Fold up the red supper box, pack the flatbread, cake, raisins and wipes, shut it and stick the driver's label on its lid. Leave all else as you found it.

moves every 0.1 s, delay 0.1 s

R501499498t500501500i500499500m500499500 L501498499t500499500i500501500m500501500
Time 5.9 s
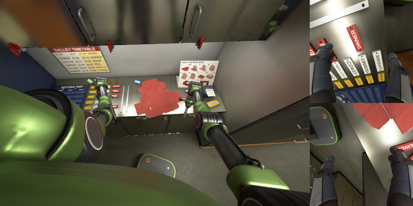C559 R567708362500600500531500595126t500425646i512574647m488574647e563623297 L390708375500600500469500405126t500575645i512426647m488426647e428636313 E518558

R502491513509497499500t500509500i500491500m500491500 L502491510506503501500t500491500i500509500m500509500
R505480538522492497500t500512500i500488500m500488500 L505479528516508502500t500488500i500512500m500512500
R507467554533487496500t500511499i500489499m500489499 L511468541524513503500t500489500i500511500m500511500
R507458557537484494500t500510499i500490499m500490499 L518461546527516503500t500489500i500511500m500511500
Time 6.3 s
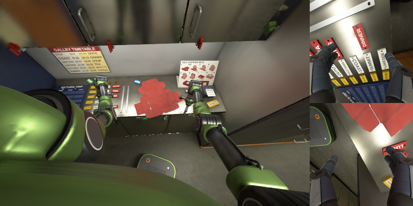C559 R567705369501599514526487596110t500435646i512563647m488563647e563625295 L391705380499600510464509407111t500565646i512436647m488436647e429637311 E518558

R505453547536482492500t500501500i500499500m500499500 L527459542527518502500t500489500i500511500m500511500
R502452535533480491500t500512501i500491501m500491501 L534459536525519501500t500489500i500511500m500511500
R500454522529479489500t500505500i500495500m500495500 L542461528522521500500t500489500i500511500m500511500
R498458510525478487500t500510501i500492501m500492501 L548464522520522500500t500489500i500511500m500511500
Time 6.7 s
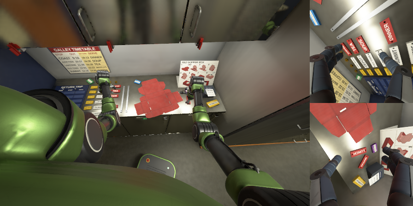C559 R569689386502585552503448585092t500445646i512555647m488555647e561633287 L400691396502592539446534423085t500552646i512449647m488449647e435642306 E518558

R497460500522477485500t500523499i500481500m500481500 L556466516518523499500t500489500i500511500m500511500
R496461492520476483500t500498500i500501500m500501500 L562467511517524499500t500489500i500511500m500511500
R495462485517475481500i500506499m500506499 L568467505516525499500t500489500i500512500m500512500
R494464479514474479500t500487499 L574468500516527499500i500507500m500507500
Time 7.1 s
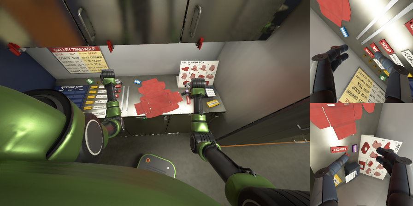C559 R567675388498569572471430566074t500455647i512546648m488546648e559642276 L419680402515582555428548449059t500538646i512463647m488463647e441647300 E518558

R494467473511474476500 L579469493515528498500t500490498i500508499m500508499
R494470467509474474500 L583471487514530498500t500496500i500504500m500504500
R496474461505475472500 L587473480512531498500t500490497i500508498m500508498
R498479456502475471500 L589476473511533498500t500480494i500516496m500516496
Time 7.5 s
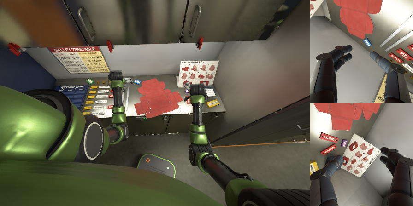C559 R565664379492561579435436542090t500446645i512553647m488553647e556648263 L446670401536572560418554484041t500529645i512471647m488471647e447651291 E518558

R501485451497476469500 L591479464510534497500t500501500i500500501m500500501
R503491447494476467500 L591482456509535497500t500508503i500495502m500495502
R507496443489477465500 L591486446507536497500
R511501439485478463500 L589489438506537498500
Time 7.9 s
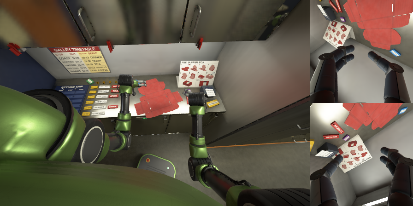C559 R565659363493566575408467521090t500446645i512553647m488553647e555653249 L477662389559565549420556522035t500526645i512474647m488474647e452654282 E518558

R511503450486483470500 L570494446504531498500
R508502469491490482500 L541497466
L515499486
R500500498
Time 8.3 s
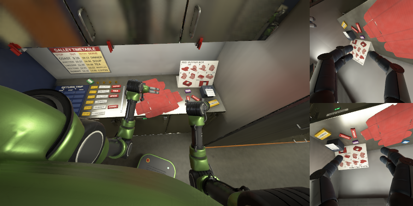C559 R569660348502576564400499505090t500446645i512553647m488553647e555656237 L499660374572562531432555549039t500529646i512472647m488472647e453655274 E518558

hold
hold
hold
hold
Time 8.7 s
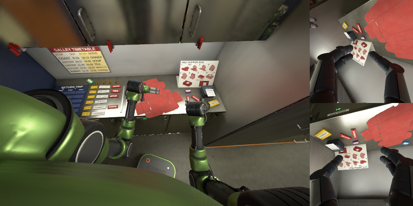C559 R569660348503577564400500505090t500446645i512553647m488553647e555655235 L499660373573562530433556549039t500529646i512472647m488472647e453655272 E518558

R500499497 L501498497
R500499496 L501498496
R500499497
hold
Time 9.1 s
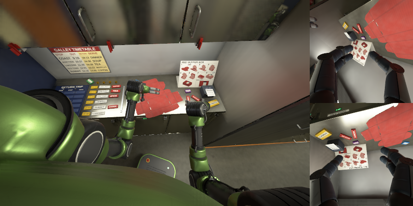C559 R569660347503577564400500505090t500446645i512553647m488553647e555656235 L499660373573562530433556549039t500529646i512472647m488472647e453655273 E518558

hold
hold
B502497504
B507490512
B513481522
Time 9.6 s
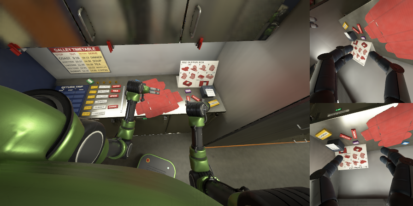C559 R569660347503577564400500505090t500446645i512553647m488553647e555656235 L499660373573562530433556549039t500529646i512472647m488472647e454655272 E518558

L503500500 B520473532
B525466541
B531459549
B535453556
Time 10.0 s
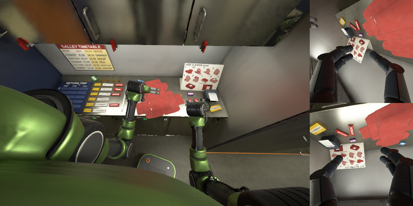C559 R570660347503577564400500505090t500446645i512553647m488553647e556656236 L500660373573561530433556549039t500529646i512472647m488472647e455655273 E518558

B539449562
B541447566
B543445568
L500500500500501500500 B543444569
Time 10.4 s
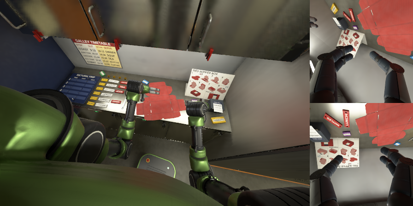C559 R569660348503577564400500505090t500446645i512553647m488553647e555656236 L499660373573562530433556549039t500529646i512472647m488472647e453655273 E518558

B543445568
B542447566
B540449563
B536453558
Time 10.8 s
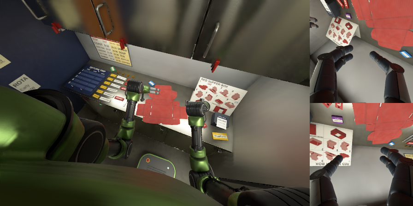C559 R568660348503577564400499505090t500446645i512553647m488553647e554656236 L499660373573562529433556549039t500529646i512472647m488472647e452655273 E518558

B531458551
B526465542
B520472534
B514480524
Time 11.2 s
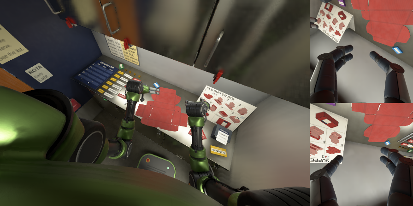C559 R568660347502577564400499505090t500446645i512553647m488553647e553656235 L499660372573562529433556549039t500529646i512472647m488472647e452655272 E518558

B508488515
hold
hold
hold
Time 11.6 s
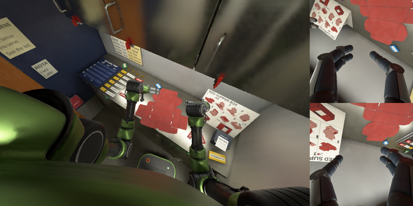C559 R568660347502577564400499505090t500446645i512553647m488553647e554656234 L499660372573562529433556549039t500529646i512472647m488472647e452655272 E518558

hold
hold
hold
hold
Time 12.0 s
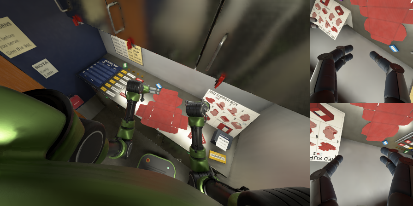C559 R569660347503577564400500505090t500446645i512553647m488553647e555656235 L500660373573561529433556549039t500529646i512472647m488472647e454655273 E518558

hold
hold
hold
hold
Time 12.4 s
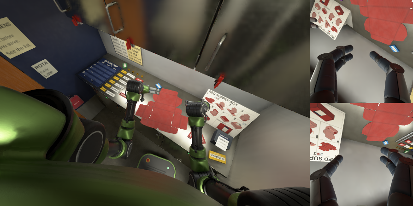C559 R568660347503577564400499505090t500446645i512553647m488553647e555656235 L499660373573562529433556549039t500529646i512472647m488472647e453655272 E518558

hold
E499500
E486498
E461495
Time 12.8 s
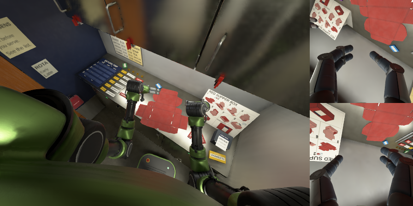C559 R568660347503577564400500504090t500446645i512553647m488553647e555656235 L499660373573562530433556549039t500529646i512472647m488472647e453655272 E518558

E436492
E427491
E442492
hold
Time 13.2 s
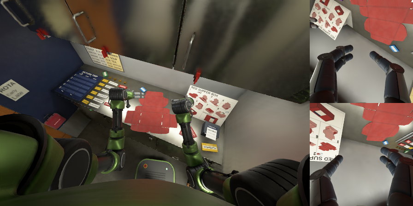C557 R539660360487577563402500481090t500446645i512553647m488553647e553656248 L466661368564562546423556532039t500529646i512472647m488472647e445656260 E505557

hold
hold
hold
hold
hold
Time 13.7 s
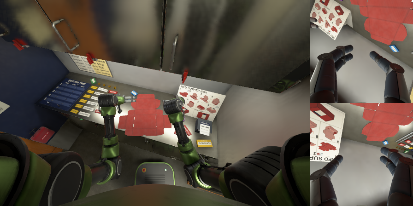C556 R529661362482577562404500473090t500446645i512553647m488553647e551656252 L455661365560562551421556526039t500529646i512472647m488472647e443656255 E500556

hold
R500501499 L500501499
R500505499e500505501 L500505499e500505501
R500510499e500511501 L500510499e500511501
R501517498e500518501 L501516498e500518501
R501522499e500523500 L501522499e500523501
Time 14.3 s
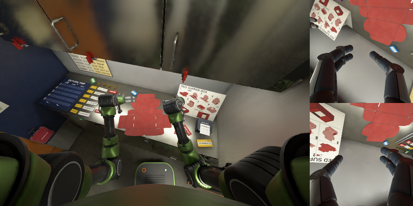C556 R529661363482577562404500473090t500446645i512553647m488553647e551656252 L455661365560562551421556526039t500529646i512472647m488472647e443655255 E500556

R501528499e500526499 L501528499e500526499
R500531499e501527499 L500531499e500527498
R500531499e501527499 L500531499e500527498
R500528499e500527500 L500528499e500527500
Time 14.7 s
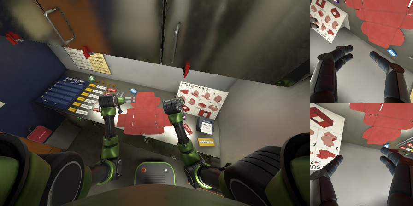C556 R529662362482577562404500473090t500446645i512553647m488553647e551655251 L455662365560562551421556526039t500529646i512472647m488472647e443655255 E500556

R500526499e500527501 L500526499e500527501
R500525499e500527501 L500525499e500527501
R500526499e500527500 L500526499e500527500
R500525499e500527501 L500525499e500526501
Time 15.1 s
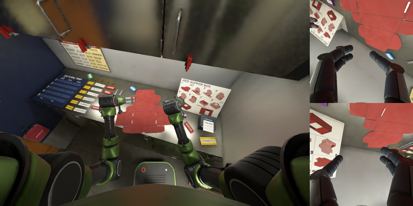C556 R529662363482577562404500473090t500446645i512553647m488553647e551655251 L455663365560562551421556526039t500529646i512472647m488472647e443655254 E500556

R501526498e500526500 L501526499e500526500
R501525498e500526501 L501525499e500526501
R501526499e500526500 L501526499e500526501
R500525499e500526501 L500525499e500526501
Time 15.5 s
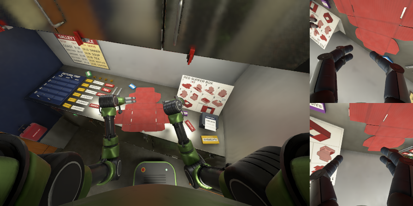C556 R529663362482577562404500473090t500446645i512553647m488553647e551655251 L455663365560562551421556526039t500529646i512472647m488472647e443655254 E500556

R500524499e499526502 L500523499e500526501
R500524499e499526501 L500524499e500526501
R500525499e500526501 L500524499e500526501
R500525499e500526501 L500525499e500526501
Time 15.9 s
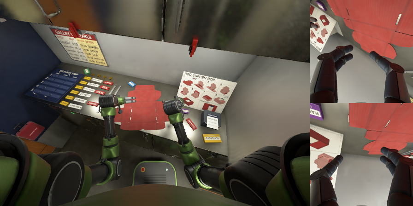C556 R529662362482577562404500473090t500446645i512553647m488553647e551655251 L455663365560562551421556526039t500529646i512472647m488472647e443655254 E500556

R500526499e500526501 L500526499e500526500
R500526499e500526501 L500526499e500526500
R501525499e500526501 L500525499e500526500
R501525499e500526501 L500525499e500526500
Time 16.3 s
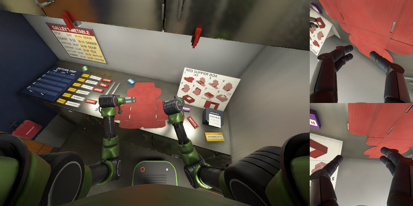C556 R529662363482577562404500473090t500446645i512553647m488553647e551655251 L455663365560562551421556526039t500529646i512472647m488472647e443655254 E500556

R501525499e500526501 L501525499e500526501
R500523499e499526502 L501523499e500526502
R500519499e499526504 L501518499e500526504
R500512499e499519503 L500512499e500519504
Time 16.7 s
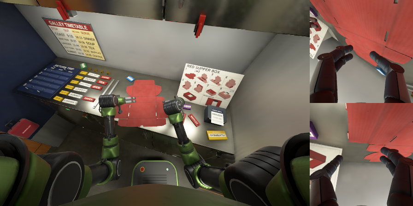C556 R529662363482577562404500473090t500446645i512553647m488553647e551655251 L455662365560562551421556526039t500529646i512472647m488472647e443655255 E500556

R500506499
hold
hold
R475508529497499500500 L495508517495497498500
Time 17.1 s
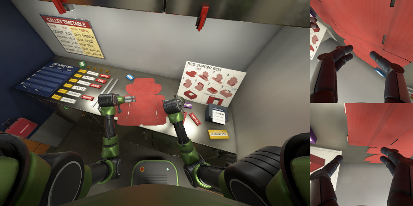C556 R529660362482577562404500473090t500446645i512553647m488553647e551656252 L455661365560562551421556526039t500529646i512472647m488472647e443656255 E500556

R450513559495498501500 L489515535490495496500
R431512579493498501500 L484519550486493494500
R427507578492498500500 L482518554484492494500
R430498567493498500500 L481512550484491494500
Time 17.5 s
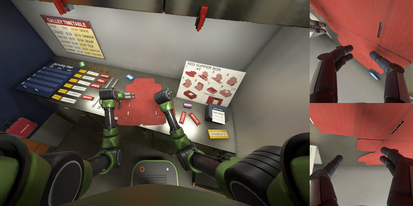C556 R513664381481580557404497471090t500446645i512553647m488553647e543653268 L451666376561564547423562515039t500529646i512472647m488472647e441654266 E500556

R435491554494498500500 L481507545484491494500
R443488542494499500500 L481504541484491494500t500507501
R450489534494499500500 L481501540484491494500t500507501
R459493526495500500500 L480498537484491495500t500509502
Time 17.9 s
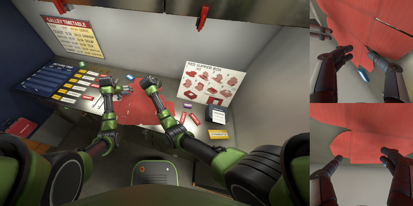C556 R491662399481585550405496470090t500446645i512553647m488553647e528639291 L445668392561568541427569495034t500523644i512472647m488472647e437646286 E500556

R468497518495500500500 L480494535484491495500t500510502
R478503510496501499500 L480490530484491495500t500510502
R487509503496502499500 L481486526485492496500t500510502
R495516499496502499500 L487488516490494497500t500507501
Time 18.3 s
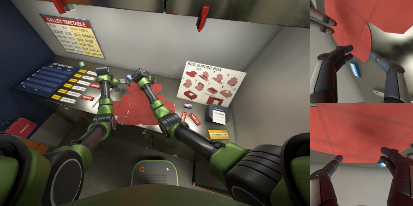C556 R481662405482588545404495471090t500446645i512553647m488553647e519628301 L438666403562571534434570474041t500530646i512472647m488472647e433633303 E500556

R500519497497502499500 Lt500500499
R502519497 Lt500496499
R502517498 L501498499t500495500
R501515499501499501500 Lt500497500
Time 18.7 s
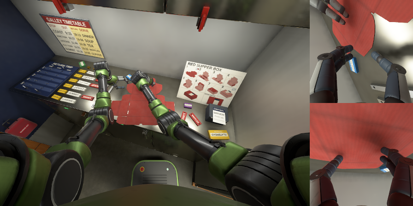C556 R480668404484589542404495473090t500446645i512553647m488553647e518626302 L436664406562572532436570467043t500533646i512472647m488472647e430626310 E500556

R500512500
R500513500
R500513501500499500500
Rt500501501
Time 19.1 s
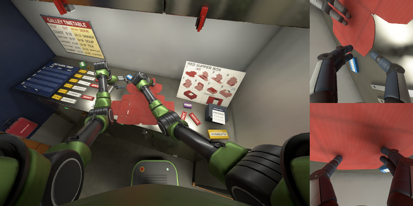C556 R480670406483588544404495473091t500445645i512553646m488553647e518626304 L435663407562572532436570468040t500530646i512472647m488472647e430626312 E500556

Rt500502501
hold
Ri500501502
hold
Rt500502501
L500501502
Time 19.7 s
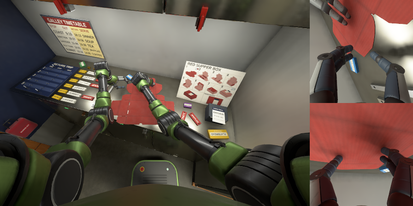C556 R479670406483588544404495472090t500445645i512553646m488553647e518626304 L435664407562572532436570467040t500530646i512472647m488472647e430626312 E500556

Rt500502501 L500501503
hold
hold
hold
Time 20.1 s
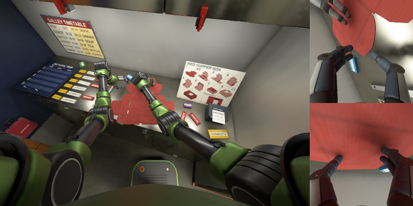C556 R479669406482588544404495472090t500445645i512553646m488553647e518626304 L435664408562572532436570468040t500530646i512472647m488472647e429625313 E500556

Rt500503501 L502505505499501500500
L504509509499502500500
L505512509
L504512505500502500500
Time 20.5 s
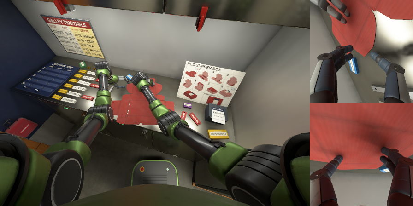C556 R480669406483588544404495472090t500446646i512553646m488553647e518626304 L436665410562572530436569468040t500530646i512472647m488472647e429624314 E500556

L502508502
L502505500
L505504500
L508504500
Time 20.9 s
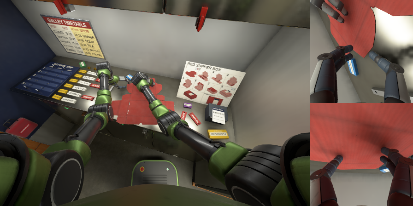C556 R480669406483588544404495472090t500445646i512553647m488553647e518626304 L436667410563572530435569469037t500527645i512472647m488472647e430622315 E500556

L511504500t500504501
L511503500t500505501
L510503500
L509503499t500504502
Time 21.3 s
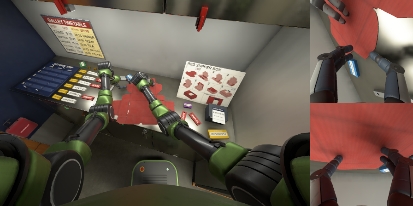C556 R480669406483588544404495472090t500445646i512553647m488553647e518626304 L439667411562572530435569469039t500528645i512472647m488472647e431623315 E500556

Rt500504500 L508499499500500498500t500504502
L507494498500500497500
L506490498501500494500t500502501
Rt500505501 L505486497502500492500t500498500
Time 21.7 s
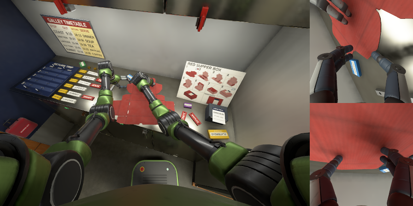C556 R480669406482588544404495472090t500445645i512553646m488553647e518626304 L440665411562572531435570470045t500535647i512472647m488472647e431623315 E500556

L505482497504500489500t500494499
L507480497505500487500t500491499
L512481498505500486500t500489499
L517483498505500487500t500488499
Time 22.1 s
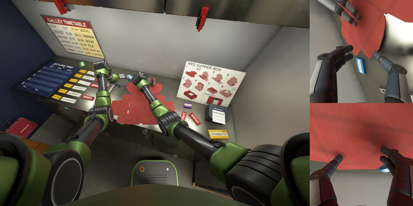C556 R480669406482588544404495472090t500445645i512553646m488553647e518626304 L440659410570563534443578473047t500537647i512472647m488472647e430625313 E500556

L521486498505500488500t500488498
Ri500502501 L523491499504500489500t500491499
Rt500506501 L516495500t500497500
L504495500t500503501
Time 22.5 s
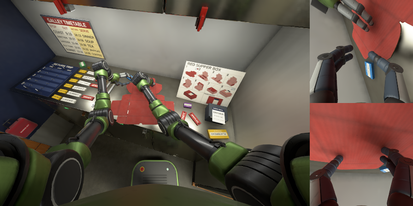C556 R480669406482588544404495472090t500446645i512554647m488553647e518626304 L445654409576553537452585477036t500525645i512472647m488472647e429627311 E500556

R500513499 L488499501499500501500
Rt500503501i500499501 L475505501498501504500t500504500
L467519502498508504500
Ri500499501 L467531503499515503500
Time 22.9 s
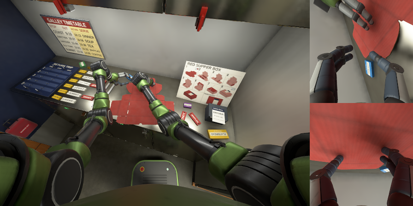C556 R480669406482588544404495472089t500447645i512554647m488553647e518626304 L442654409577553536452585477039t500528646i512472647m488472647e428627311 E500556

Rt500503501i500499501 L479534502500519500500
L493529501501518499500
Ri500499501 L501518500501512499500
Ri500499501
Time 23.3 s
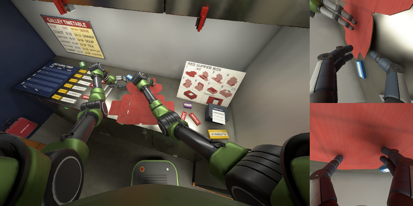C556 R480669406483588544404495472090t500446646i512554647m488553647e518626303 L436664409583553520449585488039t500529645i512472647m488472647e423618317 E500556

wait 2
Ri500498501
hold
R500507501499501500500
R501497504 L501500500
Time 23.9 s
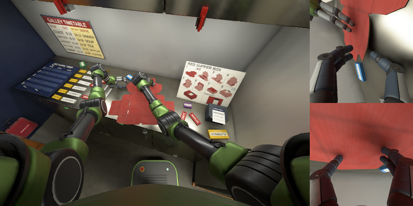C556 R480669406483588544404495472090t500446646i512553646m488553647e518626303 L436666409583553518448585489039t500529645i512472647m488472647e422615319 E500556

R502489505499502500500
R503483504500503500500t500503501
R501480495501503501500t500499500i500499500
R497483481503501501500t500497499i500501499
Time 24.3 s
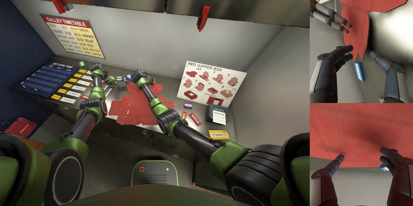C556 R480666406484589543403495474086t500449646i512552647m488553647e518624303 L436666408583553518448585489038t500528645i512472647m488472647e423616316 E500556

R489489463504499502500 Lt500502501
R482496443506497502500
R479500423507495503500 Lt500501500
R483502407508493503500 Lt500500499
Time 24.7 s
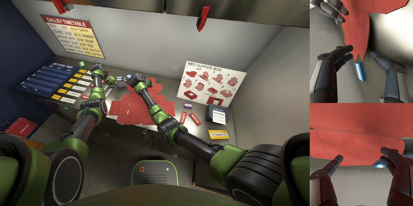C556 R476663394482586548404494473089t500446646i512553646m488553647e518631296 L436666408583553518448585489040t500529646i512472647m488472647e423616317 E500556

R492500399508492504500
R503499398507492504500
R512499409505493503500
R517502427503495502500 Lt500500501
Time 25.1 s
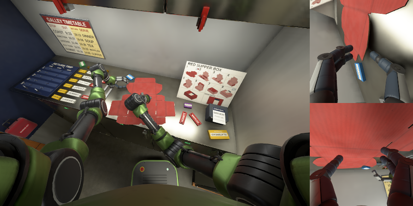C556 R473663361473580553407493464089t500446645i512553646m488553647e527648272 L436666408583553518448585489040t500529645i512472647m488472647e423616317 E500556

R516507451 L503500499501501500500
R512512472 L506500499502503500500
R507518488 L511500498504506499500
R502524497 L517501497506509498500
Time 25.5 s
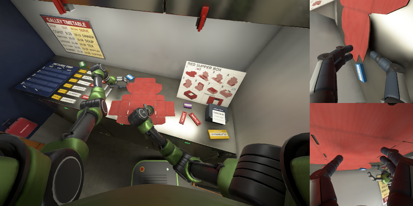C556 R478665345471579554408493461089t500446645i512553646m488553647e538654257 L437666409583553517448585491040t500529646i512472647m488472647e423616318 E500556

R499523501 L522501495510512498500
R499515501 L526500492514515497500
L528499490518518497500t500501500
R500510500499499500500 L529499489520520497500
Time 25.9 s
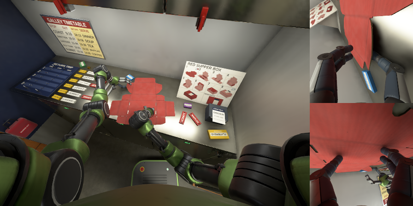C556 R478670346471578555408494461090t500445645i512553646m488553647e540655256 L444666407587549510450586509039t500529646i512472647m488472647e425618317 E500556

L527495486522520498500
L524489480523519498500
Rt500501501i500500501 L517482474524517497500t500499499
L508477468524516495500t500498499
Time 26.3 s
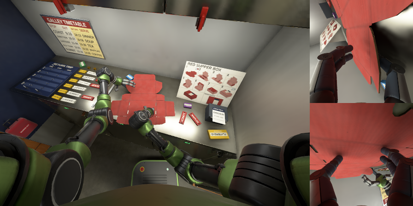C556 R478670345471578555408494461090t500445645i512553646m488553647e540655256 L453664402589545502458581542042t500531646i512472647m488472647e429626311 E500556

L501476462524515494500t500497499
Rt500501501 L498477456524515495500t500496499
Ri500500501 L497481452524514496500t500495499
Ri500500502 L497484450523513497500
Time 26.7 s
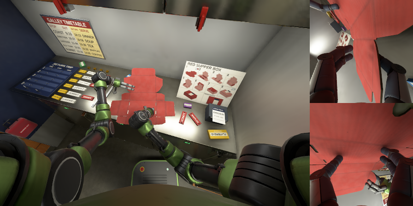C556 R478669345471578555408494461090t500446645i512553646m488553647e540655256 L454656389591541498472566569043t500532646i512472647m488472647e430638298 E500556

L497489450522512498500t500494499
Rt500501501 L498494451520509500500
Ri500501501 L499500452518507502500t500494500
L500506452517504505500t500494500
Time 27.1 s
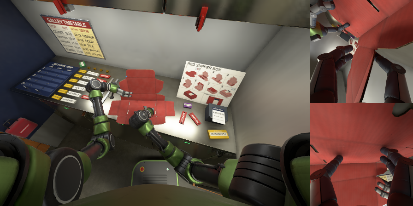C556 R478669346471578555408493461090t500446646i512553647m488553647e540655257 L453652373591541497482546587041t500530645i512472647m488472647e431647284 E500556

L501512455515502508500
L501518459512500511500t500496499
L502519468508499510500
L502516479504499507500
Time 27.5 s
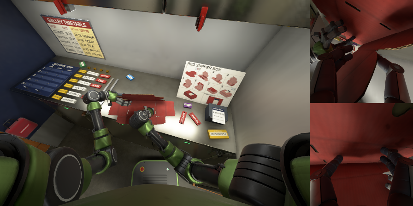C556 R478669346471578555408493461090t500446646i512553647m488553647e540655257 L453656359587549504481528594039t500529646i512472647m488472647e435654267 E500556

Ri500502500 L501505496498499501500
L499491515491498495500t500496499
L498484533485497492500t500495499
L496485547482497491500
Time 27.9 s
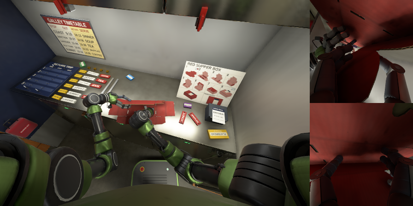C556 R478669346471578555408494461090t500446646i512553647m488553647e540655257 L453656358587549504479529593039t500529645i512472647m488472647e437655262 E500556

L492495551482497493500
L487508549482496497500t500499500
Ri500502500 L479519539482494502500t500500501
Rt500501500 L472525526482493506500t500502501
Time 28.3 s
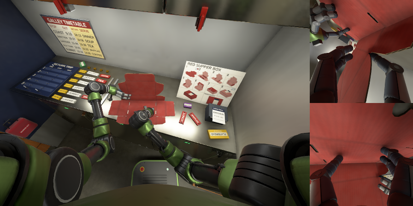C556 R478669346471578555408494461090t500446646i512553647m488553647e540655257 L450655374590543497479550584036t500525645i512472647m488472647e431648281 E500556

L467525513483493508500t500503501
L467519502486493507500t500503500
L474512498490495505500
hold
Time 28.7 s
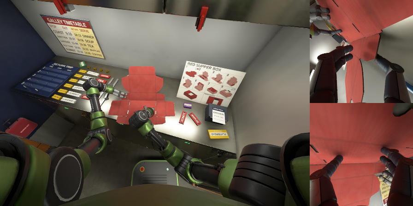C556 R478669346471578555408494461090t500446645i512553646m488553647e540655257 L439663378587549496469563571039t500528646i512472647m488472647e427643289 E500556

hold
hold
hold
L500492485502501500500
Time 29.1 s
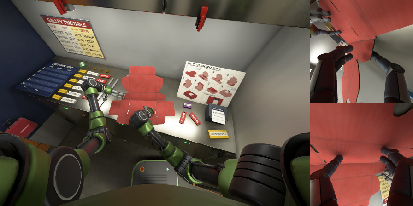C556 R478669346471578555408494461090t500446645i512553646m488553647e540655257 L437664378587550496467564569040t500529645i512472647m488472647e425643290 E500556

L501485471504502500500
L506483461507504500500
L514486461510505500500
Rt500502501 L523491468512506500500
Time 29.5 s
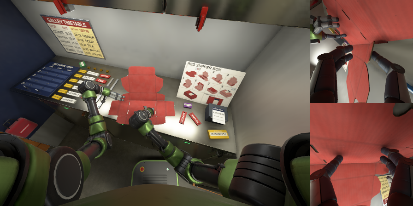C556 R478669346471578555408494461090t500446645i512553646m488553647e540655257 L437660369586550496468560573041t500530646i512472647m488472647e427646284 E500556

L531494477513504501500
L537497489513501503500t500498500
L541501499511495505500
L541505509505488507500
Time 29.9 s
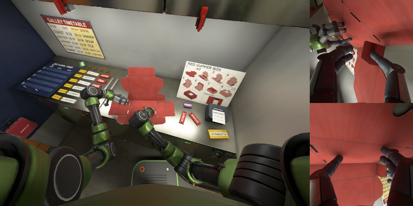C556 R478669346471578555408494461090t500446645i512553646m488553647e540655257 L448658362585553501469548582041t500530646i512472647m488472647e433651273 E500556

L539509515500482509500
L532511518496481508500
L524512518495483506500
L514509513496489504500
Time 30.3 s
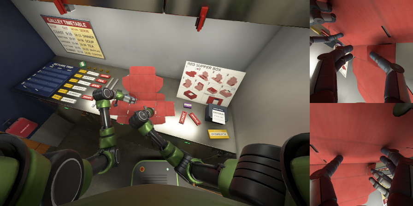C556 R478669346471578556408494461090t500446646i512553646m488553647e539655257 L460661367578561517450544575039t500528646i512472647m488472647e439654267 E500556

Ri500501501 L505504505498495502500
L491495493502504499500
L478487483505513497500
L465485480507519497500
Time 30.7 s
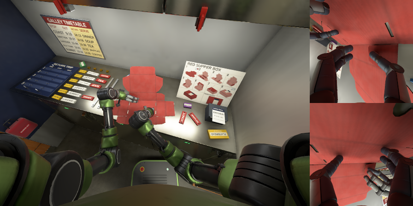C556 R478669346471578555408494461090t500446646i512553647m488553647e539655257 L460662368576562519446544572039t500528646i512472647m488472647e440654267 E500556

Rt500501500 L458487483507521497500t500501500
L458493492506519498500
L464497499504515499500
L477499503
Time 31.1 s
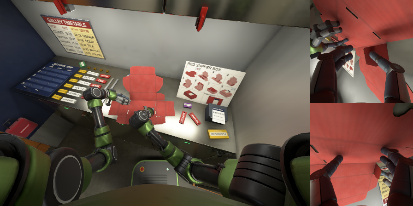C556 R478669346471578555408493461090t500446645i512553647m488553647e540655257 L447658363581559506466539585039t500529646i512472647m488472647e435653269 E500556

Rt500501501 L489499502501504500500
hold
hold
L500500500
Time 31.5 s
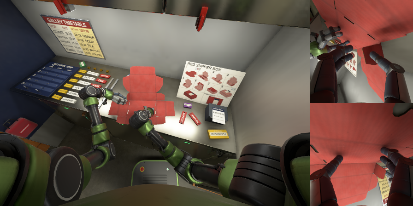C556 R478669346471578555408493461090t500446645i512553647m488553647e540655257 L443658363581558502471538588040t500529646i512472647m488472647e432651273 E500556

hold
hold
R500509500 L500498500
R500503500e501493499 L500492500e500492500
R500494500e501484500 L500483500e500483500
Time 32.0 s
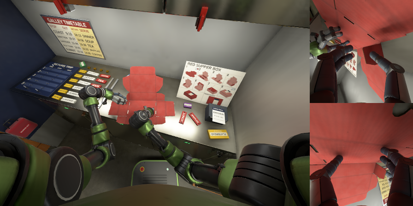C556 R478669346471578555408493461090t500446646i512553647m488553647e540655257 L443657363581559502470538588040t500529646i512472647m488472647e432651273 E500556

R500482500i500502500e500476500 L501474500e500475501
R500469500i500501500e499473501 L501467499e499472502
R500467498i500499500e499472501 L501468498e500472502
R501469498t500499499e499472501 L501469498e500472502
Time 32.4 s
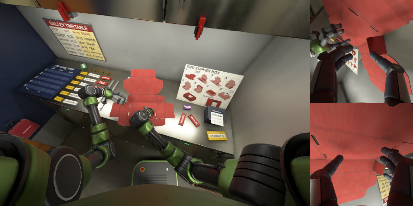C556 R478671345471579554408493461089t500447646i512554647m488553647e540656256 L443656363581558502470538588040t500529646i512472647m488472647e433652272 E500556

R501473499e500473501 L501473498e500473501
R501474500e500473501 L501474499e500473501
R501476500i500500499e500473500 L501476499e500474500
R501482499e501475499 L501482499e501475498
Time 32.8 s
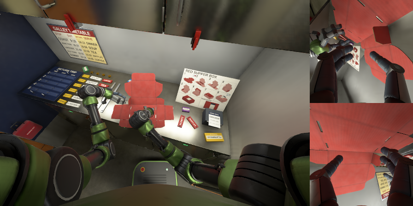C556 R478670345471579554408493461090t500446645i512553647m488553647e540656256 L443656363581559502470538588040t500529646i512472647m488472647e432652273 E500556

R501490499
hold
L501499499
hold
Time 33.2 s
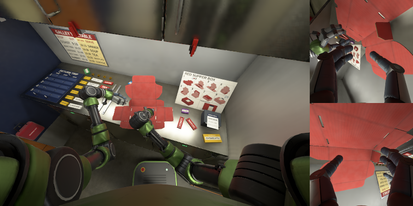C556 R478672345471579554408493461090t500446645i512553646m488553647e540655256 L443658363581558502470538588040t500529646i512472647m488472647e433651272 E500556

hold
hold
R494510506490481498500t500503500i500497500m500498500 L505506483486484501500
R489519513481463496500t500511500i500489500m500490500 L507514467473468501500
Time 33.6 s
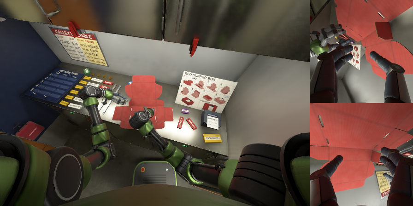C556 R478672345471579554409493460090t500446645i512553646m488553647e540655256 L443658363581558502470538587040t500529646i512472647m488472647e433651272 E500556

R489521521480451496500t500513500i500487500m500488500 L507519457465455501500
R495515523485450499500t500513500i500487500m500488500 L504519457467451500500
R501510525492455501500t500512500i500488500m500488500 L501519460472451500500
R505506527497460503500t500512500i500488500m500488500 L500519462477453500500
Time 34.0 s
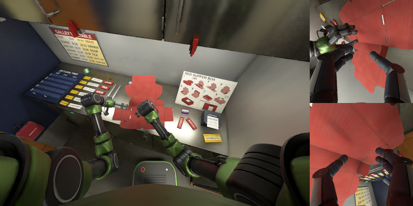C556 R474679351456588515440483421062t500460645i512539646m488540647e539653263 L445664350576562519436564544040t500529646i512472647m488472647e438655260 E500556

R507505527502468504500t500512500i500488500m500488500 L502520464481458499500
R508506526505475504500t500510500i500489500m500488500 L505521466484463498500
R507510522506483503500t500508498i500494499m500493499 L510525465486469495500
R504513518506489503500t500502500i500498500m500498500 L514529462487474494500
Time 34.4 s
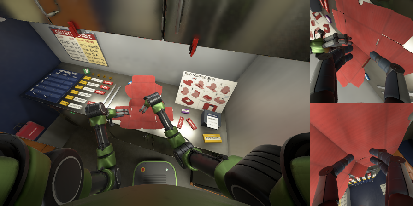C556 R475682360450587498474483405035t500474645i512526646m488526647e539652271 L445671338562568539428569494040t500529646i512472647m488472647e444657244 E500556

R501517512505494502500t500506499i500495499m500495499 L516531459488477493500
R499521507t500516495i500487497m500487497 L516530459488480494500
R500526501t500502500i500498500m500498500 L513525465490483495500
R501528497500500500500t500494502i500503501m500503501 L510519474493486497500
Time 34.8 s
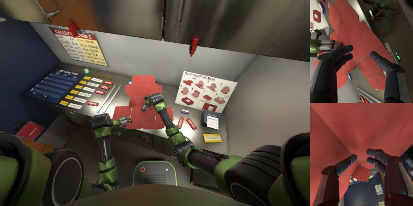C556 R475688365448586498482487403015t500485642i512517645m488518645e540651272 L450682326556570545439571466040t500529646i512472647m488472647e448655227 E500556

R502521496i500506502 L506515487496490498500
L503513497497492498500
Rt500494502i500504502 L502518502497495498500
R502511498t500494502i500505503 L502521503497496498500
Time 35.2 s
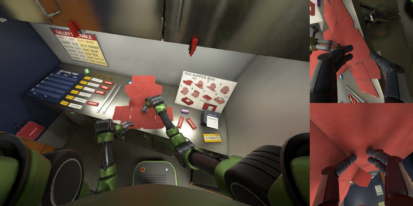C556 R475692365448585499482488402024t500480644i512520645m488523646e540651273 L451687322552571548446571455040t500529646i512472647m488472647e449654221 E500556

Rt500493502 L503517502
Rt500492502i500506503
Rt500491503i500507504
Rt500490503
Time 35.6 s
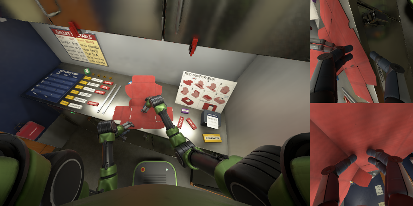C556 R475691365448585499482488402024t500480644i512520645m488523646e540651273 L452692322552571548448571452040t500529646i512472647m488472647e449654221 E500556

Rt500489503i500508504
Rt500488503i500509504
Rt500488503i500510504 L500500503
Rt500487503 L501501507
Rt500487503i500511504 L502501510
Rt500486503i500512504 L502500510
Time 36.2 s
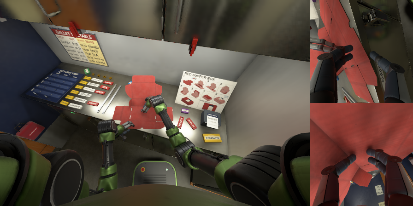C556 R475691366448585499482488402025t500479645i512520646m488523646e540651273 L452693324552571548448571452040t500529646i512472647m488472647e448654221 E500556

Rt500486503 L501496508500500499500
R501512497t500486503i500513504 L501491506501500499500
Rt500485503 L501487505502499498500
Ri500514504 L503486507503498497500
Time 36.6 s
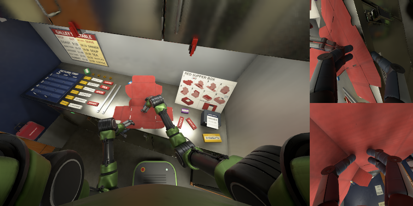C556 R475691366448585499482488402026t500478645i512520646m488523646e540651273 L453691326552570549449571452041t500531646i512472647m488472647e448655224 E500556

Rt500485503 L505483508504497495500
Rt500485503i500515504 L507479508506495494500t500496500
Rt500485503i500515504 L509476509508493492500t500493499
Ri500516504 L512474513510491492500t500488498
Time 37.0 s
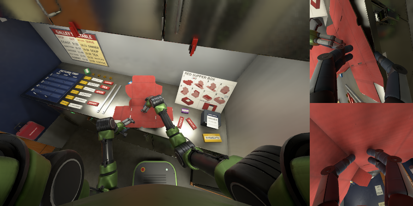C556 R476691366448585500482488402028t500476646i512521646m488523646e540652273 L454685328553565554455576453048t500538647i512472647m488472647e448655224 E500556

Rt500486502 L514476516509491492500t500488498
Ri500516504 L514478519509491493500t500488498
Rt500488502i500516504 L514482522507491494500t500488498
Rt500489502i500517504 L513487525506491496500t500489498
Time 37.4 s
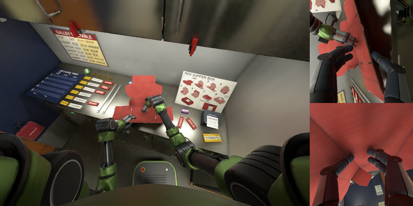C556 R476691366448585499482488402031t500474646i512521646m488523646e540652273 L458678333552555566466584457042t500531646i512472647m488472647e448654222 E500556

L512492528503492498500
Rt500490501 L509497529500493500500
Ri500511502 L507502529497494502500
Rt500491502 L506507527494495504500
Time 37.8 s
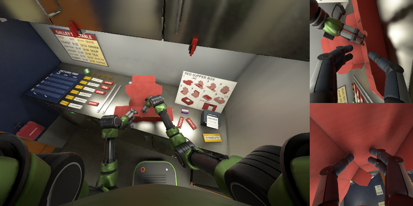C556 R475691366448585500482489402034t500473646i512526648m488523646e540652273 L461675341547552571472585456036t500525645i512472647m488472647e445655226 E500556

Rt500492502i500510502 L506511525492497505500t500497500
Rt500499500i500498500m500499500 L505513522492498505500t500499500
Rt500506498i500493498m500496499 L504512517493499504500t500501501
Rt500508498i500490498m500495499 Lt500503501
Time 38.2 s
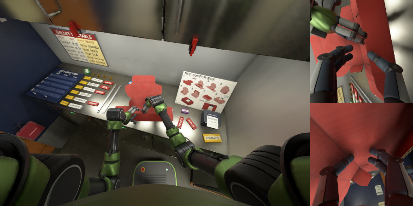C556 R475691366448585500482488402033t500474645i512527648m488522646e540652273 L463679348541560568469580448033t500523644i512472647m488472647e444657237 E500556

Rt500510497i500489497m500494498 L499502499498503502500t500504501
Rt500509497i500487497m500494498 L495495487500509503500t500505502
Rt500504499i500490499m500497499 L484493476501516505500t500507502
Rt500493503i500498502m500507502 L470496467503521507500t500507502
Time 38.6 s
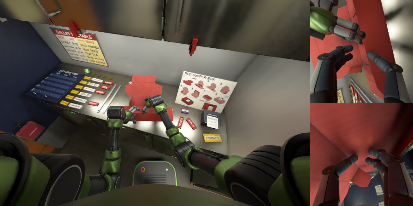C556 R475692365447585498482486403018t500484642i512524645m488516644e540651273 L462678347543563565464577448035t500525645i512472647m488472647e444657240 E500556

L466500469503520506500t500506501
Rm500506502 L476502479t500504500
Rt500492502i500497502 L489501491501506502500
Rt500491502
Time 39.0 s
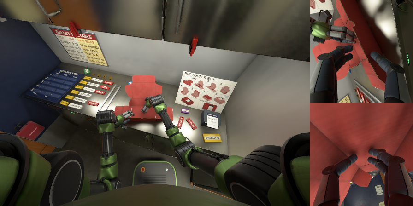C556 R475691365448585498482486403025t500482644i512525646m488522646e540651273 L453678338551564557450576459042t500532646i512472647m488472647e446656233 E500556

Rt500491503i500496502 L500501500t500499500
Rt500491503
Rt500491502i500495501 L497501500500501500500t500498499
Rt500490502 L480505495501506502500t500498499
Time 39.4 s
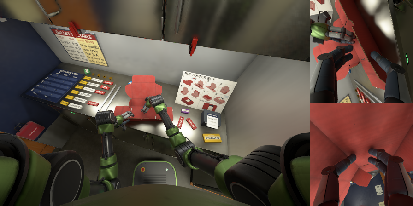C556 R475691365447585498482487403027t500479645i512525647m488523647e540651273 L452678337551565557449576459042t500531646i512472647m488472647e446656233 E500556

L463511490501511503500t500498499
Rt500490503i500495501 L458514489502515503500
L465513493504517502500
Rt500490502i500495500 L480504509509516500500
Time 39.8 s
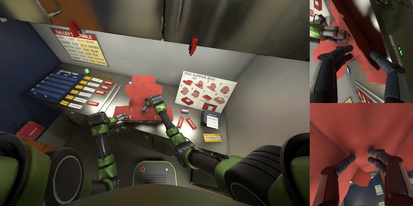C556 R475691365447585498482487403028t500478645i512524647m488523647e540651273 L442681334556565551443575468040t500529645i512472647m488472647e448656233 E500556

Rt500489502 L492496524512516499500
L505491535511516498500t500500501
L514491536506517499500
L525493530502518503500
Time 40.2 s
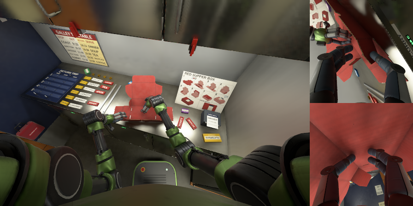C556 R475691365448585499482487403028t500477645i512523647m488523647e540652273 L440680341567558546440579488040t500530645i512472647m488472647e446657240 E500556

Rt500489503 L532494520500521506500t500499500
Rt500488503 L538497506504526511500
L541500494509532513500
Ri500495499 L538506483514535514500
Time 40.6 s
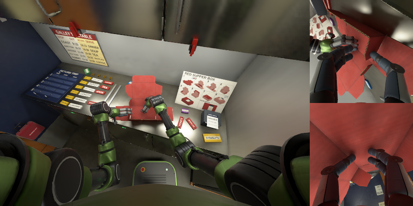C556 R475691365448585499482487403028t500478645i512524647m488523647e540652273 L450678346572563529433574507041t500530646i512472647m488472647e443657249 E500556

Ri500494499 L533510477515536513500t500498500
Rt500487503 L524513476512530510500
R502513500499500499500t500486503 L517513479509522507500
L509510486505512503500
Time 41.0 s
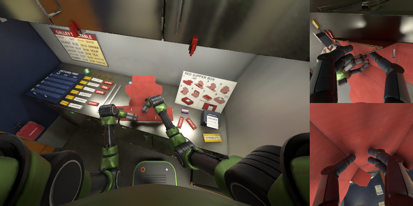C556 R475691365448585499482488403028t500477645i512524647m488523647e540652273 L461681338570570512433560545039t500529646i512472647m488472647e444657244 E500556

L504505495
Rt500485503 L494496510499496499500t500500499
L484488522496488497500
Ri500493499 L473485526494482497500
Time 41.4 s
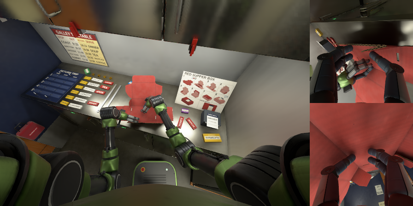C556 R475691365447585499481487403028t500477645i512524647m488523647e540652273 L461682337570571510435558549039t500528645i512472647m488472647e445657241 E500556

Rt500484503 L466488523494481498500t500501500
L465493513495483499500
L469496505497487500500
Rt500483503 L480499500
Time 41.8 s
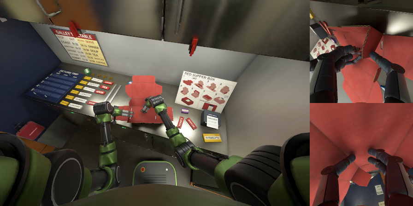C556 R475691365447585499481487403028t500477645i512524647m488523647e540652273 L450678344569570520428562531039t500529645i512472647m488472647e443657248 E500556

L490500500500497500500
hold
hold
Rt500482503
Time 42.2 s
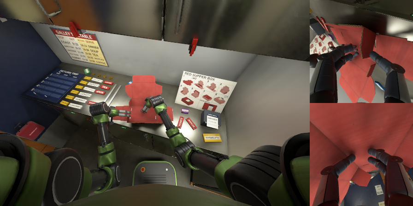C556 R475691365447585499481487403029t500477645i512523647m488523647e540652273 L446678343568570523427562528039t500529645i512472647m488472647e443657248 E500556

Ri500493498
hold
Ri500493498
Rt500481503 L501501503
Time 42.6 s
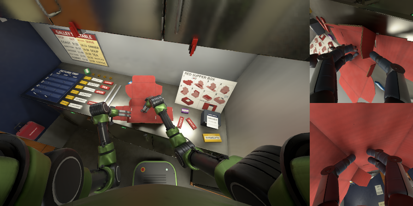C556 R475691365447585499482488402026t500478645i512520646m488523647e540652273 L446678343568570523427562528039t500529645i512472647m488472647e443657248 E500556

Ri500498500
Rt500480503i500500501
R502512500i500501501
Ri500502501
Rt500479503i500503501
Ri500504502
Ri500505502 L495499501498497497500t500509501i500492500m500491500
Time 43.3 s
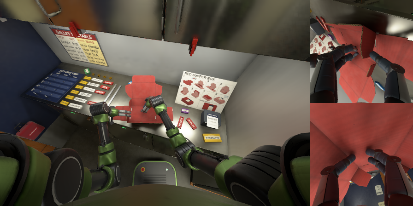C556 R475691365447585500482488402026t500477645i512518645m488523647e541652272 L446678344568570523427562528039t500529645i512472647m488472647e443657248 E500556

Rt500478503 L486495499495492490500t500517501i500483500m500483500
Ri500506502 L476491502493488484500t500524500i500476500m500476500
Ri500507502 L468487508493485481500t500526499i500474499m500474499
Ri500508502 L458488520493484479500i500481499m500481499
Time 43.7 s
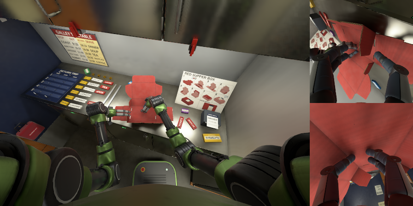C556 R475691365447585500482488402027t500477645i512519646m488523647e540652272 L443676343572564525431570520070t500545646i512457647m488457647e442657250 E500556

Ri500509502 L445492533492482476500
Rt500478503 L438499541490481475500t500504500
Ri500508502 L438506541488482475500
L452512531488486480500
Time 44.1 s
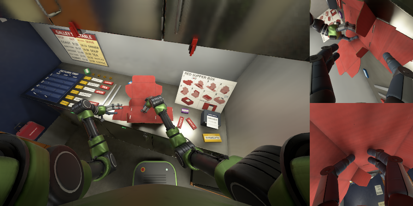C556 R475691365447585500482488402029t500476645i512522646m488523647e540652272 L426673352581546536450587501107t500563645i512439647m488439647e433655262 E500556

L472515519491491487500
Ri500506502 L490517509494495494500
L499515504
L504512501
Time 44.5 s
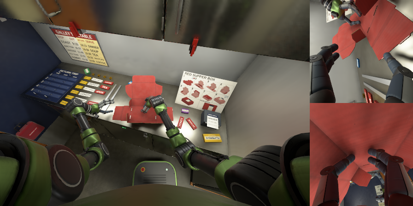C556 R476691365448585500482488402030t500476645i512524646m488523647e541652272 L414677360584534542469594485108t500564645i512438646m488438646e424651271 E500556

L507508500
Ri500505502 L510505500
L511502501
L509498501
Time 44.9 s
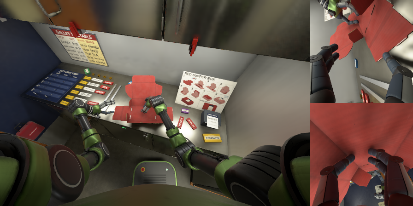C556 R476691365448585500482488402030t500476645i512524646m488523647e541652272 L415680360584535543469594484106t500561646i512438646m488438646e425651271 E500556

L507493501500500498500
Rt500479503 L505488500501500495500
Ri500505502 L503482498503500492500
L503478497505501489500t500496501
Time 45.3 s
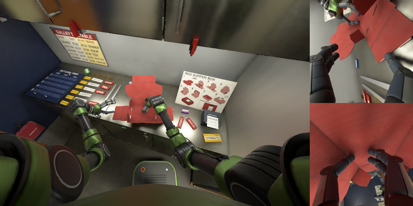C556 R476691365448585500482488402030t500476645i512523647m488523647e541652272 L416678360583535543469594485112t500567644i512438646m488438646e426651270 E500556

L505477496506501487500t500494501
L509477496506501486500t500494502
R501513499 L513479496505500486500t500493502
Rt500481503 L518482497505500487500
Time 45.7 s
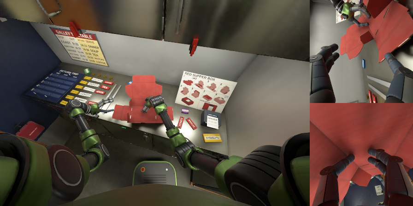C556 R476691365448585500482488402031t500474646i512524647m488523647e541652272 L417670359587522544480598491110t500566644i512438646m488438646e425651269 E500556

L521486497505500487500t500495501
Ri500504501 L523491498505500488500
Rt500482503 L525496498504500490500t500500501
L521501499503500493500t500502500
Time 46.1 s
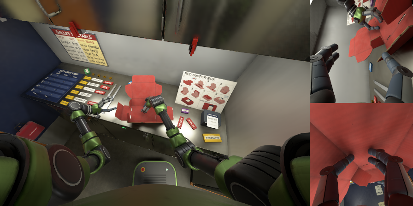C556 R476691365448585500482489402032t500474646i512524647m488523647e541652272 L422664358589508545493600497104t500559646i512438646m488438646e427653266 E500556

L515508500501500497500t500502500
Rt500483503i500503501 L504513502498500503500t500502499
L496515504495500509500
L490516507492500516500t500503499
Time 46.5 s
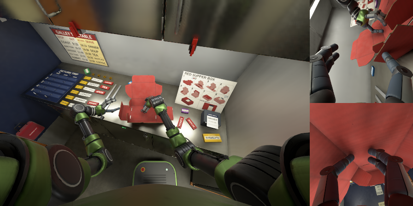C556 R476691365448585500482489402031t500474646i512524647m488523647e541652272 L427665357589503546497600499105t500561646i512438646m488438646e429654264 E500556

L488518508490500520500
Rt500484503 L494521509490500520500t500502500
L506526507491500516500
Ri500502501 L520526506494500511500
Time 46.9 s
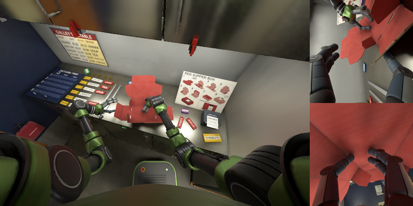C556 R476691365448585500482489402031t500475646i512524647m488523647e541652272 L424672359586525544477597489108t500564645i512438646m488438646e428653267 E500556

Rt500484503 L531521503496501507500
Rt500485503 L534512501t500499500
Ri500501500 L533504500499500502500
L528497500t500499500
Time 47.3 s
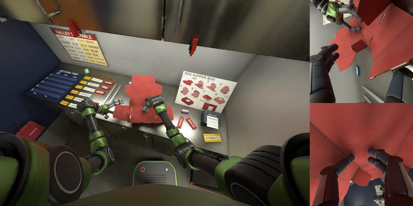C556 R476691365448585500482489402031t500475646i512524647m488523647e541652272 L431679360583537542467593484108t500564645i512438646m488438646e432654266 E500556

L523491500500499499500
L518486500502500495500
Rt500486503 L514482498504500491500
Ri500500501 L511483496508501487500t500497501
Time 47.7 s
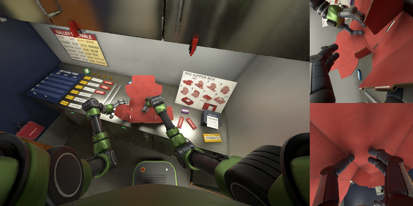C556 R476691365448585500481489402031t500475646i512524647m488523647e541652272 L439677360583537542467593484110t500565645i512438646m488438646e435655263 E500556

Ri500499500 L508486493513504484500t500496501
L507492493514504482500t500495501
L506496495510503481500
L508498498504501484500t500495501
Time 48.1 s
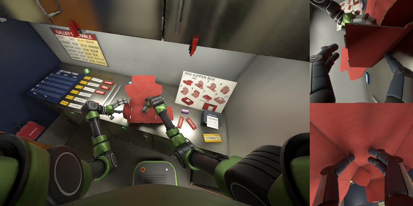C556 R476691365448585500481489402031t500475646i512524647m488523647e541652272 L443672358589517543482598496110t500565645i512438646m488438646e436655260 E500556

Ri500498500 L511498500
Rt500486503 L512499500t500495502
hold
Rt500487503 L502501501500500503500t500494502
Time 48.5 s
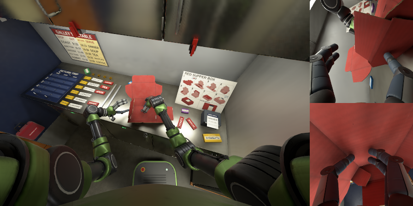C556 R476691365448585500481489402031t500475646i512524647m488523647e541652272 L445671357590504542496600500109t500564645i512438646m488438646e437655258 E500556

Ri500497500 L494502501500500511500
Rt500487502 L488505504496499517500
Ri500497499 L486508508488497519500t500498500
Rt500488502 L479505510486496515500
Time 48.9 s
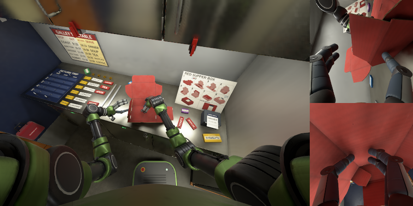C556 R476691365448585500481489402031t500475646i512524647m488523647e541652272 L444671357590513543486599500104t500560647i512438646m488438646e436655259 E500556

Ri500497499 L467496508t500501499
L464491504496498503500t500503499
L474492501t500504499
Rt500488503i500497500
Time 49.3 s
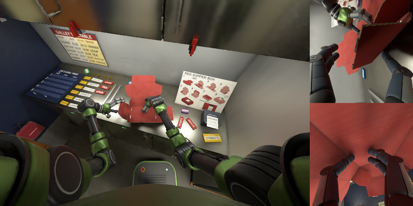C556 R475691365448585500482489402030t500475645i512523646m488523647e540652272 L434671360585529543474596487104t500560646i512438646m488438646e433654264 E500556

hold
hold
Rt500489503
hold
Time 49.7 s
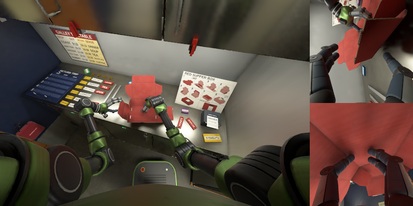C556 R475691365448585500482489402030t500475646i512523647m488523647e540652272 L432670360585529543474596487107t500563645i512438646m488438646e432654265 E500556

R501502498t500483502i500503500m500505500 L500492498502500504500t500491500i500509500m500509500
R501484498t500482502i500504500 L498477492506501512500t500488500i500512500m500513500
R508466493496505500500t500482501 L496466488509501519500t500488500i500512500m500512500
R519451485494512502500t500490500i500503500 L496462486511502524500t500488500i500512500m500512500
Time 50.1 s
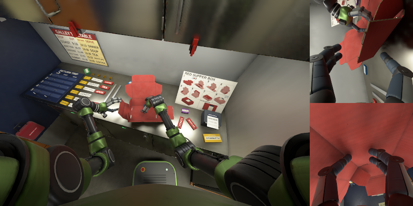C556 R476689364448586499481487403046t500463647i512526647m488527647e541652271 L431666358583534544467594491089t500554645i512447646m488448646e433654263 E500556

R538449472490526505500t500507499 L501465487512506526500t500488500i500512500m500512500
R555455460486540508500t500512499 L509470491512512529500t500488500i500512500m500512500
R566466455484551512500t500511499 L521477495513520532500t500497500i500502500m500502500
R569478454484557515500t500506499 L535482498514529535500t500490499i500508500m500507500
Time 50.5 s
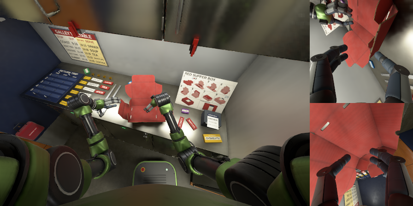C556 R488673355444582507453475415043t500467646i512528647m488528647e544654266 L431656354573553543439579507061t500540646i512461646m488461646e435655261 E500556

R564492455484557517500 L546489499513537536500t500497500i500503500m500503500
R555506454483555520500 L552494498512541536500t500496500i500505500m500505500
R545517451481552524500 L554503498510543534500t500491499i500507499m500507499
R538523447479551526500 L556514498509545532500t500480495i500515497m500515497
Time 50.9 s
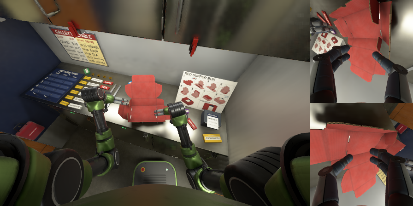C556 R509670341439573531421449466040t500471646i512528647m488528647e553657247 L446653353560576524424545546052t500535645i512465646m488465646e439654264 E500556

R531522449479546525500 L558526501508546530500t500501500i500501500m500501500
R523518458482538521500 L560536503507548530500i500496501m500496501
R514514473487528515500 L556542505506544527500
R505512488492517508500 L546544508506537523500
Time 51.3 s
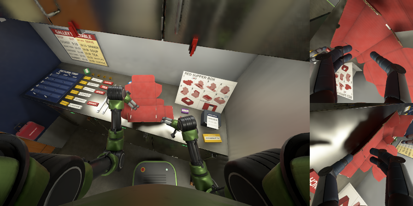C556 R518677326440565547435426519040t500471646i512528647m488528647e559655225 L465662354536593505450515585045t500531645i512469646m488469646e445654265 E500556

R495513501 L531544509505525515500
R485516510499501501500 L516544508504513508500
R483515512501498500500 L505544504
R487509508 L500545499501501500500
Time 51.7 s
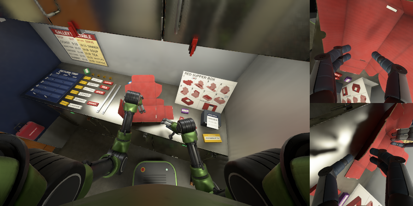C556 R517682326442564550441424529040t500471646i512528647m488528647e560654222 L475677357519598501474504597049t500534645i512467646m488467646e449655262 E500556

L499543496
L499540496
R500500499 L500531498
hold
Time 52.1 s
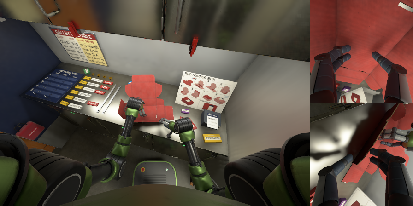C556 R515683328441564549441424527040t500471646i512528647m488528647e560655224 L475691356520598501475504597049t500534645i512467646m488467646e448656257 E500556

L500511498
hold
L500511499t500502501i500501502
hold
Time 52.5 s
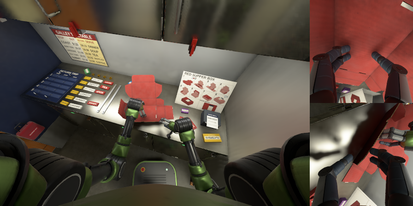C556 R514684328441564550441424527040t500471646i512528647m488528647e560655225 L475692357519598503475502597049t500533645i512466645m488467646e447656258 E500556

hold
Lt500503501
R500500502 Lt500503502i500501503
R499501504
Li500501503
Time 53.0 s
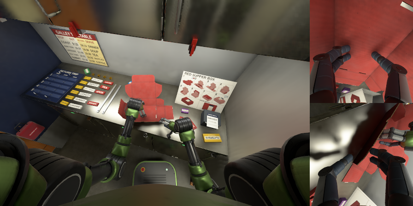C556 R514684328441564550441424527040t500471646i512528647m488528647e560655225 L475692358519598502475503597049t500533645i512466646m488467646e447656258 E500556

Li500501502
Lt500504501
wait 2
R495501511500499500500
R491500522501497500500 Lt500505501
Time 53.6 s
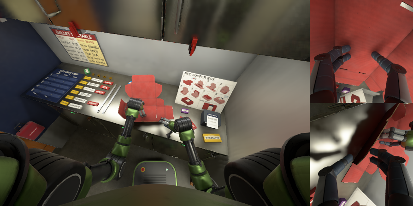C556 R514684329441564550441424527040t500471646i512528647m488528647e560655226 L475692358519598502475503597049t500533646i512467646m488467646e447656258 E500556

R491495532506493501500 Li500501502
R494488536510489502500 L500512499i500501502
R492484536510486502500
R485484535506483501500 Lt500505501
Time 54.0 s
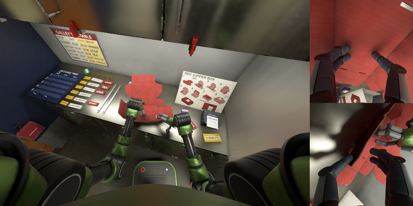C556 R512682339436560549440422516040t500471646i512528647m488528647e557656233 L475692357519598502475503597049t500533646i512467647m488467646e447656258 E500556

R475487528501481498500 Lt500505501
R468491519500478494500
R462496505504474490500 Lt500505501
R460501493510468487500
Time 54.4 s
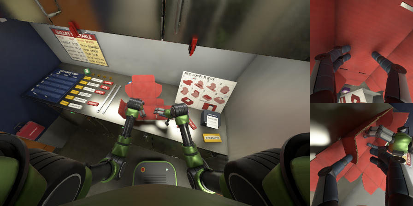C556 R503677347428560534436424500040t500470646i512528647m488528647e554657247 L474692357519598502475503597049t500533646i512467647m488467646e447656258 E500556

R462507483514465486500
R468513478514464487500t500502499 Lt500506501
R476516478512470490500
R483516481508478493500 Li500500502
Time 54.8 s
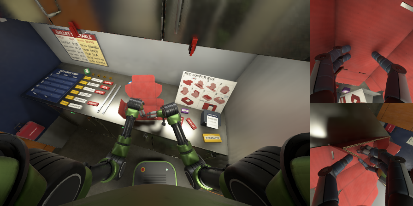C556 R491680341428568515432437462039t500471645i512528647m488528647e552657251 L475692357519598502475503597049t500534646i512467647m488467646e447656258 E500556

R490512488505488496500
R497505496502496499500
R507494508499504501500
R517485519496512503500t500499501 Lt500506500
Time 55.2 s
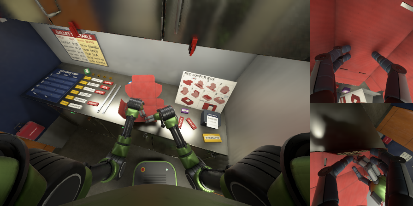C556 R488683337430571509436443449039t500472645i512528647m488528647e552657249 L475692357519598502475503597049t500534646i512467647m488467646e447656258 E500556

R527482523494517503500
R533484520494519502500
R535491511496517501500 Lt500506501i500499502
R533495505498513500500
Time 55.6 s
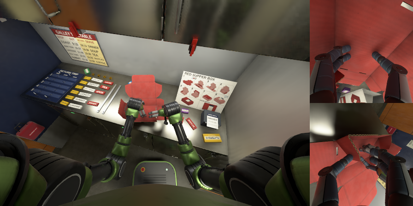C556 R497678343430569518430438465040t500471646i512528647m488528647e552657251 L475692357519598501475504597050t500534645i512467647m488467646e448656258 E500556

R532495508499508500500
R532493518500503501500
R531495535504496503500
R530503549508490506500 Lt500505501
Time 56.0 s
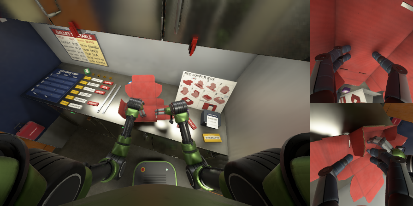C556 R508675347431569523427437472040t500471646i512528647m488528647e553657251 L475692357519598502475503597050t500535645i512468647m488467646e447656259 E500556

R528513559512485509500 Li500498501
R526520563514483511500
R524523562513481511500
R519523557510481509500
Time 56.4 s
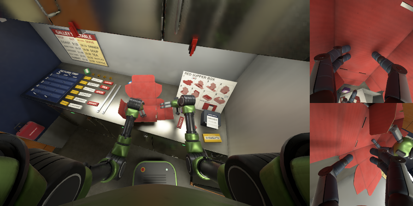C556 R517679366421558518441435452040t500471646i512528647m488528647e553655262 L475692357519598502475503597050t500534645i512467646m488467646e447656258 E500556

R507521548507484507500 Li500499502
R493518537505489504500
R479513519503494502500
R474506503
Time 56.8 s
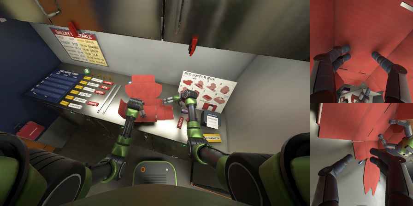C556 R519686381414550508457435437040t500471646i512528647m488528647e556650279 L474692357519598502475503597050t500534645i512467646m488467646e447656258 E500556

R479494485502496500500
R488483473504492500500 Lt500507502
R491479466507487500500 Li500499503
R487480466510484500500
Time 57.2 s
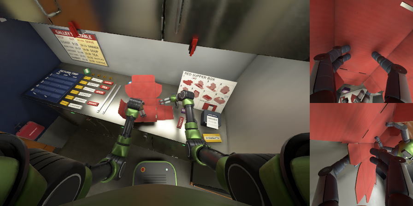C556 R513683376413550504461437433040t500470646i512528647m488528647e554651278 L475692357519598502475503597049t500533645i512467646m488467646e447656258 E500556

R478486472513486499500
R470491480514490498500
R463497491513497496500t500502499
R459502501510503495500
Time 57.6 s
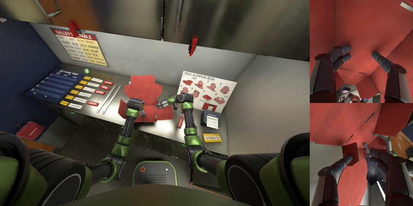C556 R505679367414551499471449419041t500470646i512528647m488528647e553654270 L474691357519598502475503597049t500534646i512467647m488467646e447656258 E500556

R459507509505511493500t500502499 Lt500507501
R462512514500518491500 Li500498502
R469515516496520492500
R476515515495518493500
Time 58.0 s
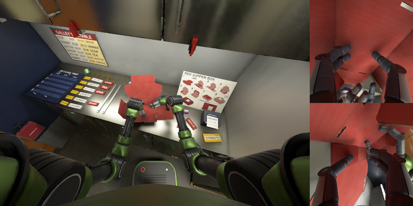C556 R492681370420559512456456422039t500472645i512528647m488528647e550654267 L475691357519598502475503597050t500534646i512467647m488467646e447656258 E500556

R486511511496512496500
R495505505498505498500t500499501 Lt500507500i500498501
R509494495501495501500
R522485487505487503500
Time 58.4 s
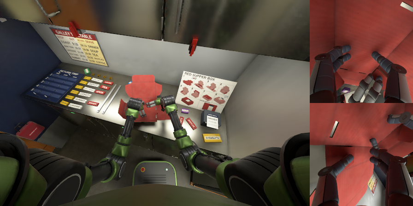C556 R488684373425563520444456430038t500472645i512528647m488528647e547653269 L475692357519598502475503597050t500534645i512467646m488467646e448656258 E500556

R534482484507481503500 Li500498502
R541485487507479503500t500499500
R541491494506481502500
R537497500505484501500
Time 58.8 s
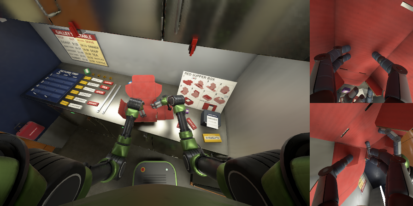C556 R499679368420559508462460417039t500471646i512528647m488528647e550654266 L475692357519598502475503597050t500534645i512467646m488467646e447656258 E500556

R529499501506486499500
R523498497509487497500
R519496491513486495500
R517494486517486494500 Lt500507502
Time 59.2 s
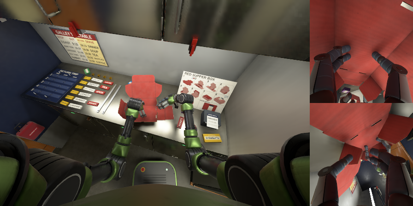C556 R509678367420560500476467409040t500471646i512528647m488528647e553654267 L475692357519598502475503597050t500534645i512467646m488467646e447656258 E500556

R515492481521486492500
R513490478523487491500
R508492483517490493500
hold
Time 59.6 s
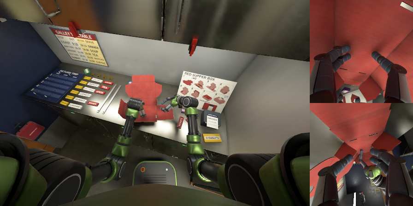C556 R514675361426567503490492401040t500471646i512528647m488528647e554656260 L474692357519598502475503597050t500534646i512467646m488467646e447656258 E500556

R500499498503498499500
R500501501
hold
Li500497503
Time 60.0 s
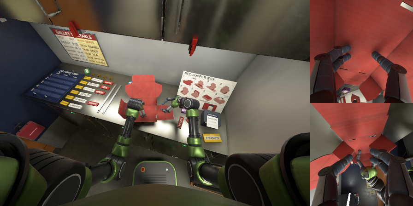C556 R515674359427568504493498400040t500471646i512528647m488528647e554656256 L475692357519598502475503597050t500534646i512467646m488467646e447656258 E500556

Rt500496501i500504501m500504501
Rt500477502i500523502m500523502
Rt500453496i500546497m500547497
Rt500442486i500563484m500560487 Li500497502
Rt500452481i500549482m500549482
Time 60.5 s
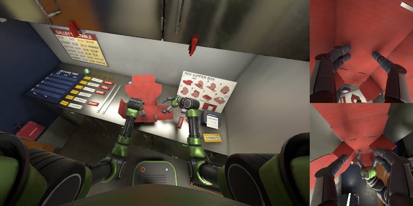C556 R515674359427568504493498400085t500448648i512550649m488550649e554656256 L475691357519598502475503597050t500534646i512467647m488467646e447656258 E500556

Rt500470483i500530483m500531482
hold
Rm500506495 Lt500507500
Li500496502
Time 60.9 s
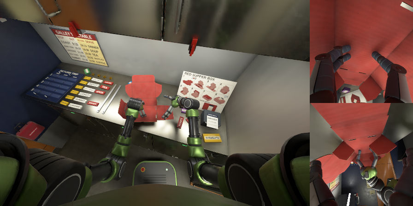C556 R515674359427568504493498400126t500400629i512599631m488598632e554656256 L475691357519598502475503597050t500534646i512467647m488467646e447656258 E500556

R496508500500499499500
R491520500500496498500
R485533499500494498500
R481540500500493498500 Lt500505501
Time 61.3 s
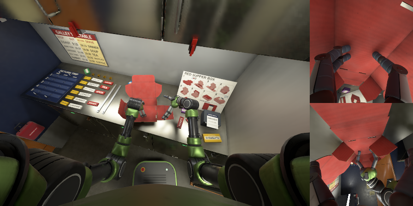C556 R514677359428569503494498400126t500397627i512601630m488602629e554656256 L475692357519598502475503597051t500535645i512467647m488467646e447656258 E500556

R480540500500494498500
R480534500501494498500
R482525500501495499500
R483515500501496500500 Lt500505501i500497502
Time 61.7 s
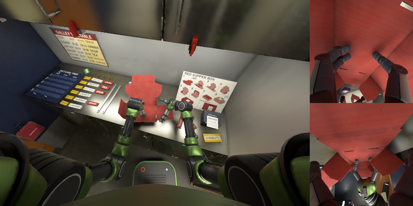C556 R508689359429570497502498400126t500397627i512601630m488602629e553656257 L475692357519598502475503597051t500535645i512467647m488467646e447656258 E500556

R486507500 Lt500504501
R491502500500499500500
hold
hold
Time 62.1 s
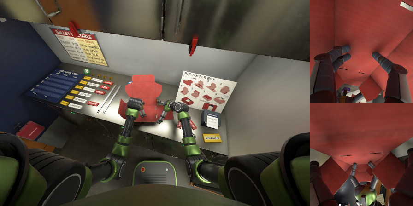C556 R503693358429571495505499400126t500397627i512601630m488602629e553656258 L475692357519598502475503597051t500535645i512466647m488467646e447656258 E500556

hold
R500497501t500505503i500495503m500495503
R500494501t500513509i500487508m500487508 Lt500504502
R500491502t500513509i500487508m500493505
R498489502t500512509i500488508m500503498 Lt500504501
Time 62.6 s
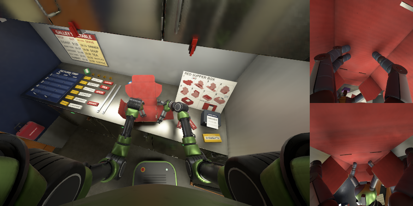C556 R503692359429571495505499400126t500402631i512595633m488597632e553656258 L474692357519598502475503597051t500535645i512466647m488467646e447656258 E500556

R497490501t500502502i500499501m500500499 Lt500504501
R495491501t500507503i500492503m500489506 Li500498502
R494493501t500518508i500483507m500476513
R494494501t500530511i500474509m500472513 Li500499501
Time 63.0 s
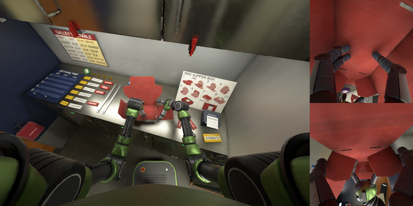C556 R502689359429571495505498400126t500410636i512586639m488594634e552656259 L474691357519598502475503597050t500534646i512466647m488467646e447656258 E500556

R494497500t500526509
Rt500534510i500469506m500467512
Rt500526509i500477505m500474510
Rt500518507i500483504m500481508 Lt500504500
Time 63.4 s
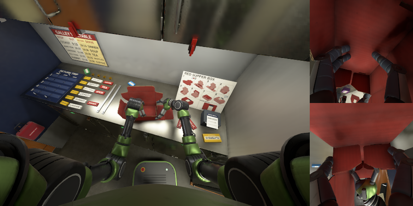C556 R502688359429571496505499400126t500425643i512569646m488579642e552656259 L474691357519598502475503597050t500534646i512466647m488467646e447656258 E500556

Rt500514505i500492502m500485506
Rt500511504i500495501m500487505 Li500500501
R495501499t500508504i500498501m500490505 L500500499t500507500i500497501m500497500
R497501499t500506503 L498479500501500499500t500508501i500496502
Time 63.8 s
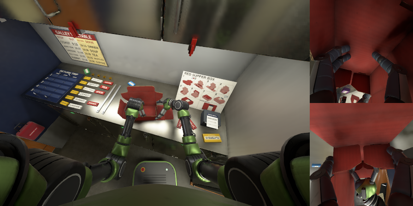C556 R502687359429571496505499400126t500424644i512567647m488580643e552656259 L474692357519598502475503597051t500534645i512466646m488467646e447656258 E500556

R498502499i500499500m500491504 L496459500501499499500
Rt500505502i500501500 L494445498501498499500t500501500i500499500
R501501497t500504502m500491504 L490445492499494497500t500497500i500501499
Ri500499500 L485450489498489494500t500496499
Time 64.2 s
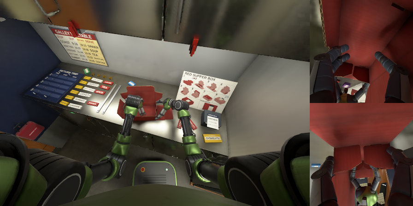C556 R502687358429571495505499400126t500424645i512567647m488581643e553656258 L474681357520598502474503596060t500541646i512463648m488465646e448655259 E500556

Rt500504502i500499500m500492504 L477454489498481489500t500497500
Rm500493503 L468457491497472484500
Ri500501500 L462462494497465480500
L458468496495460478500
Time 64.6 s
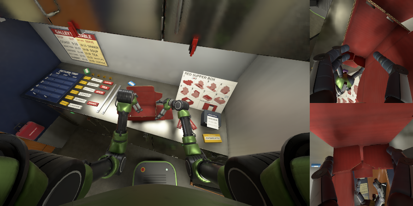C556 R502687358429570495505499400126t500423644i512567647m488580644e553656258 L467665354529595505457509590056t500538646i512464647m488465646e447655262 E500556

Rm500494503 L458477497493458476500
L461485498491456474500
L462492499489454471500
L462495501488452469500
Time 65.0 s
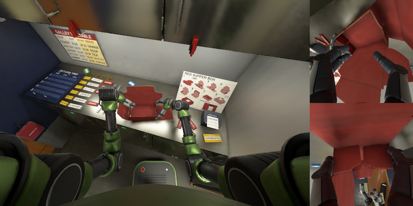C556 R502687358429571495505499400126t500423644i512568647m488580644e553656258 L454656353550585518425531559056t500537646i512464647m488465646e443655263 E500556

L459497501487455468500
L454497500489462469500
L449510501491474466500
L444532503494486458500
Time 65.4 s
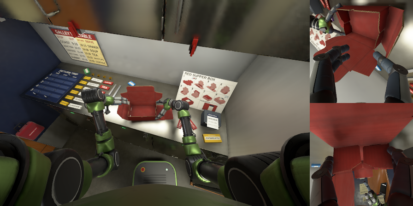C556 R502687358429571495505499400126t500423644i512568647m488580644e553656258 L440654354563567538425565511056t500537646i512464647m488465646e438654263 E500556

L450551505497495455500
L465560505499499458500
L482556505501499467500
L494548505501498476500
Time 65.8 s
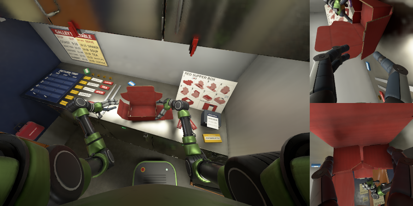C556 R502687358429571495505499400126t500423644i512568647m488580644e553656258 L424667356584533543464593499056t500537646i512464647m488465646e431654262 E500556

L509533503501498485500
L528517502
L544504500500499499500
L551496498500497503500
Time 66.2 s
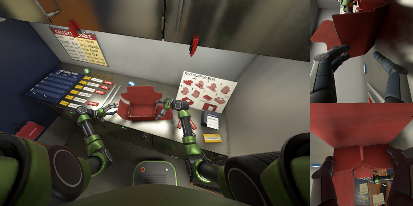C556 R502687358429571495505499400126t500423644i512568647m488580644e553656258 L425680357589512545486599500056t500537646i512464647m488465646e430654262 E500556

L549492497500496508500
L543490496500497513500i500501499
L535491496500499521500
R499501499 L529494496500500529500
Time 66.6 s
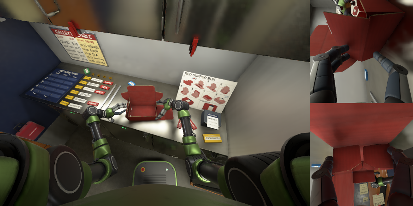C556 R503687358429571495505499400126t500423644i512568647m488581644e553656258 L441678357586519548479598499056t500537646i512464647m488465646e438656255 E500556

L522497496500500535500
L518500495500500539500
L517503495500500540500
L515507494500500540500t500498500i500499501
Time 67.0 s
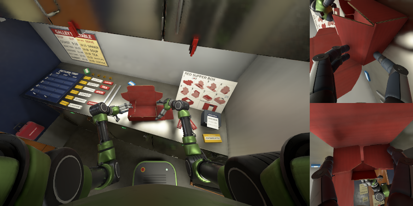C556 R503688358429571495506499400126t500423644i512568647m488581644e553656258 L449678356573549548445583499056t500538646i512465646m488465646e442657249 E500556

L513510494499500538500
L511513494499500536500
L508512495499500528500
L505508497500501517500t500497499i500502500
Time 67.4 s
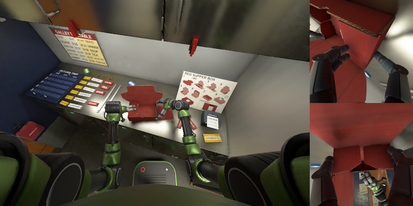C556 R502688358429571495506499400126t500423644i512568647m488581644e553656258 L452681355544576548414551498058t500538646i512462647m488465646e444657247 E500556

hold
L501503499
Li500502500
L501503498499500500500t500496500i500503500
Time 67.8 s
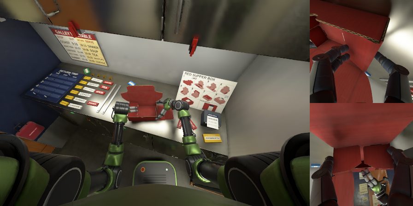C556 R502688358429571495506499400126t500423644i512568647m488581643e553656258 L453682354532582548407537499057t500538645i512463647m488465646e444657246 E500556

L501503498499500501500t500499500i500501500m500504500
L501508499499500508500m500512500
L502513499499500515500t500500501
L501515499499500519500m500512500
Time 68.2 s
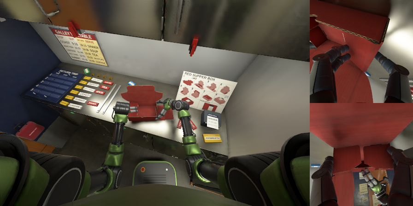C556 R502688358429571495506499400126t500423644i512568647m488581643e553656258 L453683354530583548406535499055t500539645i512463647m488469646e444657246 E500556

L499513499499500519500m500508500
L496511499499500515500t500493499i500505499m500502499
L493508499499500511500
L493507499t500495499
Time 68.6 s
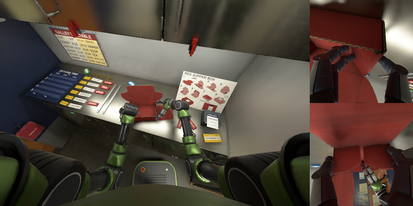C556 R502688358429571495506499400126t500423644i512568647m488581643e552656258 L453687354513587547401515499049t500537646i512465646m488478646e444657246 E500556

L494505499500500504500t500495499i500505500m500504500
L495503499
L495502499t500497500i500504500m500505500
L495501499t500497500i500503500m500505499
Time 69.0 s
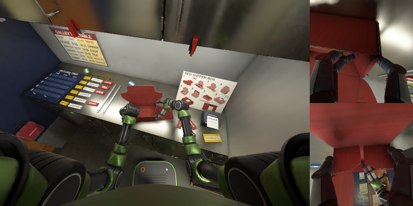C556 R502688358429571495506499400126t500423644i512568647m488581643e553656258 L451689354508588547400509499039t500530644i512470646m488478646e445657246 E500556

Lt500497500i500503500m500506499
Lt500497500i500503500
Lt500497500i500504500m500507499
Lt500496500i500504500m500507499
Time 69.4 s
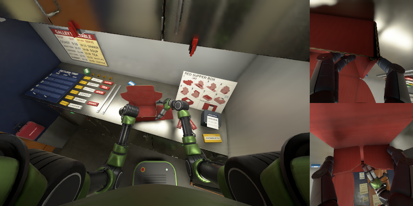C556 R502688358429571495506499400126t500423644i512568647m488581644e553656258 L450689354507588547400509499033t500527644i512473646m488480646e445657246 E500556

Lt500495499i500505499m500508498
L500499499t500494498i500505499m500509498
Lt500493498i500506499m500509498
R500499499 Lt500492498i500505499m500509498
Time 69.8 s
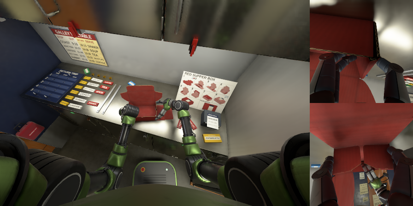C556 R502688358429571495505499400126t500423644i512568647m488581644e553656258 L450689354507588547400509499026t500524644i512478645m488483646e445657246 E500556

L499499499t500491498i500505499m500509498
L497499499t500490498i500505499m500509497
L496499499t500490497i500505499m500509497
L496499499t500490497i500505499m500510497
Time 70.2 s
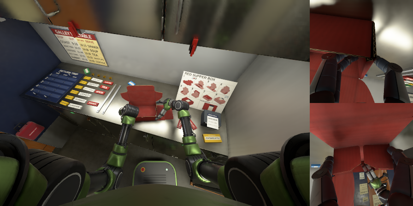C556 R502688358429571495506499400126t500423644i512568647m488581644e553656258 L449689354507588547400509499018t500521644i512484644m488488646e445657245 E500556

Lt500490497i500505499m500511496
Lt500490497i500505499m500511496
Lt500490497i500504499m500511496
Lt500489497i500504499m500511496
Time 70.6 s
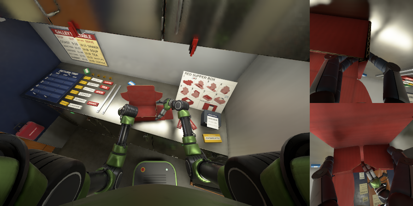C556 R502688358429571495506499400126t500423644i512568647m488581644e553656258 L448689354507588547400509499007t500515643i512490643m488492645e444657245 E500556

Lt500489497i500504499m500512496
Lt500488496i500505499m500513495
Lt500486494i500506498m500515493
Lt500485494i500506498m500516493
Lt500484493i500507497
Lt500483493m500517492
Rt500503501m500494502 Lt500482492i500508496m500518491
Rt500501500m500498501
Rt500499500i500501500m500501500 Lt500481491i500509496m500519490
Rt500498499i500502500m500502499 Lt500480491i500510496m500520490
Rt500497498i500504500m500503498 Lt500480490i500510495
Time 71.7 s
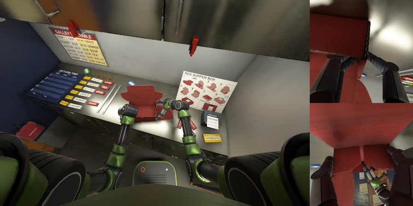C556 R502688358429571495506498400126t500422644i512568647m488582643e553656258 L448689354507588547400509499004t500514643i512493643m488493646e444657245 E500556

Rt500496497i500505499m500503497 Lt500479490i500511495m500521489
Rt500495497i500513494m500503497
Rt500497498i500514493m500500499
Rm500498501
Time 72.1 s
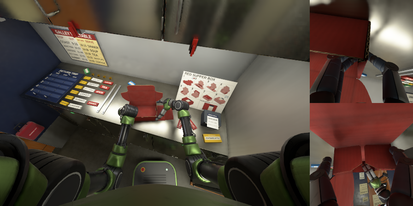C556 R502688358429571495506499400126t500418641i512575646m488585640e553656258 L448689354507588547400509499003t500514643i512493643m488493646e444657245 E500556

Ri500503499m500497502 Lt500484493i500508496m500518491
Ri500499501 Lt500488495i500506497m500515493
R505499499500501500500m500498501
R511498499500502501500i500498501 Lt500486494i500508496m500517492
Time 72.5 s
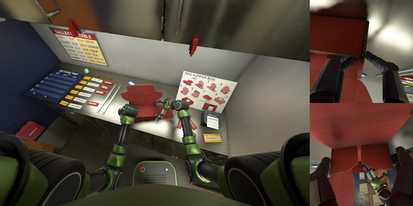C556 R502688358429571495505499400126t500416640i512583642m488583642e553656258 L448689354507588547400509499004t500514643i512492644m488493646e444657245 E500556

R521497499499504501500 Lt500483493i500510495m500519491
R528496499499506502500 Lt500488496i500507497m500515493
R524497498
R514498498
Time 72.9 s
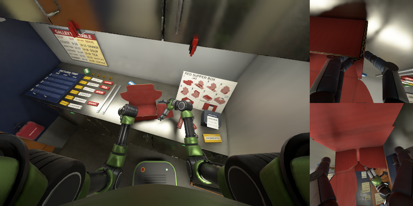C556 R509687358428570498500498400126t500416640i512582642m488582642e554656256 L448689354507588547400509499004t500514644i512492644m488493646e444657245 E500556

R505499499 Lt500489495i500506497m500514493
Lt500489496
Lt500490496m500513494
hold
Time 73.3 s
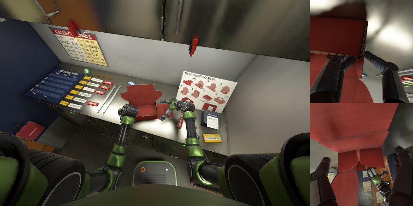C556 R511687358428569499499497400126t500416640i512582642m488582642e554656255 L448689354507588547400509499004t500514644i512492644m488493646e444657245 E500556

hold
hold
R500499497 Lt500491497
hold
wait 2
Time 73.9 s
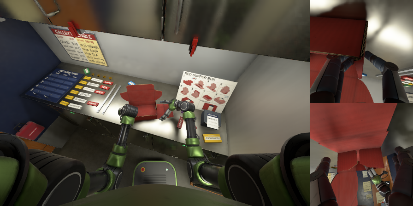C556 R511687358428569499499497400126t500416640i512582642m488582642e554656255 L448689354507588547400509499004t500514644i512492644m488493646e444657245 E500556

R500499499
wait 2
R507495500498503500500t500506504i500491504m500493504
R514491501496505501500t500511505i500487504m500488504
R515484501493508502500t500511505i500488504m500488504
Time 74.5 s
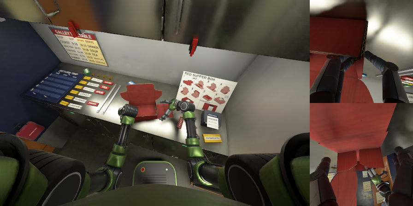C556 R511687358428569499499497400126t500417640i512582642m488582642e554656255 L448689354507588547400509499004t500514644i512492644m488493646e444657245 E500556

R511478499490509503500t500510502i500491502m500490502
R503468497486513504500t500513501i500486501m500486501
R497460495483516505500t500512500i500488500m500487500
R489455496479522507500t500511500i500489500m500488500
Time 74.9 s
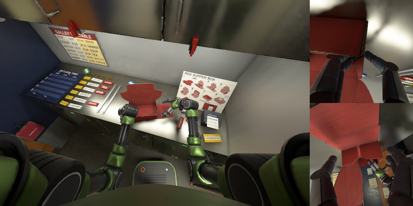C556 R516680358426567499489486402115t500433646i512565647m488565647e554656256 L448689354507588547400509499004t500514644i512492644m488493646e444657245 E500556

R482456498477525509500t500511500i500489500m500489500
R472465502475527511500t500511500i500489500m500488500
R462477505474525512500t500511500i500489500m500488500
R450490506473523512500t500511500i500489500m500488500
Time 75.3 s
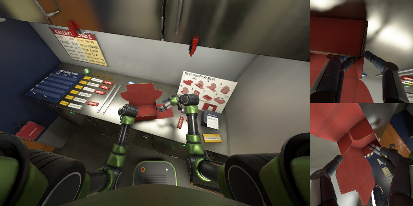C556 R510665358420560504466460415085t500447646i512550647m488550647e553655260 L448689354507588547400509499004t500514644i512492644m488493646e444657245 E500556

R440497507473520511500t500511500i500488500m500488500
R431501506476517509500t500511500i500488500m500488500
R424501507479514508500t500511500i500488500m500488500
R413503508482510506500t500512500i500488500m500488500 Lt500492497m500512494
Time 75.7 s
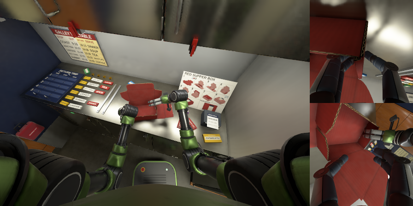C556 R492663360414551507455432442058t500461646i512536647m488535647e549654267 L448689354507588547400509499004t500514644i512492644m488493646e444657245 E500556

R403505509483506505500t500512500i500487500m500488500
R400509507486503503500t500513500i500487500m500488500
R407513503488501502500t500513500i500487500m500488500
R429514498t500513500i500492500m500492500
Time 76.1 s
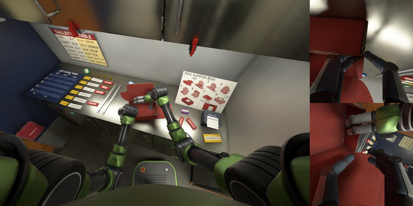C556 R460665363412547505454420462028t500475646i512521647m488521647e538648278 L448689354507588547400509499004t500514644i512492644m488493646e444657245 E500556

R453513497t500510496i500492497m500493497
R477508497t500504499i500496499m500496499
R492503498500500500500t500507497i500494498m500494498
R499500499t500515494i500488496m500488496
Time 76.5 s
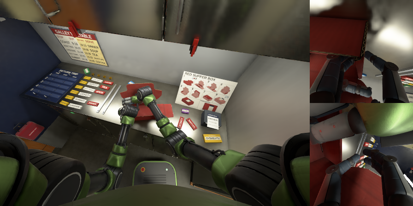C556 R441670362412547502455417467006t500488644i512511646m488512645e529644283 L449689353507588547400509499004t500514644i512492644m488493646e445657245 E500556

Rt500500501i500500501m500501500
Rt500505499i500495499m500496499
Rt500493504i500505503m500505503
Ri500504502
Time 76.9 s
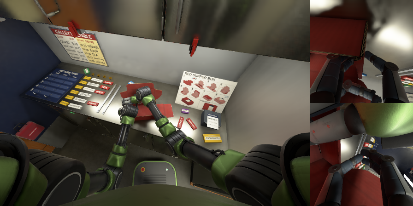C556 R440670362412547502455417467000t500494643i512506645m488507644e528643284 L448689353507588547400509499004t500514644i512492644m488493646e445657245 E500556

hold
R502499499i500502500
hold
Rt500499500
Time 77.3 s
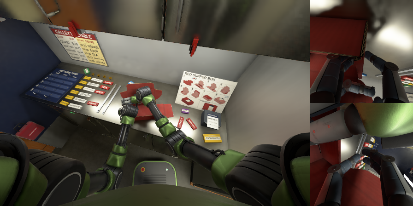C556 R440670362412547502455417467004t500489646i512510647m488510647e528643284 L449689353507588547400509499004t500514644i512492644m488493646e445657245 E500556

hold
hold
R499503499 L500501499t500493498
R497508499 L500503499
R496513500 L500504499m500511495
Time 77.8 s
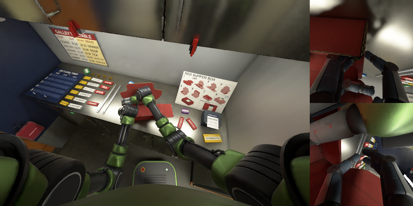C556 R440670362412547502455417467005t500488646i512510646m488511647e528644284 L448689354507588547400509499005t500515644i512492644m488494646e445657245 E500556

R498516500 L501504499t500493498i500505497
R500518499 Lt500492497i500506496m500512494
R502519499 Lt500490496i500507496m500513494
R503521498 Lt500488495i500508496
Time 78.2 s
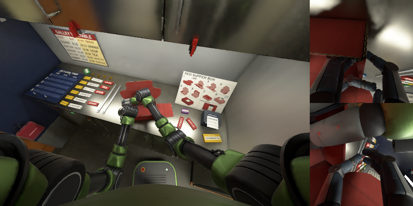C556 R439674364412547503455417466000t500495643i512510646m488511647e528643285 L448690354507588547400509499005t500515644i512493643m488494646e444657246 E500556

R503521498t500490503 L501503499
R502519497t500484505 Lt500489496
R501518497498499501500t500479507
Rt500475509
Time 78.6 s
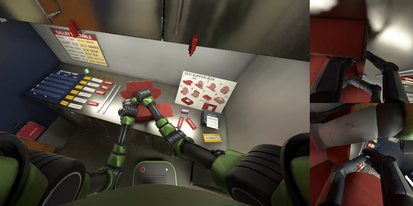C556 R440676365412548504454418465000t500503639i512511647m488511647e527644285 L448690355507588547400508499004t500515644i512493643m488494646e444657246 E500556

Rt500472510
Rt500469510
Rt500467510
Rt500465509
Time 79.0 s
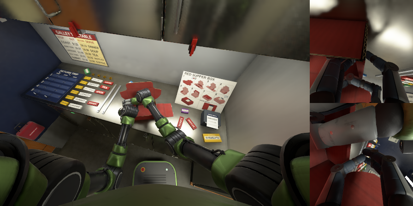C556 R440676365412548503454418465000t500500641i512511647m488511647e527643285 L448690355507588547400508499004t500515644i512492643m488494646e444657247 E500556

Rt500464508 Lt500495498i500504498m500507496
Rt500463507 Lt500499500i500501500m500501500
Rt500464507 Lt500501500i500498500m500498500
Rt500465507 Lt500502500i500497500m500497500
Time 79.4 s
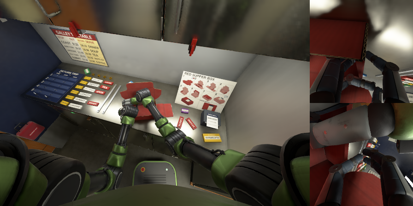C556 R439675365413548504453419465000t500495643i512511647m488511647e527643286 L448690355507588547400508499006t500516644i512492643m488493647e444657247 E500556

Rt500466506 Lt500503500i500496500m500496500
Rt500466506 Lt500508500i500491501m500488500
Lt500511501i500488503m500484500
Lt500507501i500489503
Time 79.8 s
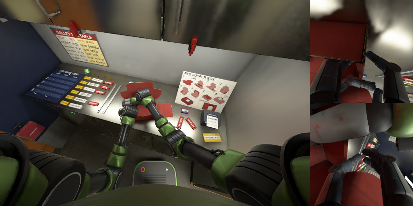C556 R439675365413549504453419465001t500493644i512511647m488511647e527643286 L448690355507588547400509499019t500522645i512485644m488485647e444657247 E500556

Lt500502501
Li500496501
hold
R501523499
R500519499 Li500499500
R499512498
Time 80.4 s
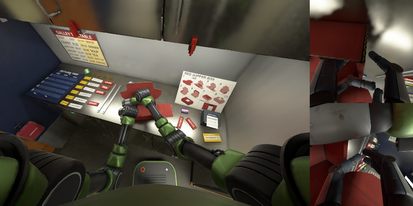C556 R439675365413549504453419465001t500493644i512511647m488511647e527643286 L448690355507588547400509499033t500526646i512476647m488475647e444657247 E500556

R497501498
R496490499
R497486499
R498490500t500481502
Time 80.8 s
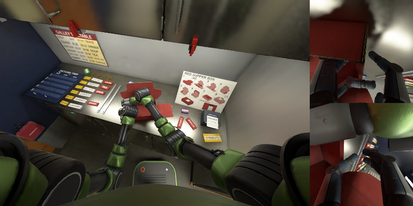C556 R439672363413549503453418466014t500479648i512511647m488511647e527643285 L448690354507588547400509499034t500526646i512475647m488475647e444657246 E500556

Rt500493500
Rt500502500
Rt500509499
Rt500516498
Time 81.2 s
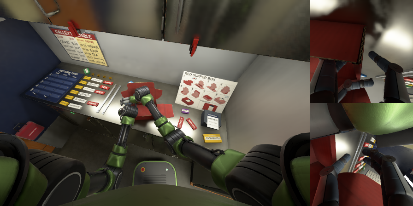C556 R438670363412548502455417467029t500465650i512511647m488511647e527643285 L449690353507588547400509499034t500526646i512475647m488475647e445657245 E500556

Rt500519496
Rt500515497
Rt500509498 L500500498
L500500497
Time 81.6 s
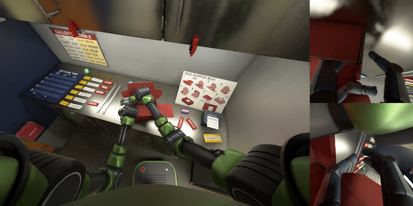C556 R438670363412547502455417467010t500484647i512511647m488511647e527643285 L449690353507588547400509499034t500526646i512475647m488475647e445657245 E500556

Rt500502499
L501499497
R500500499
hold
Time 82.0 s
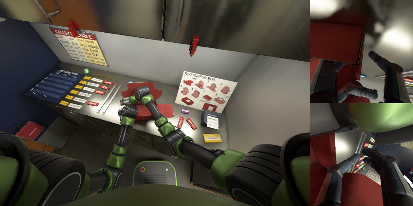C556 R438670363412547502455417467005t500488646i512511647m488511647e527643285 L448690353507588547400509499034t500526646i512475647m488475647e445657244 E500556

hold
R503498498500501500500 L500499499
R517492497497504500500 L501491498
R534486495495508500500 L502480496
R549482495493512500500 L502466494
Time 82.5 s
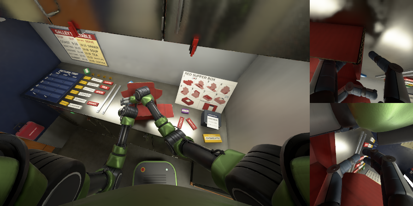C556 R439669362412547503455417468005t500488645i512511647m488511647e528643284 L448690353507588547400509499034t500526646i512475647m488475647e445657244 E500556

R556482495493513500500 L502456493
R560485497493513500500 L500451492
R561490499493512500500 L500454493500501500500
R562497501493512500500 L502470496499508500500
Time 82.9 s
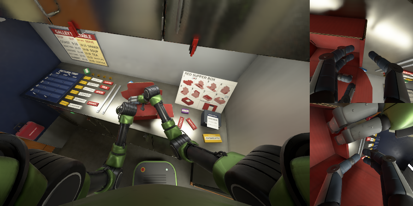C556 R457664362413548512451415481005t500488645i512511647m488511647e535648279 L449677351507588547400509499034t500526646i512475647m488475647e445657246 E500556

R563503503493512501500 L507487501498517500500
R567508505493512503500 L514498507499528498500
R571511507493512505500 L520501512502536496500
R577510507493513507500 L524498513505542496500
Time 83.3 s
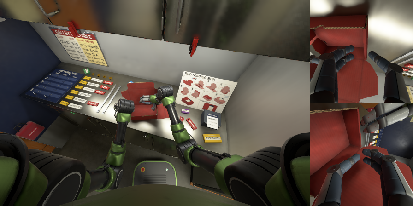C556 R478664363415548520450413496005t500488645i512511647m488511647e544651274 L451670351515589543402510515034t500526646i512475647m488475647e445657248 E500556

R581508505493513509500 L526499512506545497500
R583505502495513511500 L526511510503551500500
R580503500497512511500 L525529510499556503500
R572500500499510509500 L520544512497555505500
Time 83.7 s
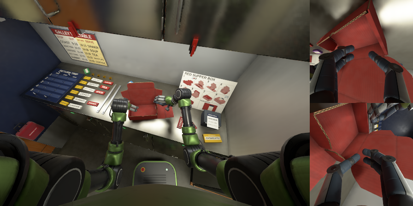C556 R505667366414542529459409510005t500488645i512511647m488511647e552653269 L460671355539586533422511562034t500526646i512475647m488475647e444657248 E500556

R562500500501508507500 L514550513497547505500
R550504501 L507545511499531504500
R540511500501503501500 L502536507
R530518500 L500527501
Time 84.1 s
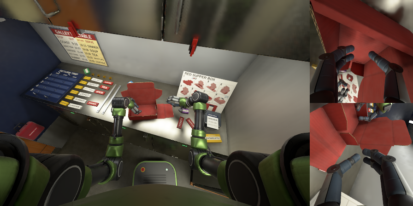C556 R527667366414533538469406514005t500488645i512511647m488511647e557654265 L465686359545589505467511594034t500526646i512475647m488475647e444656256 E500556

R523523500499500498500 L499520497
R514518500 L500513496
L500512495
R501504501
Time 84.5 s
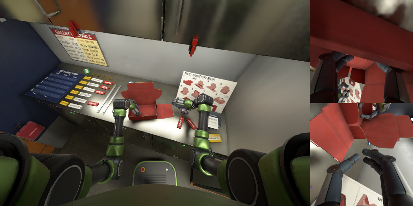C556 R536674367414534538469406514005t500488645i512511647m488511647e559654266 L465691360544590505471509595033t500525645i512476646m488475647e444656256 E500556

Lt500501501i500499501
hold
Lt500502501
hold
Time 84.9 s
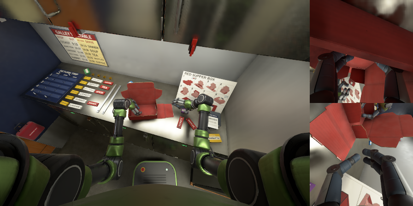C556 R536675368414535538468406514005t500488645i512511647m488511647e559654266 L465691361544590505471509595033t500525645i512475646m488475647e444656256 E500556

Lt500503501i500500502
R498499500
Li500499502
hold
R499499501 Lt500503502
L500512495498500500500
Li500498502
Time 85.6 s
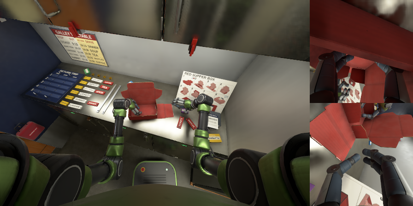C556 R536675368415535538468406514005t500488645i512511647m488511647e559654266 L465691361544590505471509595033t500525645i512476646m488475647e444656257 E500556

Li500498502
R499500499t500491500i500508500m500508500
R499501499t500483500i500517500m500517500 Lt500504501
R498502499t500476500i500524500m500524500
R498504500t500474500i500527500m500527500 Li500497502
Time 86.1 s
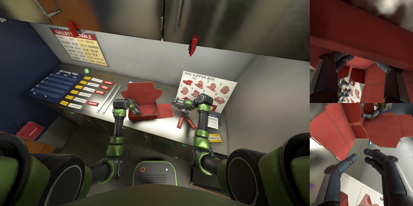C556 R536675368414535538468406514020t500480645i512518647m488518647e559654266 L465691360544590505471509595033t500526645i512476646m488475647e444656256 E500556

R498505500t500473500i500527500m500527500
R498507500t500473500i500528500m500527500
R498508500m500520499 Li500496502
R497510500i500511499m500511499
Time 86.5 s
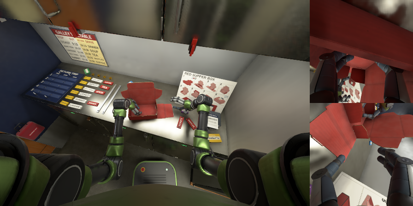C556 R536676368414535538468406514086t500447646i512551647m488551648e559654266 L465691360544590505471509595033t500526645i512476646m488475647e444656256 E500556

R496510499t500496499
R493508499 Li500495503
R491504499t500499500 Lt500504502
R490501499
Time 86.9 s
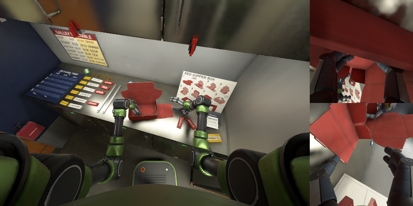C556 R535679367414535538468406514106t500438645i512562647m488561647e559654265 L465691360544590505471509595033t500526645i512476646m488475647e444656256 E500556

R492497499500500501500 Li500494502
R494492499500500502500t500498500 L500513496
R496487498501500505500t500499500 Lt500504501i500493502
R498481497503500508500
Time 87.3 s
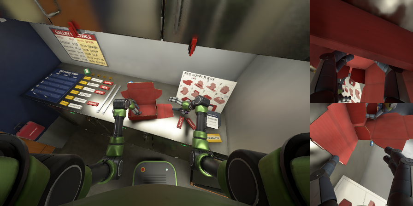C556 R533679367415535539468406514109t500435645i512562647m488561647e558655265 L465691360544590505471509595033t500526646i512476647m488475647e443656256 E500556

R498478496504500511500t500503501
R496476495505500513500t500505501
R492476495505500514500 Lt500505501
R487478495505500514500t500506501 Li500493502
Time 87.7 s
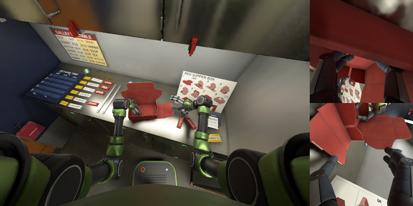C556 R533672367412526540476403510111t500433645i512562647m488561647e558655263 L465691360544590505471509595033t500525645i512476646m488475647e443656256 E500556

R482481495505500514500t500505501 Lt500505501
R479485495505500513500t500504501
R477490495504500512500 Lt500505502
R476494496504500510500t500501501 Li500492503
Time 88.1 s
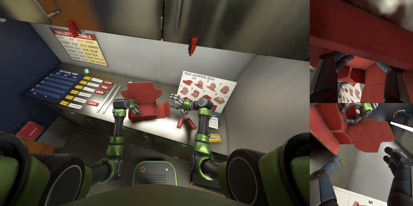C556 R529665365409511541490401504105t500439646i512562647m488562647e558655260 L465691361544590505471509595033t500526645i512476646m488475647e444656257 E500556

R479501497t500500501
R485508499501500503500t500499500 Lt500506502
R495512501498500497500t500498500
R503514503495499490500
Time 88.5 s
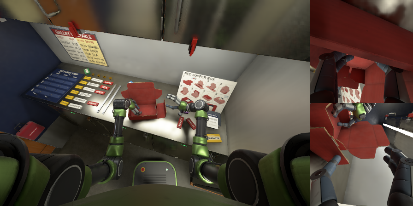C556 R523664364409502541498400501104t500440646i512562647m488562647e556656257 L465691361544590505471509595033t500526645i512476646m488475647e444656257 E500556

R509515506493500484500t500497499 Li500491503
R512517508491500480500
R506521507491500480500t500498499
R494526506492500483500
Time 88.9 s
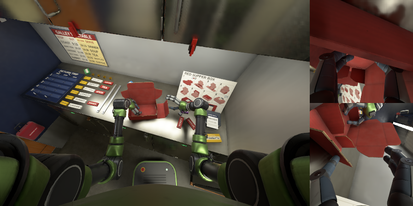C556 R525670365410518540483402507107t500437646i512562647m488562647e557655260 L465691361544590505471509595033t500526646i512476646m488475647e444656256 E500556

R480525504494500488500 Lt500507502
R470518502497500492500
R467509500t500501500 Li500490503
R467503498499500498500
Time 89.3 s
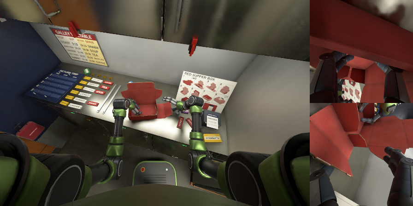C556 R521678367415536538467407515109t500436645i512562647m488562647e556655263 L465691360544590505471509595033t500525646i512476646m488475647e444656256 E500556

R471497497t500502501
R476492497500500502500 Li500490502
R482486497502500505500t500503501 Lt500508501
R486482497504500509500t500504501
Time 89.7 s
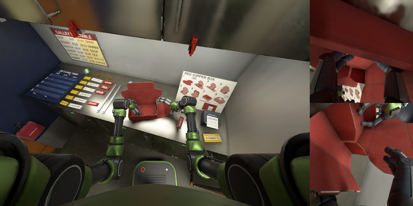C556 R511678366415538538466407515110t500434645i512562647m488562647e554655263 L465691360544590505471509595033t500525646i512476646m488475647e444656256 E500556

R489483495507499513500t500505501 Li500490503
R491486492512496516500 Lt500508502
R493491491513496518500t500505501 Li500489503
R495495494509497519500 Lt500508502
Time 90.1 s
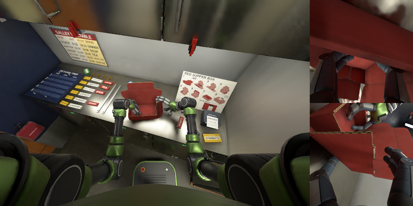C556 R507672365411524539477403508109t500436645i512562646m488562647e554656259 L465691360544590505471509595033t500526645i512476646m488475647e444656256 E500556

R496498497504499516500t500505501
R497499499501500510500
Li500488503
hold
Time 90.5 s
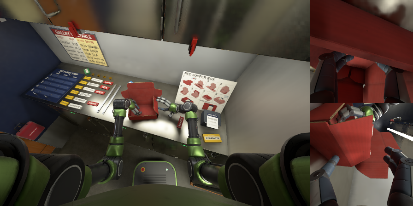C556 R506671363408505538495400500108t500437645i512562646m488562647e554656256 L465691360544590505471509595033t500526645i512476646m488475647e444656256 E500556

Lt500509503
Rt500504501
R498501500t500507501i500495500m500496500
R497504499500502500500t500513500i500488500m500488500 Li500488503
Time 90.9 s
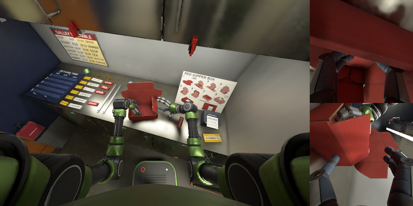C556 R506670363408504538496400500107t500437645i512562646m488562647e554656256 L465691361544590505471509595033t500525645i512475646m488475647e444656256 E500556

R496508498500504497500i500488500
R493509497501503489500t500512500i500488500m500488500
R489508496501502480500t500513500i500488500m500488500
R487508496501500470500t500513500i500488500m500488500 Lt500510502
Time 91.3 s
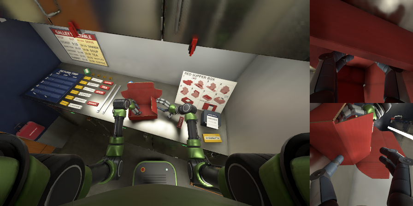C556 R505672362409507541492400499083t500449645i512549646m488550647e554656254 L465691361544590505471509595033t500525646i512475646m488475647e444656256 E500556

R486509496502500463500t500512500i500488500m500488500 Li500487503
R486510496502500459500t500512500i500488500m500488500
R488511495502500457500t500503500i500498500m500498500
R489512495502501457500t500517497i500487498m500488498
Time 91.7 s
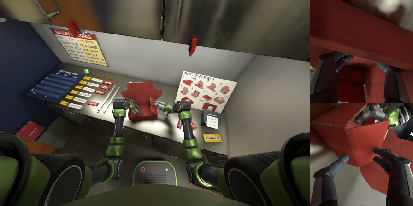C556 R502676361418540542455411497055t500463645i512535647m488535647e552656254 L465691361544590505471509595033t500525646i512475646m488475647e444656256 E500556

R491511496503501457500t500521495i500483497m500485497 Lt500510502
R492512496503501458500t500513497i500487498m500489498
R491513496502500460500t500507499 Lt500511502
R490515496502500463500t500500501i500498500m500503501
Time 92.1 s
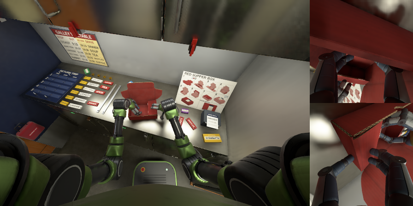C556 R500681360447572544418443494032t500475643i512526646m488522645e548656259 L465691360544590505471509595033t500525646i512475646m488475647e444656256 E500556

R491516497502500467500t500498501i500501500m500504501
R492516498502500471500t500499501i500501501
R495514499501500476500t500502500
R497509500501500484500t500505499i500497500m500498500
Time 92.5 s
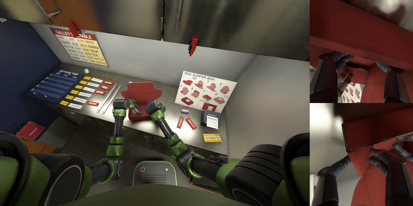C556 R498686359478586546402479493036t500472644i512527646m488525645e541654264 L465691361544589505471509595034t500526646i512475646m488475647e444656257 E500556

Rt500504499i500497500m500499500
R499503501t500503500i500499500m500500501
Rt500501501m500502501
Ri500501501
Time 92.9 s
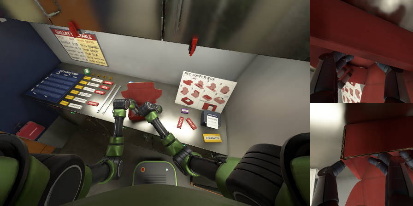C556 R498688359490588547401493493036t500472645i512526646m488524646e538653265 L465691361544589505471509595034t500526646i512475647m488475647e444656257 E500556

Rt500501500m500502500
R502501501t500510497i500495499m500496498 Lt500511501
R506501501t500514496i500491498m500492498
R509501501500501500500t500515496i500489498m500491498 Li500487504
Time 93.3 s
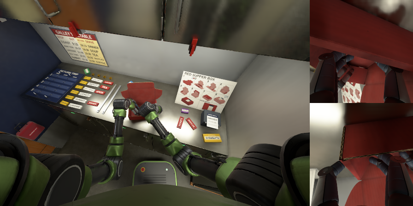C556 R498688359490588547401493493037t500471645i512527646m488525646e538653265 L465691361544589505471509595034t500526646i512475646m488475647e444656257 E500556

R509500501500501501500i500488498m500493499 Lt500510502
R508498500500500502500t500511497i500488497m500492499
R506497500500500503500t500511497i500488497m500491498
R505497500500500503500t500510497i500487497m500489497 Lt500509502i500487503
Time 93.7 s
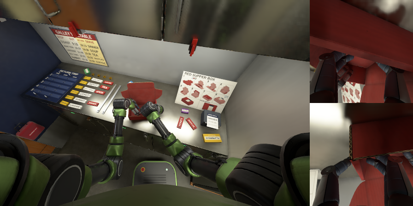C556 R500689359490588547401492494020t500482643i512521646m488518645e540654264 L465691360545589504471510595035t500527645i512475647m488475647e444656257 E500556

R504497500500500503500t500510497i500487496m500488496
R503497500t500511496i500485495m500486495 L501504497t500508502
Rt500512496i500483495m500485495 L503488498500500501500
Ri500483494m500484494 L506471498
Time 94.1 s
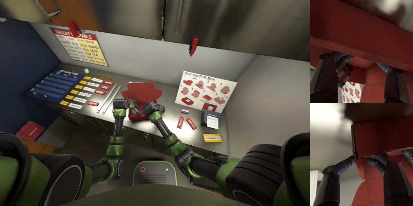C556 R501688359486588546401488493017t500485643i512520646m488518645e541654263 L466691360545589504471510595036t500528645i512474647m488475647e444656257 E500556

Rt500514495i500483494m500484494 L508455498500500500500t500503501i500499500
Rt500516494 L511453496496496497500t500494499i500509498
Rt500516493i500483494m500484494 L514465494491489491500t500492498i500511497
R500501499500500499500t500517492i500483493m500483493 L520477497486479482500
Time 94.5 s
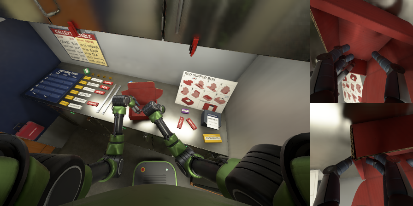C556 R502688358486588546401488493016t500484643i512518646m488516645e541654262 L468680359545589504471511595045t500533647i512467649m488475647e445655258 E500556

R500502500500500497500t500518492i500482493 L525481502483468474500
R499502500 L527480509481462470500
L526478515481459469500t500499500
L529480519481463471500i500501500
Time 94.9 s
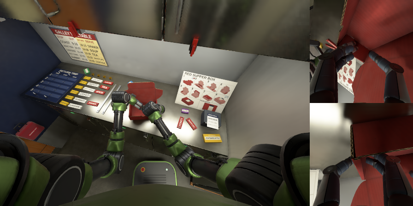C556 R502688358488588546401490493015t500484643i512518646m488515645e541654263 L476672360565576506449537578035t500527645i512474647m488475647e445655262 E500556

L539485519481470474500
L556493515479479478500
Rt500520491i500480492m500480491 L576501510476486480500
Ri500481492m500481491 L573505504479492484500
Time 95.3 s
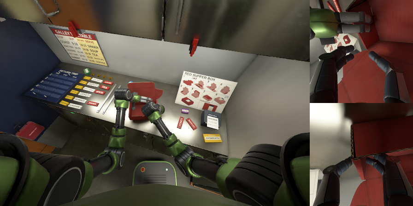C556 R502688358489588546401491493015t500484643i512517646m488515645e541654263 L489666366581556519442569544034t500526645i512475647m488475647e446653267 E500556

R501500499t500517493i500484494m500484493 L549505500486497490500
Ri500487494 L521502498494499496500
Rt500517493i500487495m500484493
hold
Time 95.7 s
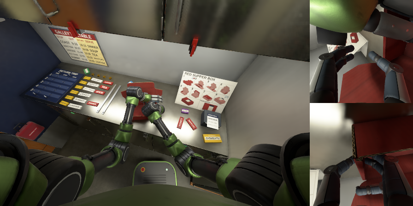C556 R502688358489588546401491493009t500486643i512513645m488512644e540654262 L507667367587547515451583526034t500526645i512475647m488475647e450651273 E500556

L500499499
hold
Ri500488496m500484493
R501500499
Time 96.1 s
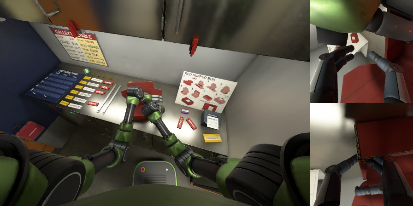C556 R502688358489588546401491493004t500489642i512510644m488511644e541654263 L508667367587547515451583526034t500526645i512475647m488475647e451651274 E500556

R502500499 L500499500
Rt500515494m500483493
hold
L501499499
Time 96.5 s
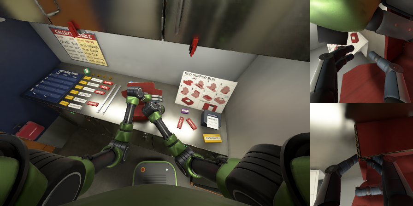C556 R502689358489588546401491493004t500489643i512510645m488510644e541654262 L508667368587547515451583526034t500526645i512475647m488475647e451651274 E500556

Rt500516493i500488495m500483492
hold
R500500499t500513495i500490496m500484493 L501501499t500496500i500505500m500504500
R500501499t500511496i500492497m500486494 L504509499500501500500t500488500i500512500m500512500
R500503499t500509497i500493498m500487495 L507517499500502500500t500488500i500513500m500512500
R500505499t500508497i500495498m500488495 L507522499t500497500i500502500m500502500
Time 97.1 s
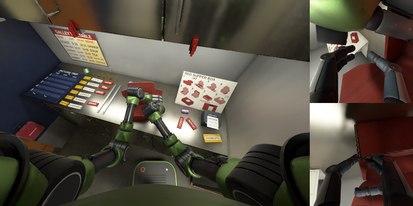C556 R502688358489588546401491493004t500489643i512510645m488510644e541654262 L508668368587547515451583526025t500522645i512479647m488479647e451651274 E500556

R500506499t500510496i500494497 L504521500t500495498i500505498m500505498
R501506499t500511496i500493497m500487494 L500519500t500497500i500504500m500504500
R500506499t500512495i500492496m500486493 L499520499t500497499i500505499m500504499
Rt500511496i500492497 L499520498t500495498i500508497m500508497
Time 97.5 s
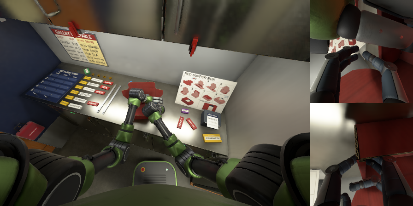C556 R502689359489588547401491493004t500489643i512510645m488510644e541654263 L510674369587547514451583527005t500509643i512487646m488487646e451651274 E500556

Rm500487494 L499520498t500493497i500513495m500513495
Rt500510496i500493497 L500517497t500499500i500510496m500510496
Lt500517509i500497502m500498502
Lt500522511
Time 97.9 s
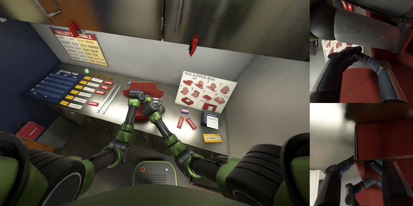C556 R502689359489588547401491493004t500489643i512510645m488510644e541654263 L509677370587548514450582528000t500494637i512493645m488492644e451652274 E500556

Lt500525511
Lt500528511
Lt500531510
Rt500505498i500497499m500494497 Lt500534510
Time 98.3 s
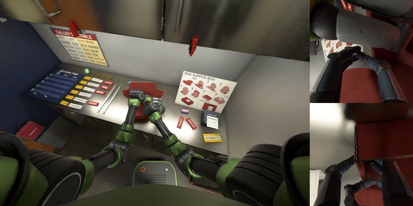C556 R502689359489588547401491493004t500488643i512510645m488509644e541654264 L509676370586548515450581529000t500497640i512490647m488490646e451652275 E500556

Rt500499500i500499500m500499500 Lt500535509
Rt500499500i500502500m500501500 Lt500536509
Rt500498500i500503500m500503500 Lt500537508
Rt500497500i500504500m500504500 Lt500537507
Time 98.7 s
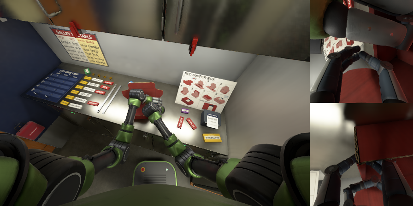C556 R502690359489588547401491493007t500486644i512510645m488510644e541654264 L509675370586549515449581529000t500503643i512490647m488490646e451652275 E500556

Rt500491501i500510501m500509501 L502519498
Rt500490501i500511501m500510502
Rt500492501i500509501m500509502 Lt500534506
Rm500506501
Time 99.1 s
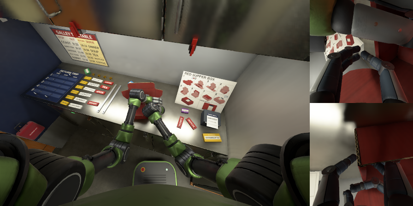C556 R502690359489588547401491493023t500479645i512519646m488518645e541654264 L509675370586549515448581529000t500507644i512490647m488490646e451652275 E500556

Ri500503500
Rm500502500
L501522498
Rt500499500 L502518498
L504511498
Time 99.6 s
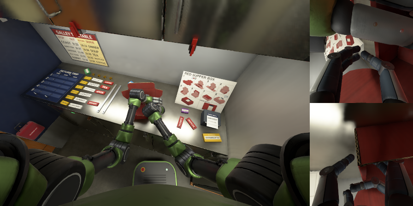C556 R502690359489588547401491493032t500475645i512525646m488524646e541654264 L509675370586549515448581529000t500507644i512490647m488490646e451652275 E500556

L506500499
L507489499
L506485500
L504489500t500519502
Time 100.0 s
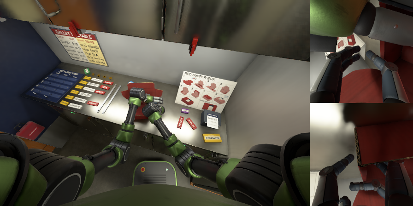C556 R502690359489588546401491493033t500474645i512525646m488525646e541654263 L510672369586549514449581527019t500526649i512490647m488490646e451651275 E500556

Lt500507500
Lt500496499
Lt500491499
Lt500481497
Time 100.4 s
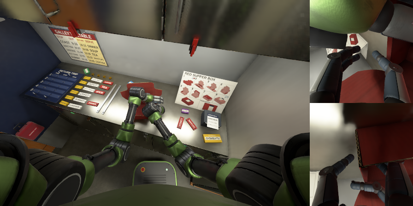C556 R502690358489588546401491493033t500474645i512525646m488525646e541654262 L511670368587547513451583527028t500534650i512490647m488490646e452651274 E500556

L500499499t500481496
Lt500485497
Lt500492498
R500501499
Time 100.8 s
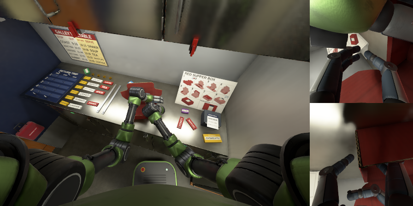C556 R502690358489588546401491493033t500474645i512525646m488525646e541654262 L511670368587547513451583527007t500514646i512490647m488490646e451651274 E500556

hold
hold
R499491498 L492491502500499500500
R499480496 L482483505500497500500
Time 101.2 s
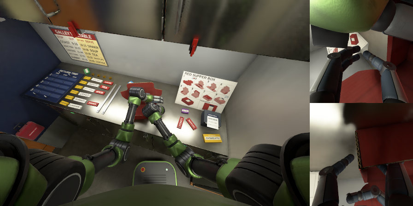C556 R502690358489588546401491493033t500474645i512525646m488525646e541654262 L511670368587547513451583527005t500512646i512490647m488490646e451651274 E500556

R499465494 L469477506501495501500
R501456493 L459479503502493503500
R502452492 L448483497503492506500
R504453492 L438488492504490508500
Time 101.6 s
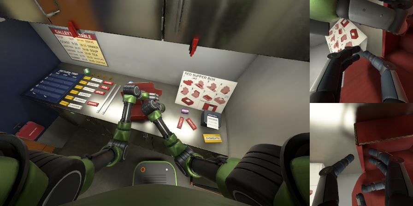C556 R502679356489588546401491493033t500474645i512525646m488525646e540654262 L500663369585548519448582525005t500512646i512490647m488490646e449651274 E500556

R508461495500496502500 L427492485504488511500
R514469500499492506500 L419495477504486514500
R527480505499487511500 L411497466503483517500
R539487508500484516500 L411498460502482518500
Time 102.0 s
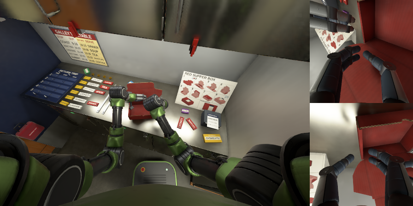C556 R505666355483588545402487488033t500474645i512525646m488525646e540653264 L475660365575558533435573520005t500512646i512490647m488490646e445654267 E500556

R551489508504480522500 L435498467501487514500
R555486507509480525500 L466499481501493508500
R542488504509485520500
R523492501
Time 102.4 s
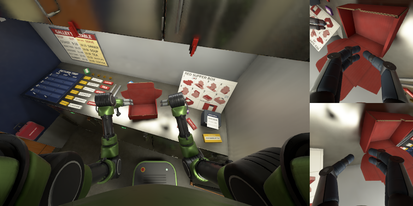C556 R520662359452578541413465466033t500474645i512525646m488525646e550655259 L454660356560567544423563511005t500512646i512490647m488490646e443656256 E500556

hold
R500499499 L499500499
hold
hold
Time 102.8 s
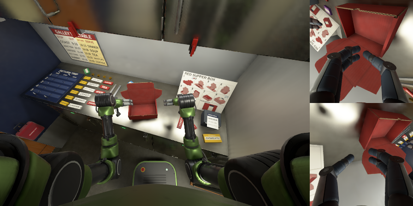C556 R523660359446573542417461461033t500474645i512525646m488525646e552656255 L454660356560567544422562511005t500512646i512490647m488490646e443656255 E500556

hold
hold
hold
R500499499
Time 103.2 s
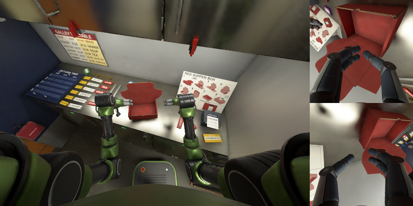C556 R523661359446573542417461461033t500474645i512525646m488525646e552656255 L454660356560567544422562511005t500512646i512490647m488490646e442656255 E500556

hold
R500499498 L500499498
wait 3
B500503499
B499510494
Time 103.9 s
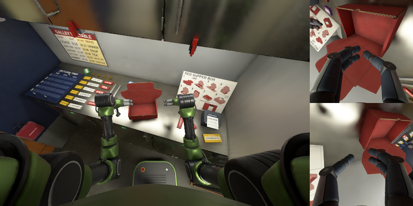C556 R523660359446573542417461461033t500474645i512525646m488525646e552656255 L454660355560567544422562511005t500512646i512490647m488490646e443656255 E500556

B498522488
B498534482
B497544477
B497552472
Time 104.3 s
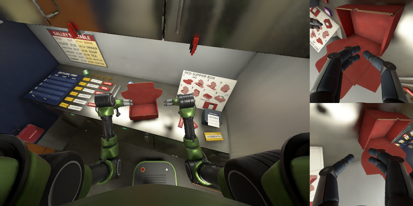C556 R522661359446573542417460461033t500474645i512525646m488525646e550656255 L453660355559567544422562511005t500512646i512490647m488490646e440656255 E500556

B497559468
B497564465
B497566464
B497566464
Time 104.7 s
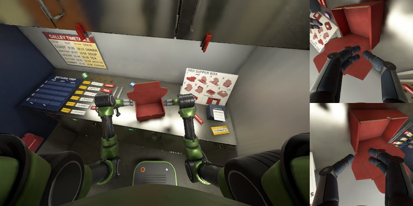C556 R523660359446573542417461461033t500474645i512525646m488525646e552656255 L454660355560567544422562511005t500512646i512490647m488490646e442656255 E500556

L500500499 B497564465
B496560468
B497553471
B497545475
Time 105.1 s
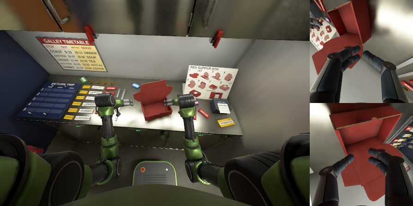C556 R524660359446573542417461461033t500474645i512525646m488525646e553656255 L454660355560567544423562511005t500512646i512490647m488490646e443656255 E500556

B498535480
B498525487
B499513493
hold
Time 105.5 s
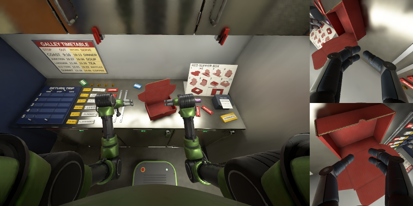C556 R524660359446573542416461461033t500474645i512525646m488525646e554656255 L455660355560567544423562511005t500512646i512490647m488490646e444656255 E500556

hold
hold
hold
hold
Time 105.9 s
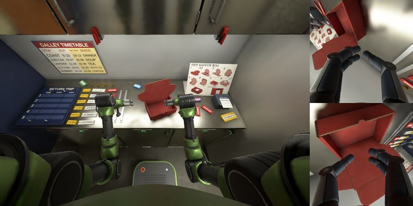C556 R523661359446573542417461461033t500474645i512525646m488525646e552656255 L454660355560567544422562511005t500512646i512490647m488490646e442656255 E500556

R501498499500502501500t500499500i500502500m500502500
R516495497501510507500t500490500i500510500m500510500
R533491496501519514500t500482500i500518500m500518500
R545488495501526519500t500481500i500519500m500519500
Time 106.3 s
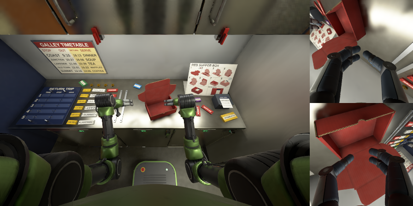C556 R525660359446572543416459464039t500471645i512528646m488528647e553656254 L454660355560567544423562511005t500512646i512490647m488490646e443656255 E500556

R549487495502529522500t500487500
R549486497502531523500m500507500
R548486499503532523500
R547485502503533523500
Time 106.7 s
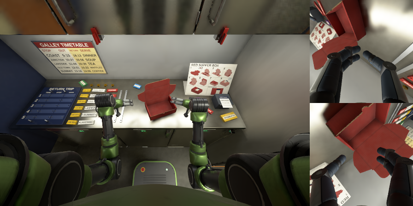C556 R540656358447558562421440489075t500453645i512546647m488546647e554657247 L454660355560567544422562511005t500512646i512490647m488490646e442656255 E500556

R547485504503533523500
R549486506504534524500
R551487507504535524500
R554489507504536525500
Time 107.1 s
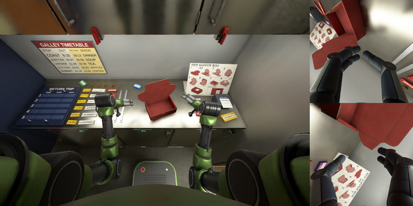C556 R557650360461543582441420514077t500452645i512546646m488547647e554657244 L454660355560567544422562511005t500512646i512490647m488490646e443656255 E500556

R555491507504536526500
R558494505504537527500
R560497503504538527500
R562500499504539528500
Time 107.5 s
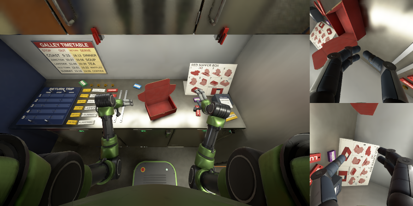C556 R576647363488531594477407528077t500452645i512546646m488547647e555657245 L454660355560567544422562511005t500512646i512490647m488490646e443656255 E500556

R564503497504540529500
R564508493503541530500
R564512491503542530500
R563516488503543531500
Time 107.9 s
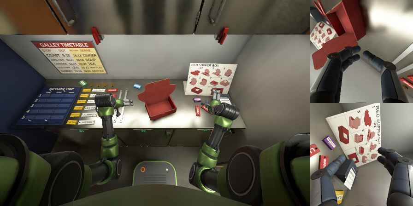C556 R598648363522529593522406524077t500452645i512546646m488547647e556657247 L454660355560567544422562511005t500512646i512490647m488490646e442656255 E500556

R562519485504544532500
R559523482503545534500
R556526480503545535500
R551529480503546536500
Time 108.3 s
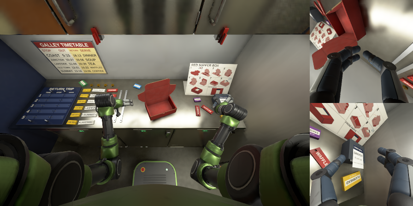C556 R620655358553540575562422499077t500452645i512546646m488547647e559656251 L454660355560567544422562511005t500512646i512490647m488490646e442656255 E500556

R546531479503546536500
R539532480503547537500
R534532481502548539500
R527531484502548540500
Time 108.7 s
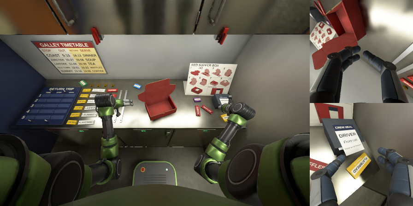C556 R637666351563564544578453458077t500452645i512546646m488547647e565655257 L454660355560567544422562511005t500512646i512490647m488490646e442656255 E500556

R521529487502549541500
R514525493502549542500
R509519498502548541500
R505511500501534530500
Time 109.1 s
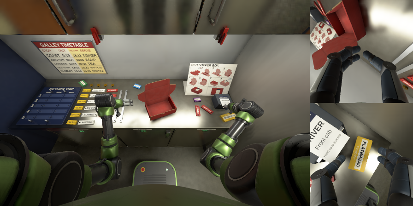C556 R644677346542590515555488417077t500452645i512546646m488547647e574652265 L454660355560567544422562511005t500512646i512490647m488490646e442656255 E500556

R502504501501518516500
Rt500495500
Rt500494500
R499500502t500493500
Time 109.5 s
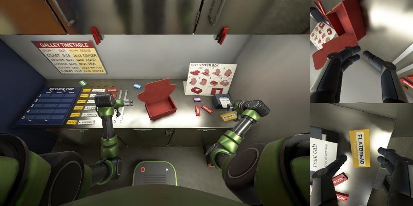C556 R645680346519598506530500405073t500457645i512546646m488547647e580650269 L454660356560567544422562511005t500512646i512490647m488490646e442656256 E500556

Rt500492500
R500506502500501499500t500490500
R500516502
R500524502t500488500
R501531503498502500500
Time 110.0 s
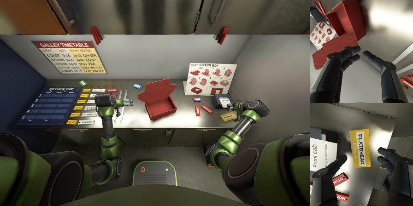C556 R646680347520598508530502404072t500457645i512546646m488547647e580650269 L454660356560567544422562511005t500512646i512490647m488490646e443656256 E500556

R502535504t500487500
R503528507t500487499
R502522508t500487499
Rt500488498
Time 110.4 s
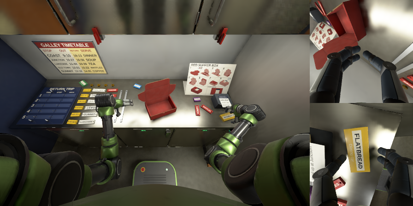C556 R646687347519598510529504404075t500454646i512546646m488547647e579651268 L454660356560567544423562511005t500512646i512490647m488490646e443656257 E500556

R500511509
hold
Rt500497498
Rt500499499
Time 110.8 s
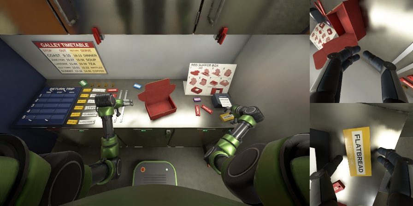C556 R647690347519598512529506404084t500445646i512546646m488547647e578651267 L454660356560567544422562511005t500512646i512490647m488490646e443656257 E500556

Rt500501499
Rt500502500
Rt500503500
Rt500503500
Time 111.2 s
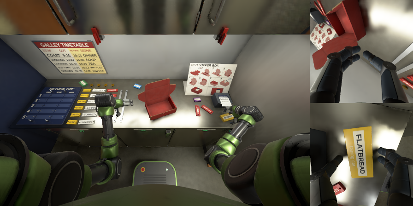C556 R646691347519598509528504404083t500447645i512546646m488547647e578651267 L454660356560567544422562511005t500512646i512490647m488490646e442656256 E500556

Rt500504500
R498500499499499499500t500505501i500496500m500495500
Rt500513501i500488500m500488500
Rt500513500i500488500m500488500
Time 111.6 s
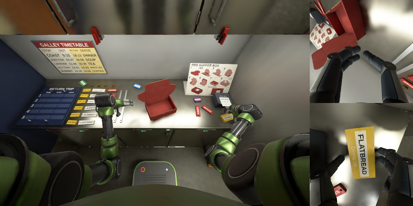C556 R646692347519598506528500404079t500451645i512546646m488548646e579650267 L454660355560567544422562511005t500512646i512490647m488490646e442656255 E500556

Rt500512500i500488500m500488500
Rt500505500i500495500m500489500
Rt500499500i500501500m500495500
R500499499t500501500i500499500m500500501
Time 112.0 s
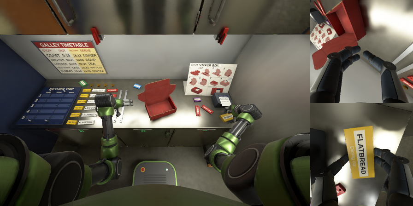C556 R646692347520598506528500404055t500463646i512535647m488536646e579650267 L454660355560567544422562511005t500512646i512490647m488490646e442656255 E500556

Rt500507499i500496499m500498500
Rt500512498i500492499m500495499
Rt500513498i500491499m500492499
Ri500490499
Rm500491499
hold
Ri500490498
hold
R499495499
R499489499
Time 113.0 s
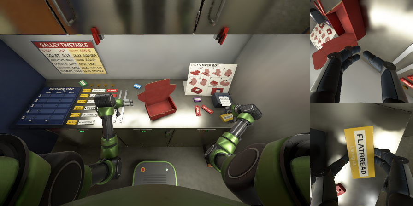C556 R646692347520598506528500404053t500465645i512535647m488535647e579650267 L454660355560567544422562511005t500512646i512490647m488490646e442656255 E500556

R500476499
R500464499
R499455496
R498452492
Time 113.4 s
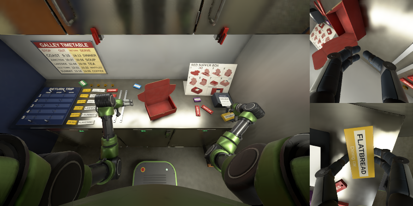C556 R646686347520598506528500404053t500465645i512535647m488535647e579650268 L454660355560567544422562511005t500512646i512490647m488490646e442656255 E500556

R498451485
R499450478
R500449471
R500452467
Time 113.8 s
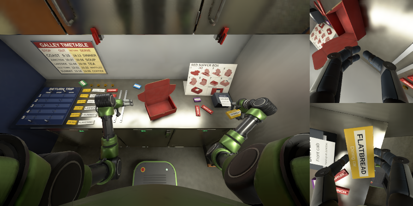C556 R646670343520598506529500404053t500465645i512535647m488535647e581649268 L454660355560567544422562511005t500512646i512490647m488490646e442656255 E500556

R500465475
hold
R499494495
hold
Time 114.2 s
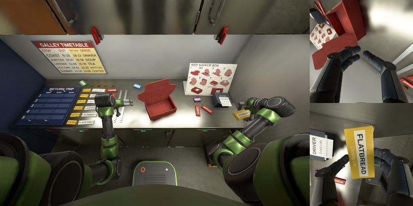C556 R646657335520598506529501404053t500465645i512535647m488535647e584649268 L454660355560567544422562511005t500512646i512490647m488490646e442656255 E500556

hold
hold
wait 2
R498498499
hold
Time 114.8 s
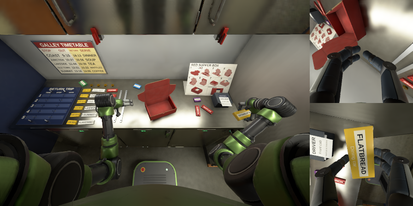C556 R646657334520598506528500404053t500465645i512535647m488535647e584649268 L454660355560567544422562511005t500512646i512490647m488490646e442656255 E500556

hold
hold
hold
B501503500
B502510500
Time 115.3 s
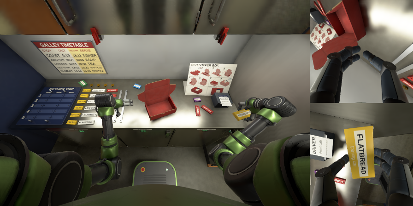C556 R646657334520598506528500404053t500465645i512535647m488535647e584649268 L454660355560567544422562511005t500512646i512490647m488490646e442656255 E500556

B504519500
B505528500
B507535500
B508542501
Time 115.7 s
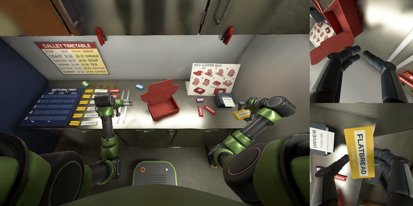C556 R645657334519598506528500404053t500465645i512535647m488535647e584649268 L453660355560567544422562511005t500512646i512490647m488490646e442656255 E500556

B509549501
B510555500
B511559500
B512563501
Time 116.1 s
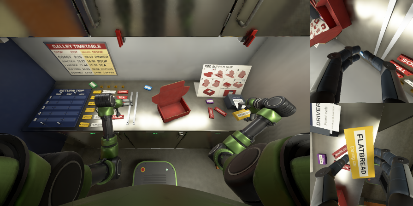C556 R645657334520598506529500404053t500465645i512535647m488535647e586649267 L453660355560567544422562511005t500512646i512490647m488490646e444656255 E500556

B513567501
B514571500
B514572500
B514573501
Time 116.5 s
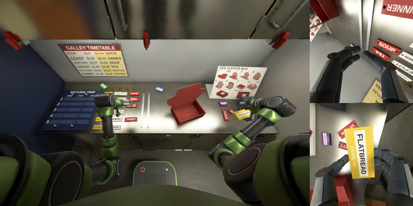C556 R646657334520598506528500404053t500465645i512535647m488535647e587649267 L453660355560567544422562511005t500512646i512490647m488490646e446656254 E500556

B514573501
B513573501
B513571501
B513568501
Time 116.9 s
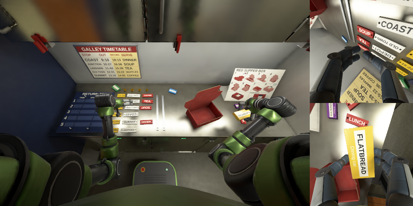C556 R646657334520598506528500404053t500465645i512535647m488535647e588649267 L454660355560567544422562511005t500512646i512490647m488490646e446656254 E500556

B513564500
B511559500
B510554500
B509549501
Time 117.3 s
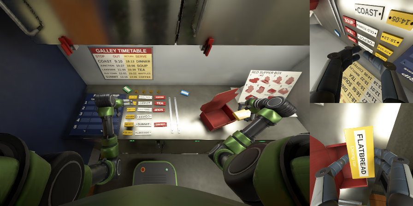C556 R646657334520598506528500404053t500465645i512535647m488535647e587649267 L454660355560567544423562511005t500512646i512490647m488490646e446656254 E500556

B508543501
B507535500
B505527500
B504520500
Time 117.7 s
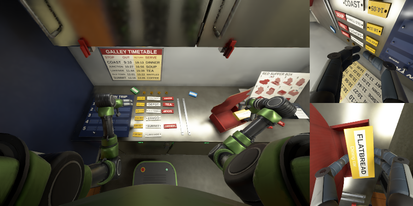C556 R646656334520598506528500404053t500465645i512535647m488535647e586649267 L454660355560567544423562511005t500512646i512490647m488490646e445656254 E500556

B502512500
hold
hold
R502515505500498500500
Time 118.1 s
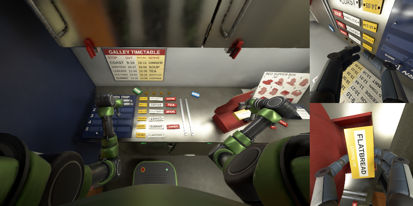C556 R646656334520598506528500404053t500465645i512535647m488535647e585649268 L454660355560567544423562511005t500512646i512490647m488490646e443656255 E500556

R501529512500496500500
R499541515500496500500
R499544513500496500500
R499547508
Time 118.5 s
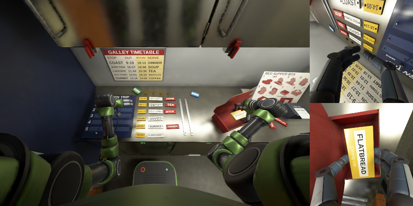C556 R646666338519598506532500405053t500465645i512535647m488535647e582649267 L454660355560567544422562511005t500512646i512490647m488490646e442656255 E500556

R500549503
R500547499
R499541498
R499530498
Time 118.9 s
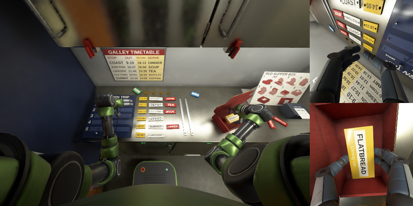C556 R646683340519598507534500406053t500465645i512535647m488535647e579651265 L454660355560567544422562511005t500512646i512490647m488490646e442656255 E500556

R498521498
R499512499
R499507499
hold
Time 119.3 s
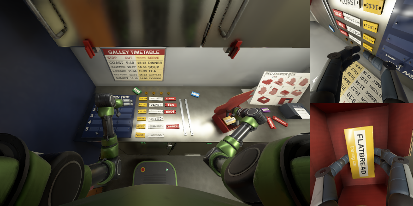C556 R646691339519598507533500406053t500465645i512535647m488535647e577652263 L454660355560567544422562511005t500512646i512490647m488490646e442656255 E500556

hold
hold
Rt500506499i500495499m500495499 Lt500508500i500491500m500491500
Rt500501500i500500501m500500501 Lt500516500i500483500m500483500
R500500499t500498500i500501500m500502500 Lt500523500i500476500m500476500
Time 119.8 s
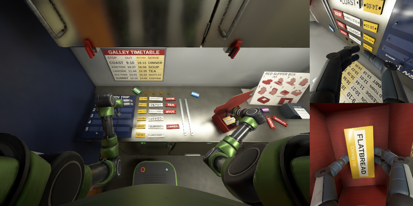C556 R646691339519598506533500406053t500464645i512535647m488535646e577652264 L454660355560567544422562511014t500516646i512485647m488486646e442656255 E500556

Rt500497500i500503500m500503500 Lt500526500i500473500m500473500
Rt500496500i500504500m500504500 Lt500527500i500473500m500472500
Rt500494500i500505500m500507500 Lt500524500i500476500m500475500
Rt500496500i500504500m500508500
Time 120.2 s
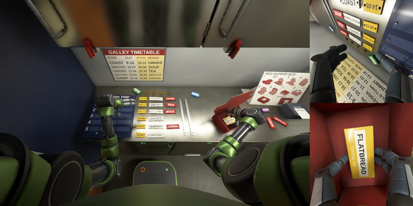C556 R646691339519598507533500406060t500460645i512539647m488537646e577652264 L454660355560567544422562511077t500548646i512454647m488454647e442656255 E500556

Li500492499
Rt500499500m500506500
Rt500498500m500505501
R499490500
R499473500500500501500 L500500501500499499500
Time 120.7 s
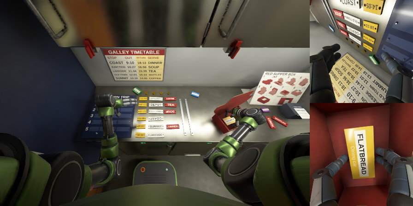C556 R646691339519598507533500406067t500458645i512541647m488543646e577652264 L454660355560567544422562511099t500559646i512442647m488442647e442656255 E500556

R500452501m500499500 L500500504499498498500
R500438499500500500500m500497500 L501501507499497496500
R500438498501499497500 L502502511498495494500
R501449496502498493500 L502503515498493492500
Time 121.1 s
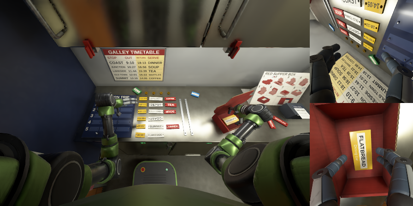C556 R646679340519598507533500406069t500456645i512541647m488544647e580651266 L454660357560566545423564509099t500559646i512442646m488442647e442656256 E500556

R503463495502494487500t500501500 L503503519497491491500
R504473493500491483500 L503504522496489489500
R505479491498486478500 L504505525495487488500
R505482489496483474500 L504505529494486486500
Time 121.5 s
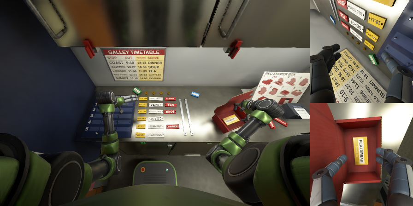C556 R648664338530595510539497408068t500457645i512541647m488543647e580650266 L455662363562562548430571500099t500559646i512442646m488442647e442655260 E500556

R505483489494479471500 L503506532493484484500
R504484488491476468500 L502506535492482483500
R502483489488472465500 L501507537490480482500
R499483489485469463500 L501508539488478481500
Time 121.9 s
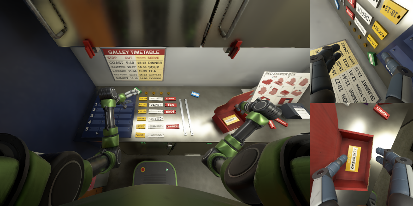C556 R650658335556581515554477419068t500457645i512541647m488543647e574653262 L457664374563554555445582482100t500559646i512442646m488442647e441653268 E500556

R495483491483465463500 L500509540486475480500
R490484493480463462500 L498511541483473479500
R485486496477460462500 L497512541481471478500
R479488498474458462500 L496513541478470478500
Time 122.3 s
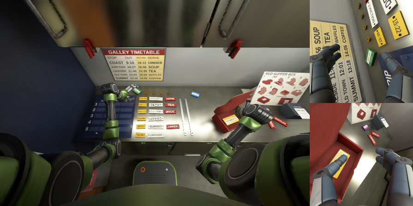C556 R650652332578556529562439451068t500457645i512542647m488543647e566655255 L457667388559550564474586457100t500559646i512442646m488442647e439650278 E500556

R473492498471456464500 L495515539475468478500
R468496498469455465500 L494517536472466478500
R464502497467453468500 L494518531468465478500
R461508495466453470500 L495518526464464478500
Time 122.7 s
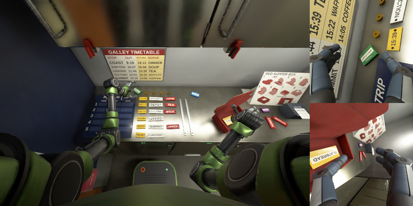C556 R642648332576534555539408503068t500457645i512542647m488543647e557657247 L456672402547554569516572433100t500559646i512442646m488442647e437644290 E500556

R459514492464453472500 L496517519460463478500
R459519488463453475500 L498516512456462478500
R461522484463454478500 L500512505461468482500
R463524479463455481500 L501506500475480489500
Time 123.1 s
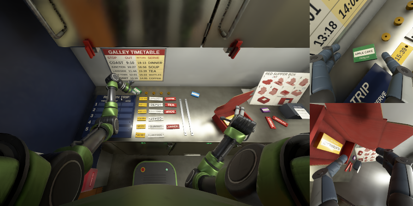C556 R628652331552539576492414550068t500457645i512542647m488543647e550657238 L454679410536573559561529426100t500559646i512442646m488442647e435634304 E500556

R468525477465457483500
R472524474466459486500
R486520476468463488500
R506514482470468489500
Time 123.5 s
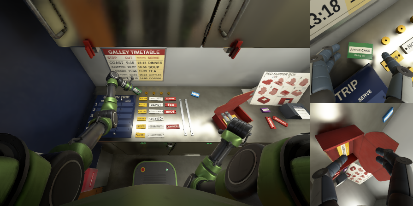C556 R616661324523564574446446564068t500457645i512542647m488543647e546656233 L454681409534581548575507435100t500559646i512442646m488442647e434629309 E500556

R518508489477476492500
R517503495486486495500 L500500500
hold
R502499498
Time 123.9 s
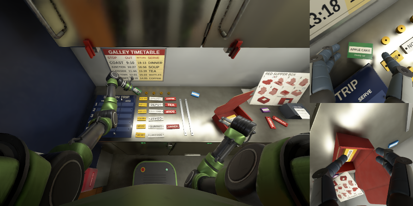C556 R619666319510581558422470555068t500457645i512542647m488543647e550657239 L454681410534581548575507435100t500559646i512442646m488442647e434629309 E500556

hold
hold
hold
hold
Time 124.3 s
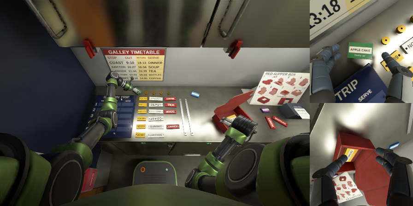C556 R619665319510582557421471555068t500457645i512542647m488543647e551657240 L454681410534581548575507435100t500559646i512442646m488442647e434629309 E500556

R500500500 L500499500
R499501500 L499499500
hold
hold
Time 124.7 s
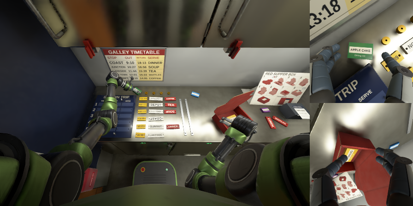C556 R619666319510582557421471555068t500457645i512542647m488543647e551657239 L454681410534581548575507434100t500559646i512442646m488442647e434629309 E500556

L499499499
hold
hold
L501508501
R500499499 L502517503
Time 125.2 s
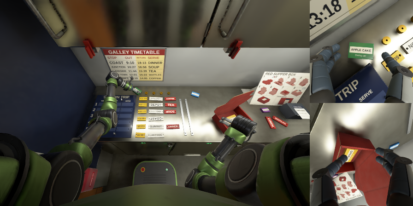C556 R619666319510582557421471555068t500457645i512542647m488543647e551657239 L454681410534581548575507435100t500559646i512442646m488442647e434628309 E500556

L503523504
L503522505
L503519504
L503515504
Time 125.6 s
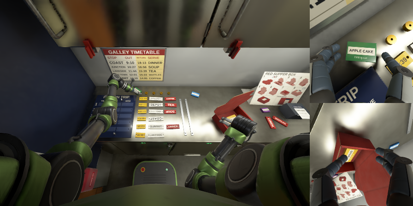C556 R619666319510582557421471555068t500457645i512542647m488543647e551657239 L455689412534581548575507434100t500559646i512442646m488442647e434626312 E500556

L503509502
hold
hold
hold
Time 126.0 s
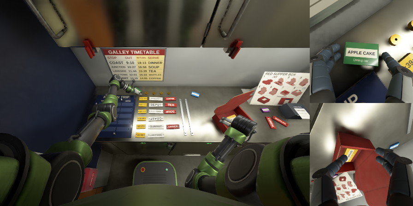C556 R619666319510582557421471555068t500457645i512542647m488543647e551657239 L455692413534581548575507434100t500559646i512442646m488442647e434622315 E500556

Lt500500499
hold
Lt500493500i500509500m500508500
Lt500487500i500512500m500511500
Lt500487500i500512500m500511500
Lt500489500i500505500m500511500
Lt500495500i500505500m500505500
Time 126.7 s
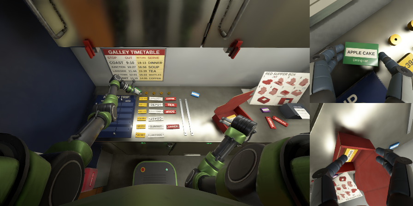C556 R619666319510582557421471555068t500457645i512542647m488543647e551657239 L455692413534581548575507434079t500548645i512453646m488452647e434622315 E500556

Lt500498500i500502500m500501500
Lt500494500i500506500m500504500
Lt500489500i500509500m500507500
Lt500488499i500510500m500509500
Lt500487499i500510500m500510500
hold
Li500511499
L500496498t500489499
L500492498
L500483498
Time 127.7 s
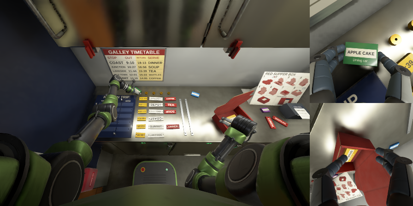C556 R619666319510582557421471555068t500457645i512542647m488543647e551657239 L455692413534581548575507435073t500545645i512455646m488454647e434622315 E500556

L500470499i500507500m500511499
L500462495i500503501m500512499
L500461488
L500468476
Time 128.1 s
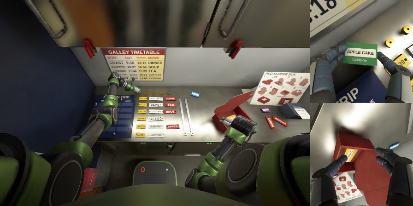C556 R619666319510582557421471555068t500457645i512542647m488543647e551657239 L455684412534581548575507435070t500544645i512459646m488453647e434625312 E500556

L499476463
L500485462
L500492473
hold
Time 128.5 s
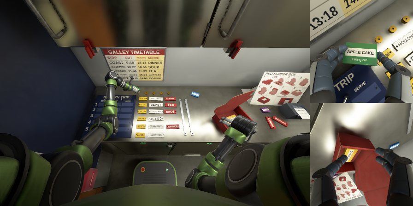C556 R619666319510582557421471555068t500457645i512542647m488543647e551657239 L455675403534581548575507435070t500544645i512459647m488453647e435635302 E500556

hold
hold
hold
hold
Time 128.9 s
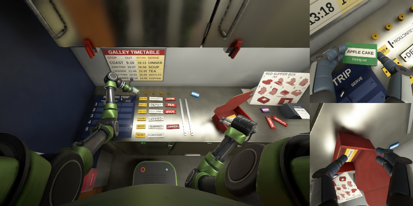C556 R619666319510582557421471555068t500457645i512542647m488543647e551657239 L455674400534581548575507435070t500544645i512459647m488453647e435637300 E500556

B500497500
B500492500
B500484500
B500477500
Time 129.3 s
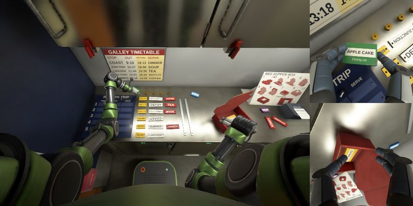C556 R619665319510582557421472555068t500457645i512542647m488543647e552657239 L456674400534581548575507435070t500544645i512459647m488453647e437637300 E500556

B500470500
B500464500
B500458500
B500453500
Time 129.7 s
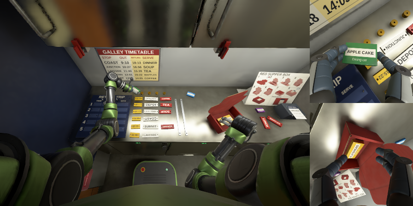C556 R619666319510582557421472555068t500457645i512542647m488543647e551657239 L456674400534581548575507435070t500544645i512459647m488453647e436637300 E500556

B500448500
B500444500
B500439499
B500436499
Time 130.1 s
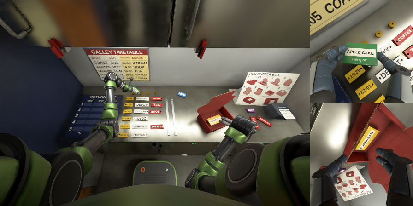C556 R619666319510582557421472555068t500457645i512542647m488543647e551657239 L456674400534581548575507435070t500544645i512459647m488453647e436637300 E500556

B500432500
B500430500
B500428500
B499428500
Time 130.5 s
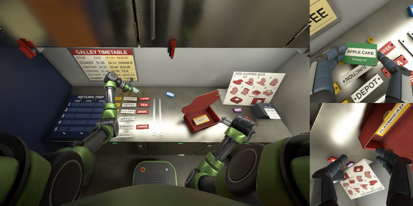C556 R619666319510582557421472555068t500457645i512542647m488543647e551657239 L456674400534581548575507435070t500544645i512459647m488453647e436637300 E500556

B499427500
B500427500
B500427500
B500429500
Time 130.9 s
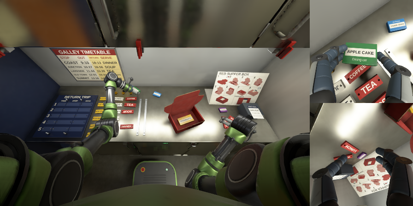C556 R619666319510582557421471555068t500457645i512542647m488543647e551657239 L455674400534581548575507435070t500544645i512459647m488453647e436637300 E500556

B500431499
B500434499
B500437500
B500441500
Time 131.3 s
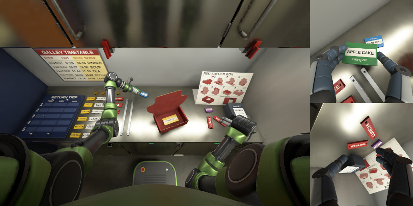C556 R619666319510582557421471555068t500457645i512542647m488543647e550657239 L455674400534581548575507435070t500544645i512459647m488453647e435637300 E500556

B500445500
B500450500
B500455500
B500461500
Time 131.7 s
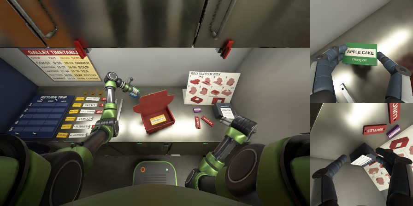C556 R619666319510582557421471555068t500457645i512542647m488543647e550657239 L455674400534581548575507435070t500544645i512459647m488453647e435637300 E500556

B500467500
B500473500
B500480500
B500487500
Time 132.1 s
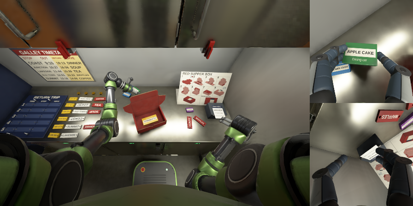C556 R619666319509582557421471555068t500457645i512542647m488543647e550657239 L455674400534581548575507435070t500544645i512459647m488453647e434637300 E500556

B500494500
hold
hold
L514482501498496503500
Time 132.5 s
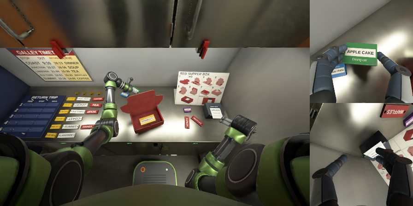C556 R619666319510582557421471555068t500457645i512542647m488543647e550657239 L455674400534581548575507435070t500544645i512459647m488453647e435637300 E500556

L532465502496491506500
L548455499494488508500
L554460493493488509500
L559471487493489509500
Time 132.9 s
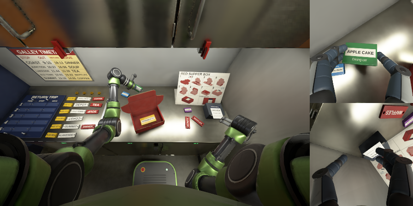C556 R619666319510582557421472555068t500457645i512542647m488543647e551657239 L463666401526584547580509440070t500544645i512459647m488453647e440636301 E500556

L564481483494491509500
L571490478496492509500
L577496475498493509500
L582501470501493510500
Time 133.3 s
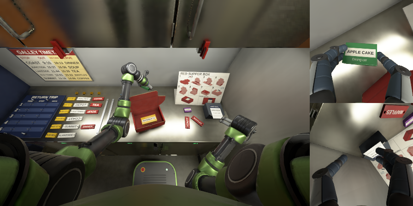C556 R619666319510582557421471555068t500457645i512542647m488543647e551657239 L484658396511590543585514449070t500544645i512459647m488453647e452636301 E500556

L583504467504493509500
L580506462506493509500
L575507459507493508500
L565507456508492507500
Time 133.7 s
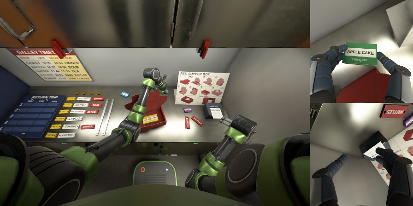C556 R619666319510582556421471555068t500457645i512542647m488543647e550657239 L511660386497589545587525457070t500544645i512459647m488453647e466638295 E500556

L555508455509490505500
L541507457509488503500
L527506460509486501500
L509505465507483500500
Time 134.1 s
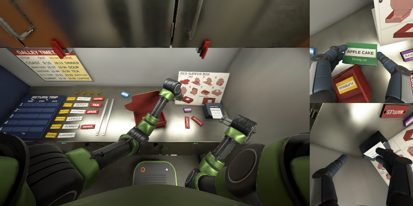C556 R619666319510582557421471555068t500457645i512542647m488543647e550657239 L531662372484584552589535470070t500544645i512459647m488453647e475641284 E500556

L490506468505479498500
L462508467502472494500
L438511464501467491500t500490500i500503499m500510499
L422514462502470488500m500512499
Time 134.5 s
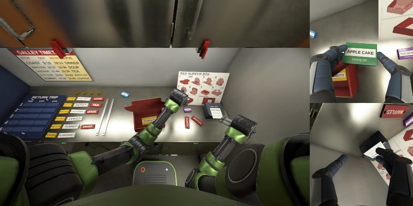C556 R619666319510582557421471555068t500457645i512542647m488543647e550657240 L532664362475580554593536490070t500544645i512459647m488453647e474646275 E500556

L417513462506477487500
L419512465507485489500
L424510469507490491500
L430509472506493492500
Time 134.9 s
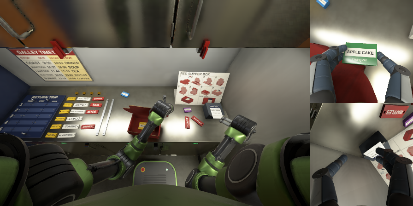C556 R619666319510582557421471555068t500457645i512542647m488543647e550657240 L505669348470583548595521523070t500543645i512459646m488453647e455655257 E500556

L437509475505495493500i500504500m500510499
L450506479505497494500
L464506484505498495500
L499499501500500499500m500513499
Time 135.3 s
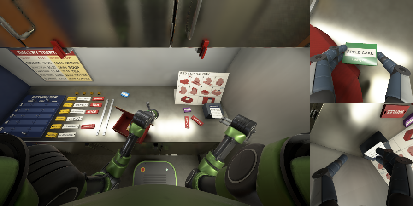C556 R619666320510582557421471555068t500457645i512542647m488543647e550657240 L484671340474583550595511531070t500543645i512459646m488453647e441657239 E500556

L499499499500500500500
hold
hold
hold
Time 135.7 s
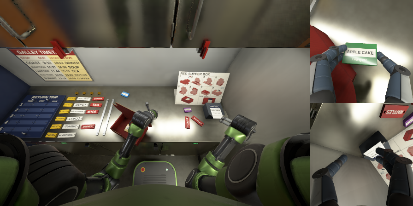C556 R619666319510582556421471555068t500457645i512542647m488543647e551657240 L484671340474583550595511530070t500543645i512459646m488453646e441657239 E500556

hold
hold
L505496501
L511492504500500499500
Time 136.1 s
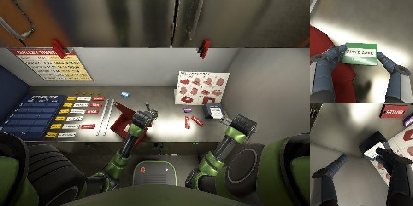C556 R619666319510582557421471555068t500457645i512542647m488543647e551657240 L484671340474582550595511530070t500543645i512459646m488453646e441657239 E500556

L516485506
L517478508500500500500
L518468510501500501500
L518458511502500502500
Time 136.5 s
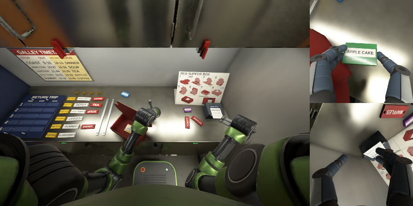C556 R619666319510582557421471555068t500457645i512542647m488543647e551657240 L489666343474582550595511530070t500543645i512459646m488453646e444657244 E500556

L517448510504500502500
L514442508505500502500
L510438504506500502500
L504437501507500503500
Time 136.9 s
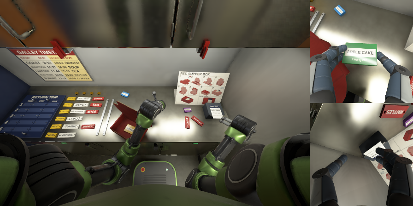C556 R619666319510582557421471555068t500457645i512542647m488543647e551657240 L495649347472580554594512531070t500543645i512459646m488453646e452656255 E500556

L498439497507500503500
L493443494508500503500
L489452492507500503500
L486460490507499503500
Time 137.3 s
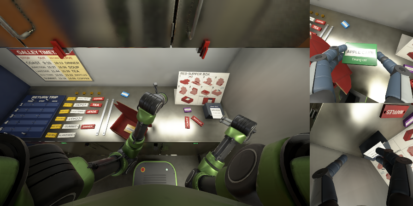C556 R619666319510582557421471555068t500457645i512542647m488543647e550657240 L495629346470574561594512532070t500543645i512459646m488453646e460653264 E500556

L485467489506499503500
L485473489505500503500
L489482492
L494491496502500501500
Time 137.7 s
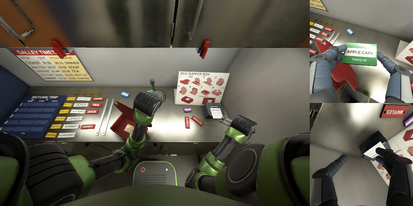C556 R619666319510582557421471555068t500457645i512542647m488543647e550657240 L490618343467568565594513533070t500543645i512459646m488453646e464651267 E500556

hold
hold
hold
B498503498
B492512492
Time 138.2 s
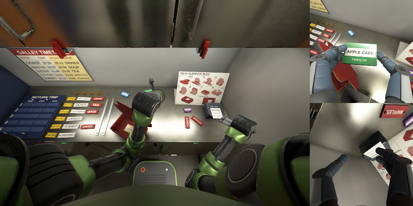C556 R619666319510582557421471555068t500457645i512542647m488543647e551657240 L489616343467568566593513533070t500543645i512459646m488453646e464651267 E500556

L498499498 B484526484
B477539476
B472547471
B469551469
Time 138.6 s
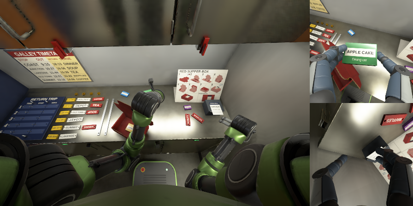C556 R617667318509582556422471555068t500457645i512542647m488543647e547656238 L488616342466568566593514533070t500543645i512459646m488453646e461651265 E500556

B470550469
B473545472
B479535478
B487522486
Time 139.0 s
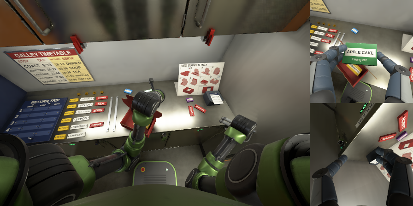C556 R620665320510582557421471555068t500457645i512542647m488543647e552657241 L490616343467567566593513533070t500543645i512459646m488453646e466651269 E500556

B495509494
hold
hold
hold
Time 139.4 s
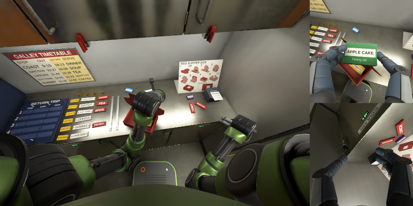C556 R620666320510582557421471555068t500457645i512542647m488543647e552657240 L490616343467568566593513533070t500543645i512459646m488453646e465651268 E500556

hold
hold
L506505481496500500500 B500500500
L516512468492500500500
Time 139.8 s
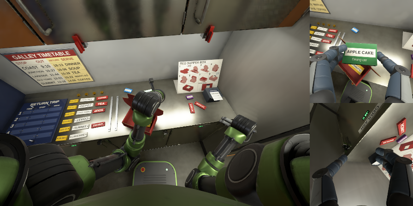C556 R619666319510582557421471555068t500457645i512542647m488543647e550657240 L489616343467567566593513533070t500543645i512459646m488453646e464651267 E500556

L521516460490501501500
R501500500 L516516463490501502500
L507516469492501503500
L499517476493500503500
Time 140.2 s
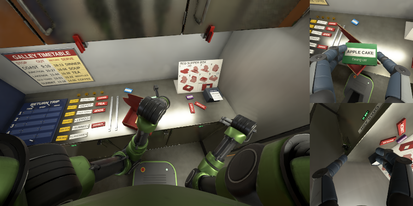C556 R619666319510582556421471555068t500457645i512542647m488543647e550657240 L495621332467573560593517531070t500543645i512459646m488453646e465652264 E500556

L494518482495500504500
L491519487496500504500
L490524495497503503500
L488530502498506501500
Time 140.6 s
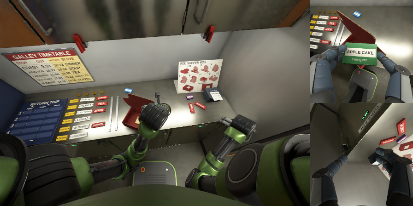C556 R619666319510582557421471555068t500457645i512542647m488543647e551657240 L494627325463575555593524529070t500543645i512459646m488453646e463653259 E500556

L484539509500510499500
L481546513500513496500
L478548511499514494500
L477546506497515492500
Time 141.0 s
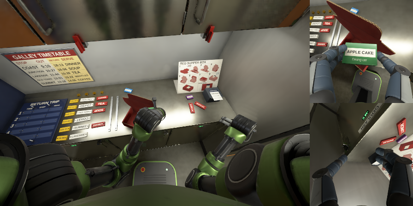C556 R619666319510582557421471555068t500457645i512542647m488543647e550657240 L490639327469576557595524520070t500543645i512459646m488453646e450656250 E500556

L477540502495517493500
L479532500495518494500
L482523503498520494500
L483516507501519494500
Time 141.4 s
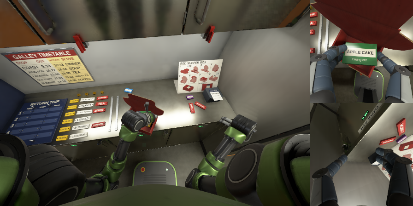C556 R619666319510582557421471555068t500457645i512542647m488543647e551657240 L483654330486581557599517500070t500543645i512459646m488453646e440656236 E500556

L483512511503517494500
L483512513504515495500
L482516512503513496500
L481522509501512497500
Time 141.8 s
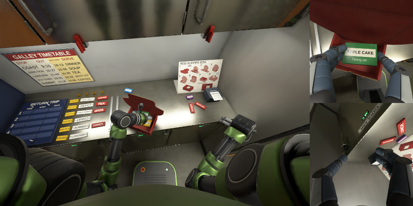C556 R619666320510582557421471555068t500457645i512542647m488543647e551657240 L478659333504580560597510480070t500543645i512459646m488453646e441656231 E500556

L480530506498510498500
L481535502497509499500
L486527500497506500500
hold
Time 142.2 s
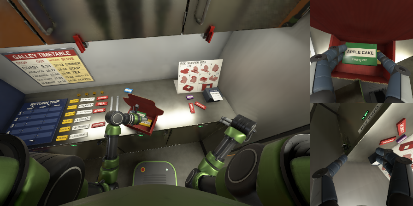C556 R619666319510582557421471555068t500457645i512542647m488543647e551657240 L472669336514580558594507467070t500543645i512459646m488453646e443656230 E500556

hold
hold
hold
L499511499
L499523499
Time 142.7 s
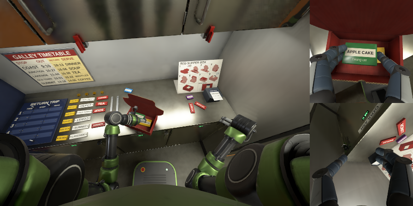C556 R619666319510582557421471555068t500457645i512542647m488543647e551657240 L470672336515581556593507465070t500543645i512459646m488453646e444656229 E500556

L499529499
L499526498
L499520499
L499516498
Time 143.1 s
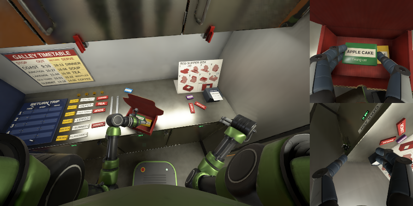C556 R619666319510582557421471555068t500457645i512542647m488543647e551657240 L470681336515581556593507465070t500543645i512459646m488453646e444655227 E500556

L500511499
L500508499
hold
hold
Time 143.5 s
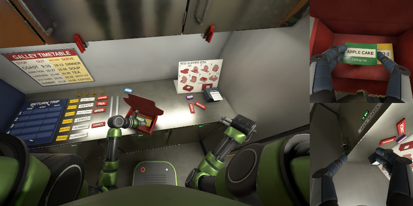C556 R619666320510582557421471555068t500457645i512542647m488543647e551657240 L470685336515581557593507465070t500543645i512459646m488453646e444655226 E500556

hold
hold
Lt500495500i500502500m500506500
Lt500499500i500500501m500500501
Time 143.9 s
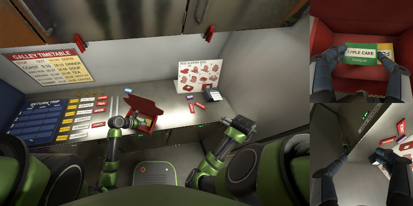C556 R619666320510582557421471555068t500457645i512542647m488543647e551657240 L470685336515581557593507465070t500543645i512459646m488453646e444655225 E500556

Lt500501500i500498500m500498500
Lt500503500i500497500m500498500
Lt500504500i500496500m500497500
Lt500509500i500489501m500493500
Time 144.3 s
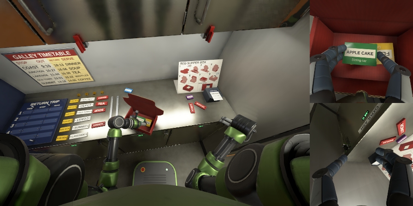C556 R619666320510582557421471555068t500457645i512542647m488543647e551657240 L470686336515581557593507465074t500545646i512458646m488450647e444655225 E500556

Li500487501m500492500
Li500489500m500497500
Li500496500m500502500
Li500501500m500504500
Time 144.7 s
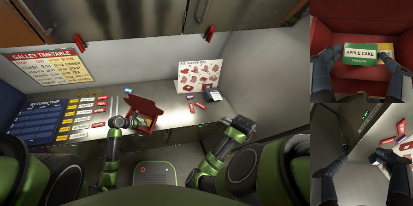C556 R619666319510582557421471555068t500457645i512542647m488543647e551657240 L470686336515581556593507465092t500553646i512445647m488443647e444655226 E500556

L500496499
L500489499i500502500
L500477499
L499464499i500501500
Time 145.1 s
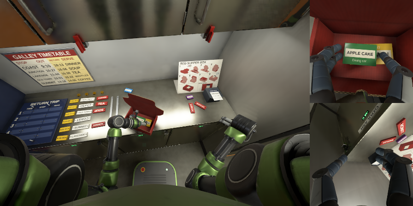C556 R619666319510582557421471555068t500457645i512542647m488543647e551657240 L470684336515581556593507465090t500554646i512446647m488447647e444655226 E500556

L499463499
L499475499
L500489499
hold
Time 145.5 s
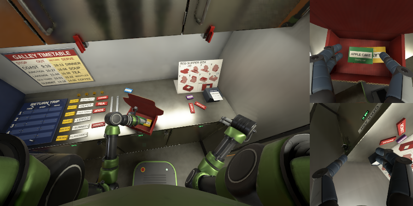C556 R619666319510582557421471555068t500457645i512542647m488543647e551657240 L470674336515581556593507465090t500554646i512446647m488447647e444656229 E500556

hold
hold
L485495501498500502500t500492500i500509500m500507500
L470491504497500504500t500488500i500512500m500511500
L459488506496500504500t500488500i500512500m500511500
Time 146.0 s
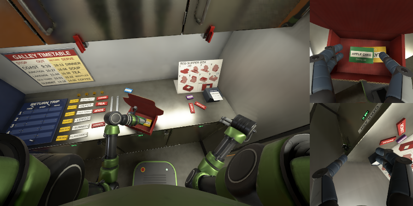C556 R619666320510582557421471555068t500457645i512542647m488543647e551657240 L467673336515582555593507465082t500550646i512451647m488450647e444656230 E500556

L457488507497499504500t500488500i500512500m500511500
L457492508498498503500t500488500i500512500m500512500
L459497509t500488500i500512500m500512500
L465504509t500493500i500511500m500512500
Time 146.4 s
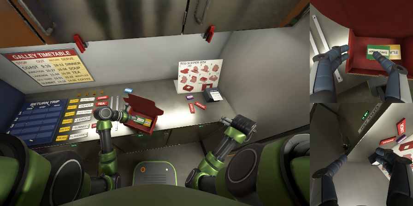C556 R619666319510582557421471555068t500457645i512542647m488543647e551657240 L455670338511584553593510465056t500536646i512464647m488463647e445657237 E500556

L473510507500500500500t500495500i500505500m500506500
L484514505500502500500t500499500i500501500m500502500
L493517503500503500500t500492498i500504499m500505498
L498519501t500497500i500502500m500503500
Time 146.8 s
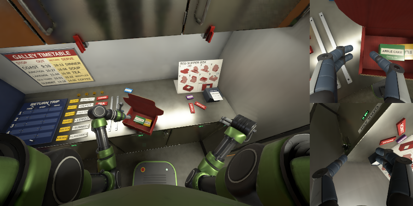C556 R619666319510582557421471555068t500457645i512542647m488543647e551657240 L445673341511584553593510464039t500528646i512472647m488472647e444657241 E500556

L500522500t500494499i500505499m500505499
L500524498500499500500t500502501i500500501m500500501
L499525498500498500500
L499519497m500499500
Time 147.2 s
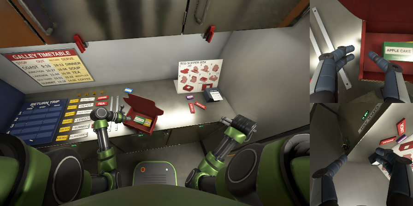C556 R619666319510582557421471555068t500457645i512542647m488543647e551657240 L444681341512584552593510464032t500524645i512475647m488476647e445657240 E500556

Lt500501500
L500503498500499500500
hold
hold
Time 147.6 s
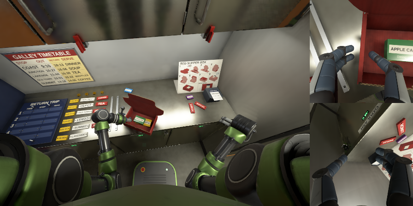C556 R619666319510582557421471555068t500457645i512542647m488543647e551657240 L444684341511584552593510465034t500526646i512474647m488475646e446657238 E500556

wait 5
Lt500495500i500506499m500504500
hold
Lt500495500i500506500m500504500
Lt500495500i500505500m500504500
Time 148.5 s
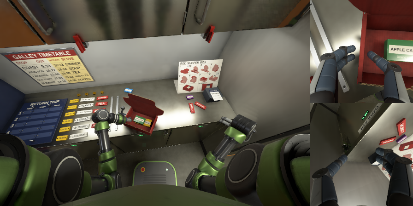C556 R619666319510582557421471555068t500457645i512542647m488543647e551657240 L444684341511584553593510465028t500523646i512478647m488478646e446657238 E500556

Lt500495500i500505500m500504500
Lt500495500i500505500m500504500
Lt500495500i500505500m500504500
Lt500495500i500505500m500504500
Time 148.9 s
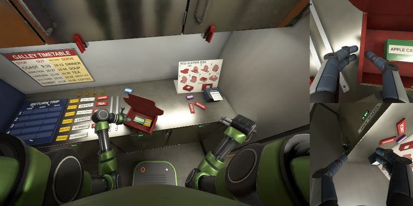C556 R619666319510582557421471555068t500457645i512542647m488543647e551657240 L444684341511584553593510465015t500516646i512485647m488483646e446657238 E500556

Lt500495500i500505500m500504500
Lt500495500i500505500m500504500
Lt500500499i500501500m500504501
Lt500501499i500500499m500504500
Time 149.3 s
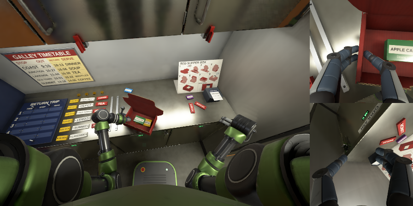C556 R619666319510582557421471555068t500457645i512542647m488543647e551657240 L444684341511584553593510465008t500512646i512488648m488487646e446657238 E500556

Lm500505500
Lt500499499i500502499m500501499
Lt500489496i500509497m500507497
Lt500479490i500516493m500514493
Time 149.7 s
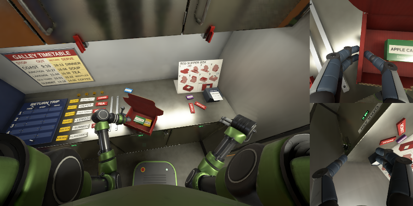C556 R619666319510582557421471555068t500457645i512542647m488543647e551657240 L444684341511584552593510465008t500514645i512488646m488490647e446657238 E500556

Lt500474486i500520491m500519491
Lt500476487m500519491
Li500520491
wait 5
L500499500
L501499502500498500500
L503499505500496501500
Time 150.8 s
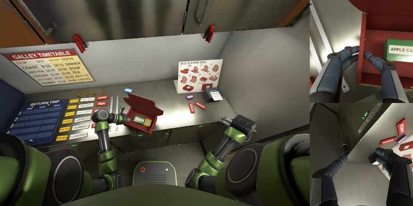C556 R619666319510582557421471555068t500457645i512542647m488543647e551657240 L444684341511584553593510465003t500511644i512490646m488491646e446657237 E500556

L506499509500494501500
L508499512500492501500
L511499515500490500500
L513499517500489500500
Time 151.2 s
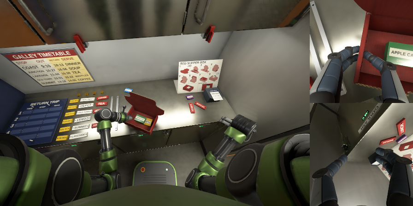C556 R619666319510582557421471555068t500457645i512542647m488543647e551657240 L446684344506585553595511472003t500511644i512491646m488490647e445657238 E500556

L515498517501488499500
L517498516501489499500
L517498515501489499500t500478488m500521489
L517498514501491499500
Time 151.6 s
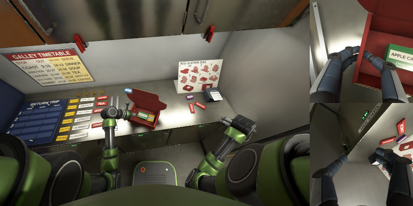C556 R619666319510582557421471555068t500457645i512542647m488543647e551657240 L451684350499585553598511485003t500511644i512491646m488490647e444657240 E500556

L517499513500492499500
L517499512500493499500
L517499511500493500500
L518499511501493500500
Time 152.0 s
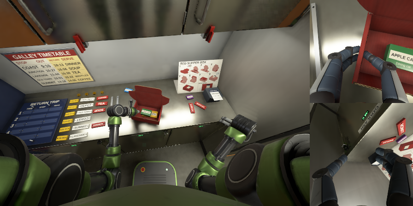C556 R619666319510582557421471555068t500457645i512542647m488543647e551657240 L457684355494585553599510494003t500511644i512491646m488490647e444657243 E500556

L519499510501493500500
L520499510500493499500
L521499510500494499500
L522499510500494499500
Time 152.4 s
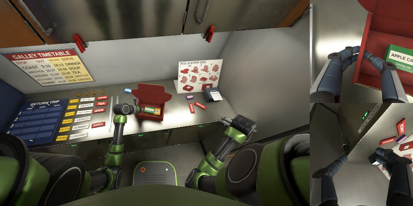C556 R619666319510582557421471555068t500457645i512542647m488543647e551657240 L463684359490585552599510502003t500511644i512491646m488490647e444657246 E500556

L523500509501495500500
L519499507501496500500
L512499504
hold
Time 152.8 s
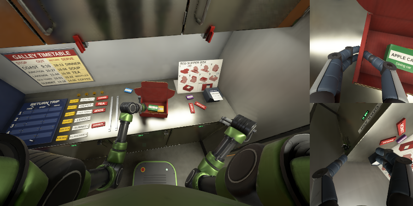C556 R619666319510582557421471555068t500457645i512542647m488543647e551657240 L470684362487584552599510508003t500511644i512491646m488490647e445657249 E500556

hold
hold
Rt500496500i500505500m500503500 Lt500483492i500515493m500516493
Rt500495500m500504500 Lt500494498i500505498m500506498
Lt500501500i500499500m500499500
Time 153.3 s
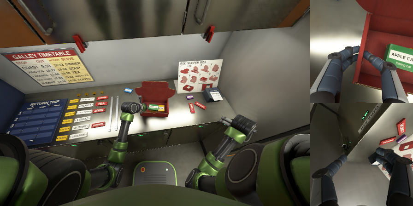C556 R619666319510582557421471555071t500455645i512544647m488544647e551657240 L471684363487584552599510508004t500511644i512491646m488490647e445657250 E500556

Ri500502500 Lt500502500i500498500m500498500
Lt500503500i500497500m500497500
Lt500503500i500496500m500496500
Lt500513500i500487500m500488500
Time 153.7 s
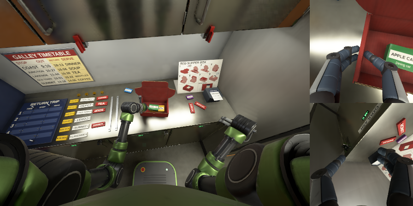C556 R619666319510582557421471555077t500452645i512546647m488546647e551657240 L471684363487584552599510508010t500514645i512488647m488487647e445657250 E500556

Lt500511501
hold
hold
hold
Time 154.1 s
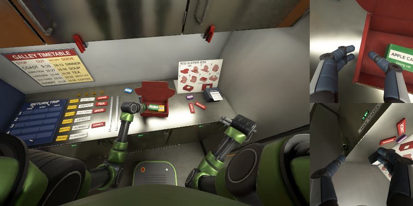C556 R619666319510582557421471555077t500452645i512546647m488546647e551657240 L471684363487584552599510508033t500525646i512476647m488476647e445657250 E500556

hold
R499500500500499500500 L499498499
R496502506497495499500 L499490499
R491504513493489499500 L499480498
R483508526487481497500 L499470497
R476510538483473496500 L499465494
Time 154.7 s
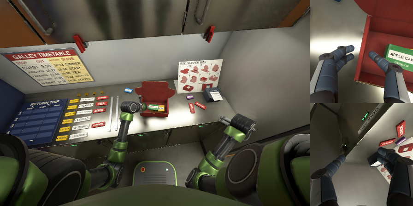C556 R618667321508584554419474552077t500452645i512546647m488546647e552657241 L471682363487584552599510508033t500526646i512475647m488475647e445657250 E500556

R469511548479468495500 L498461491
R465510554478466495500 L497460488
R464507557480469495500 L497471490
R465505557483474496500 L497484494
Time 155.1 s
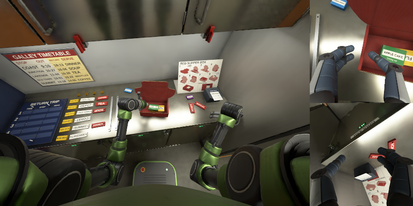C556 R608671335497594535404487526077t500452645i512546647m488546647e558656252 L470669360487584553599510508033t500526646i512475647m488475647e445656252 E500556

R468503557488480497500
R471503556491485497500
R473504557493488497500
R474505557494489497500
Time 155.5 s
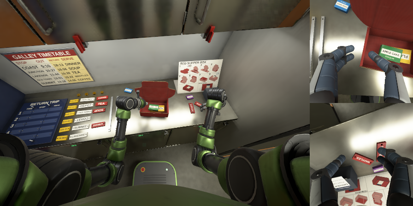C556 R597673354494598516400494501077t500452645i512546647m488546647e562653270 L470665359487584552599510508033t500526646i512475647m488475647e446656252 E500556

R473507557495489497500
R473508557495489497500
R472509556495490497500
R473509555495490497500
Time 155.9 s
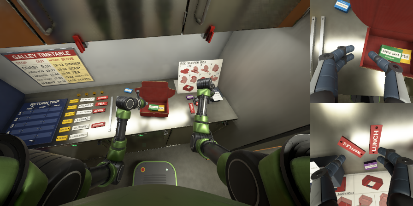C556 R588675374497600508401498488077t500452645i512546647m488546647e561646286 L470665359487584552599510508033t500526646i512475647m488475647e445656252 E500556

R473510552495490497500
R476509547496490498500
R483506531
R491502515499497499500
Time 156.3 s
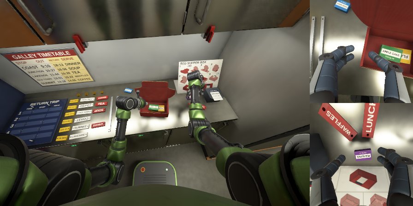C556 R580679392499600501403500477077t500452645i512546647m488546647e558636302 L470666358487584552599510508033t500526646i512475647m488475647e446656252 E500556

hold
hold
hold
R500500499
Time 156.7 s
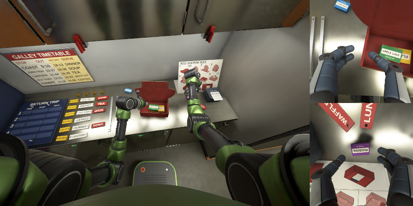C556 R577680396500600500403500474077t500452645i512546647m488546647e557634305 L470665358487584552599510508033t500526646i512475647m488475647e446656252 E500556

hold
R500505499
R499514499500501500500
R499522498500502500500
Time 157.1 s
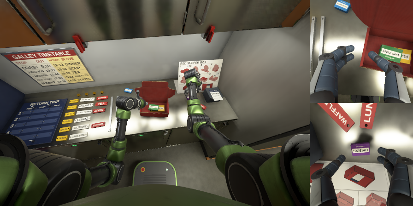C556 R577680396500600500403500474077t500452645i512546647m488546647e557634305 L470666358487584552599510508033t500526646i512475647m488475647e446656252 E500556

R499525499
R500523499
R500519499
R500513499
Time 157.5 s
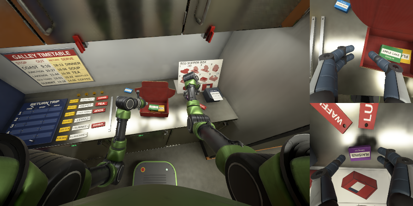C556 R577688396500600500403500476077t500452645i512546647m488546647e557634305 L470665358487584552599510508033t500526646i512475647m488475647e446656252 E500556

R500507499
hold
hold
hold
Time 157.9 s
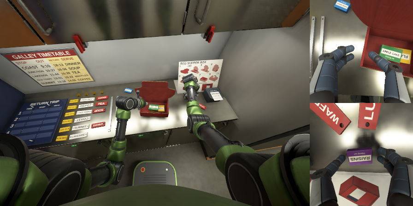C556 R577692396500600500403500476077t500452645i512546647m488546647e557634305 L470666358487584552599510508033t500526646i512475647m488475647e446656252 E500556

hold
hold
R500498498
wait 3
Rt500504500i500496500m500497500
Rt500512500i500489500m500489500
Rt500512500i500489500
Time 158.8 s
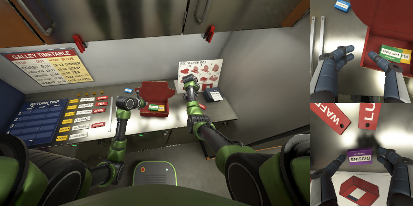C556 R577692396500600500403500476076t500453645i512546647m488546647e557634305 L470666358487584552599510508033t500526646i512475647m488475647e446656252 E500556

Rt500512500i500488500m500488500
Rt500502500i500498500m500498500
Rt500505499i500496499m500496499
Rt500510498i500493498m500494498
Rt500511497i500492498m500492498
Rt500512498i500491499m500491499
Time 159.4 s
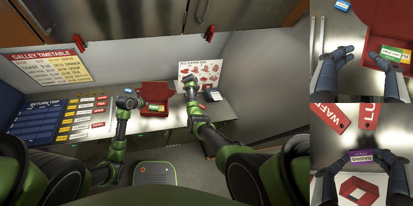C556 R577692396500600500403500476054t500464645i512535647m488536647e557634305 L470666358487584552599510508033t500526646i512475647m488475647e446656252 E500556

Rm500491499
Ri500490499
hold
R500498499
R500494499
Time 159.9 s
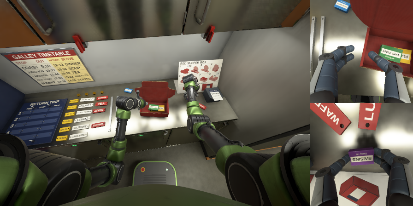C556 R577692396500600500403500476052t500466645i512535647m488535647e557634305 L470666358487584552599510508033t500526646i512475647m488475647e446656252 E500556

R500488499
R500476499
R499465498501499500500
R493459494501497500500
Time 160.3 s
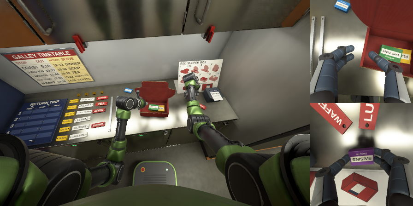C556 R577687396500600500403500476052t500466645i512535647m488535647e557634305 L470666358487584552599510508033t500526646i512475647m488475647e446656252 E500556

R486460487502494500500
R474467474501490501500
R464475462501487501500
R455482450499483501500
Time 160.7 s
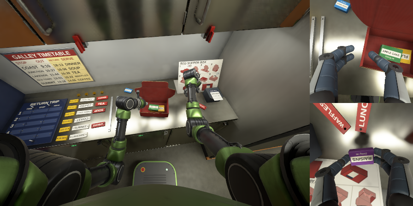C556 R572675391500600502405500468052t500466645i512535647m488535647e555637301 L470666358487584552599510508033t500526646i512475647m488475647e445656252 E500556

R451486443499480500500
R450488442498477499500
R450488445499475499500
R446488451499471500500
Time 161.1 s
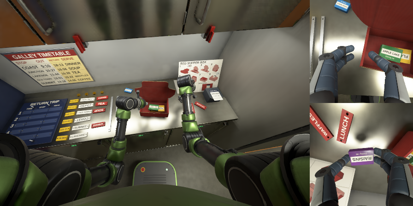C556 R556670373500600501415501447052t500466645i512535647m488535647e550647286 L470665359487584552599510508033t500526646i512475647m488475647e446656252 E500556

R440488457499468500500
R437489464499465500500
R437492471499463500500
R442498484499463500500
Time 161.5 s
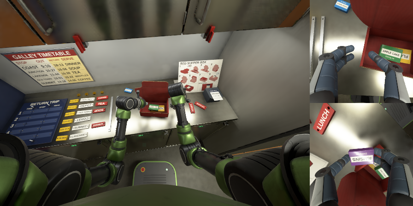C556 R536666359500600501440501420052t500466645i512535647m488535647e547652273 L470666359487584552599510508033t500526646i512475647m488475647e446656252 E500556

R448506498499463500500
R451515516499464501500
R455520526500465501500
R467516523500475502500
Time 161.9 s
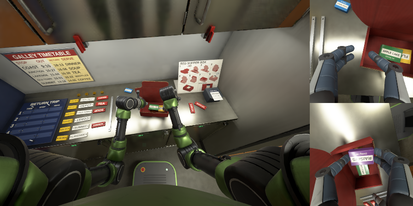C556 R521667358501600500474500403052t500466645i512535647m488535647e544652270 L470666359487584552599510508033t500526646i512475647m488475647e446656253 E500556

R482509513
hold
L501499498
L501499498
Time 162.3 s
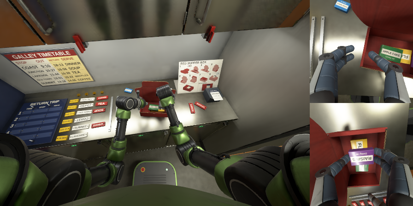C556 R512672363500600499496499400052t500466645i512535647m488535647e542651273 L470666359487584552599510508033t500526646i512475647m488475647e446656252 E500556

hold
hold
R501500500
R501500500
hold
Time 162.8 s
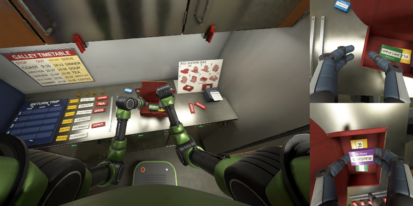C556 R512672363499600500496500400052t500466645i512535647m488535647e542651273 L470666359487584552599510508033t500526646i512475647m488475647e446656252 E500556

R501500499
hold
hold
R501503500
R502507501
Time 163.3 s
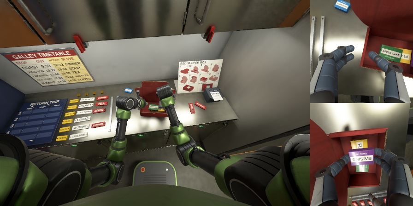C556 R512672364499600500496500400052t500466645i512535647m488535647e542651273 L470666359487584552599510508033t500526646i512475647m488475647e446656252 E500556

R502514501
R501520500
R501524499
R500525499
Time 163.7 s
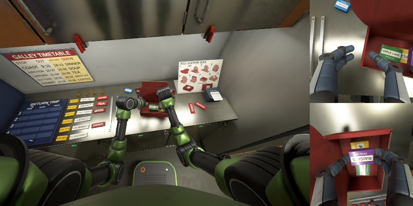C556 R513677364499600499496499400052t500466645i512535647m488535647e543652272 L470666359487584552599510508033t500526646i512475647m488475647e446656252 E500556

R500521499
R500517499501501500500
R500511499
R500508499
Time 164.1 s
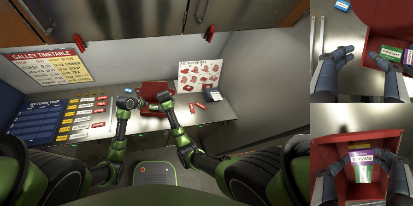C556 R513684364500600500495500400052t500466645i512535647m488535647e544652270 L470666359487584552599510508033t500526646i512475647m488475647e446656252 E500556

hold
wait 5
R500499498
hold
hold
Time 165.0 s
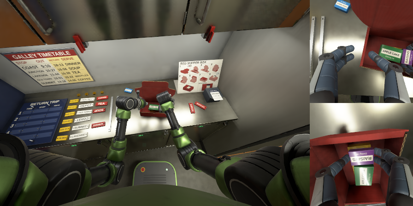C556 R513686364500600500495500400052t500466645i512535647m488535647e544653269 L470666359487584552599510508033t500526646i512475647m488475647e446656252 E500556

hold
Rt500508499i500493499m500493499 Lt500504500i500497500m500497500
Rt500503500i500497500m500498500 Lt500512500i500488500m500488500
Rt500499500i500501500m500501500 Lt500516500i500484500m500484500
Rt500498500i500502500m500502500
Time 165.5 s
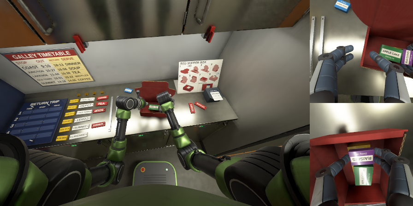C556 R513686364500600500495500400053t500465645i512535647m488536647e544653269 L470666359487584552599510508041t500530646i512471647m488471647e446656252 E500556

Rt500497500i500503500m500503500
Rt500496500i500504500m500504500
Rt500494500i500505500m500505500 Li500499500
Rm500503500
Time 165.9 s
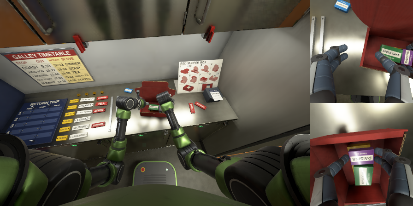C556 R513686364500600500495500400060t500462645i512539647m488539647e544653269 L470666359487584552599510508066t500542646i512459647m488459647e446656252 E500556

Ri500502500
hold
R500497499 L499499500500499500500
R500486501 L493500505499497500500
R500473502 L485500512498493499500
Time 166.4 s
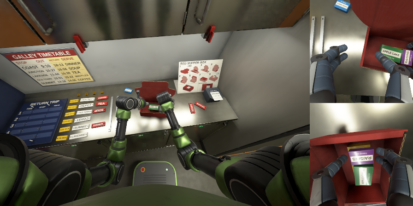C556 R513686364500600500495500400067t500457645i512542647m488541647e544653269 L470666359487584552599510509066t500542646i512459647m488459647e446656252 E500556

R500458501 L470501522497487498500
R502450497 L457502532496481497500
R511453488 L443503539494476496500
R522461479 L434502544493472495500
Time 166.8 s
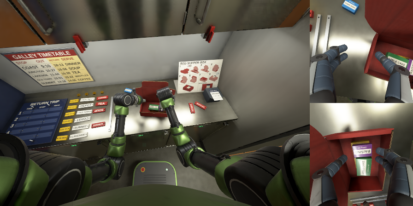C556 R513674364499600501495500400067t500457645i512542647m488541647e542651272 L461666365482586548597509521066t500542646i512459647m488459647e446655258 E500556

R537472468 L430502544492470494500
R545479461 L432502543492469494500
R536488469 L442502540492470493500
R520494482 L454502539492471493500
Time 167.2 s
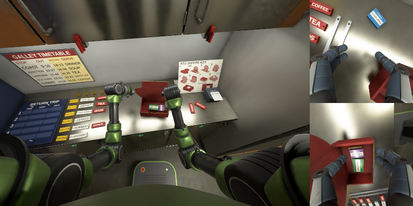C556 R523663356499600501495501400067t500457645i512542647m488541647e546653268 L439668379475591532586506551066t500542646i512459647m488459647e442651274 E500556

L471506540492473493500
L486511543493473494500
L500517547495472494500
R501499499 L512520550497471494500
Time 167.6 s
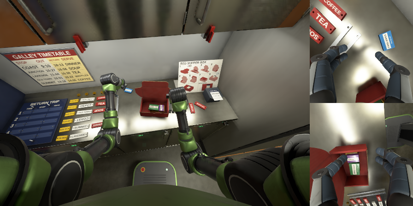C556 R528662352499600500495500400067t500457645i512542647m488541647e548654265 L426670393475596514565506576066t500542646i512459647m488459647e438643291 E500556

L526523552499472495500
R501499498 L535523550501474496500
L530517535502482498500
hold
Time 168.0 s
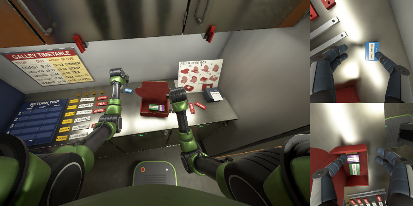C556 R528662351500600500495500400067t500457645i512542647m488541647e548654265 L432678410479598503537506593066t500542646i512459647m488459647e441632306 E500556

L507502504
hold
hold
hold
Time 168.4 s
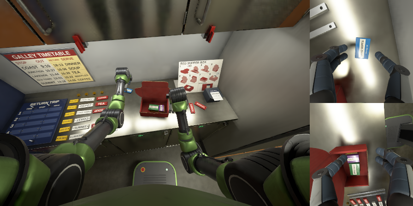C556 R528662351499600500495500400067t500457645i512542647m488541647e548654264 L436680415479598502529504596066t500542646i512459647m488459647e443628310 E500556

hold
hold
R501500500 L502500499
hold
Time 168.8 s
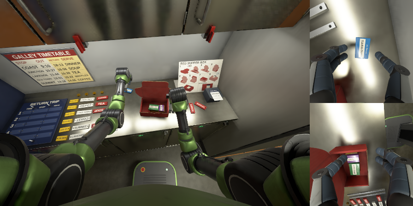C556 R528662351500600500495500400067t500457645i512542647m488541647e548654264 L436680415479598503529504596066t500542646i512459647m488459647e443628310 E500556

hold
hold
L499509499500499500500
L499519498
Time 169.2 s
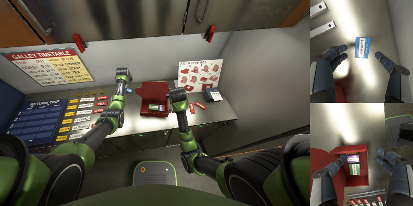C556 R528662351499600500495500400067t500457645i512542647m488541647e548654265 L436680415479598503529504596066t500542646i512459647m488459647e443628310 E500556

L498525498
L498524498500499500500
L498520498
L498516499
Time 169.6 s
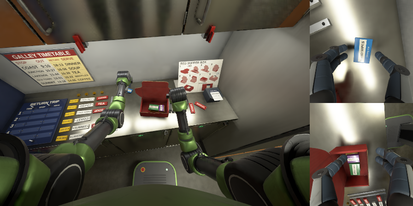C556 R528662351500600500495500400067t500457645i512542647m488541647e548654265 L436688415479598502528504596066t500542646i512459647m488459647e443628310 E500556

L499510499
hold
hold
hold
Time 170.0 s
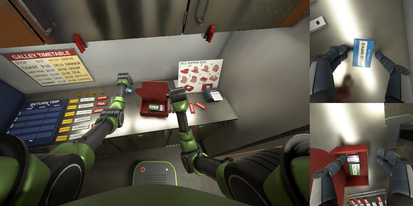C556 R528662351499600500495500400067t500457645i512542647m488541647e548654265 L435692415479598502528504596066t500542646i512459647m488459647e443628310 E500556

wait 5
Lt500492500i500508500m500508500
Lt500488500i500512500m500512500
Lt500488500i500512500m500512500
Lt500492500
Lt500495499i500504499m500505499
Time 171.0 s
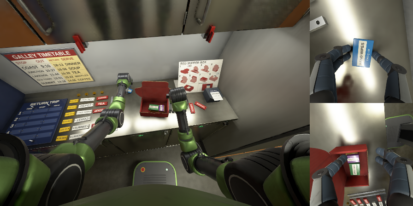C556 R528662351499600500495500400067t500457645i512542647m488541647e548654265 L435692415479598502528504596047t500532646i512469647m488468647e443628310 E500556

Lt500492497i500507498m500507498
Lt500489497i500509498m500509498
hold
Li500509498m500509498
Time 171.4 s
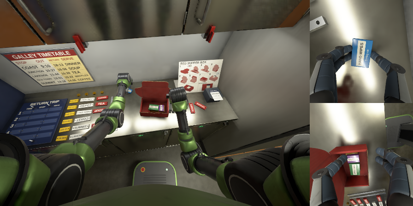C556 R528662351500600500495500400067t500457645i512542647m488541647e548654265 L435692415479598502528504596041t500529645i512471646m488471647e443628310 E500556

Lt500490498
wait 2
L500496499
L500492498
L500483498
L500471498
L500461494500501500500
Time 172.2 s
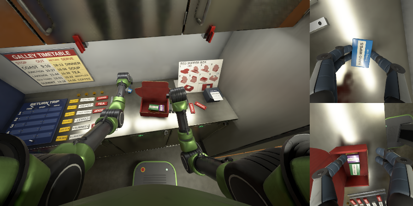C556 R528662351500600500495500400067t500457645i512542647m488541647e548654265 L435690415479598502528504596041t500529645i512471646m488471647e443628310 E500556

L500458485499503499500
L501463469498507499500
L502471451497512499500
L504479433496517499500
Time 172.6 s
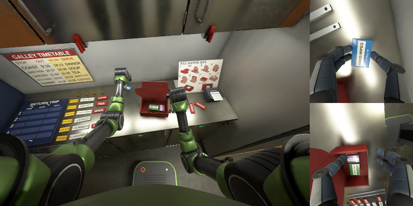C556 R528662351499600500495500400067t500457645i512542647m488541647e548654264 L435677411480598502531504595041t500529645i512471646m488471647e443632306 E500556

L506484418496521499500
L508487411496524499500
L509489410496526500500
L510490421497526500500
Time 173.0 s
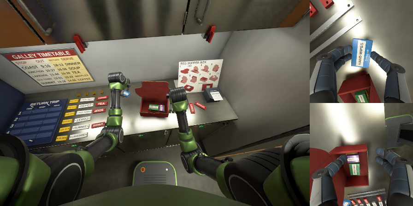C556 R528662351499600500495500400067t500457645i512542647m488541647e548654265 L437671386482598503551507586041t500529645i512471646m488471647e442645288 E500556

L510492437498524500500
L515494458498522500500
L525497476498520499500
L541498488499521499500
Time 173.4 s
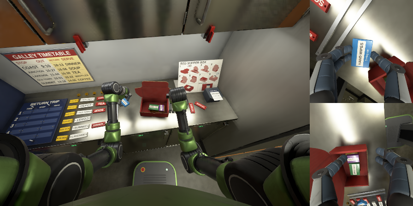C556 R528662352499600500495500400067t500457645i512542647m488541647e548654265 L441668364483598507573508568041t500529645i512471646m488471647e442652272 E500556

L559498492499523499500
L572497490500525499500
L580496486500526499500
L578495484501526498500
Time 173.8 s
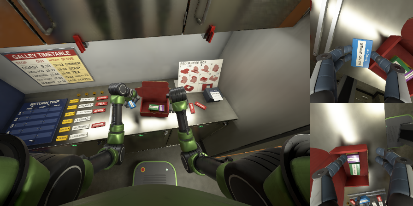C556 R528662352500600500495500400067t500457645i512542647m488541647e548654265 L455668361485598509587508549041t500529645i512471646m488471647e446652271 E500556

L569494485503524498500
L557497492503522497500
L545502501503520498500
L536509511503518498500
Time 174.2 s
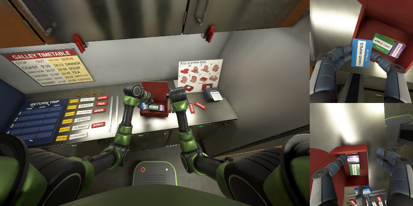C556 R528662352499600500495500400067t500457645i512542647m488541647e548654265 L482666356490598516598506519041t500529645i512471646m488471647e451652271 E500556

L531517520502517498500
L524518521502513498500
L514512514
L506505505501503499500
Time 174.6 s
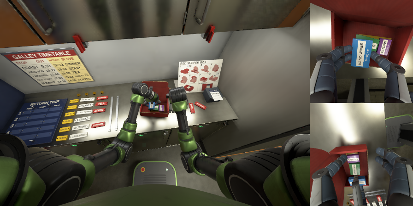C556 R528662352500600500495500400067t500457645i512542647m488541647e548654265 L494671362496598519600504499041t500529645i512471646m488471647e454650276 E500556

hold
hold
L499499499
hold
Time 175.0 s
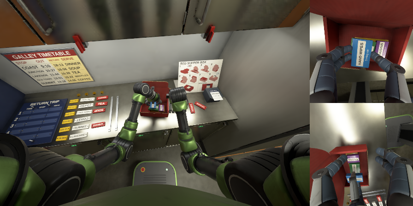C556 R528662352499600500495500400067t500457645i512542647m488541647e548654265 L495672363497598520600504496041t500529645i512471646m488471647e455650277 E500556

hold
L499499500
hold
hold
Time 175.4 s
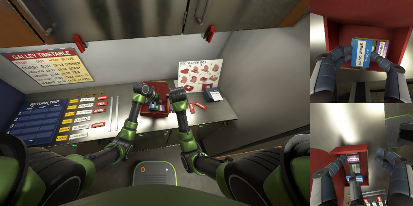C556 R528662352499600500495500400067t500457645i512542647m488541647e548654265 L495672363497598520600504497041t500529645i512471646m488471647e455650276 E500556

hold
L500503501
L500507502
L500514501
L500518500
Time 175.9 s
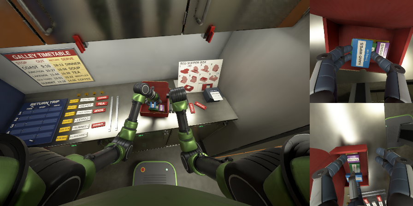C556 R528662352499600500495500400067t500457645i512542647m488541647e548654265 L495673364497598520600504497041t500529645i512471646m488471647e455650277 E500556

L500518499
L500515499
L500511499
L500508499
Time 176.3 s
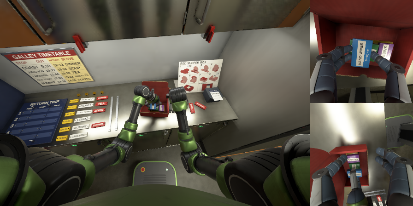C556 R528662352499600500495500400067t500457645i512542647m488541647e548654265 L495679364497598520600504497041t500529645i512471646m488471647e454650275 E500556

hold
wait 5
L500499498
hold
hold
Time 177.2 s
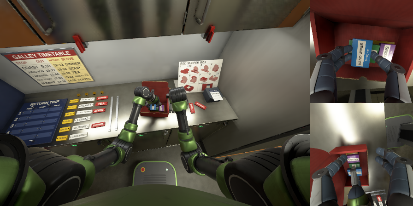C556 R528662352499600500495500400067t500457645i512542647m488541647e548654265 L495681364497598520600504497041t500529645i512471646m488471647e454651274 E500556

hold
Lt500493499i500507499m500507499
Lt500498500i500502500m500502500
Lt500501500i500499500m500499500
Lt500502500i500498500m500498500
Lt500503500i500497500m500497500
Lt500504500i500496500m500496500
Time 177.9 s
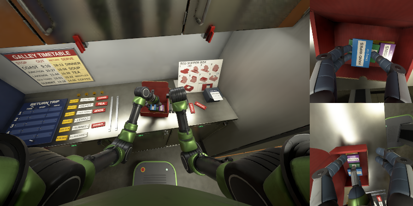C556 R528662352499600500495500400067t500457645i512542647m488541647e548654265 L495681364497598520600504497044t500531645i512470647m488470647e454651274 E500556

Lt500505500i500495500m500495500
hold
hold
hold
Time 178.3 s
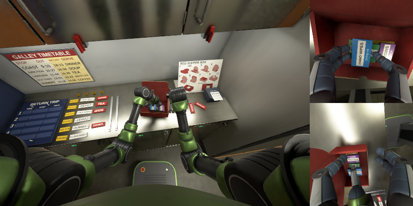C556 R528662352499600500495500400067t500457645i512542647m488541647e548654265 L495681364497598520600504497054t500536645i512465647m488465647e454651274 E500556

L500496499
L500477499
L500459499
L500460499
hold
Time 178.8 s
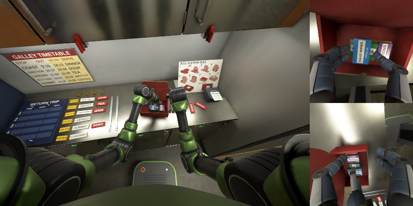C556 R528662352499600500495500400067t500457645i512542647m488541647e548654265 L495675364497598520600504497055t500537645i512464647m488464647e455650276 E500556

hold
hold
hold
R526510498495509511500t500504500i500496500m500496500 L490496499513512502500t500496500i500504500m500504500
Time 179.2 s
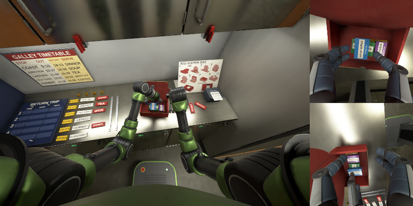C556 R528662352499600500495500400067t500457645i512542647m488541647e548654265 L495670364497598520600504497055t500537645i512464647m488464647e455649278 E500556

R552520496491519523500t500507500i500494500m500494500 L481493498525524505500t500488500i500512500m500512500
R569523493489528533500t500504500i500497500m500497500 L476488496535533507500t500488500i500512500m500512500
R564518490490530536500t500503500i500497500m500497500 L480482494538536509500t500489500i500512500m500512500
R543508491493528535500t500505500i500495500m500495500 L486477493538536510500t500497499i500503499m500503499
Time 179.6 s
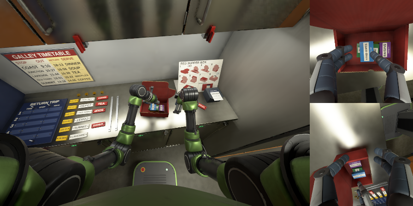C556 R540667351479597494479489403058t500462645i512538647m488537647e553655262 L491668364500591542597511477037t500527645i512473647m488473647e452652270 E500556

R519499494494524534500 L491474491537535511500t500498500i500503500m500503500
R492491499495519532500t500504500i500495500m500495500 L495472489536535512500t500498499i500502499m500503499
R474484503494515530500t500504499i500497499 L499470487535534513500t500493499i500505499m500506499
R464479504493513530500t500502500i500498500 L503469485535534514500t500499500i500501500m500501500
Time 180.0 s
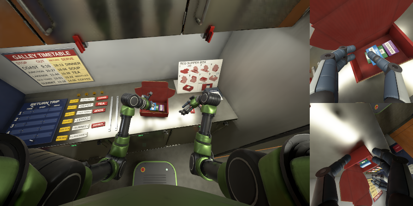C556 R549668349440580499460469414049t500466645i512533647m488533647e558655259 L487659363515566574578538450027t500523645i512479646m488479647e447656256 E500556

R462476505492513530500t500504499i500497499m500497499 L507469483534533514500t500497499i500503499m500503499
R465473506490514531500t500500501i500499500m500499500 L510471480534533515500t500502501i500499501m500499501
R468470507487515531500 L512472477533533516500
R471468508484516531500m500501500 L513476475532532517500
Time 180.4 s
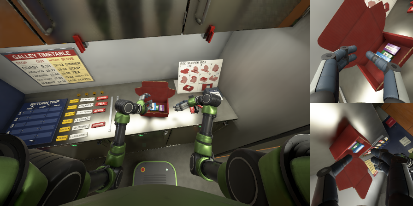C556 R536660351416554504462447424043t500470645i512530646m488530646e558655259 L489648358538538584548570447021t500520644i512481646m488482646e445657246 E500556

R474467510482517531500t500499500 L514478474532532517500
R477466512480517531500 L515482473531531517500
R481466514477518531500 L514485472531531518500
R484467516475518530500 L514489472530530519500
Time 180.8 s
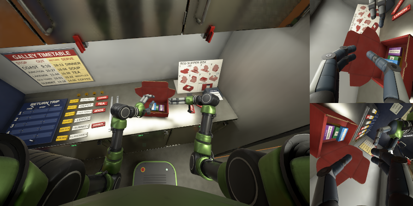C556 R527648355404523514473422444045t500468646i512531646m488531646e558655260 L494640349563518575515593466024t500521645i512480647m488480647e443657240 E500556

R487469519472518529500 L512494472530530519500
R489472521470518528500 L511498472529530519500
R490475523467518527500 L509501473528529520500
R491479524465519525500 L507505475528528521500
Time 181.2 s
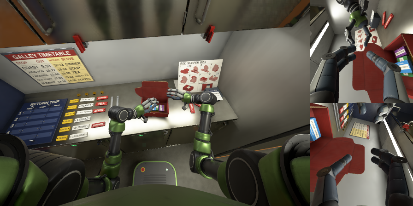C556 R522637362405497532495403476046t500468645i512531646m488531646e558655262 L499637340583511554487599500024t500521645i512480647m488480647e443657236 E500556

R492483526463519524500 L505508476528528521500
R492488526461519522500 L502511477527528521500
R492493526459519520500 L499513479527527522500
R490498525457520518500 L496516482526526523500
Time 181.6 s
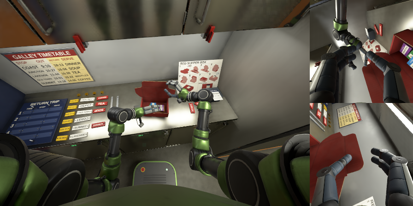C556 R519631371417490555522404516046t500468645i512531646m488531646e558654265 L502640331594520529470587539024t500521645i512480647m488480647e442656234 E500556

R490501523458519515500 L494518485526526523500
R492502515469514510500 L494522491525526523500
R496501507 L495525499525526523500
R499501501494503502500 L499530510525526524500
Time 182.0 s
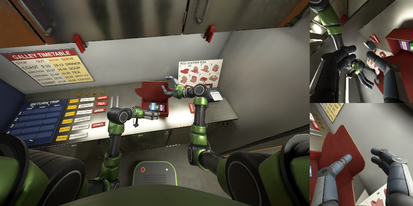C556 R516631380431506572546426550046t500468645i512531646m488531646e557653271 L500646326592539509467562571024t500521645i512480647m488480647e442656234 E500556

L503534520524525525500
L507538529524525525500
R500499499 L510540536524525525500
L513539542524525525500
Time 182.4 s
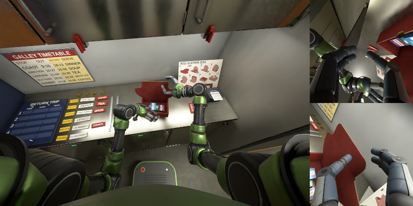C556 R516631380433509574548430552046t500468645i512531646m488531646e556653272 L500658331578563497479530593024t500521645i512480647m488480647e443657241 E500556

L515535542522524524500
L511524530516517518500
L506512516
hold
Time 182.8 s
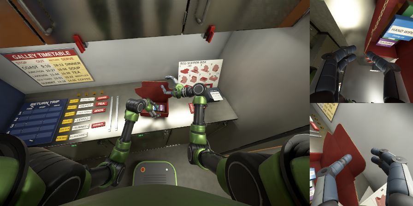C556 R516631380433509574548430552046t500468645i512531646m488531646e556653271 L504671344557582496502503600024t500521645i512480647m488480647e447656252 E500556

hold
hold
hold
hold
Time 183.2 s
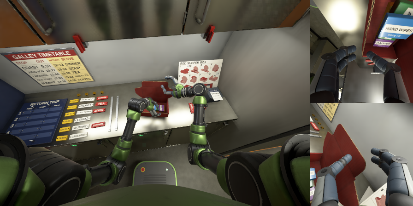C556 R516631380433509574548430552046t500468645i512531646m488531646e556653271 L505672346554584498504500600024t500521645i512480647m488480647e448656254 E500556

hold
R499499499
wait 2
R498504499 L504506499
R498509500 L509513499
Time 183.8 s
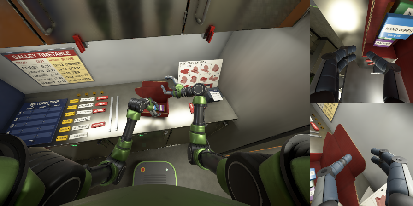C556 R516631380433509574548430552046t500468645i512531646m488531646e556653271 L505672346554584498504500600024t500521645i512480647m488480647e448656253 E500556

R497513501 L513519498
R497513501500499500500 L514520498
R497514501 L514520498
R497513501 L513519498
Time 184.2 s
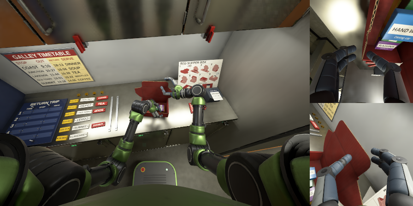C556 R515635381433509573548430553046t500468645i512531646m488531646e556653270 L509678346554584497504500600024t500521645i512480647m488480647e448656253 E500556

R498510500 L508513498
L504507498
hold
hold
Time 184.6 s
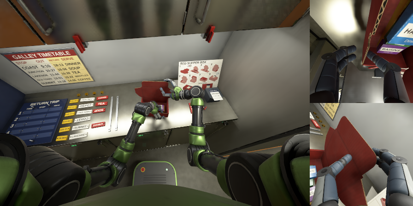C556 R514639381432509573548430553046t500468645i512531646m488531646e556653269 L512682345554584498504500600024t500521645i512480647m488480647e448656252 E500556

hold
Rt500504500i500496500m500496500 Lt500496500i500504500m500505500
Rt500505500m500495500 Lt500495500i500505500m500506500
Rt500505500i500495500 L500499499t500495500i500505500m500506500
Rt500505500i500496500m500495500 Lt500495500i500505500m500506500
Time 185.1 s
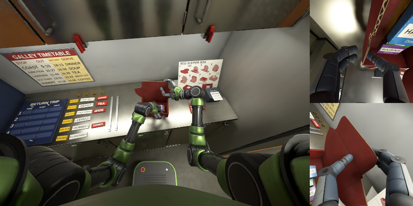C556 R514639381432509573548430553039t500472645i512527646m488527646e556653269 L512682345554584498504500600017t500518645i512483647m488484647e448656252 E500556

Rt500503499i500499500m500498500 Lt500501500i500505500m500506500
Rt500511497i500492498m500492498 Lt500501500i500505500m500506500
Rt500503500i500498500m500498500 Li500505500m500506500
Rt500509498i500493499m500493499 Li500505500m500506500
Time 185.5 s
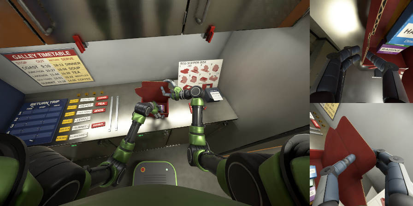C556 R514639381432509573548430553025t500479644i512522645m488522646e556653269 L512682345554584498504500600010t500517646i512489647m488491647e448656252 E500556

Rt500496501i500501501m500502501 Li500506500
Rt500495501i500502501 Lt500498499i500501499m500502499
Rt500494502 Lt500491497i500505497m500506497
Rt500497501 Lt500497500i500502500m500500499
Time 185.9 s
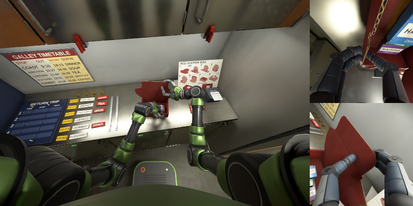C556 R514639381432509573548430553028t500477645i512522646m488522646e556653270 L512682345554584498504500600004t500516645i512494646m488496647e448656252 E500556

Rt500499500 Lt500496498i500503499m500504498
Lt500488494i500509496m500512494
Lt500479488i500516491m500519490
Lt500479488i500516491m500519489
Lt500480489i500515492
L500499501t500480490m500519490
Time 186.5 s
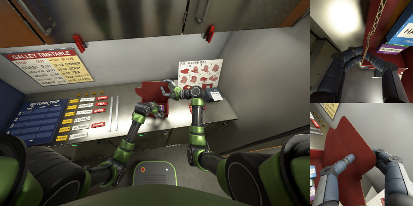C556 R514639381432509573548430553030t500475645i512523647m488523646e556653269 L512682345554584497504500600000t500512643i512498644m488498645e448656252 E500556

R500499497501499499500 L500499503
R503498489505496494500
R506498480511492486500
R507502475523485475500 L499498500
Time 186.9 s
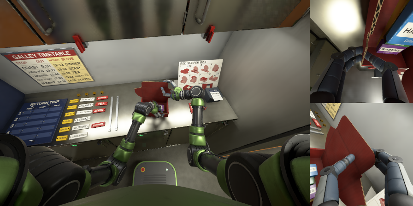C556 R515638379431509572544427552030t500475645i512523647m488523646e556653269 L512683346554584497504500600000t500512643i512498644m488498646e448656253 E500556

R507506475533480467500
R505508480535479467500
R503507486531482472500
R502504493527486477500i500498499
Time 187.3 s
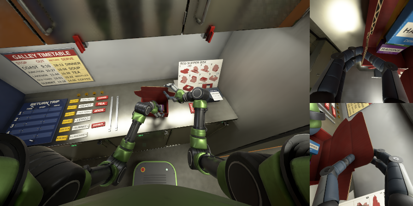C556 R517640372421512560505404526031t500475645i512525647m488523646e556654266 L512682346554584497504500600000t500512643i512498645m488498646e448656253 E500556

R501503497527489479500
R501502501531491478500
R501503502536492476500t500504499i500495499m500497499
R502507502538493475500t500508498i500491498m500494499
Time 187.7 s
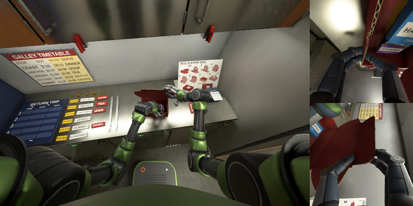C556 R518641371416514553479402493032t500475645i512527647m488523646e556655264 L512682347554584498504500600000t500512643i512498644m488498646e448656253 E500556

R501511500537495476500t500512497i500488497m500491498
R501517499531496480500t500509497m500494498
R500521499525497485500t500503499i500489498m500498499
R500525503517498490500t500497501i500491499m500502501
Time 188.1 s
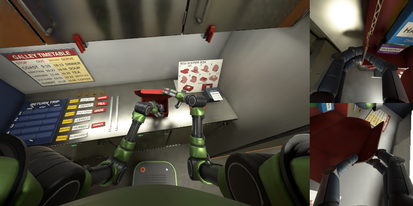C556 R518645372416514553458422454019t500485643i512527647m488515644e555656256 L512682347554584498504500600000t500512643i512498644m488498646e448656253 E500556

R500527507510499494500i500492499m500503502
R500524512505500497500t500492502i500495499m500507502
R500520514t500494502i500494499m500506501 Lm500519489
R500514512t500493502i500494499m500504500
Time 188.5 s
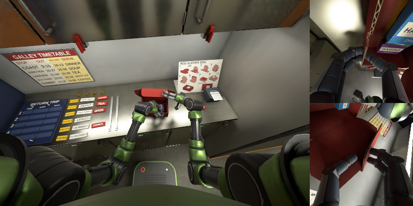C556 R518653375416514553454431444027t500480644i512527647m488522647e554656252 L512682347554584498504500600000t500512643i512498644m488498646e448656254 E500556

R500507506t500495502i500493499
R501493494501500499500t500496501i500492499
R504481484i500492498m500499500
R510471483499500498500t500499500
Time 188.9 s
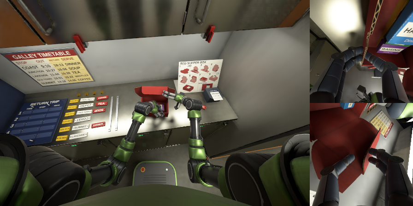C556 R519654376416514553453432444032t500475646i512525647m488524646e555656253 L512682347554584497504500600000t500512643i512498644m488498646e448656253 E500556

R518467488497500497500t500501499i500494498
R528467499495499495500i500495499
R536470506495496492500t500501500
R542477509497494487500t500501500i500498500
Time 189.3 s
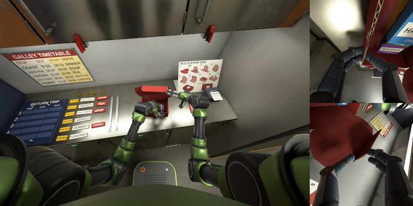C556 R526644373417519552450432446029t500475645i512519646m488523647e555656254 L512682347554584498504500600000t500512643i512498644m488498646e448656253 E500556

R542483506499492484500i500503501
R531490503500494487500i500505501
R516494500
hold
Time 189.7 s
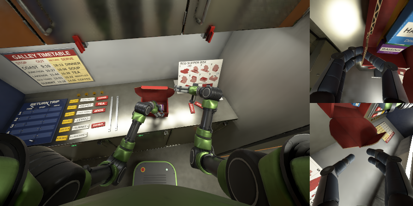C556 R538639375417533545445439443029t500476645i512521646m488523647e559654266 L512682346554584497504500600000t500512643i512498644m488498646e448656253 E500556

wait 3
Lt500480490m500520488
hold
R499500498
hold
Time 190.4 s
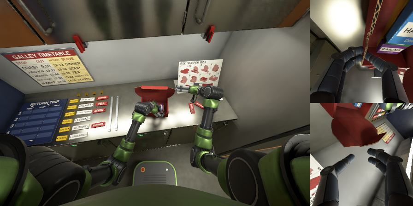C556 R539639375417534545444440443030t500476645i512523647m488523647e559654267 L512682346554584497504500600000t500512643i512498644m488498645e448656253 E500556

hold
R499499499
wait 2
Lt500490496i500507497m500511495
Lt500501500i500501500m500501500
Lt500501500i500499500m500499500
Lt500502500i500497500m500497500
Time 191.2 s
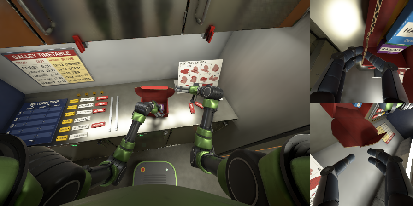C556 R539639375417534545444440443030t500476645i512523647m488523647e559654267 L512682347554584498504500600000t500514644i512497645m488498646e448656253 E500556

Lt500503499i500496499m500496499
Lt500508500i500487500m500488500
Lt500509501i500487501m500485500
Lt500505502i500489502m500488501
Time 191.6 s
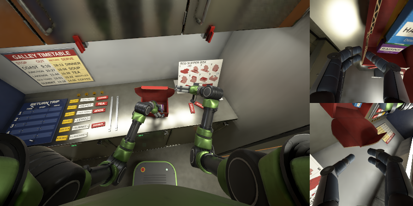C556 R539639375417534545444440443030t500476645i512523647m488523647e559654267 L512682347554584498504500600013t500520644i512489645m488490646e448656253 E500556

Lt500500501
Lt500498501i500497501
R503498498501497498500 L498493499t500498500i500498500
R508497495503493495500 L496481499501499500500m500499500
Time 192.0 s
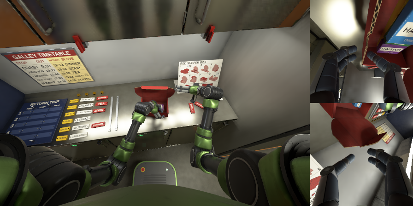C556 R539639375417534545444440443030t500476645i512523647m488523647e559654267 L512682347554584498504500600023t500522645i512481646m488481646e448656253 E500556

R518494492506486490500 L492468499i500499500
R529493489509479484500 L487461498
R536492490512474479500 L479462499498499500500
R538494492514472475500 L470470503495498500500
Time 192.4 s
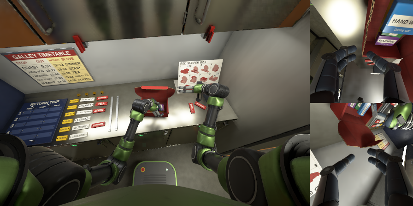C556 R545638372415542533448451430030t500476645i512523647m488523647e562653270 L509672346554584499503499600024t500521645i512480646m488480646e448656254 E500556

R528498500514473475500 L458476508493497499500
R510504510514474475500 L445477512492497498500
R484509521514475476500 L435474515494498497500
R459514531515474477500 L430470516496498496500
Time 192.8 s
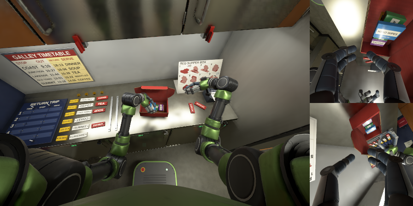C556 R553638373423561516464478409030t500476645i512523647m488523647e567649279 L494663349556583494500507600024t500521645i512480646m488480646e447655259 E500556

R454514530513478481500 L432466517500499496500
R466509519509486488500 L439464518503499496500
L450465520506500497500
L462467523507501497500
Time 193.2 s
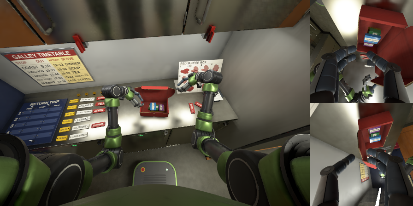C556 R542643381434574508484496401030t500476645i512523647m488523647e563646287 L473652355560580495499507600024t500521645i512480646m488480646e444654266 E500556

R501499499 L471473528506501498500
L474481533503501498500
L475489538501500497500
L476494541499499496500
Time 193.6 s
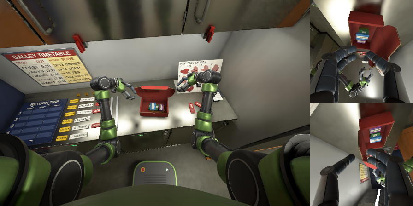C556 R541643382434575508484497401030t500476645i512523647m488523647e562646287 L462644366562578499500501600024t500521645i512480646m488480646e438650277 E500556

L478498545499498496500
R500499498 L482499548498498496500
L487500541
L493499525
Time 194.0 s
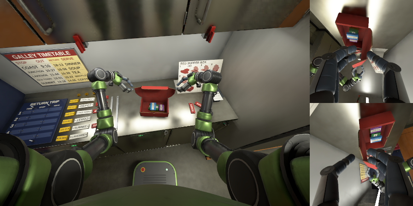C556 R541643381434575508484497401030t500476645i512523647m488523647e562646287 L455643381566575498499504600024t500521645i512480646m488480646e434644289 E500556

L497499510500499500500
L500499501
hold
hold
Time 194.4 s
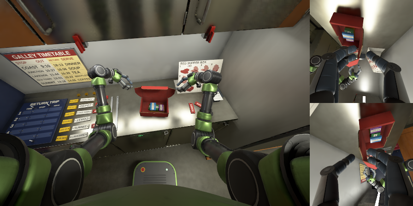C556 R541643381434575508484497401030t500476645i512523647m488523647e562646286 L454643385567575498498504600024t500521645i512480646m488480646e433641294 E500556

hold
hold
hold
R501499499
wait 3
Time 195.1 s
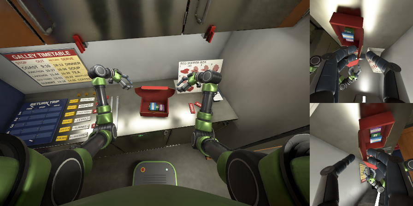C556 R541643381434575508484497401030t500476645i512523647m488523647e562646287 L454643385567575499498504600024t500521645i512480646m488480646e433641294 E500556

R494507500500499500500 L507507498t500502500i500498500m500498500
R487514501500498500500 L514514497501500500500
R482520501500498501500 L519520496
R481520501 L519520497
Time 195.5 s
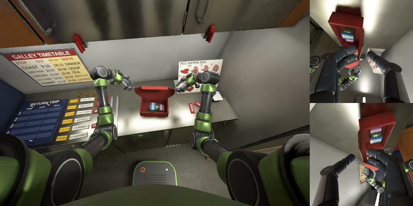C556 R539645382434575507485497401030t500476645i512523647m488523647e562646286 L456646385567575499498504600027t500523645i512479646m488479646e434642293 E500556

R483519500 L517518498
R485517500501500500500 L515517498
R490512500 L511512499
hold
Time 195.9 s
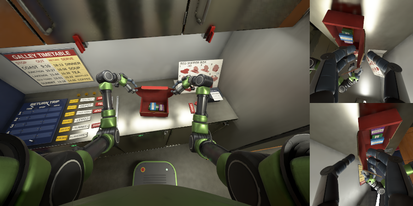C556 R533652382433574507486497401030t500476645i512523647m488523647e559648284 L462652385566575499498503600028t500523645i512478646m488478646e437644289 E500556

hold
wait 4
R500498498
hold
hold
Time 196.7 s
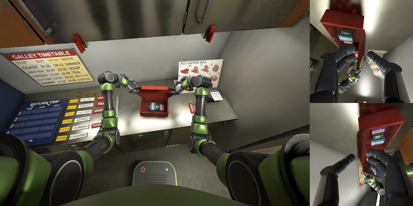C556 R532653382433574507486497401030t500476645i512523647m488523647e559648283 L463653385566575499498503600028t500523645i512478646m488478646e437644289 E500556

hold
Rt500504500i500496500m500496500 Lt500496500i500504500m500504500
Rt500505500i500495500m500495500 Lt500495500m500505500
Ri500495500m500495500 Li500504500
Rt500505500i500495500m500495500 Lt500495500i500505500m500505500
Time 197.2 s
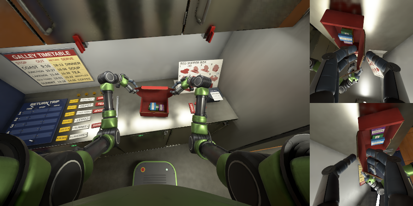C556 R532653382433574507486497401023t500480645i512519647m488520647e559648283 L463653385566575499498503600021t500519645i512482646m488482646e437644289 E500556

Rt500505500i500495500m500495500 Lt500495500m500505500
Rt500505500i500495500m500495500 Lt500495500i500505500m500505500
Rt500505500i500495500m500495500 Lt500495500i500505500m500505500
Rt500505500i500495500m500495500 Lt500495500i500505500m500505500
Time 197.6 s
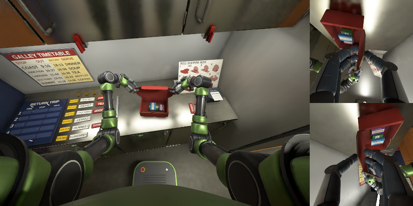C556 R532653382433574507486497401011t500485645i512514647m488514647e559648283 L463653385566575499498503600010t500514645i512487646m488487647e437644289 E500556

Rt500505500i500495500m500495500 Lt500495500i500505500m500505500
Rt500505500i500495500m500495500 Lt500495500i500505500m500505500
Rt500499500i500495500m500495500 Lt500499500i500505500m500501500
Rt500499500i500495500m500495500 Lt500498499i500501500m500502499
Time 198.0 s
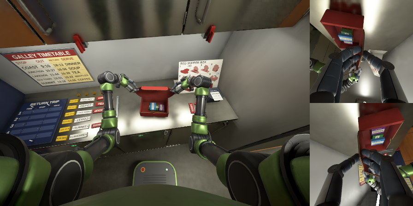C556 R532653382433574507486497401001t500490646i512508647m488509647e559648283 L463653385567575499498503600001t500509646i512492647m488491647e437644289 E500556

Rt500505498i500498499m500497499 Lt500494497i500503498m500506497
Rt500511496i500496497m500496497 Lt500490495i500505497m500508496
Rt500513494i500495496m500494496 Lt500489495i500507496m500509496
Rt500511495i500493496
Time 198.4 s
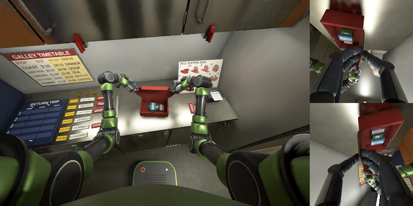C556 R532653382433574507486497401000t500491645i512506646m488508647e559648283 L463654385567575499498503600000t500508645i512493646m488492646e437644288 E500556

R500499498500501500500i500492497m500492497 L499498498500499500500
R500499496500506499500 L499498495500493500500
R499499493500513499500 L500498492500485500500t500491496
R497499487500524499500 L502499486500474501500
R494499482500534499500 L504499481500464501500
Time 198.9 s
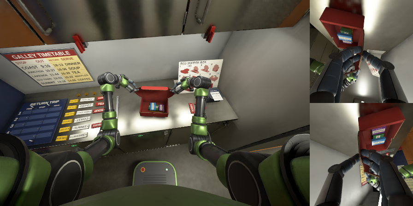C556 R532653381434574511480497402000t500492645i512506646m488508647e558649280 L463653384566575503491504600000t500508645i512493646m488492646e438646286 E500556

R490499479500544499500 L508499478500455502500
R486499480500549498500 L512498478500449502500
R482498483500550498500 L517498481501448502500
R479498487501548498500 L519498484501450501500
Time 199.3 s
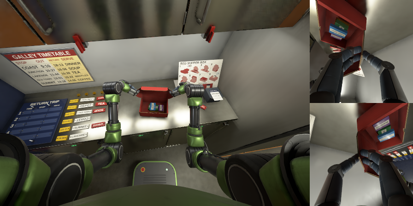C556 R530653377447576538439497421000t500491645i512505646m488508646e553654267 L465654379556576532447503584000t500508645i512493646m488492646e444653270 E500556

R479498491501541499500 L521498489501457501500
R479498494501532499500 L521498492501466501500m500506498
R481498497500524500500 L519498496501474501500
R483499499500518500500 L517499498500481501500
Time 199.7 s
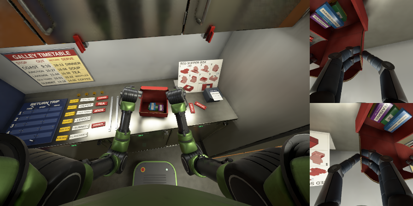C556 R525653374473576559408499460000t500491645i512506646m488506646e548654263 L470653375531576557411502546000t500508645i512492646m488494646e449654264 E500556

R488499500500511500500i500491496m500497498 L512499499500488500500i500510496m500503498
hold
L504499498500499500500
Li500511495m500501499
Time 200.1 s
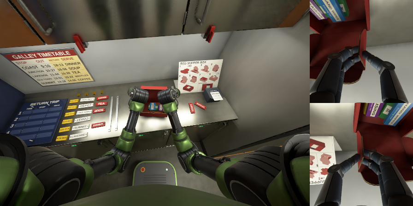C556 R521652373483576563403499476000t500490645i512508647m488504645e544653266 L473653375520576562404501529000t500509645i512490647m488495645e453654265 E500556

hold
Ri500489495m500499500
R498501497502499500500 L502501498501501500500
R497502494505499500500 L502502495504501500500
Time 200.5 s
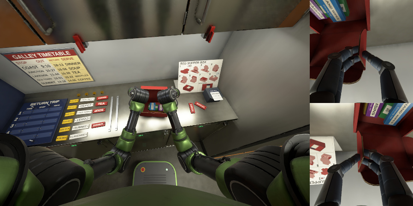C556 R521652373484576563403499476000t500490645i512508647m488505645e544653266 L473653375519576562404501529000t500509645i512490647m488495645e453654265 E500556

R497505488512500499500 L502506488511501500500
R496510480520500499500 L502509479520501500500
R496515473528499498500 L501515472528501499500
R497520469533499498500 L501520469534501499500i500512495m500501501
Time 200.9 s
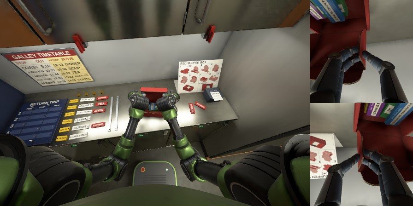C556 R521654370485565574403504477000t500490645i512508647m488505645e547655258 L473655371519566573404496528000t500509645i512490647m488495645e450655257 E500556

R497525469537499498500 L501525469537501499500
R498531471539499499500 L501531471540501499500
R498535474539498498500 L501534474539502499500
R498535478536498498500 L502535478536502499500
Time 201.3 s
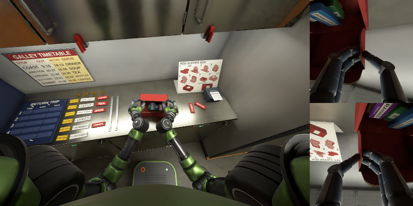C556 R521661361487529595403514482000t500490645i512508647m488505646e559656237 L472662363518530594404486523000t500509645i512491647m488495646e439656234 E500556

R498530484529497498500 L502529484529503500500
R498522491521498499500 L503521490521502500500
R498514495512498499500 L502512495512502500500
L502506498506501500500
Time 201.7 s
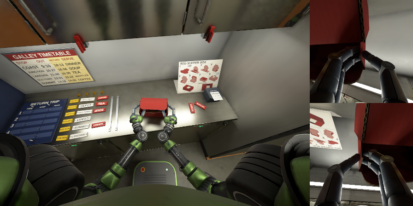C556 R521669356485498599403521486000t500490645i512507647m488505646e564655232 L472670357520498598404479520000t500509645i512491647m488495646e434655227 E500556

L502502499
hold
R499501500500500500500
hold
hold
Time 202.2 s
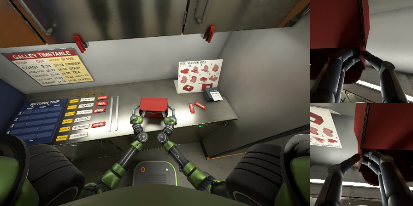C556 R521670356485494599403522486000t500490645i512508647m488505646e564656232 L472671357521495598404479519000t500509645i512491647m488495646e435655228 E500556

Lt500491496i500509496m500500499
Lt500497499i500503499m500500499
Lt500501500i500499500m500499500
Lt500502500i500498500m500498501
Lt500503500i500497500m500496501
Lt500503500i500496500m500495501
Lt500511499i500489500m500486500
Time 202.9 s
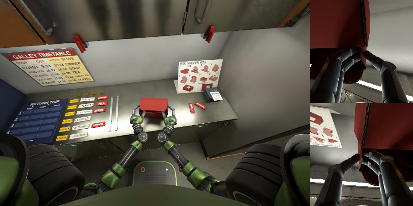C556 R521670356485494599403521486000t500490645i512508647m488505646e564656232 L473671357521495598404479520005t500513646i512489647m488493646e435655228 E500556

Lt500519499i500484500m500481500
Lt500519498i500487500m500484500
Lt500508500
Rt500511495i500488494 Lt500499500
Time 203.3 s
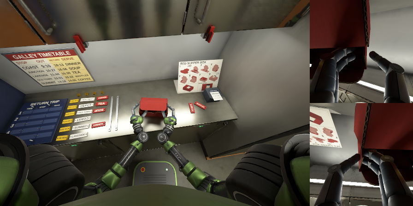C556 R521670356485494599403521486000t500491645i512508647m488505646e563656232 L473671357521495598404479520038t500531645i512475647m488476647e435655228 E500556

Lt500496501
L499500499m500499500
L496499495499500500500
L493498490498501501500
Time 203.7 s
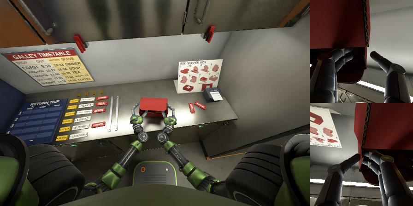C556 R521670356485494599403521486000t500491645i512508646m488505646e564656232 L473671357521495598404479520041t500530645i512472647m488473647e435655228 E500556

L492499481
L491500473
L487502471
L480501474
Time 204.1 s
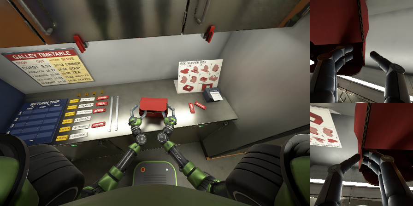C556 R521670356485494599403521486000t500491645i512508646m488505646e563656232 L471671352522497598405478521040t500529646i512472647m488472647e432654223 E500556

L468498483
L458493493501499500500
L455481503502495499500
L458469510503491498500
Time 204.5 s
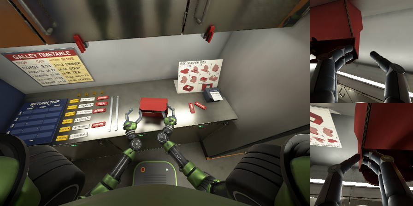C556 R521670356485494599403521486000t500491645i512508646m488505646e564656232 L461671346522497597405478521040t500529646i512472647m488472647e429651214 E500556

Rm500499500 L462460515501486498500
L463456519498483498500
L464457521493482497500
L467460522489483496500
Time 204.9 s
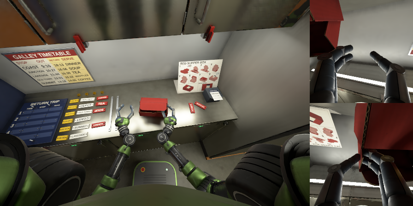C556 R521670356485494599403521486000t500491645i512508646m488505646e563656232 L447659350509496600402480508040t500529646i512472647m488472647e434651212 E500556

L476466521483487495500
L486472520479491494500
L501479519474498494500
L516482519470505494500
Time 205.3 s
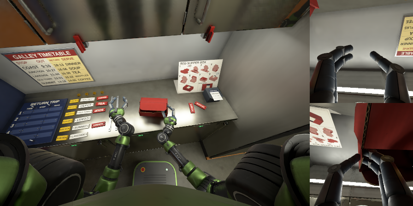C556 R521670356485494599403521486000t500491645i512508646m488505646e564656232 L437647358492512599401485494040t500529646i512472647m488472647e438654221 E500556

L539477519464514493500
L559470519459521491500
L575477512460530493500
L579494502467539497500
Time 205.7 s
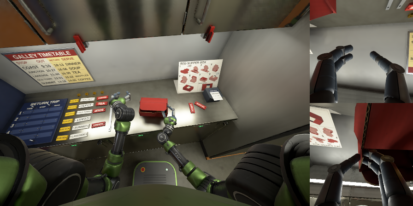C556 R521670356485494599403521486000t500491645i512508646m488505646e564656233 L447640364504549587400495508040t500529646i512472647m488472647e444657242 E500556

L575513491475543500500
L567523485482543501500
L557527484486539500500
L548527485488535499500
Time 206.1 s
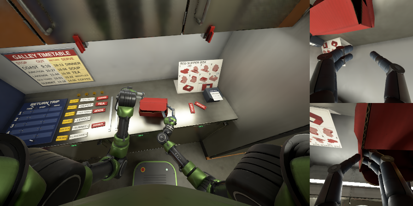C556 R521670356485495599403521486000t500491645i512508646m488506646e563656232 L473642363539574556414506551040t500529646i512472647m488472647e449655260 E500556

L538523488491527498500
L528517491495520498500
L519513493498513499500
L511511493500508500500
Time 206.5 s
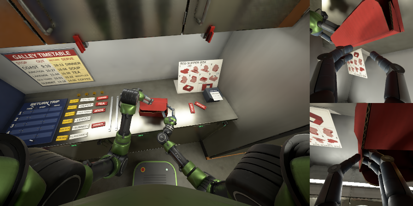C556 R521670356485495599403521486000t500491645i512508646m488506646e563656232 L489650358555578531437514576040t500529646i512472647m488472647e449655262 E500556

L505512491501504500500
L502515488502502500500
L500513489
L500508492501501501500
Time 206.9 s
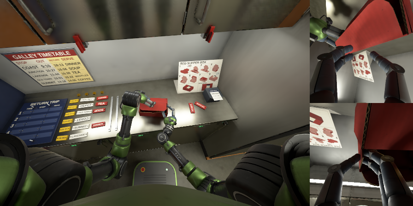C556 R521670356485495599403521486000t500491645i512508646m488506646e563656232 L492654356557578527443514581040t500529646i512472647m488472647e448655258 E500556

hold
hold
Lt500499500
hold
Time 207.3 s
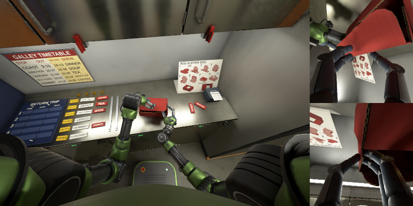C556 R521670356485495599403521486000t500491645i512508646m488506646e563656232 L492656354556578527443513581040t500530646i512472647m488472647e448656255 E500556

hold
Rt500510496
Rt500505499i500494498m500499500
Rt500499500i500501500m500501500
Rt500498500i500502500m500502500 L500500499
Rt500497500i500503500m500503500
Rt500497500i500503500m500504500 Lt500499499
Rt500491500i500508500m500511500
Rm500510500
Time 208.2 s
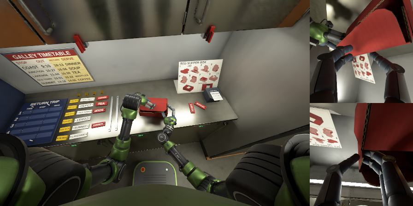C556 R521670356485495599403522486005t500488645i512511647m488508646e563656232 L492656354556578527443513581040t500529646i512472647m488472647e448656255 E500556

Rt500495500 Lt500499500
Ri500503500
Rm500502500
R499499496
R497498493498501499500
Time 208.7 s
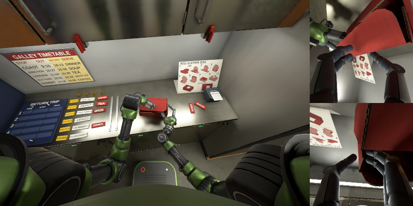C556 R521670356485495599403522486020t500480645i512518647m488518646e563656232 L492656354556578527443513581040t500529645i512472647m488472647e448656255 E500556

R497498485
R499499476
R506501470
R513502470
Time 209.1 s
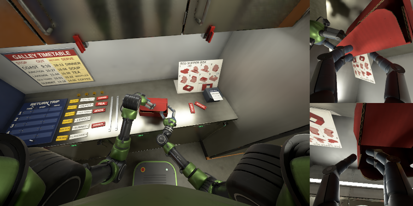C556 R520670352485497599403522487021t500480645i512519647m488519646e566655230 L492656354556578527443513581040t500529645i512472647m488472647e448656255 E500556

R525499477
R538496486
R542483501499504502500 Lt500499501
R537464518497510504500
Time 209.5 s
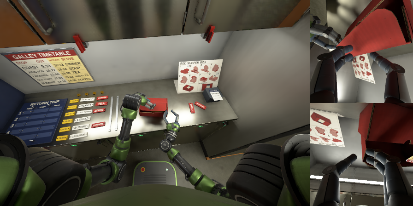C556 R527670344485497599403522486021t500480645i512519647m488519646e572653223 L492656354556578527443513581040t500529645i512472647m488472647e448656255 E500556

R526452533491514505500
R517453542483515506500
R520468540474517507500
R530486534467519509500 Lt500498499
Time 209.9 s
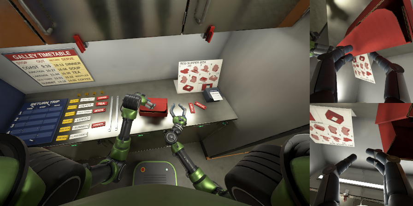C556 R538658353498506600401517497021t500480645i512519647m488519646e567654224 L492656354556578527443513581040t500529646i512472647m488472647e448656256 E500556

R534499526462519513500 Lt500499499
R527505521461514517500
R507502525466505521500
R486497535474495523500
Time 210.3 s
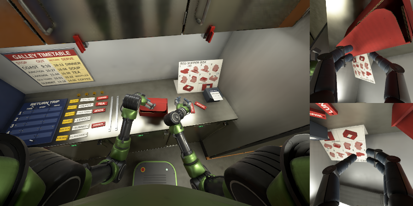C556 R549656363515545588401505514021t500480645i512519647m488519646e556657241 L492656354556578527443513581039t500529645i512472647m488472647e448656255 E500556

R470498544479487523500
R462504548480482522500
R459515547479480521500
R458524544477479521500
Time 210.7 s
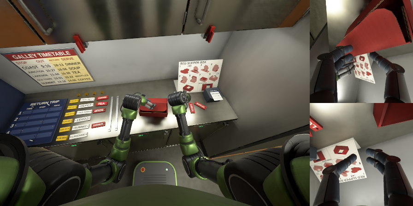C556 R541657376491570571402482505021t500480645i512519647m488519646e549655263 L492656354556578527443513581040t500529645i512472647m488472647e448656255 E500556

R457534538474479522500
R456541532471480523500
R455546521468483525500
R453548511466487527500 Lt500499500
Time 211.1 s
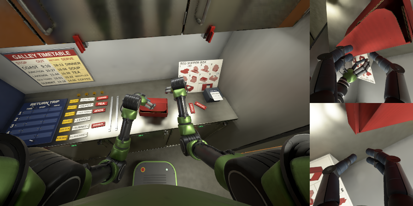C556 R526668390458580542410458491021t500480645i512519647m488519646e547647285 L492656354556578527443513581040t500529645i512472647m488472647e448656255 E500556

R461538502472491522500 Lt500500501
R476523498483496514500 Lt500501500
Lt500501500
R498502497
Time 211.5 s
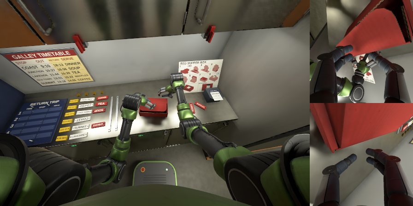C556 R512681391435575509425434498021t500480645i512519647m488519646e547637300 L492656353556578527443513581040t500529646i512472647m488472647e448656254 E500556

hold
Lt500499500
hold
hold
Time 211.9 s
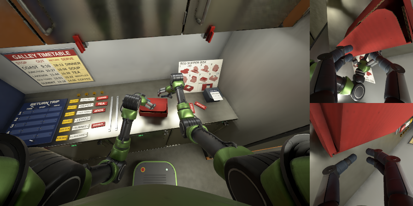C556 R511681391433574508426433500021t500480645i512519647m488519646e547637301 L492656354556578527443513581041t500530646i512472647m488472647e448656255 E500556

R499500499
hold
hold
R500500499
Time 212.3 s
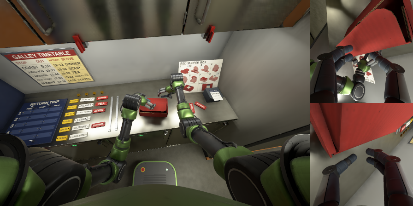C556 R511681391433574508426433500021t500480645i512519647m488519646e547637301 L492656354556578527443513581040t500529646i512472647m488472647e448656254 E500556

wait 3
R498502494 L499501499501501500500
R496505490 L499501499502503500500
R494508486500499500500 L499503499504506501500
R493507487 L500504499506510503500
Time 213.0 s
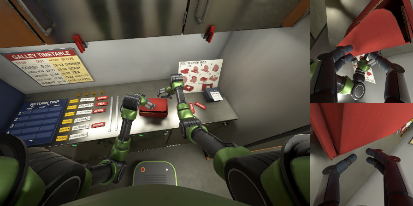C556 R511682390433574508426433500021t500480645i512519647m488519646e546637300 L491656354557578527444512582039t500529646i512472647m488472647e447656254 E500556

R495505490 L503509500512516506500
L506514502516522508500
L508517504517523508500
L508517506515520506500
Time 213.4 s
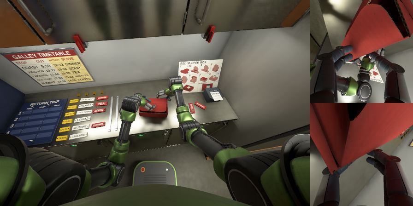C556 R509684387433574508426433499021t500480645i512519647m488519646e546639297 L492659354557578526458500591040t500529645i512472647m488472647e446656251 E500556

L507517506511513504500
L505516505507508502500
L505514502507508502500t500501500
L504513500508510503500i500502500
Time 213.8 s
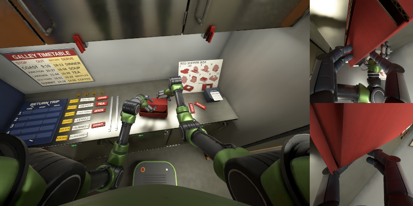C556 R509684387433574508426433499021t500480645i512519647m488519646e546639297 L495664356557578526476485596040t500529645i512471647m488472647e445657248 E500556

L505513497510513504500
L504513494511514505500i500503500
L503512492509511504500m500501500
L502511491504504501500
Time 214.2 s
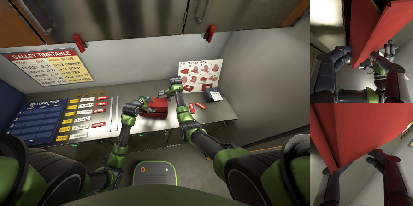C556 R509684387433574508426433499021t500480645i512519647m488519646e546639297 L496668355557578526490475596042t500530646i512470647m488471647e444657245 E500556

L503509490493491497500i500503499
L504507491484478493500t500494499i500504499m500503499
L505505492477469490500t500491498i500505499m500504499
L505506494474465488500t500492498i500504499
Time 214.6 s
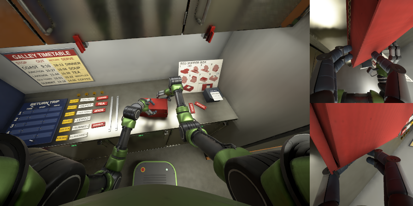C556 R509685387433574508426433499021t500480645i512519647m488519646e546639297 L497671353557578526485478596044t500533646i512471647m488472647e444657242 E500556

L505507496473464488500t500492498i500503499m500505499
L505507498474465489500t500495499
L505506499477468490500t500502502i500497501m500497501
L504505500480473491500t500504502
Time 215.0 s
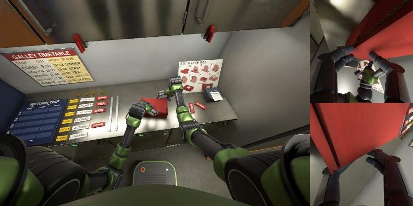C556 R509685387433574508426433499021t500480645i512519647m488519646e546639297 L498674351557578526447511584033t500526644i512475645m488476646e445657246 E500556

L503504500487482494500t500505502
hold
L500502499497497500500
Lt500504501
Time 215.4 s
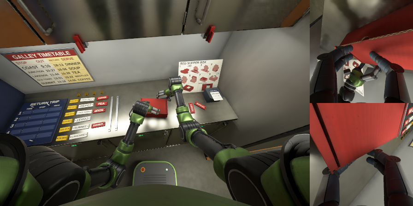C556 R509685387433574508426433499021t500480645i512519647m488519646e546640297 L499674352557577527430529565038t500528646i512472647m488473647e447656251 E500556

hold
hold
R500497505 L500495498
R501496510 L500487498t500505501
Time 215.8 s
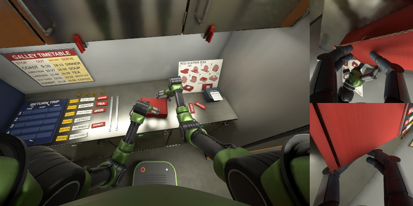C556 R509685387433574508426433499021t500480645i512519647m488519646e546640297 L499674352556578527429529564038t500528646i512472647m488473647e448656251 E500556

R506495511500502500500 L500476498
R513497507500504501500 L499468499t500500499
R524496503501508502500 L492466498t500498499
R535495501503512504500 L482468498499501500500t500497499
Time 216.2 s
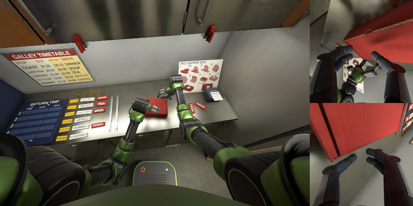C556 R512683390433574509426433501021t500480645i512519647m488519646e547638300 L499667351556578527429529564042t500531646i512472647m488473647e449656253 E500556

R545493500504516505500 L465470499
R554492498504519506500 L450470501
R561490496504521507500 L433469501500500500500
R566488492505523508500 L425471499501500500500
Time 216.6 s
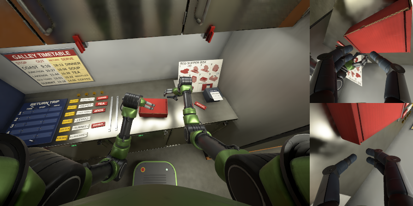C556 R527681391432569525431428512021t500480645i512519647m488519646e552642295 L487657352557578525430530564040t500529645i512472647m488473647e448656256 E500556

R571486487505525508500 L442479497
R573484482506526509500 L468489497
R575482478506526509500
R575481475506526509500
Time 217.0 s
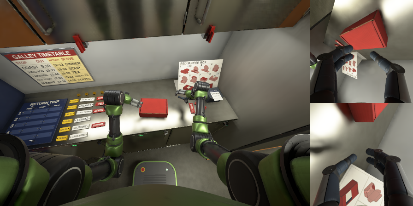C556 R551676388437560548444421525021t500480645i512519647m488519646e561647284 L469650351557578526430530565040t500529645i512472647m488473647e445656258 E500556

R573480472506525508500
R569480469506525508500
R565480468506523508500
R561482468506522507500
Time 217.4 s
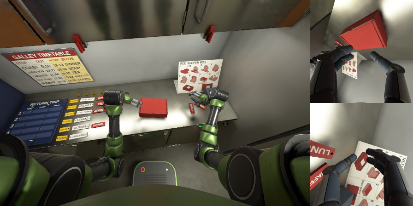C556 R573670381447552567459415533021t500480645i512519647m488519646e565652272 L469650351557578526430530565040t500529645i512472647m488473647e445655258 E500556

R558484471505519506500
R554488474504517506500
R553494480504515506500
R553503484504515505500
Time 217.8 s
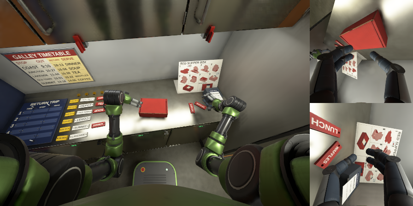C556 R596664370462543582476410536021t500480645i512519647m488519646e567654264 L469650352557578526430530565040t500529645i512472647m488473647e445655259 E500556

R556513489505516505500
R560521492506517504500
R564529493506518504500
R562532493506518504500
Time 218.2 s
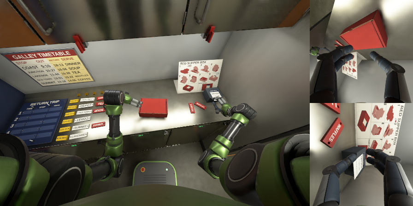C556 R616669367476535590488407534021t500480645i512519647m488519646e570654261 L469650352557578526430529565040t500529645i512472647m488473647e445655259 E500556

R544524494504513503500
R523512496
hold
hold
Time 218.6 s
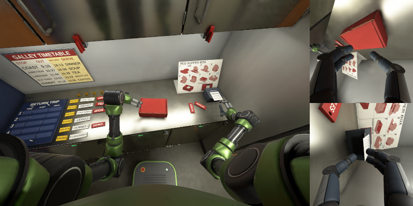C556 R630676366487531594496405530021t500480645i512519647m488519646e573653261 L469650352557578526430529565040t500529645i512472647m488473647e444655258 E500556

hold
hold
hold
hold
hold
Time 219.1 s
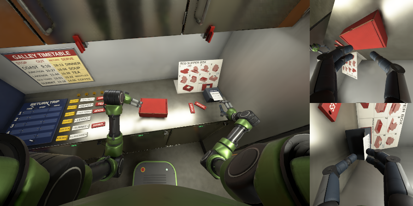C556 R630676366487531594496405531021t500480645i512519647m488519646e573653261 L469650352557578526430529565040t500529645i512472647m488473647e445655259 E500556

hold
R498499507t500497500i500502500m500502500
R497499514
R497499520t500498500
R496500522
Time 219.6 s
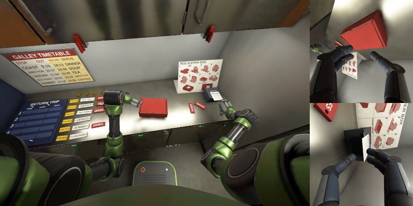C556 R630676369487531594496405531025t500478645i512521647m488521646e574653262 L469650352557578526430529565040t500529645i512472647m488473647e445655259 E500556

R496500522
R496500521
R497499514
hold
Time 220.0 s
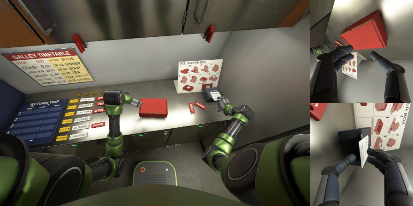C556 R629677376487531594496405531026t500478645i512521647m488521646e576651266 L469650352557578526430529565040t500529645i512472647m488473647e445655258 E500556

hold
hold
Rt500504500i500495500m500496500 Lt500496500i500504500m500505500
Lt500488500i500512500m500512500
Rt500504500i500495500m500496500 Li500512500
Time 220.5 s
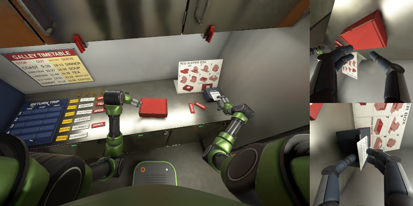C556 R629677378487531594496405531022t500480645i512519647m488519646e576651267 L469650352557578526430529565035t500527645i512474647m488475647e445655258 E500556

Rt500504500i500494500m500496500 Lt500495499i500504499m500504499
Rt500504500i500494500m500496500 Lt500498500i500503500m500503500
R499499499t500504500i500494500m500496500 Lt500495499i500504499m500504499
Rt500504500i500494500m500495500 Lt500488496i500510497m500510497
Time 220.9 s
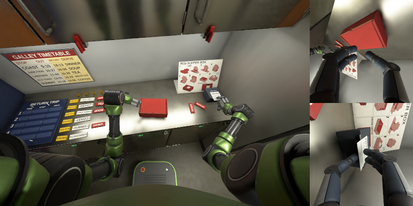C556 R629677378487531594496405531011t500485645i512512647m488515646e576651267 L469650352557578526430529565019t500519645i512482646m488483647e445655258 E500556

Rt500504500i500494499m500495500 Lt500498500i500502500m500502500
Rt500504500i500494499m500495500 Lt500503502i500498501m500498501
Rt500505500i500496500m500495500
R499499499t500505500m500495500
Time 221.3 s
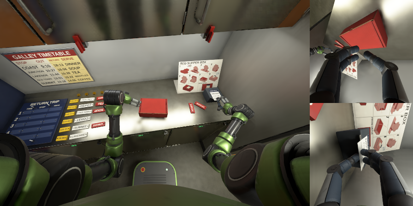C556 R629677378487531594496405531001t500489645i512506647m488509647e576651267 L469650352557578526430529565012t500515645i512486646m488486646e445655258 E500556

Rt500501500i500499500m500499500 Lt500501500
R499498499t500507496i500492496m500495497
R499494499501500500500t500515492i500486493m500490494
R499489497502500500500t500519489i500483491m500486493
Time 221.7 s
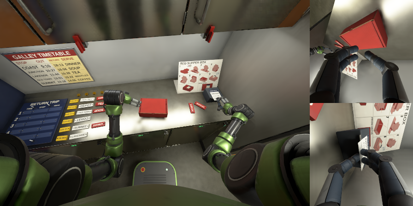C556 R629677378487531594496405531000t500491645i512506647m488506646e576651267 L469650352557578526430529565014t500517645i512485646m488485646e445655258 E500556

R500483495503500500500m500487494
R500479493i500483491m500487494
R500475491503500500500i500483491
R500472491503500500500
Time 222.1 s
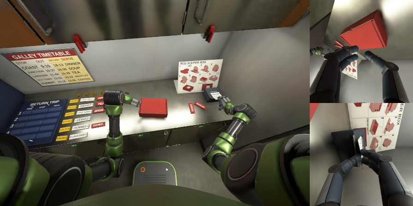C556 R629671376487528595496404528000t500493644i512505646m488505645e576651266 L469650351557578526430529565015t500517645i512485646m488485646e445655258 E500556

R502470486503500501500
R503467482503500502500
R502464479503500501500
R500463479503500500500
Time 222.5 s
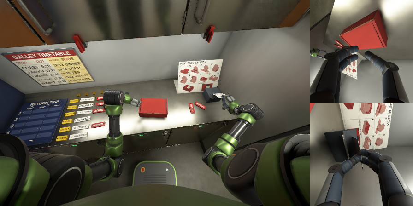C556 R630661372487525596498403525000t500493644i512505646m488505645e576652265 L469650352557578526430529565015t500517645i512485646m488485646e445655258 E500556

R490466484504500498500
R478472489504501497500
R461482494502502498500
R448491496
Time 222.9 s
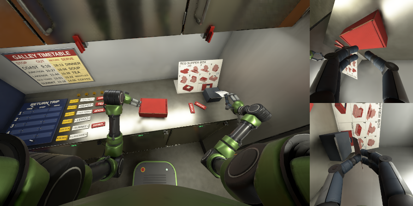C556 R626651367489522597496402521000t500493644i512505646m488505645e574653262 L469650352557578526430529565015t500517645i512485646m488485646e445655259 E500556

R440498496499501501500
R439501494498501502500t500516492i500482491
R442501494498502502500
R446500494
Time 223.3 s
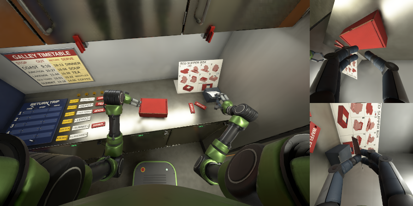C556 R607650366491523597497403523000t500493644i512505646m488506645e564656255 L469650352557578526430529565015t500517645i512485646m488485646e445655258 E500556

R449500494
R450499495500501500500
R449499495
R446500496500502500500
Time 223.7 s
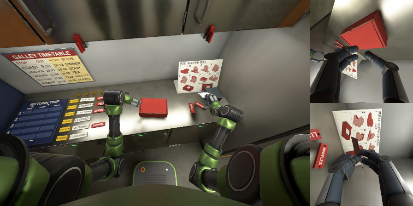C556 R590650364492524597498403524000t500493644i512504646m488506645e556657247 L469650352557578526430529565015t500517645i512485646m488485646e445655259 E500556

R438501495500502500500
R430503495500502500500
R425502493500502500500
R425502493500502500500
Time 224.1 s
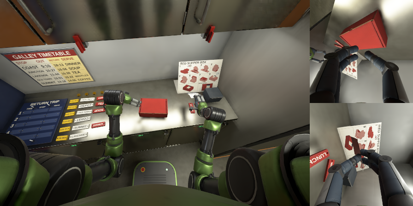C556 R568651363495524597499403524000t500493644i512504646m488506645e553657238 L469650352557578526430529565015t500517645i512485646m488485646e445655259 E500556

R430501494500502500500
R437502496
R444502496500501500500
R448503496500501500500
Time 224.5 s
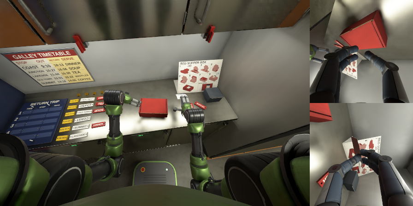C556 R545652361498525597499403525000t500493644i512504646m488506645e555656233 L469650352557578526430529565015t500517645i512485646m488485646e445655259 E500556

R450503495500502500500
R451504494i500482490 L500500500
R451504493500501501500 L502505506500505500500
R452506493500501501500 L504512515501511501500
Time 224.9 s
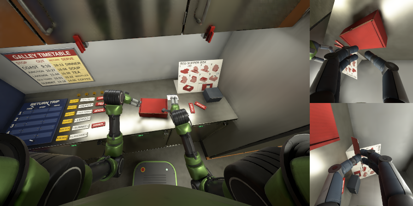C556 R528653360501525597499403525000t500493644i512504646m488506645e557656236 L469650352557578526430529565015t500517645i512485646m488485646e445655259 E500556

R451507494 L506523528502519502500
R450509496500501500500 L506531539503525503500
R448511496500502500500 L505537547505528503500
R450511496 L504536548506528502500
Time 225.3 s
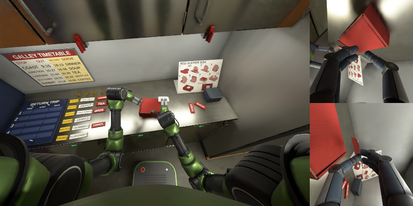C556 R512656358502525597500403525000t500493644i512504646m488506645e556657241 L471658362559579514446527579015t500517645i512485646m488485646e445654264 E500556

R464507496 L502526535505520501500
R481503497
R495500498t500515493
hold
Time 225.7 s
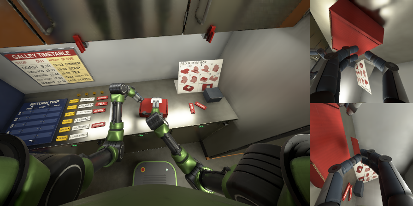C556 R501658357504525597501403525000t500493644i512504646m488506645e553657246 L472667372561579504464523591015t500517645i512485646m488485646e445651273 E500556

hold
hold
hold
L500500500
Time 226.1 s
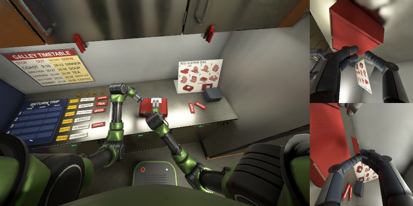C556 R500658357503525597501403525000t500493644i512504646m488505645e552657246 L472667372560580505464522591015t500517645i512485646m488485646e444652274 E500556

R501500500 L501500500
Ri500481489
hold
R501500499
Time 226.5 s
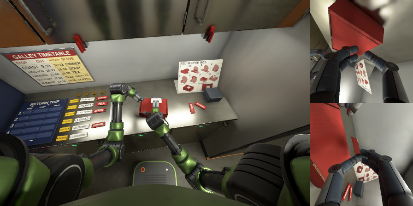C556 R501658357503525597501403525000t500493644i512504646m488505645e552657246 L472667372560580505464522591015t500517645i512485646m488485646e444652274 E500556

hold
hold
R499507499
R498515499
R499519498
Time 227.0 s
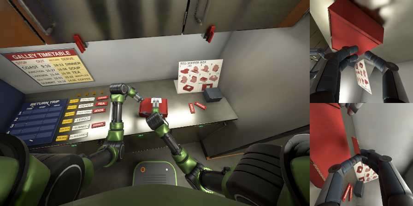C556 R500659357503525597501403525000t500493644i512504646m488505646e552657246 L472667372560580505464522591015t500517645i512485646m488485646e444652274 E500556

R500519497499500500500 L502500499
R501520494495500500500 L511501499
R500522491490500500500 L523502498
R500521491487500500500 L540504497
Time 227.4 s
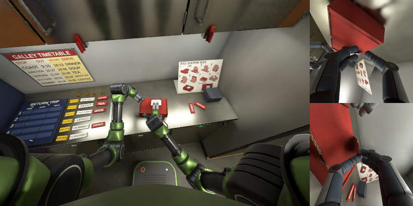C556 R500667356503527596501404527000t500493644i512504646m488505646e554657245 L474667372560580505464522591015t500517645i512485646m488485646e445652274 E500556

R501517492485500500500 L551506495
R501511495485500501500 L551508495
R501506497486500501500 L543509497
R500502498490500501500 L526511499
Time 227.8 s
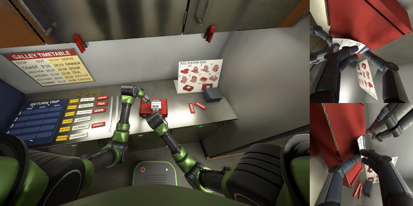C556 R500673354503543590501410543000t500493644i512504646m488505646e552657247 L489670372560580505464522591015t500517645i512485646m488485646e448652273 E500556

L513513500
L503518500
L500520498
L500516497
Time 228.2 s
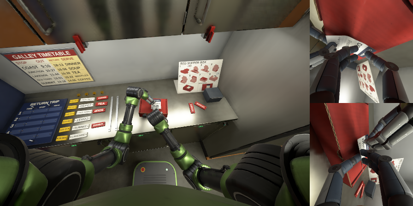C556 R500673354503549587502413549000t500493644i512504646m488505646e550657249 L494675372560580505464522591014t500516645i512485646m488485646e450652272 E500556

hold
Lt500502501
R500499499 Li500501501
Li500502501
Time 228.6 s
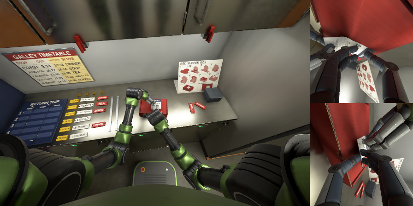C556 R500674354503549587502413549000t500493644i512504646m488505646e550657250 L494675373561579506464521591014t500515644i512483646m488485646e450652272 E500556

Lt500503502
Rt500508496i500490495m500493497 Lt500504502
Rt500501500i500500501m500499500
Rt500498500i500502500m500501500 Li500503501
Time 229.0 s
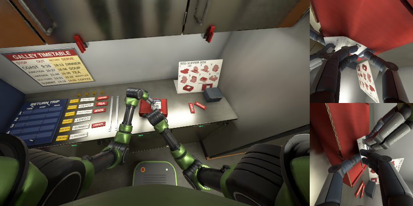C556 R500674354503549587502413549000t500492644i512504646m488506646e550657250 L494675373561579506464521591013t500515645i512483646m488485646e450652272 E500556

Rt500497500i500503500m500503500 Lt500505502
Rt500497499i500504499m500504499
Rt500493499i500511500m500509500 Lt500506503
Rt500487500i500514501m500512501
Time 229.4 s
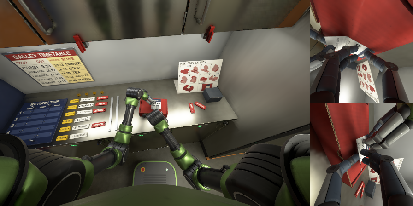C556 R500673354503549587502413549003t500487645i512507646m488509645e550657250 L494675373561579506464521591013t500515645i512484647m488485646e450652272 E500556

Rt500486500m500510501
Rt500486501m500507501 Lt500507502
Rt500487501i500503500 Li500503499
Rt500488501 Lt500508503
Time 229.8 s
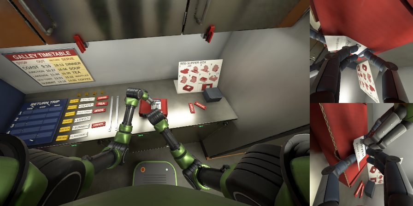C556 R500672355503549587502413549022t500480644i512520647m488520647e549657251 L494675373561579506464521591013t500515645i512484647m488485646e450652273 E500556

R500503497t500488502 L500511497
R500503497t500488502 Lt500508503
R500501498t500488502
R500500500t500488502 Lt500509503i500503499
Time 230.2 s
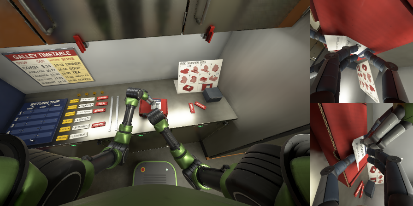C556 R500672355503549587502413549026t500478644i512521647m488521647e549657251 L494675373561579506464521591013t500515645i512484647m488485646e450652273 E500556

R500498501
R500498502t500490502 Lt500510503
R500498502
R500498502t500495502 Li500502499
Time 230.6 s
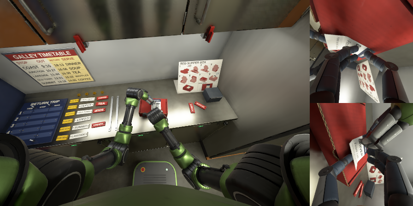C556 R500671355503549587502413549032t500471646i512521647m488521647e549656251 L494675373561579507464520591013t500515645i512485647m488485646e450652273 E500556

R500499501t500497501 Li500501499
R500500500t500500501 Lt500511504
R500501498t500502500 Li500498501
R500501496t500504500
R500500495t500505499 Lt500512504
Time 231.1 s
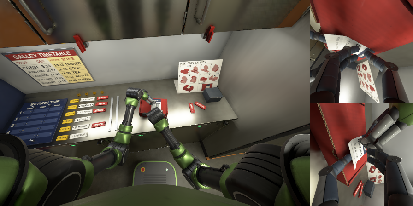C556 R500670355503549587502413549034t500469647i512521647m488521647e549656251 L494675373561579507464520591012t500515645i512486646m488485646e450652272 E500556

R500500493t500505499
R499499491t500505499 Lt500513504i500499500
R499499489t500506498 Lt500514504i500499500
R499498488 Li500499500
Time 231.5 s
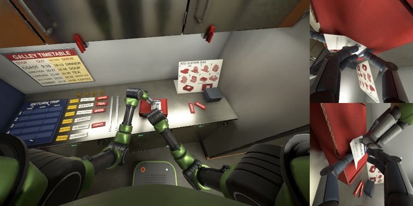C556 R500671353503549587502413549031t500473647i512521647m488521647e550657250 L494675372561579506464520591012t500514645i512485646m488485646e450652272 E500556

R500498486t500506498 Lt500516504
R500498484t500506497 Lt500517505
R500499484t500503499 Lt500518505
R499500485t500500501
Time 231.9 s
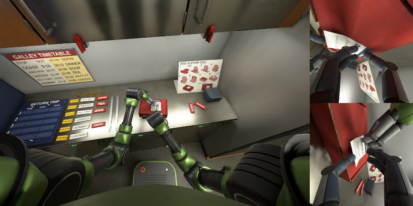C556 R500671350503549587502413549025t500478645i512521647m488521647e551657248 L494675372561579506464521591012t500514645i512484646m488485646e450652272 E500556

R499501483t500499501 Lt500517504
R499501480 Lt500518504
R500501483
R500501489
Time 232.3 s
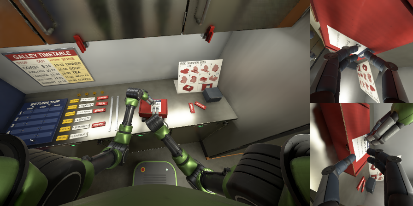C556 R500671344503549587502413549025t500478646i512521647m488521647e554657245 L494675373561579506464520591013t500515645i512484646m488485646e450652273 E500556

Lt500519505
R500500500
Lt500519505
hold
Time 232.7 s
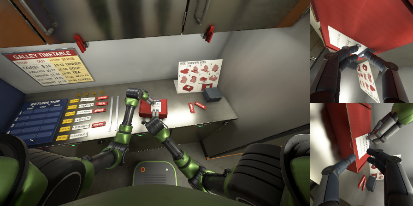C556 R500671341503549587502413549025t500478646i512521647m488521647e555657244 L494675373561579506464520591014t500515645i512484646m488485646e450652273 E500556

hold
hold
Lt500520504
R499501502
hold
hold
Lt500520505
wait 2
R515495503502500500500 L500503500t500521505
R530490504505500500500 L500495499
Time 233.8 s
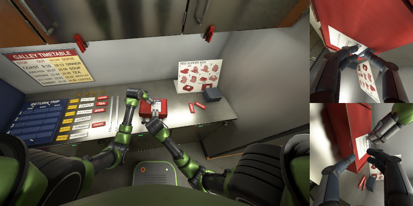C556 R500671341503549587502413549025t500478646i512521647m488521647e555657244 L494675373561579506464520591014t500516645i512484646m488485646e450652273 E500556

R543485503508500501500 L500488497498501501500
R546482501509500500500 L501485493499502500500
R545479497509500500500 L504485481500502500500t500506500
R544477494509500499500 L507488468501501500500t500489497
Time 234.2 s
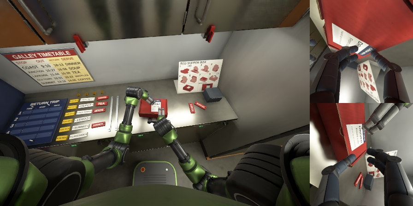C556 R511666342502543590502410543025t500478646i512521647m488521647e561656235 L494672371560580504465522591032t500534650i512484646m488485646e450652272 E500556

R543475491510501499500 L508497458t500483496
R540476490509501498500 L508505457500500500500t500485496
R528482493507501498500 L505514468499500500500
L502518482t500496499
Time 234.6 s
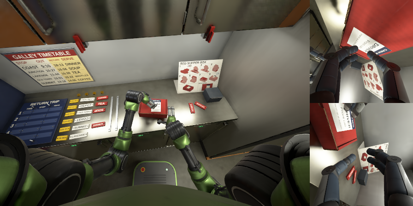C556 R526658340503533594501406533025t500478646i512521647m488521647e566654224 L497670359560580505465521591019t500521646i512484646m488485646e449654263 E500556

L500519494
R500500500 L500517500
L500511501
L500506499
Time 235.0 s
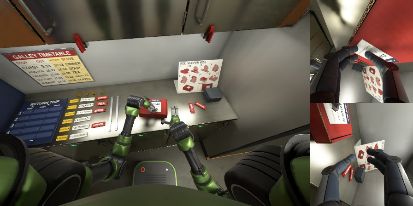C556 R530656340504530595500405530025t500478646i512521647m488521647e567653221 L497676355560580504465521591013t500515645i512484646m488485646e448655258 E500556

L501498497t500504502
L501490497
L501481498t500504502
L499473499t500502501
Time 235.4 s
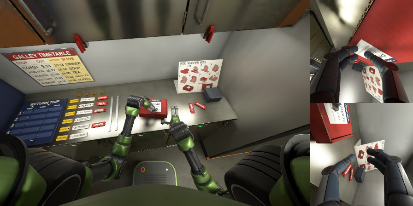C556 R530656340504530595500405530025t500478646i512521647m488521647e567653222 L498675356560580504465521591014t500516645i512484646m488485646e448655259 E500556

L491471496t500500499
L482472493499500500500t500499499
L467473491
L452471490
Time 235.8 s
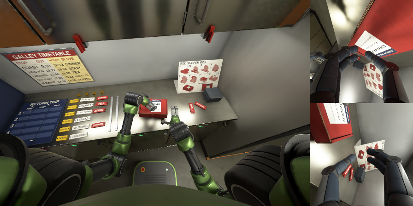C556 R530656339504530595500405530025t500478646i512521647m488521647e567653221 L495666354560580504465522591015t500517645i512484646m488485646e448655261 E500556

L437469488
L431469485501500500500
L448478487
L472488492
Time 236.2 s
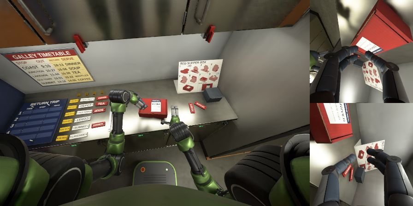C556 R530656339504530595500405530025t500478646i512521647m488521647e567653221 L477656351561579504465522591015t500517645i512484646m488485646e445655261 E500556

hold
R501500499 L499499499
hold
hold
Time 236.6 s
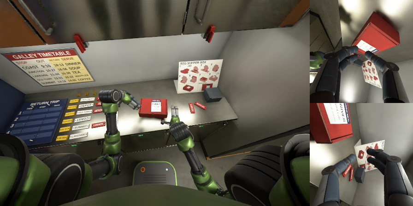C556 R530656340504530595500405530025t500478646i512521647m488521647e567653221 L470653349560580504465522591015t500517645i512484646m488485646e444655261 E500556

hold
hold
R500499497 L500499498
R500499497
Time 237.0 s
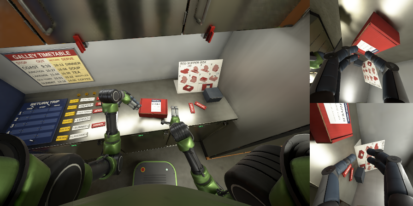C556 R530656339504530595500405530025t500478646i512521647m488521647e567653221 L470653349560580504465522591015t500517645i512484646m488485646e444655260 E500556

hold
hold
hold
hold
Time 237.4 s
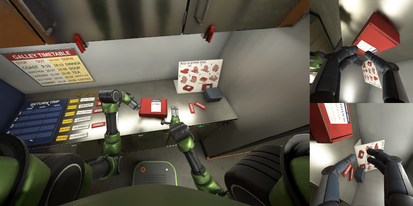C556 R530656339504530595500405530025t500478646i512521647m488521647e567653221 L470653349560580504465522591015t500517645i512484646m488485646e444655260 E500556

hold
hold
hold
hold
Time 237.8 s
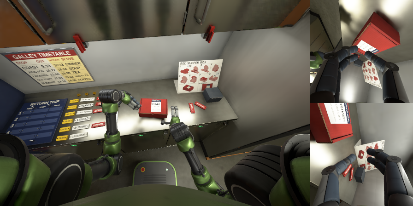C556 R530656339504530595500405530025t500478646i512521647m488521647e567653221 L470653349560580504465522591015t500517645i512484646m488485646e444655260 E500556

hold
hold
hold
hold
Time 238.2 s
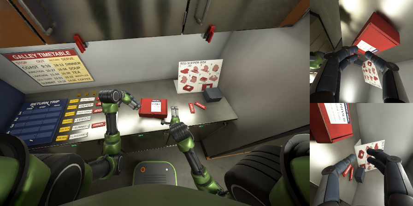C556 R530656339504530595500405530025t500478646i512521647m488521647e567653221 L470653349560580504465522591015t500517645i512484646m488485646e444655260 E500556

done
